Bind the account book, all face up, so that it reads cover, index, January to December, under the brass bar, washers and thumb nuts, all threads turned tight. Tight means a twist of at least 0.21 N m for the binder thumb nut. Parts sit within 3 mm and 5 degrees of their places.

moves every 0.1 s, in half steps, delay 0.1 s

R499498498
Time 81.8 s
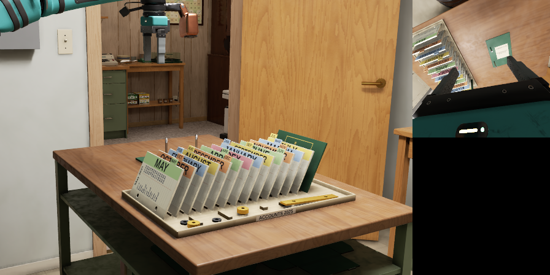C512 R460532636500600500459500591110

B502504500
B507514500
B515527500
B522539500
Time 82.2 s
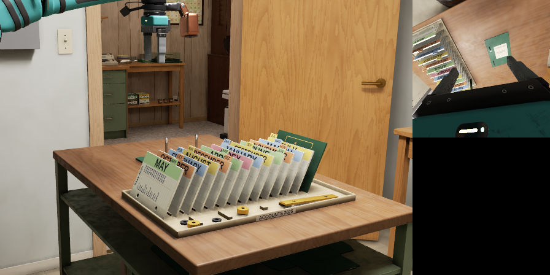C512 R460532639500600500459500591110

B526548500
B529553500
B529554500
R497496497 B527550500
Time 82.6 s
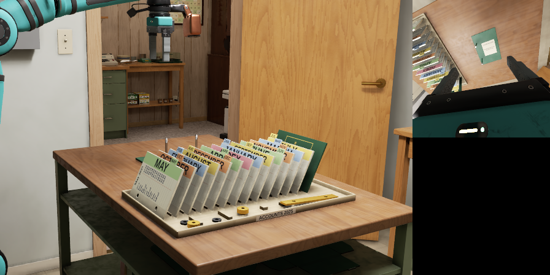C512 R462532663500600500459500591110

B523542499
B517531500
B510518500
hold
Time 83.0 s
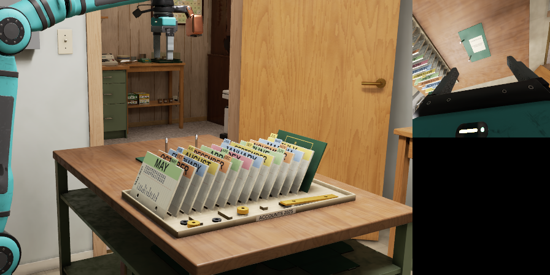C512 R464533681500600500459500591110

hold
hold
hold
hold
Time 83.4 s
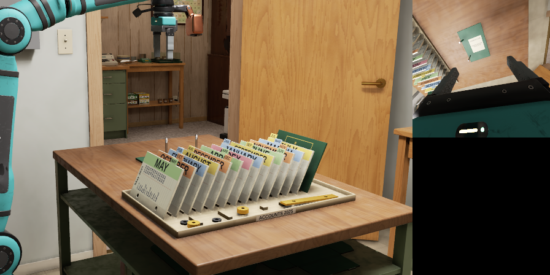C512 R463532681500600500459500591110

hold
hold
R502502489501496502460
R507506478499490503460
R516516456496478508460
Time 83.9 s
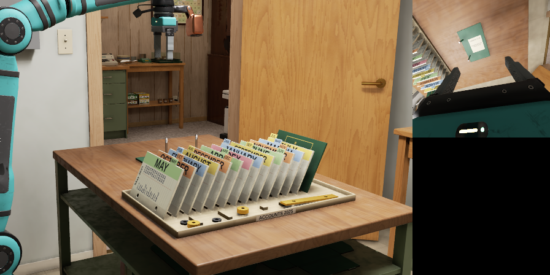C512 R464533681500600500458500591091

R524524438495468510460
R531532421495460515460
R535536410493456515475
R538538405493454515500
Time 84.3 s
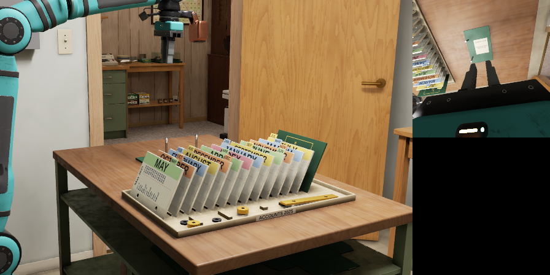C512 R468537672494600497444499583016

R537538403493452515500
R539540403494452517500
R538540401492452518500
R539540403492452518500
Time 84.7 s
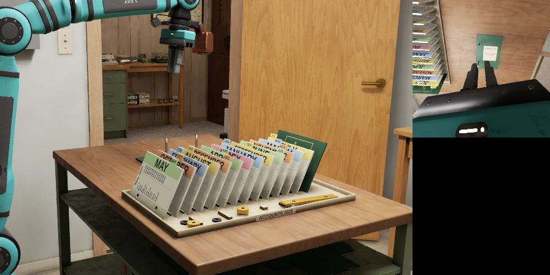C512 R474543658487599491425496566016

R539540403491452516500
R539538403491452516500
R539538403493452515500
R539538403493452515500
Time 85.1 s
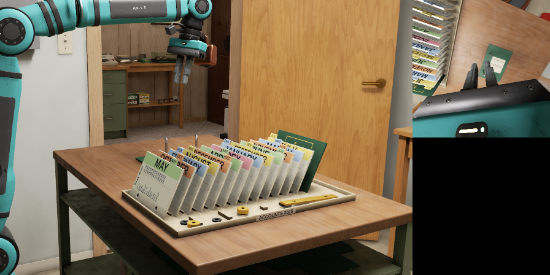C512 R480549643481597483411491545016

R539538403493452515500
R539538403491452516500
R539538403492452518500
R541538402492452518500
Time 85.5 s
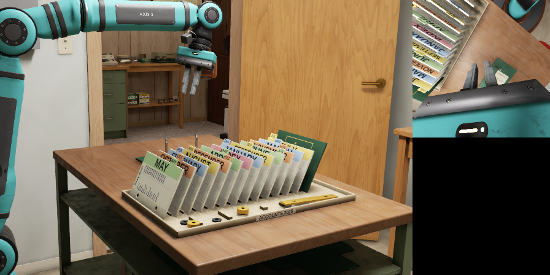C512 R486556628479594474404484522016

R542538404492450518500
R542538404491450516500
R542538404491450516500
R542536404493452515500
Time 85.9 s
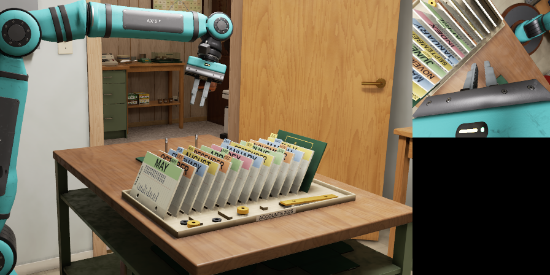C512 R493562614478591465403475497016

R542538404493452515500
R543538403493452515500
R543538403491452516500
R540540406491454516500
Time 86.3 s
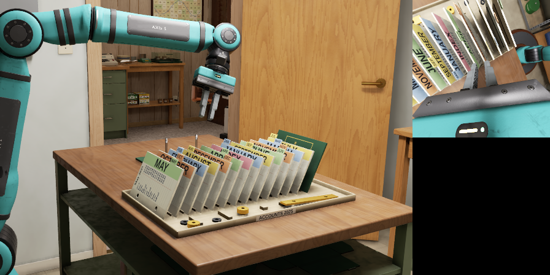C512 R500568599481588456409467474016

R534544413493456515500
R519552429493466511500
R502558446496478508500
R490556465497488503500
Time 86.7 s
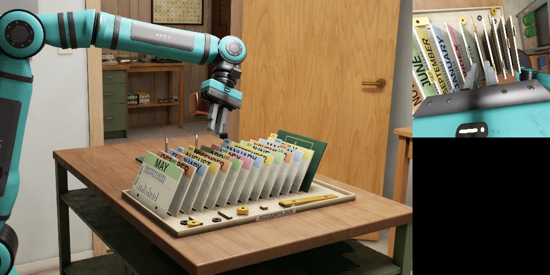C512 R505576586484585449420459456016

R486546480
R488528490
hold
hold
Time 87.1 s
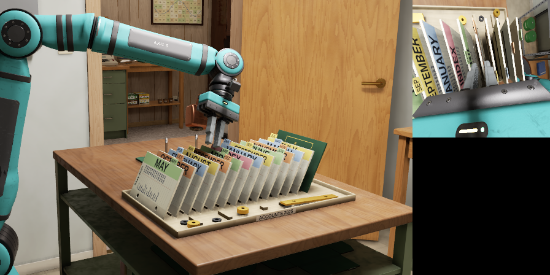C512 R504583582485584447422457454016

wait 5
R496496499
hold
hold
R495502498
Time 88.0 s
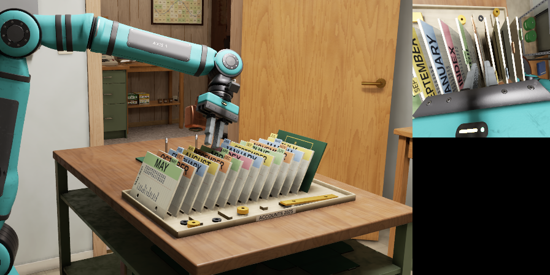C512 R503583582485584448422457454016

R492508496
R485522495
R482532492
R477542489
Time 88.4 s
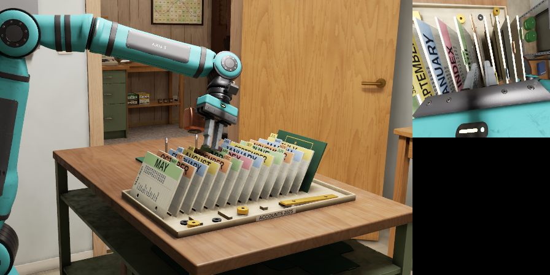C512 R502585582485584448422457454016

R477546489
R481538490
R485528493
hold
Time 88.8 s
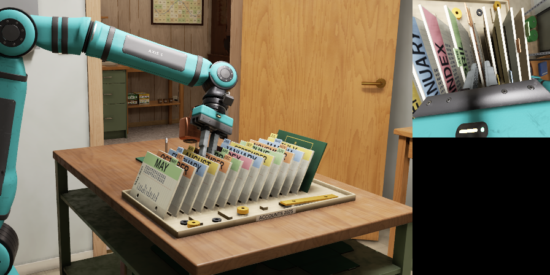C512 R499592580485584447422457454016

hold
R498502501
R498500501500500500484
hold
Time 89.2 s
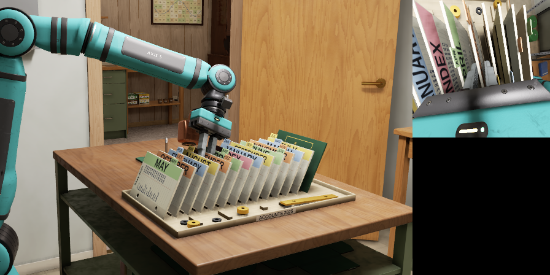C512 R499593580485584448422457454016

hold
hold
R498494501
R503482503
R508464505
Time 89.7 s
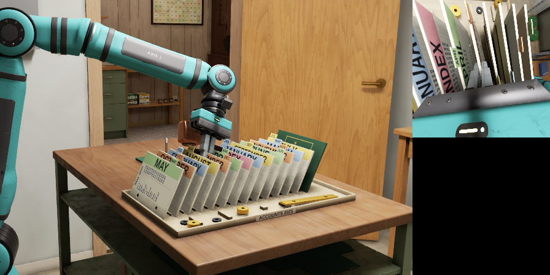C512 R499593580485584448422458454004

R517438511
R520416514
R525398516
R528388519
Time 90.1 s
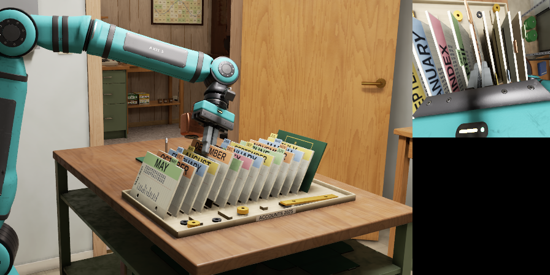C512 R501586581485584448422457454004

R536378523
R542372527
R541376532498496501500
R535388538494492500500
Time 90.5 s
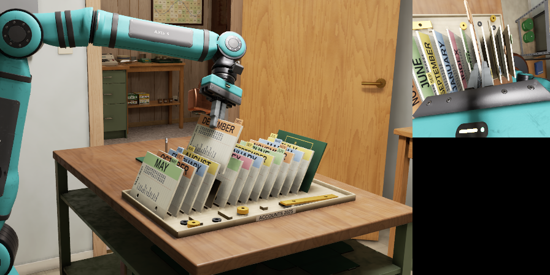C512 R506569584485584448422457454004

R524408549490486502500
R511432560484478504500
R496462570481470505500
R481484577477464506500
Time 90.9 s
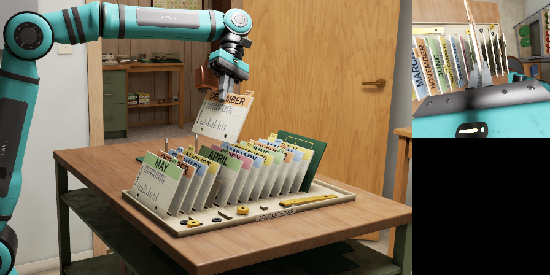C512 R511554591488582444425455451004

R473500582474460505500
R467508584472458506500
R465512585470458507500
R463514584471458508500
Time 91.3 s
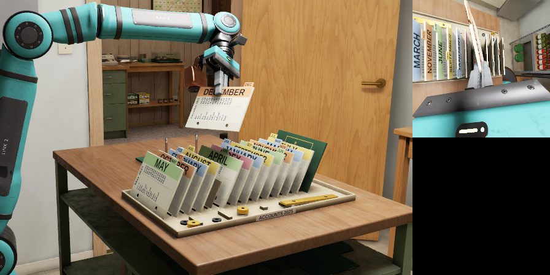C512 R508552603498573432438446444004

R461514580473458508500
R460516578473456508500
R458516577473456508500
R458518577473456508500
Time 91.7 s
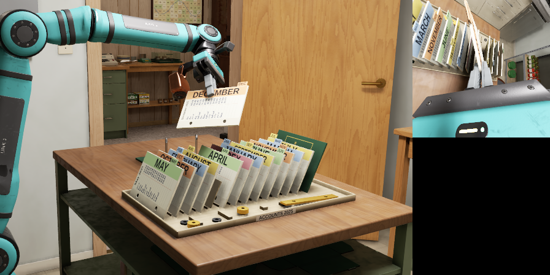C512 R503555616512562423453435440004

R457518573473458508500
R456516571473458508500
R455518570470456507500
R454518568470456507500
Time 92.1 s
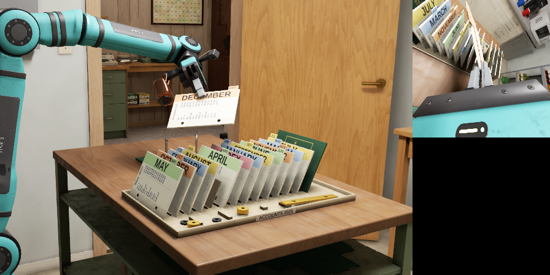C512 R496558627528552419470424442004

R454518566470456507500
R452518562473456508500
R452518560473458508500
R453518558473458508500
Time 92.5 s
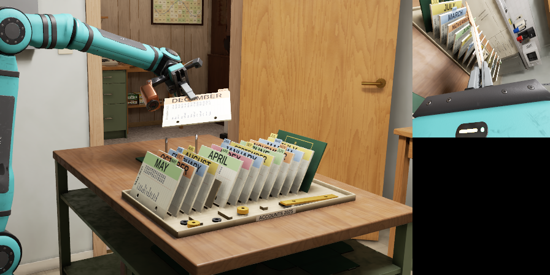C512 R489561638545540420486415449004

R452518556473458508500
R453516553473456508500
R453518553472458506500
R453520553472460506500
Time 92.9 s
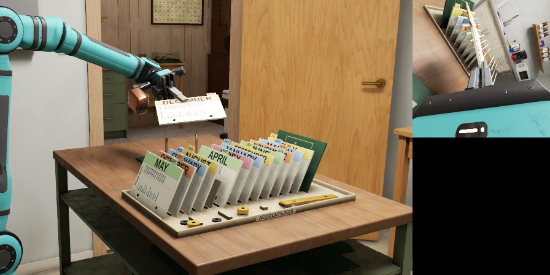C512 R482564647561531427500408461004

R457528556474464503500
R458538560475470503500
R462550565477478500500
R464558571478486497500
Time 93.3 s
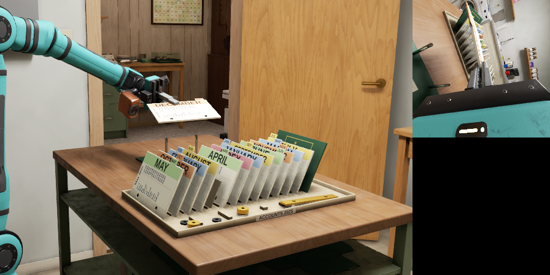C512 R476568656574523437509404475004

R468568576481492494500
R469572577482496492500
R472572574484498491500
R475564567486498492500
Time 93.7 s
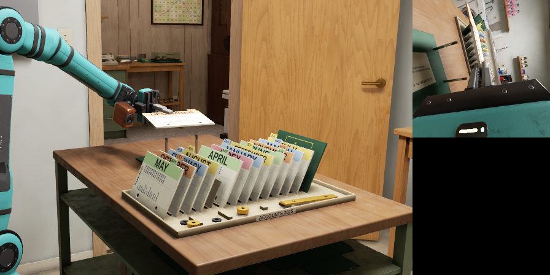C512 R471578667578515440508401486004

R480548550489500493500
R485532535
R492518518
hold
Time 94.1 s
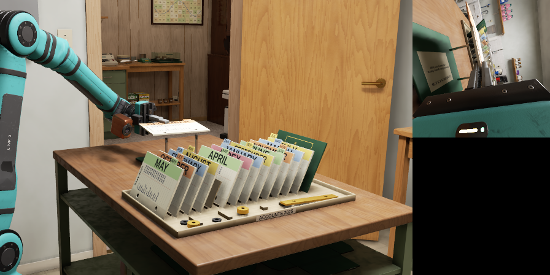C512 R467587677579508439504400493004

hold
hold
R499498498499500498500
hold
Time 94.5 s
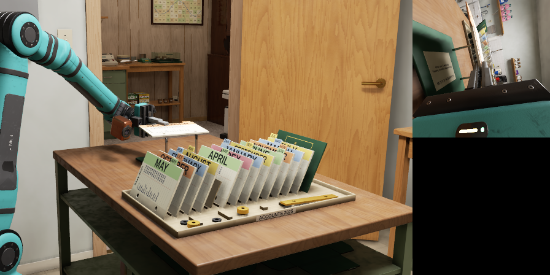C512 R467589678579507439504400493004

hold
R499496498500498500500
hold
R499496498500494500500
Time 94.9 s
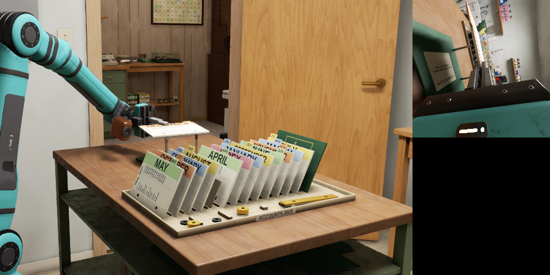C512 R467589678579507440504400494004

R500498500499492498500
R500500500499492498500
R503504501499492498500
R502510499
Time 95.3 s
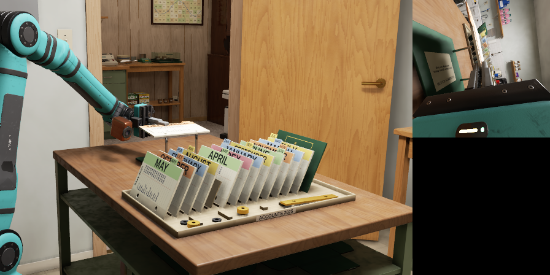C512 R467589678582506442503400494004

R499516498
R499524498503498503500
R499532498506500504500
R501538497512500509500
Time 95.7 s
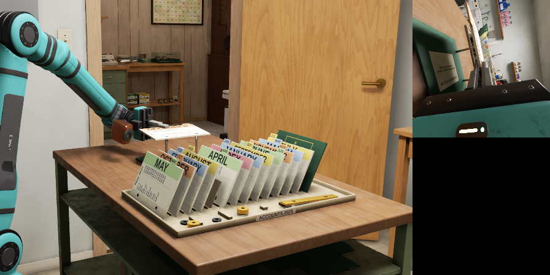C512 R467592678583507444504400494004

R501546496516500509500
R500548494519500512500
R500550494521500511500
R501546496521500511500
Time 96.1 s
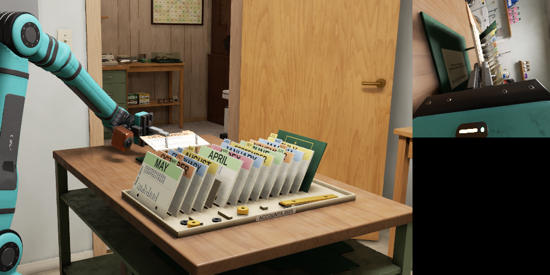C512 R467599678582515445509401486004

R501540496519500510500
R501532496514500508500
R501520496508500505500
R501512496
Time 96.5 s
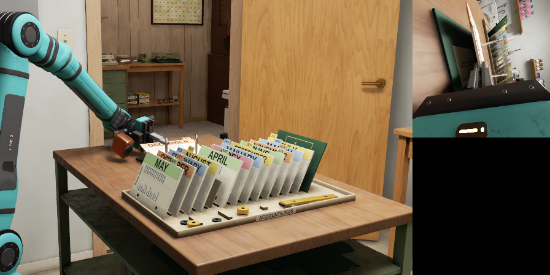C512 R468606678581524447514404477004

R499504496503500501500
hold
hold
hold
hold
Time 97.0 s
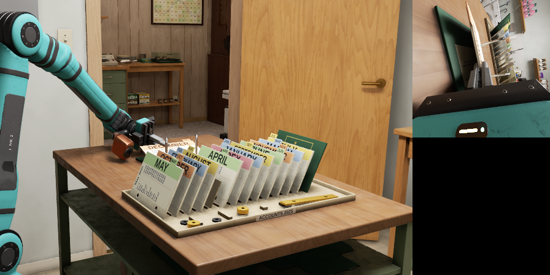C512 R468607677581526447515404475004

hold
R501496496
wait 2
R502498495500500500534
hold
R501498496
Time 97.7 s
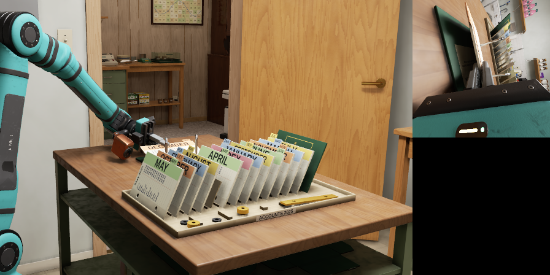C512 R468607677581526447515404475019

hold
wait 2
R497496503
R490496514
R480496533
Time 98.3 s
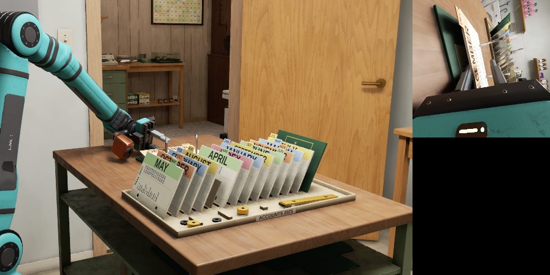C512 R468607677581526447515404475038

R465496555
R458488564504504499500
R459470562508512497500
R469450543513522495478
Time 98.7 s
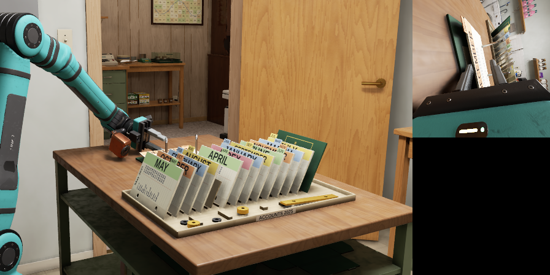C512 R464606684581526447515404475038

R480428520519532493500
R494418500524538491500
R508416482526540489500
R526424467526542489500
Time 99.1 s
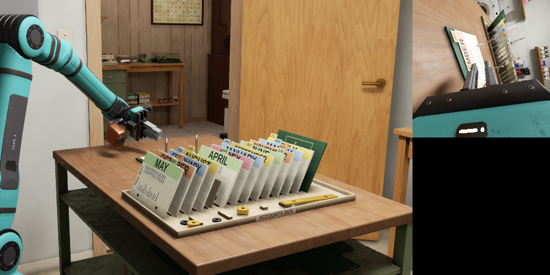C512 R460598689573529439508407465016

R546436451526542489500
R566450435526542490500
R584462422526540490500
R597470411524540491500
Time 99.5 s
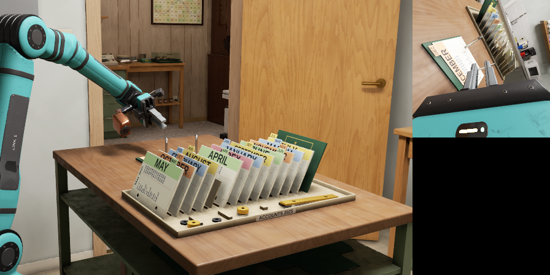C512 R466588684560535428494412452016

R605474408524540489500
R606478406524540489500
R608478405524538489500
R608480405524538489500
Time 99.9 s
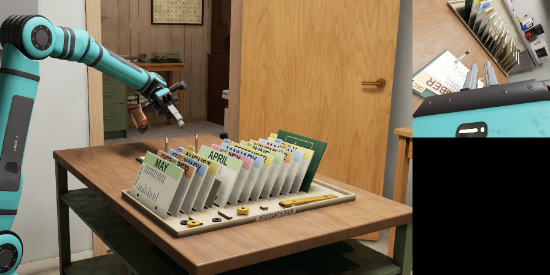C512 R481584670546542422478420444016

R608480405524538489500
R609480407524538491500
R609478407524540489500
R609478407524540489500
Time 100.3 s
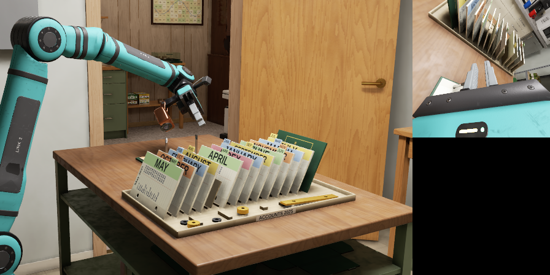C512 R498581657532550420462429441016

R609480409524540489500
R609478409524538489500
R608478410526538489500
R608480410526538490500
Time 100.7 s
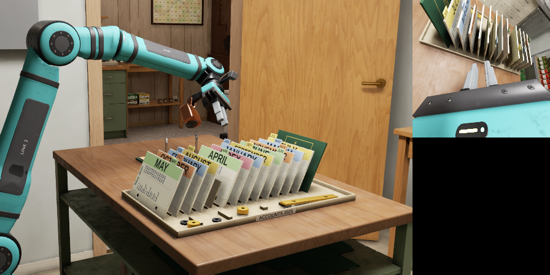C512 R515578643517559421446439442016

R608480410526538490500
R606482412524538491500
R603484414522536490500
R581500424518530491500
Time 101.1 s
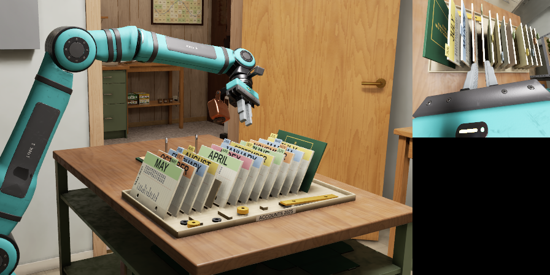C512 R532576630505570428432450447016

R549522437512522493500
R518538457507514495500
R499542473
R491532486
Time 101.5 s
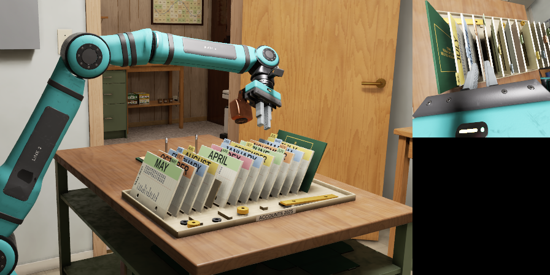C512 R542578619498575434423457453016

R491518493
hold
hold
hold
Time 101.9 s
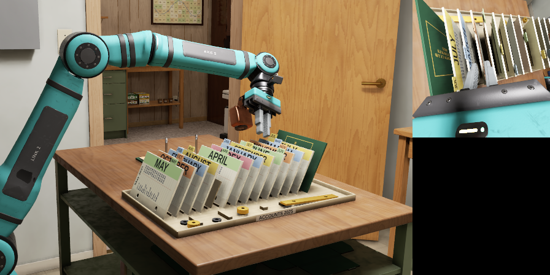C512 R541582617497575434422457454016

hold
hold
R498498501
hold
R497498503
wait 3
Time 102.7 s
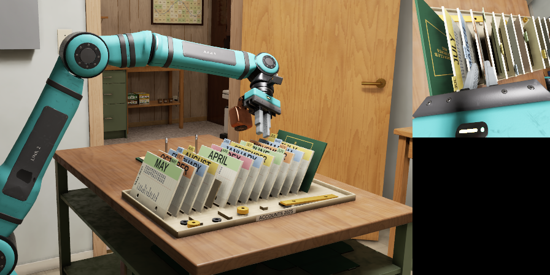C512 R541582618497575434422457454016

hold
R497502499
R492510496
R487524494
R482534492
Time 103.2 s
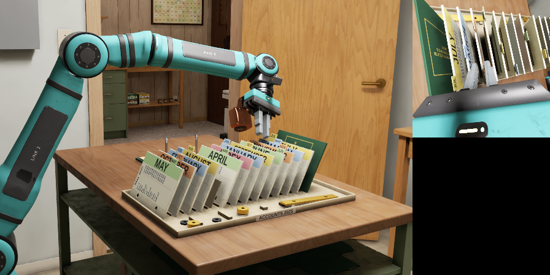C512 R540583618497575434422457454016

R481542490
R479544489
R481538490502500499500
R485528493
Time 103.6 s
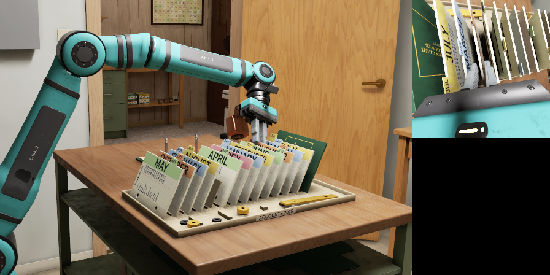C512 R538590616497575434422457454016

hold
hold
R497502499
R497498499500500500484
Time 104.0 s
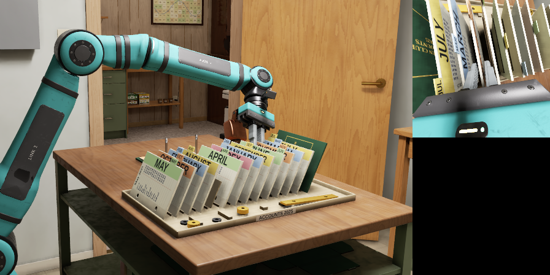C512 R537593615497576435422458454016

hold
hold
hold
R500494500
R503482503
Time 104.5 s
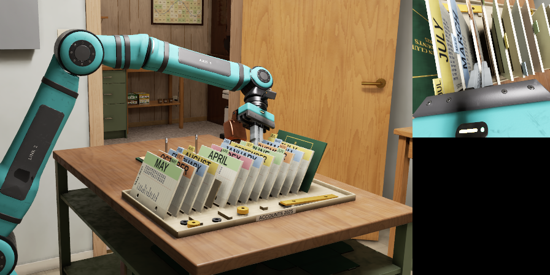C512 R536593615497576435422458454004

R508464505
R514440510
R520416514
R525398516
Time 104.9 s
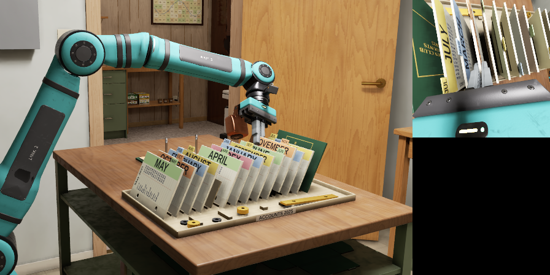C512 R538588616497576435422458454004

R530386519
R536378523
R541372525
R539376531496498499500
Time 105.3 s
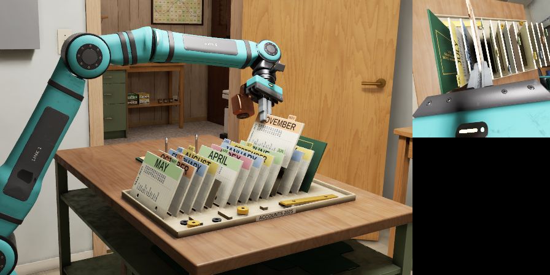C512 R543571620497576435422458454004

R529386532494494500500
R508412540490486502500
R486436543484478504500
R463466550480470503500
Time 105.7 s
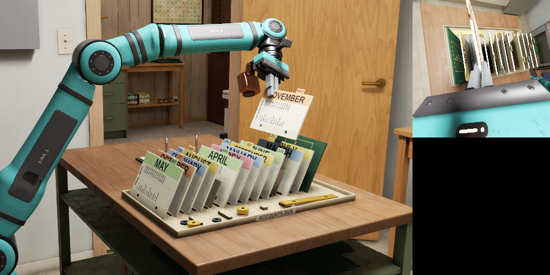C512 R547555625499574433424456452004

R443490553474464505500
R430506553472460506500
R424514553473458508500
R421518552473458508500
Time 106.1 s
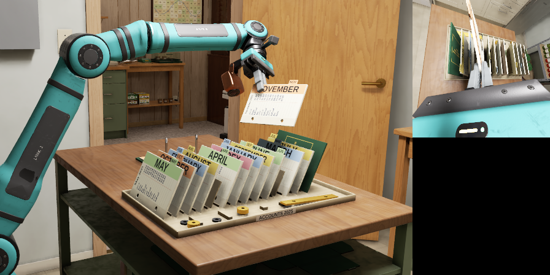C512 R539553633511565425435447445004

R420520548473458508500
R417520547473458508500
R416518544471458508500
R416518544471456508500
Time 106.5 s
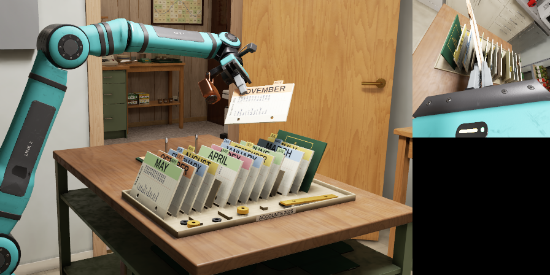C512 R527556641526554420451436441004

R417520541471456508500
R416518537473456508500
R416518533473458508500
R415518531473458508500
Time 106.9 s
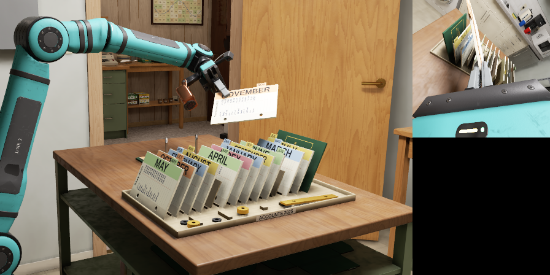C512 R515559647543543421468425442004

R417518530473458508500
R419518528471456508500
R418516526473456508500
R419516523473456508500
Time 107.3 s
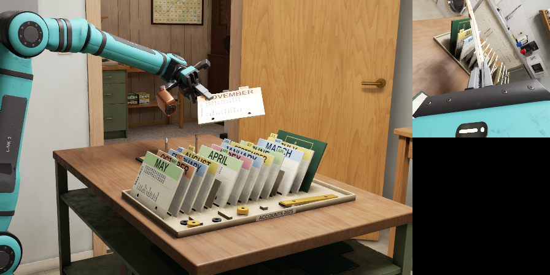C512 R502562652559534427484416448004

R418514521473458508500
R421512518471458508500
R423512517470458507500
R423514517472458506500
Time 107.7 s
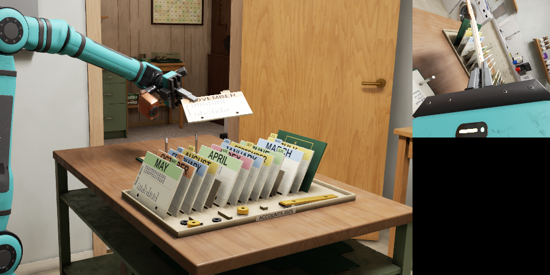C512 R490565656574526438498409459004

R423516517472460506500
R425524521474466505500
R426532525475472503500
R429544532478478499500
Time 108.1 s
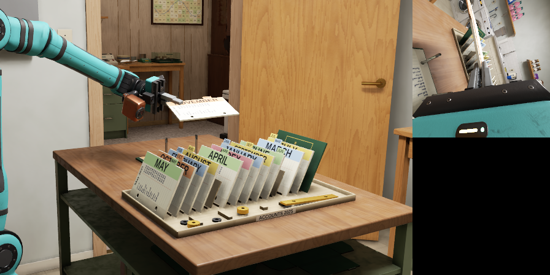C512 R478568659585521451508404474004

R428556537480484497500
R427566544481490494500
R428574548482496492500
R434572547484498491500
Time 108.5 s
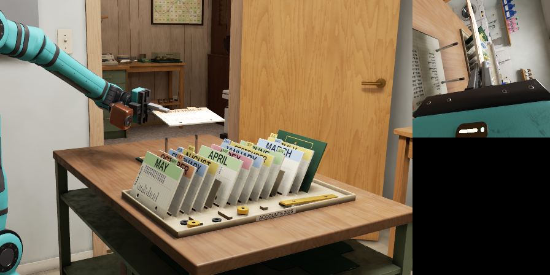C512 R467577665589514456508401486004

R441566543486500492500
R454548532489500493500
R467534521
hold
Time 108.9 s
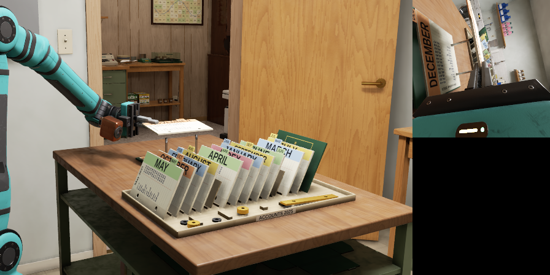C512 R459587671589507456505400493004

R491508503
hold
R497498499499500498500
hold
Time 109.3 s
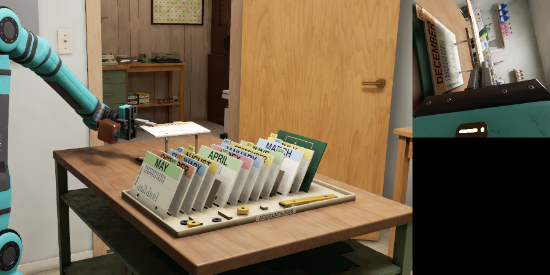C512 R457589673589506456504400494004

hold
R501500496
R501502496
R500508494
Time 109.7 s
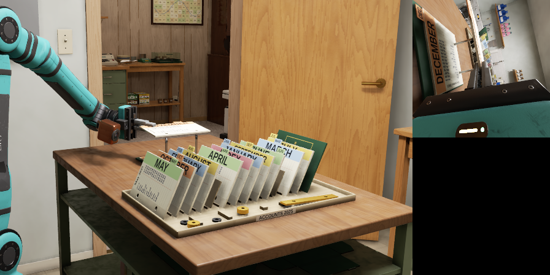C512 R457589672589506456503400494004

R499514496
R499520496503500501500
R499526496505500502500
R501534496511500507500
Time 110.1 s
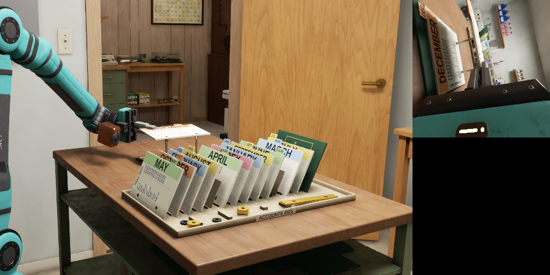C512 R457592672589506456504400494004

R501540496516500509500
R501546496521500511500
R501548496521500511500
R500544494521500511500
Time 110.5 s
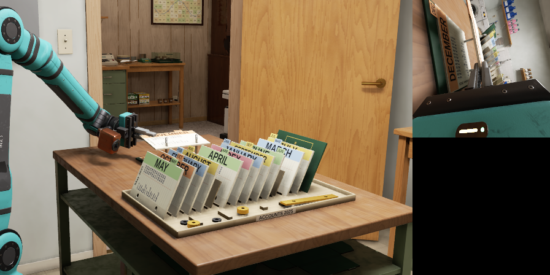C512 R457598672589514457508401486004

R500538494519500510500
R500528494514500508500
R501518496508500505500
hold
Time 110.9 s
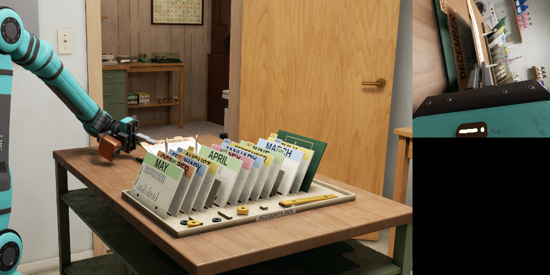C512 R457604671588523458514404477004

R501502496503500501500
hold
hold
hold
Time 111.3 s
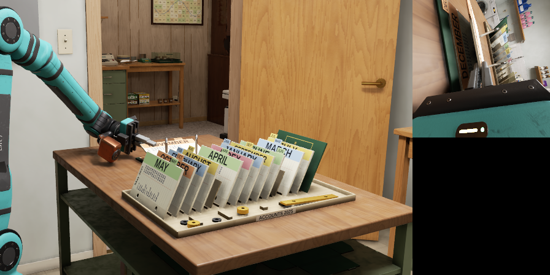C512 R457605671588524459515404475004

R501498497500500500538
hold
R499498498
hold
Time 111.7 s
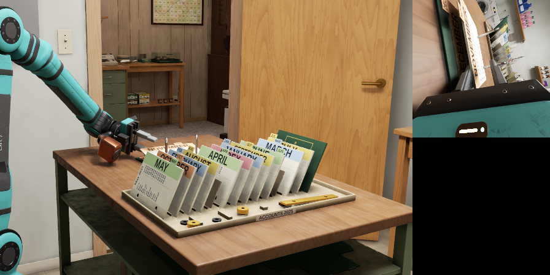C512 R458605671588524459515404475043

R495498504
R488498515
R477496536
R464496558502502499500
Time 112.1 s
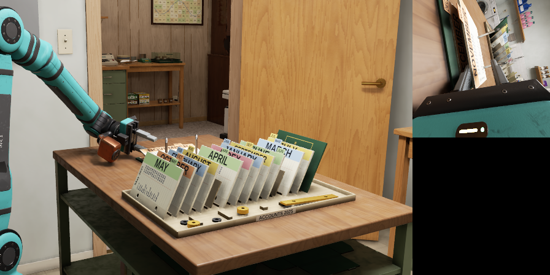C512 R457605672588524459515404475042

R457488569504506501500
R459474562508514499500
R468456541515524499474
R480438520521534499500
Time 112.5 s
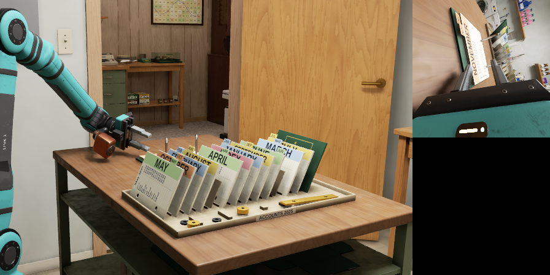C512 R451603682586525456514405472042

R489430498525542497500
R496428478526546497500
R504434458526548497500
R513442436526548497500
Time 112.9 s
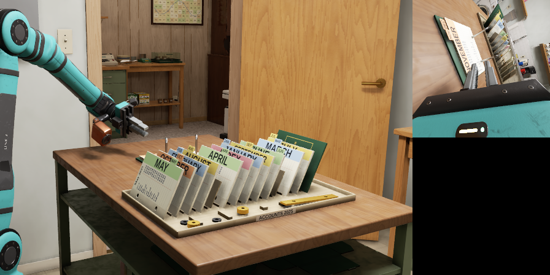C512 R449594682576531442505409459016

R521452411528546496500
R530462389528546496500
R534468372528548496500
R539474362526548497500
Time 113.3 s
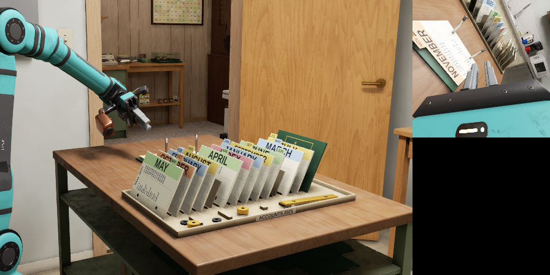C512 R453587669560539430492416446016

R540478358526548497500
R541480355526548497500
R541480355526548497500
R541480357527546499500
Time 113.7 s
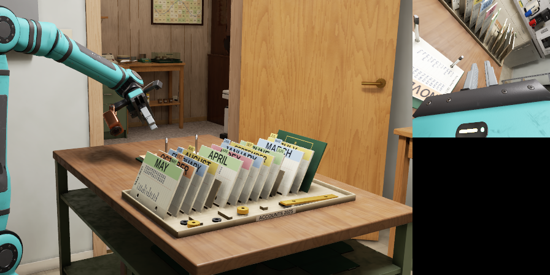C512 R459584648542549424476425439016

R541480357528546496500
R541480357528546496500
R541480357528548496500
R542480359526548497500
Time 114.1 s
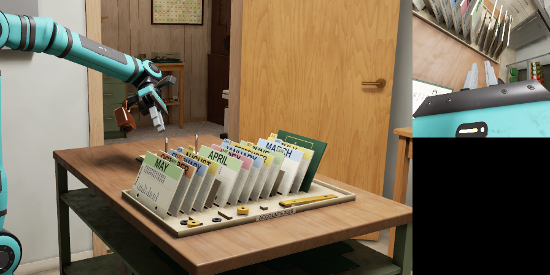C512 R466581626524560424459435436016

R543480361526548497500
R543478361526546497500
R543480361526546497500
R544478363526546497500
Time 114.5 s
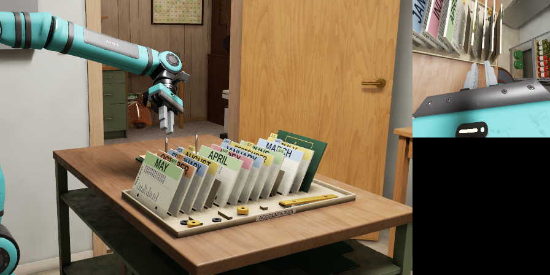C512 R473578605505571430442445440016

R542482365526546497500
R541484368526544497500
R530498383522538496500
R513518406516530496500
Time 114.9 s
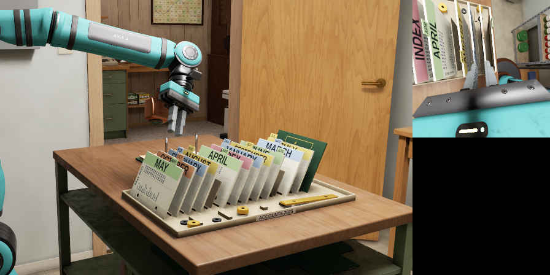C512 R479576585490580441428454448016

R498536435510518498500
R488542462
R486536480502504499500
hold
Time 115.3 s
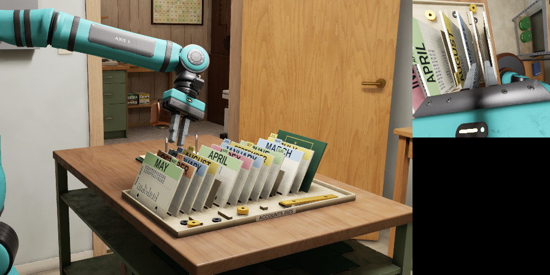C512 R480581574485584447423457454016

hold
hold
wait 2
R496504499
R492510496
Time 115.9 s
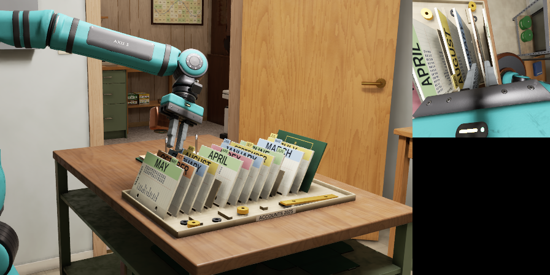C512 R479583574485584448422457454016

R489524493
R484534491
R481544490
R479546489
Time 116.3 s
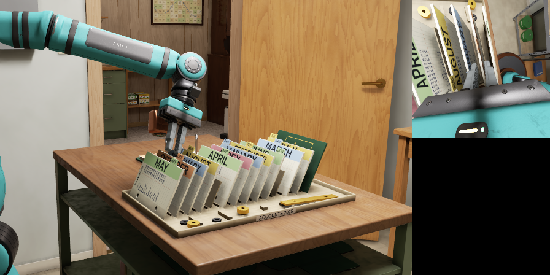C512 R478586573485584448422457454016

R481540490
R485530493
hold
hold
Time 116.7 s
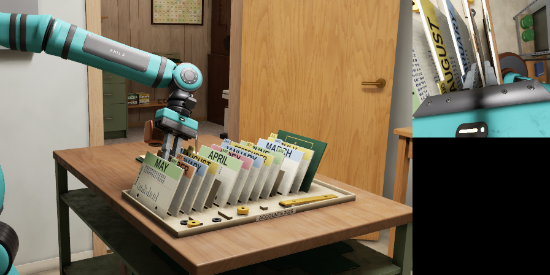C512 R475593571485584448422457454016

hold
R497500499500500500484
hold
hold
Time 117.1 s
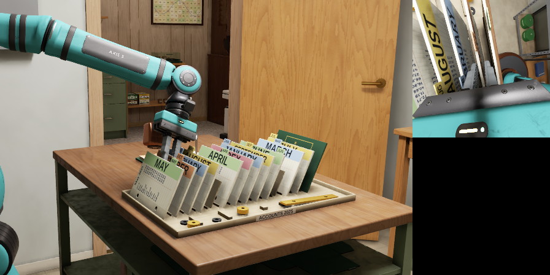C512 R475594571485584448422457454008

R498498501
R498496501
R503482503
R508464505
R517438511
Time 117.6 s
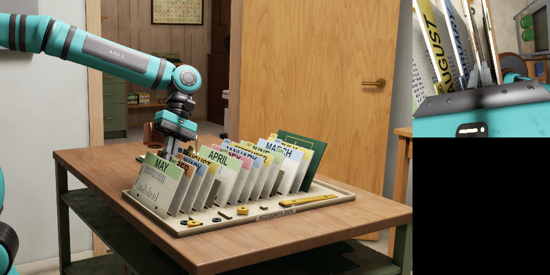C512 R475593571485584448422457454004

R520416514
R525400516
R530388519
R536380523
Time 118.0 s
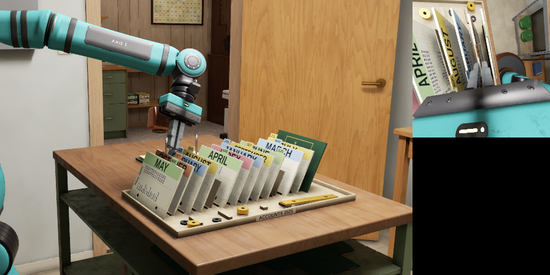C512 R479581573485584448422458454000

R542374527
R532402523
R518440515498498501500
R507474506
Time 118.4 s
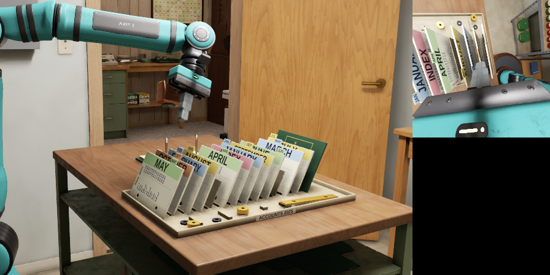C512 R484564577485584448422458454000

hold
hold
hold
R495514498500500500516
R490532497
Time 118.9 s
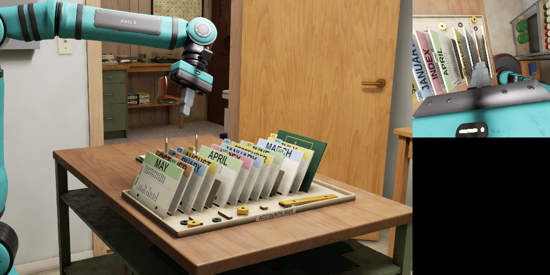C512 R485562577485584447423457454000

R485562493499500503500
R479584490
R474594488499502503500
R471588485
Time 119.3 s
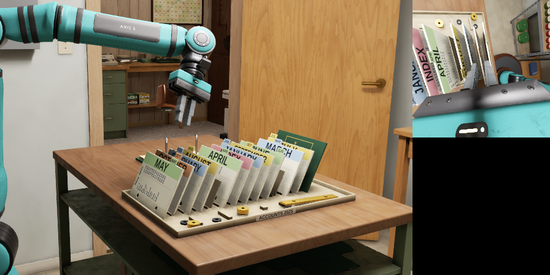C512 R484570577484583447423456454016

R472568487
R477548489
R485528495
hold
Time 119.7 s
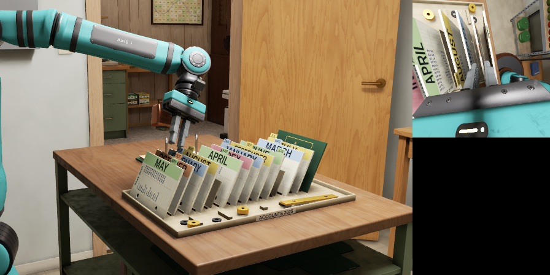C512 R480582575483583446423455455016

hold
hold
hold
R495502498
R492510496
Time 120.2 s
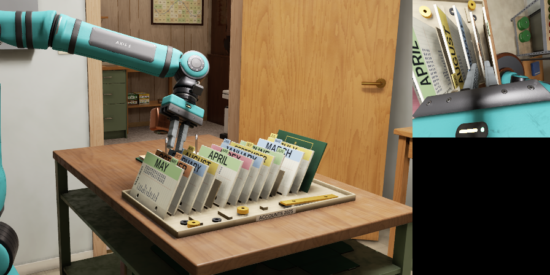C512 R479584574483583447423455455016

R486522492
R483534489500498500500
R478542487
R478544487
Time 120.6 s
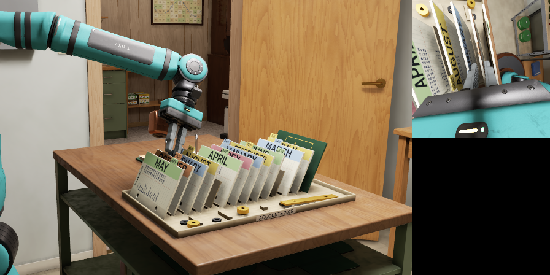C512 R478586573483583447423455454016

R481536490500500500500
R485526493
hold
R495506498
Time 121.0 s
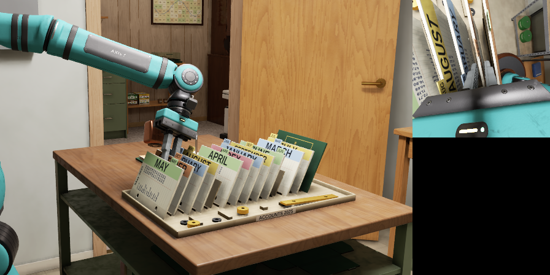C512 R475593572484583446423455454016

hold
R497500499500500500484
hold
hold
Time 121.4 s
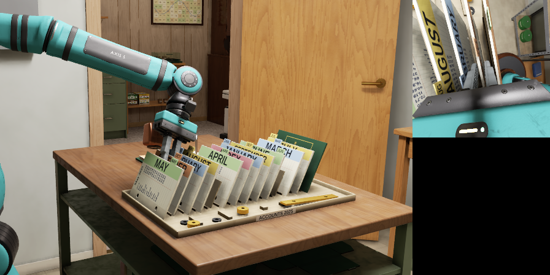C512 R475594571484583446423455454015

hold
R498494501
R503482503
R509462507
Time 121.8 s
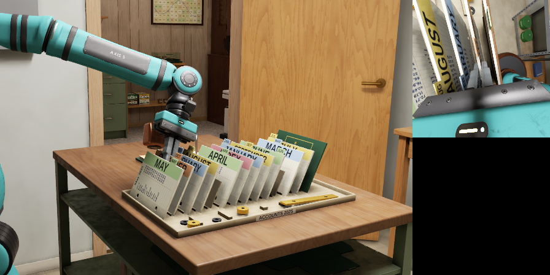C512 R475594571484583447423456454004

R517436511
R524412514
R530394519
R536382523
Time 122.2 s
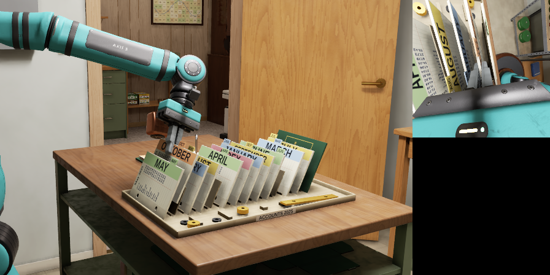C512 R478584573484583447423455454004

R542372527
R546368532
R546376539496496501500
R541392547492490503500
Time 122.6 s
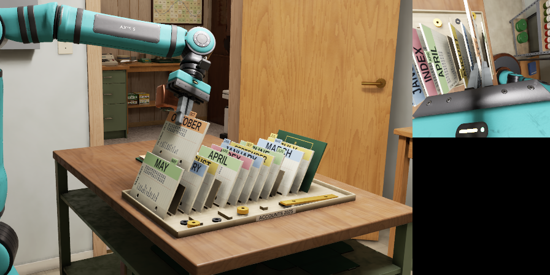C512 R484566577484583447423455454004

R526418559488482502500
R513446572482474504500
R499474584478466504500
R489494591474460505500
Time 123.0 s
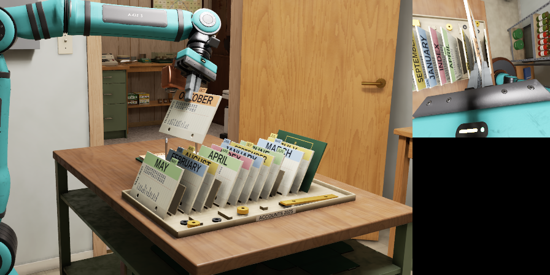C512 R489553586488579440429451450004

R483506593472456506500
R479512593471454508500
R476514592471454508500
R474516592471454508500
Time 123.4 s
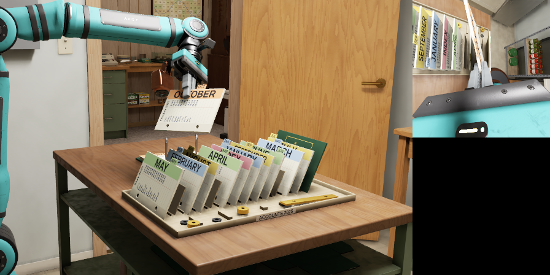C512 R486554600500569428443441443004

R473516591472454506500
R473518589473454508500
R471518585471454508500
R471518583471454508500
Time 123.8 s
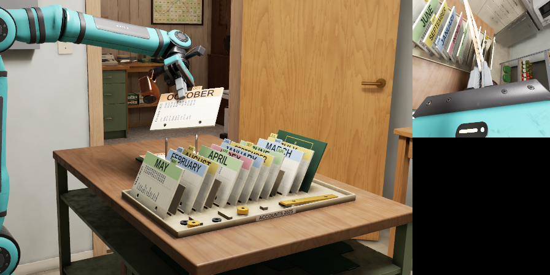C512 R483557615517558420460430441004

R469518579470454507500
R469518577472454506500
R468518576472456506500
R469518573471456508500
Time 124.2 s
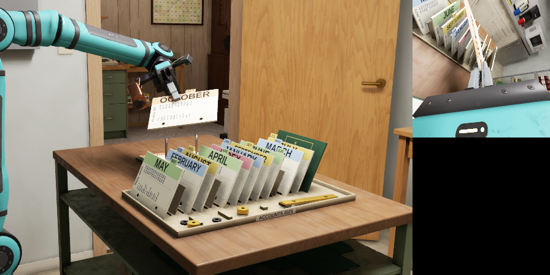C512 R478560627535546418477420445004

R468518571471454508500
R469518567471454508500
R468516565470454507500
R468516563470454507500
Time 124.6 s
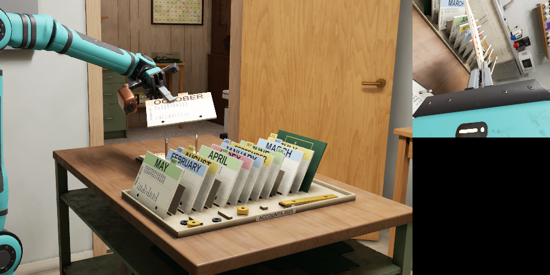C512 R474563638552536423493411455004

R470516562472456506500
R471518562472456506500
R474524563474460505500
R477532566474466503500
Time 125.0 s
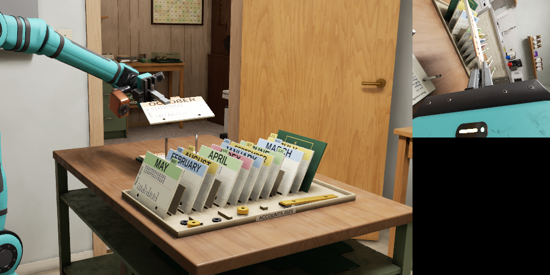C512 R469566648569526432506405469004

R479544571475474501500
R484556578478482497500
R488568583479488495500
R491576586482494492500
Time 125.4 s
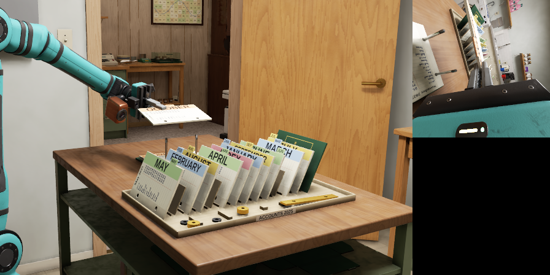C512 R466573659578518440509402482004

R492576582484498491500
R493570575486500490500
R495554557489500493500
R497536539492500495500
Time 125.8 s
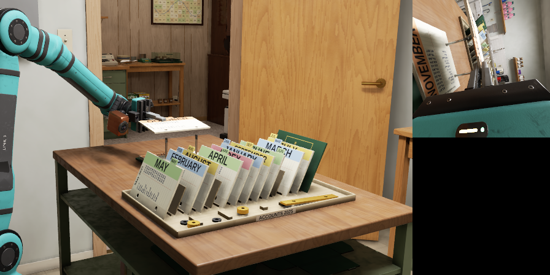C512 R465585672579510440505401491004

R499518520
R499508509
hold
hold
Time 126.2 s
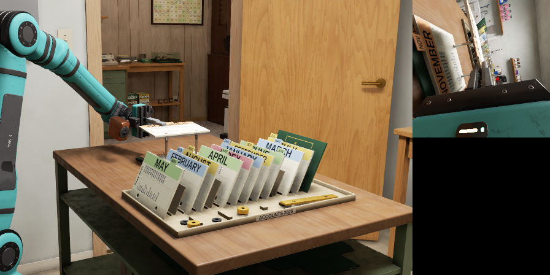C512 R465589676579507439504400494004

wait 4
R499496496
hold
hold
R501500496
R502504495
R502512495
R501520496
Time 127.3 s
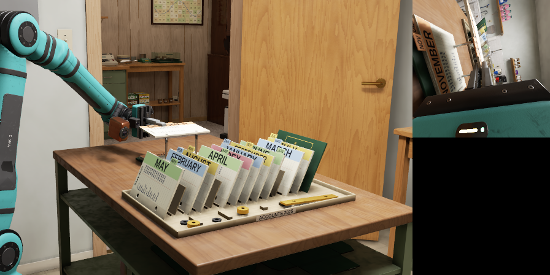C512 R465589676579507439504400494004

R501530496503500503500
R499540496508500505500
R501550496514500508500
R501556496516500509500
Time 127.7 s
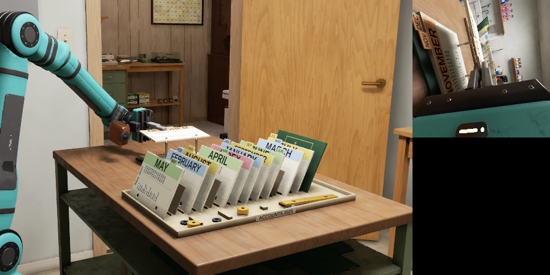C512 R465594676579508440505400493004

R501556496516500509500
R501550496516500509500
R501540496
R501526496508500505500
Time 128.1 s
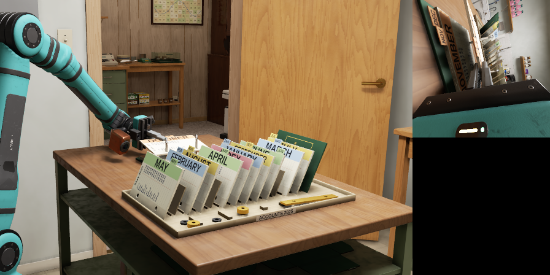C512 R465602676579517441509402485004

R501516496
hold
hold
hold
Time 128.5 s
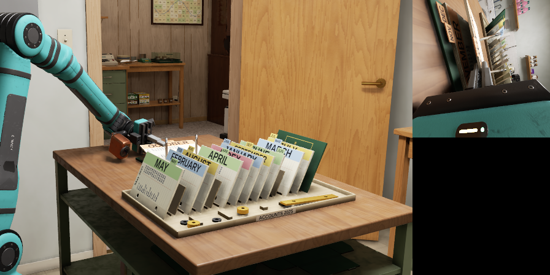C512 R465606675578521441512402481004

hold
R499496496502500499518
hold
hold
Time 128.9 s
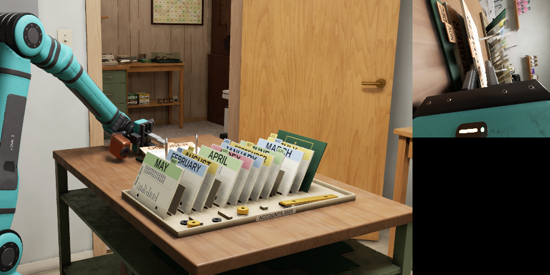C512 R466606675578521441512403481023

R499498498500500500500
R495498504
R490498514
R479496535
R464494558
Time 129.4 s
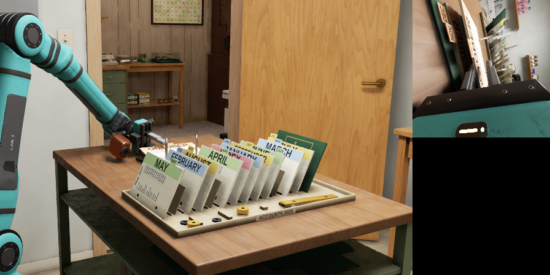C512 R465606676578521441512403481023

R457480569504506499500
R459456562511514496500
R469428539517524494493
R482404515524532489500
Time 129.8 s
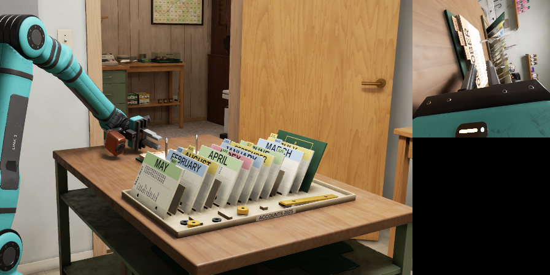C512 R460604685577521440511403479022

R497394492527538488500
R512398474529542487500
R532414452529542487500
R552434432527542488500
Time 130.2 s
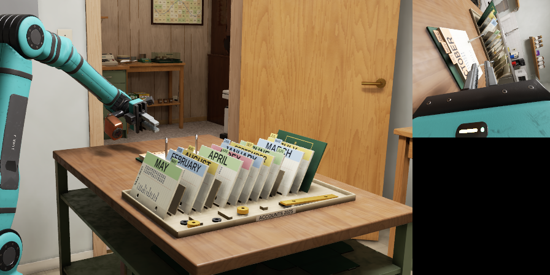C512 R458590686566526430500406465015

R571452414527542488500
R585466401527542488500
R595478393527540488500
R599482387527540488500
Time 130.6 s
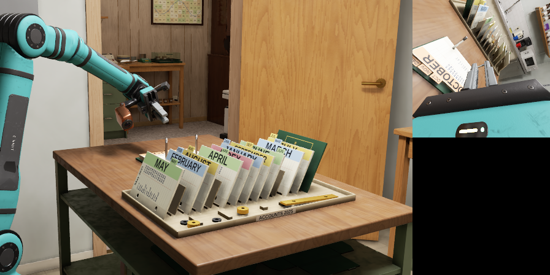C512 R468581675551534421485413453015

R601484386527540488500
R601484386529540487500
R600486389527540488500
R600486389527540488500
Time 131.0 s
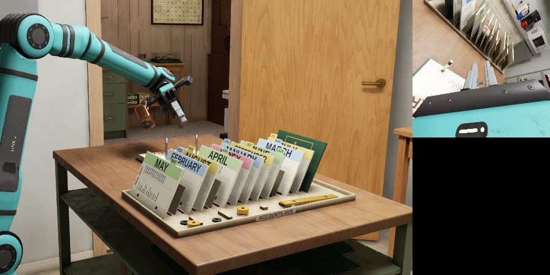C512 R483579659536544417469422446015

R603486390527540488500
R603486390527540488500
R602486388527540488500
R600486389527538488500
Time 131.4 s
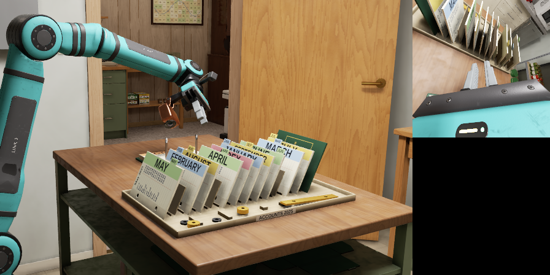C512 R499577642521554419453433443015

R603486390527538488500
R603486392527538488500
R601486393527540488500
R596490397527538488500
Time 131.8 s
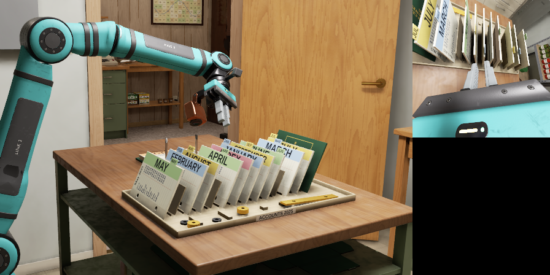C512 R515576626508565424437444446015

R579502407524534489500
R549524425518524491500
R521540446511516494500
R498542467
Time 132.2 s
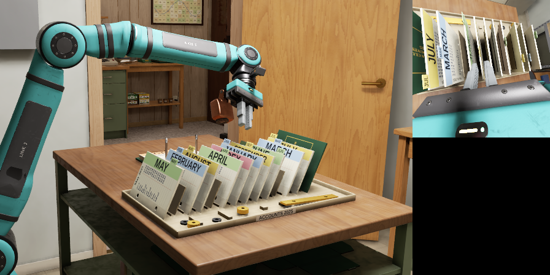C512 R528576611498575433425455452015

R491534482
R491520493
hold
hold
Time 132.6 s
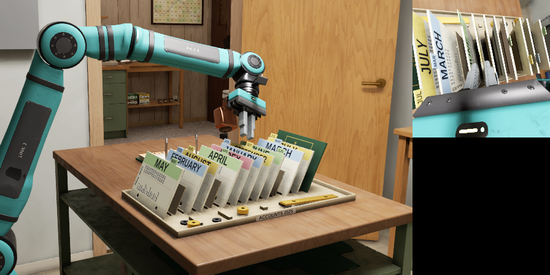C512 R528582607497576435422457454015

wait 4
R496498501
hold
hold
hold
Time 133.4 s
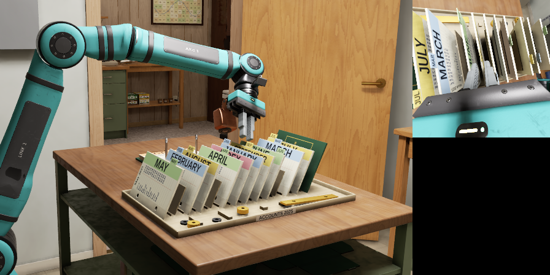C512 R528583607497576435422457454015

hold
R496502499
R492510496
R486522492
R483534489
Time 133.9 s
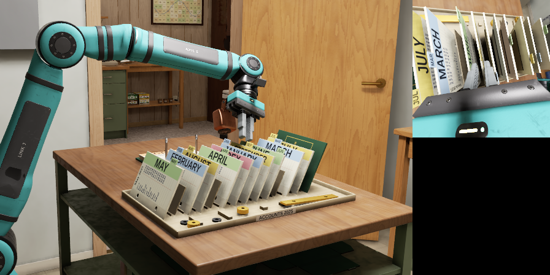C512 R527584607497576435422457454015

R481542488
R481544488
R482538492
R487528494
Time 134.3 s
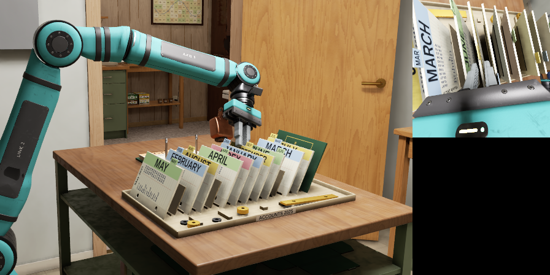C512 R525590605497576435422457454015

R490516497
R495506498
hold
R497498499500500500485
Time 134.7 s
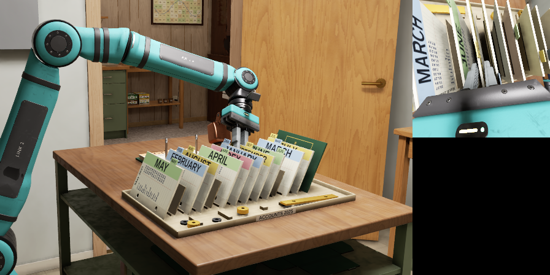C512 R524593604497576435422457454015

hold
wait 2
R498494501
R503482503
R508464505
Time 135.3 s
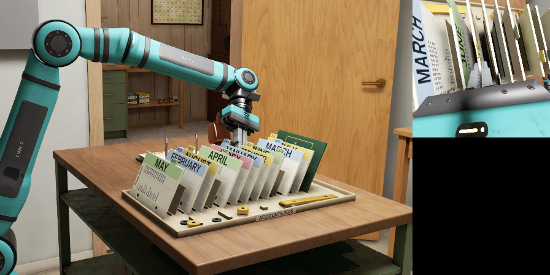C512 R524593604497576435422457454004

R516438509
R520416514
R525398516
R530388519
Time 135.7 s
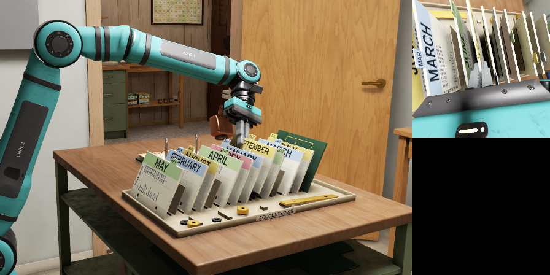C512 R526586606497576435422457454004

R536378523
R541372525
R539376531496496499500
R532388535494492500500
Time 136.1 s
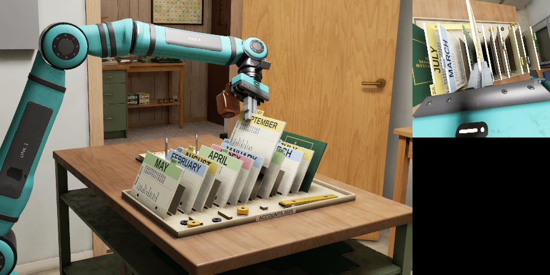C512 R531568609497576435422457454004

R513410542490486502500
R494436549485478501500
R473464555480470503500
R456488561476464504500
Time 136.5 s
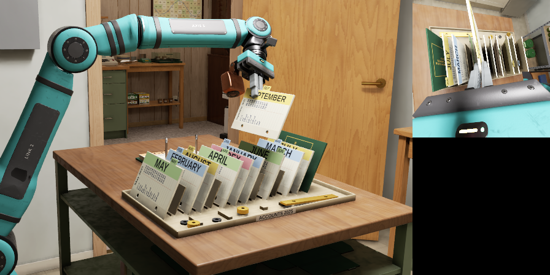C512 R535554615500574432426455451004

R444504561473460508500
R437514561473458508500
R433516561471458508500
R432518559473458508500
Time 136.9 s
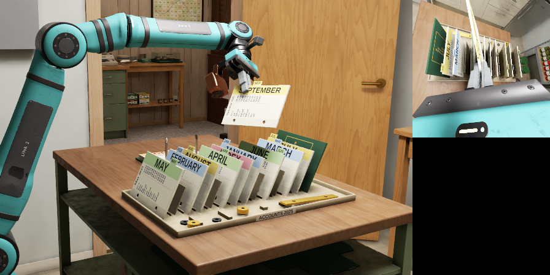C512 R528553624513564424438446444004

R431518557472458506500
R431518555473456508500
R429520551473456508500
R431518549471456508500
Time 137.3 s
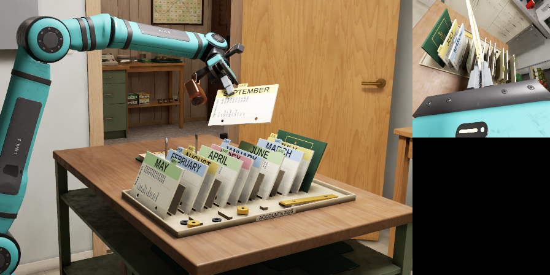C512 R518556633528553420453435440004

R430520547471458508500
R429518545470458507500
R428518543472458506500
R430518541473456508500
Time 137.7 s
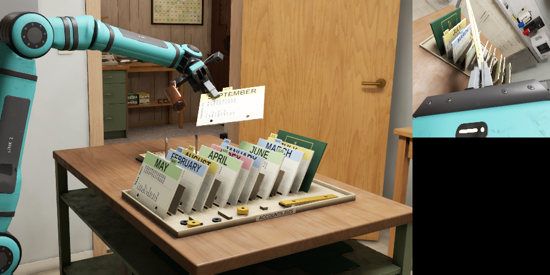C512 R507559641545542421470424442004

R430516536473456508500
R429516534473456508500
R431516534473456508500
R431516532473458508500
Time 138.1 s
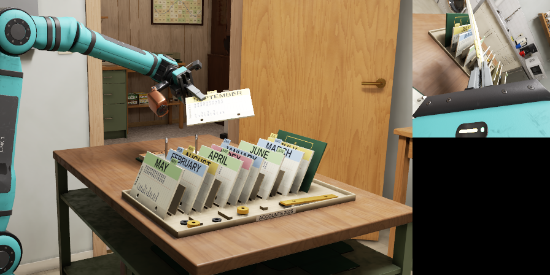C512 R496562647561533428486415449004

R432516529471458508500
R433514527470458507500
R433516527472458506500
R435518526472460506500
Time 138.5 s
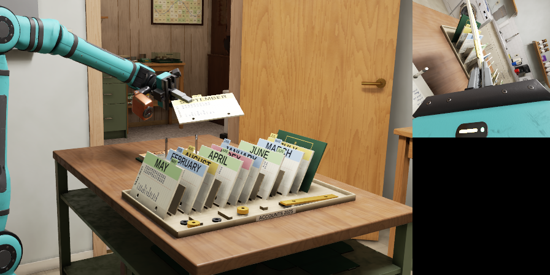C512 R486565652575526439500408461004

R435524532474464505500
R436534536475470503500
R437544544478478499500
R439556550480486497500
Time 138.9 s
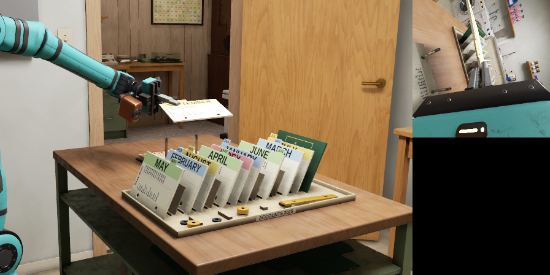C512 R476569657586520452509403476004

R440566556481492494500
R439574561482496492500
R444572557484498491500
R451564552486500492500
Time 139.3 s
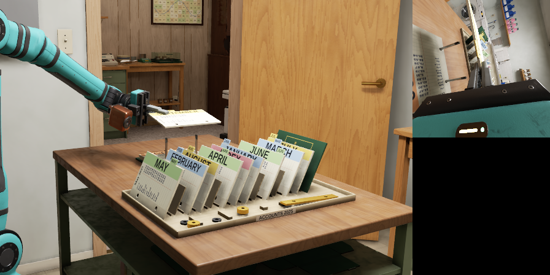C512 R467578666589513456508401487004

R461548540489500493500
R472534527
hold
hold
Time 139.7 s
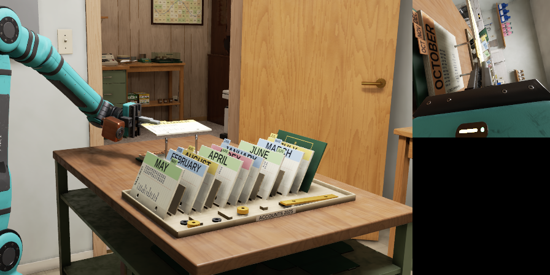C512 R460588673589507456504400493004

R496500499499500498500
hold
R499498498
hold
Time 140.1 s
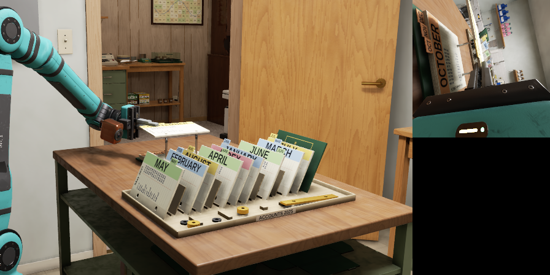C512 R459589674589506456504400494004

hold
hold
R501496496
hold
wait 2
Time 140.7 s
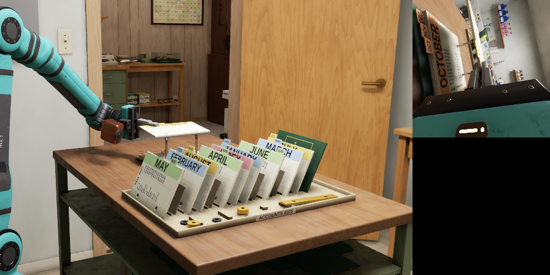C512 R459589674589506456504400494004

hold
R501500497
R501504497
R501512497
R499518498
R499528498503500501500
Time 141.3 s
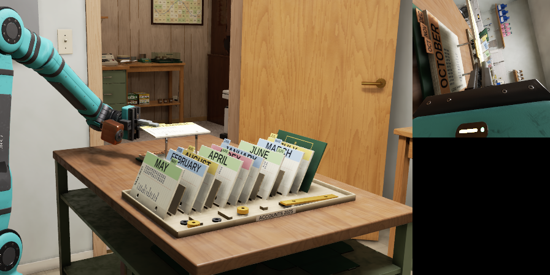C512 R460590674589506456504400494004

R499538496506500504500
R499548496511500507500
R499554496514500508500
R501554496515500507500
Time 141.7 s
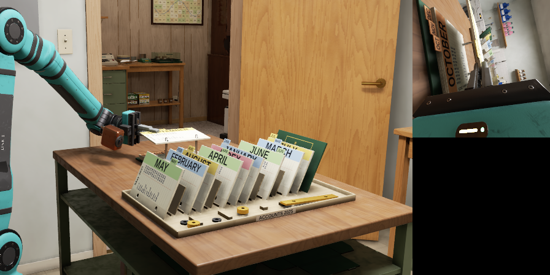C512 R460595674589508456505400492004

R501550496514500508500
R501538496511500507500
R499526496508500505500
R499514496
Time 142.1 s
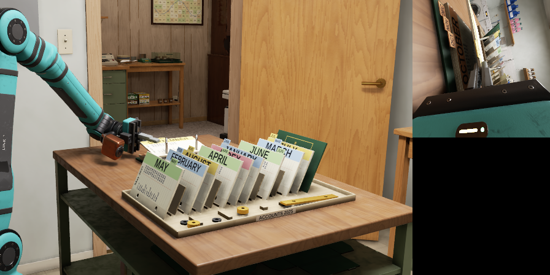C512 R460603673589515457509402485004

hold
hold
hold
hold
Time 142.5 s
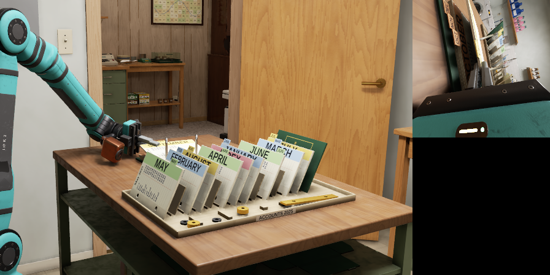C512 R460605673589518457511402482004

R499498498500500500518
hold
hold
hold
R497496503
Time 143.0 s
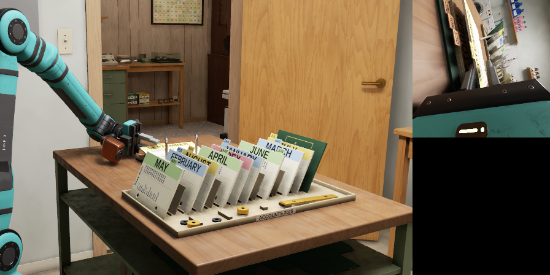C512 R460605673589518457511402482022

R490498512
R479496531
R467496555
R459488564504506499500
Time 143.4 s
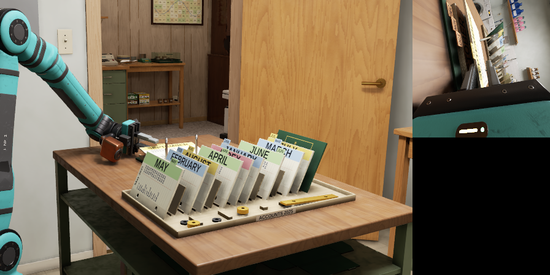C512 R458605676589517457511402483022

R462474559510514498500
R469456539516524498494
R481440518523532498500
R490430497525538497500
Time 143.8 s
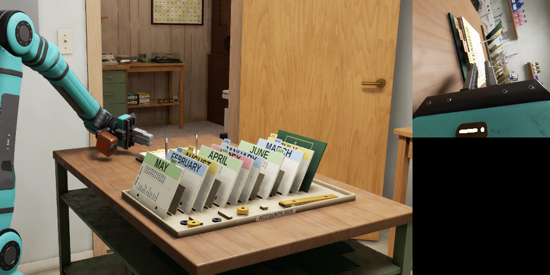C512 R453602685585519451509403477016

R498428482526542497500
R507432466528542496500
R515440448528544496500
R524450427528544496500
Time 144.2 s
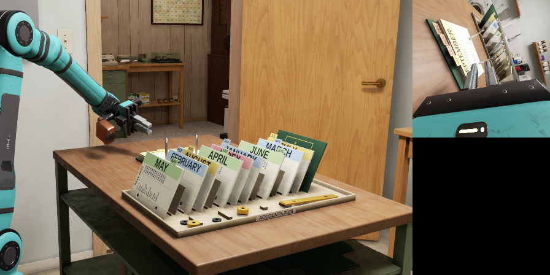C512 R453592682573526437501407462016

R536460406528544496500
R545470390528544496500
R551476377528544496500
R553478372528544496500
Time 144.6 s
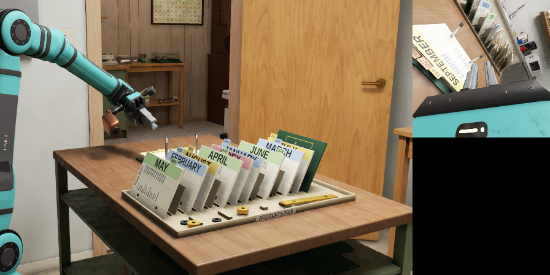C512 R458586668558535427489414450016

R554480369528544496500
R554482369526544497500
R556482369526544497500
R556482369526544497500
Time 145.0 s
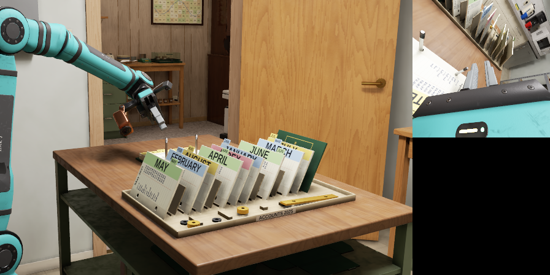C512 R467583649541546421475423442016

R557482371528542496500
R555480371528542494500
R555482371528542494500
R556482373528544496500
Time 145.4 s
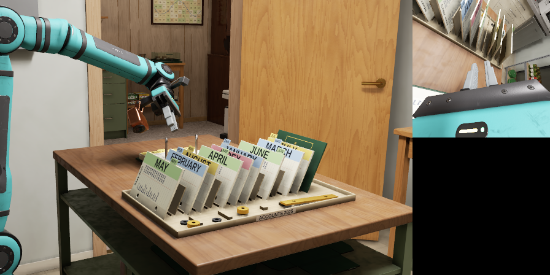C512 R476581629523557421459432439016

R558482372528544496500
R558482374528544496500
R558482374528542496500
R557482377526542497500
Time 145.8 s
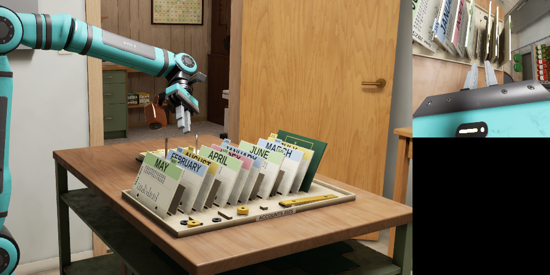C512 R485578610506569427444442441016

R557480377526542497500
R556482379526542495500
R553486383526542495500
R539500396522534496500
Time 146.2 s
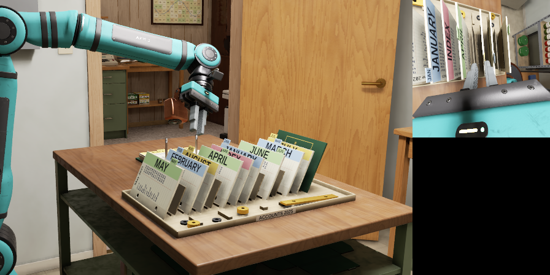C512 R494576591492578439430452447016

R517524419516526496500
R499540445
R488542468504508499500
R488532483
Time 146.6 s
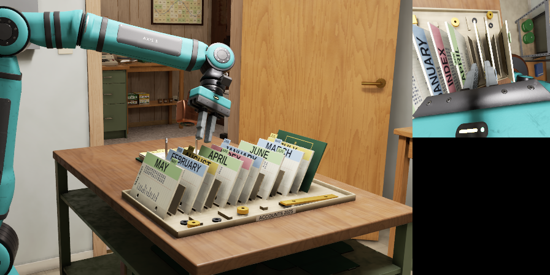C512 R498580579486584447423457453016

R491518493
hold
hold
hold
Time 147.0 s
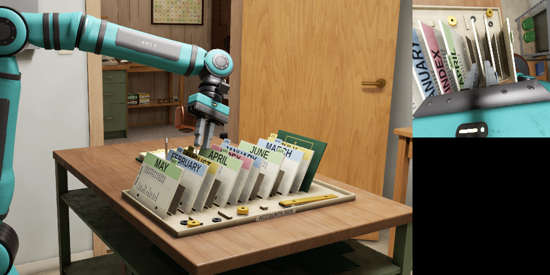C512 R496583577485584448422457454016

hold
hold
R496498501
R495498504
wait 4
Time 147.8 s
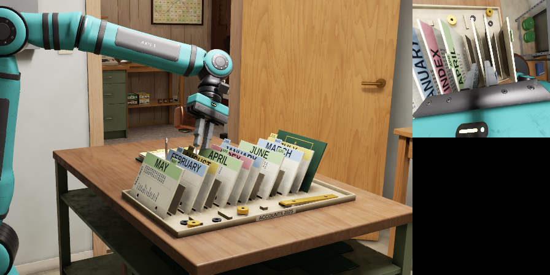C512 R496583578485584448422457454016

R496504499
R492510496
R487524494
R484534491
R479542490
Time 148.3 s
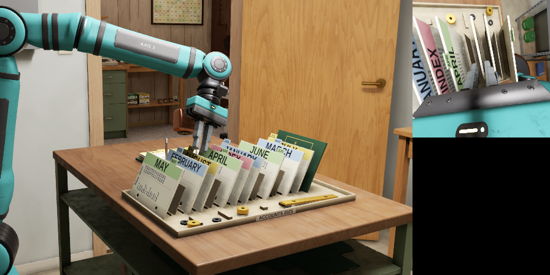C512 R495585577485584448422457454016

R479546489
R481538490
R486528492
R492514496
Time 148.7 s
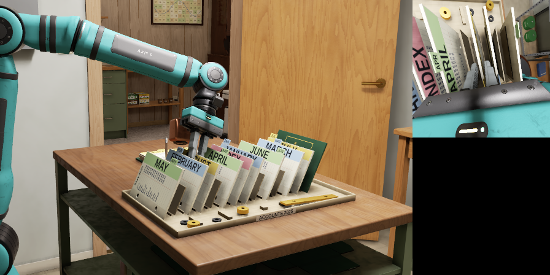C512 R492592576485584447422457454016

hold
R496500499
R496498499500500500484
hold
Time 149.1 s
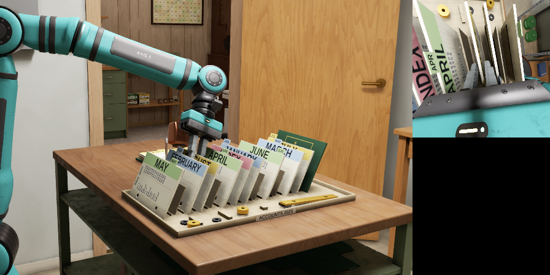C512 R492594575485584448422457454016

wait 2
R500496500
R503482503
R509464507
R515438512
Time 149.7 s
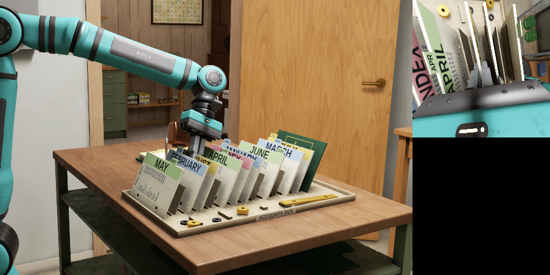C512 R492593575485584448422457454004

R520416514
R525398516
R530388519
R536380523
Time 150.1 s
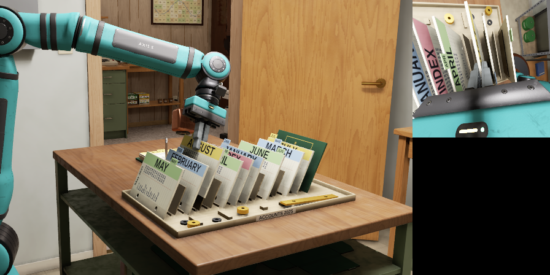C512 R495583577485584448422457454004

R542374527
R542376534497496499500
R536386540494492500500
R525408551490486502500
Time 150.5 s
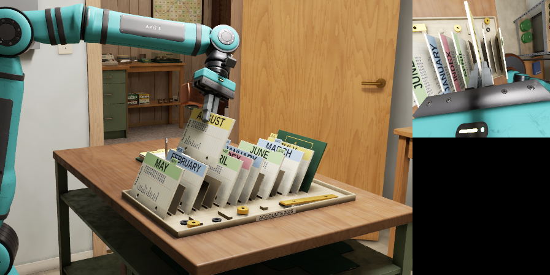C512 R501564581485584448422457454004

R514434561484480504500
R499462573481472505500
R486484579477464506500
R478500585473460508500
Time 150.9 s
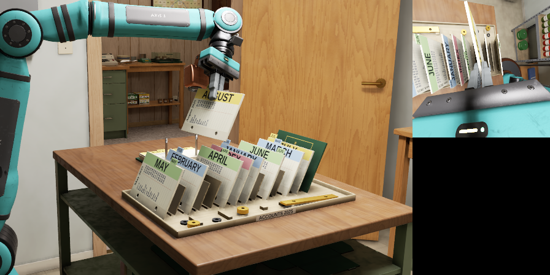C512 R505553590489580441428453449004

R472508587472458506500
R470512588472456506500
R468514586473456508500
R467514584473456508500
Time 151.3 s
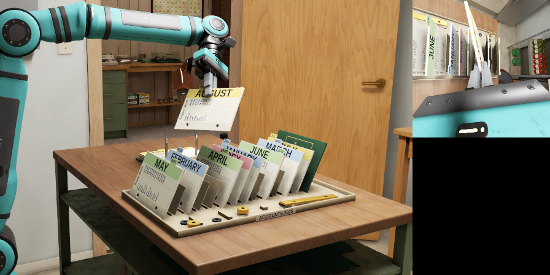C512 R501553603501571429441443443004

R466516583471458508500
R464516581471458508500
R463516580473458508500
R460516578473456508500
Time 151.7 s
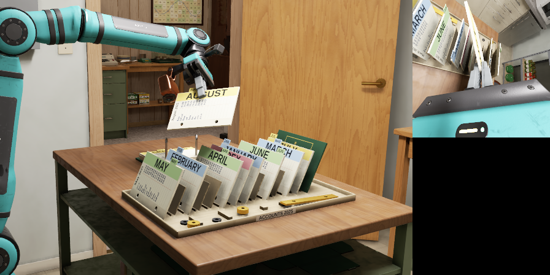C512 R496556616515559421458432440004

R462516576472456506500
R461518574472456506500
R460518572473456508500
R459518568471456508500
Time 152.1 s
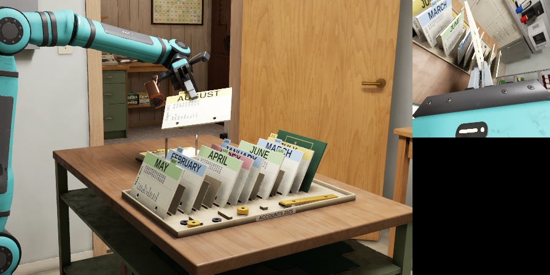C512 R491559628532548419474422443004

R458518566471456508500
R458518564470456507500
R457518563473458508500
R458518560473458508500
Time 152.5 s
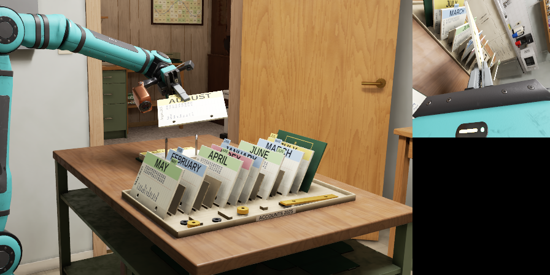C512 R485562639549538422490413452004

R457518558473458508500
R459518557472458506500
R461522557472460506500
R462528559474464503500
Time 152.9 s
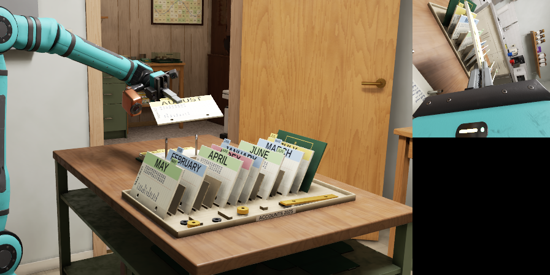C512 R478565648565529430503407464004

R465536562475470503500
R467548567478478499500
R471558572480484497500
R474568580481492494500
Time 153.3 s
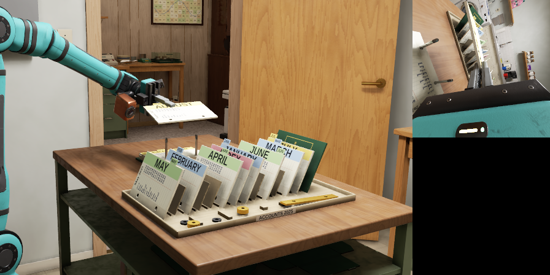C512 R473571658576521439510403479004

R476574581482496492500
R479572576484498491500
R482564568486500492500
R486548550489500493500
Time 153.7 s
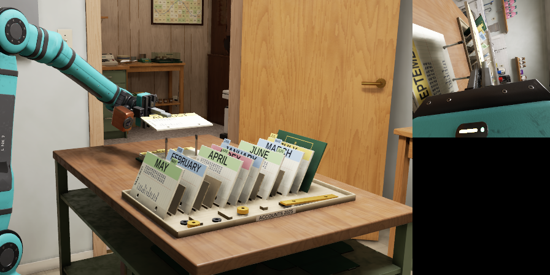C512 R469582670579512440507401489004

R490534536
R494518519495500498500
hold
hold
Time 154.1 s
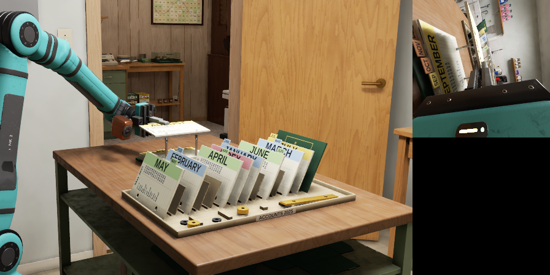C512 R467588677579507439504400493004

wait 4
R501496496
hold
hold
R500500494
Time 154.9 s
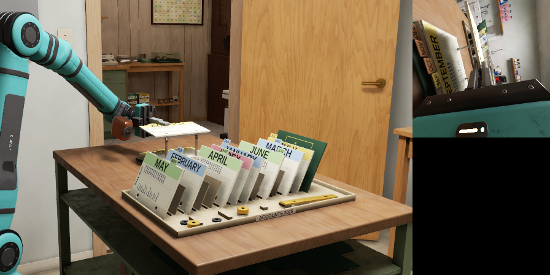C512 R467589678579507439504400494004

R500504494
R500510494
R501516496
R501526497503500501500
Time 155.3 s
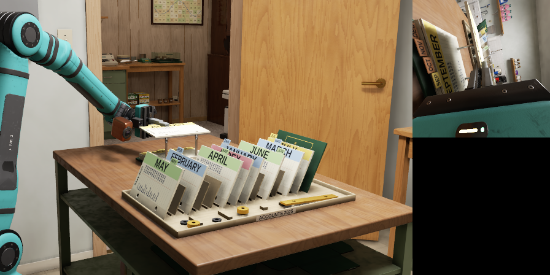C512 R467590677579507439504400494004

R499534498505500502500
R499546496508500505500
R501552496514500508500
R501554496514500508500
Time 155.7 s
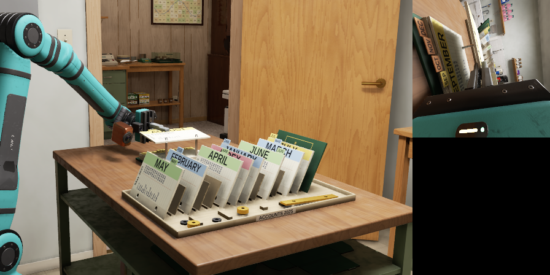C512 R468595677579508439505400492005

R501550496513500506500
R501538496508500505500
R501526496506500504500
R501514496
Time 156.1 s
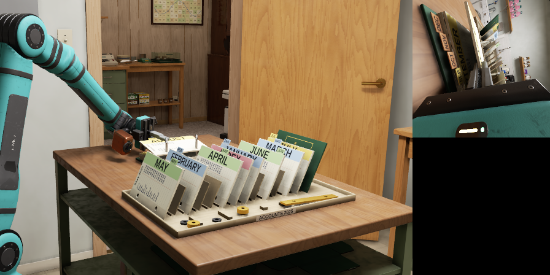C512 R468603677579515440508401486004

R501506496503500501500
hold
hold
hold
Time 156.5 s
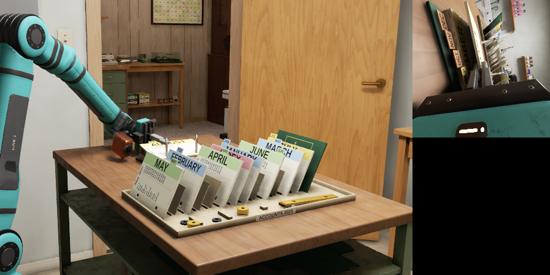C512 R468605677578517440510402484004

R501496496500500500511
hold
hold
hold
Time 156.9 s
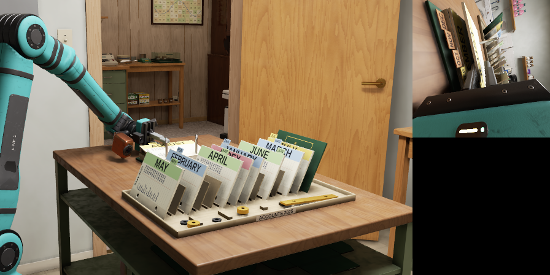C512 R468605677578517440510402484016

R498498501
R493498509
R487496522
R472496544
R461490561502502499500
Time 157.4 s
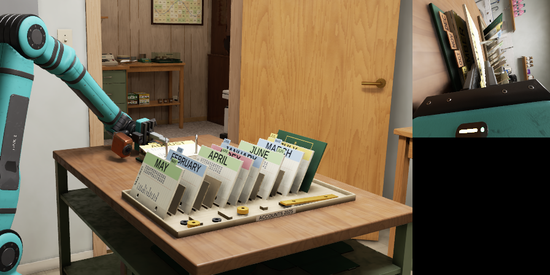C512 R467605679578517440510402484016

R459476562507508495500
R465456551514516493500
R478436527521526488500
R490420508527532486500
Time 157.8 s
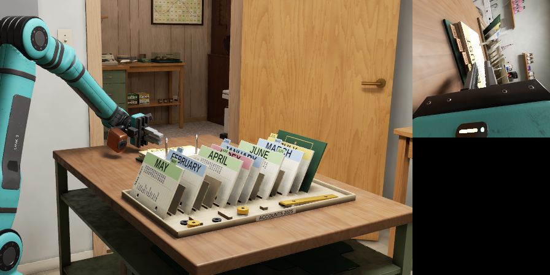C512 R461601688576518437507402480015

R510418488528536483500
R528424473528536483500
R555438459526534484500
R578452446526534484500
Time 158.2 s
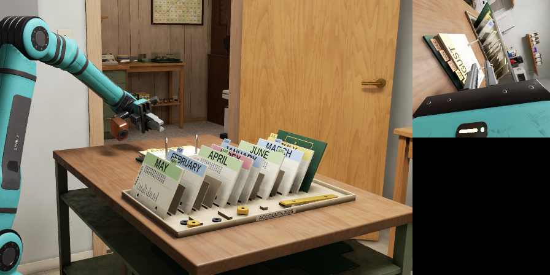C512 R463590687565522427494406466015

R597464435526534484500
R612472427526532484500
R617476425524532485500
R621478424525530487500
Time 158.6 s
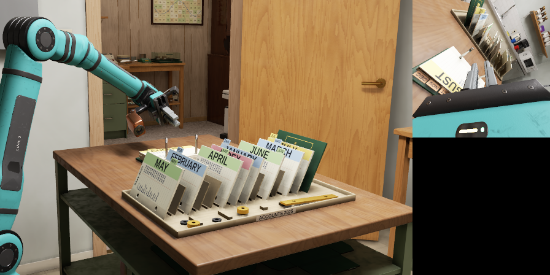C512 R477584677553528420480413455015

R621478424525530487500
R623478423525530487500
R621478424524532485500
R623480423524532485500
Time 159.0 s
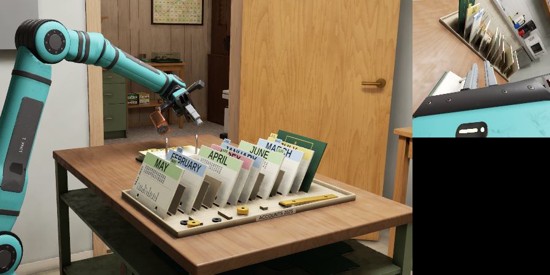C512 R496581666542536417466421449015

R621480424524532485500
R621480424524530485500
R621480424524530485500
R624480425524530485500
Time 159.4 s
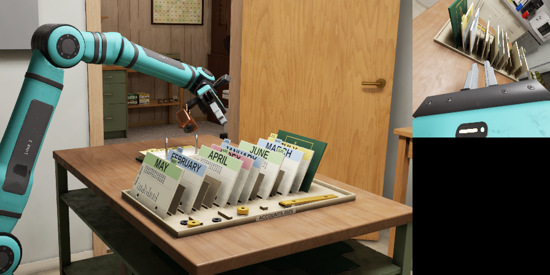C512 R515579655530544416451431446015

R624480425524530485500
R624480425524530485500
R622480426524530485500
R623480428524530485500
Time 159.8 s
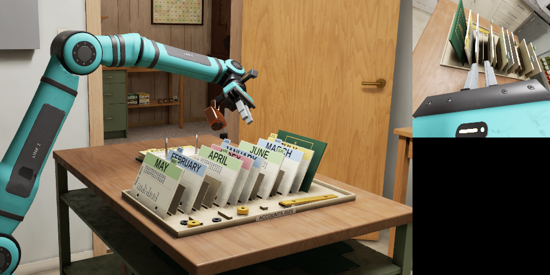C512 R534576644520553418437442447015

R617484430525530487500
R608492433523528487500
R574512441517522489500
R540532453510514492500
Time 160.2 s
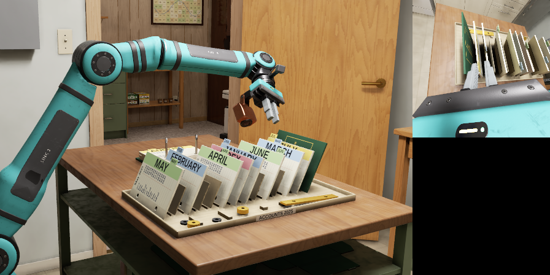C512 R552574634511563423426454452015

R510540469
R495538481
R490526491
R492514495502500499500
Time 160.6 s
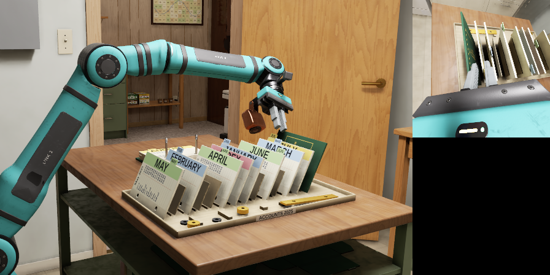C512 R555580629509565424422457454015

R495504498
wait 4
R498498501
hold
hold
R496502499
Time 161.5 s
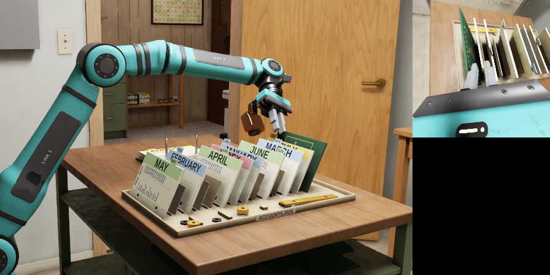C512 R555582628509565425422458453015

R493510498
R487522494
R484534491
R479542489
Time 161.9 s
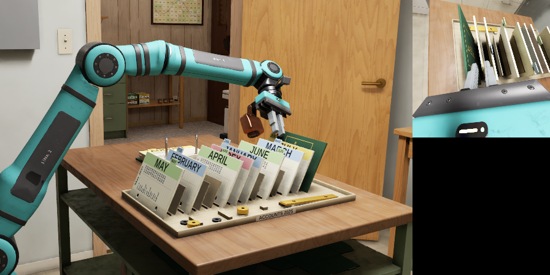C512 R554584628510565425422458453015

R479544489
R481536490
R486526492
hold
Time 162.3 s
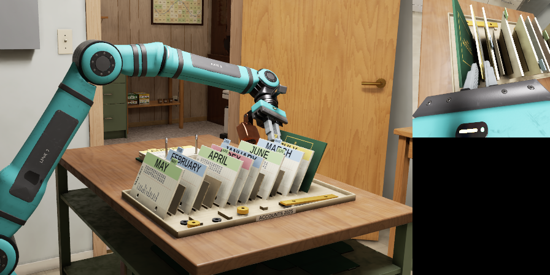C512 R551591627510565425422457453015

R495506498
hold
R497500499500500500485
hold
hold
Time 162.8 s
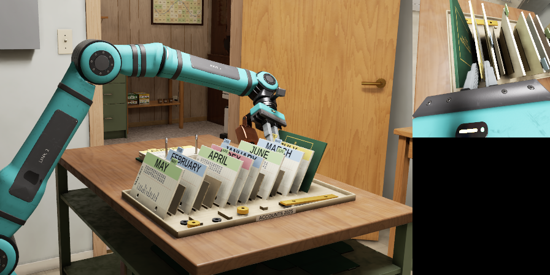C512 R550592626510565425422458453015

hold
hold
hold
hold
hold
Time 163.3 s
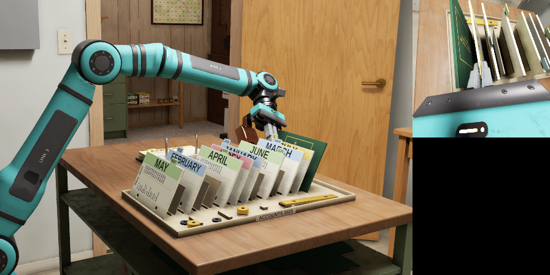C512 R550592626509565425422457454005

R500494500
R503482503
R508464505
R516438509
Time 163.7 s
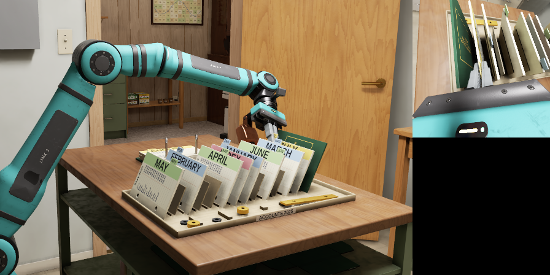C512 R551591626509565425422457454004

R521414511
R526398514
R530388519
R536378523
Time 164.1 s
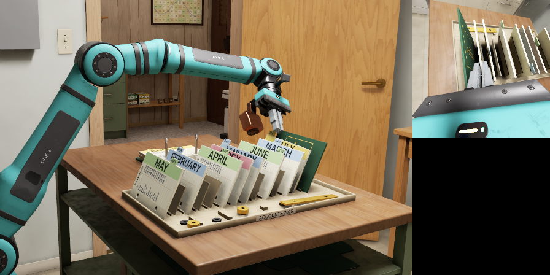C512 R554579628509565425422458453006

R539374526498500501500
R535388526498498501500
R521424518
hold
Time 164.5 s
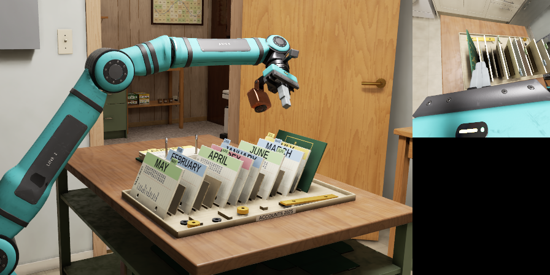C512 R560562632509565425423457453000

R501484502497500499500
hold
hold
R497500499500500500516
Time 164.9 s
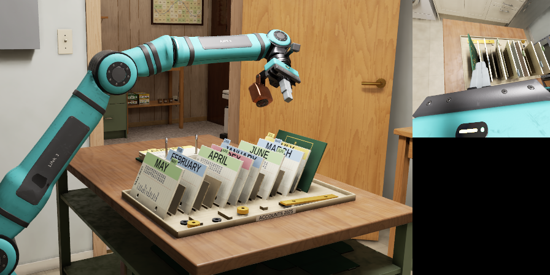C512 R561559633510565424423457453000

R494512500
R487532500
R479562501
R470590500501502502500
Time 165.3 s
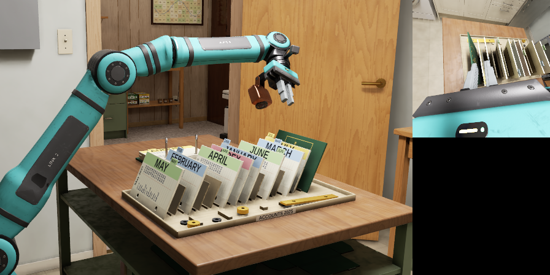C512 R560561633510565424423457453016

R466600495
R462596490
R468576488
R474556488
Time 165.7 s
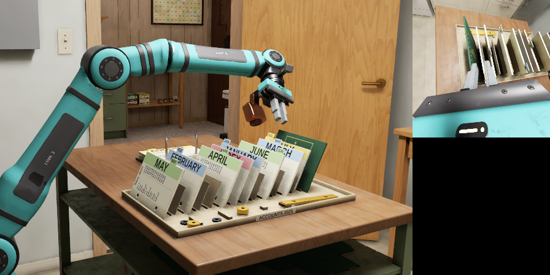C512 R555576633509564424423456454016

R484532491
hold
R495504498
hold
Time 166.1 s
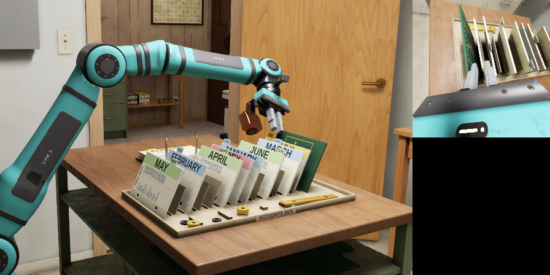C512 R553582631509565424423456454016

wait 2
R497504497
R494510496
R487524494
R482534492
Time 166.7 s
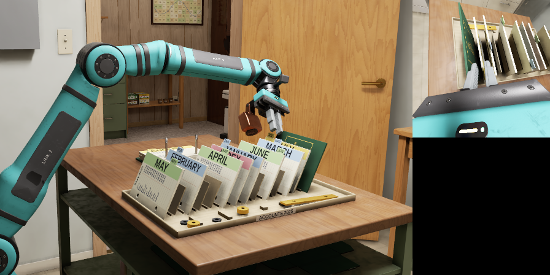C512 R553583631509565424423456454016

R479542489
R478544487
R481536488
R486526492
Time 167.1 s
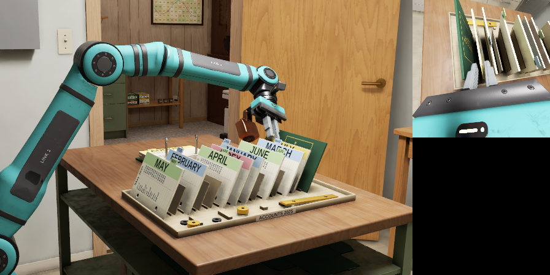C512 R550589630509565424423456454016

R492514495499500498500
hold
hold
R497498499500500500484
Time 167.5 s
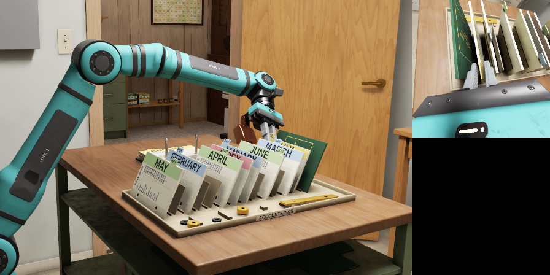C512 R549592629509565424422457454016

hold
hold
hold
R498494501
R503480503
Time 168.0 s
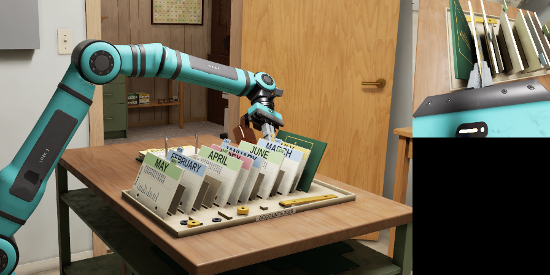C512 R549592629509564424422457454004

R509462507
R517436511
R523412515
R530392517
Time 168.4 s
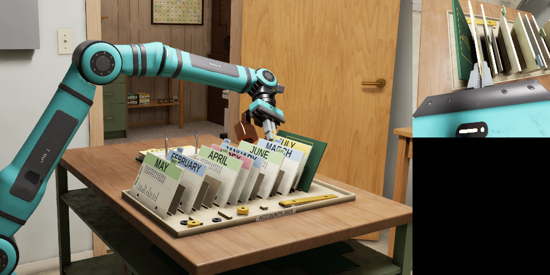C512 R550588630509565424423457454004

R535380519
R541372524
R543368529
R535376532496496499500
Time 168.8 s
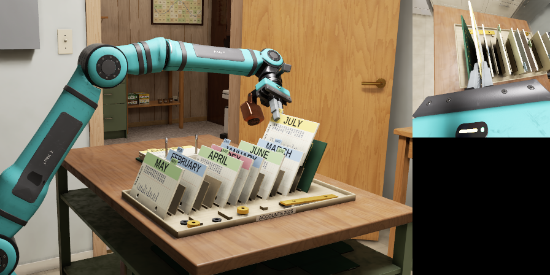C512 R555572633509565425423457454004

R519392536492490501500
R493420539486482503500
R467448544481474505500
R441476547476466504500
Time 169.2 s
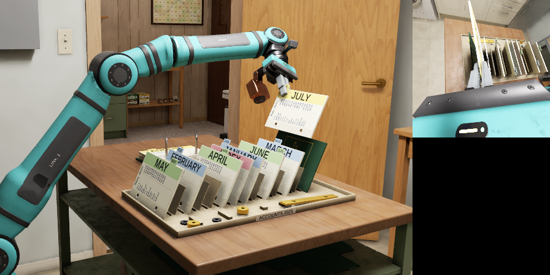C512 R559555638511563423425455452004

R419498547472460506500
R408514546472456506500
R401520545471454508500
R400522541471454508500
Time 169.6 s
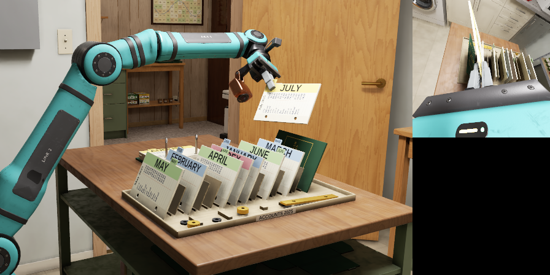C512 R549553645525553419436446445004

R399522539471454508500
R398522535471456508500
R397522533471456508500
R398522529471456508500
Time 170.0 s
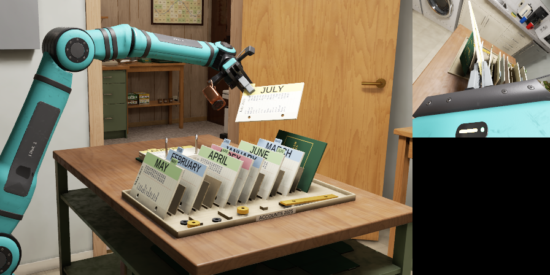C512 R534557652543541420453434441004

R397520527471454508500
R398520523471454508500
R399518520471454508500
R400518517471456508500
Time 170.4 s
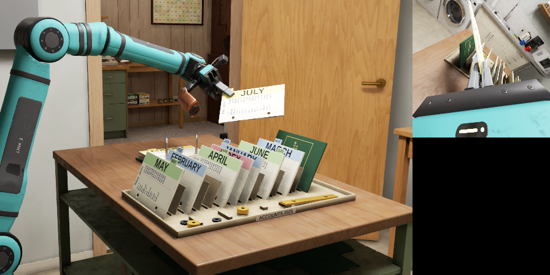C512 R519560657560531427470423443004

R402518517471456508500
R403516514471456508500
R402516510471454508500
R403514508471454508500
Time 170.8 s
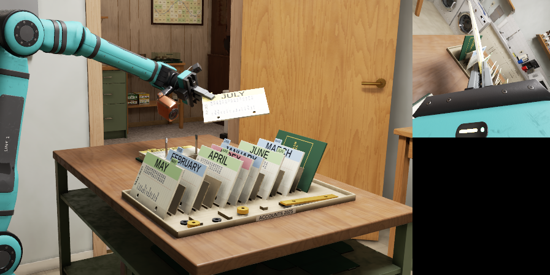C512 R504563660575523439487414451004

R404514505471454508500
R407514506471456508500
R408516506473458508500
R409520508474462505500
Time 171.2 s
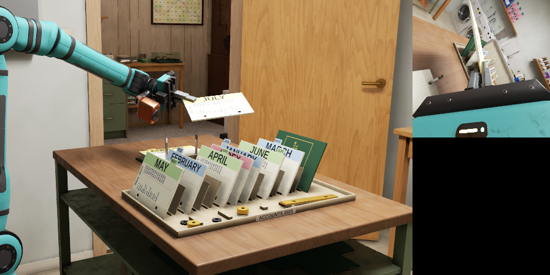C512 R489566661588519456501407463004

R410528511474466503500
R413542517475474501500
R415554525478482497500
R415568531479488495500
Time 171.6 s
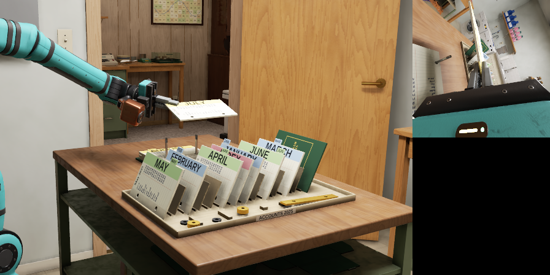C512 R475570663594516471509403478004

R418576537482494492500
R421576535484498491500
R429570534486500490500
R445554524488500491500
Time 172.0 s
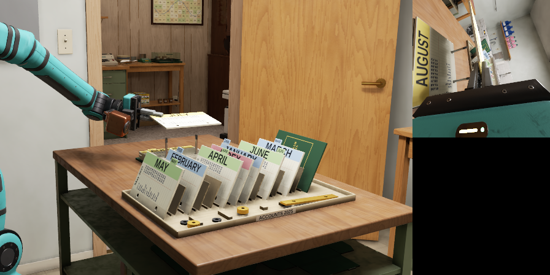C512 R462581668596510474507401489004

R461536516492500495500
R477520508
hold
hold
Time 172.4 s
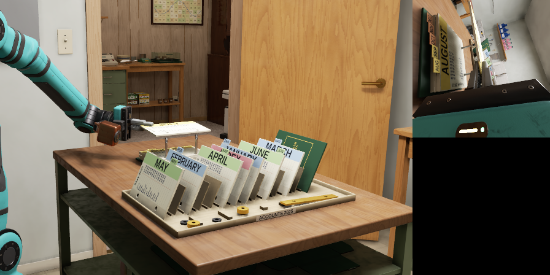C512 R455588672596505474504400494004

hold
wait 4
R501498496
hold
hold
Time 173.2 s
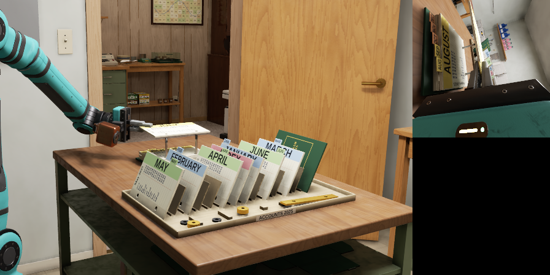C512 R455589672596505474504400494004

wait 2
R499500498
R499506496
R499516496502500499500
R499526496504500501500
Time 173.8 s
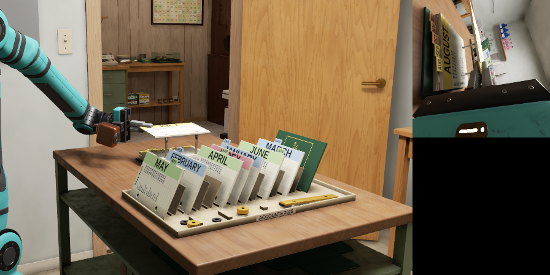C512 R455590672596505474504400494004

R499540498508500504500
R499548498511500507500
R499552496514500508500
R501548496514500508500
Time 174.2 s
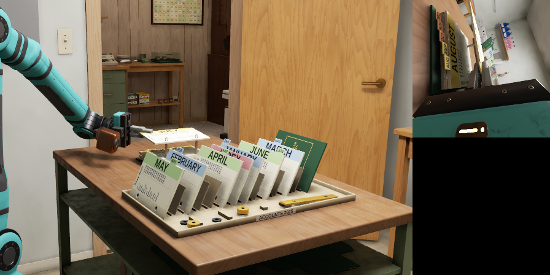C512 R455595672596507474505401491004

R501538496511500507500
R501528496
hold
R499506496503500501500
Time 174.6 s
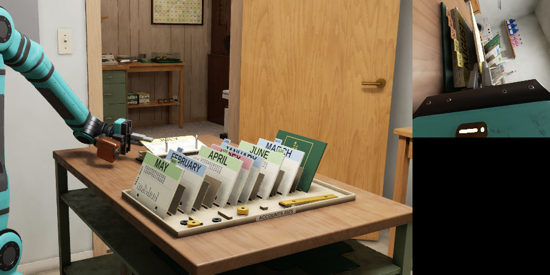C512 R455602672596513474509402485004

R499500498
hold
hold
R499498498500500500511
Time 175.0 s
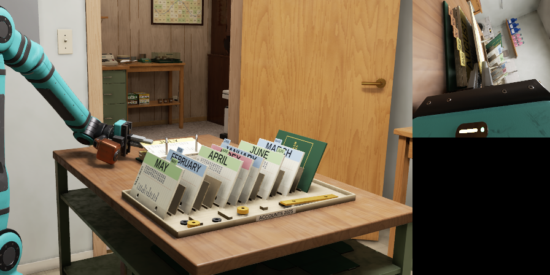C512 R455603671596514475510402484004

hold
hold
hold
R492498496
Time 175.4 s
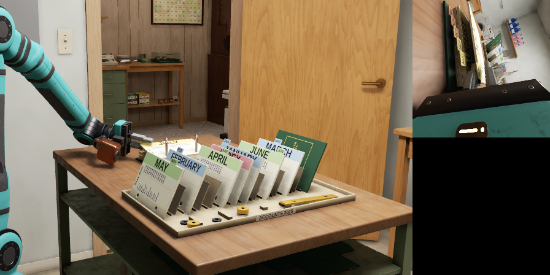C512 R455603672596514475510402484016

R482496492
R460496483
R435496473
R420484467504504499500
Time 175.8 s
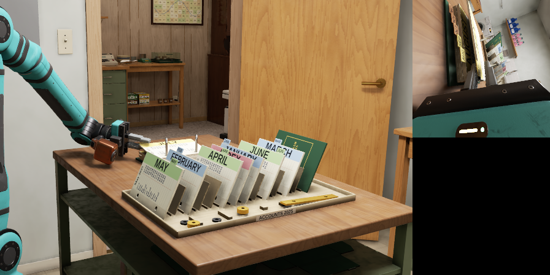C512 R452603670596514474510402484016

R422462467508510497500
R438428471514520497500
R460394478518528498500
R481372483523536498500
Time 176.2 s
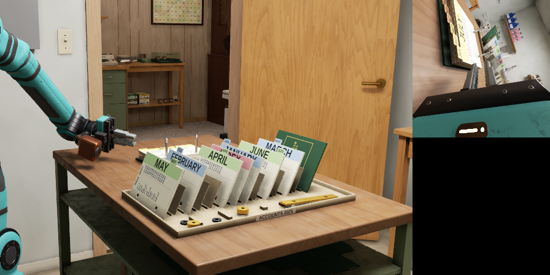C512 R441597666594514470508402480015

R496362484526540497500
R512370481528542496500
R526388473528542496500
R548412463528544496500
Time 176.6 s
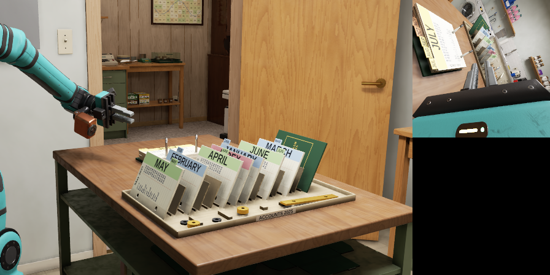C512 R440577664587518453501406466015

R568438454528544496500
R589462446528544496500
R605482438528544494500
R616494432528544494500
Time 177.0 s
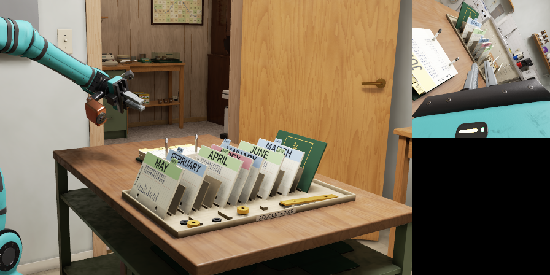C512 R451568657574525438490412453015

R620502431530544493500
R621506430530544495500
R622506432530544495500
R624508431530544495500
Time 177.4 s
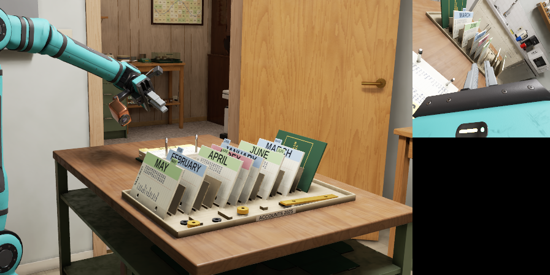C512 R469569647559534427476421444015

R625506433530544495500
R623508434528544496500
R623506434528544496500
R623506434528544496500
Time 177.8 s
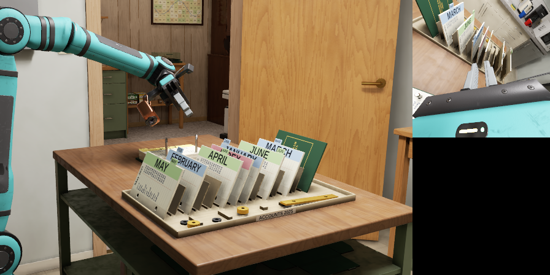C512 R488570637541546421461431440015

R623506434528544496500
R622508436530544495500
R622508438530544495500
R622506438530544493500
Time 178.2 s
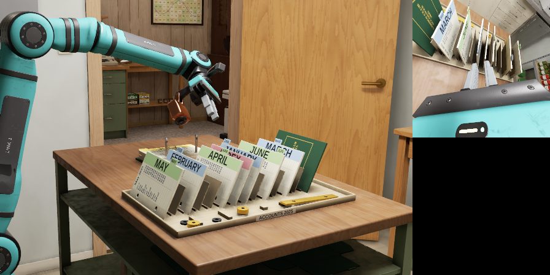C512 R507571628523557421445441441015

R622506438528544496500
R620508439528544496500
R615510441526542497500
R593522447524536496500
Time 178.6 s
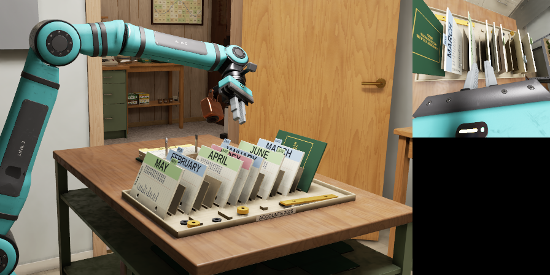C512 R526573619506569428431451447015

R560538455518526496500
R526548465
R500546477
R491536488502502499500
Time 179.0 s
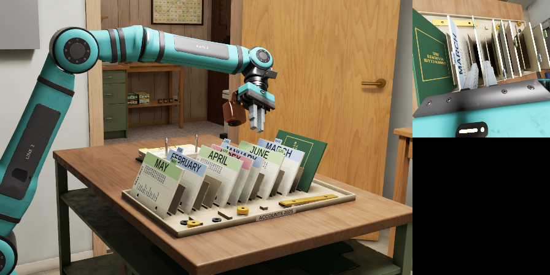C512 R536579612497576434423457453015

R492520495
hold
R497502499
hold
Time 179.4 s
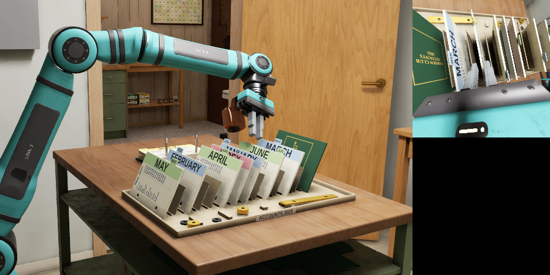C512 R535582611497576435422457454015

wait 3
R498496501
hold
hold
R496502499
R492510496
R487524494
R482534492
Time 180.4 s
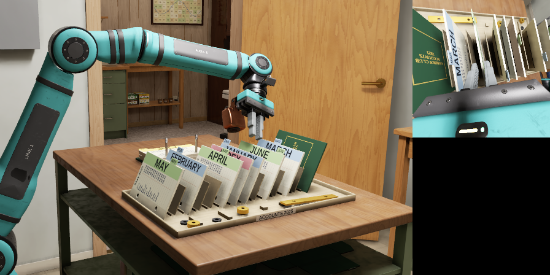C512 R535583611497576435423457454015

R479544489
R479544489
R481538490
R486526492
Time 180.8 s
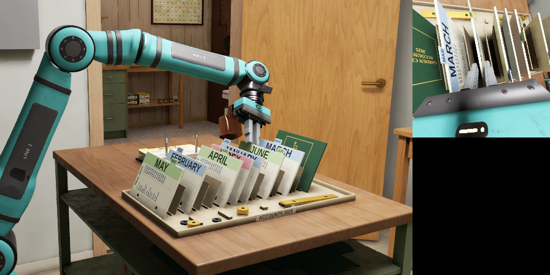C512 R532589610497576435422457454015

hold
R495504498
hold
R497498499499502498485
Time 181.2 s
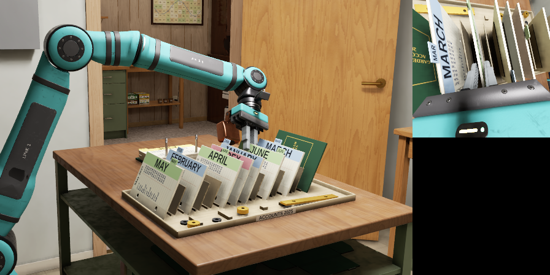C512 R531593609497576435422457454015

R498498501
hold
R498498501500500500500
R498496501
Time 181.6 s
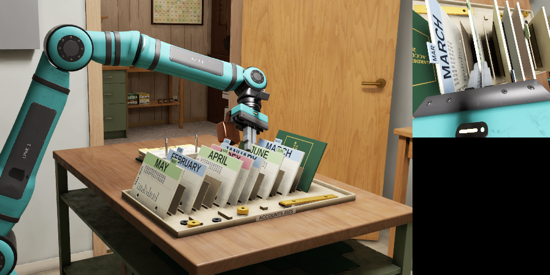C512 R531593609497576435422457454004

R503482503
R508464505
R516438509
R520416514
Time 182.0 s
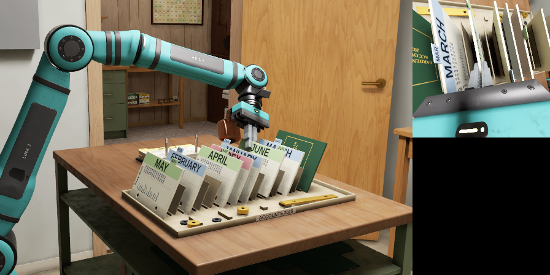C512 R532590609497576435422457454004

R525398516
R530388519
R535378521
R541374525
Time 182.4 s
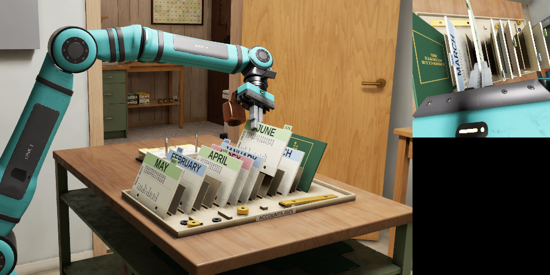C512 R536575612497576435422458454004

R539376531497496499500
R530388536494492500500
R511410541490486502500
R492434548484480504500
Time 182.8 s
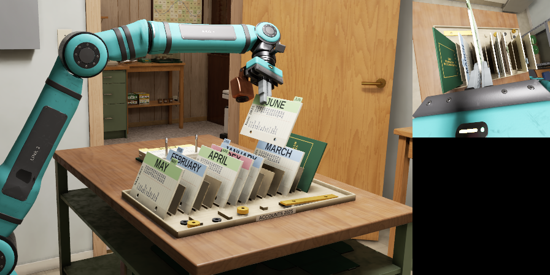C512 R542557617498575434423457453004

R469464554481470505500
R451488558476464504500
R438506559472460506500
R430512558472458506500
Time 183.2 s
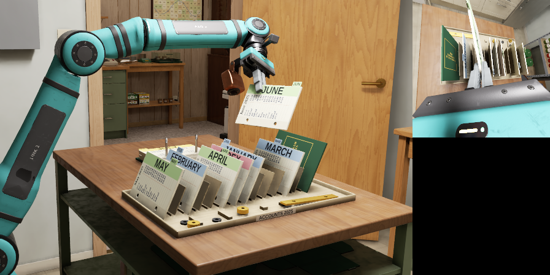C512 R538552625507568427432450446004

R430518558471458508500
R427518556471456508500
R426520555471456508500
R425518551473456508500
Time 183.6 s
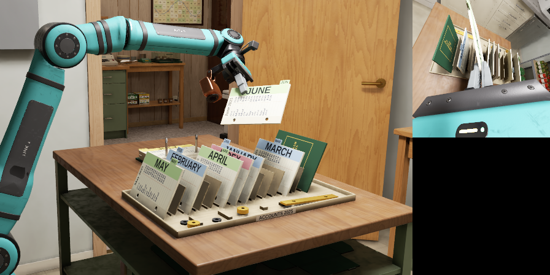C512 R527555634522557421447439441004

R424518549473458508500
R424518547473458508500
R423520545473458508500
R424518543473456508500
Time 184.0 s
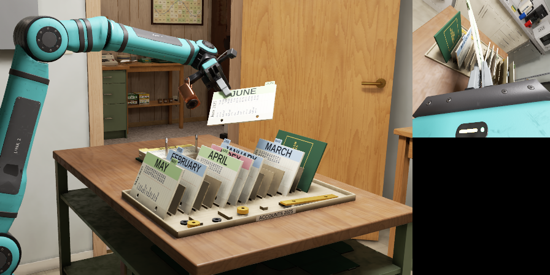C512 R516558642539546420464428441004

R423518539473456508500
R424518536471456508500
R423518534471458508500
R424518532471458508500
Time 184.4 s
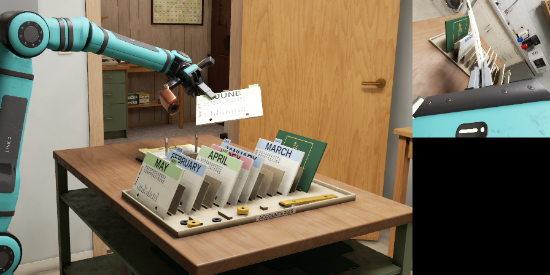C512 R504561648555536425480418446004

R424516532473458508500
R425514527473456508500
R426514525473456508500
R426514525473456508500
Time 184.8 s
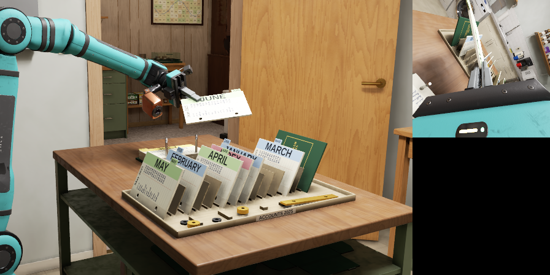C512 R493564653570528435495410456004

R428516524472458506500
R430518524472462506500
R431524527474466503500
R431532532475472503500
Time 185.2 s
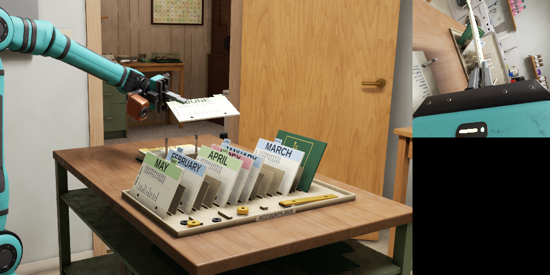C512 R482567657582522448507405470004

R432546540477478500500
R432556546480484497500
R431568551481490494500
R434572554482496492500
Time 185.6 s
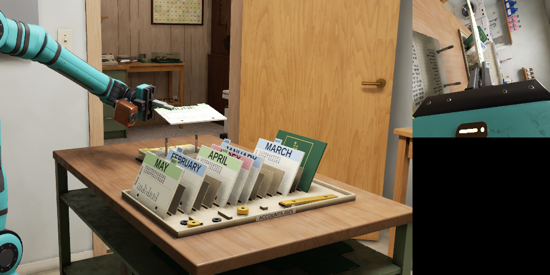C512 R471574663588516456509402483004

R438572552484498491500
R447564547486500492500
R457550535489500493500
R470534524
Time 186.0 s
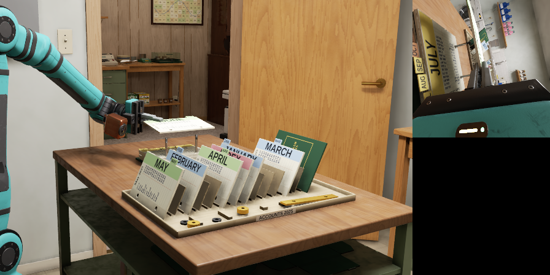C512 R462585672589509456505400492004

hold
R491506505
R496500499499500498500
hold
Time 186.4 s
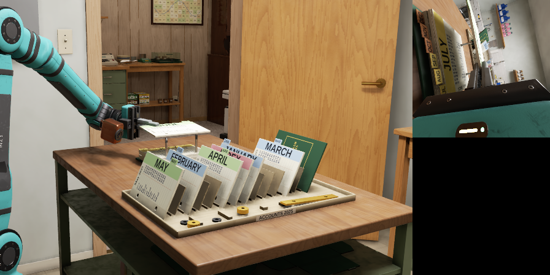C512 R459589674589506456504400494004

hold
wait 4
R501498496
hold
hold
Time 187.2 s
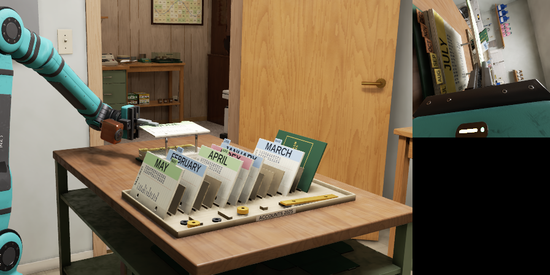C512 R459589674589506456504400494004

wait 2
R499500498
R499504498
R499514496
R499522496
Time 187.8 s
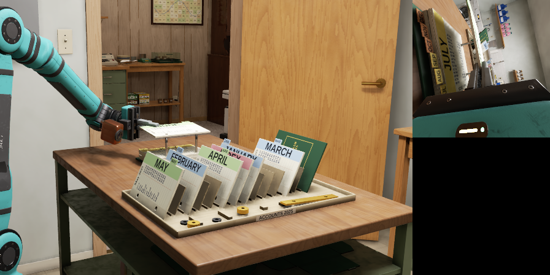C512 R459589674589506456504400494004

R499534496505500502500
R501544496510500505500
R501548496514500508500
R501548496514500508500
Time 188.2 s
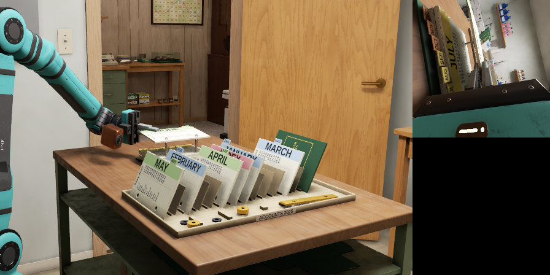C512 R459594674589507456505400492004

R499538496512500509500
R499528496508500505500
hold
R499506498504500501500
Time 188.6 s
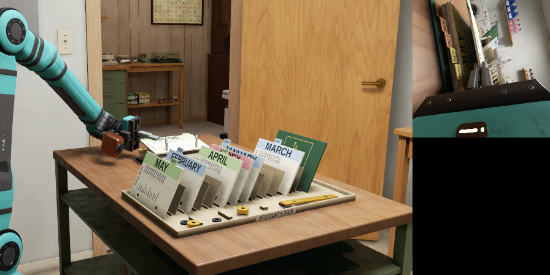C512 R460601673589514457509401486004

hold
hold
R499498498500500500500
hold
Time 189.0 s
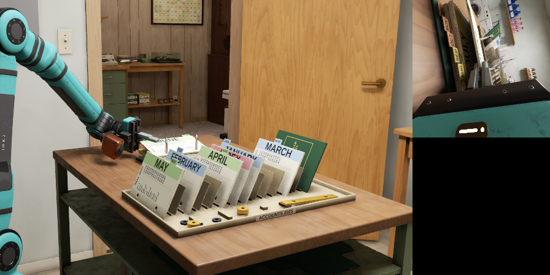C512 R460602673589515457509402484004

R499498498500500500512
hold
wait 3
R492496507
R484496521
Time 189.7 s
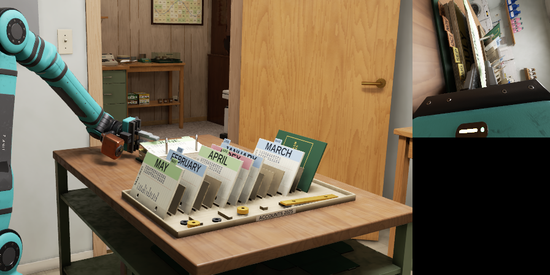C512 R460602673589515457509402484016

R472496544
R462492561502502499500
R462482559506510500500
R467468544515520499500
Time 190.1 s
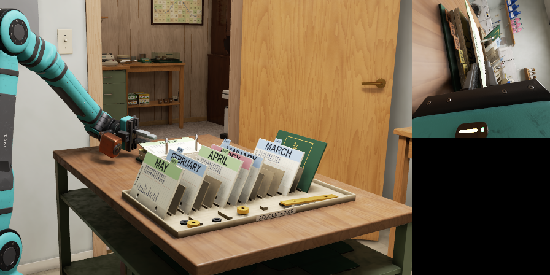C512 R456602679589515457509402484016

R477454523520530497500
R485444505524536496500
R493442488526540497500
R498442471528542496500
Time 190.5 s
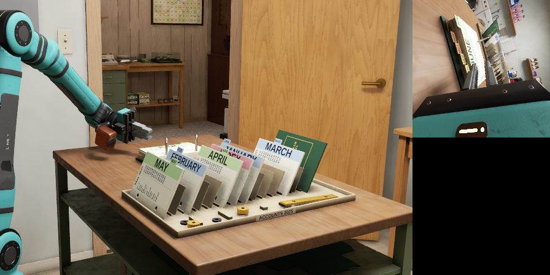C512 R452597684583519447506403475016

R503448450528544496500
R509454431528544496500
R515462407528544496500
R519470389528544496500
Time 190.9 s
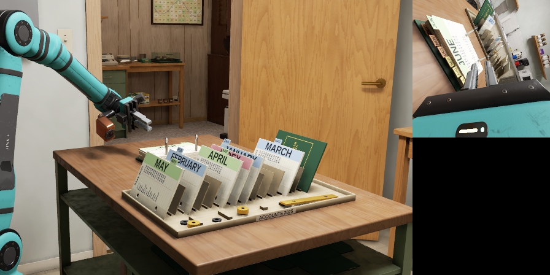C512 R452589679570526433497408460016

R522476373528544496500
R525478365528544496500
R526480361530544495500
R526480361530544495500
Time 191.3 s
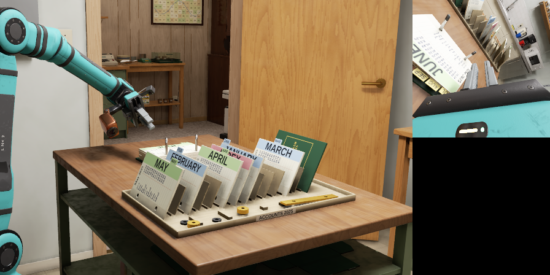C512 R456585661553536423484415449016

R526482361528542496500
R526482361528542496500
R526482361528542496500
R526482363528544496500
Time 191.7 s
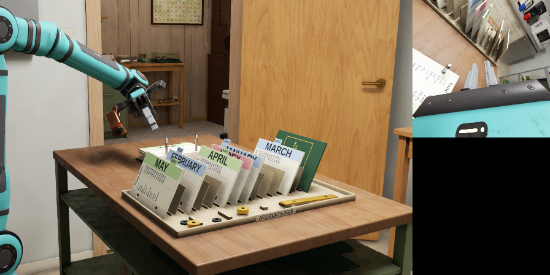C512 R460582640536547420470424442016

R526482363528544496500
R525482365528544496500
R525482365528542496500
R525482365528542496500
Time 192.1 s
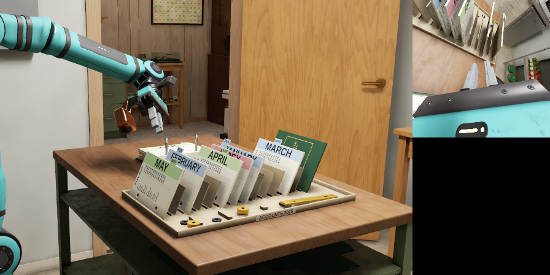C512 R465580619518559422455434440016

R528482366528542496500
R528482366528544496500
R529480368528544496500
R527482369528542496500
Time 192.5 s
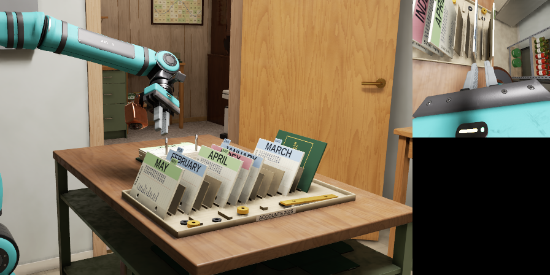C512 R469577599502571429440444442016

R526486373526540495500
R521492382524538496500
R509512403518530496500
R495532429514520497500
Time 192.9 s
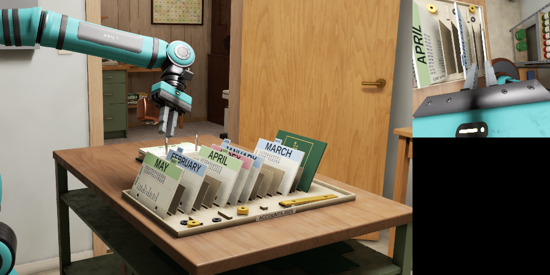C512 R473576579489580441427454450016

R486542456
R482540475
R487526488
R492514495
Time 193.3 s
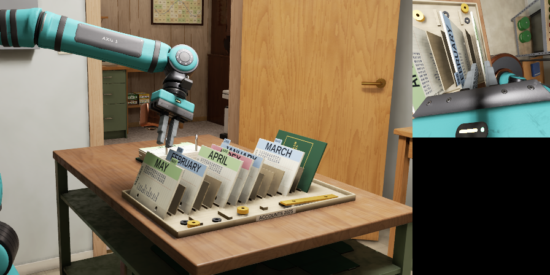C512 R473581570485584448422457454016

hold
hold
hold
hold
hold
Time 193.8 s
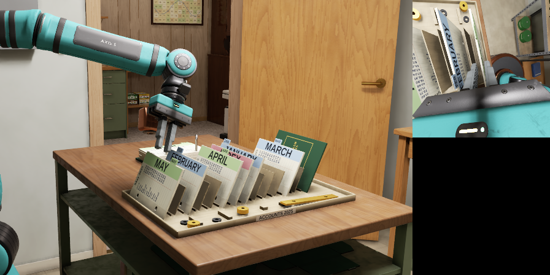C512 R472583569485584448422457454016

R498498501
R497498503
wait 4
R497504499
R494512496
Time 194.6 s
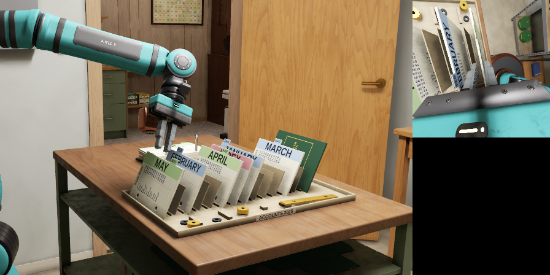C512 R472583570485584448422457454016

R489524493
R484534491
R479542489
R477546489
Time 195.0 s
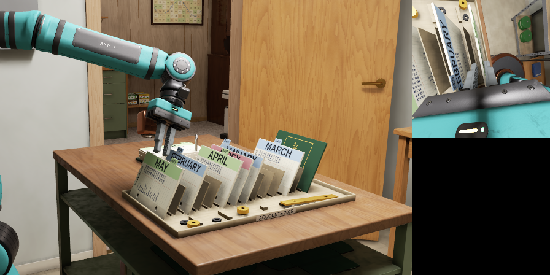C512 R471586569485584448422457454016

R479540490
R485528493
R490516495
hold
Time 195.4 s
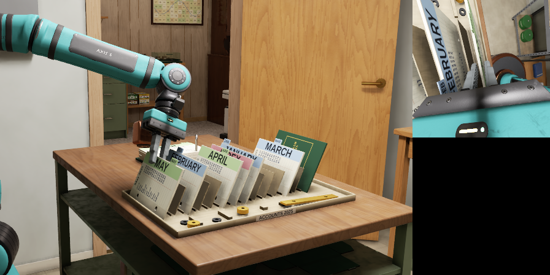C512 R468593567485584447422457454016

R497502499
R498500501500502500484
hold
hold
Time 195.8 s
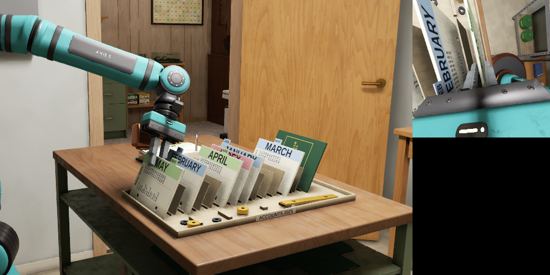C512 R468594567485584448422457454016

R497498499500500500500
R500496500
R503482503
R508464505
R516438509
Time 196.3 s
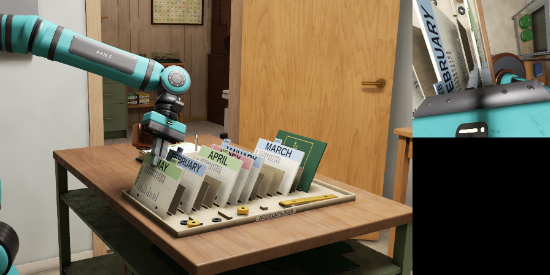C512 R468593567485584448422457454004

R522416513
R525400516
R531388521
R536378523
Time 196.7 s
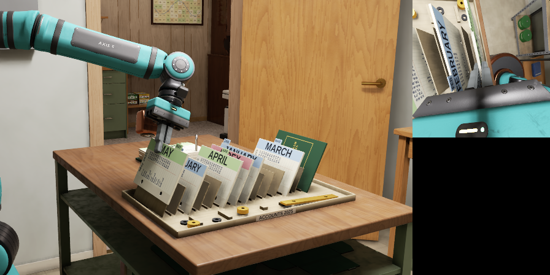C512 R471583569485584448422457454004

R542372527
R542378534496496501500
R539388541494494502500
R530410553490486502500
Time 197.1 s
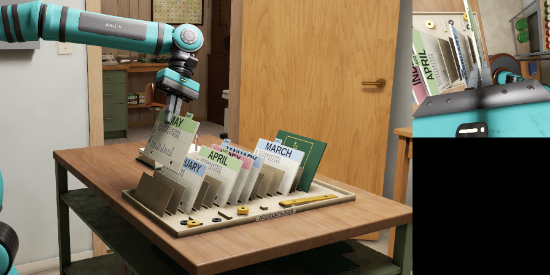C512 R477564573485584448422457454004

R519434563486480503500
R507464576481470505500
R496488587477464506500
R487504594472460506500
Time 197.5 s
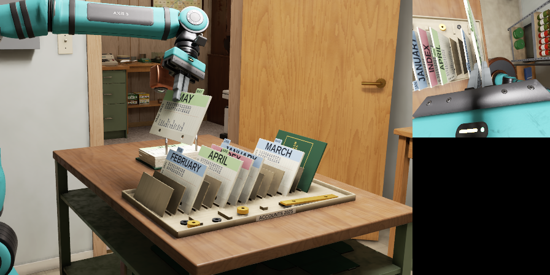C512 R481553582489580441428453449004

R484512595472458506500
R481514594472456506500
R480516592473456508500
R479516589473456508500
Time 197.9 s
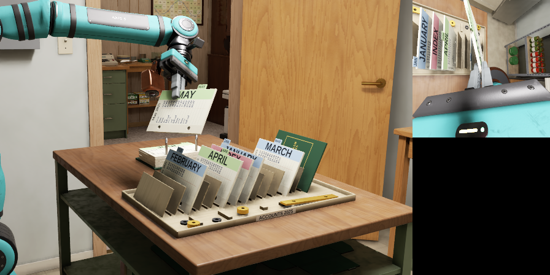C512 R479554596501570429441443443004

R479518589471458508500
R477518587471458508500
R476518585471458508500
R474518582473456508500
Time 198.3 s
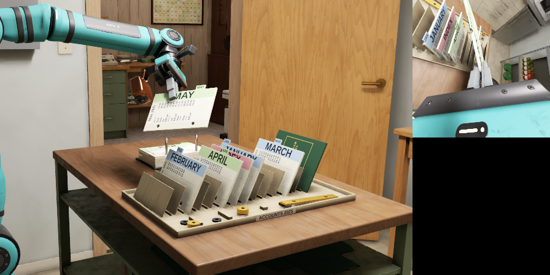C512 R476557610515559421458432440004

R476518579472456506500
R475516577472456506500
R474518575473456508500
R474518574473456508500
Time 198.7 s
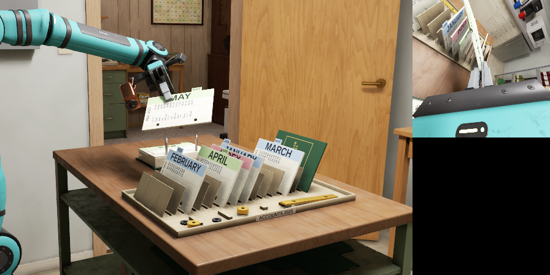C512 R473560623532548418474422444004

R475516571473456508500
R474516569472456506500
R476516568470458507500
R475516565470458507500
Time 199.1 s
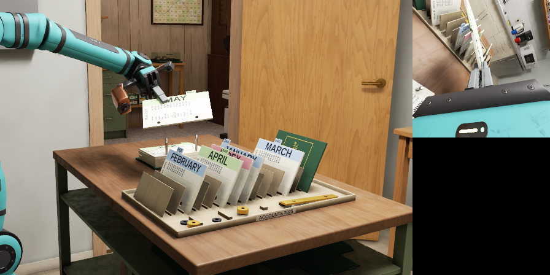C512 R469563634549538422490413452004

R477516564471458508500
R478516561473458508500
R480518561475460507500
R483526564474464503500
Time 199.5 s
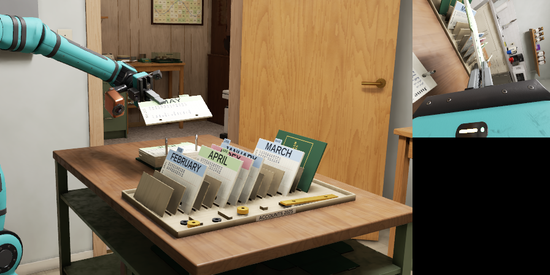C512 R466566644565529430503406465004

R486534567475470503500
R488546572476478498500
R492558577480484497500
R496568582481492494500
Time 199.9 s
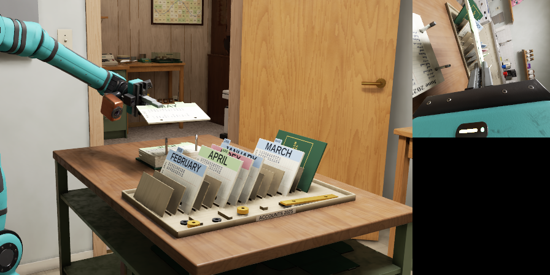C512 R463571655576521438510403479004

R499572584482496492500
R499570579484498491500
R498564571486498492500
R500548551489500493500
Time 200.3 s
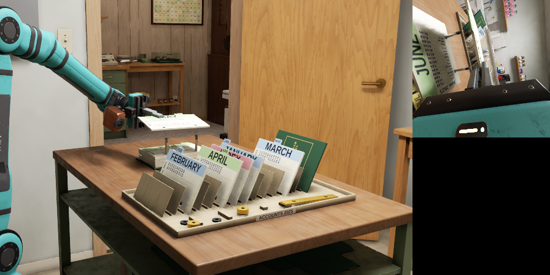C512 R463582668579512440507401489004

R500534536
R499518520497500497500
R499508509
hold
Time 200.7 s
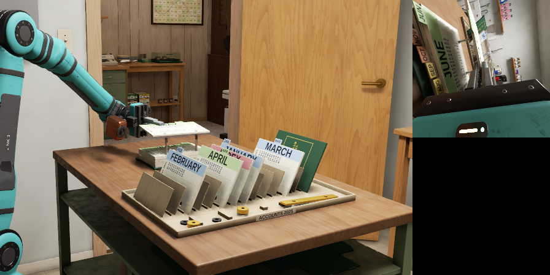C512 R463588675579507439504400494004

hold
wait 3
R501496496
R500496494
hold
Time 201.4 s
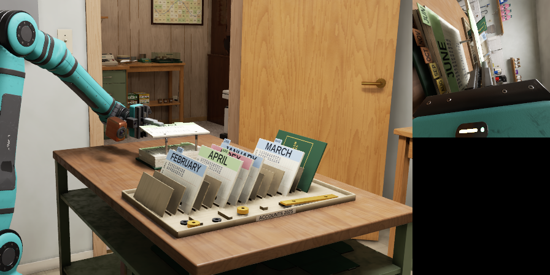C512 R463589675579507439504400494004

hold
hold
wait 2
R499496498499498498500
R500496500499494498500
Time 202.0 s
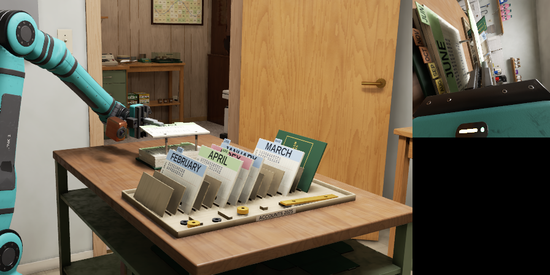C512 R463589675579507439504400494004

R498498501499492498500
R498498501500490500500
R498502501
R500510500502494499500
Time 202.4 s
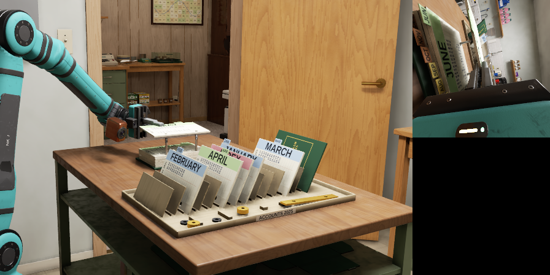C512 R463589675582506443504400494004

R499518498
R499530498504498501500
R499538496508500504500
R499544496511500507500
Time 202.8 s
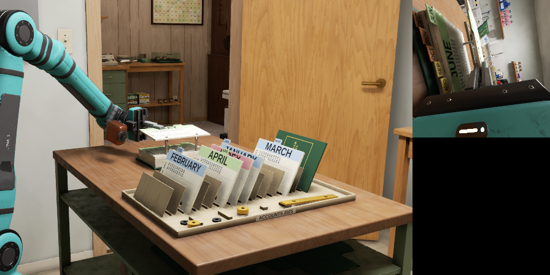C512 R463592676583507444504400493004

R501546496514500510500
R501538496514500508500
R501528496511500507500
hold
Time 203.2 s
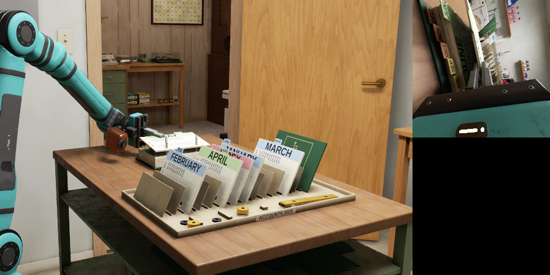C512 R463599675582514445508401487004

R499506498
hold
hold
hold
R499496498500500500512
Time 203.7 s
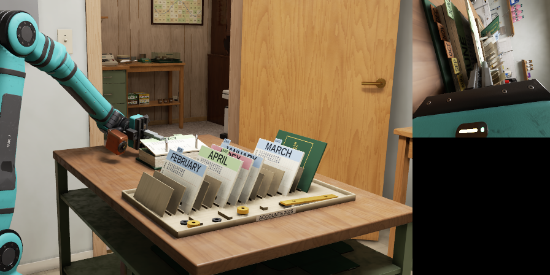C512 R463601675582516445509402485004

hold
hold
hold
R497498499
R491498510
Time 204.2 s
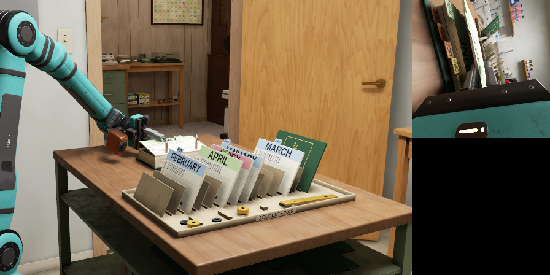C512 R463601675582516445509402485016

R483498523
R470496547502502499500
R461492563504504499500
R460478559510512498500
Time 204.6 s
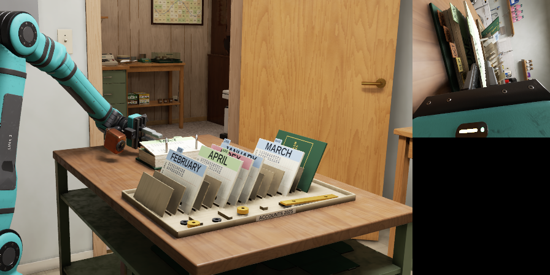C512 R461601680582517445509402484016

R466464542516522496500
R479450518522532496500
R489444500528538494500
R501444480530542493500
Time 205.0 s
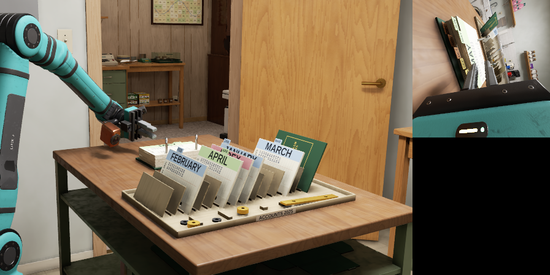C512 R456596686575520437505403475016

R512446462530544493500
R527452439530544493500
R539460420530544493500
R552468398529544492500
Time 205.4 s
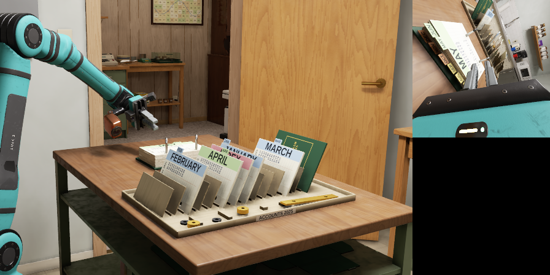C512 R458588681560529426495408460016

R562474384529542492500
R569478375529542492500
R572480370530542493500
R573480369530542493500
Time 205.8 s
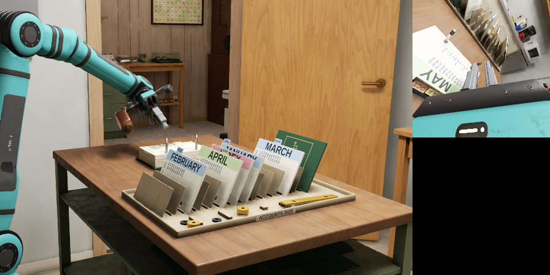C512 R468585664544539419481416449016

R573480369530542493500
R574480371530542493500
R574482371530542493500
R574482371530542493500
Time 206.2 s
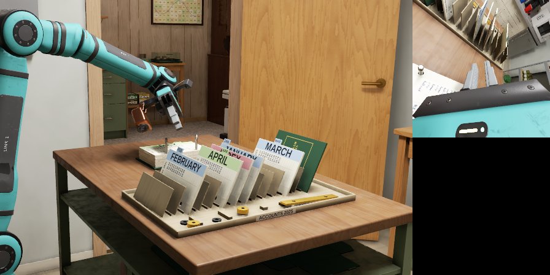C512 R479582644527551418466425443016

R574480371530542493500
R575480373529542492500
R575480373527542492500
R576480374528542494500
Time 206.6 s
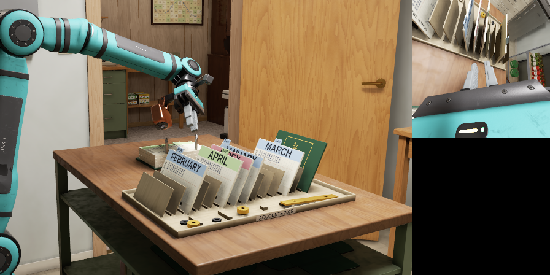C512 R491580625510563423451436441016

R576480374528542494500
R576480376530542493500
R576482376529542492500
R572484378527540492500
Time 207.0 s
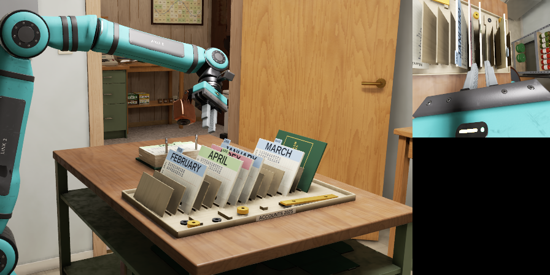C512 R503577606496574433436446445016

R566490384525538493500
R546510404519530495500
R522530426513520495500
R500540453508512497500
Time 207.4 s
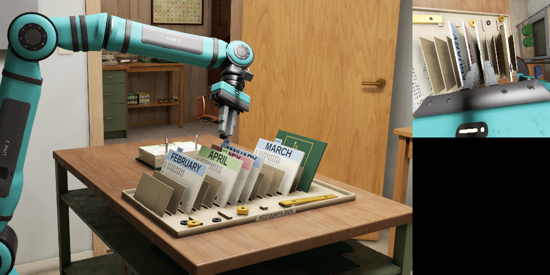C512 R513577589486582445424455452016

R488540473
hold
R492514496
hold
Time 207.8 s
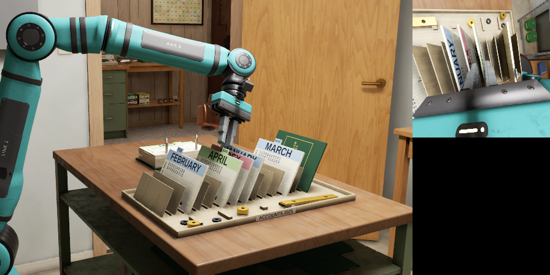C512 R512583584485584448422457454016

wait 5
R496498501
R494498502
hold
hold
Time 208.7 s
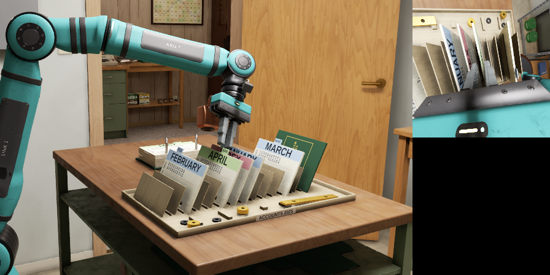C512 R512583584485584448422457454016

hold
hold
R497502499
R494510496
R489524493
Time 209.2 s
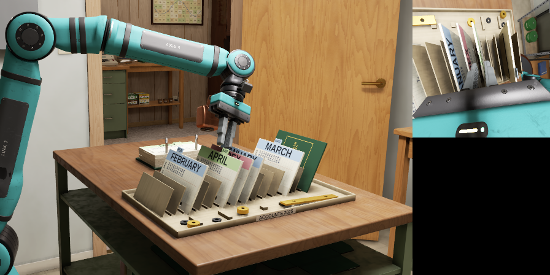C512 R511583584485584448422457454016

R484534491
R481542490
R481544488
R481538490
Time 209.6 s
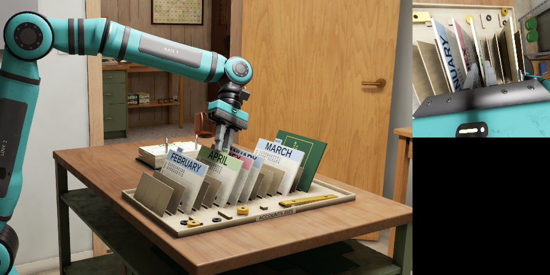C512 R510589583485584447422457454016

R486528492
R490514497
hold
hold
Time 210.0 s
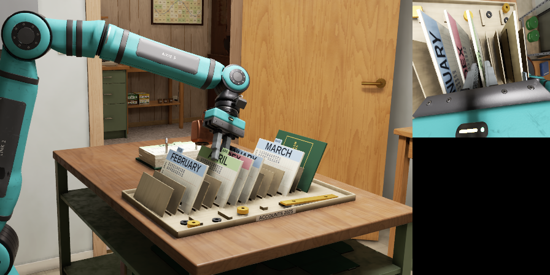C512 R508593582485584447422457454016

R498498501502500499484
R498498501
hold
hold
R498496501
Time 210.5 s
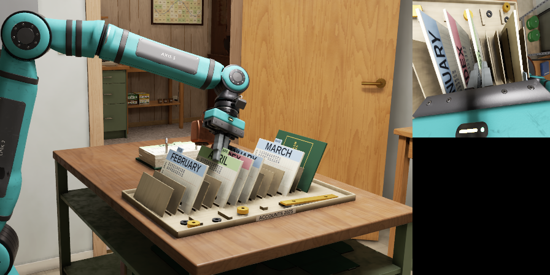C512 R508593582485584448422458454005

R503484503
R509466507
R515438512
R520416514
R525398516
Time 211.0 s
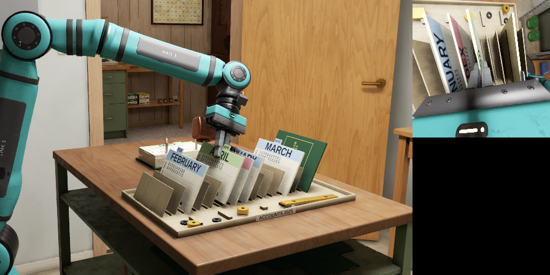C512 R509590582485584448422458454005

R530386517497500499500
R535376521
R539372526
R540376532498496501500
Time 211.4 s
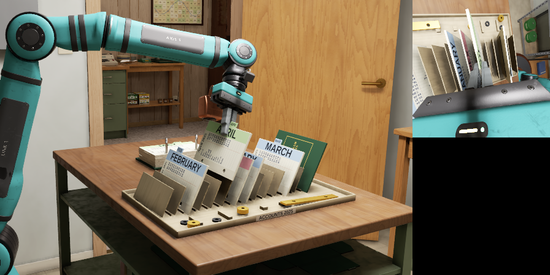C512 R514574585485584448422458454005

R536386540494492502500
R524408549490486502500
R509432559484478504500
R493462569481470505500
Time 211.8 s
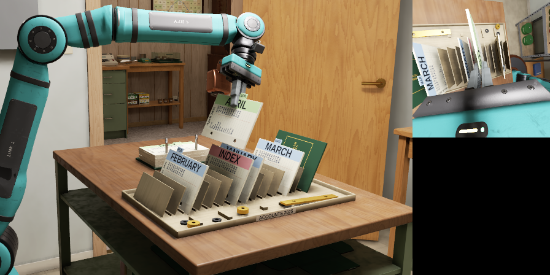C512 R520556591486583446424456452005

R479482578477464506500
R471498583472460506500
R465506585472458506500
R463512584472458506500
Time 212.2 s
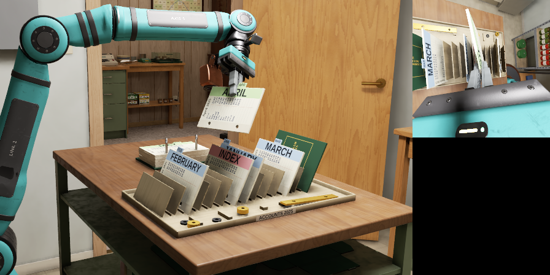C512 R518552602494576435434449445005

R460512583473458508500
R459514581473458508500
R457514580471458508500
R456516578471456508500
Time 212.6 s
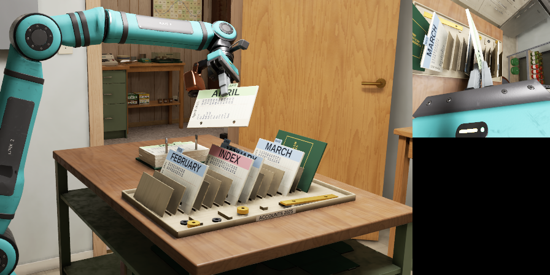C512 R512554615508565425449438440005

R453516577471456508500
R452516573473456508500
R450518572473458508500
R451518569473458508500
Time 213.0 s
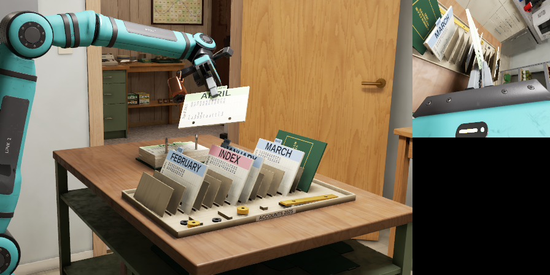C512 R506557627524554419466427441005

R448518568473458508500
R449518565473456508500
R449520563473456508500
R448518562470456507500
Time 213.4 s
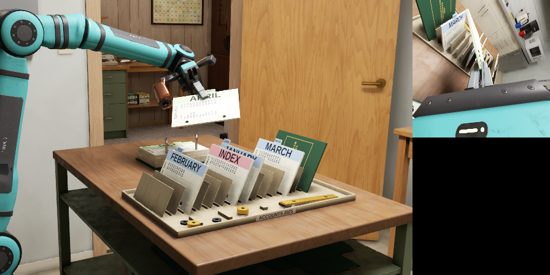C512 R498560637540543419482417447005

R447518560470456507500
R447518558470456507500
R446518556473456508500
R447520553473458508500
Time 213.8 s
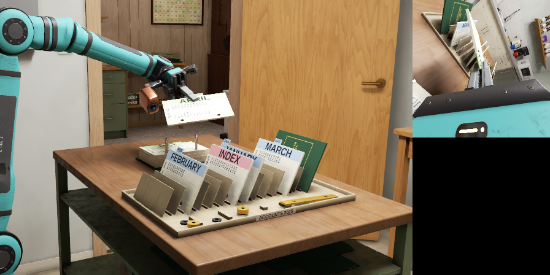C512 R490563647558533425496409458005

R447524553473460508500
R450530555474466505500
R451538558475472503500
R453548564478478499500
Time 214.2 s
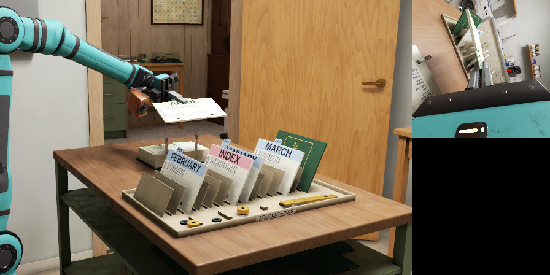C512 R482567656572525435508404472005

R457560569480484497500
R458568573481490494500
R461572574482496492500
R464572571484500491500
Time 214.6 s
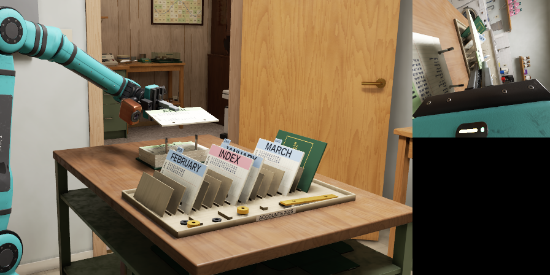C512 R476576666578517440509402484005

R468564563486500492500
R475550548489500493500
R482534532
R489518517
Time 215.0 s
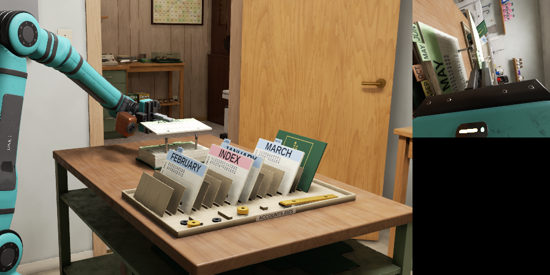C512 R470586677579509439505400492005

R495506508497500499500
R498500501
hold
hold
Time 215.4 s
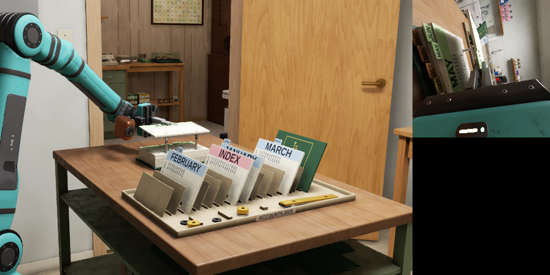C512 R469589679579507439504400494005

hold
hold
R501498496
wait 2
R501496496
hold
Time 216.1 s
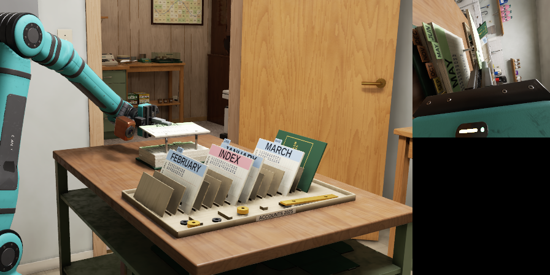C512 R469589679579507439504400494005

hold
R499500498
R499504498
R501510497
R501516497
R501524497504500501500
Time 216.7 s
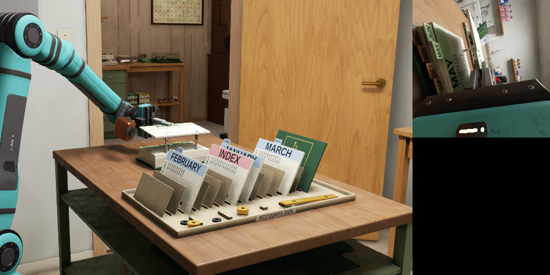C512 R470590679579507439504400494005

R499532498508500504500
R499538498513500506500
R499540496514500508500
R501534496514500508500
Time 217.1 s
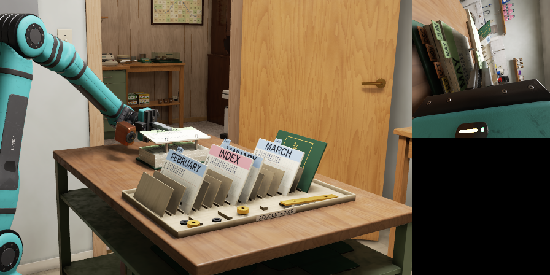C512 R470594679579510439505401491005

R499524496511500507500
R499512496
hold
R499500498
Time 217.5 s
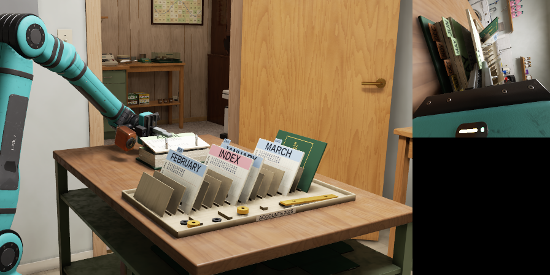C512 R470599679578516440509402485005

hold
hold
R499498498500500500511
hold
hold
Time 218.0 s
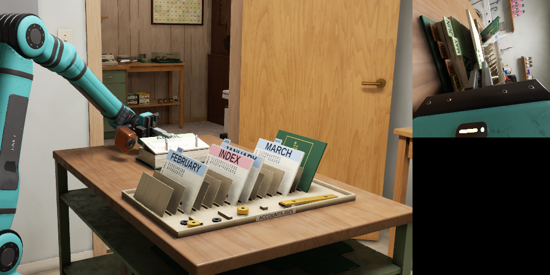C512 R470600679578517440509402484008

hold
R494496500
R483496506
R464496517
R439496531
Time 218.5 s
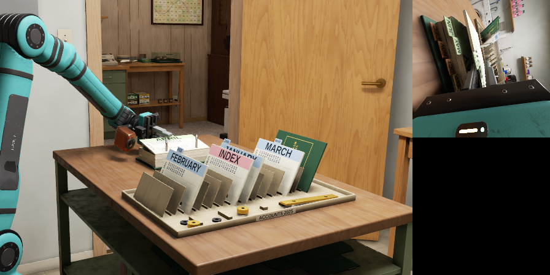C512 R469600679578517440509402484016

R428484537504504499500
R429462534509510495500
R447434524516520492500
R467406510521528488500
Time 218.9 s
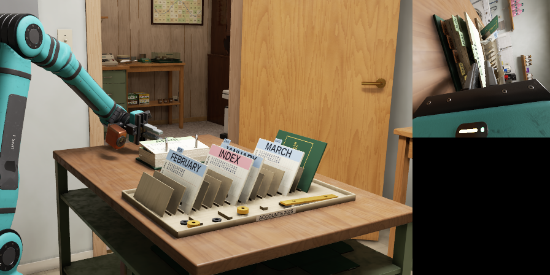C512 R460598684578517439508402483016

R490392495527534486500
R512392481526534484500
R538406465526534484500
R563424451524532485500
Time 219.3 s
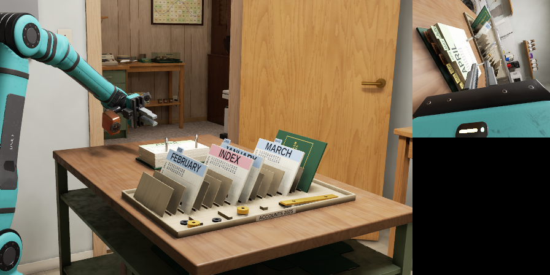C512 R457584685569521430498405470016

R586444439522530485500
R604458430521528488500
R615470424521526488500
R622474419521524488500
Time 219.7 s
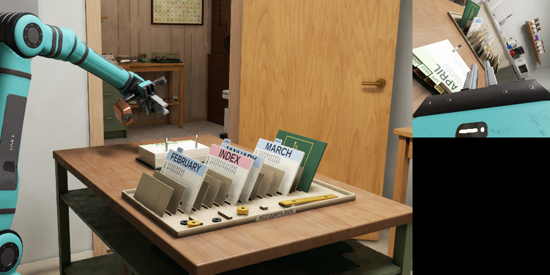C512 R468574677558525423486410460016

R624476419519524487500
R624476419519524489500
R622478419519526489500
R622480419521526488500
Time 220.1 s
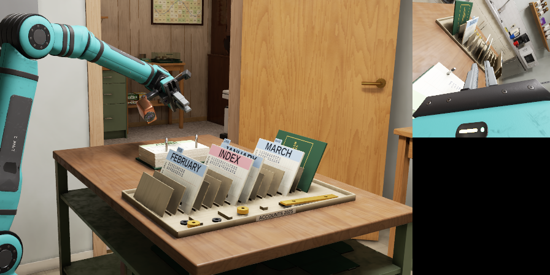C512 R487570665549531418475416453016

R620486420522528485500
R621492422524530485500
R619496423524532485500
R617502423526534484500
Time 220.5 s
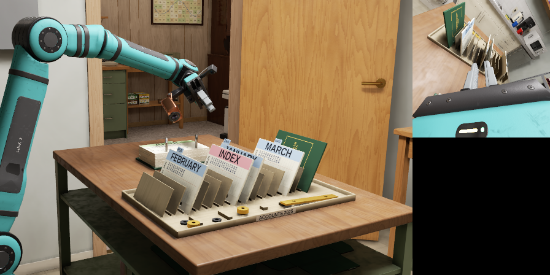C512 R506568654539538416462424448016

R617506423528534483500
R615510424530536483500
R616512426530538483500
R616514428532538482500
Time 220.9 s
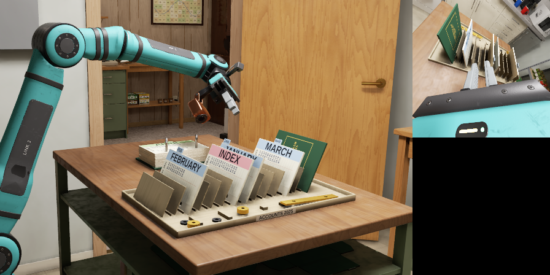C512 R524569642526547416446435446016

R613514429530538483500
R607516431530536483500
R586526437524532485500
R555542448519522487500
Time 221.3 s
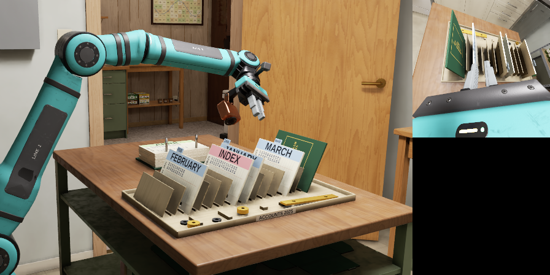C512 R541572632514559421430449450016

R522550460510514492500
R499548475
R490536484
R491522493502500499500
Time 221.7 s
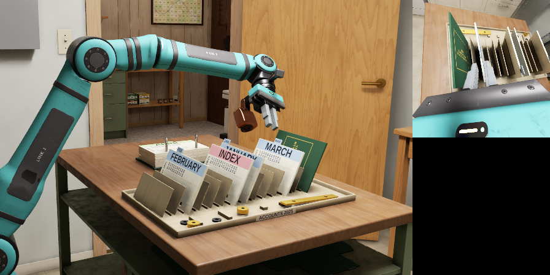C512 R548579625509565424422457454016

hold
hold
hold
hold
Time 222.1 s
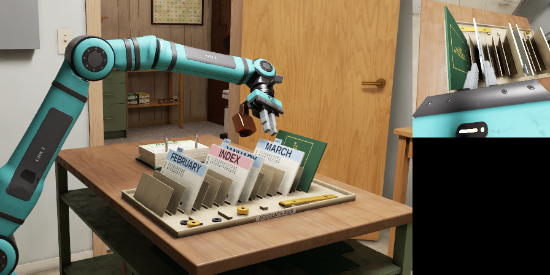C512 R547582624509565425422457454016

hold
hold
R498496501
R499496503
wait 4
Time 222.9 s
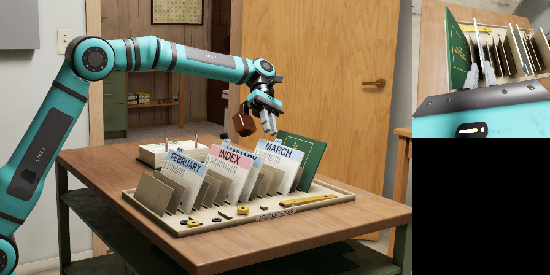C512 R547582624509565425422457454016

R495504498
R492510496
R486522492
R483534489
R481542488
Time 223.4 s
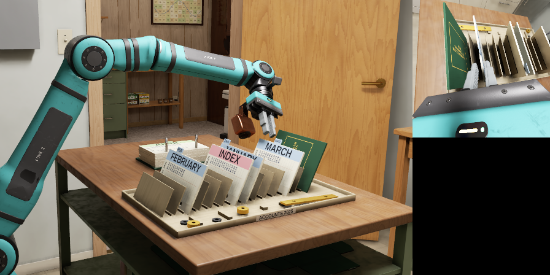C512 R546584624509565425422457454016

R478546487
R481538490
R486526492
R492514495
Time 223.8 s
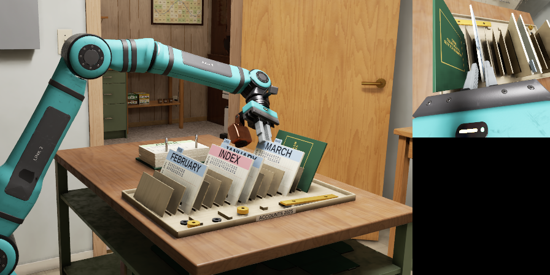C512 R544591622509565425422457454016

hold
hold
R497498499500500500484
hold
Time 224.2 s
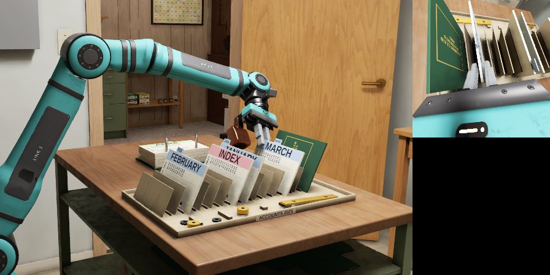C512 R543592622509565425422457454015

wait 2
R498496501
R503482503
R508464505
R516438509
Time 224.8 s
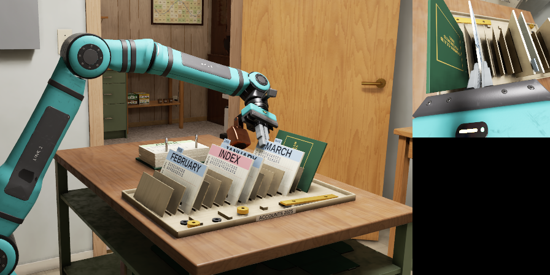C512 R543592622509565425422457454004

R521416511
R525398516
R530388519
R535378521
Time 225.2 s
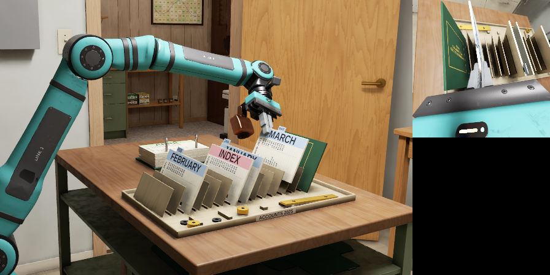C512 R546581624509565425423457453004

R541374525
R536376529497498499500
R527386533494494500500
R506412538490486502500
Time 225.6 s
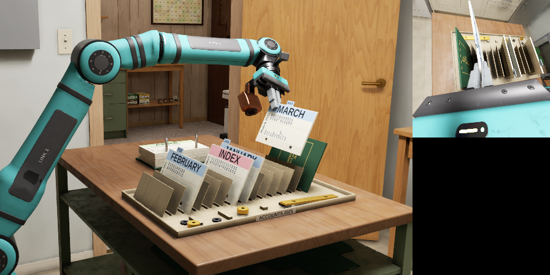C512 R552563627509566425423457453004

R483436542484478502500
R456468548480470503500
R435490549476464504500
R420506550473460508500
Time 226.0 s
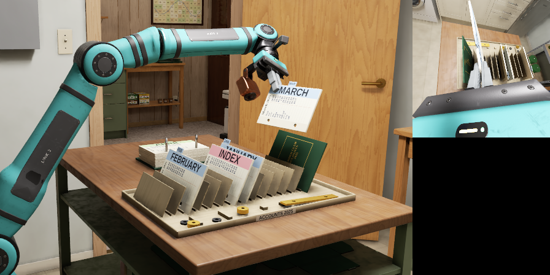C512 R552552634516561422428453449004

R413516549473458508500
R411520547471458508500
R410520544473458508500
R409520542473456508500
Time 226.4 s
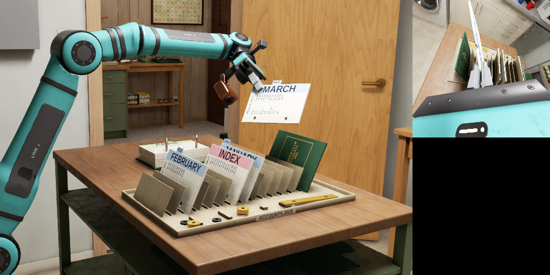C512 R540554641531550419441443443004

R407520538473456508500
R407520536473456508500
R408520534472458506500
R409520531471458508500
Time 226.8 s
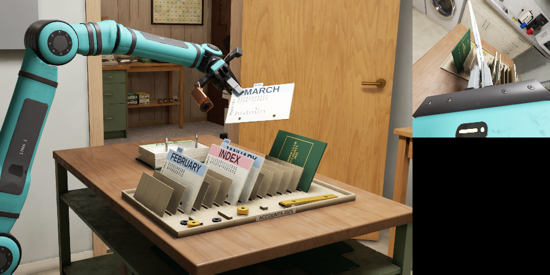C512 R526557648548539422458432440004

R408520529471458508500
R408520527471456508500
R408518523473456508500
R409518520473456508500
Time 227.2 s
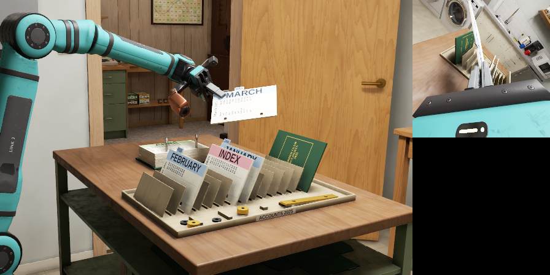C512 R512561653564530429474422444004

R411516518473458508500
R411516518472458506500
R412514515472458506500
R413514513470456507500
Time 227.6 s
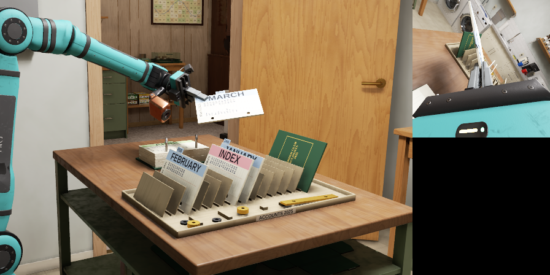C512 R498563656578523442490413452004

R415512512471456508500
R418512509473458508500
R419516511472460506500
R420524514474466505500
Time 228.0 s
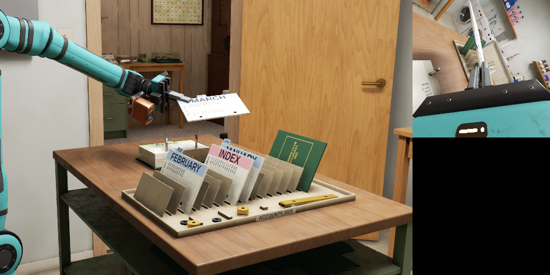C512 R485566659589519458503406465004

R420532521475472503500
R422544526478478499500
R422556533480484497500
R423566539480490492500
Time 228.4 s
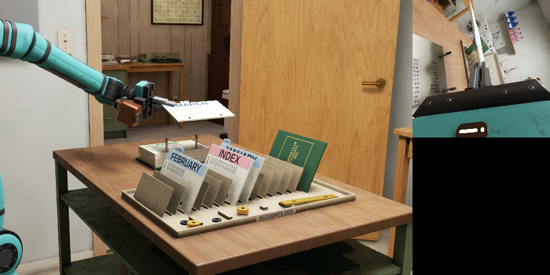C512 R473570662594516471510403479004

R424574543482496492500
R430572542484498491500
R439564537486500492500
R453550528489500493500
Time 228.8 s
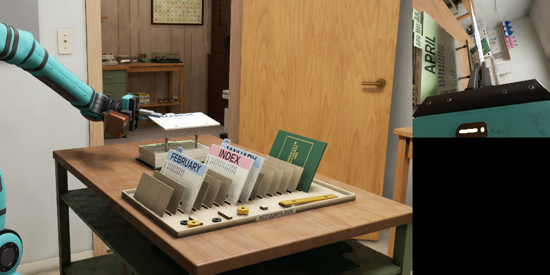C512 R461581668596509474507401489004

R466534519
R480518509
hold
R496502499499500498500
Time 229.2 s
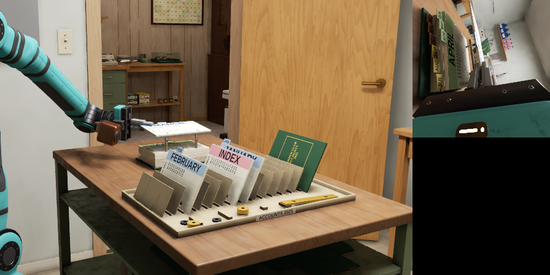C512 R455588672596506474504400494004

hold
hold
hold
hold
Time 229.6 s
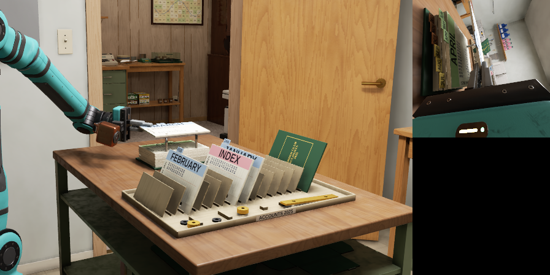C512 R455589672596505474504400494004

hold
R499496496
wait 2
R501500496
R501502496
R501508496
R499514496
R499522496503500501500
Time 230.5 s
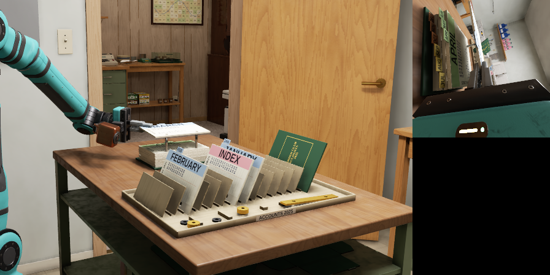C512 R455589672596505474504400494004

R499528496505500502500
R499532496511500507500
R499534496515500507500
R501528496515500507500
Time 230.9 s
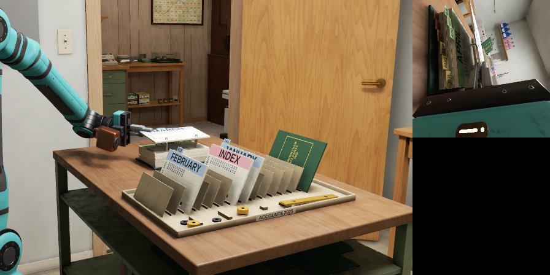C512 R455594672596507474505400492004

R501520497513500506500
R501512497
hold
hold
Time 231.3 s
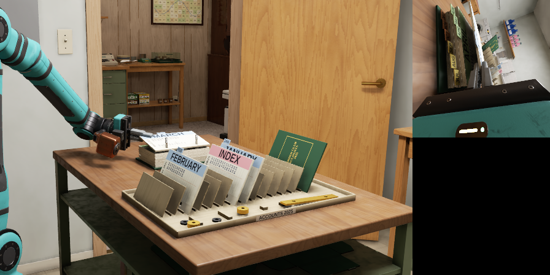C512 R455598672596512474509402485004

hold
hold
R499496496500500500512
hold
hold
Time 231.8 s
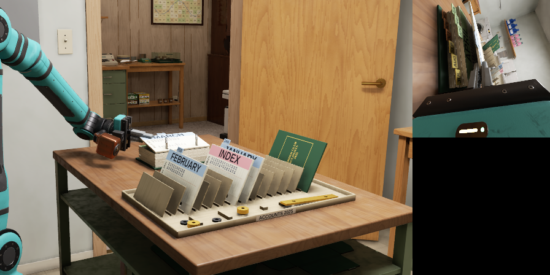C512 R455598672596513475509402485004

hold
R496498506
R487498517
R477496536502502499500
R463494556503504501500
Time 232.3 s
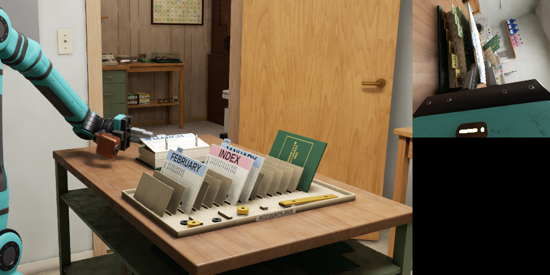C512 R455598672596513474509402485016

R461488561506510500500
R466478547513520500500
R477466525519530499500
R487458505525538499500
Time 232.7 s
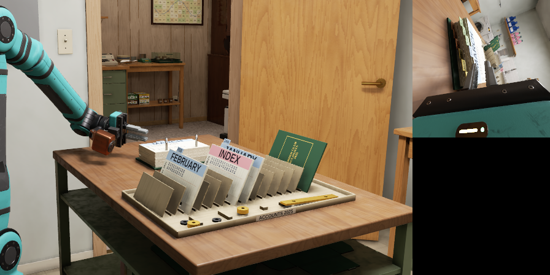C512 R449597681595514471509402482016

R494456489528544500500
R501456474530546500500
R508458459530546500500
R519464440530546500500
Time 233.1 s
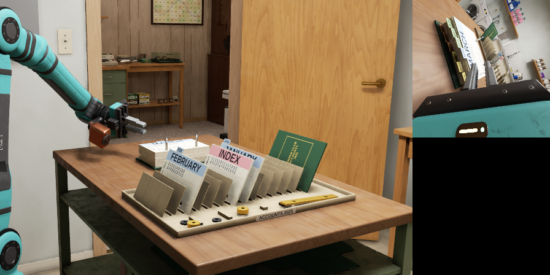C512 R448591681586519453503406467016

R528468419530546500500
R538474399530546500500
R543476384530546500500
R548480374530546500500
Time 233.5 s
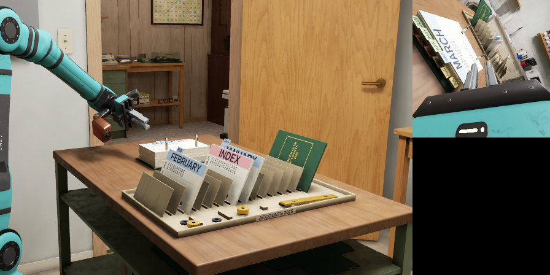C512 R452586670573528438494412453016

R549482371530546500500
R551482371530546500500
R551482371530546500500
R551482371528546500500
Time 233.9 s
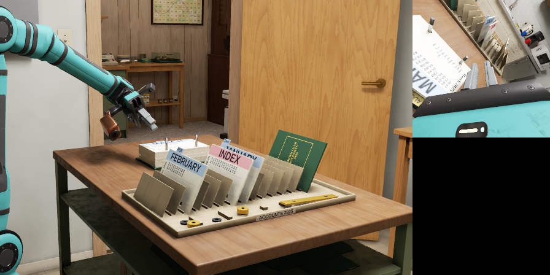C512 R460584651556539427481420443016

R551484371528546500500
R550482373530548500500
R550482373530548500500
R550482375530546500500
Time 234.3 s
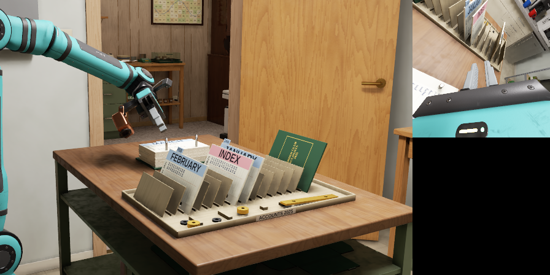C512 R468581632537551422466430438016

R550482375529546498500
R550484375527546499500
R551482377527546499500
R551484377528546500500
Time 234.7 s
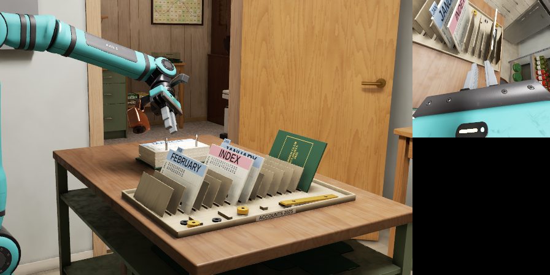C512 R476579613518563424450440438016

R552482379530546500500
R552482379530546500500
R550484382529544498500
R547486385527544499500
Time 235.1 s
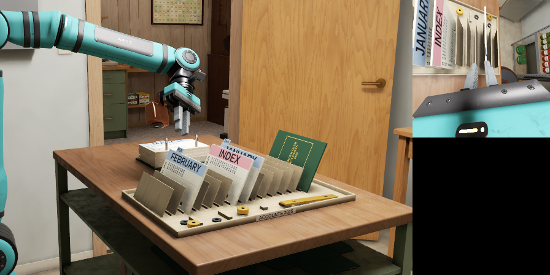C512 R484577594500574433436449443016

R537500397523538498500
R519522418517528500500
R500538442511518500500
R487542464
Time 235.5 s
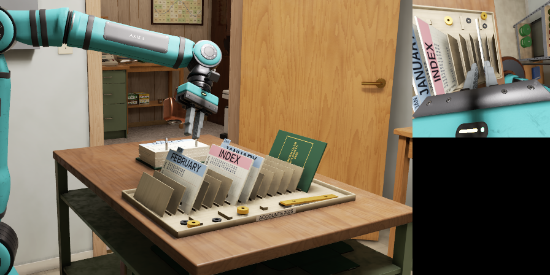C512 R491577578487583445424456452016

R487534481
R490520491
hold
R496502499
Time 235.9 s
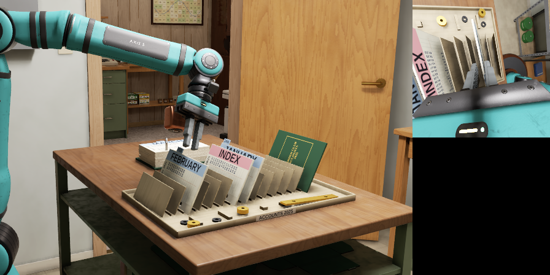C512 R489583573485584448422457454016

hold
hold
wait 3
R497498503
hold
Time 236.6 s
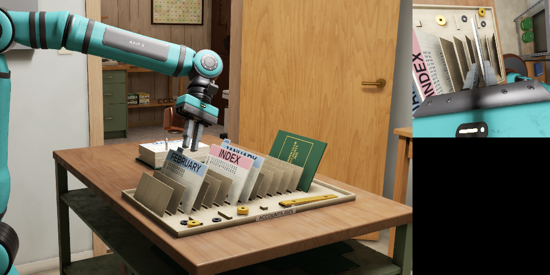C512 R489583573485584448422457454016

hold
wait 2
R495502498
R492510496
R486522492
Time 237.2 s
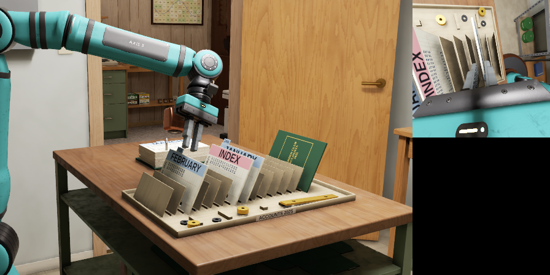C512 R489583574485584448422457454016

R482534492
R479542489
R477544489
R481538490
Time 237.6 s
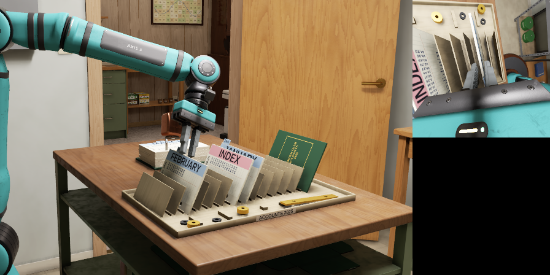C512 R487588572485584448422457454016

R487528494
R492514496
hold
hold
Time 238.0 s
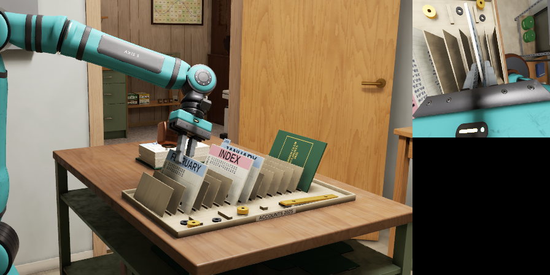C512 R485593571485584448422457454016

R497500499499500498484
hold
R498498501
R498498501500500500500
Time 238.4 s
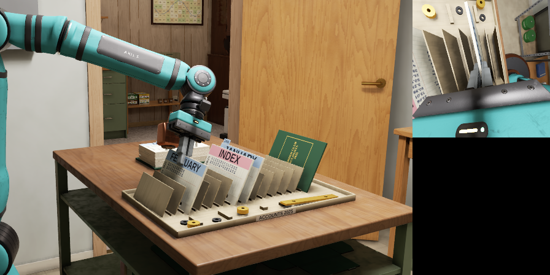C512 R485593571485584448422457454005

R498496501
R501482504
R507464506
R514438510
R520418514
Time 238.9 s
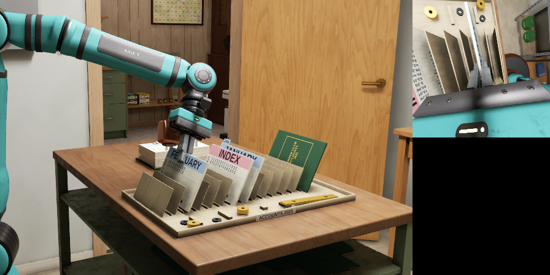C512 R485591572485584448422457454004

R525398516
R530388519
R538378522
R542372527
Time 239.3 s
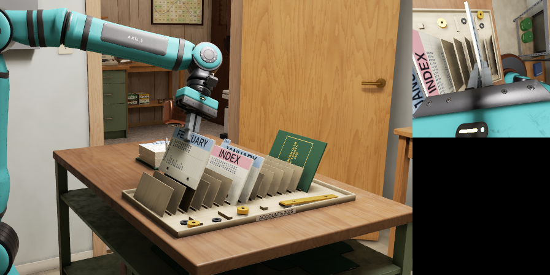C512 R489576574485584448422457454004

R542376534497498499500
R538386539494494500500
R527410552490486502500
R516432562484478504500
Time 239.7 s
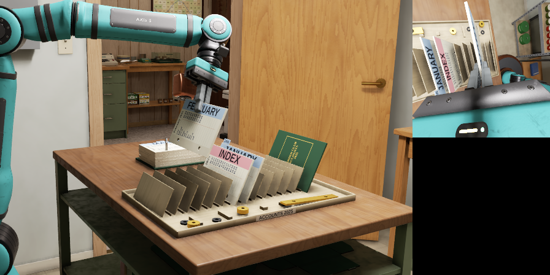C512 R496558579486583447423457453004

R502462576481470505500
R490484584477464506500
R484500589473460508500
R478508591473458508500
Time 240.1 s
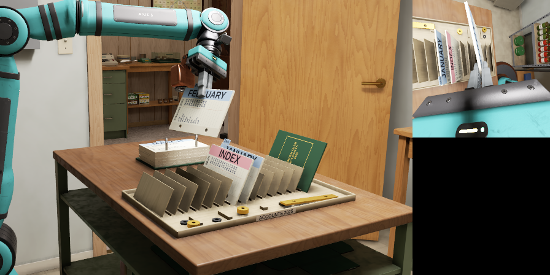C512 R497552591493577437432450446004

R476512592473458508500
R473514591473456508500
R473516589472456506500
R470516588472456506500
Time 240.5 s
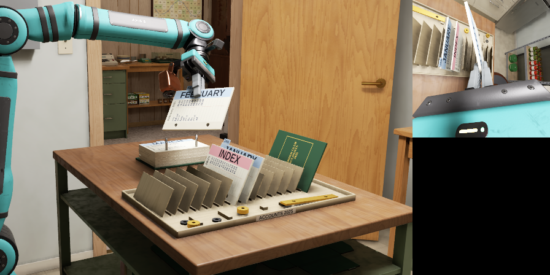C512 R494554605506567426447439441004

R470516586472458506500
R469516584471458508500
R468518582471458508500
R467518580471456508500
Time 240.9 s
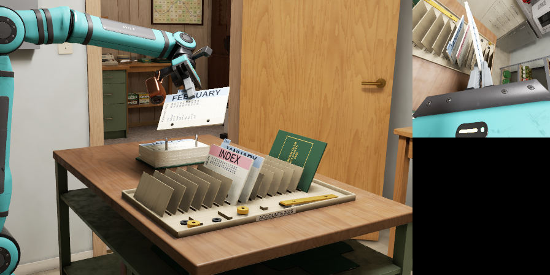C512 R489557618522555419463428441004

R465518579473456508500
R464518575473456508500
R465518573473456508500
R464518571472456506500
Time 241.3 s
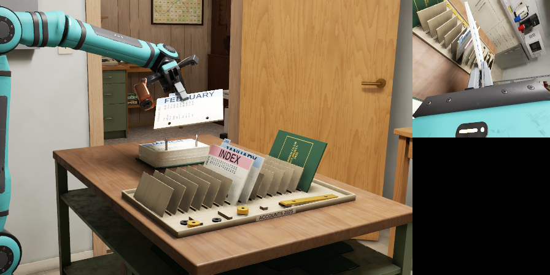C512 R484560630538544419480418446004

R465518568472456506500
R463518567470458507500
R464518564471458508500
R463518562471458508500
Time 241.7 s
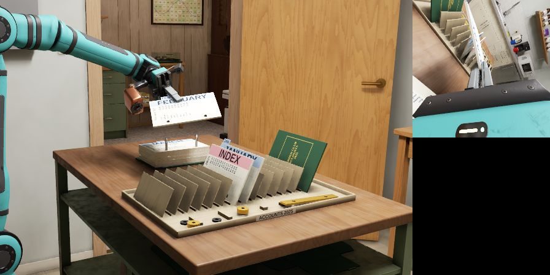C512 R479563641555534424495410456004

R464518560473458508500
R464520560472460506500
R468528563474464505500
R471538566475470503500
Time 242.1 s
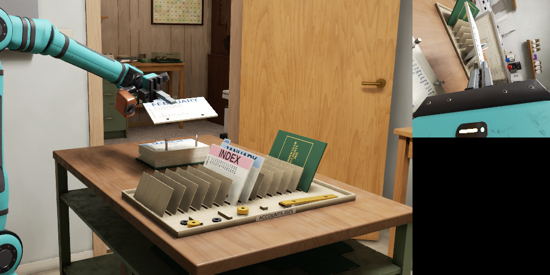C512 R473567651570526433507405470004

R475548571478478499500
R479558576480484497500
R483568581481490494500
R483574583482496492500
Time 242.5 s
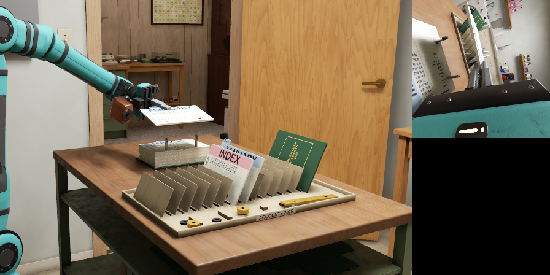C512 R470574662578518440509402483004

R486572578484498491500
R487564571486500490500
R491548552489500493500
R494534536
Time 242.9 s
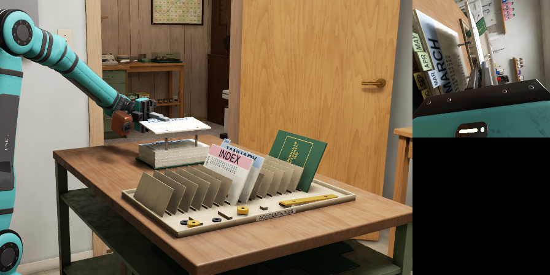C512 R468585674579509439505401491004

R496518518495500498500
hold
hold
hold
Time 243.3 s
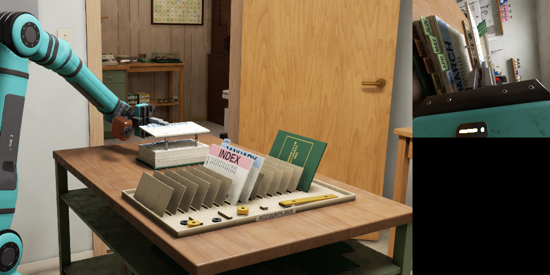C512 R467589678579507439504400494004

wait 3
R501496496
hold
hold
R501500496
R502504495
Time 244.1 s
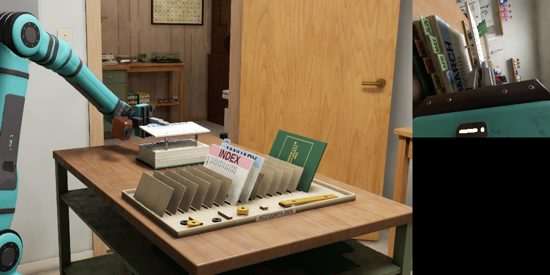C512 R467589678579506439504400494004

R502510495
R501518496503500501500
R501528496508500504500
R499534496514500508500
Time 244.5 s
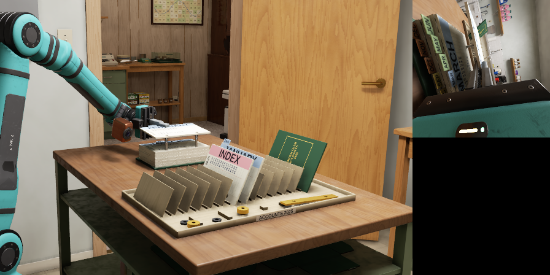C512 R468591677579507439504400494004

R501536496517500511500
R501528496516500509500
R501516496511500507500
R501508496508500504500
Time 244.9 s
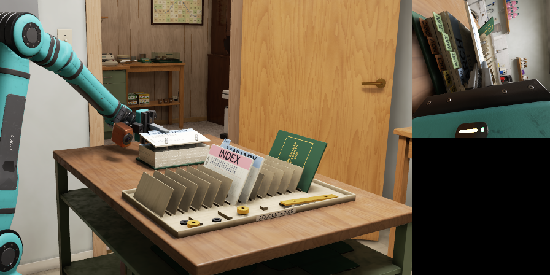C512 R467596677579514440508401487004

hold
hold
hold
R501498497500500500511
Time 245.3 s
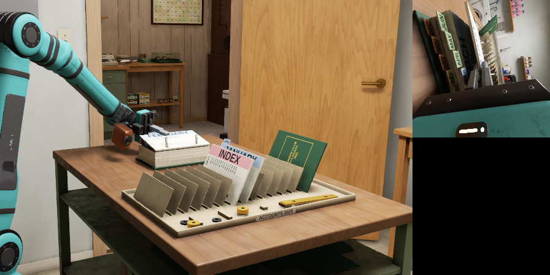C512 R468597677578517440510402484004

hold
hold
hold
R497496499
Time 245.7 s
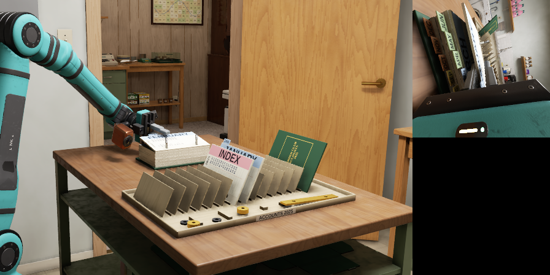C512 R468597677578517440510402484016

R493496509
R483496523
R468494548
R460488566
R464460558502502499500
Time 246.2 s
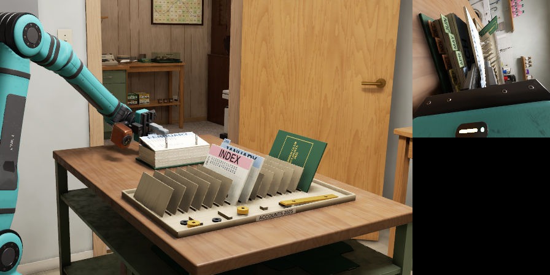C512 R466597680578517440510402484016

R479432535504504499500
R507426489509514497500
R534438447518524496500
R555460418523534494500
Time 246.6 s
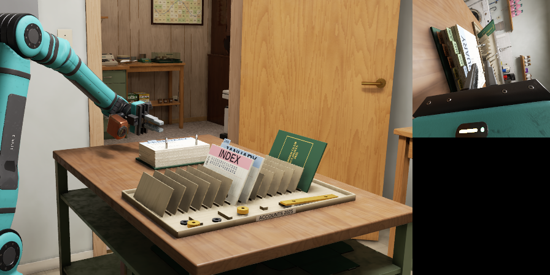C512 R462590687577518439509402482015

R565472404529540492500
R569478396531544491500
R570480394531544491500
R570482394531544491500
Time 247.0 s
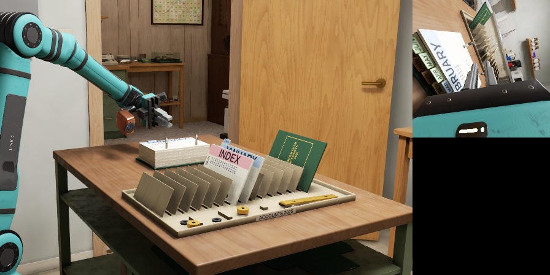C512 R471585674565524428501405468015

R568484394531544491500
R569484396531544493500
R569484396531546493500
R569484396531544493500
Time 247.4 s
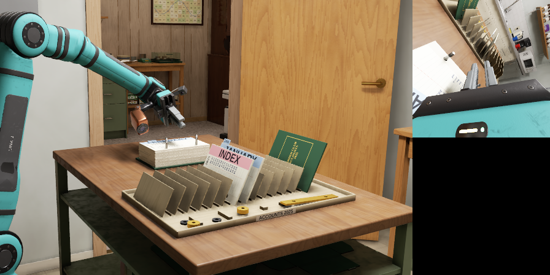C512 R482582658548535420487412455015

R569484398531544491500
R569484398531544491500
R570484400531544491500
R570486400531544491500
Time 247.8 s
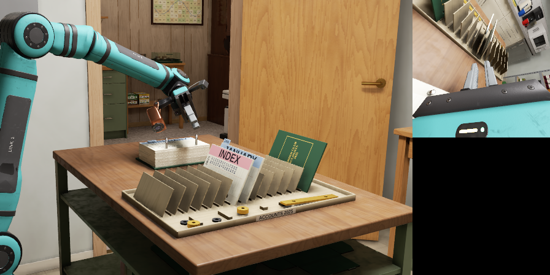C512 R493580643530547417472421445015

R570486400531544491500
R571486402531544491500
R571486402531544491500
R571484402531544491500
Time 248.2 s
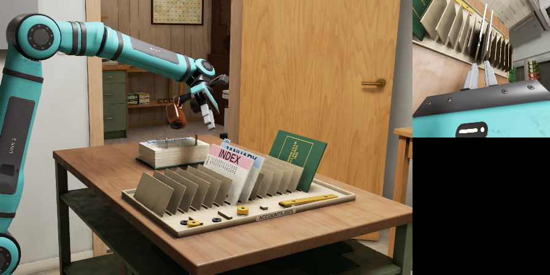C512 R504579628513559421455432442015

R571484402531544491500
R571484404531544491500
R572486406531544493500
R569486409529542492500
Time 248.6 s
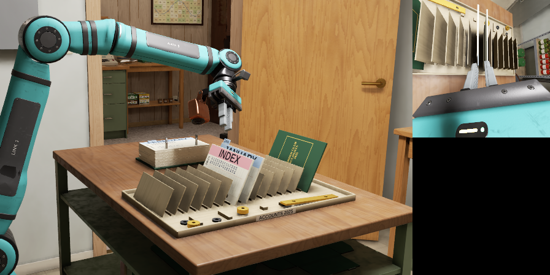C512 R515577613498572430439444444015

R563492411527540492500
R543512425521532494500
R519532442515522495500
R499542462509512497500
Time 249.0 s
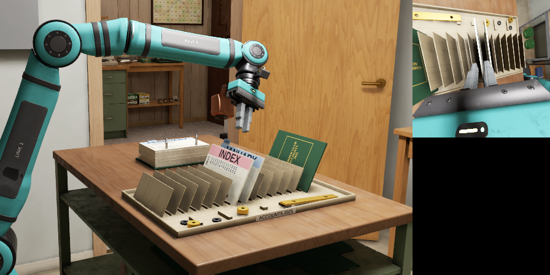C512 R525576600487582444425455451015

R489540476
R490528489
hold
R496504499
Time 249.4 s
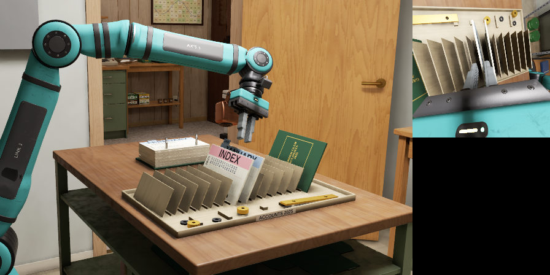C512 R525582595485584448422457454015

hold
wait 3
R497498503
hold
hold
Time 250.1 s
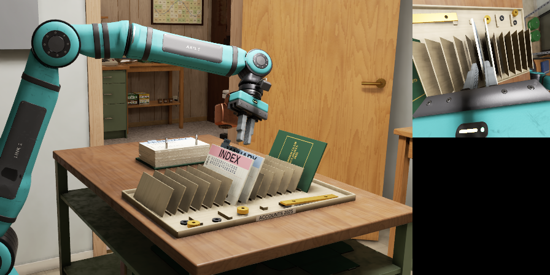C512 R525583595485584448422458454015

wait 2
R496502499
R493510498
R487524494
R482534492
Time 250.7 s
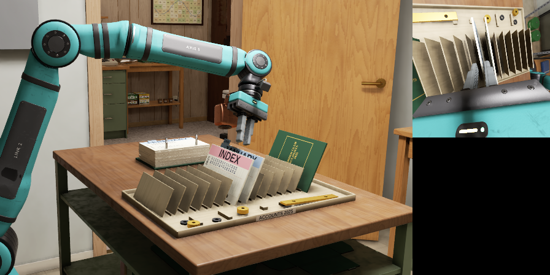C512 R525584595485584448422458454015

R479542489
R479544489
R481538490
R485528493
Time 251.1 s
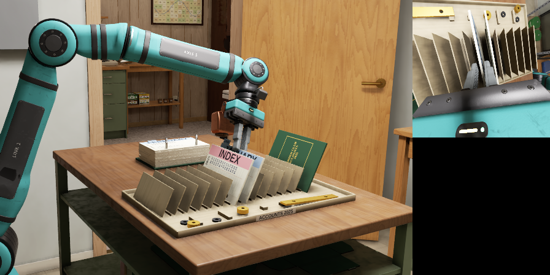C512 R522590594485584448422457453015

hold
hold
hold
R497498499500500500485
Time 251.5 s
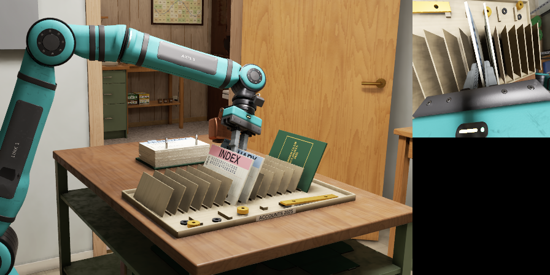C512 R521593593485584448422458454015

hold
hold
R498498501
R498496501
R503482503
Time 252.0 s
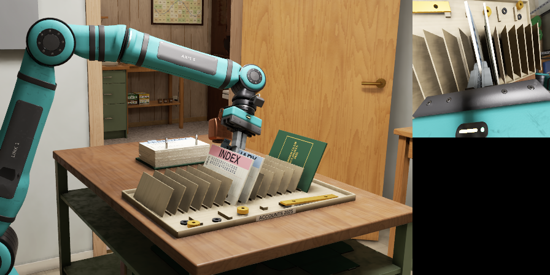C512 R521594592485584448422457454004

R509464507
R515438512
R520416514
R525398516
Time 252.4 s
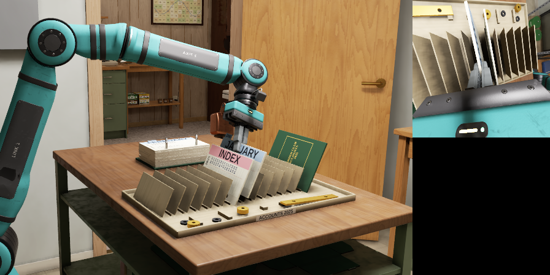C512 R522588594485584448422458453004

R530386519
R536378523
R540372528
R540376532496498501500
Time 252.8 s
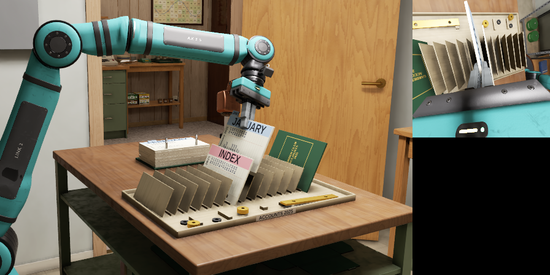C512 R527571596485584448422458453004

R533386539494494500500
R519410546490486502500
R503434554484480504500
R485460563481470505500
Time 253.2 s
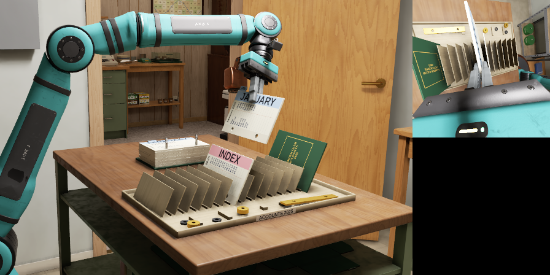C512 R532555602487583445424456452004

R468484571475464507500
R458500573472460506500
R451508575472458506500
R448510574473458508500
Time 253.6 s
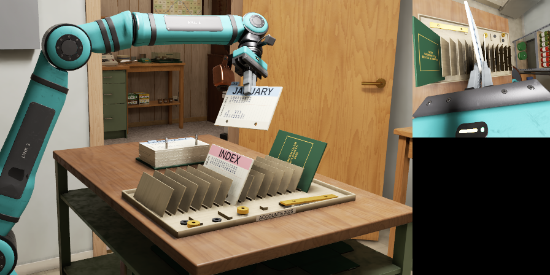C512 R528553613496574433436447445004

R448514572473456508500
R445514571473456508500
R444516569473456508500
R442516568473458508500
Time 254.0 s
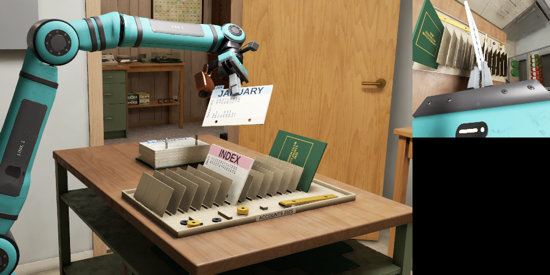C512 R521555624510564424451436440004

R441516566471458508500
R440516564471458508500
R440516562473456508500
R438518559473456508500
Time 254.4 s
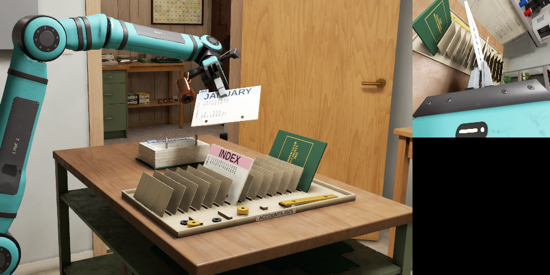C512 R512558634525552419468425442004

R438518557473456508500
R437518555473456508500
R438518552472458506500
R438518550472458506500
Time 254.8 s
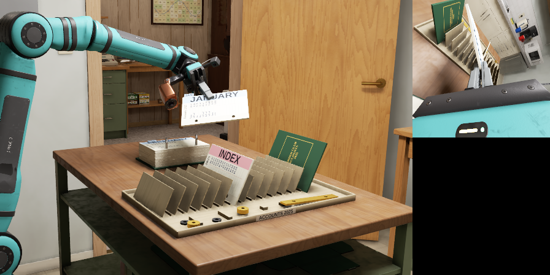C512 R502561643543542420484416448004

R437518549470456507500
R436518547471456508500
R435518545471456508500
R437518542473458508500
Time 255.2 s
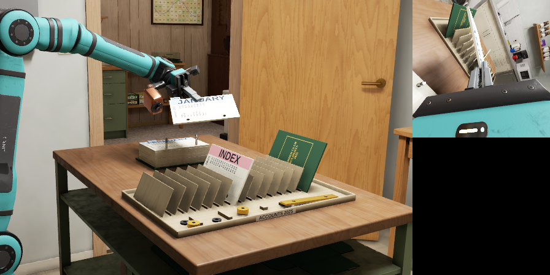C512 R493564651560532426498409460004

R437522542473460508500
R439528543474466505500
R441536547475472503500
R443548553478478499500
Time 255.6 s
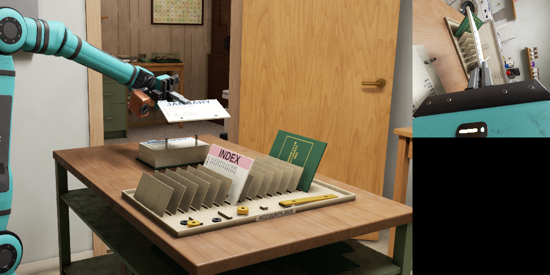C512 R483568658573524436509404474004

R443558559480484497500
R442568564481492494500
R446574567482496492500
R451572563484500491500
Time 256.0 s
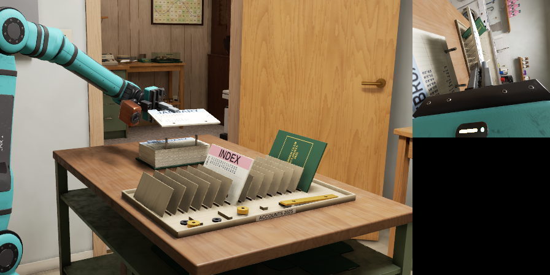C512 R475577668578516440509401485004

R456564554486500492500
R466548542489500493500
R476534528
hold
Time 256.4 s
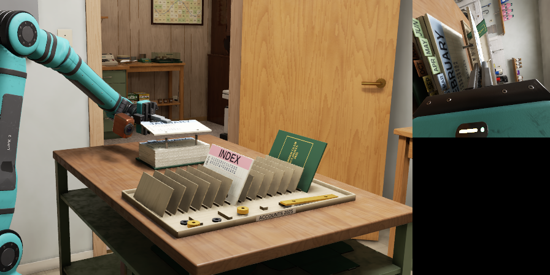C512 R468587676579508439505400493004

R494508507497500499500
R496500501
hold
hold
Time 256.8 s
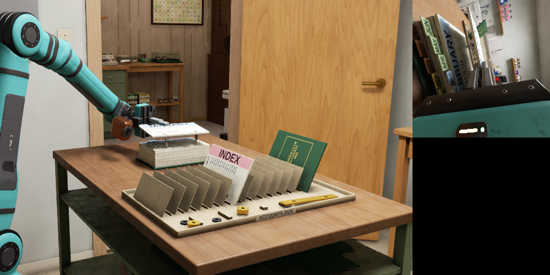C512 R467589678579507439504400494004

hold
hold
hold
R501498496
R500498494
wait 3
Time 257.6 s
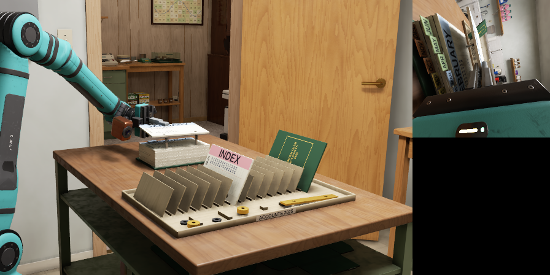C512 R467589678579507439504400494004

hold
R499496498499498498500
R500496500499496498500
R501496502499494498500
R501498502500492500500
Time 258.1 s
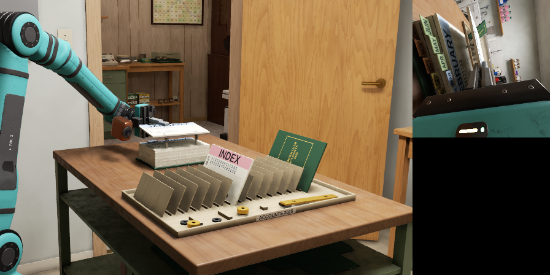C512 R467589678580506440503400494004

R501500502500490500500
R499502503502490499500
R498508501
R500516500
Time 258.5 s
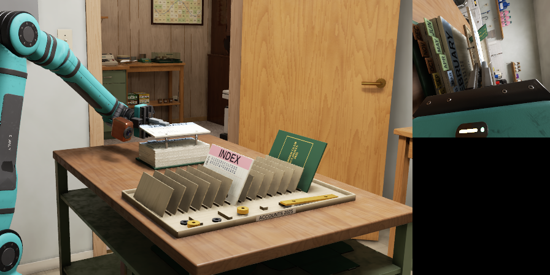C512 R467589678583506444504400494004

R499524498505498502500
R499530498509500507500
R499528496514500508500
R501524496516500509500
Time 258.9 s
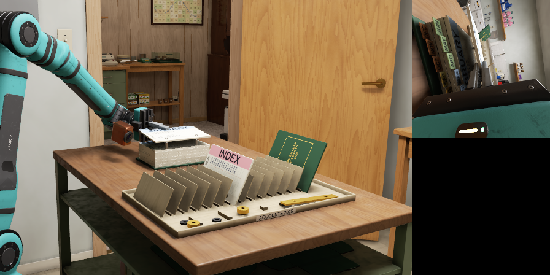C512 R467593678583509445505401491004

hold
hold
hold
hold
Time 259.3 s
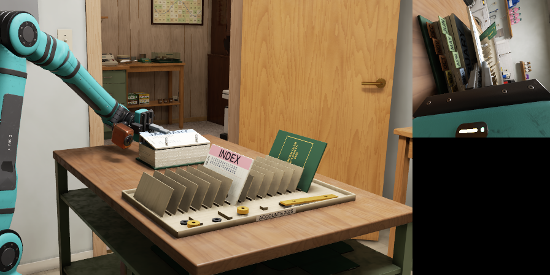C512 R468596678583515446509401486004

hold
R499498498500500500512
hold
hold
hold
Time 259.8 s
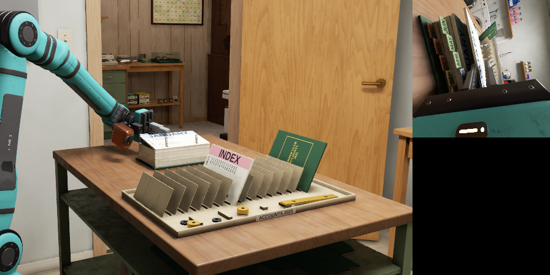C512 R468596678583515446509401485016

R495498504
R488498515
R476496534502502499500
R465494555
R460488559506508500500
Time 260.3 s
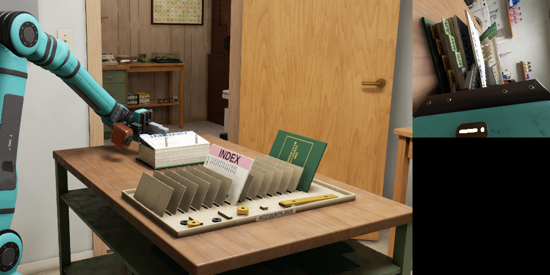C512 R466596680583515446509401485016

R465480549512518498500
R474470527520528497500
R486464507526536495500
R496462489530540493500
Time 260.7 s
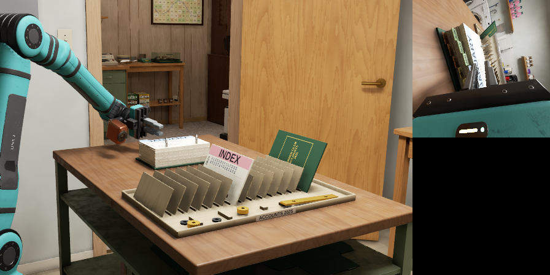C512 R461594688579518441507402480016

R506462470530544493500
R520466450530544493500
R535468432530544493500
R547472413530542493500
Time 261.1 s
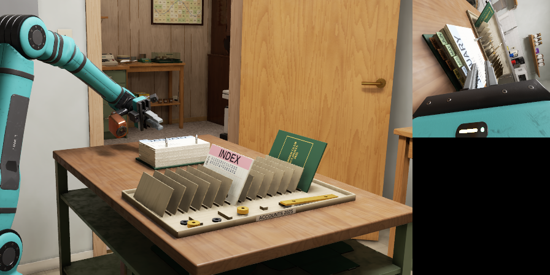C512 R461589686565526428498407464016

R560474395530542493500
R568478384530542493500
R574480375530544493500
R576482374530544493500
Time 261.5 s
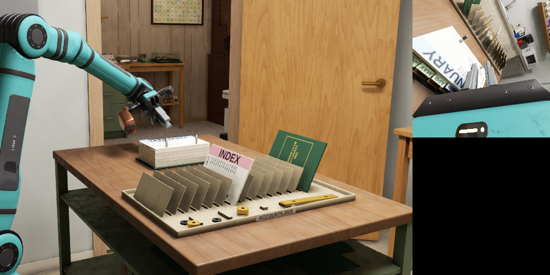C512 R470585671548536420485414452016

R576480374530542493500
R576480374529542492500
R576480374529542492500
R576480374529542492500
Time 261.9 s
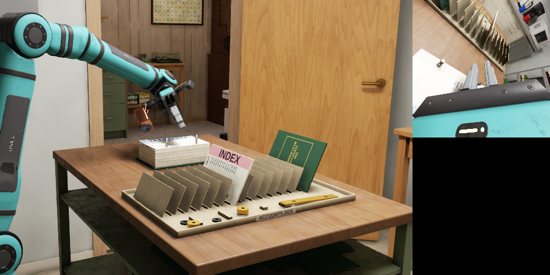C512 R482583653531547418470422444016

R576482376530542493500
R576480376530542493500
R576482376530542493500
R577482378530542493500
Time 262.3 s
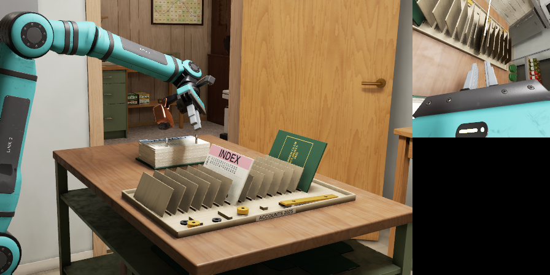C512 R494580634514559421455433441016

R577482378530542493500
R578480380530542493500
R578480380529542492500
R576482383529542492500
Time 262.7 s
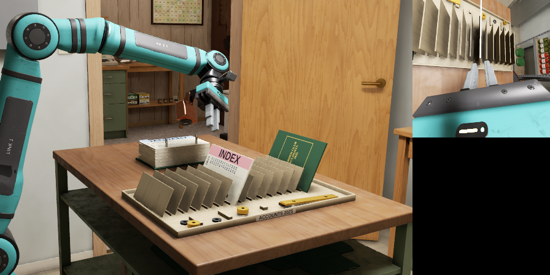C512 R506578616499571430439444444016

R573486386527540492500
R557498398523534494500
R533520420518524496500
R509538443509516497500
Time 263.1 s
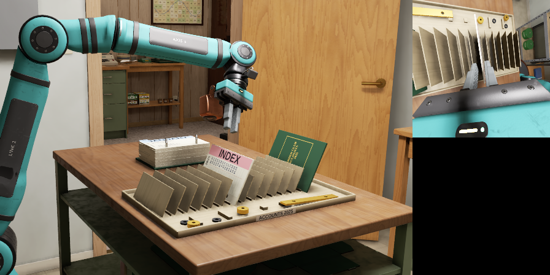C512 R517576598488581443426454451016

R494542466
R488534483
hold
hold
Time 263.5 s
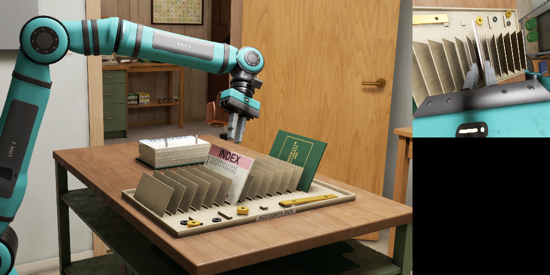C512 R518582591485584447422457454016

hold
hold
R497498499
hold
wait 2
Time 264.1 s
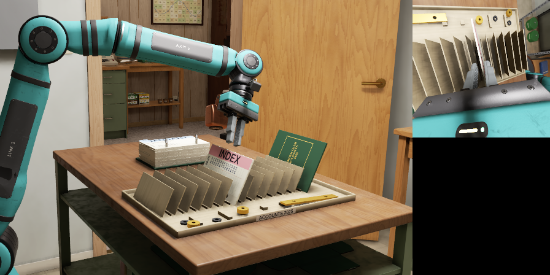C512 R518583590485584447422457454016

R497498503
hold
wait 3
R495502498
R492510496
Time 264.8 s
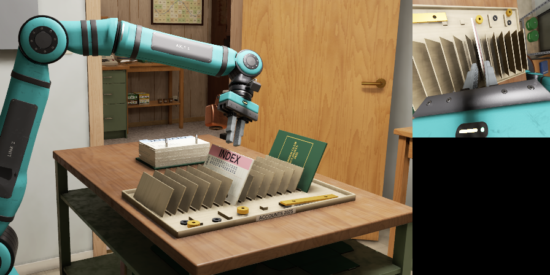C512 R518583591485584447422457454016

R487522494
R484534491
R481542490
R479546489
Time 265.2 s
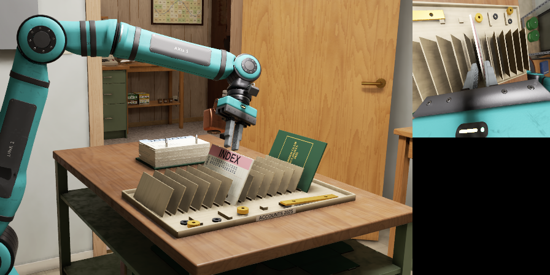C512 R516587590485584447422457454016

R481538490
R485526493
R490514497
hold
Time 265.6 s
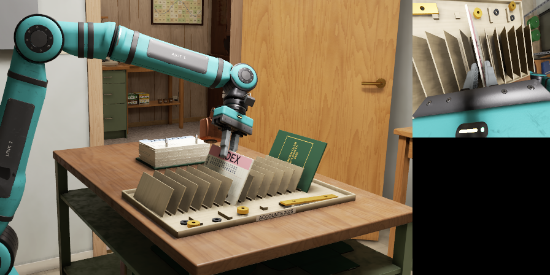C512 R514593588485584447422457454016

hold
R498498501500500500484
hold
hold
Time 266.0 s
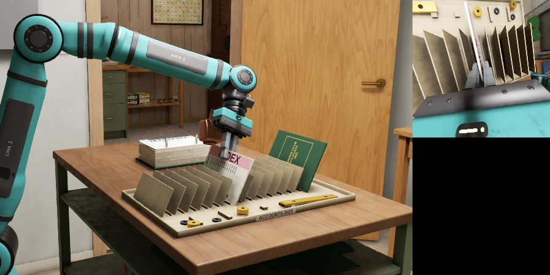C512 R514594588485584447422457454004

hold
R498494501
R503482503
R508464505
R514438510
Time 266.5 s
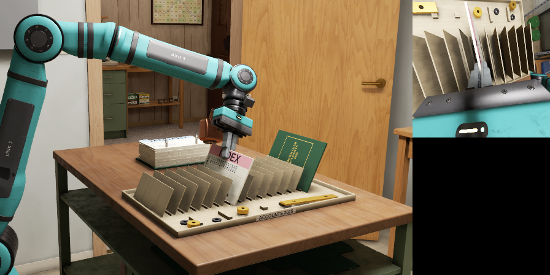C512 R514593588485584447422457454003

R520416514
R525398516500500500500
R530388519
R538378522
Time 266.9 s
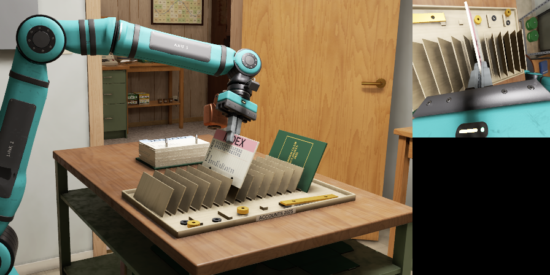C512 R517581590485584448422457454003

R542374527
R540376532498496501500
R533386539494494500500
R519408546490486502500
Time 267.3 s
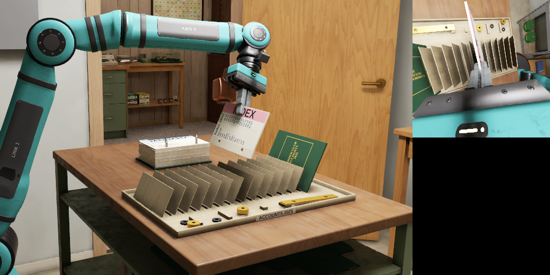C512 R524562595485584447423457453003

R505432556484480504500
R487462564481470505500
R475484571477464506500
R464500577473460508500
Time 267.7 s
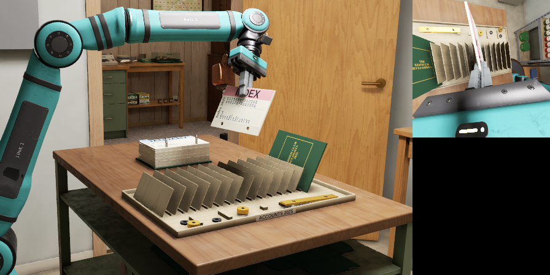C512 R525552603490579440429452449003

R458508577472458506500
R454512578472458506500
R451512575473456508500
R451514575473456508500
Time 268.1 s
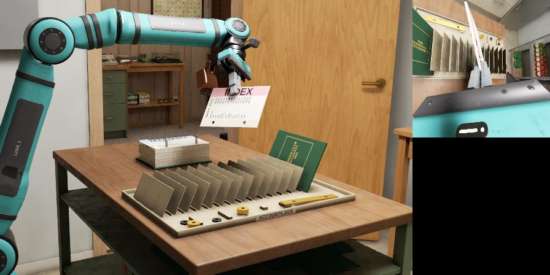C512 R519554615502569428443442442003

R448516572473456508500
R447516570473456508500
R446516569471458508500
R446516567471458508500
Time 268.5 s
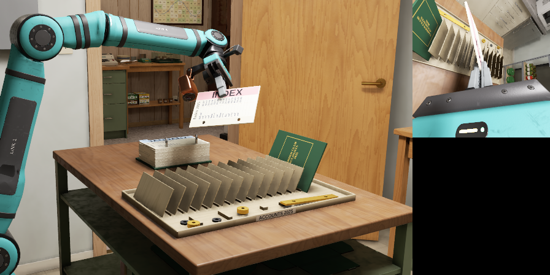C512 R511556626518558421460431440003

R445518565473458508500
R444518563473456508500
R444518561473456508500
R443518559472456506500
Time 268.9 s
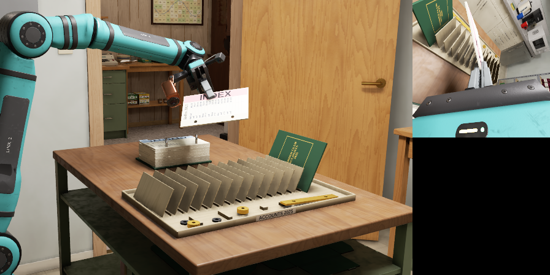C512 R503559636534547419476421444003

R444518557472456506500
R443518553473456508500
R442518551471456508500
R441518549471458508500
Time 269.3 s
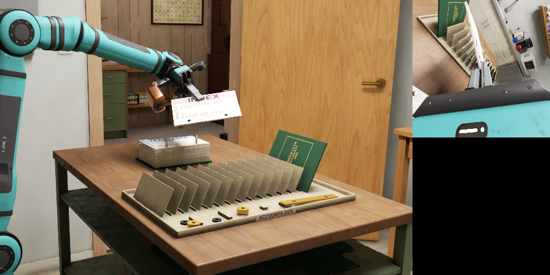C512 R494563645551537422491412453003

R441518547473458508500
R442518545473458508500
R442522545472460506500
R445528548474464503500
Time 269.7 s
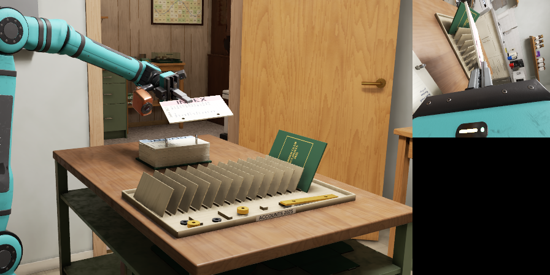C512 R486566653567528431504406466003

R446536552475472503500
R449548559478478499500
R451558563480486497500
R451568569481492494500
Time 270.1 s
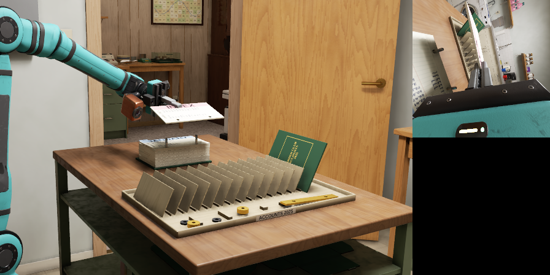C512 R478572661577520439510402480003

R453572570482496492500
R456572567484498491500
R462564559486500492500
R470550545489500493500
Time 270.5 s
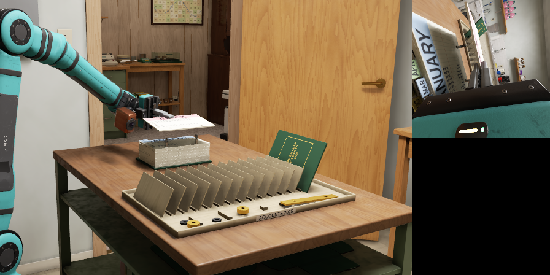C512 R471583672579511440506401490003

R479534531
R487518517
hold
hold
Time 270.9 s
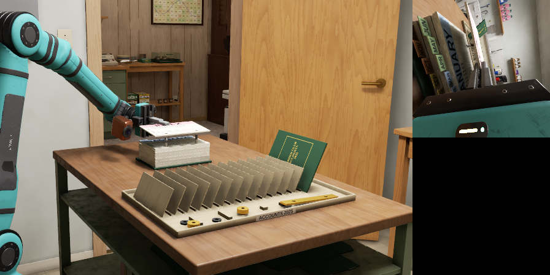C512 R467589677579507439504400493003

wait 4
R501498496
hold
hold
hold
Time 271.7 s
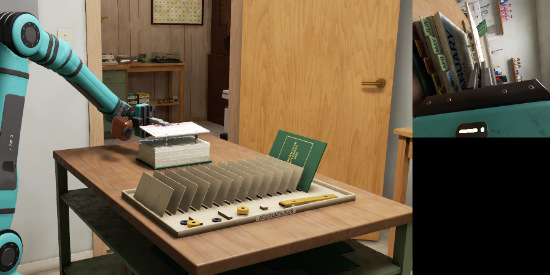C512 R467589678579507439504400493003

hold
R501500497
R501504497
R501512497
R501518496500498500500
R501522496508498504500
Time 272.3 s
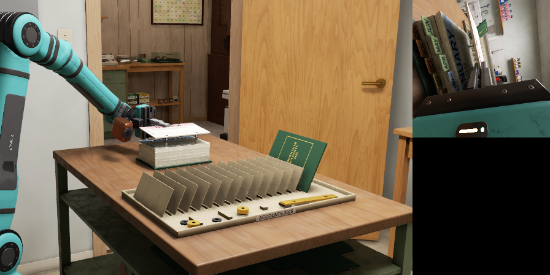C512 R468590678579507439504400493003

R501520496514498508500
R499516496517500511500
R499510496516500509500
R499506496511500507500
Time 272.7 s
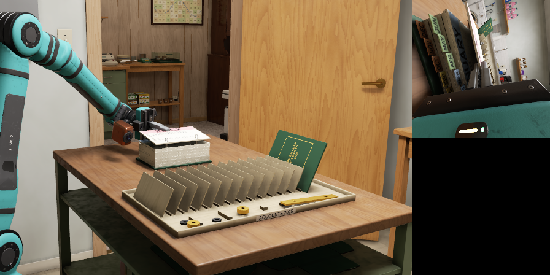C512 R468594677579514440508401488003

hold
R499500498
hold
hold
R499498498502500499513
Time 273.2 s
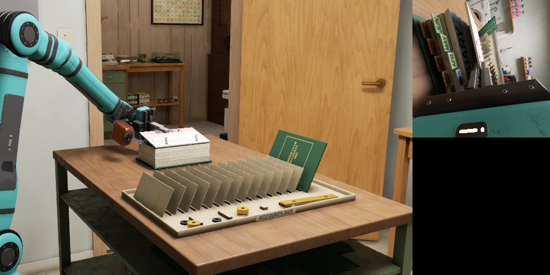C512 R468595677579517441510402484003

hold
hold
R499496498500500500500
R497496503
R490496514
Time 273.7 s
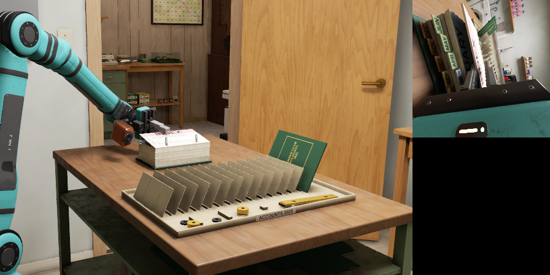C512 R468595677579518441510402483016

R478496534
R464494558
R458474566
R462442559
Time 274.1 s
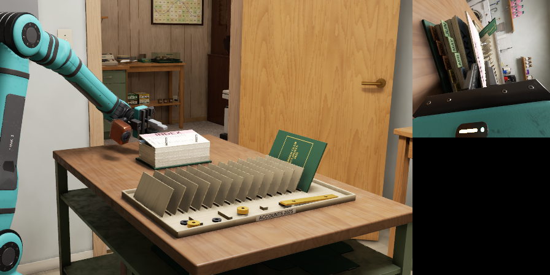C512 R464594683579518441510402484016

R481412535502502499500
R503394509505506496500
R535402485510512492500
R569422462515518488500
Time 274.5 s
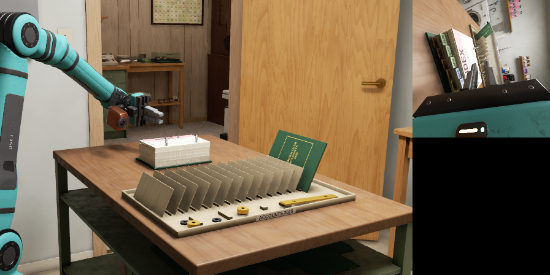C512 R462582689578518440509402482016

R598448447522526484500
R617468436525530480500
R626480431529534479500
R631484427529534479500
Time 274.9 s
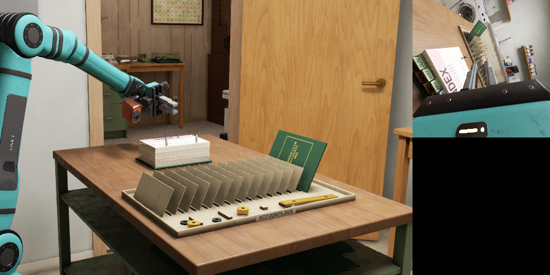C512 R476574682571519432498404471016

R633486426530536478500
R633486426530536478500
R633488428530536476500
R633488428530534476500
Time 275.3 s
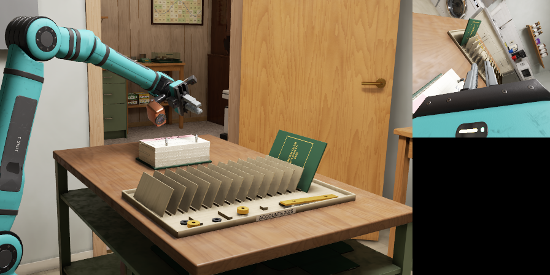C512 R497572671559524423481411458016

R633488428528534477500
R633488428529534479500
R631488429529536479500
R631488429530536478500
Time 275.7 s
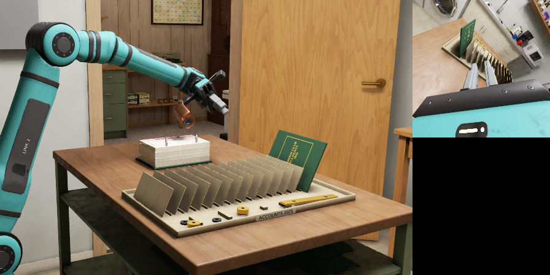C512 R517571660547530417463422451016

R632490430530536478500
R634490430530534476500
R634490430530534476500
R634490430528534477500
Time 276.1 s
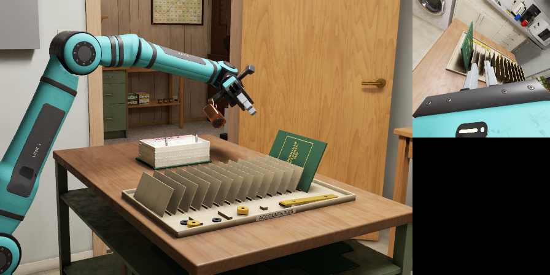C512 R538570650535539415444435448016

R630490431529534479500
R627494434529534479500
R604506441525528482500
R569528449518522485500
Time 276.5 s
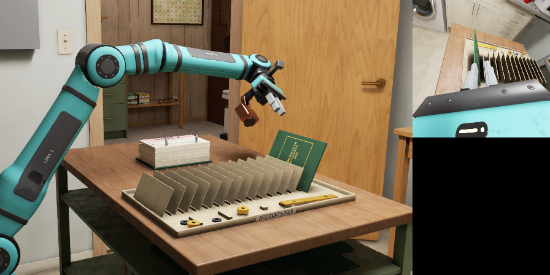C512 R558569640524549416428450451016

R532540460
R505544473504506494500
R494534483
R491522493
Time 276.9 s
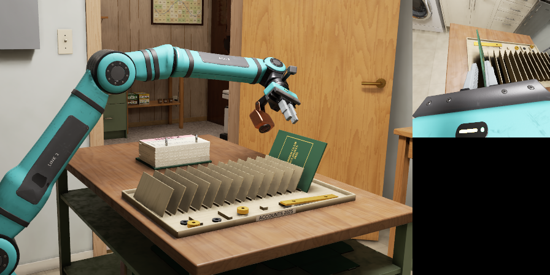C512 R564575634520553417422457454016

hold
hold
hold
hold
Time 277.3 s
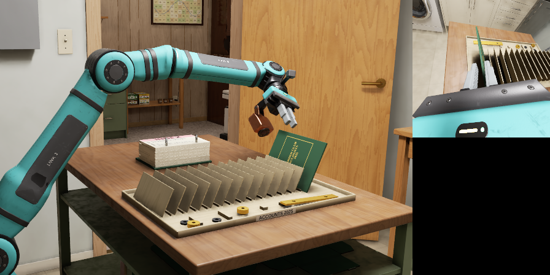C512 R564577634520553418422457454016

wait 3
R498496501
hold
hold
R495502498
R492510496
R486524492
R483534489
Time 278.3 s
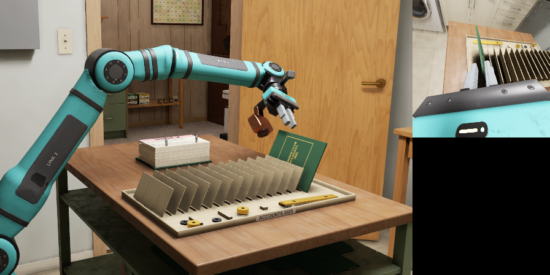C512 R563578634520553417422457454016

R481542488
R479544489
R481536490
R486526492
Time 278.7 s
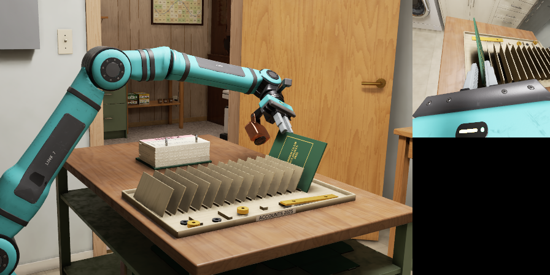C512 R561584632520553417422457454016

R492516495
hold
hold
R497498499500500500484
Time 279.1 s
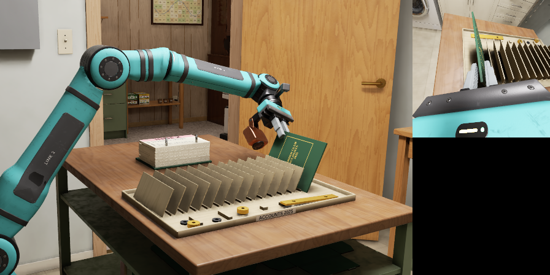C512 R559587631520553417422457454016

hold
hold
hold
hold
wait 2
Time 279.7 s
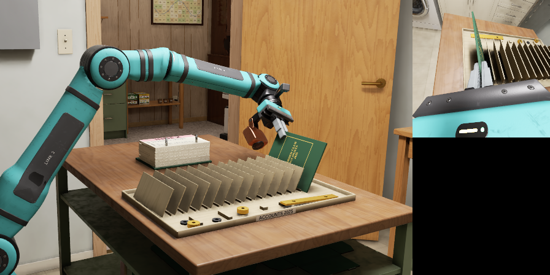C512 R559587631520553417422457454004

hold
R500494500
R503482503
R508464505
R514438508500500500500
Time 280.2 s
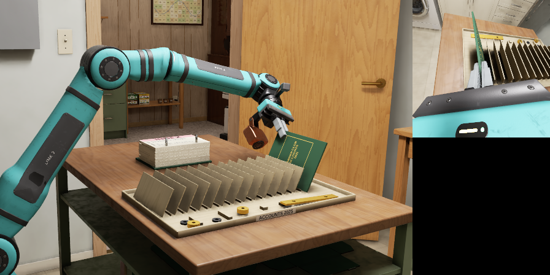C512 R560586632520553418422457454005

R516414509
R519396510
R521384511
R524372514
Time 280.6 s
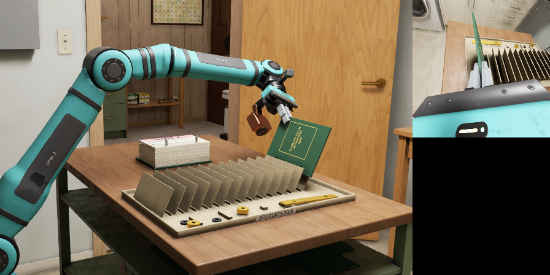C512 R563574633520554418422457454005

R528366518
R523370521496498499500
R514382527494494500500
R493404532490486502500
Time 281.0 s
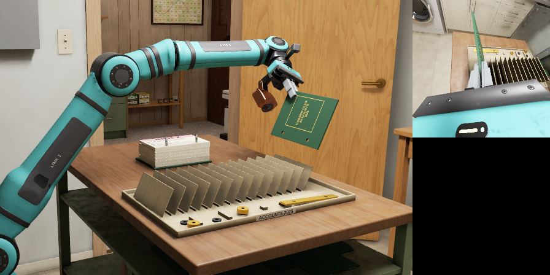C512 R567555636520553418423457453005

R471432538486478503500
R446462543480470503500
R425490546476464504500
R410510552472460506500
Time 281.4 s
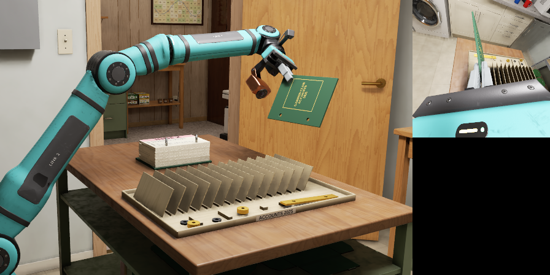C512 R563545642529547417429452448005

R403520550473458508500
R398526548473458508500
R395526545473458508500
R394528543473458508500
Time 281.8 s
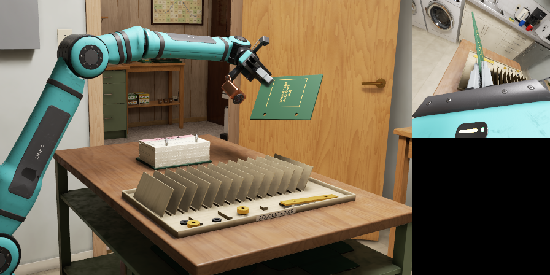C512 R548548650546536419443442442005

R394526541471458508500
R392528537471456508500
R393526533471456508500
R393526528473456508500
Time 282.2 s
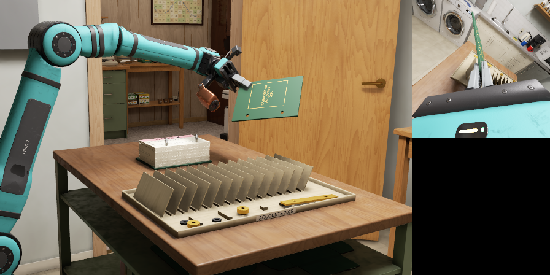C512 R532553657562526426459431441005

R393526526473458508500
R394526524473458508500
R393526522471458508500
R394524519471456508500
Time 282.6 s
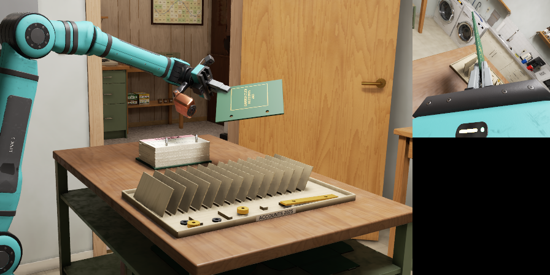C512 R516557661577519439476421444005

R395522517473456508500
R397522514473456508500
R396522512473458508500
R396520508470458507500
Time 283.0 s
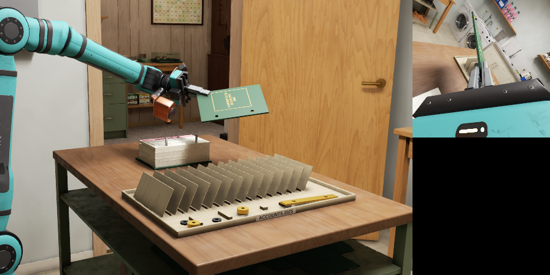C512 R500561664589515457492412453005

R398518505470458507500
R401518504472458506500
R404522505472460506500
R405530509474464505500
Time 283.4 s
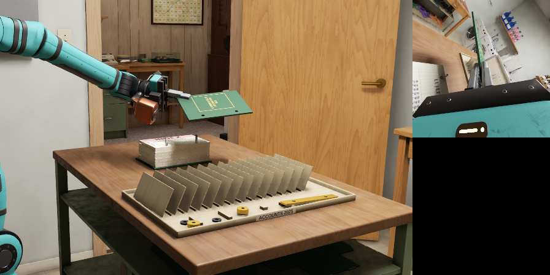C512 R485564666596513475504406466005

R409538512475470503500
R411548520478478499500
R413560525479484495500
R415570531480492492500
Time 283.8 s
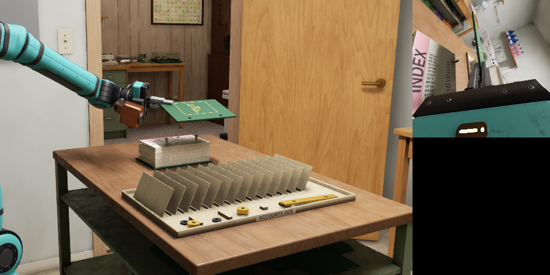C512 R471570668599512489510403480005

R417576535482496492500
R425574534484498491500
R433566531486500492500
R449552523489500493500
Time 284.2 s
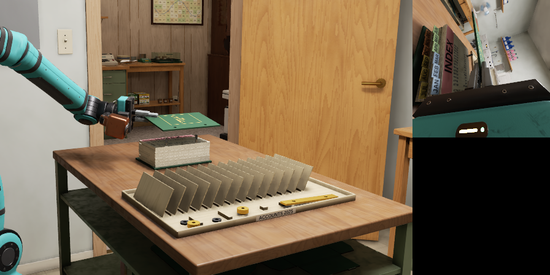C512 R458582673599507491506401490005

R463536516492500495500
R479520508
hold
hold
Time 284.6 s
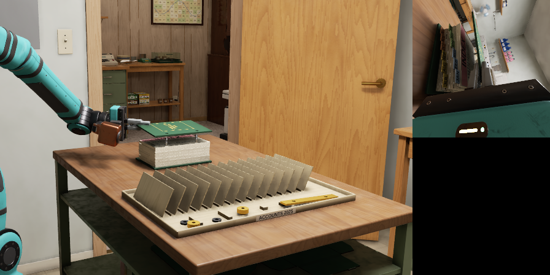C512 R453588676599505491504400494005

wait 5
R501496496
hold
hold
hold
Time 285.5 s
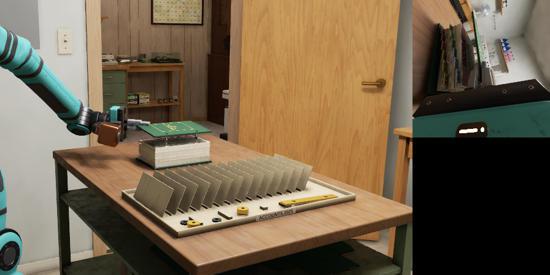C512 R453588676599504491504400494005

hold
R497500499501500497500
R497504499
R497510499
R497514499
R499518498503500501500
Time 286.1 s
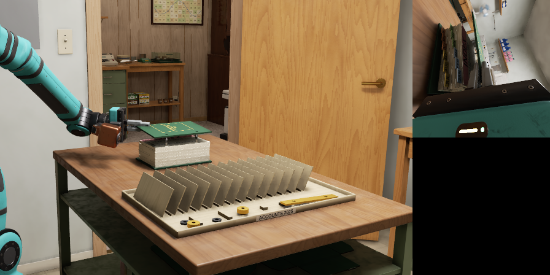C512 R452589676599504491503400494005

R499520498508500504500
R499516496511500507500
R499510496514500508500
R499504496
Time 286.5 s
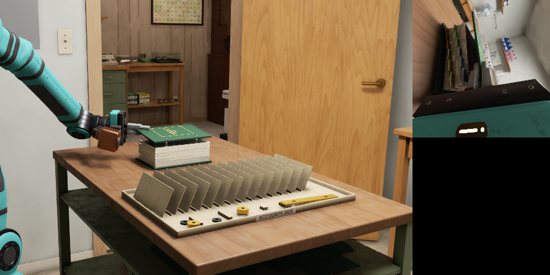C512 R452592676599506491505401491005

hold
hold
hold
hold
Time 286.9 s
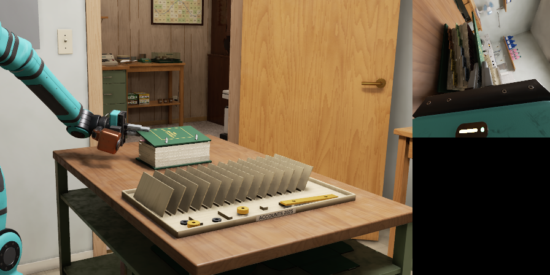C512 R452593676599509491508401487005

R499496498502500499511
hold
hold
R499498498
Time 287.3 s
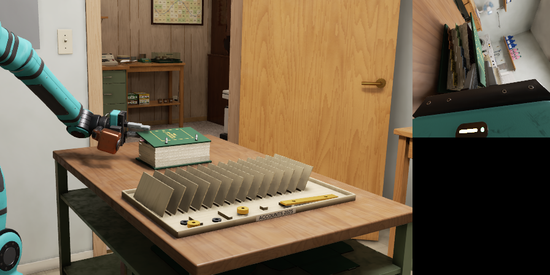C512 R452593676599509491508401486016

R495498504
R490498514
R477496536
R462494561
R463476567502500499516
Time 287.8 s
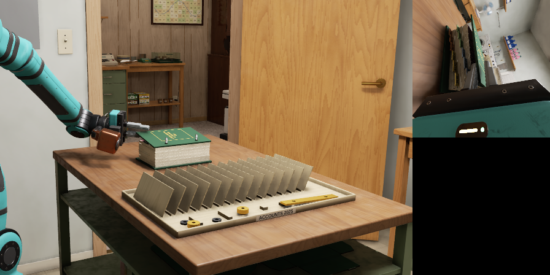C512 R451593678599509491508401486016

R478448551504504501500
R504428524515510501500
R534426500527518503500
R555434486536524504500
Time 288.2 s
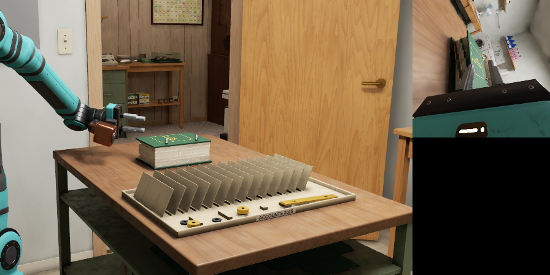C512 R447588686599510489508402484032

R565440480542528504500
R568444477544530503500
R569444473546530502500
R568446471546530502500
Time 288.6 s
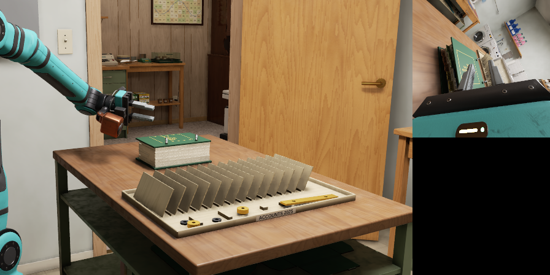C512 R456578685597515479506407464032

R567446469545530501500
R567448469543532501500
R567450467542532499500
R568454465542532499500
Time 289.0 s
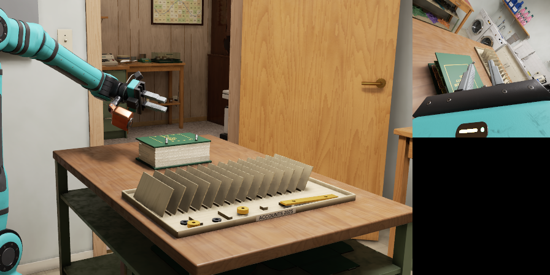C512 R467571680592523468500418442032

R567458463542532498500
R568466460542534498500
R568474460542534498500
R570484458542536499500
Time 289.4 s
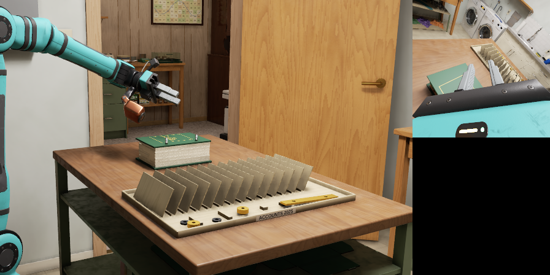C512 R478564675586531458488433426032

R569492456540536498500
R569498456540536498500
R571502455538536499500
R570502453538538499500
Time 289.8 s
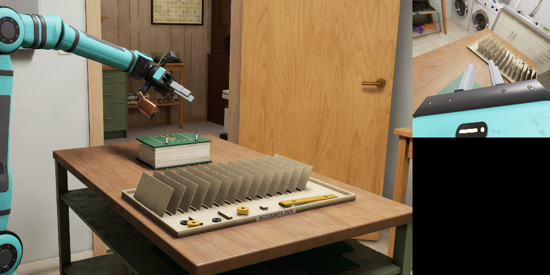C512 R489563669577540450473450418032

R569504451537538497500
R569504451537540497500
R569504451537540495500
R569504451537540495500
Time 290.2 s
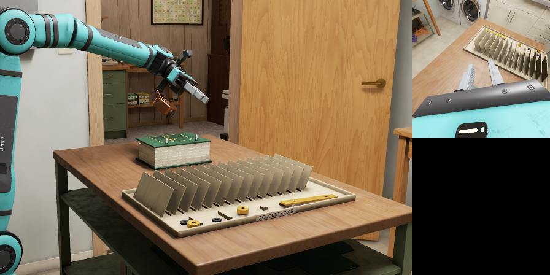C512 R500564662567550445456468416032

R569504449537540495500
R568502447536540493500
R568502447536540493500
R568502447536540493500
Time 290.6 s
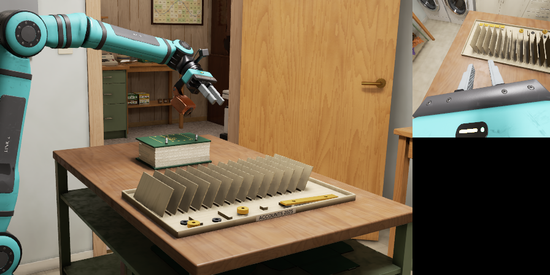C512 R510565655556560443438485423032

R567504446534540494500
R569504443533540492500
R568502441533542492500
R566500442533542490500
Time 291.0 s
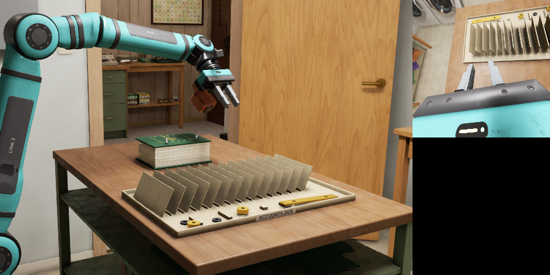C512 R521566647545569444422500437032

R566500442533542490500
R565500440533542490500
R567502437533542490500
R566500435531542491500
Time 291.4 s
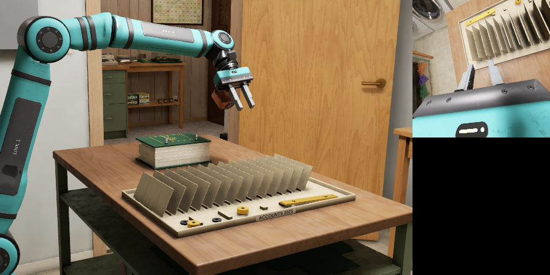C512 R532566639536577447410513458032

R565500434531542491500
R565500434531544491500
R564500432531544491500
R564500430531544491500
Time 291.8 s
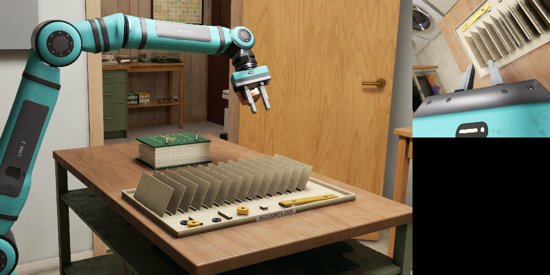C512 R542567629529584453404523482032

R562500426529544492500
R560502425529544492500
R559506423527544492500
R554514421528544494500
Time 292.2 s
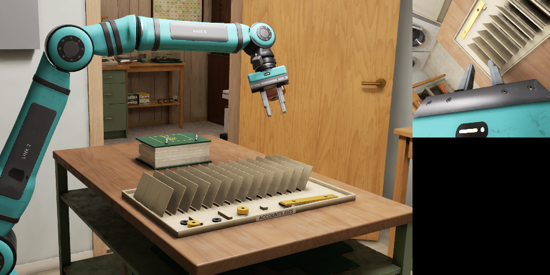C512 R552567618522590461404528509032

R548524416526544497500
R543536414526544497500
R538548412525544499500
R532556412524544502500
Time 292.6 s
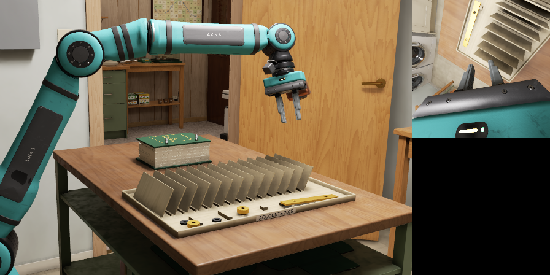C512 R560571606516594470410526535032

R527564409524546506500
R521570407524546508500
R517574407522548509500
R514574405522548509500
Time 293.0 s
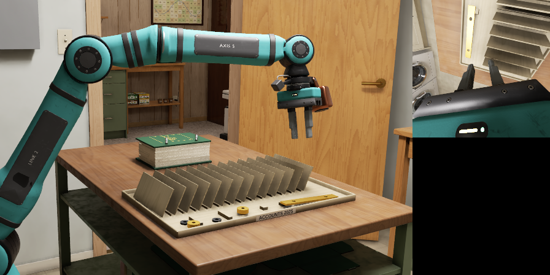C512 R565580592508598480421518559032

R511572407522548509500
R509572414522544509500
R506576423518538508500
R505574443513528506500
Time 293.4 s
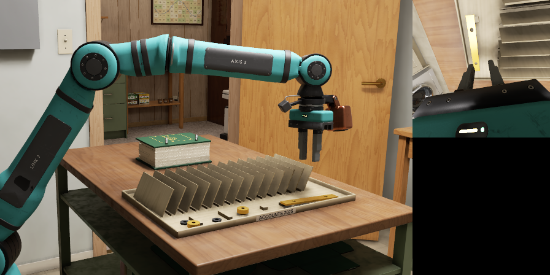C512 R568592577499600491438506578032

R500566466508518504500
R499550485
hold
hold
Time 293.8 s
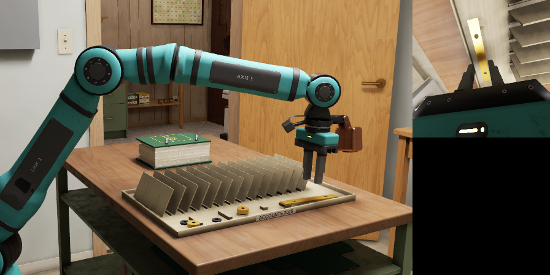C512 R568603570496600498449500586032

hold
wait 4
R497496503
hold
hold
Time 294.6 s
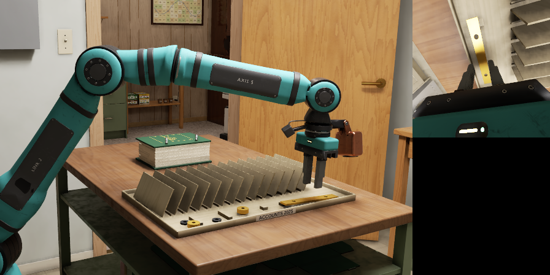C512 R569605570496600498449500586032

hold
hold
R496502501
R496510501
R494522500
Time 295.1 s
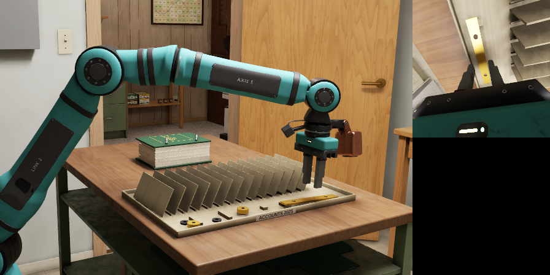C512 R568605571496600498449500586032

R494532500
R494540500
R496542499
R496538499
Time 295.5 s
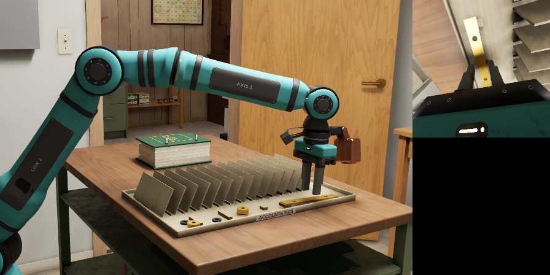C512 R568611570496600498449500586032

R496530499
R496516501
hold
hold
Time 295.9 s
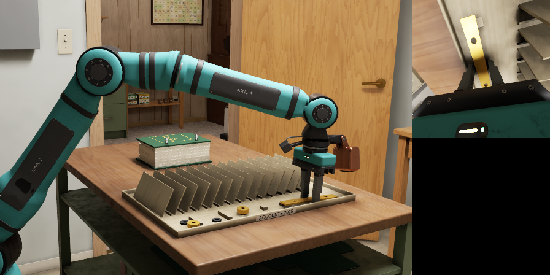C512 R568615570496600498449500586032

R498498501499500498468
hold
hold
hold
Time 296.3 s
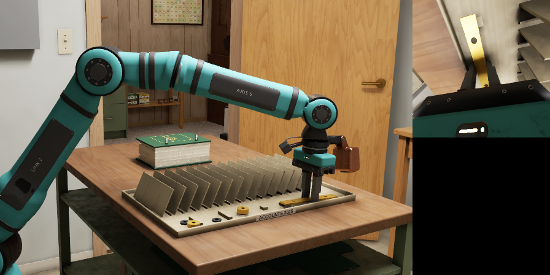C512 R568616570496600498449500586023

R498494501
R498476501
R498450501
R495414504
R490390508
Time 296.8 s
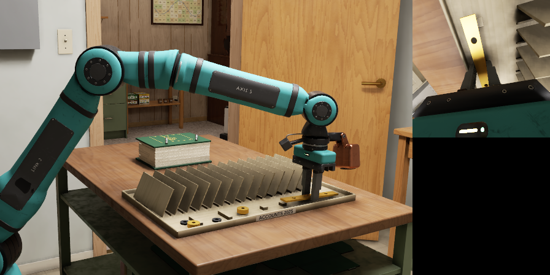C512 R568612570496600498449500586023

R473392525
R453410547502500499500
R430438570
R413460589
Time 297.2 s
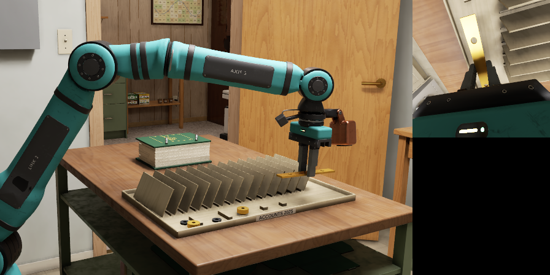C512 R564597574497600498449500586023

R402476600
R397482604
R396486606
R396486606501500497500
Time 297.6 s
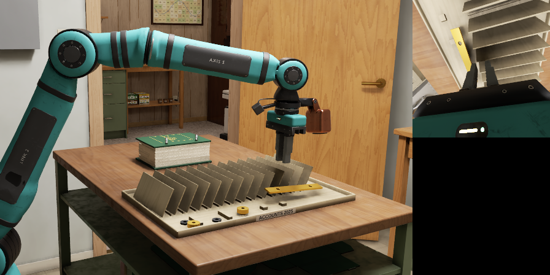C512 R549594589497600498449500586007

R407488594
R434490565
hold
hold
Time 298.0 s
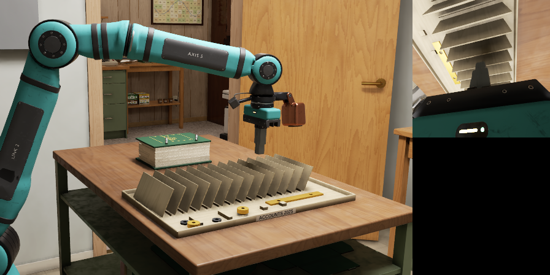C512 R536592602498600498449501586000

hold
hold
R508470486500500500539
R523446470501500497500
R548430444
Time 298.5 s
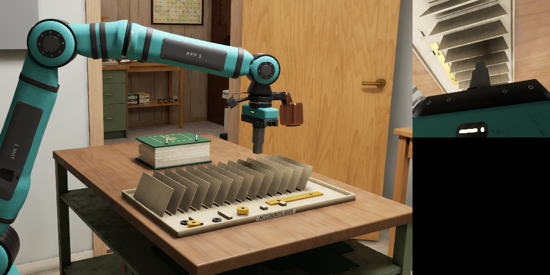C512 R536592603498600499449500586001

R566432423
R577458408
R580488405
R576528406501498497500
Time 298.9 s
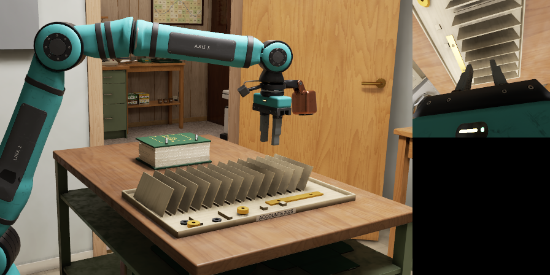C512 R545582593499600499449500586039

R569558415
R554582433
R540592451
R522592473
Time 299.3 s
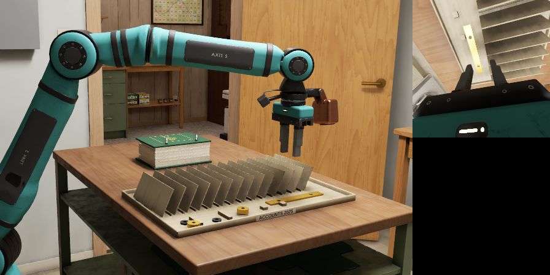C512 R556589580500600500448500586039

R510584486
R502566495
R499546498
R498524501
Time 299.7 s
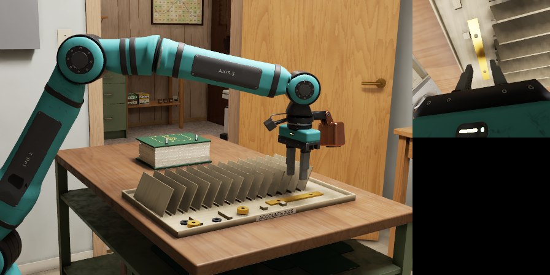C512 R559603576500600500448500585039

hold
R496502501
hold
hold
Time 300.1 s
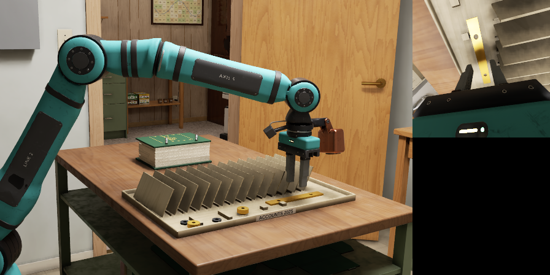C512 R559606576500600500448500585039

hold
R498502501
R498508501
R498520501500502500500
R498530501
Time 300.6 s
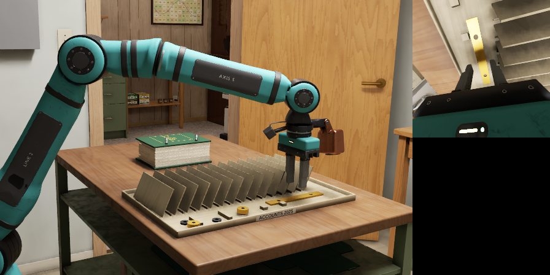C512 R559607576500600500448500585039

R498538501
R496540501
R496536501
R498528501
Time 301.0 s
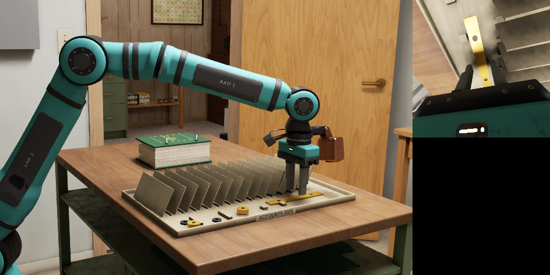C512 R559612576500600500449500586039

hold
R498506501
hold
R496498501499500498461
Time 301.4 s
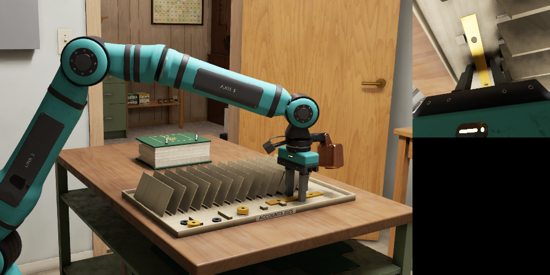C512 R559616576500600500449500586039

hold
hold
hold
R498494501
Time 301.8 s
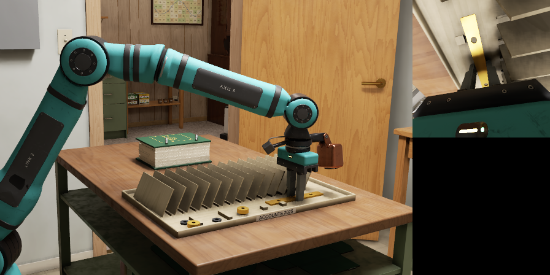C512 R559616576500600500449501586023

R498476501
R498450501
R498412501
R497384503
R490370508
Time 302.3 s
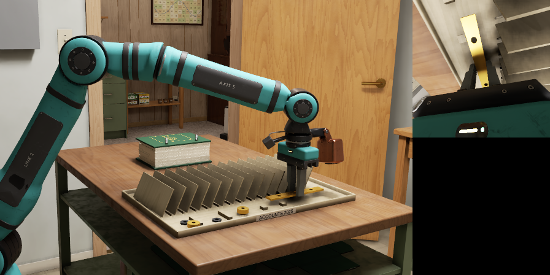C512 R559611576501600500449501586023

R483374517
R466394534
R449420553
R429448575
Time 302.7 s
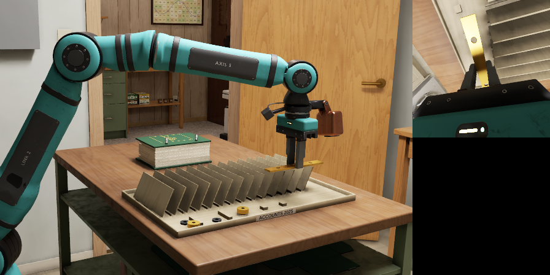C512 R557593578501600500449501586023

R416468590
R405484601
R400492605
R399494607
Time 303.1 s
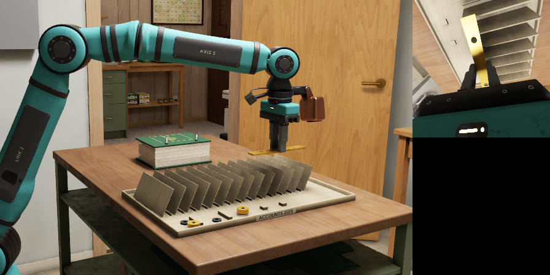C512 R546587590501600499449501586023

R397494608
R397494610
R397494608
R397494608
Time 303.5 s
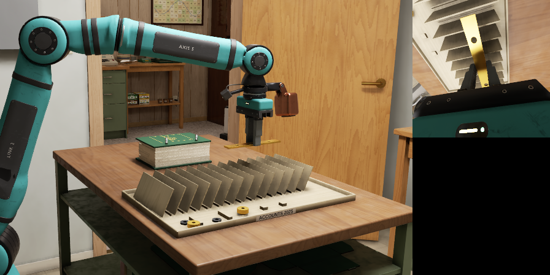C512 R531586607501600499449501586023

R399496607
R397496608503502501500
R399496607
R397496608
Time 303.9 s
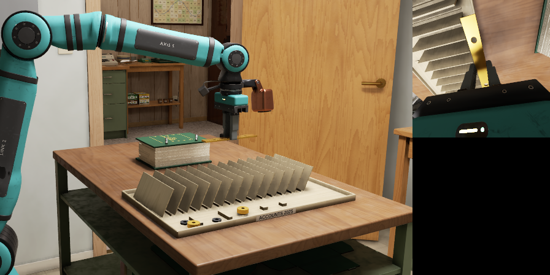C512 R515586623501600499449501586023

R397494608
R399494607
R399494607
R399496607
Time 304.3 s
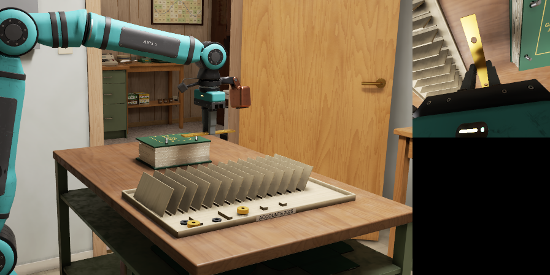C512 R500586640501600500450501586023

R402498604
R415506588
R436518568
R460524542
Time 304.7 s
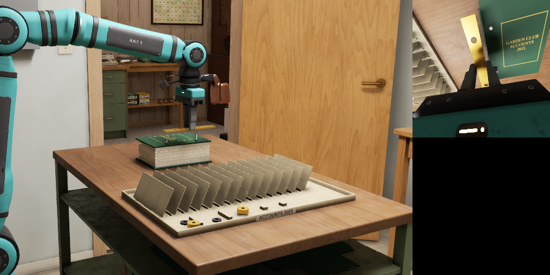C512 R485586655501600500450501586023

R480524520
R492518507
R496508501500500500500
hold
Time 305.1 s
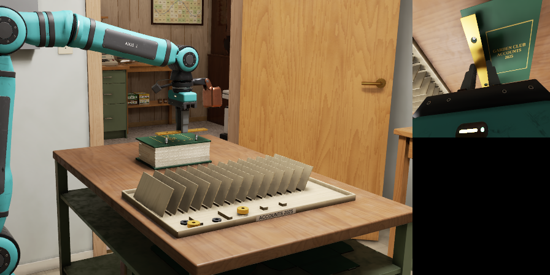C512 R480590661500600500450500586023

hold
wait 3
R501496497
R501496496
hold
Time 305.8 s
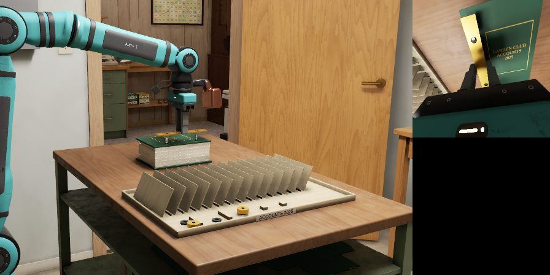C512 R480591661500600500450500586023

hold
hold
R499500498
R499502498
R497506497
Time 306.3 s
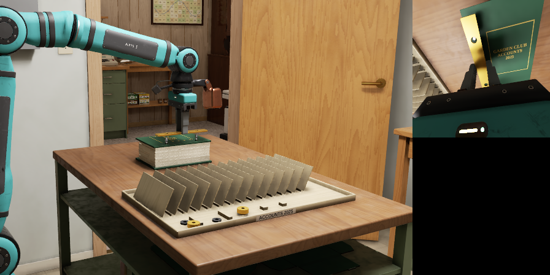C512 R480591660500600500450500586023

R497508497
R497514497
R497518499
R497520499
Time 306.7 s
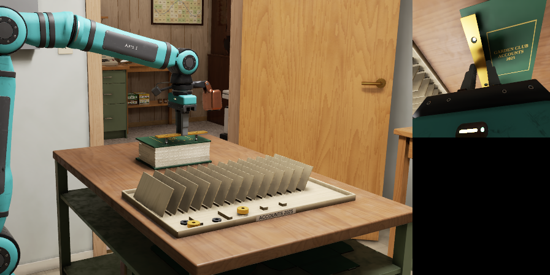C512 R480592660500600500450500586023

R499520498
R499518498
R499516498
R497512499
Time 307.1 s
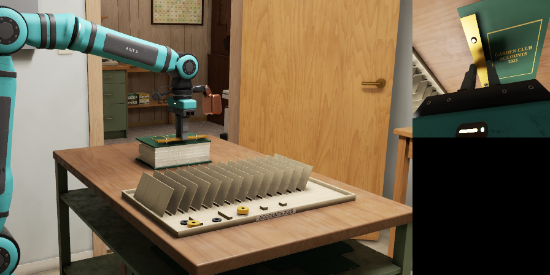C512 R480596660500600500450500586023

R497508499
hold
hold
hold
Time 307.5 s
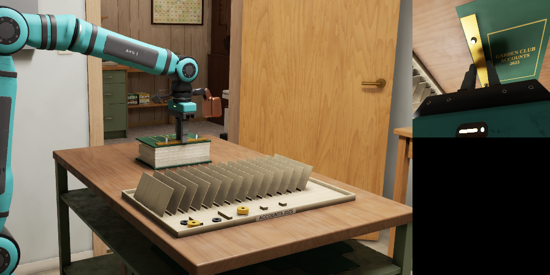C512 R480598660500600500450500586023

hold
R499498498500500500513
hold
hold
hold
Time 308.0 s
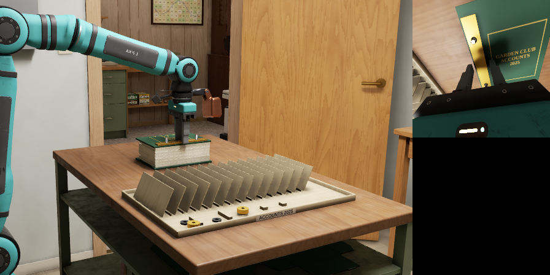C512 R480598660500600500450500586036

R497488499
R497474499
R499454492
R503436480500500500497
R510432452
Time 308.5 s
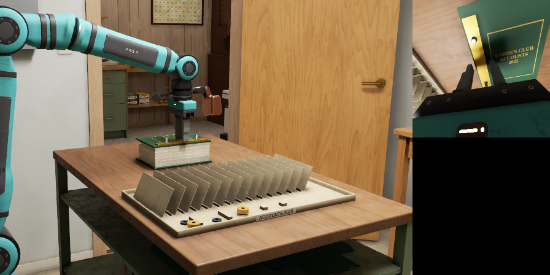C512 R480596660500600500450500586036

R516442415
R521460384
R525470365
R527476358
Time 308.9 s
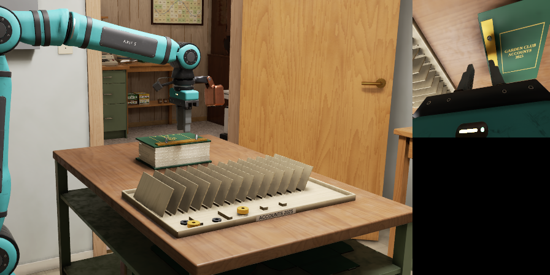C512 R482587650500600500450500586033

R529478357
R529478357
R528478356
R526478356
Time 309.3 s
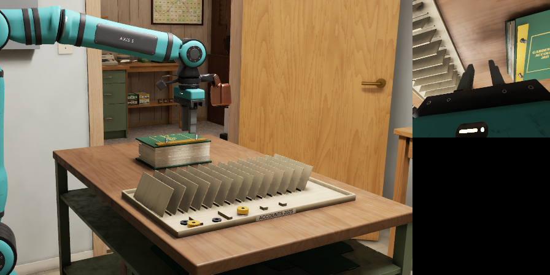C512 R487583629500600500450500586033

R526480356
R526486356
R526492356
R527500358
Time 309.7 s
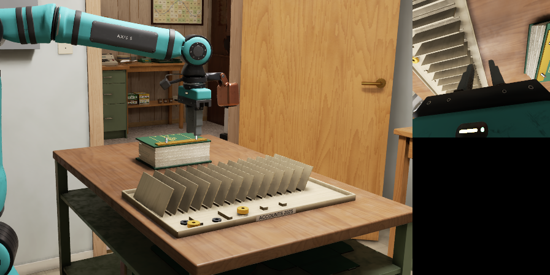C512 R491580607500600501450500586033

R528510360
R528520360
R528530360
R526536363
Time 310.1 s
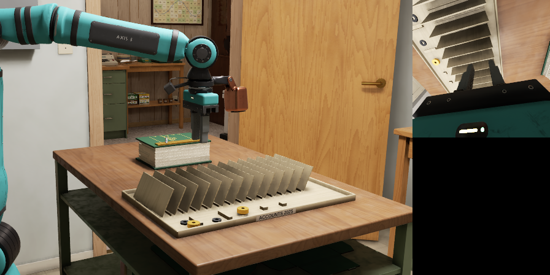C512 R496581586500600501450500586033

R526542363
R525546365498498501500
R527548364
R525548365
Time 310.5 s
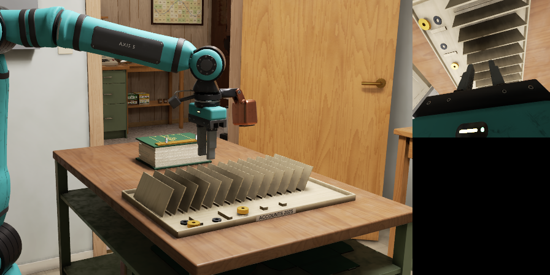C512 R500587564500600501449500586033

R525548363
R522552375
R519558395
R513560425
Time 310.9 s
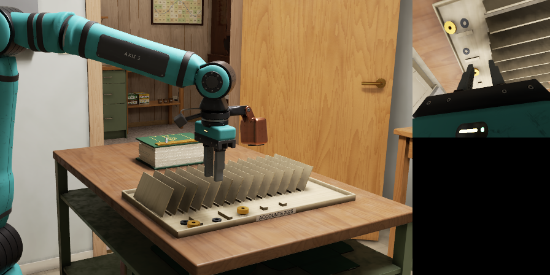C512 R505595544500600501449499586033

R508558457
R501544480
R500526494
hold
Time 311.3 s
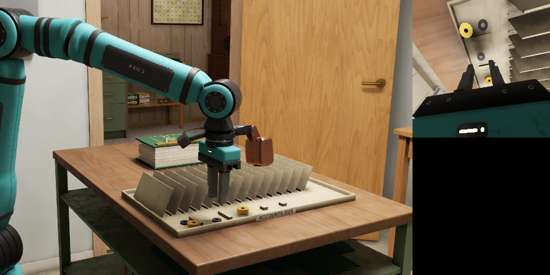C512 R507604534500600500449500586033

hold
R498500501
hold
hold
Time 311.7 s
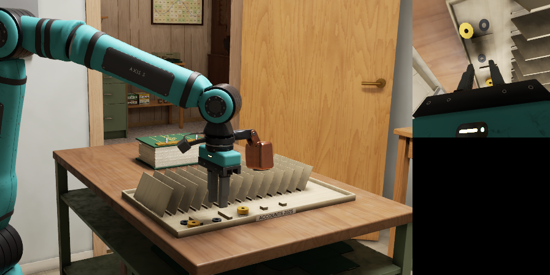C512 R507606534500600500449500586033

hold
hold
R497496503
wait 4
R496502501
R496510501
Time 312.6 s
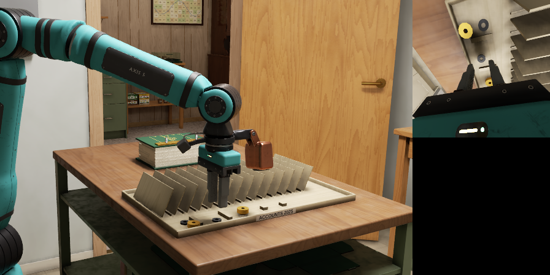C512 R507606534500600500449500586033

R496520501
R496532501
R496538501
R498542501
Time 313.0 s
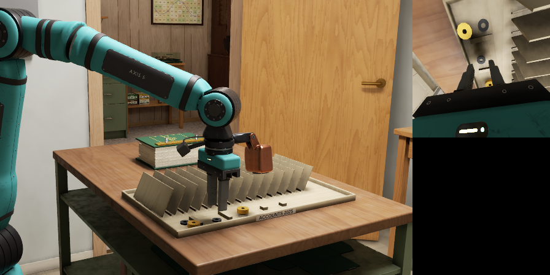C512 R506609534500600500449500586033

R498536501
R498526501
R498514501
R496506501
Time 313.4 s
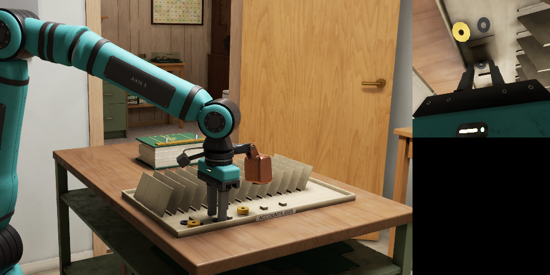C512 R506615534500600500449500586033

hold
R498498501500500500467
hold
hold
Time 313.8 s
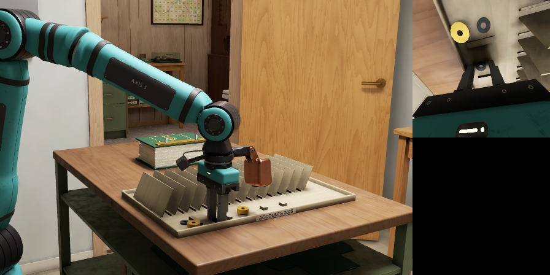C512 R506616535500600500449500586033

hold
R496494501
R496474501
R496448501
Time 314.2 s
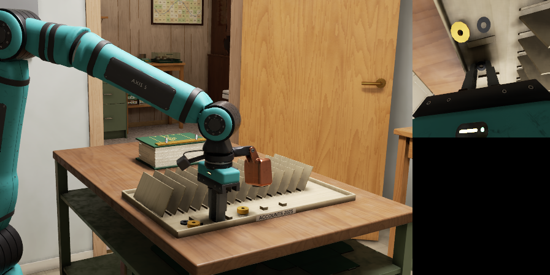C512 R506616534499600500449500586020

R498412505
R496390512
R495392540
R490412572
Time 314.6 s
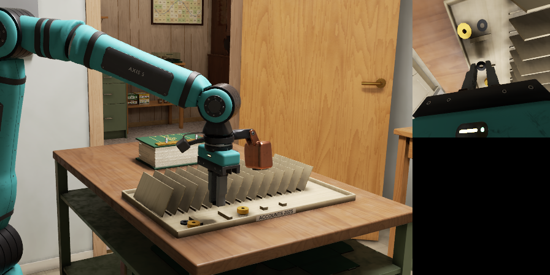C512 R506604535500600500449500586020

R486440607
R483464630
R483478645
R483484651
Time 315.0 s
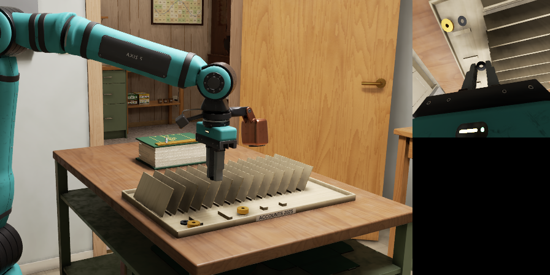C512 R505595551500600499449500586020

R482486654
R480486654
R480486654
R480486656
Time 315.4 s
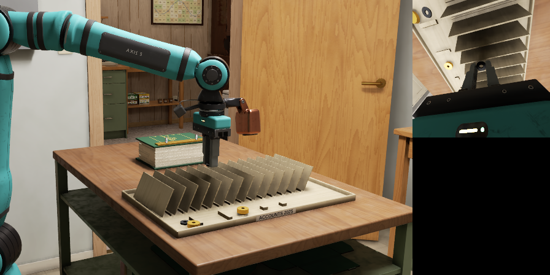C512 R502593574500600499449501586020

R480488656
R480488656
R482488656
R482486656
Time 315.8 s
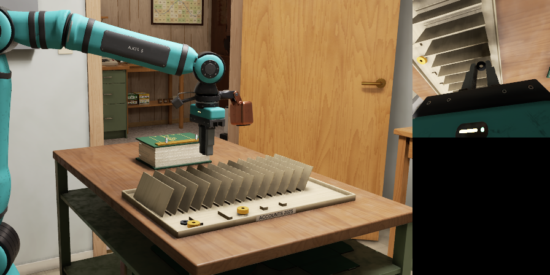C512 R499591598500600499449501586020

R482486656
R482486656
R482488656502500499500
R482488656
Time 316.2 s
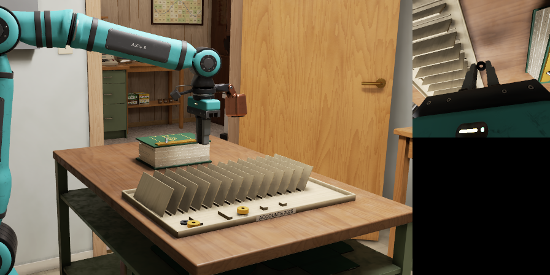C512 R497589621500600499449501586020

R482488656
R480488654
R482488654
R483490651
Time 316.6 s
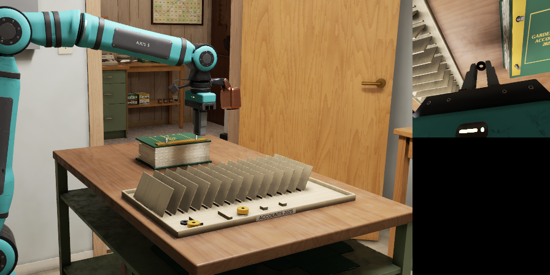C512 R494588645500600499449501586020

R484498631
R487510605
R491520567
R495524534
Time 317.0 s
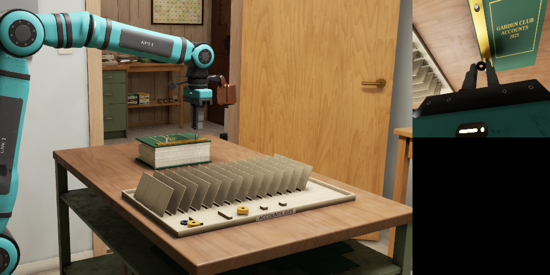C512 R492588665500600499449501586020

R498520511
hold
hold
hold
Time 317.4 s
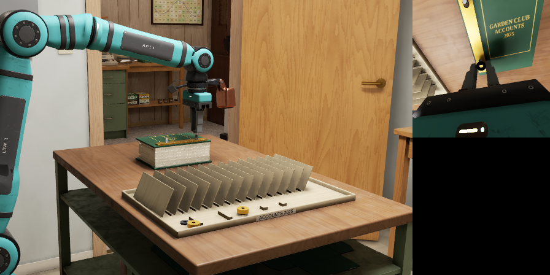C512 R492591667500600500449500586020

hold
hold
hold
R499498498
hold
R501498497
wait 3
R497498497
R497502497
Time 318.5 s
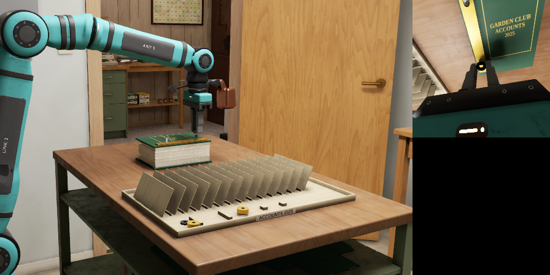C512 R492591667500600500449500586020

R497506497
R497512499
R497518499
R497520499
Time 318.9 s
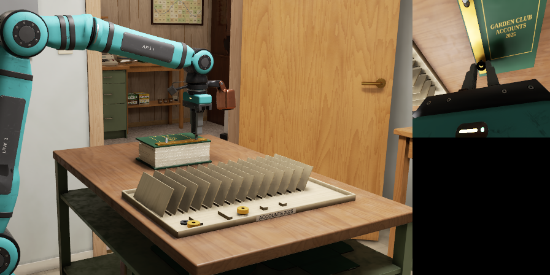C512 R492592667500600500449500586020

R499520498
R499518498
R499514498
R499510498
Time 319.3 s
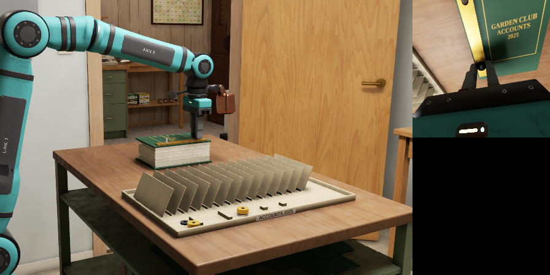C512 R492596667500600500449500586020

hold
hold
hold
R497498499500500500512
hold
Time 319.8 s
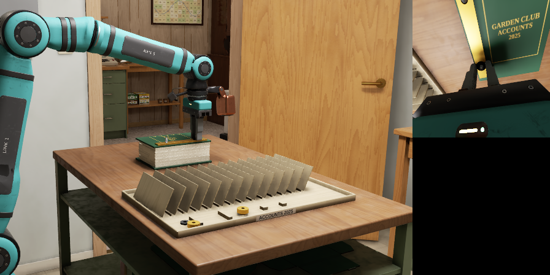C512 R492597667500600500449500586020

hold
hold
R499494498
R499482498
R499462498500500500493
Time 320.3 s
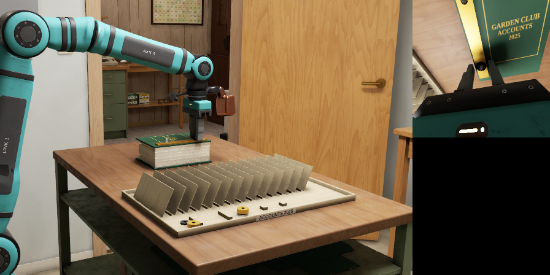C512 R492597667500600500449500586032

R499430496
R498408488
R497410456
R496428420
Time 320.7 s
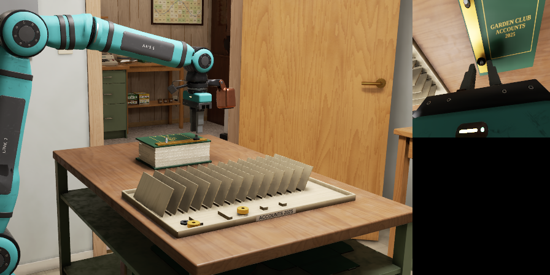C512 R492589667500600500449500586025

R494452385
R493466364
R493474353
R494476351
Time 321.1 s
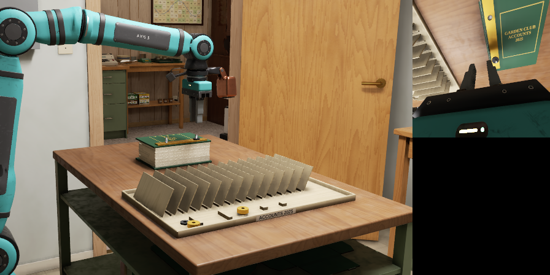C512 R492580653500600500449500586025

R494478351
R494478349
R494478349
R492478350
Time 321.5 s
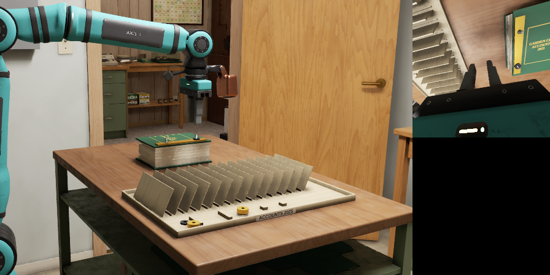C512 R491577630500600500449499586025

R492482350
R493488352
R493496352
R493506353
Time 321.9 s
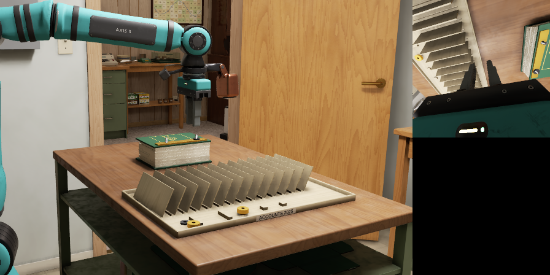C512 R490574607500600500449499586025

R494516355
R495528357
R495538357
R493548360
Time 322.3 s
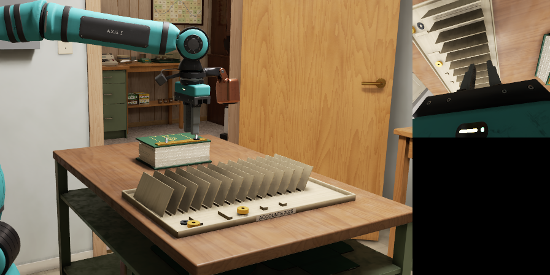C512 R490576585500600501449499586025

R493554360
R494558362
R493560360
R494560362
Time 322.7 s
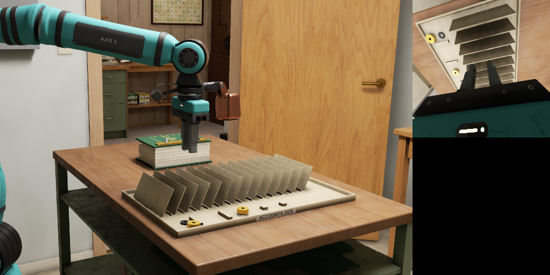C512 R489584563500600501449499586025

R494560362
R493560364
R495564381
R494570402
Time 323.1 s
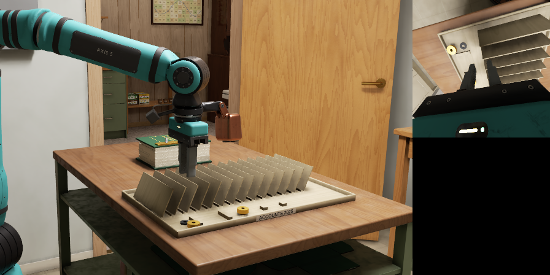C512 R488593542500600501449499586025

R496568436
R496558465
R500538487
R499520496
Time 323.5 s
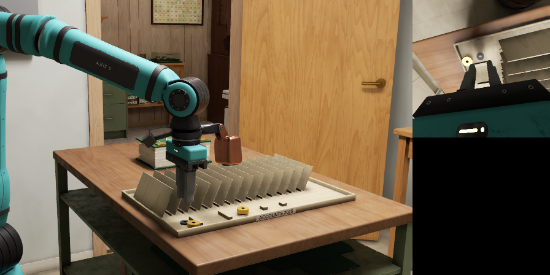C512 R488603530500600500449500586025

hold
hold
hold
hold
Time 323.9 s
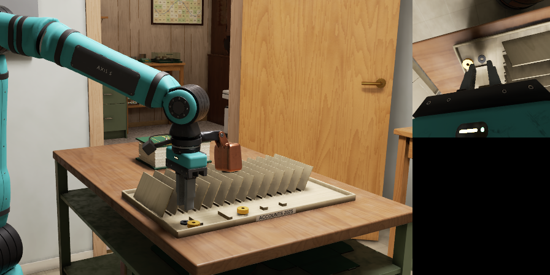C512 R488606529500600500449500586025

hold
hold
R497496503
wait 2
R497502503
R497510503
R497522503
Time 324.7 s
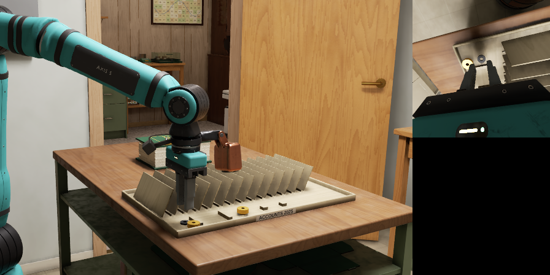C512 R488606530500600500449500586025

R499532503
R499540503
R499542503
R496536501
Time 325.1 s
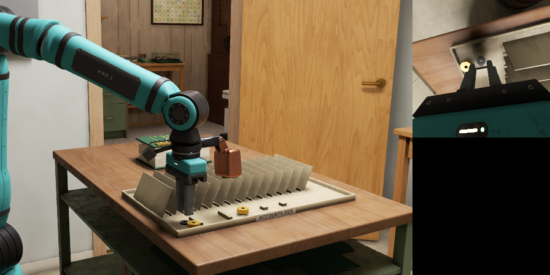C512 R488611530500600500449500586025

R498526501
hold
R498506501
hold
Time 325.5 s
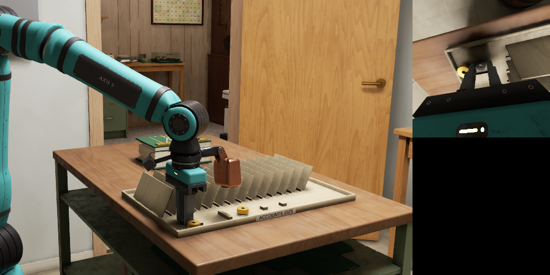C512 R488616530500600500449500586025

R496500501499500498475
hold
R498498501
hold
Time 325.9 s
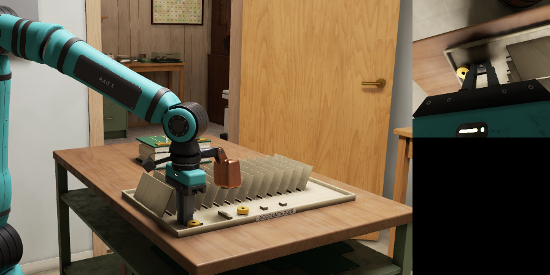C512 R488616530500600500449500586020

R498494501
R498474501
R498448501
R498408501
R497380503
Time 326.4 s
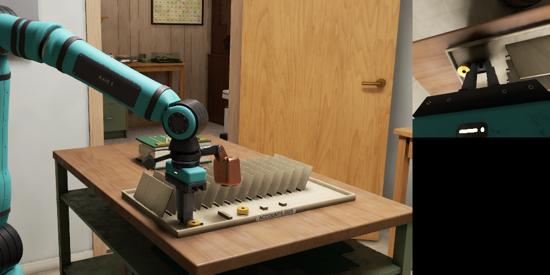C512 R488614530500600500449501586020

R495368515
R492376531
R490402559
R485430586
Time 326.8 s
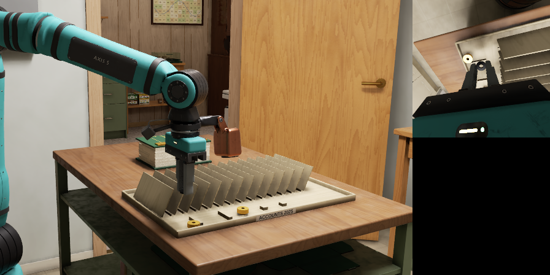C512 R488596531501600499449501586020

R480456614
R477478634
R474488646
R473494653
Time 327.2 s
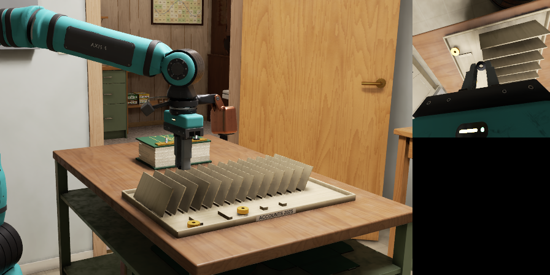C512 R485587546500600499449501586020

R473496653
R472498655
R473498655
R473496655
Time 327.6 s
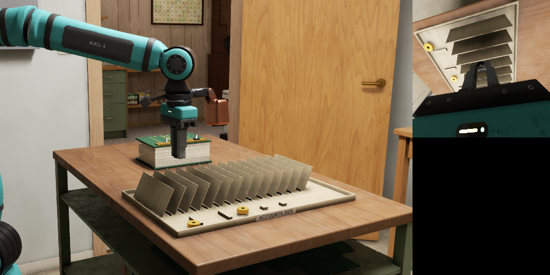C512 R482587569500600499449501586020

R473498655
R473498655
R473498655
R473498655
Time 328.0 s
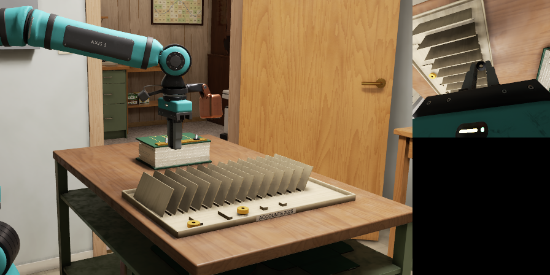C512 R478586593500600499449501586020

R473496655
R473498655
R473498655
R473498655
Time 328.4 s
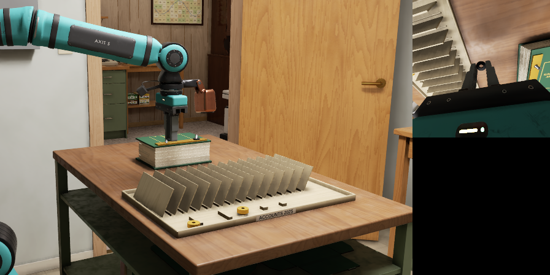C512 R474586616501600499449501586020

R473498655
R474498650
R478508632
R483518604503500501500
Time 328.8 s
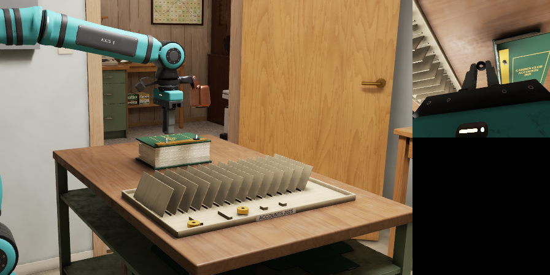C512 R470586640501600499449501586020

R489526568
R493528534
hold
R499510503
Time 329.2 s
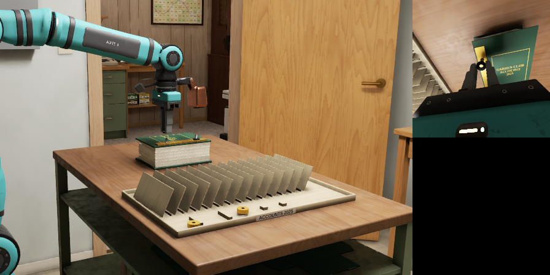C512 R468589653500600499449501586020

hold
hold
hold
hold
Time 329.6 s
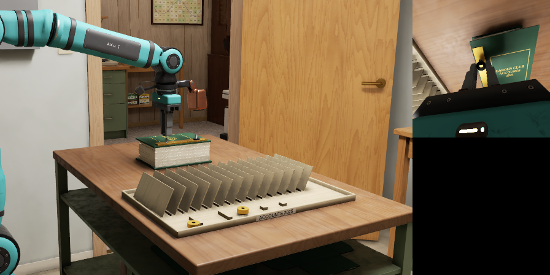C512 R468591653500600500449500586020

hold
hold
R499500498
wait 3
R499500498
R499504496
R501508496
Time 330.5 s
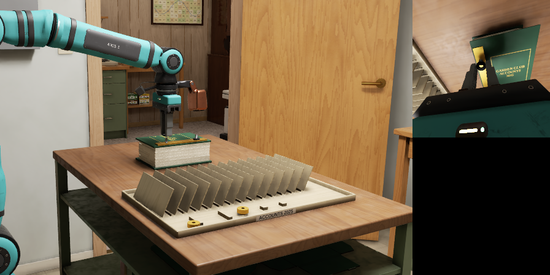C512 R468591653500600500449500586020

R499512496
R499514498
R499518498
R500518500
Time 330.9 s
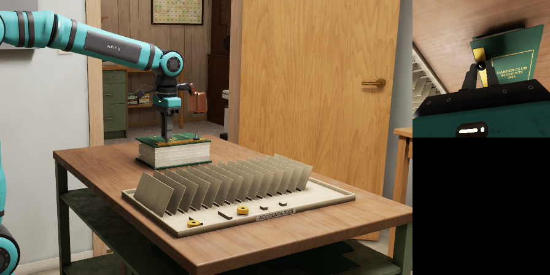C512 R468593653500600500449500586020

R499520498
R499514498
R497510499
R497506499
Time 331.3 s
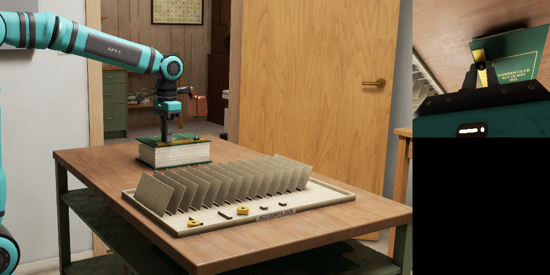C512 R468596653500600500449500586020

hold
hold
R499500498
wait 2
R499500498500500500512
hold
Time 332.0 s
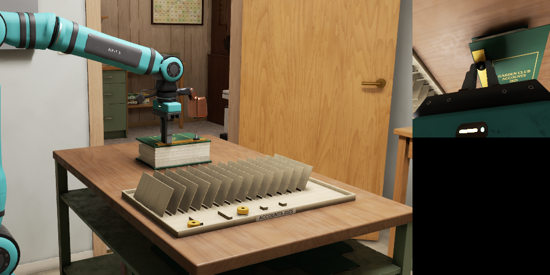C512 R468597653500600500449500586020

hold
hold
R497488499
R497472499
R499446498500500500508
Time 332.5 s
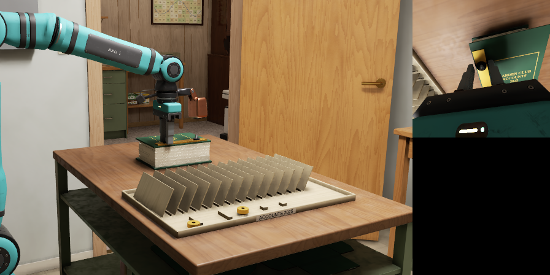C512 R468597653500600500449500586032

R501416496
R508410482502490499500
R519432459500478500500
R530464436500464500500
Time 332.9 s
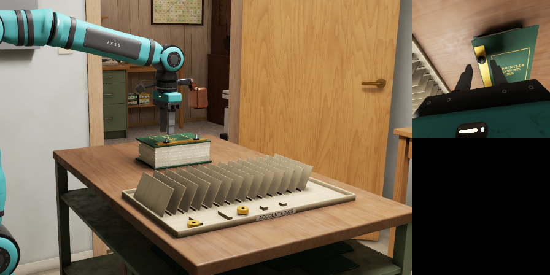C512 R469587652500600500448500585040

R540490417500454500500
R543504408500450500500
R545510403500448500500
R545512403499446498500
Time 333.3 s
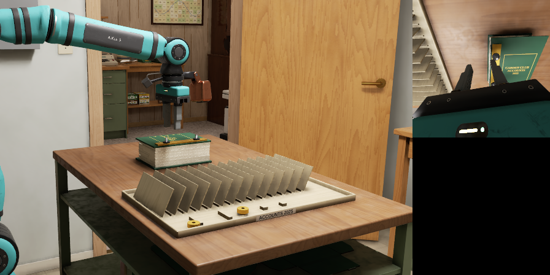C512 R474583642500600500431500573040

R547512402499446498500
R547512402499446498500
R547512402500446500500
R546514404498446501500
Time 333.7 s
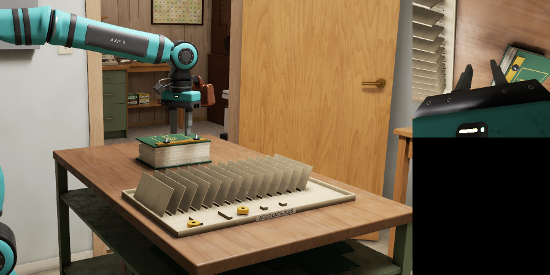C512 R482586627500600500414500550040

R546512404498446501500
R545512403497446499500
R545512403499446498500
R545512403499446498500
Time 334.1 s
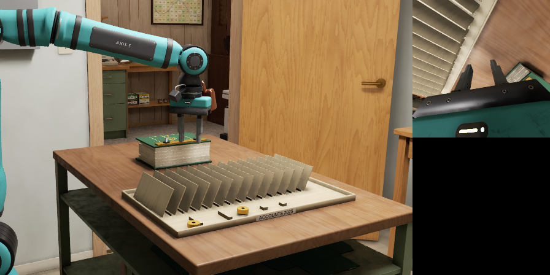C512 R489588612500600500403500523040

R548512404500446500500
R548512404500446500500
R546512404498446501500
R545514403497446499500
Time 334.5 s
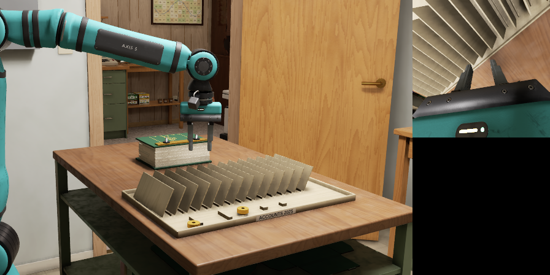C512 R497590598500600501400500495040

R545514403497446499500
R545512403499446498500
R546512404500446500500
R546512404500446500500
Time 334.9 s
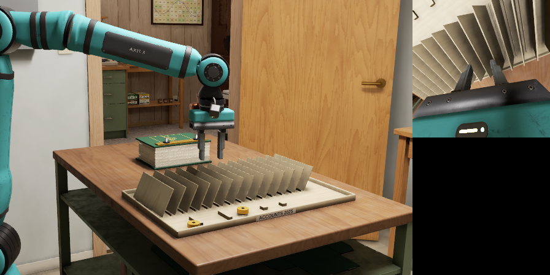C512 R504592583500600500406500466040

R546512404498446501500
R546512404497446499500
R546512404497446499500
R546512404499448498500
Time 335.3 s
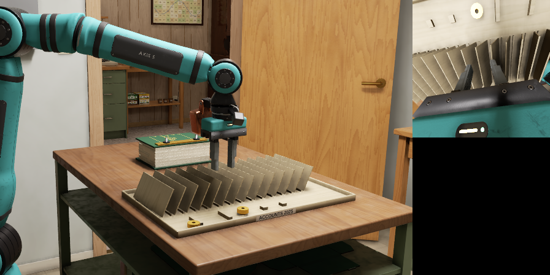C512 R511595568500600500419500441040

R546512404500448500500
R542518410500450500500
R536530423498456501500
R526540444497468499500
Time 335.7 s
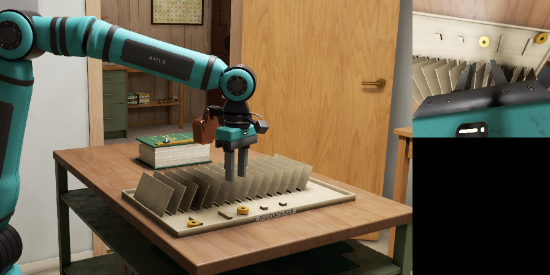C512 R519597553500600501439501421040

R516546467
R505540485
R501526496500496500500
R497512499
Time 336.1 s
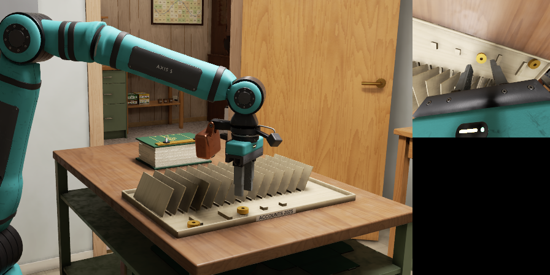C512 R523604546500600500451500413040

hold
hold
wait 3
R497496503
hold
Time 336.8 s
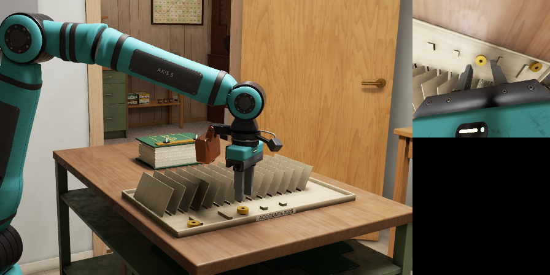C512 R522606546500600500451500413040

hold
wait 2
R498502501
R496508501
R497520503
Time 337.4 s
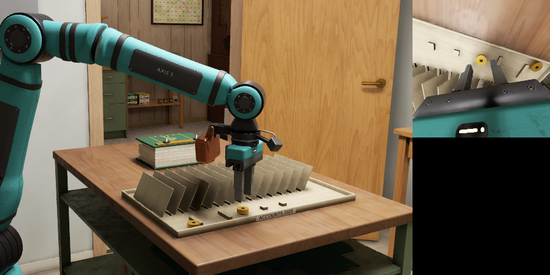C512 R522606546500600500451500413040

R497530503
R499538503
R498542501
R498536501
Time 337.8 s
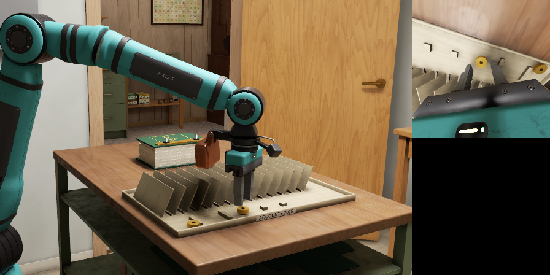C512 R522610547500600500451500413040

R498528501
hold
hold
hold
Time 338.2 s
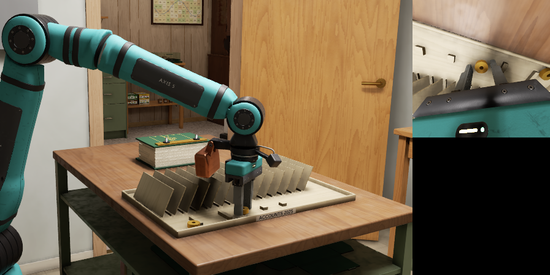C512 R522615547500600500451500413040

R496498501500500500460
hold
hold
hold
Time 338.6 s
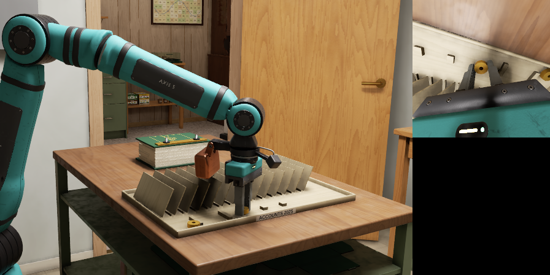C512 R522616547500600500451500413028

R498494501
R498474501
R498448501499502498500
R498410501
R497380503499504498500
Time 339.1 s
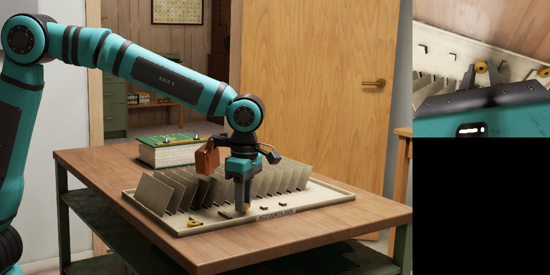C512 R522612547500600500451500413028

R495372515500504500500
R490380531500504500500
R482408562500504500500
R475434590500504500500
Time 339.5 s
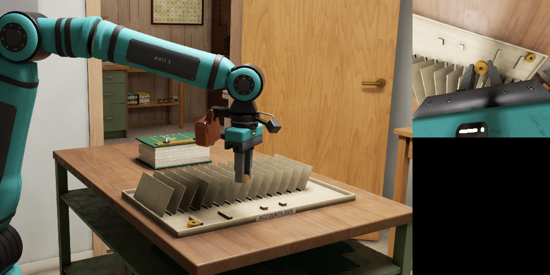C512 R522594549500600500449500414028

R468458616500506500500
R464478635500506500500
R463488643500506500500
R461492649
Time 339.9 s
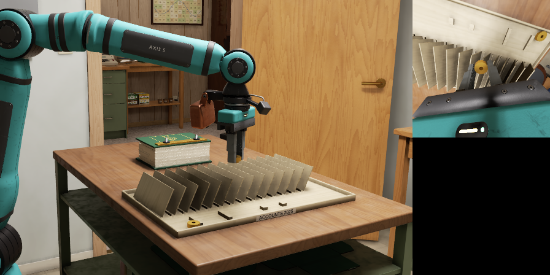C512 R517587566500600500447500415028

R461494649502504499500
R461494649502506499500
R461494649
R459496651502506499500
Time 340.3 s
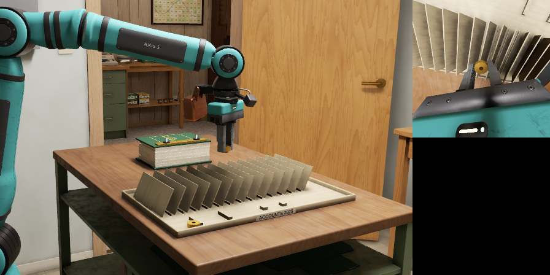C512 R512587589500600499444500417028

R459496651
R459494651502506499500
R461494649
R461494649501506502500
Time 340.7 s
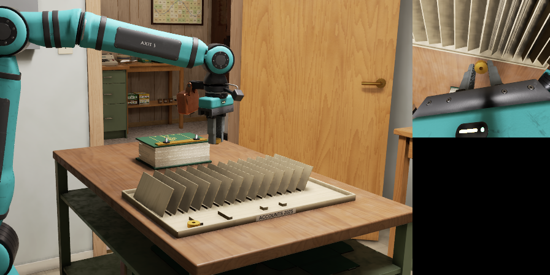C512 R506586612501600499442500419028

R461496650
R461496650501506502500
R461496650502506499500
R461494649502506499500
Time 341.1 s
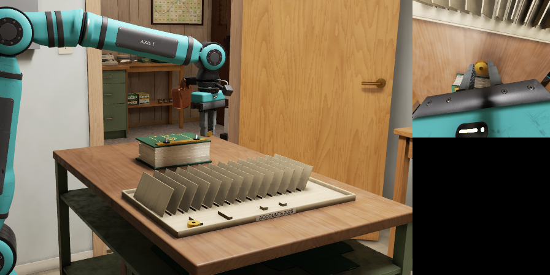C512 R500586634500600499440499420028

R461494649
R462496646502504499500
R468506627502506499500
R475516601503506501500
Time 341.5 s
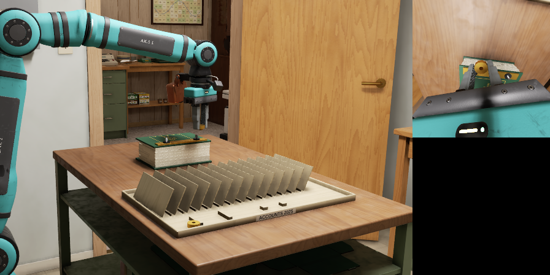C512 R494585657501600499437500422028

R482524562503506501500
R491526533
R496520512
R499512503500502500500
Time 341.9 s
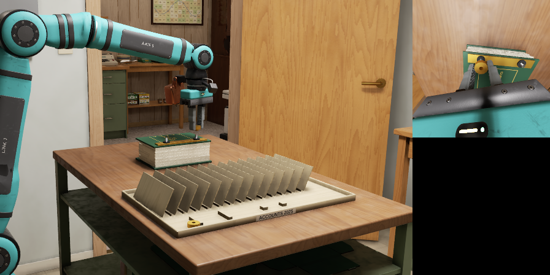C512 R492589667500600500435500424028

hold
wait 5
R499498496
hold
hold
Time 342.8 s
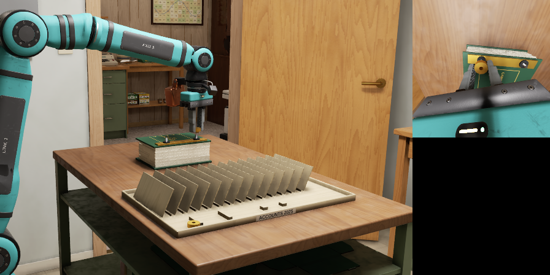C512 R492590667500600500435500424028

hold
R499500498
R499504496
R501508496
R499512496
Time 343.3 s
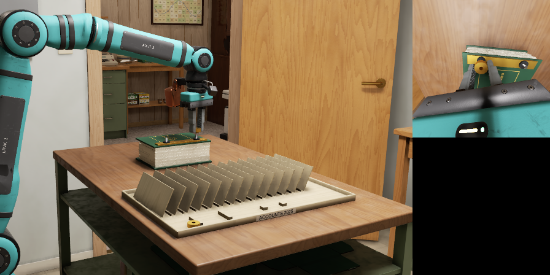C512 R492591667500600500435500424028

R499514498
R499514498
R499516498
hold
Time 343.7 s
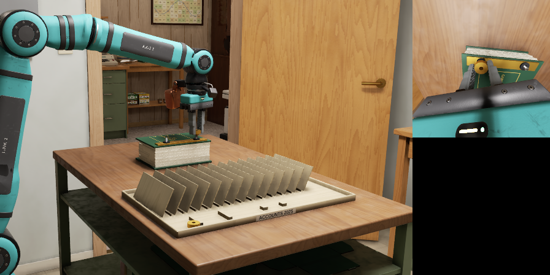C512 R492592667500600500435500424028

R499518498
hold
hold
hold
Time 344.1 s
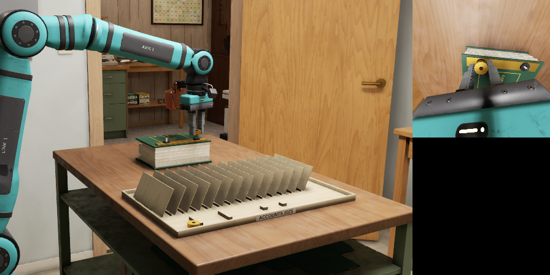C512 R492593667501600500435500424028

R497500497
hold
hold
R497498499500524500500
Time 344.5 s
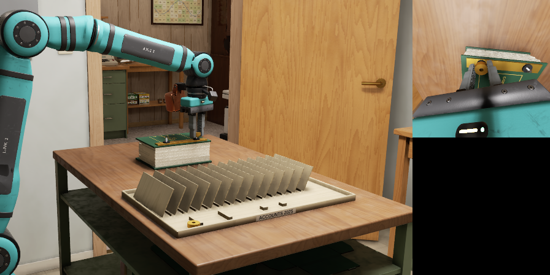C512 R492595667500600500435500424026

R497498499500554500500
R497498499500590500500
R499498498500618500500
R499498498500634500500
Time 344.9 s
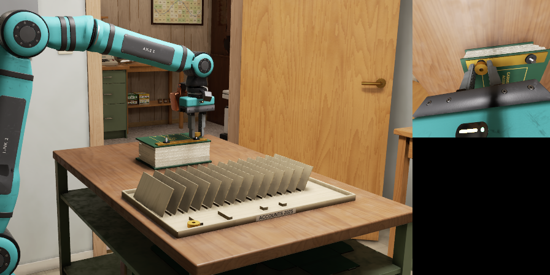C512 R492595667500600500416500446026

R499498498502644499500
R499500498501646497500
R499500498499648498500
R499500498499648498500
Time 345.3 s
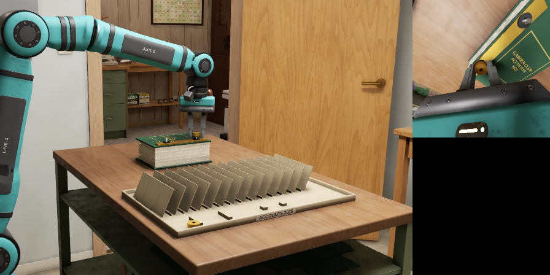C512 R492595667500600500402500519026

R499500498500648500500
R499500498500648500500
R499500498500648500500
R501500497499648498500
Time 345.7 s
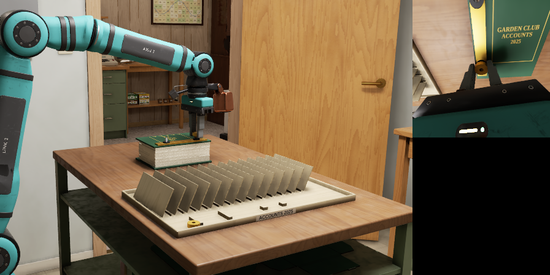C512 R492595667499600500444499583026

R501500497499648498500
R501500497499648498500
R501500497499648498500
R501500496500648500500
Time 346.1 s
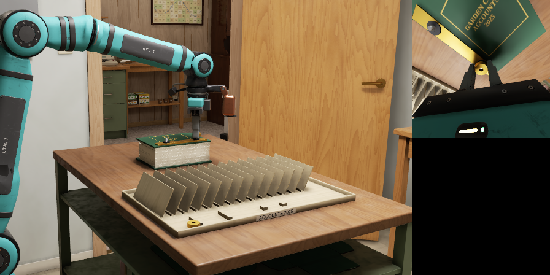C512 R492595667500600501519499598026

R501500496498650501500
R501500496498650501500
R501500496498648501500
R501500496498648501500
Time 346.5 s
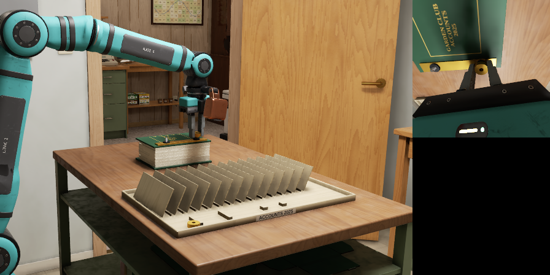C512 R492595667500600500583500556026

R501500496500648500500
R500500494500648500500
R500500494500646500500
R500500494498630501500
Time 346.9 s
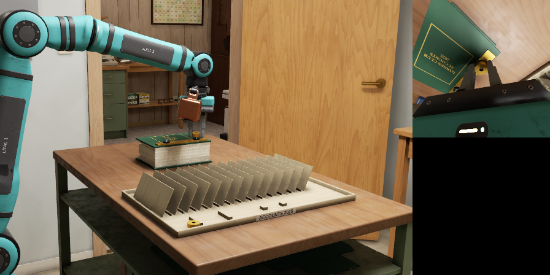C512 R492595667500600501598500481026

R498500494498608501500
R498500494498572501500
hold
hold
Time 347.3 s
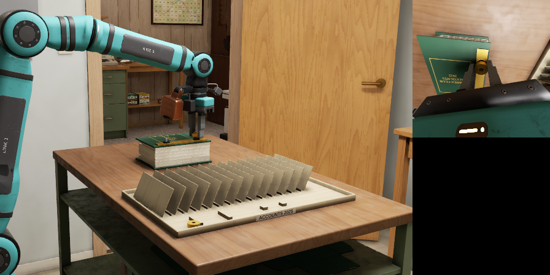C512 R492595667501600500573500432026

hold
hold
hold
R498500494500500500511
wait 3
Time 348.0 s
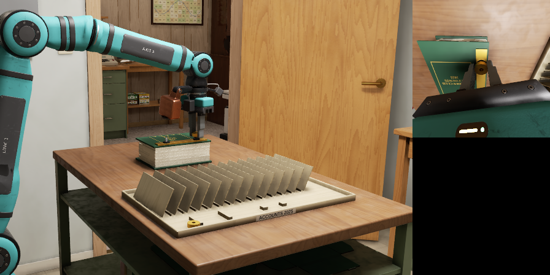C512 R492595667501600500570500429026

hold
hold
R499498498500494500500
R500498500500474500500
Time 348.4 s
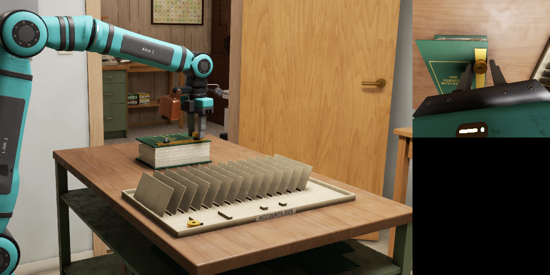C512 R492595666501600500570500429037

R500498500500448500500
R499498498500412500500
R497498499498384501500
R497496499498366501500
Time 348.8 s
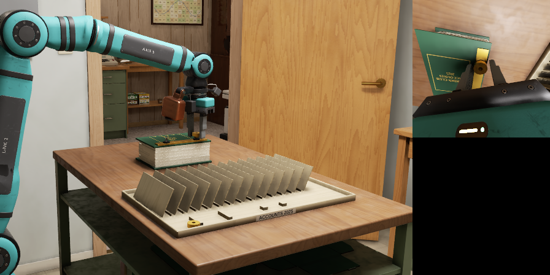C512 R492595667500600500584500445037

R497496499500358500500
R499496498500356500500
R499498498500354500500
R499498498500354500500
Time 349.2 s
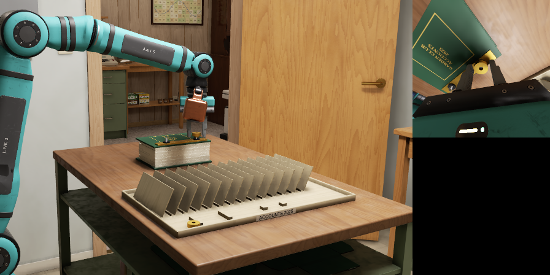C512 R492595667500600500599500515037

R497498499500354500500
R497496499500354500500
R497496499502354499500
R499496498502354499500
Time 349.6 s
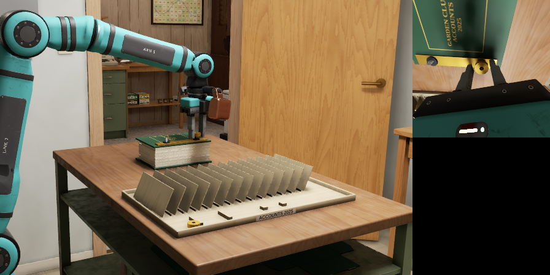C512 R492595667500600500560501580037

R499498498502354499500
R499498498500354500500
R499498498500354500500
R499498498500354500500
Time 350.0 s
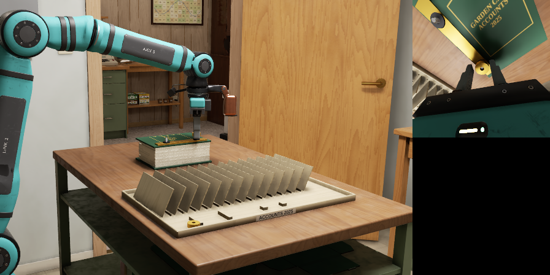C512 R492595667500600500487500599037

R499498498502354499500
R497496499502354499500
R497496499500354500500
R497496499500354500500
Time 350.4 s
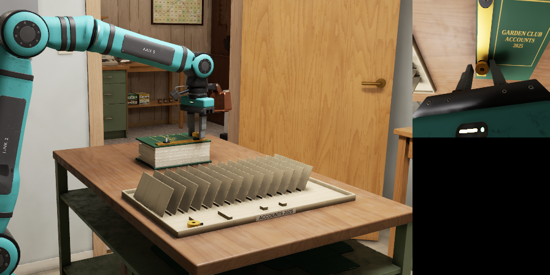C512 R492595667500600500421500562037

R500498500500354500500
R500498500500354500500
R499498498500354500500
R499498498500354500500
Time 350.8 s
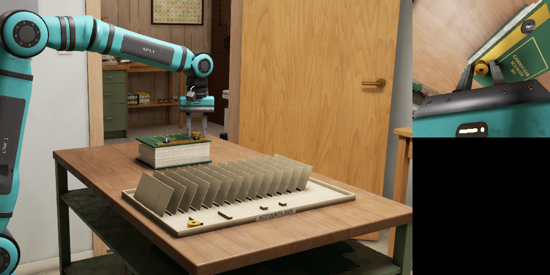C512 R492595667500600500401500489037

R499496498500354500500
R499496498500354500500
R499496498500358500500
R499498498498372501500
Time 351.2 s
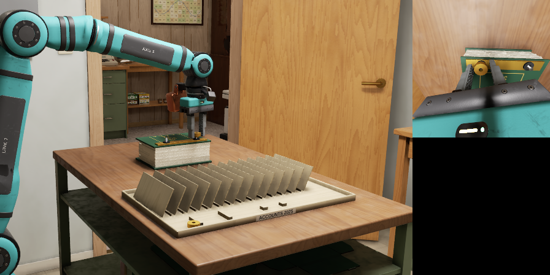C512 R492595667501600500437501422037

R499498498498394501500
R498498501498430501500
R498498501500462500500
hold
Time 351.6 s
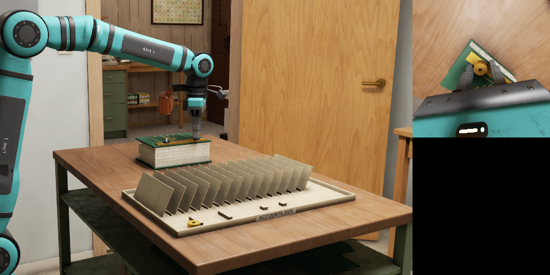C512 R492595667500600500493500400037

R499498498500494500463
hold
R499498498500500500500
hold
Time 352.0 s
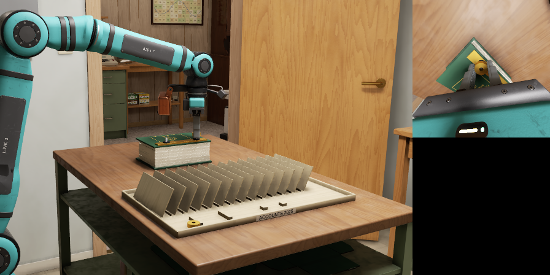C512 R492595667500600500500500400026

R499498496500506500500
R499498496500526500500
R499498496500552500500
R499498496500588500500
R499498496500616500500
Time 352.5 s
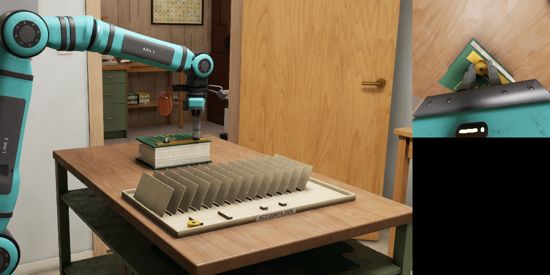C512 R492595667500600500490500401026

R499498496500634500500
R499498496500642500500
R499498496500646500500
R499498496500648500500
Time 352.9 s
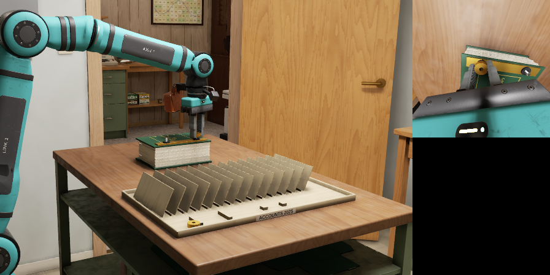C512 R492595667500600500433500426026

R499498496500648500500
R499498496500648500500
R499498496500648500500
R499498498500648500500
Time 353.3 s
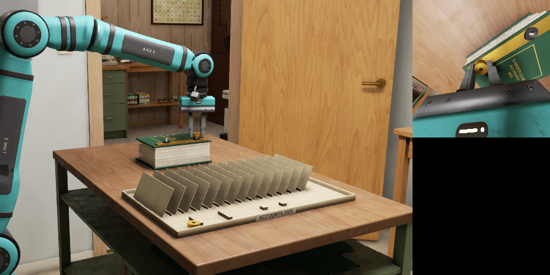C512 R492595667500600500400500494026

R499498498499648498500
R499498498499648498500
R501498497499648498500
R501498496499648498500
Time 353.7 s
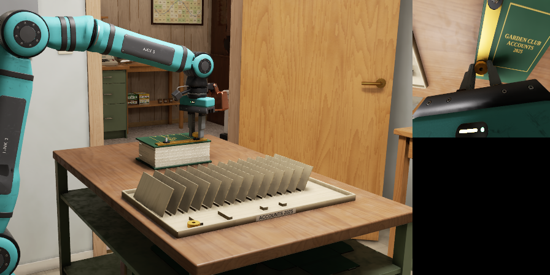C512 R492595667500600500425500566026

R501498496499646498500
R501498496499646498500
R501498496499646498500
R501498496499648498500
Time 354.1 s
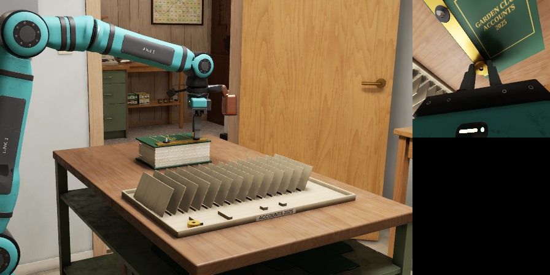C512 R492595667500600500493500600026

R501498496500648500500
R501498496500646500500
R501498496500646500500
R501498496500646500500
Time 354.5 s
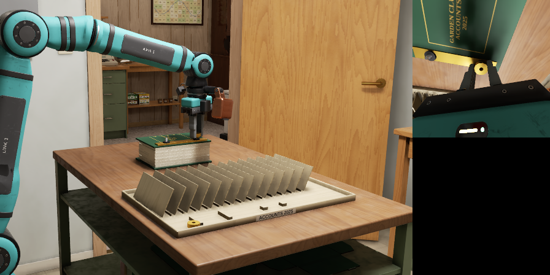C512 R492595667500600500565500576026

R501498496500646500500
R501498496500646500500
R501498496500646500500
R501498496500644500500
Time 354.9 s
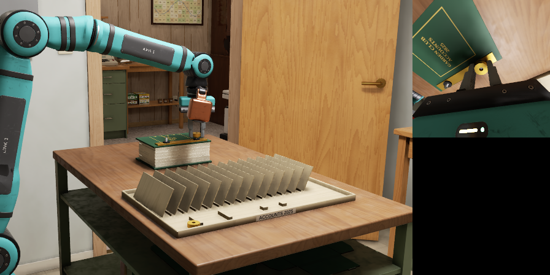C512 R492595667500600500600500509026

R501498496500630500500
R499498496500608500500
R499498496500572500500
hold
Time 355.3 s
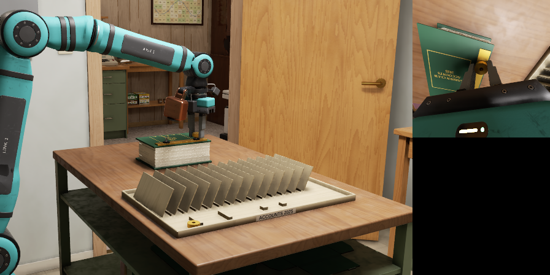C512 R492595667500600500581500442026

hold
hold
hold
hold
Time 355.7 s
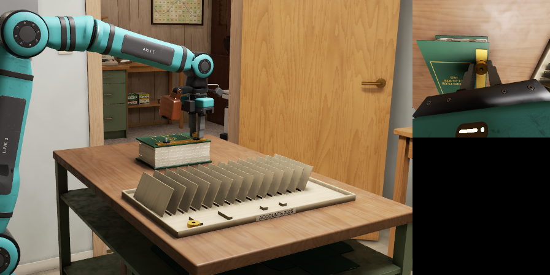C512 R492595667500600500570500429026

R499496496500500500511
hold
R499496496
R499498498
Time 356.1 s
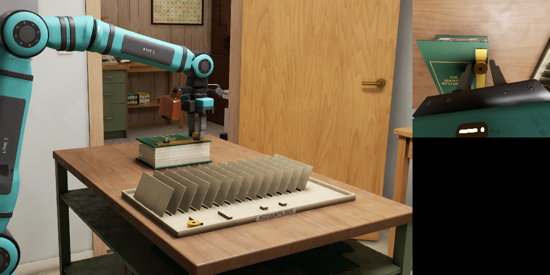C512 R492595667500600500570500429037

R499498498500496500500
R499498498500474500500
R499498498500446500500
R499498498500412500500
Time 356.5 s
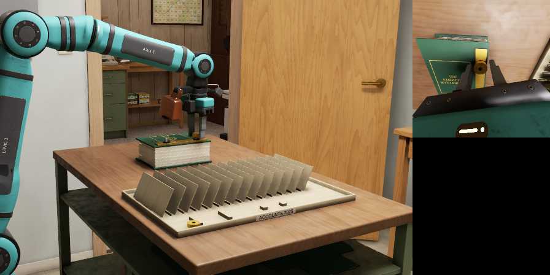C512 R492595667500600500574500433037

R497498499499384498500
R497498499499368498500
R497496499499358498500
R499496498500356500500
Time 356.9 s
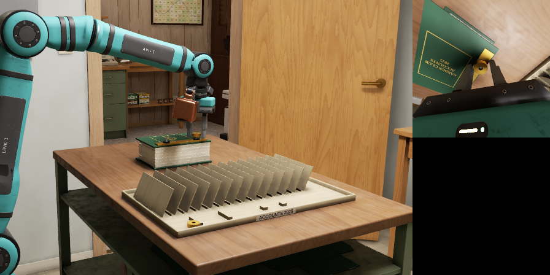C512 R492595667500600500599500486037

R500498500500354500500
R499498498500354500500
R497498499499354498500
R497496499499354498500
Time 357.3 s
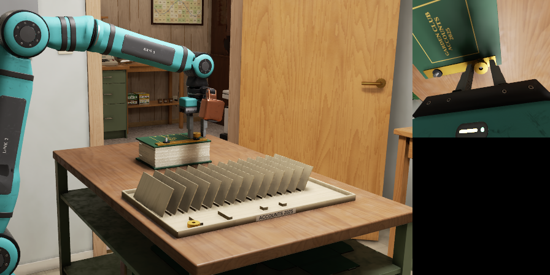C512 R492595667500600500581500559037

R497498499500354500500
R499498498500354500500
R499498498500354500500
R499498498500354500500
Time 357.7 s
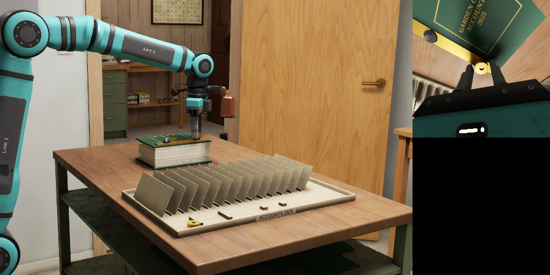C512 R492595667500600500516500599037

R497496499500354500500
R497498499500354500500
R497498499500354500500
R499498498500354500500
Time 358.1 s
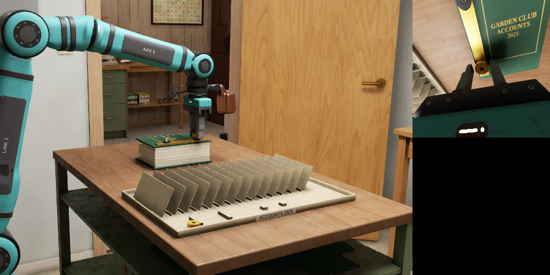C512 R492595667500600499443501582037

R499498498500354500500
R499496498500354500500
R499496498501354502500
R499496498501354502500
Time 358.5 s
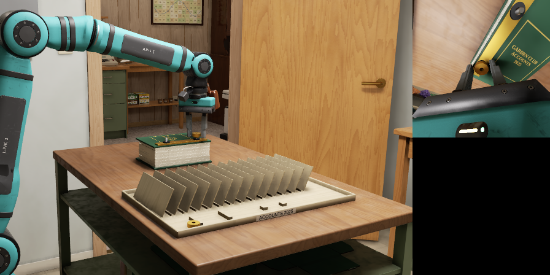C512 R492595667501600499402501518037

R499498498501354502500
R499498498500354500500
R497498499500354500500
R497498499500354500500
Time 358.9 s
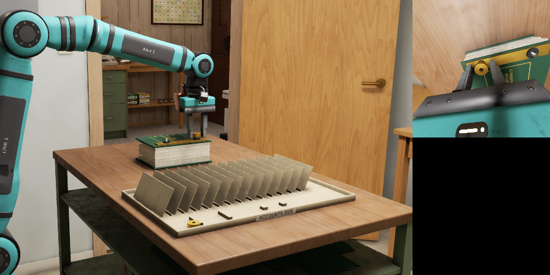C512 R492595667500600500417500444037

R498498501500358500500
R500498500500372500500
R500498500500394500500
R499498498500430500500
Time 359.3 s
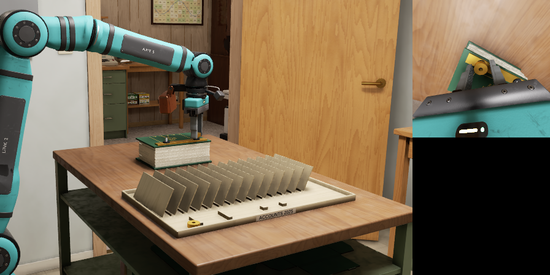C512 R492595667500600500476500403037

R499498498500462500500
hold
R497496499500494500463
hold
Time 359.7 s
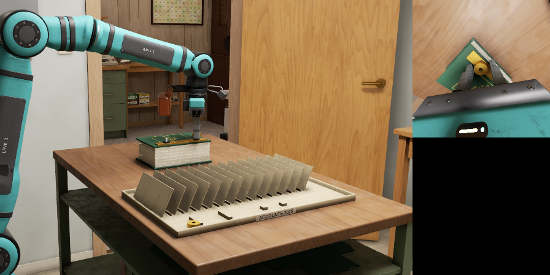C512 R492595667500600500499500400037

hold
hold
R499498496498504501500
R499498496498526501500
R499498496500554500500
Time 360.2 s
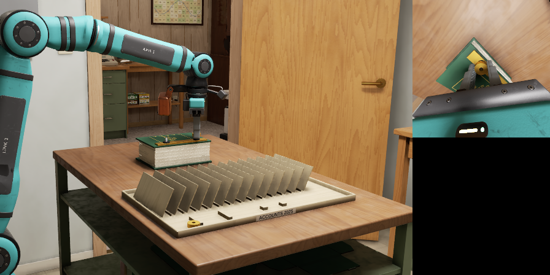C512 R492595667500600500499500400026

R499498496500588500500
R499498496500616500500
R499498496500634500500
R499498498500642500500
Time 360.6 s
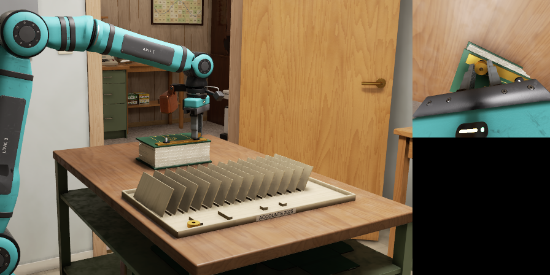C512 R492595667500600500456500410026

R499498498500646500500
R499498498500648500500
R499498498500648500500
R499498498500646500500
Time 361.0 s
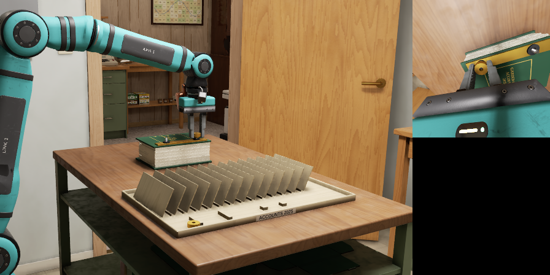C512 R492595667500600500406500467026

R499498498500646500500
R499498498500646500500
R499498498500646500500
R499498498500646500500
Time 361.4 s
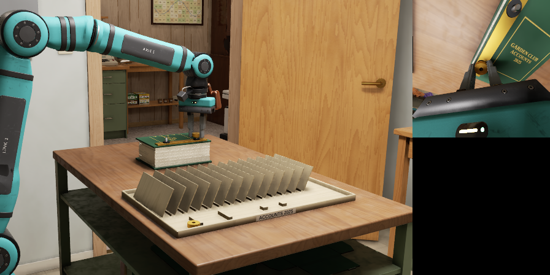C512 R492595667500600500409500542026

R499498498502646499500
R499498498502648499500
R499498498502648499500
R501498497500648500500
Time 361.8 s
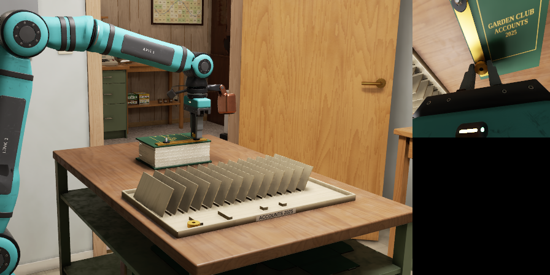C512 R492595667500600500465500594026

R501498497500646500500
R501498497500646500500
R501498497500646500500
R501498497500646500500
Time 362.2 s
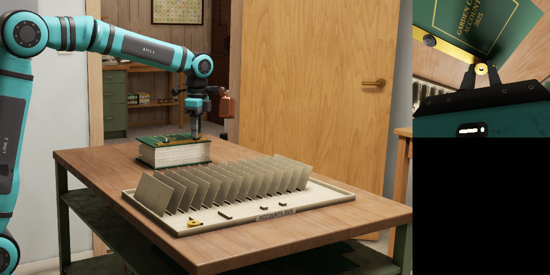C512 R492595667500600500541500591026

R501498497500646500500
R501498496500646500500
R501498496500646500500
R501498496500648500500
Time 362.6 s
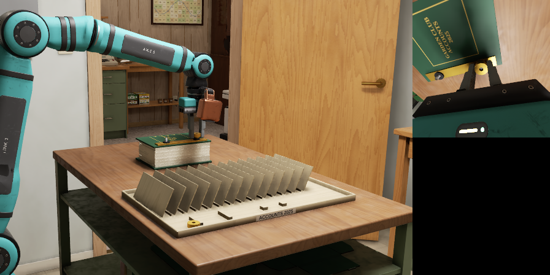C512 R492595667500600500593500537026

R501498496500648500500
R499498496499644498500
R499498496499628498500
R499498496500606500500
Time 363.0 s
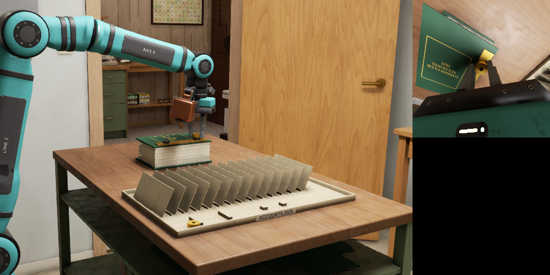C512 R492595667500600500592500462026

R499498496500572500500
hold
hold
hold
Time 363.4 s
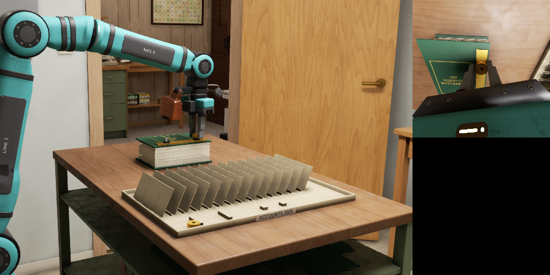C512 R492595667500600500571500430026

hold
hold
R499496496500500500511
hold
hold
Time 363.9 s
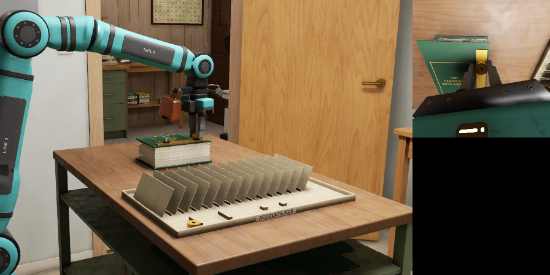C512 R492595667500600500570500429027

R499498498
R499498498499494498500
R499498498499474498500
R497498499500448500500
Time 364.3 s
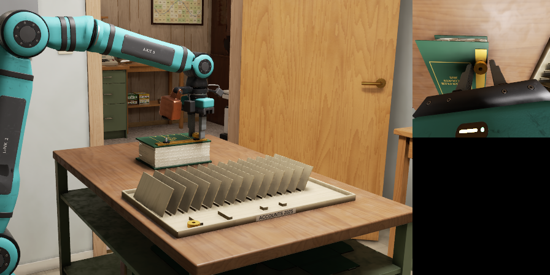C512 R492595667500600500571500429037

R497498499500412500500
R499498498500386500500
R499498498500366500500
R499496498500358500500
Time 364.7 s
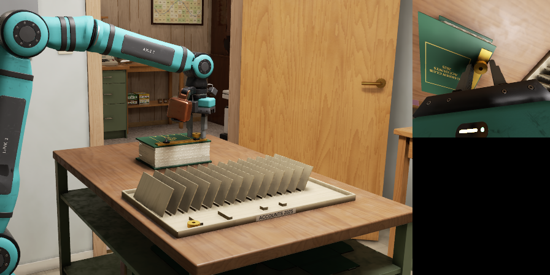C512 R492595667500600500594500467037

R497498499500356500500
R497498499500354500500
R497498499499354498500
R497498499499354498500
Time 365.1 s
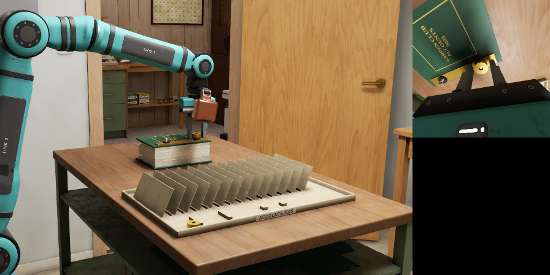C512 R492595667500600500591500542037

R499496498499354498500
R499496498500354500500
R500496500500354500500
R500498500500354500500
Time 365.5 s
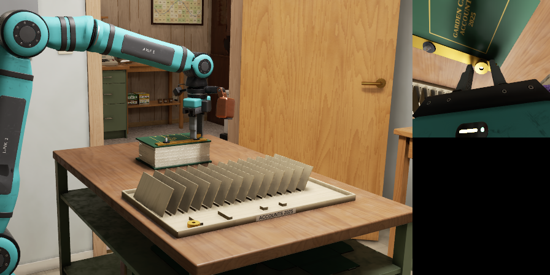C512 R492595667500600500535500594037

R497498499500354500500
R497498499500354500500
R497498499500354500500
R499498498500354500500
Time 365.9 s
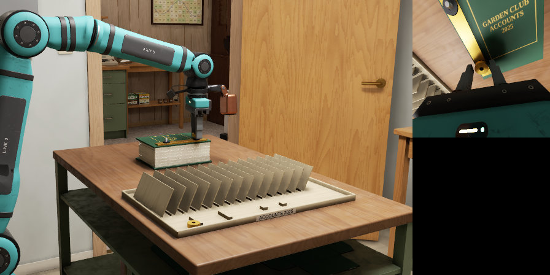C512 R492595667500600499460501591037

R499498498500354500500
R499498498501354502500
R499496498501354502500
R499496498501354502500
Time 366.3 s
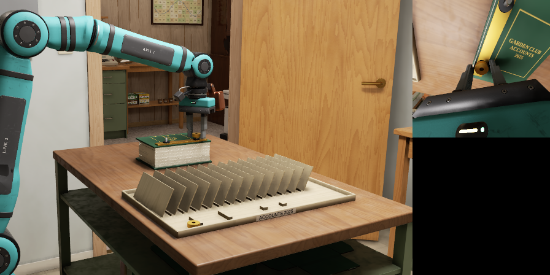C512 R492595667500600499407501537037

R499498498500354500500
R497498499500354500500
R497498499500354500500
R497498499500354500500
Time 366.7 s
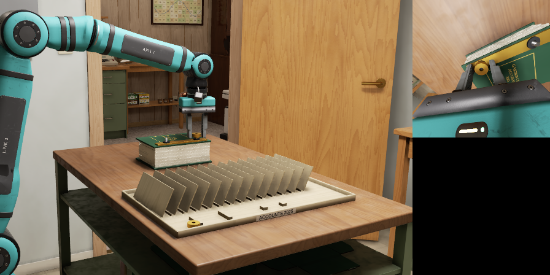C512 R492595667500600500408500461037

R499498498500354500500
R499498498500358500500
R499496498500372500500
R500496500498394501500
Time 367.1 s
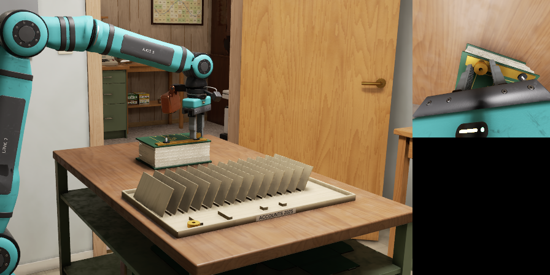C512 R492595667501600500461500408037

R500496500498430501500
hold
R497498499500484500500
R497498499500494500463
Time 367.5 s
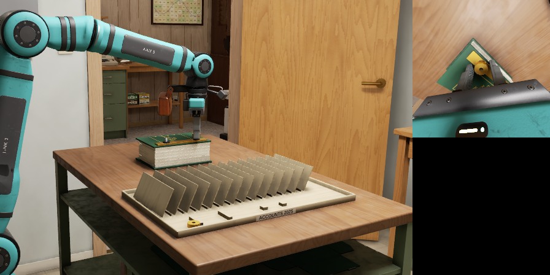C512 R492595667500600500498500400037

hold
hold
hold
R499498498500504500500
R499498498500526500500
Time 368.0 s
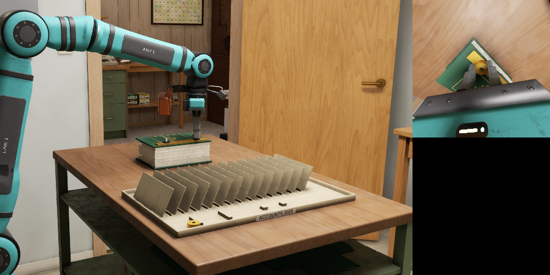C512 R492595667500600500499500400026

R499498496500552500500
R499498498500588500500
R499498498500614500500
R499498498500634500500
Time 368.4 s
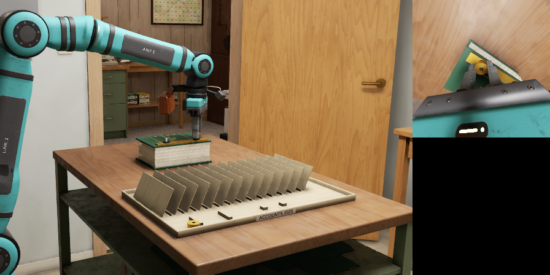C512 R492595667500600500471500404026

R499498498500642500500
R499498498502644499500
R499498498502646499500
R499498498502646499500
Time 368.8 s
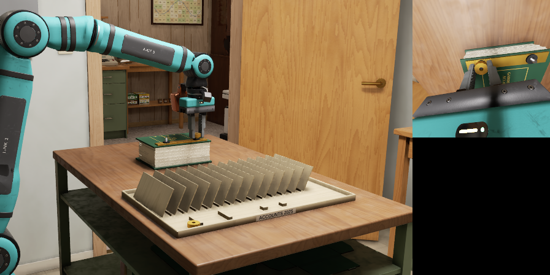C512 R492595667500600500414500449026

R499498498502646499500
R499498498502646499500
R499498498502646499500
R499498498499646498500
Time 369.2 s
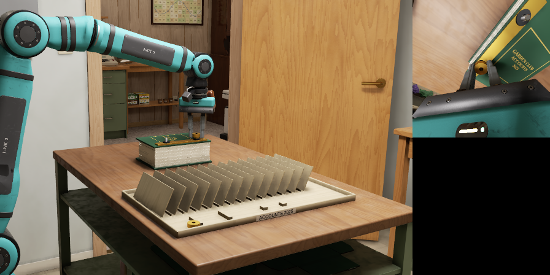C512 R492595667500600500403500524026

R499498498499646498500
R499498498499646498500
R499498498499646498500
R499498498499646498500
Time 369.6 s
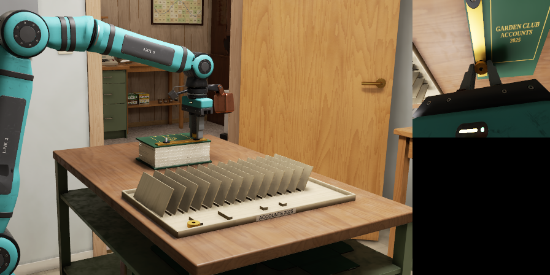C512 R492595667500600500448500585026

R501498497499646498500
R501498497499646498500
R501498497499646498500
R501498497499646498500
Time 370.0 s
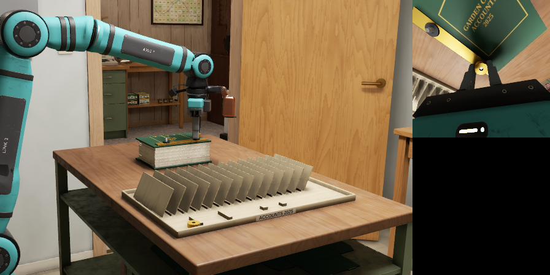C512 R492595667500600500522500598026

R501498497500646500500
R501498497500646500500
R501498497500646500500
R501498496500646500500
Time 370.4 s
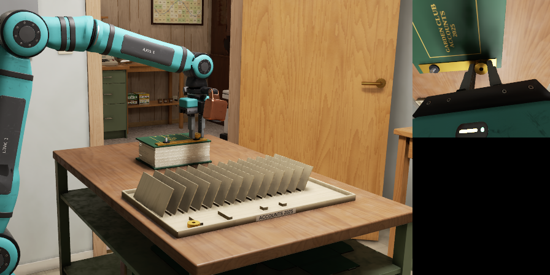C512 R492595667500600500584500554026

R499498496500648500500
R499498496500648500500
R499498496500644500500
R499498496500628500500
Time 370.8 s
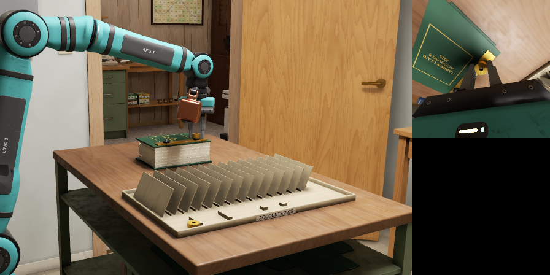C512 R492596667500600500598500479026

R499498496500606500500
R499498496500570500500
hold
R499498496500516500500
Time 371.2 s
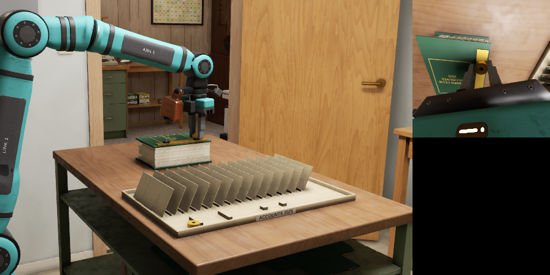C512 R492596667500600500573500432026

hold
hold
hold
R499498496500500500511
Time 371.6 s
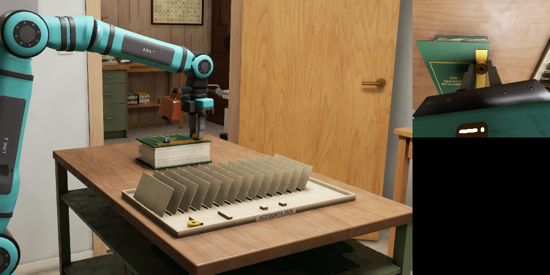C512 R492596667500600500570500429026

hold
hold
hold
R500498500500494500500
R500498500500474500500
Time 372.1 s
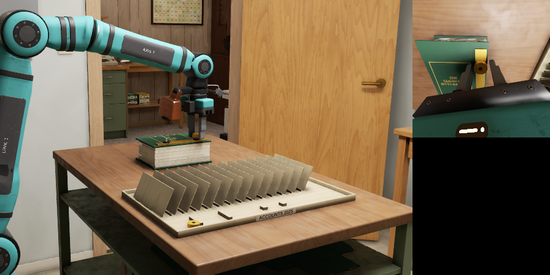C512 R492596667500600500570500429037

R497498499500448500500
R497498499500412500500
R497496499500384500500
R499496498500366500500
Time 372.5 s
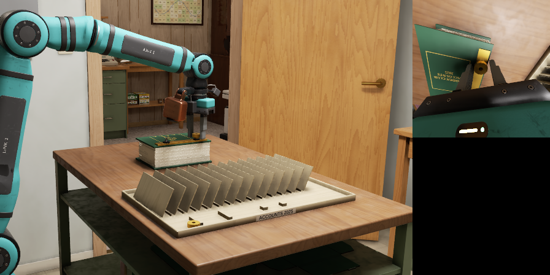C512 R492596667500600500588500452037

R499498498500360500500
R499498498500356500500
R497498499500354500500
R497498499500354500500
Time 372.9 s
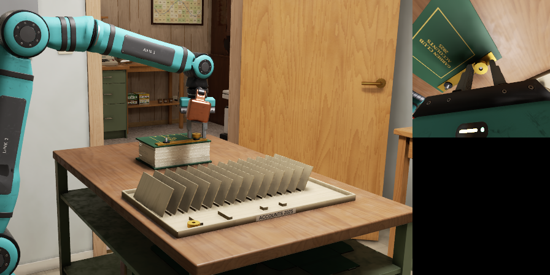C512 R492596667500600500597500524037

R497498499499354498500
R499498498499354498500
R499496498500354500500
R499496498500354500500
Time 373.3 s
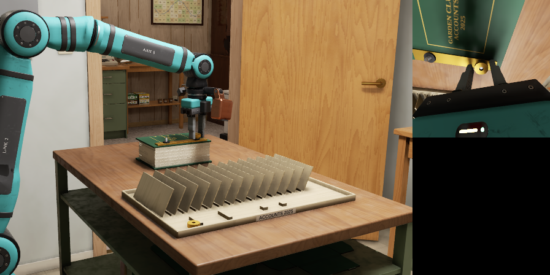C512 R492596667500600500553500585037

R499496498500354500500
R497498499502354499500
R497498499502354499500
R497498499500354500500
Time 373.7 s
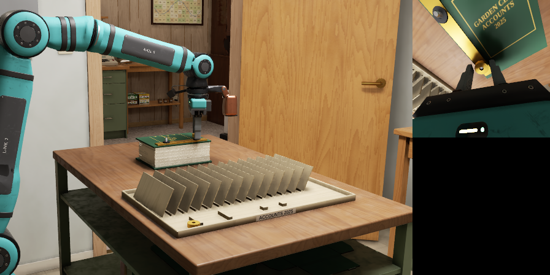C512 R492596667500600500478500598037

R499498498500354500500
R499498498500354500500
R499498498500354500500
R499496498500354500500
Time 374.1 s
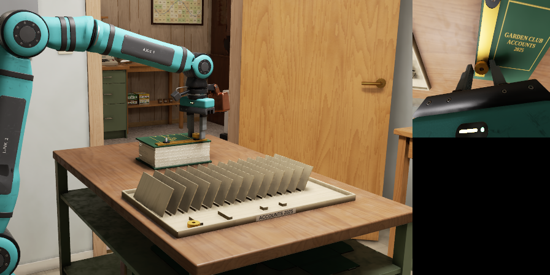C512 R492596667500600500416500554037

R499496498500354500500
R499496498500354500500
R497498499500354500500
R498498501500354500500
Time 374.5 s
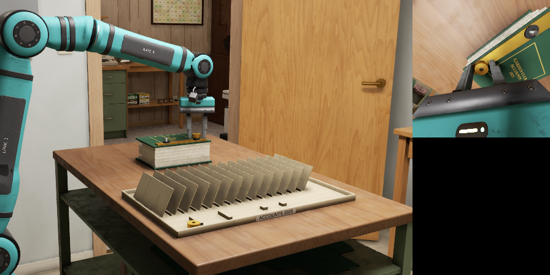C512 R492596667501600500402501480037

R498498501500354500500
R500498500498354501500
R499498498498358501500
R499498498498372501500
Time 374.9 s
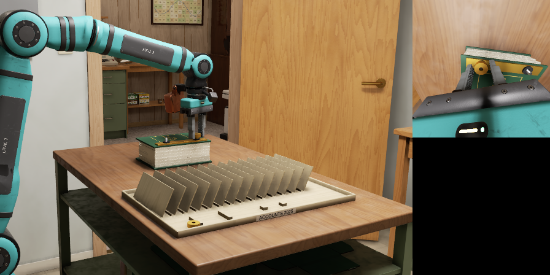C512 R492596667501600500444501417037

R499498498500394500500
R499498498500430500500
R499498498500462500500
hold
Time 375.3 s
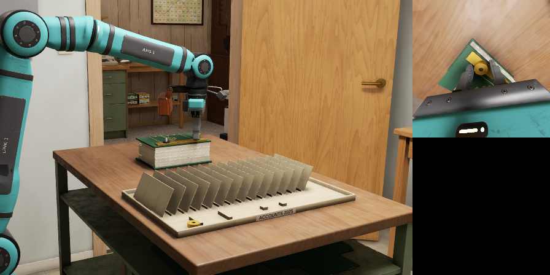C512 R492596667501600500495500400037

R497496499500494500463
hold
hold
hold
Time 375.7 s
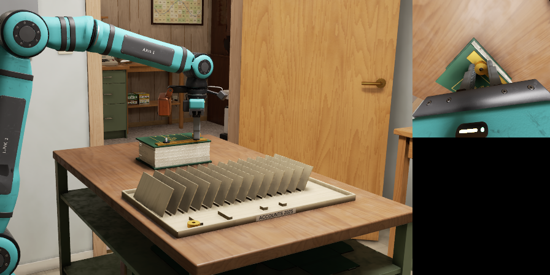C512 R492596667501600500499500400026

R497496499500504500500
R497496499500528500500
R497496499500556500500
R497496499500594500500
R497496499500622500500
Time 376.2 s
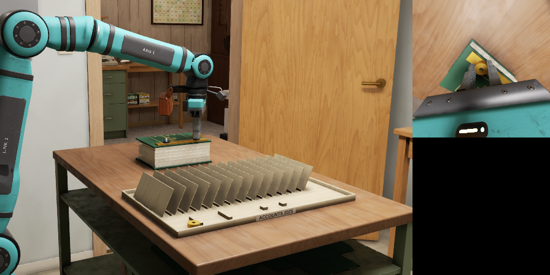C512 R492596667501600500483500401026

R497496499500642500500
R497496499500650500500
R497496499500654500500
R499496498500654500500
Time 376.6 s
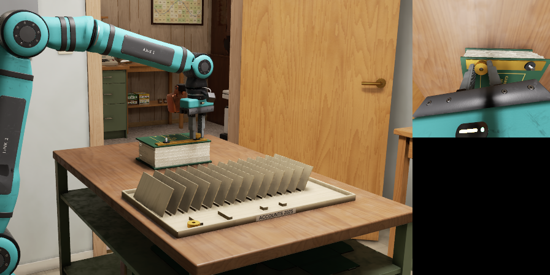C512 R492596667500600500422500438026

R499496498502656499500
R499498498502656499500
R499498498502656499500
R500498500502656499500
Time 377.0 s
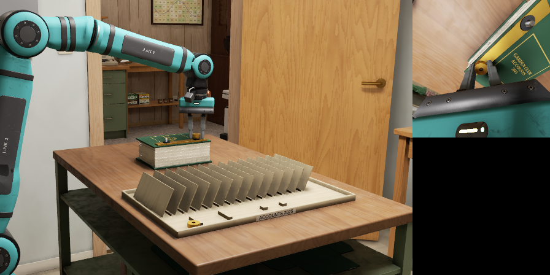C512 R492596667500600499401500515026

R500496500502656499500
R500496500502656499500
R500496500501656497500
R500496500501654497500
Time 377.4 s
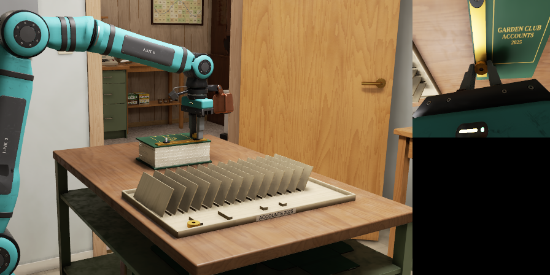C512 R492596667500600500444500583026

R499496498501654497500
R501496497499656498500
R501496497499656498500
R501496497499654498500
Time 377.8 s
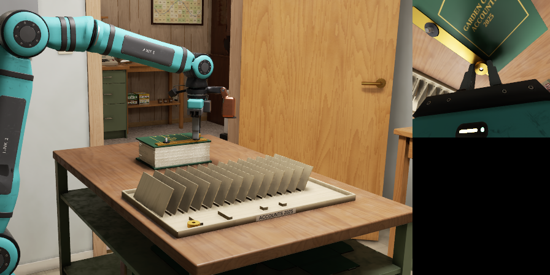C512 R492596667500600500523500597026

R501496497499636498500
R501496497500614500500
R501496497500576500500
hold
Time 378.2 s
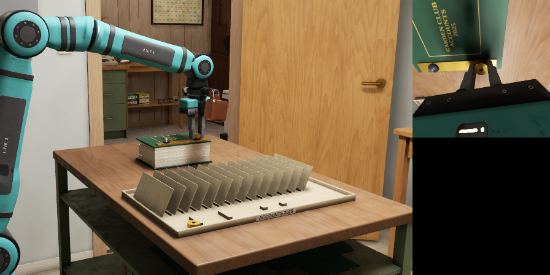C512 R492596667500600500581500559026

hold
hold
hold
hold
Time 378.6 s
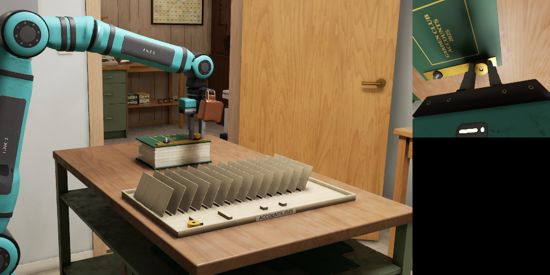C512 R492596667500600500587500549026

R501496496499528498500
R501496496499550498500
R501496496500550500500
hold
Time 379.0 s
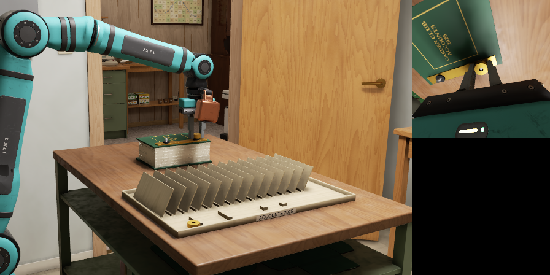C512 R492596667500600500593500536026

hold
hold
hold
hold
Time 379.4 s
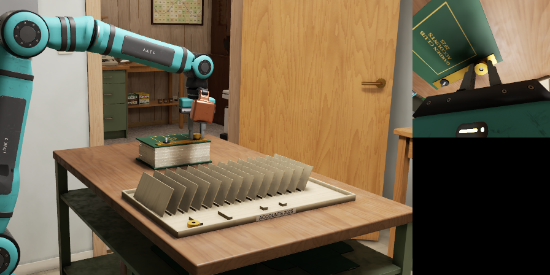C512 R492596667500600500596500527026

R499496496500528500500
R499496496500550500500
R499496496500550500500
R499496496500534500500
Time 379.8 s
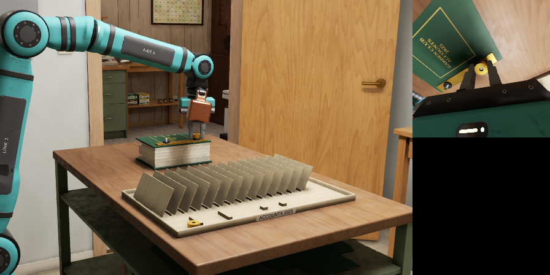C512 R492596667500600500599500512026

hold
hold
hold
hold
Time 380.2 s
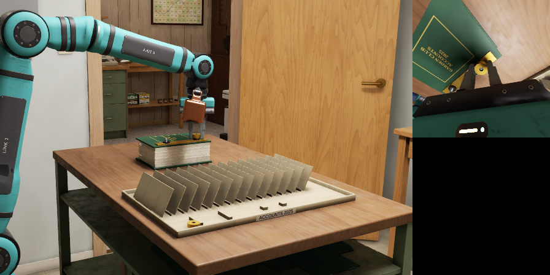C512 R492596667500600500600500502026

R499496496500526500500
R499496496500548500500
R499496496500550500500
hold
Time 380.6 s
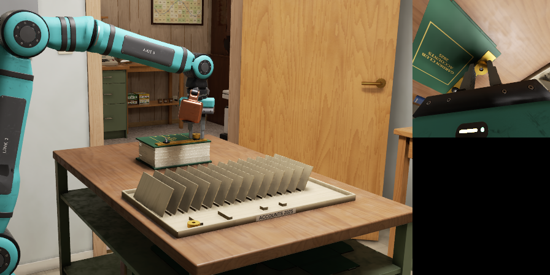C512 R492596667500600500599500488026

hold
hold
hold
hold
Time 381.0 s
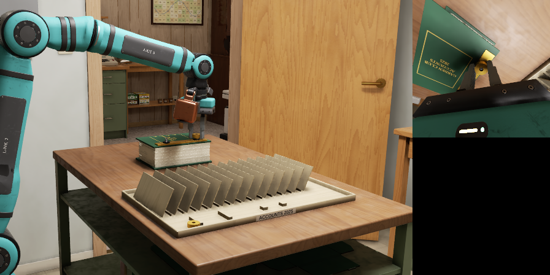C512 R492596667500600500598500478026

R499496496500528500500
R499496496500550500500
R499496496500550500500
hold
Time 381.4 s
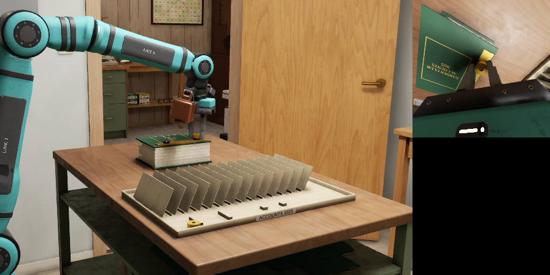C512 R492596667500600500593500464026

hold
R499496496500506500500
hold
hold
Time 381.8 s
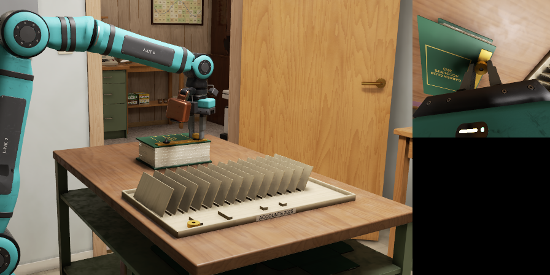C512 R492596667500600500589500455026

hold
R499496496500526500500
R499496496500550500500
R499496496500550500500
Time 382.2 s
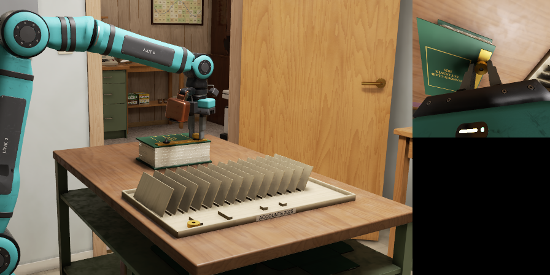C512 R492596667500600500587500450026

hold
hold
hold
hold
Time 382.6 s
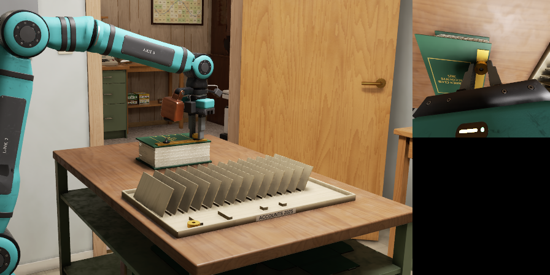C512 R492596667500600500576500435026

hold
R499496496500500500511
hold
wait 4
R499498498500496500500
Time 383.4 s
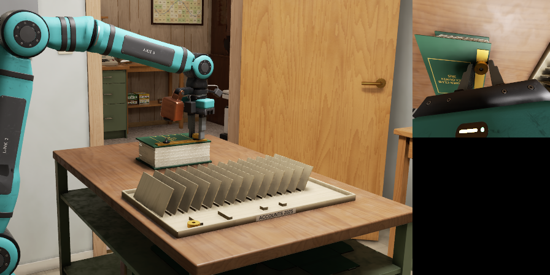C512 R492596667500600500576500435037

R500498500500476500500
R497498499500448500500
R497498499500412500500
R497498499500384500500
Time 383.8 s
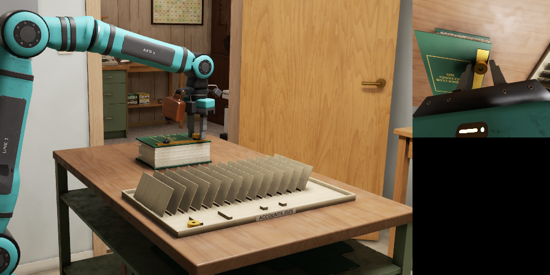C512 R492596667500600500582500442037

R499498498500368500500
R499498498499360498500
R499496498499356498500
R497496499499354498500
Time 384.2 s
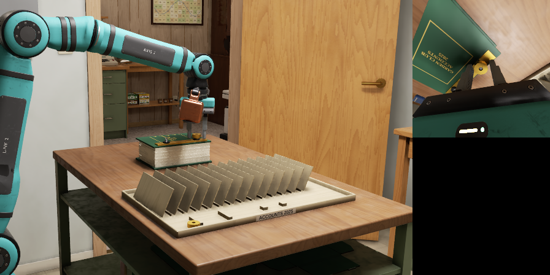C512 R492596667500600500600500503037

R497496499500354500500
R497498499500354500500
R499498498500354500500
R499498498500354500500
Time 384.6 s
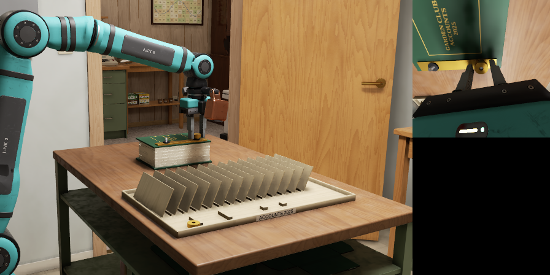C512 R492596667500600500569500572037

R499498498500354500500
R497498499500354500500
R497498499500354500500
R497498499502354499500
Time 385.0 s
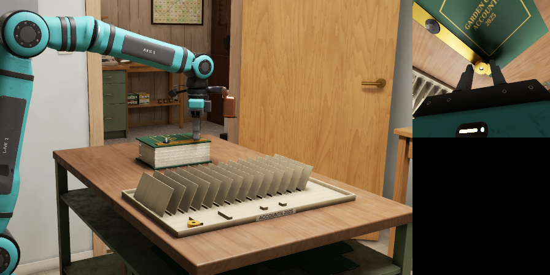C512 R492596667500600499499501600037

R499496498502354499500
R499496498500354500500
R499496498500356500500
R500498500500356500500
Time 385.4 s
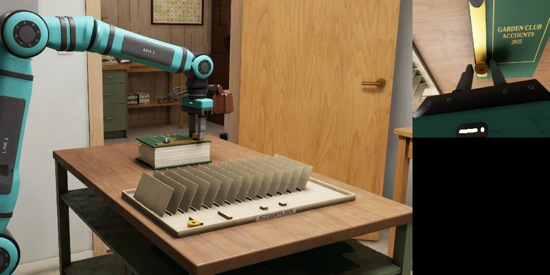C512 R492596667500600500429500571037

R499498498500354500500
R499498498500354500500
R497498499500354500500
R497498499500358500500
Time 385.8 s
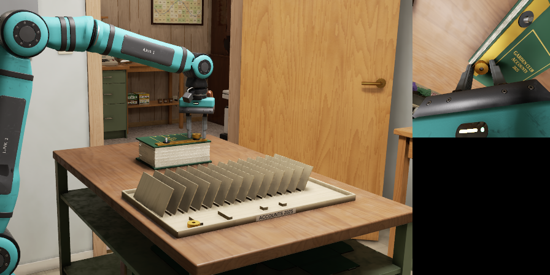C512 R492596667501600500400501501037

R497498499500372500500
R499498498500394500500
R499498498498430501500
R500498500498462501500
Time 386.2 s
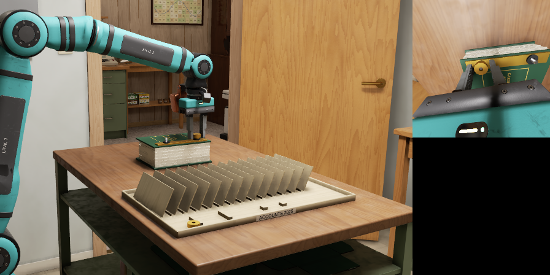C512 R492596667501600500423501436037

hold
R500496500500494500463
hold
hold
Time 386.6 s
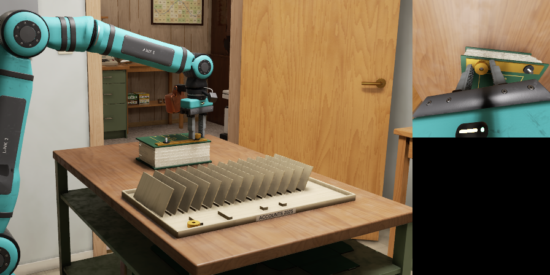C512 R492596667500600500435500424037

hold
R499498498500504500500
R499498498500526500500
R499498498500554500500
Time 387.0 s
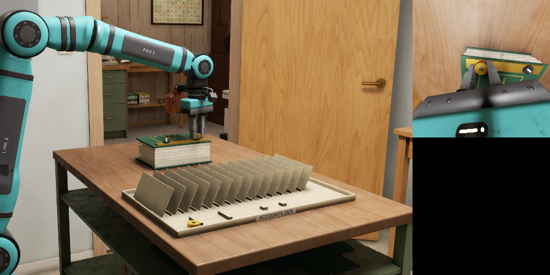C512 R492596667500600500434500424026

R499498498502590499500
R499498498502616499500
R499498498502634499500
R499498498502642499500
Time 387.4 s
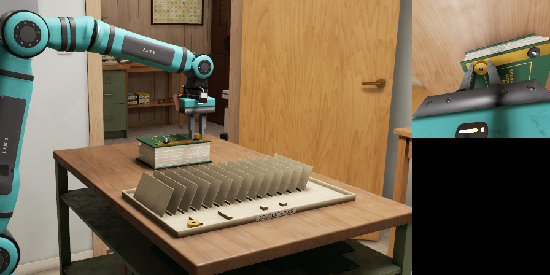C512 R492596667500600499408500461026

R499498498502646499500
R499498498502648499500
R499498498502648499500
R499498498501648497500
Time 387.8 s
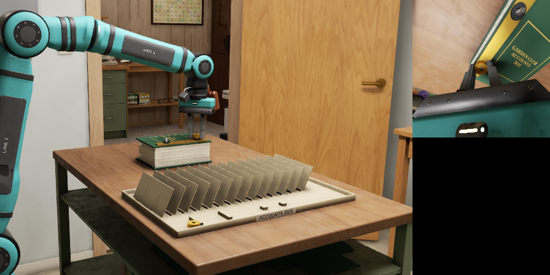C512 R492596667500600500407500536026

R499498498501648497500
R499498498499648498500
R499498498499648498500
R499498498499648498500
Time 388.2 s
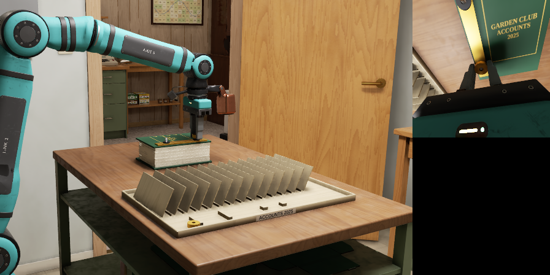C512 R492596667500600500459500591026

R499498498499648498500
R499498498499648498500
R501498497499648498500
R501498497500646500500
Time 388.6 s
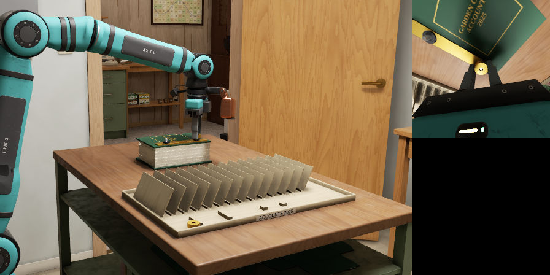C512 R492596667500600500535500594026

R501498497500632500500
R499498498500610500500
R499498498500574500500
hold
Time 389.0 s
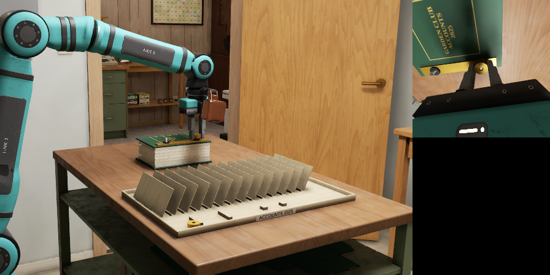C512 R492596667500600500585500553028

hold
hold
hold
hold
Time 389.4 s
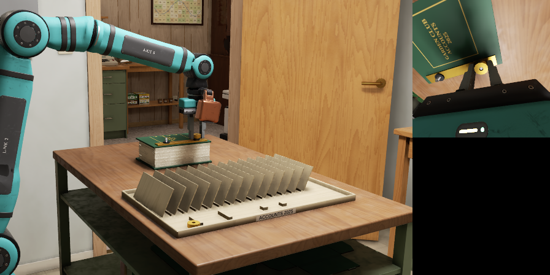C512 R492596667500600500591500542028

R499498498500502500514
hold
hold
hold
R499494498
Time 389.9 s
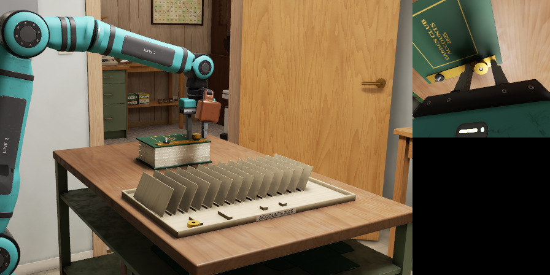C512 R492596667500600500591500541042

R499484498
R499470498500500500494
R501454491500496500500
R506446481500490500500
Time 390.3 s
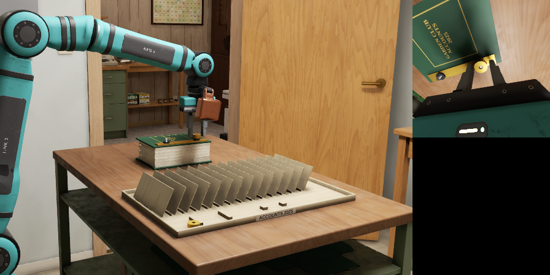C512 R492594667500600500591500541036

R516454462500476500500
R524470444500464500500
R532488429500454500500
R533498422500450500500
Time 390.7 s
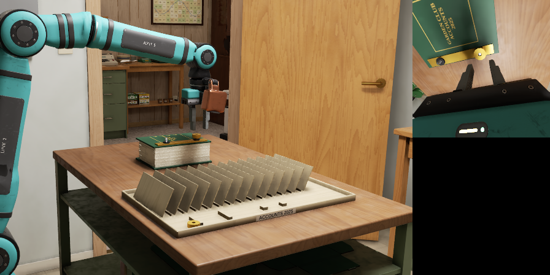C512 R495588661500600500585500552036

R532502418500448500500
R531502416499448498500
R529502417499446498500
R529502415499446498500
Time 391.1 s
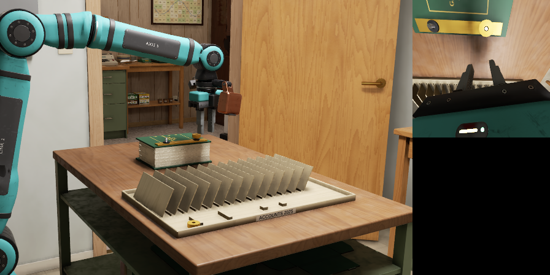C512 R500588649500600500568500574036

R526502414500446500500
R524502415500448500500
R522502413500448500500
R520502414499448498500
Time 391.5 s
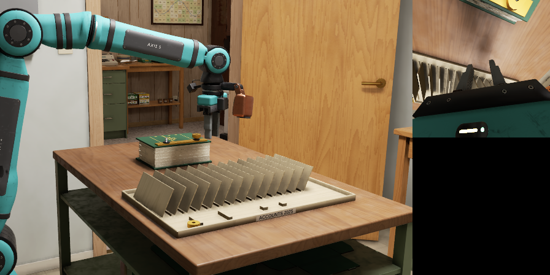C512 R504589636500600500544500590036

R518502415499446498500
R517502413499446498500
R515504414500446500500
R513504412500446500500
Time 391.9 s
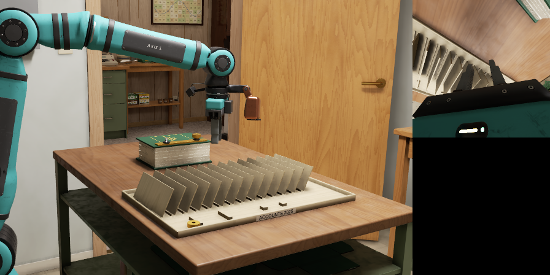C512 R508589623500600500517500599036

R511504413500448500500
R509502414500448500500
R507502414499448498500
R504502413497446499500
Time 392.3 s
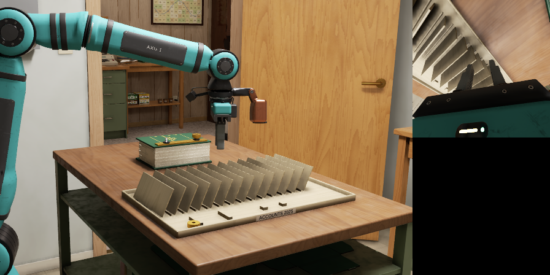C512 R510590610500600501489499599036

R502502412497446499500
R500502413498446501500
R500502413500448500500
R499504415500448500500
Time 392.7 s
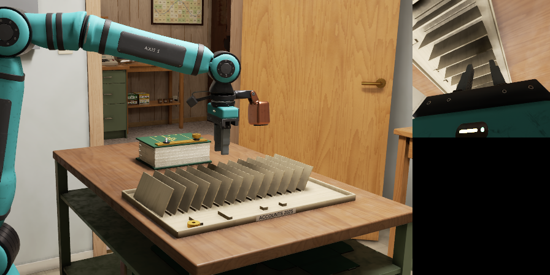C512 R510591596500600500461500592036

R496502414500446500500
R494502415500446500500
R493502415500446500500
R491502416499448498500
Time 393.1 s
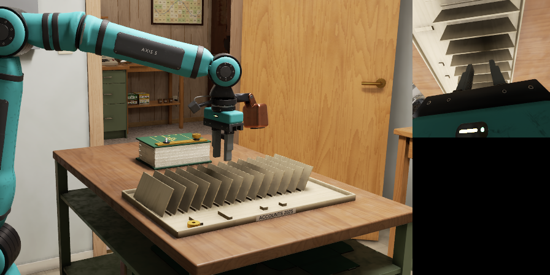C512 R510592583500600501437500577036

R488502415497448499500
R486502416497448499500
R484502416498446501500
R482504417500446500500
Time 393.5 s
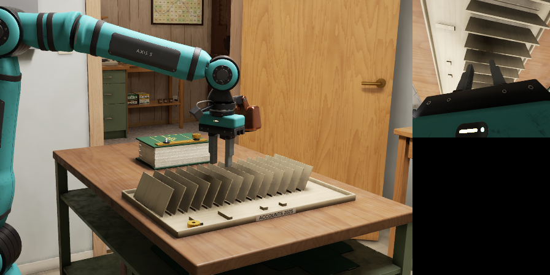C512 R509593570500600500418500557036

R481504418500446500500
R479502418500446500500
R479502418498448501500
R477502419498448501500
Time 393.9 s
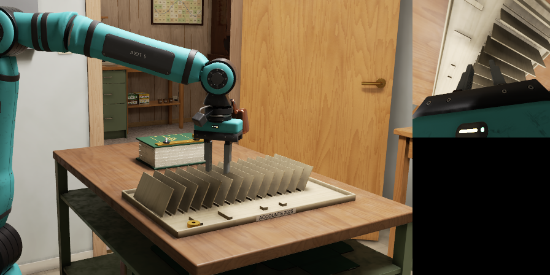C512 R506594557500600501405500531036

R475502420498448501500
R473502420500446500500
R471502421500446500500
R471504421500446500500
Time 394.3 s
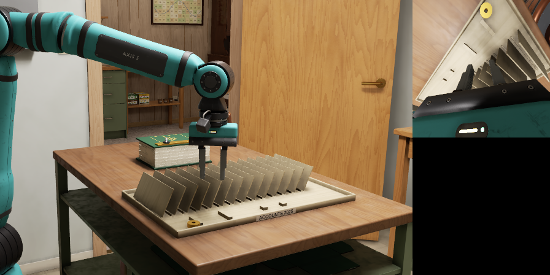C512 R503594545500600500400500503036

R469504422498448501500
R467504422498448501500
R464502426497448499500
R463504428499448498500
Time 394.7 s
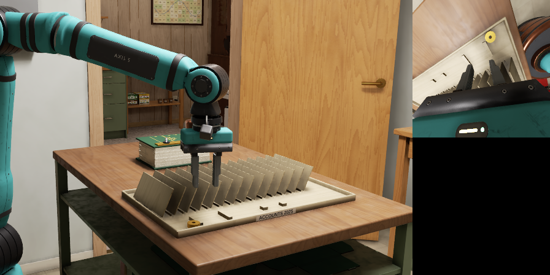C512 R499595533500600500403500475036

R466514436500454500500
R473526448500462500500
R481540466498476501500
R489544483498486501500
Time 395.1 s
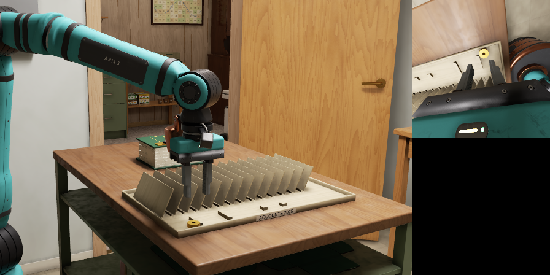C512 R494598523500600501412501452036

R493532494
hold
hold
hold
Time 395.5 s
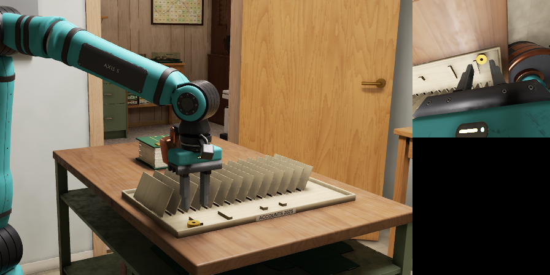C512 R493603521500600500414500449036

R498500501
hold
hold
hold
R496496501
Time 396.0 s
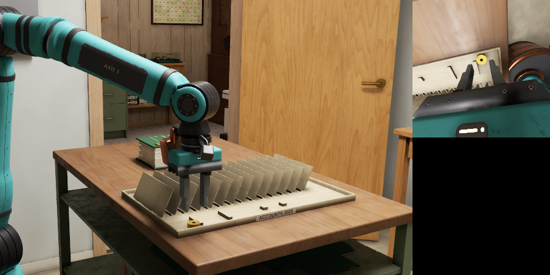C512 R493603521500600500414500449036

hold
R497496503
R497498503
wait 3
R498502501
R496508501
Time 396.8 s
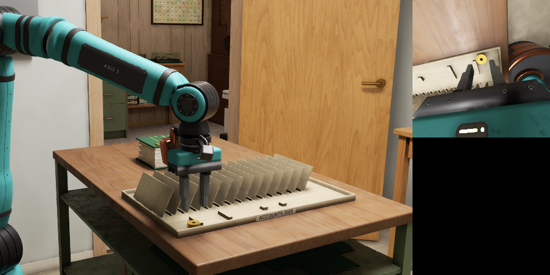C512 R493604522500600500414500449036

R496520501
R496530501
R496538501
R498542501
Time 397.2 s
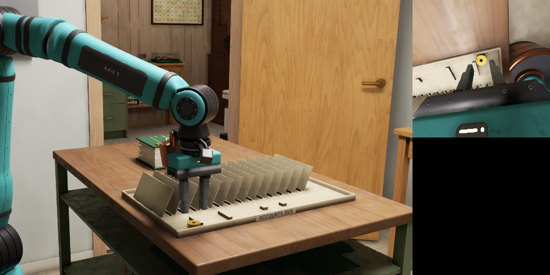C512 R493606522500600500414500449036

R498536501
R498528501
hold
hold
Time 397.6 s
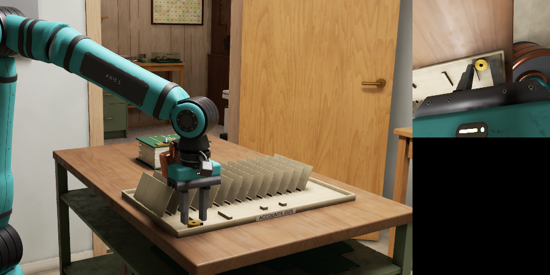C512 R493612522500600500414500449036

hold
R496498501500500500464
hold
hold
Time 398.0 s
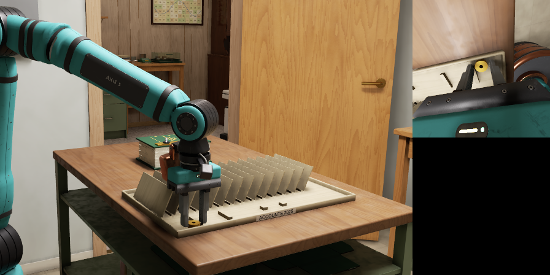C512 R493613522500600500414500449028

hold
R498494501
R498474501
R499448503
R498414505
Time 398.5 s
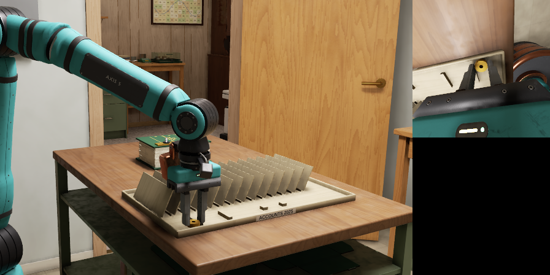C512 R493612522500600500414500449028

R495392515499498498500
R489398545500496500500
R483418576
R477446611500496500500
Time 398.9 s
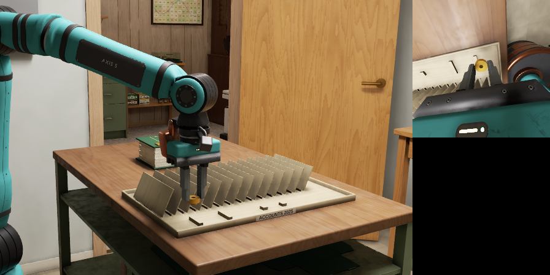C512 R492598525500600500415500448028

R474466633
R472478644502496499500
R469484650502496499500
R470484651502496499500
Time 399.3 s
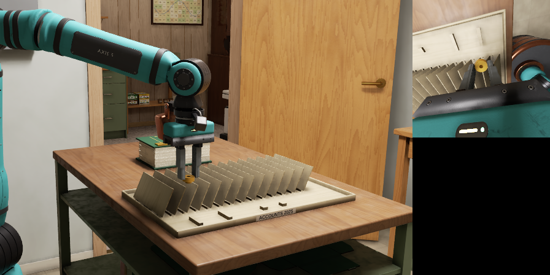C512 R489592545500600499416500447028

R468486652
R468484652502496499500
R468486652
R469486654502496499500
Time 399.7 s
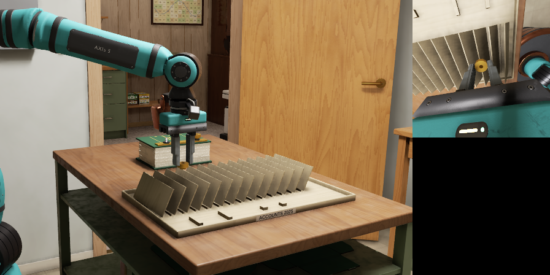C512 R485590567500600499417500445028

R469486654
R469486654503496501500
R468484652
R468484652502496499500
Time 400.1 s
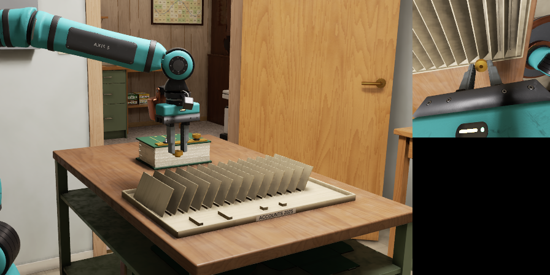C512 R480588591500600499417500444028

R470486651502496499500
R471486653
R471486653501496502500
R471486653501496502500
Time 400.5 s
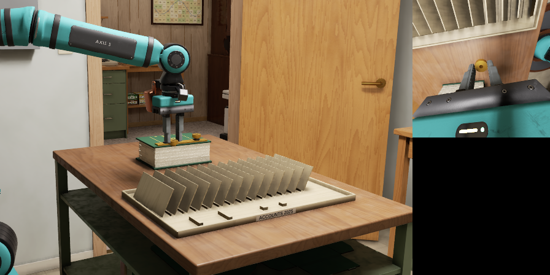C512 R476586614501600499418500442028

R468486652
R470486651502496499500
R469488650
R475498629502496499500
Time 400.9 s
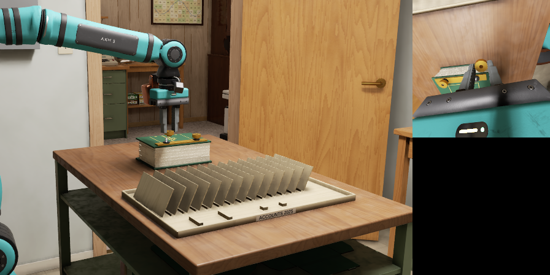C512 R471584637500600499420500441028

R480510603
R485520565503496501500
R492526535
hold
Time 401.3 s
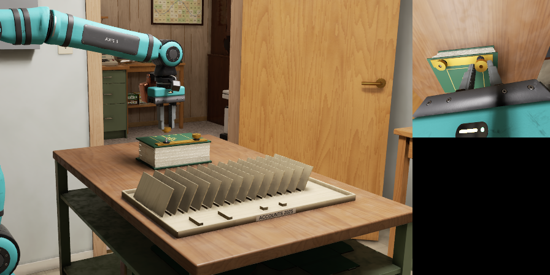C512 R468586652500600499421500439028

R499510503
hold
hold
hold
hold
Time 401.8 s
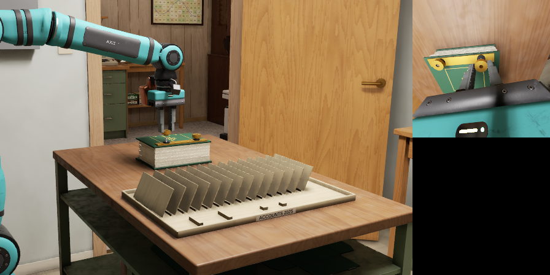C512 R468588653500600500421500439028

hold
R499498498
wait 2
R499498498
R499500498
R499504496
R499508496
R499512496
R499514498
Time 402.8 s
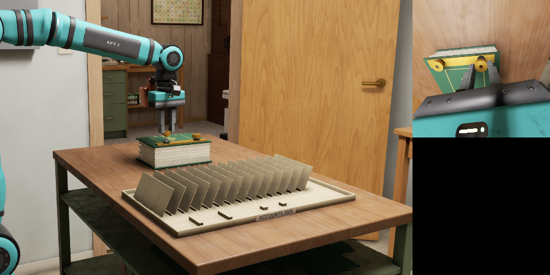C512 R468589653500600500421500439028

R499516498
R499514498
R499512498
hold
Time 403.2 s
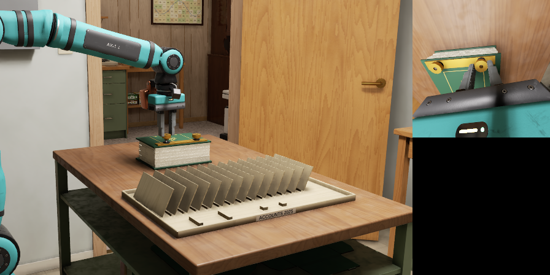C512 R468592653500600500421500439028

R499504498
hold
hold
R499502498499526498500
R499502498499556498500
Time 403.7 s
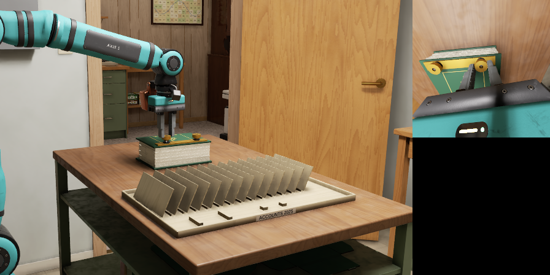C512 R468592653500600500421500439028

R499502498499594498500
R499502498500622500500
R499502496500642500500
R499502496500652500500
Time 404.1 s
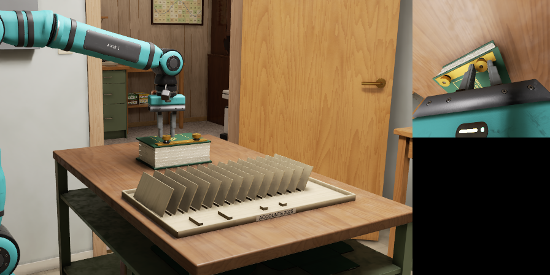C512 R468592653500600500402500482028

R499502498500654500500
R501502497499656498500
R501502497500656500500
R501502497500656500500
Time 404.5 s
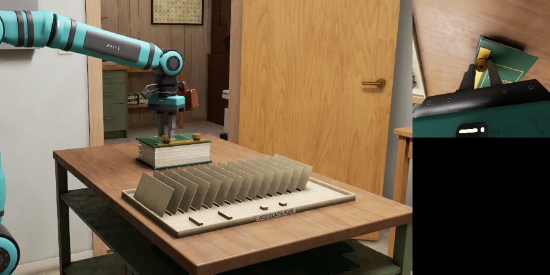C512 R468592653500600500419500559028

R501502497500656500500
R501502497500656500500
R501502497499656498500
R501502497499656498500
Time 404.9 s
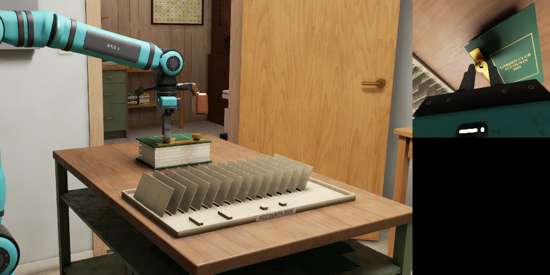C512 R468592653500600500488500599028

R501502496499656498500
R501502496500658500500
R501502496500658500500
R501502496500658500500
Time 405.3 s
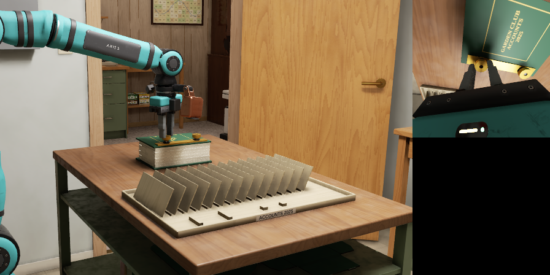C512 R468592653500600500565500576028

R501502496500656500500
R501502496498656501500
R501502496498656501500
R501502496498654501500
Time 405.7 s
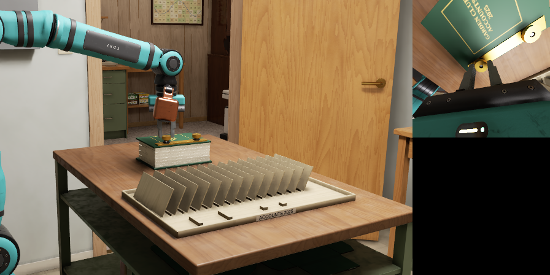C512 R468592653500600501600500504028

R501502496498638501500
R501502496500614500500
R501502496500576500500
hold
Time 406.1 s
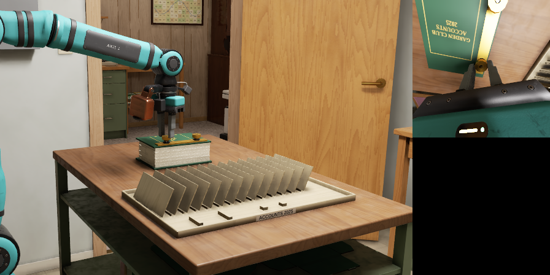C512 R468592653500600500579500439028

hold
hold
hold
hold
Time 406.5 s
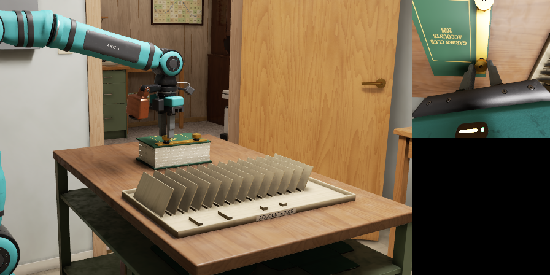C512 R468593653500600500571500430028

R501502496500502500510
hold
hold
R497498499
R497496499500496500500
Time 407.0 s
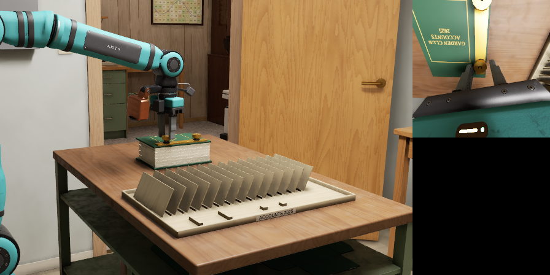C512 R469593653500600500570500429038

R497498499500474500500
R497498499500446500500
R497498499499410498500
R497498499499384498500
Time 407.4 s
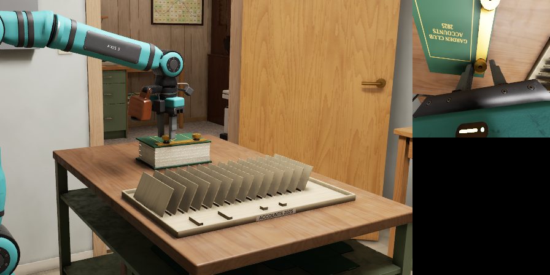C512 R468593653500600500581500441038

R500498500499366498500
R500500500500356500500
R500500500500352500500
R497500499500352500500
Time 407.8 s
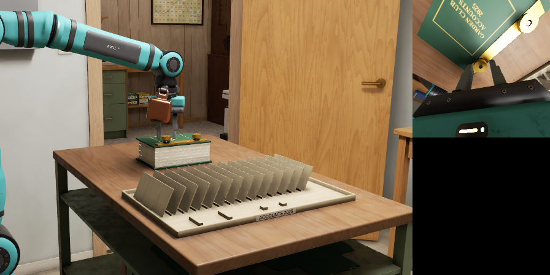C512 R469593653500600500600500506038

R497500499499352498500
R497500499499352498500
R499500498499352498500
R499498498500352500500
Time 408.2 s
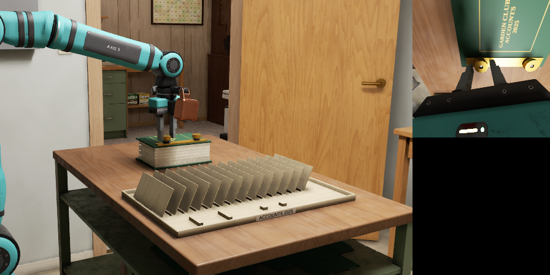C512 R468594653500600500566500575038

R499498498500352500500
R497498499500352500500
R497500499500352500500
R497500499500352500500
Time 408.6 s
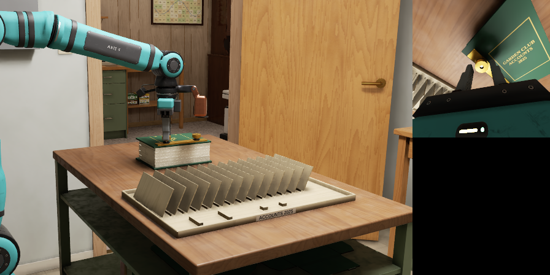C512 R468594653500600500493500600038

R500500500500352500500
R500500500500352500500
R500500500500352500500
R497498499500352500500
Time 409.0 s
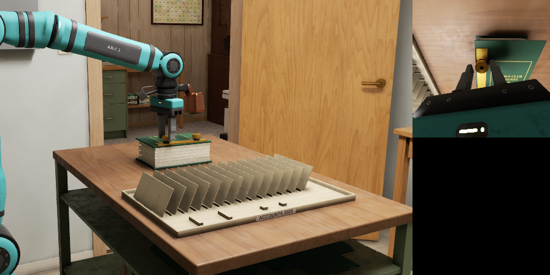C512 R469594653500600499424501566038

R497498499500350500500
R497498499500350500500
R499500498501352502500
R499500498501352502500
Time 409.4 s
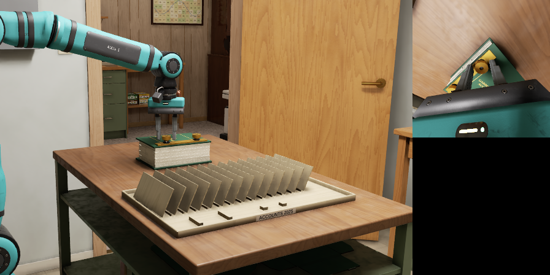C512 R468594653501600500400501492038

R499500498501352502500
R499500498500354500500
R497500499500370500500
R497498499500392500500
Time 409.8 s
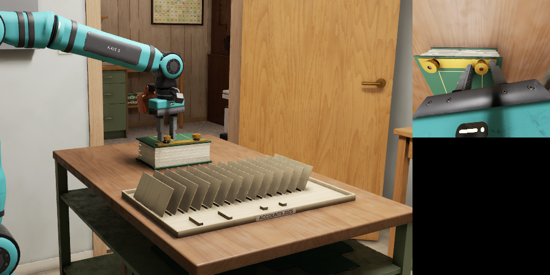C512 R468595653500600500435500424038

R498498501500428500500
hold
hold
R499498498500496500462
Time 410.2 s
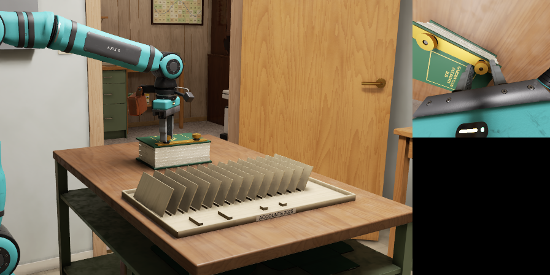C512 R468595653500600500469500405038

hold
hold
hold
R499498498500504500500
R499498498500524500500
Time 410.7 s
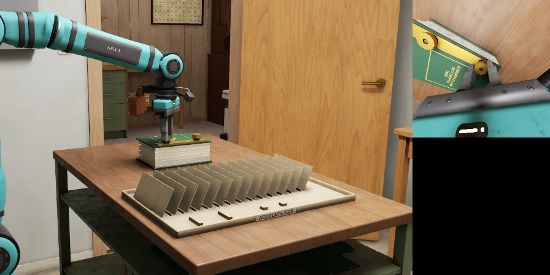C512 R468595653500600500469500405026

R499498498500552500500
R499498498500590500500
R499498498500618500500
R499498498500636500500
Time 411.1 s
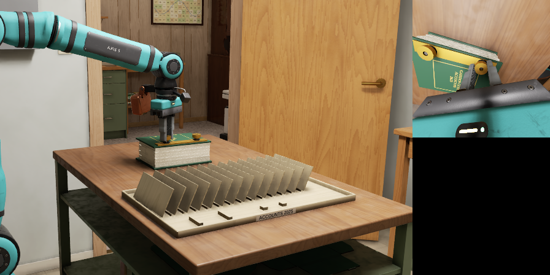C512 R468595653500600500443500418026

R499498498500644500500
R499498498500646500500
R499498498500648500500
R500498500500648500500
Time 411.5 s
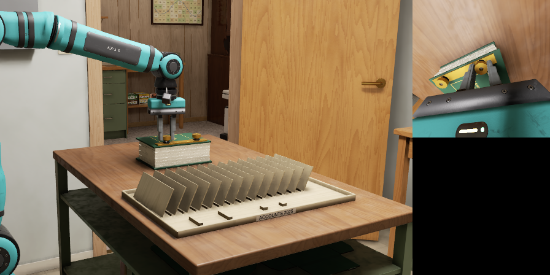C512 R468595653500600500402500479026

R500498500500650500500
R500498500500650500500
R500498500500650500500
R502498499500648500500
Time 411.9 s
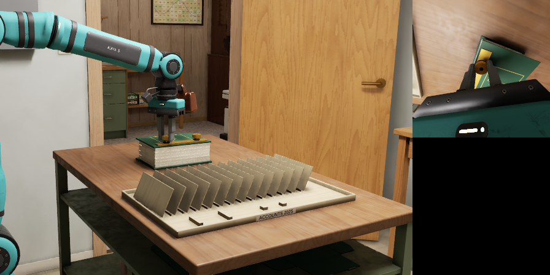C512 R468595653500600500416500555026

R502498499500648500500
R502498499499648498500
R502498499499650498500
R501498497499650498500
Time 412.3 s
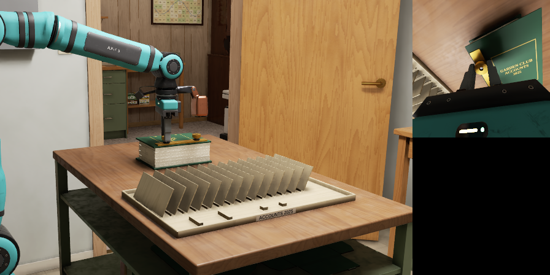C512 R468595653499600500479500598026

R501498497499650498500
R501498497499648498500
R501498497499648498500
R501498497499648498500
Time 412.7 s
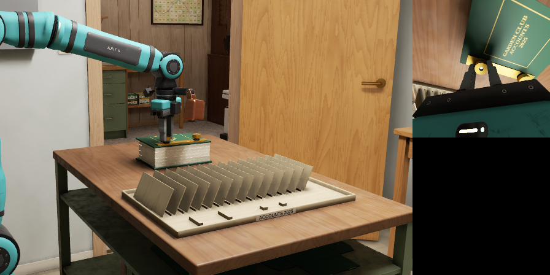C512 R468595653500600500555500583026

R501498497499650498500
R501498497499650498500
R501498496499650498500
R501498496499648498500
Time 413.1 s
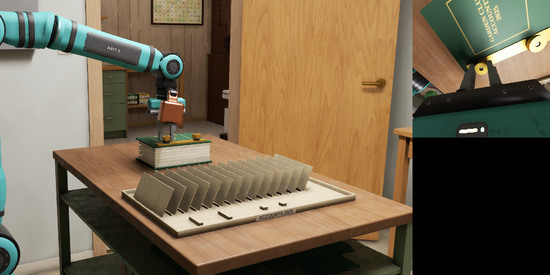C512 R468595653500600500598500519026

R501498496500646500500
R501498496500630500500
R501498496500608500500
R501498496500572500500
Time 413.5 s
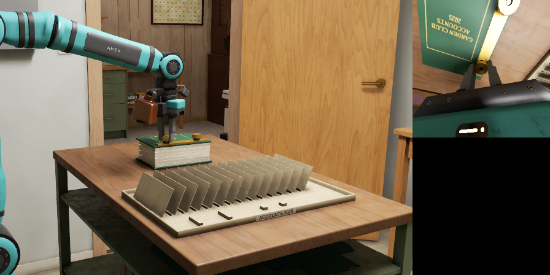C512 R468595653500600500585500448026

hold
R499498496500518500500
hold
hold
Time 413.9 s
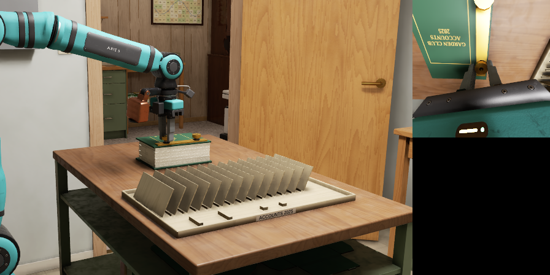C512 R468595653500600500570500429026

hold
R499498496500500500511
hold
hold
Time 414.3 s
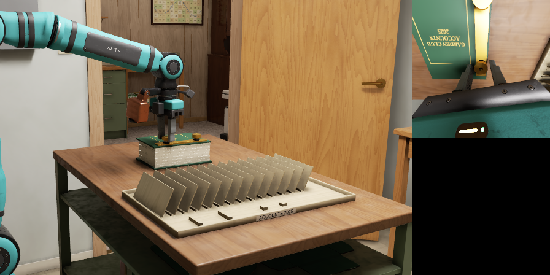C512 R468595653500600500570500428037

hold
R499498498500496500500
R499498498500474500500
R499498498500446500500
R497498499500412500500
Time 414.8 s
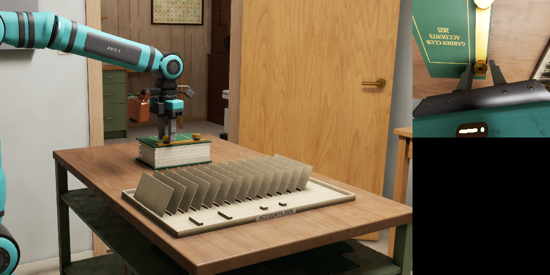C512 R469595653500600500574500433037

R498498501499384498500
R498496501499368498500
R497496499499358498500
R499496498500356500500
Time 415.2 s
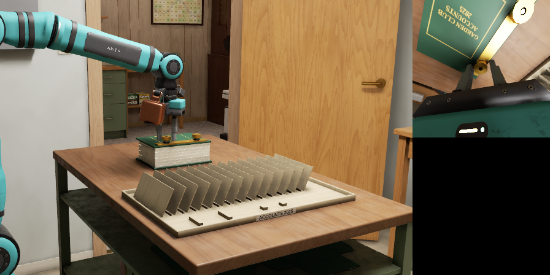C512 R468595653500600500599500485037

R499498498500354500500
R499498498500354500500
R497498499499354498500
R497498499499354498500
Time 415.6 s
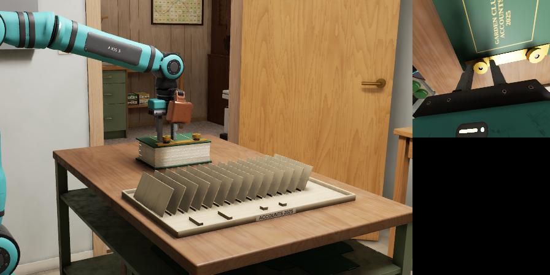C512 R469595653500600500581500558037

R497498499499354498500
R499498498500354500500
R499498498500354500500
R499498498500354500500
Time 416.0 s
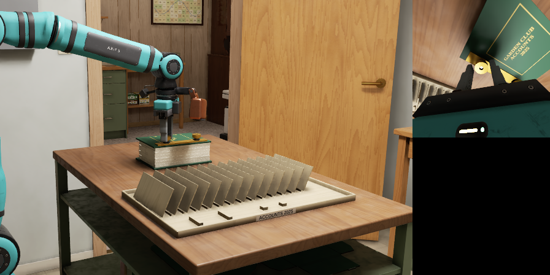C512 R468595653500600500517500599037

R498498501500354500500
R498498501500354500500
R497498499500354500500
R499498498500354500500
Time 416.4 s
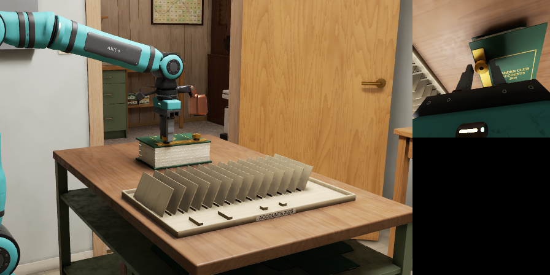C512 R468595653500600500443501582037

R499496498500354500500
R499496498500354500500
R499498498500354500500
R497498499501354502500
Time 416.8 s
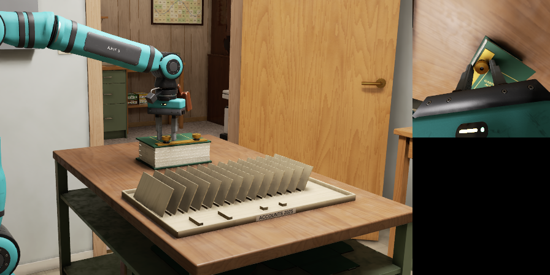C512 R469595653501600500402501519037

R497498499501354502500
R497498499500354500500
R499498498500354500500
R499498498500354500500
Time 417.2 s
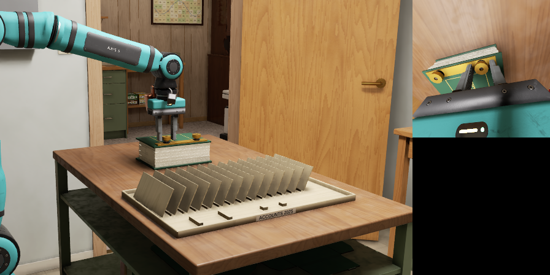C512 R468595653500600500417500444037

R500498500498358501500
R500498500498372501500
R498498501498394501500
R497498499500428500500
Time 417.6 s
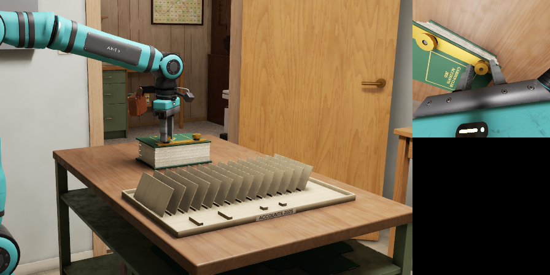C512 R469595653500600500476500403037

hold
hold
R499498498500496500463
hold
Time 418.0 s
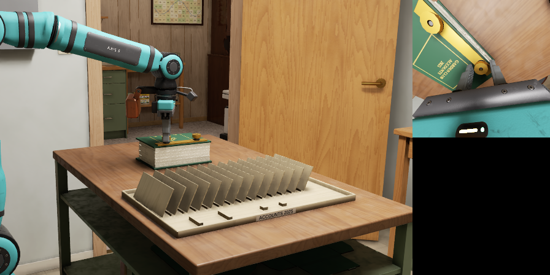C512 R468595653500600500499500400037

hold
hold
R499498498500504500500
R499498498500526500500
R499498498500552500500
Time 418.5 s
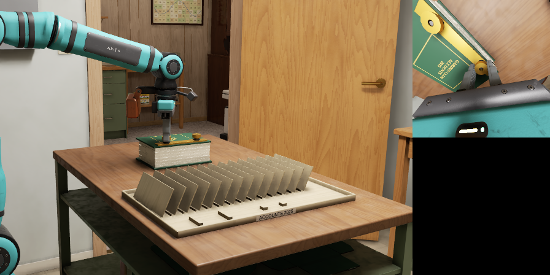C512 R468595653500600500499500400026

R499498498500588500500
R499498498500614500500
R499498498500634500500
R499498498500642500500
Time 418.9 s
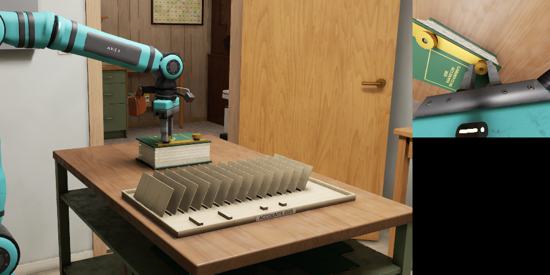C512 R468595653500600500463500407026

R499498498500644500500
R499498498500646500500
R499498498500646500500
R499498498500646500500
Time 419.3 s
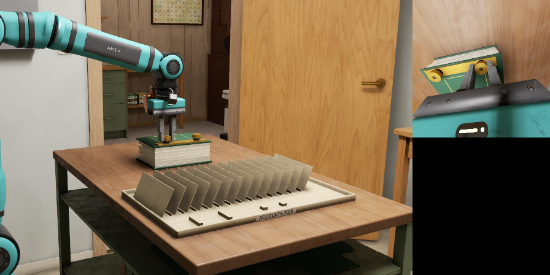C512 R468595653500600500409500458026

R500498500500646500500
R500498500500646500500
R500498500500646500500
R502498499502646499500
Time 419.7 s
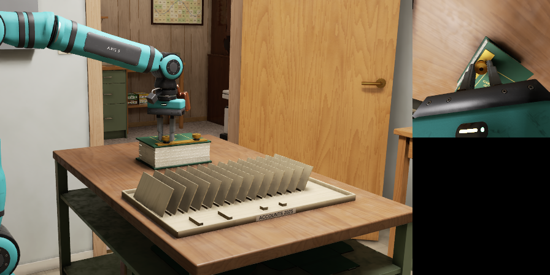C512 R468595653500600500406500533026

R502498499502646499500
R502498499500648500500
R502498499499648498500
R502498499499648498500
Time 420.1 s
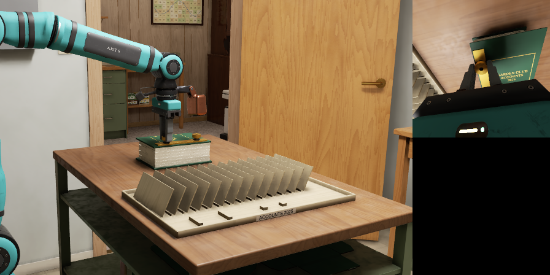C512 R468595653500600500456500590026

R501498497499646498500
R501498497499646498500
R501498497499646498500
R501498497499646498500
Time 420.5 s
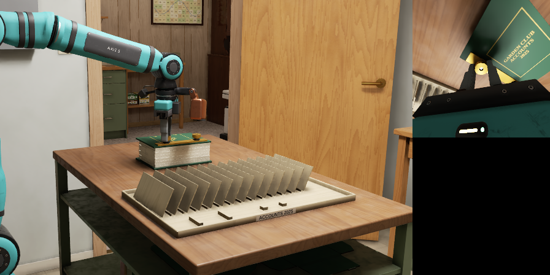C512 R468595653500600500531500595026

R501498497499646498500
R501498497499646498500
R501498497499646498500
R501498496500646500500
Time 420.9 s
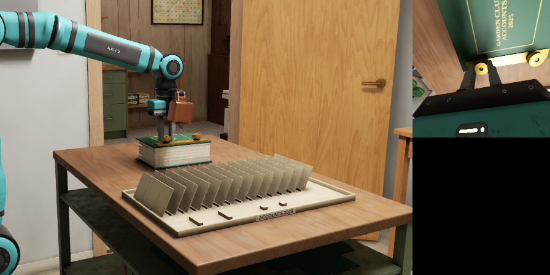C512 R468595653500600500589500546026

R501498496500646500500
R501498496500644500500
R501498496500630500500
R501498496500608500500
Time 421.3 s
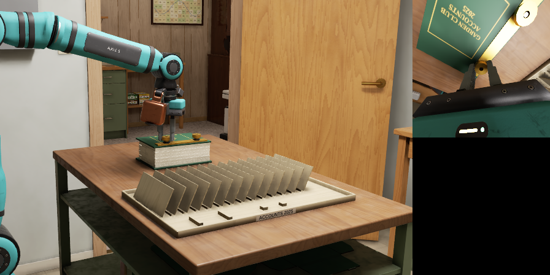C512 R468595653500600500596500471026

R501498496500572500500
hold
hold
hold
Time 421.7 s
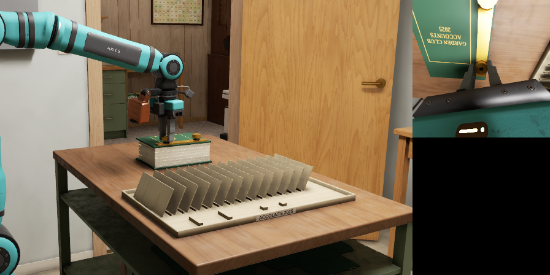C512 R468595653500600500572500431026

hold
hold
R499498496500500500511
hold
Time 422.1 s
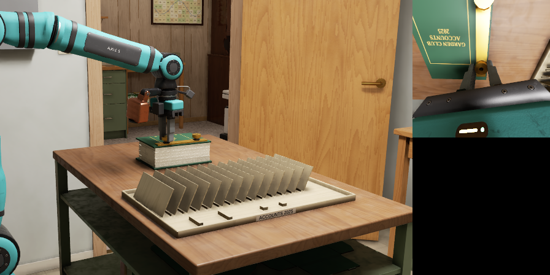C512 R468595653500600500571500429026

hold
hold
R497496499500496500500
R499496498500474500500
R499496498500448500500
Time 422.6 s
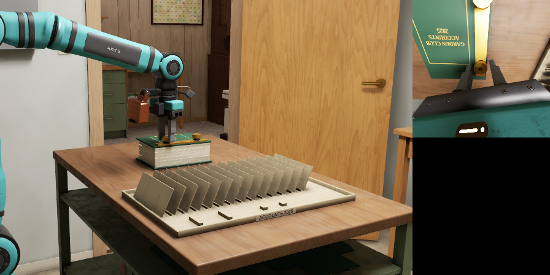C512 R468595653500600500571500429037

R500498500500412500500
R498498501500386500500
R498498501499366498500
R497498499499358498500
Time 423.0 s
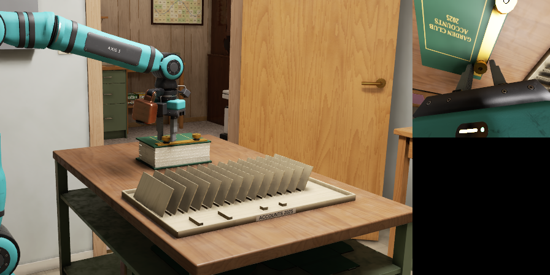C512 R469595653500600500592500460037

R497498499499356498500
R499498498500354500500
R499498498500354500500
R499498498500354500500
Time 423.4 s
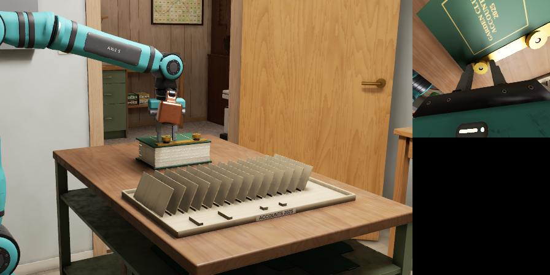C512 R468595653500600500594500533037

R497498499500354500500
R497498499500354500500
R497498499500354500500
R499498498500354500500
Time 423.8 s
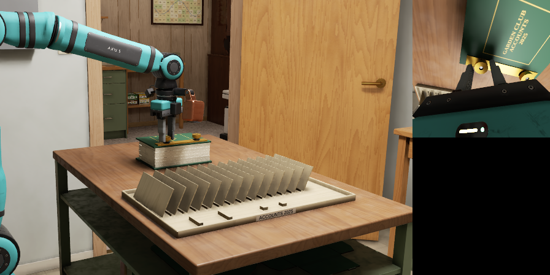C512 R468595653500600500544500590037

R499496498502354499500
R499496498502354499500
R497498499502354499500
R497498499500354500500
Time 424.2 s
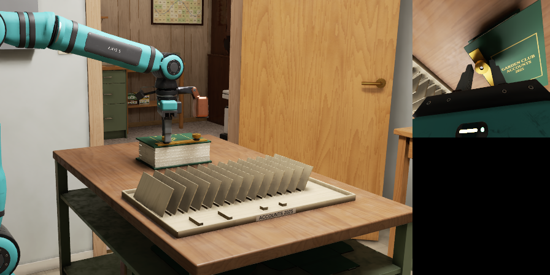C512 R468595653500600500468500595037

R498498501500354500500
R500498500500354500500
R499498498500354500500
R499498498500354500500
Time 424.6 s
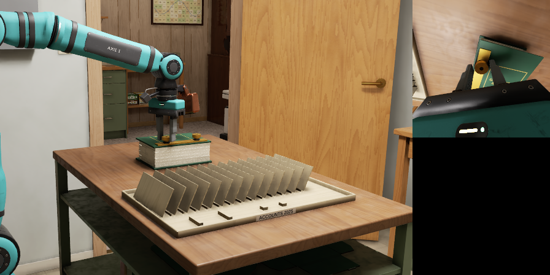C512 R468595653500600500411500545037

R499498498500354500500
R497498499500354500500
R497498499500354500500
R497498499500354500500
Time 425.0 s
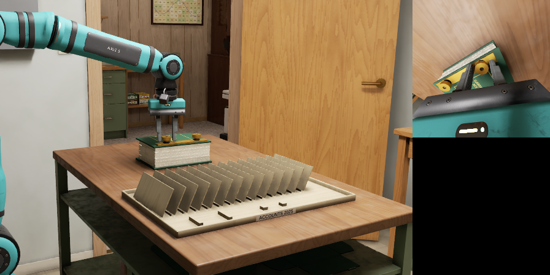C512 R469595653501600500405500470037

R499498498500354500500
R499498498498358501500
R499498498498372501500
R500498500498394501500
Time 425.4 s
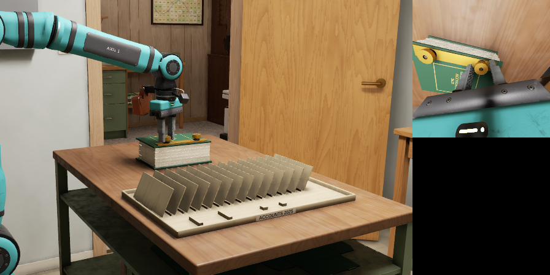C512 R468595653501600500453501412037

R498498501500428500500
hold
R497496499
R499496498500496500463
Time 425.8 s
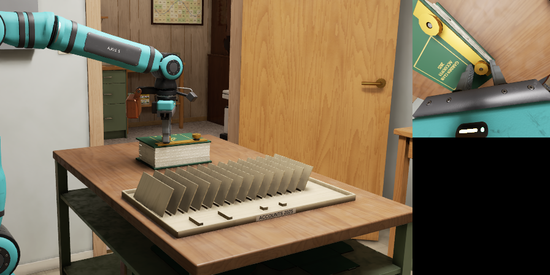C512 R468595653501600500498500400037

hold
R499498498
hold
R499498498500504500500
R499498498500524500500
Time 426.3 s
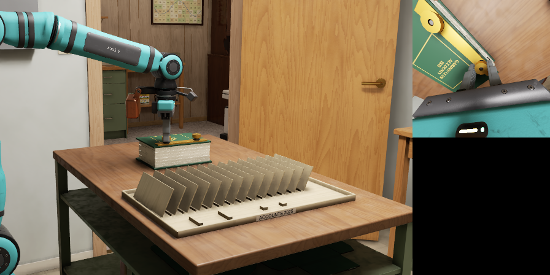C512 R468595653501600500500500400026

R499498498500552500500
R499498498500588500500
R499498498500616500500
R499498498500634500500
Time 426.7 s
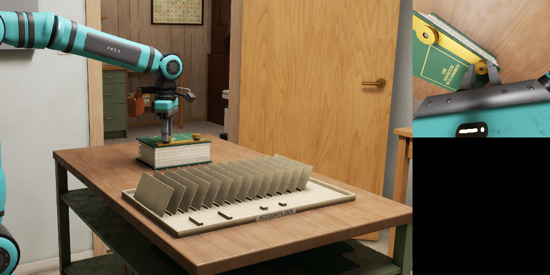C512 R468595653501600500472500404026

R499498498500642500500
R499498498500646500500
R499498498500646500500
R499498498502646499500
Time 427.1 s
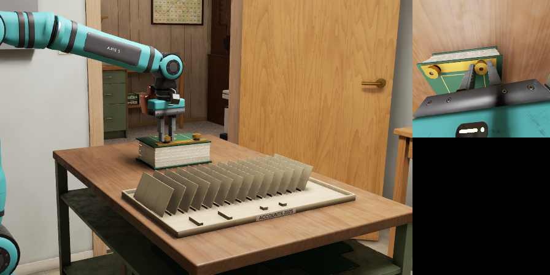C512 R468595653500600500414500449026

R499498498502646499500
R499498498502646499500
R500498500502648499500
R500498500502648499500
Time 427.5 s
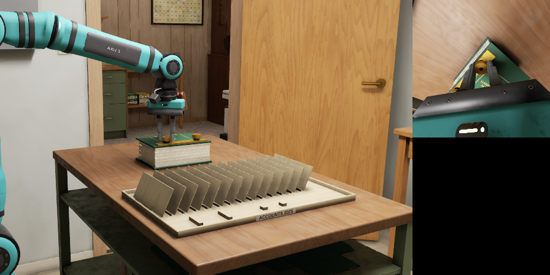C512 R468595653500600499403500523026

R502498499502648499500
R502498499502646499500
R502498499501646497500
R502498499501646497500
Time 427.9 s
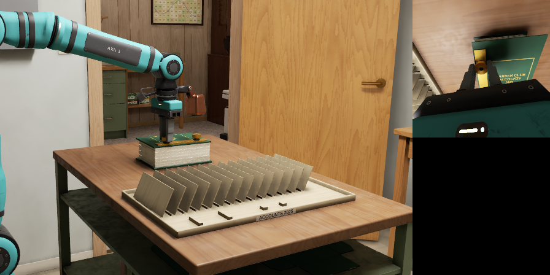C512 R468595653500600500447500585026

R501498497501648497500
R501498497499648498500
R501498497499648498500
R501498497499646498500
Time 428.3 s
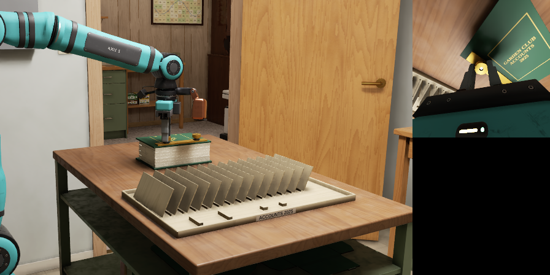C512 R468595653500600500522500598026

R501498497499646498500
R501498497499646498500
R501498497499648498500
R501498497499648498500
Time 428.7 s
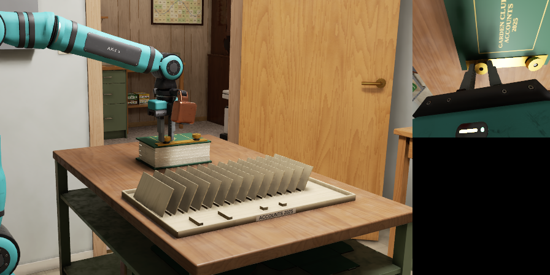C512 R468595653500600500584500555026

R501498497499648498500
R501498496500646500500
R501498496500644500500
R501498496500628500500
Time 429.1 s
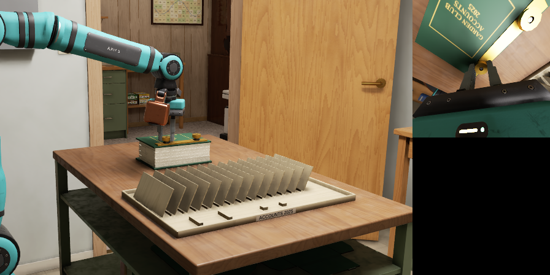C512 R468596653500600500598500480026

R501498496500606500500
R499498496500572500500
hold
hold
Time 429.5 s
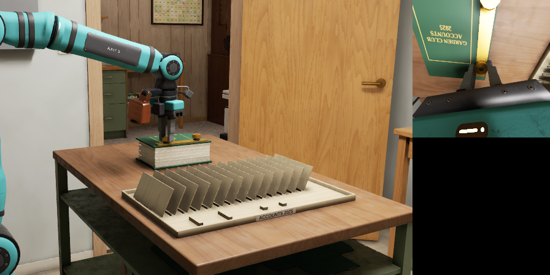C512 R468596653500600500574500432026

hold
hold
hold
R499498496498500501511
hold
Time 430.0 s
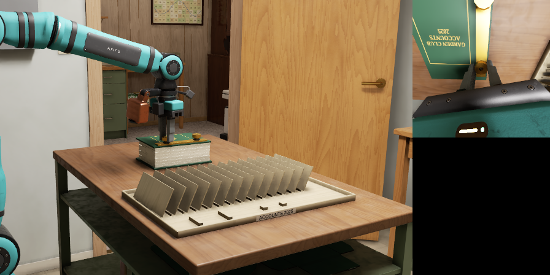C512 R468596653500600500571500429026

hold
R499498498500500500500
R500498500500496500500
R500498500500474500500
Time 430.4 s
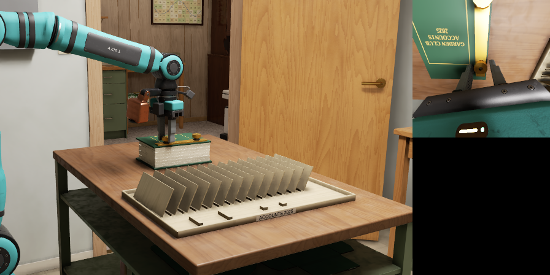C512 R468596653500600500570500429037

R499498498500448500500
R497498499500412500500
R497498499500386500500
R497496499500366500500
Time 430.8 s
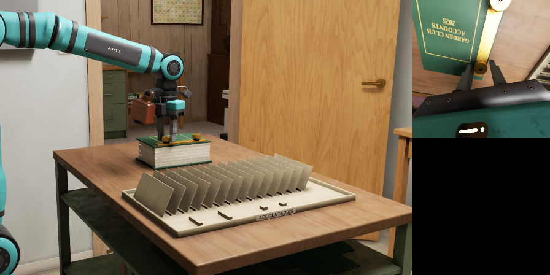C512 R468596653500600500588500452037

R499498498500358500500
R499498498500356500500
R499498498500354500500
R498498501500354500500
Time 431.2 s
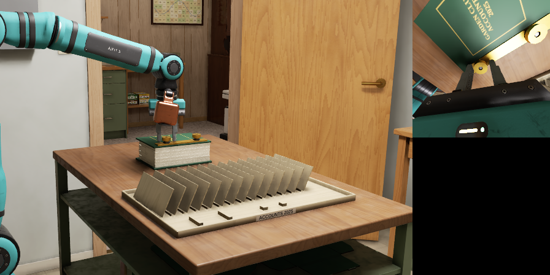C512 R469596653500600500597500524037

R498496501502354499500
R497498499502354499500
R499498498502354499500
R499498498500354500500
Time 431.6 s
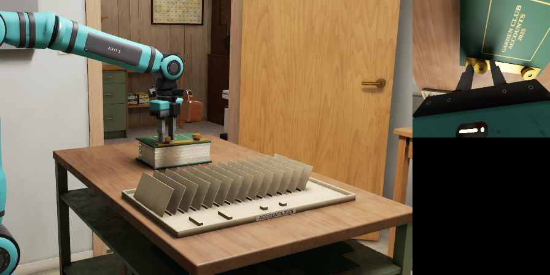C512 R468596653500600500552500585037

R499498498499354498500
R497498499500354500500
R497496499500354500500
R497496499500354500500
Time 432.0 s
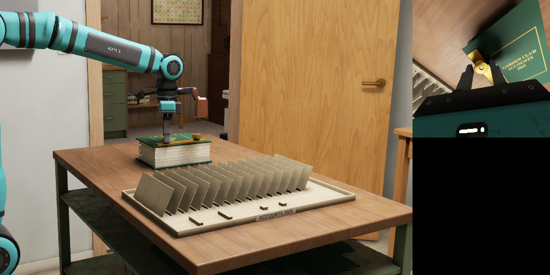C512 R468596653500600500478500597037

R499498498500354500500
R499498498502354499500
R499498498500354500500
R497498499500354500500
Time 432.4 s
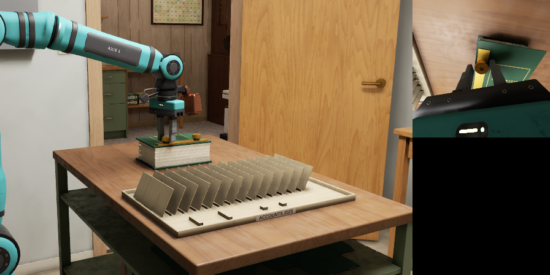C512 R469596653500600500416500554037

R497498499500354500500
R497498499501354502500
R499498498501354502500
R500498500500354500500
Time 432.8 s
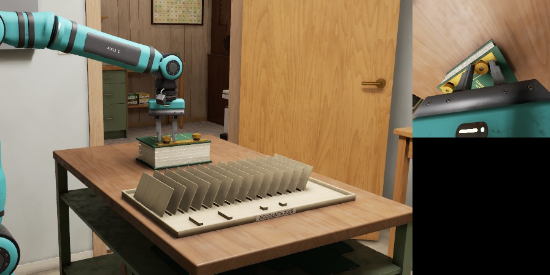C512 R468596653500600500402500479037

R500498500500354500500
R497498499500354500500
R497498499498358501500
R499498498498372501500
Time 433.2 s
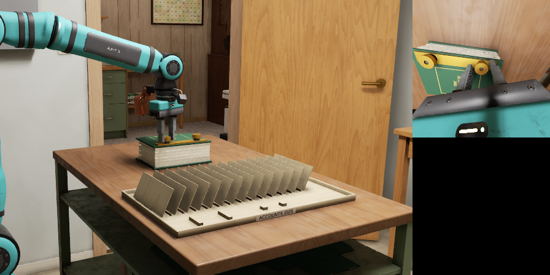C512 R468596653500600500445500417037

R499498498500394500500
R499498498500430500500
R497496499500462500500
hold
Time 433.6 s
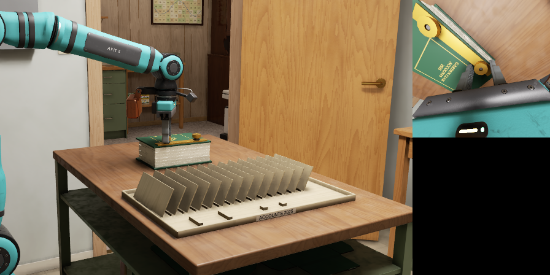C512 R469596653500600500496500400037

R498498501500494500463
hold
hold
R499498498
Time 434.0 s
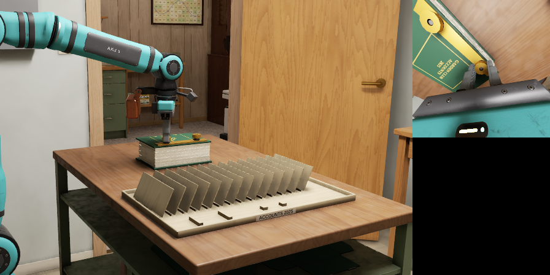C512 R468596653500600500500500400026

R499498498500504500500
R499498498500526500500
R499498498500552500500
R499498498500588500500
R499498498500614500500
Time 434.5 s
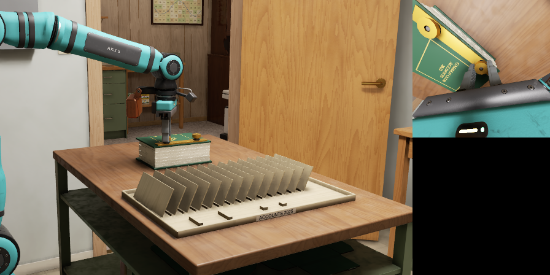C512 R468596653500600500485500401026

R499498498500632500500
R499498498500640500500
R499498498500644500500
R499498498500646500500
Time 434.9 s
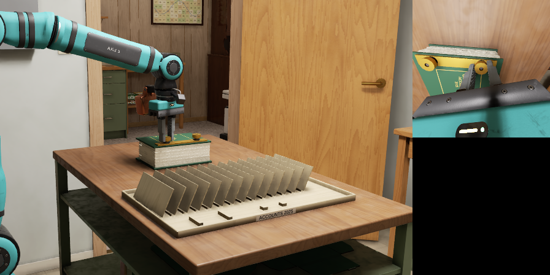C512 R468596653500600500426500433026

R499498498500646500500
R499498498500646500500
R499498498500646500500
R499498498500646500500
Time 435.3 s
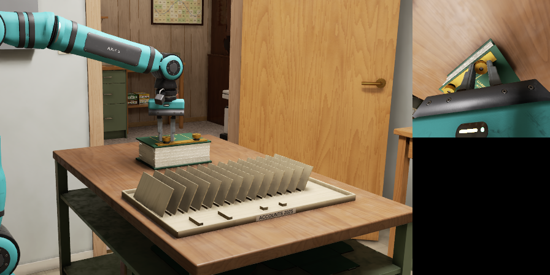C512 R468596653500600500400500504026

R500498500500646500500
R500498500500646500500
R502498499500646500500
R501498497499646498500
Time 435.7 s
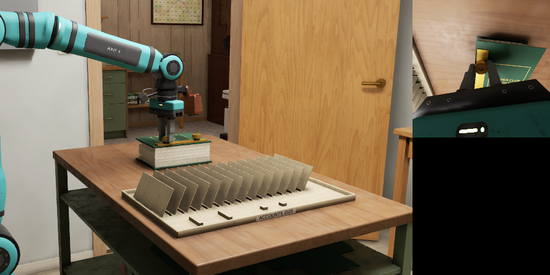C512 R468596653500600500431500572026

R501498497499646498500
R501498497499646498500
R501498497499646498500
R501498497499646498500
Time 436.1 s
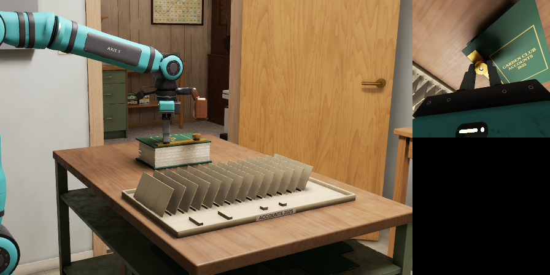C512 R468596653500600500501500600026

R501498497499646498500
R501498497499648498500
R501498497499648498500
R501498497499644498500
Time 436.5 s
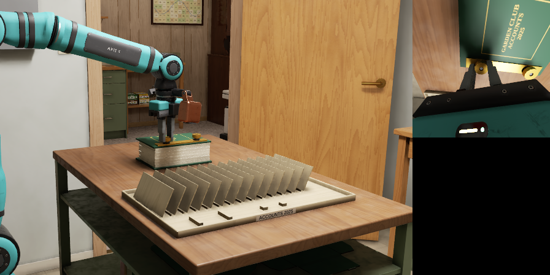C512 R468596653500600500571500571026

R501498497499628498500
R501498497499606498500
R501498497500572500500
hold
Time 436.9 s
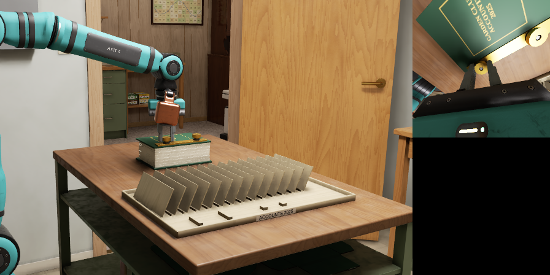C512 R468596653500600500599500513026

hold
hold
hold
hold
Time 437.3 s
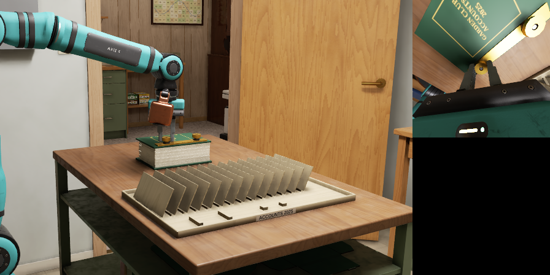C512 R468596653500600500600500501026

R501498496500528500500
R501498496500550500500
R501498496500552500500
hold
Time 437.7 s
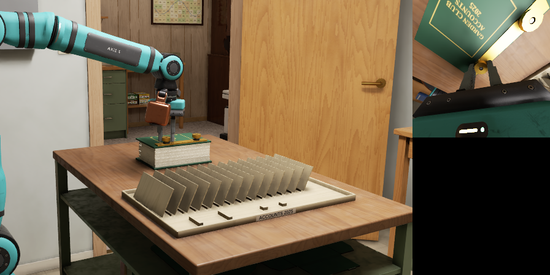C512 R468596653500600500599500488027

R500498500
hold
hold
hold
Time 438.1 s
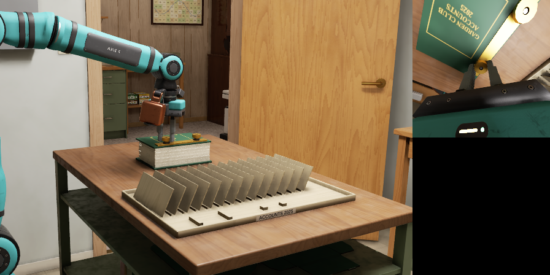C512 R468596653500600500597500477028

R502498499499502498515
hold
hold
hold
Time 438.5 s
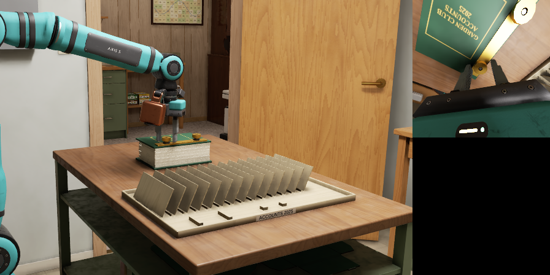C512 R469596653500600500597500477043

R497496499
R497484499
R497468499
R497438499
R497412499
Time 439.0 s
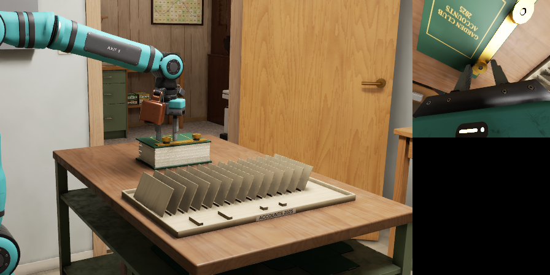C512 R468594653500600500597500477043

R497388499
R499378498
R499380498
R499392498
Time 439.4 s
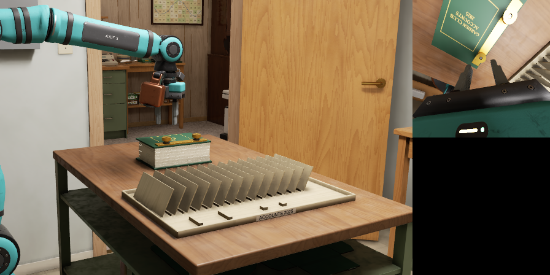C512 R468580653501600500597499477043

R498416501
R498440501
R498464501
hold
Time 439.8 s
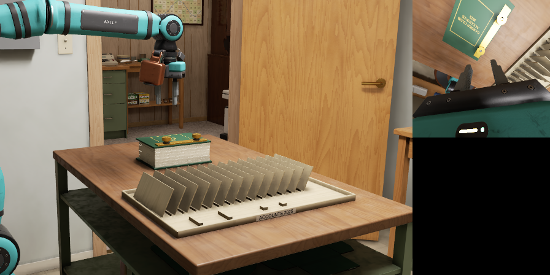C512 R468565653500600500597499477043

hold
hold
hold
hold
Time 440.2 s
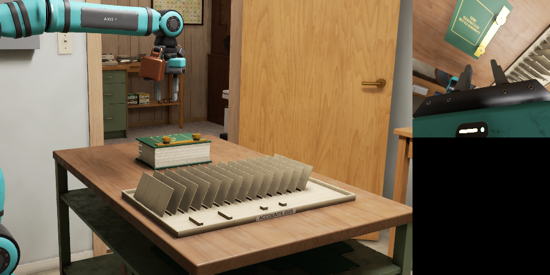C512 R468563653500600500597500477043

hold
hold
hold
hold
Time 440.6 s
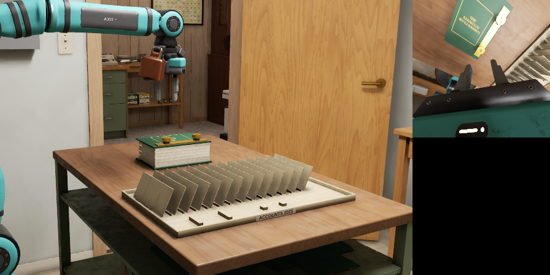C512 R468563653500600500597500477043

hold
hold
hold
hold
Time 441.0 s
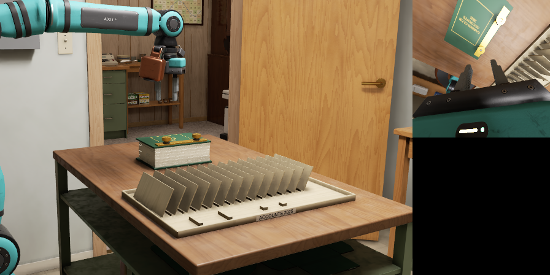C512 R468563653500600500597500477043

done
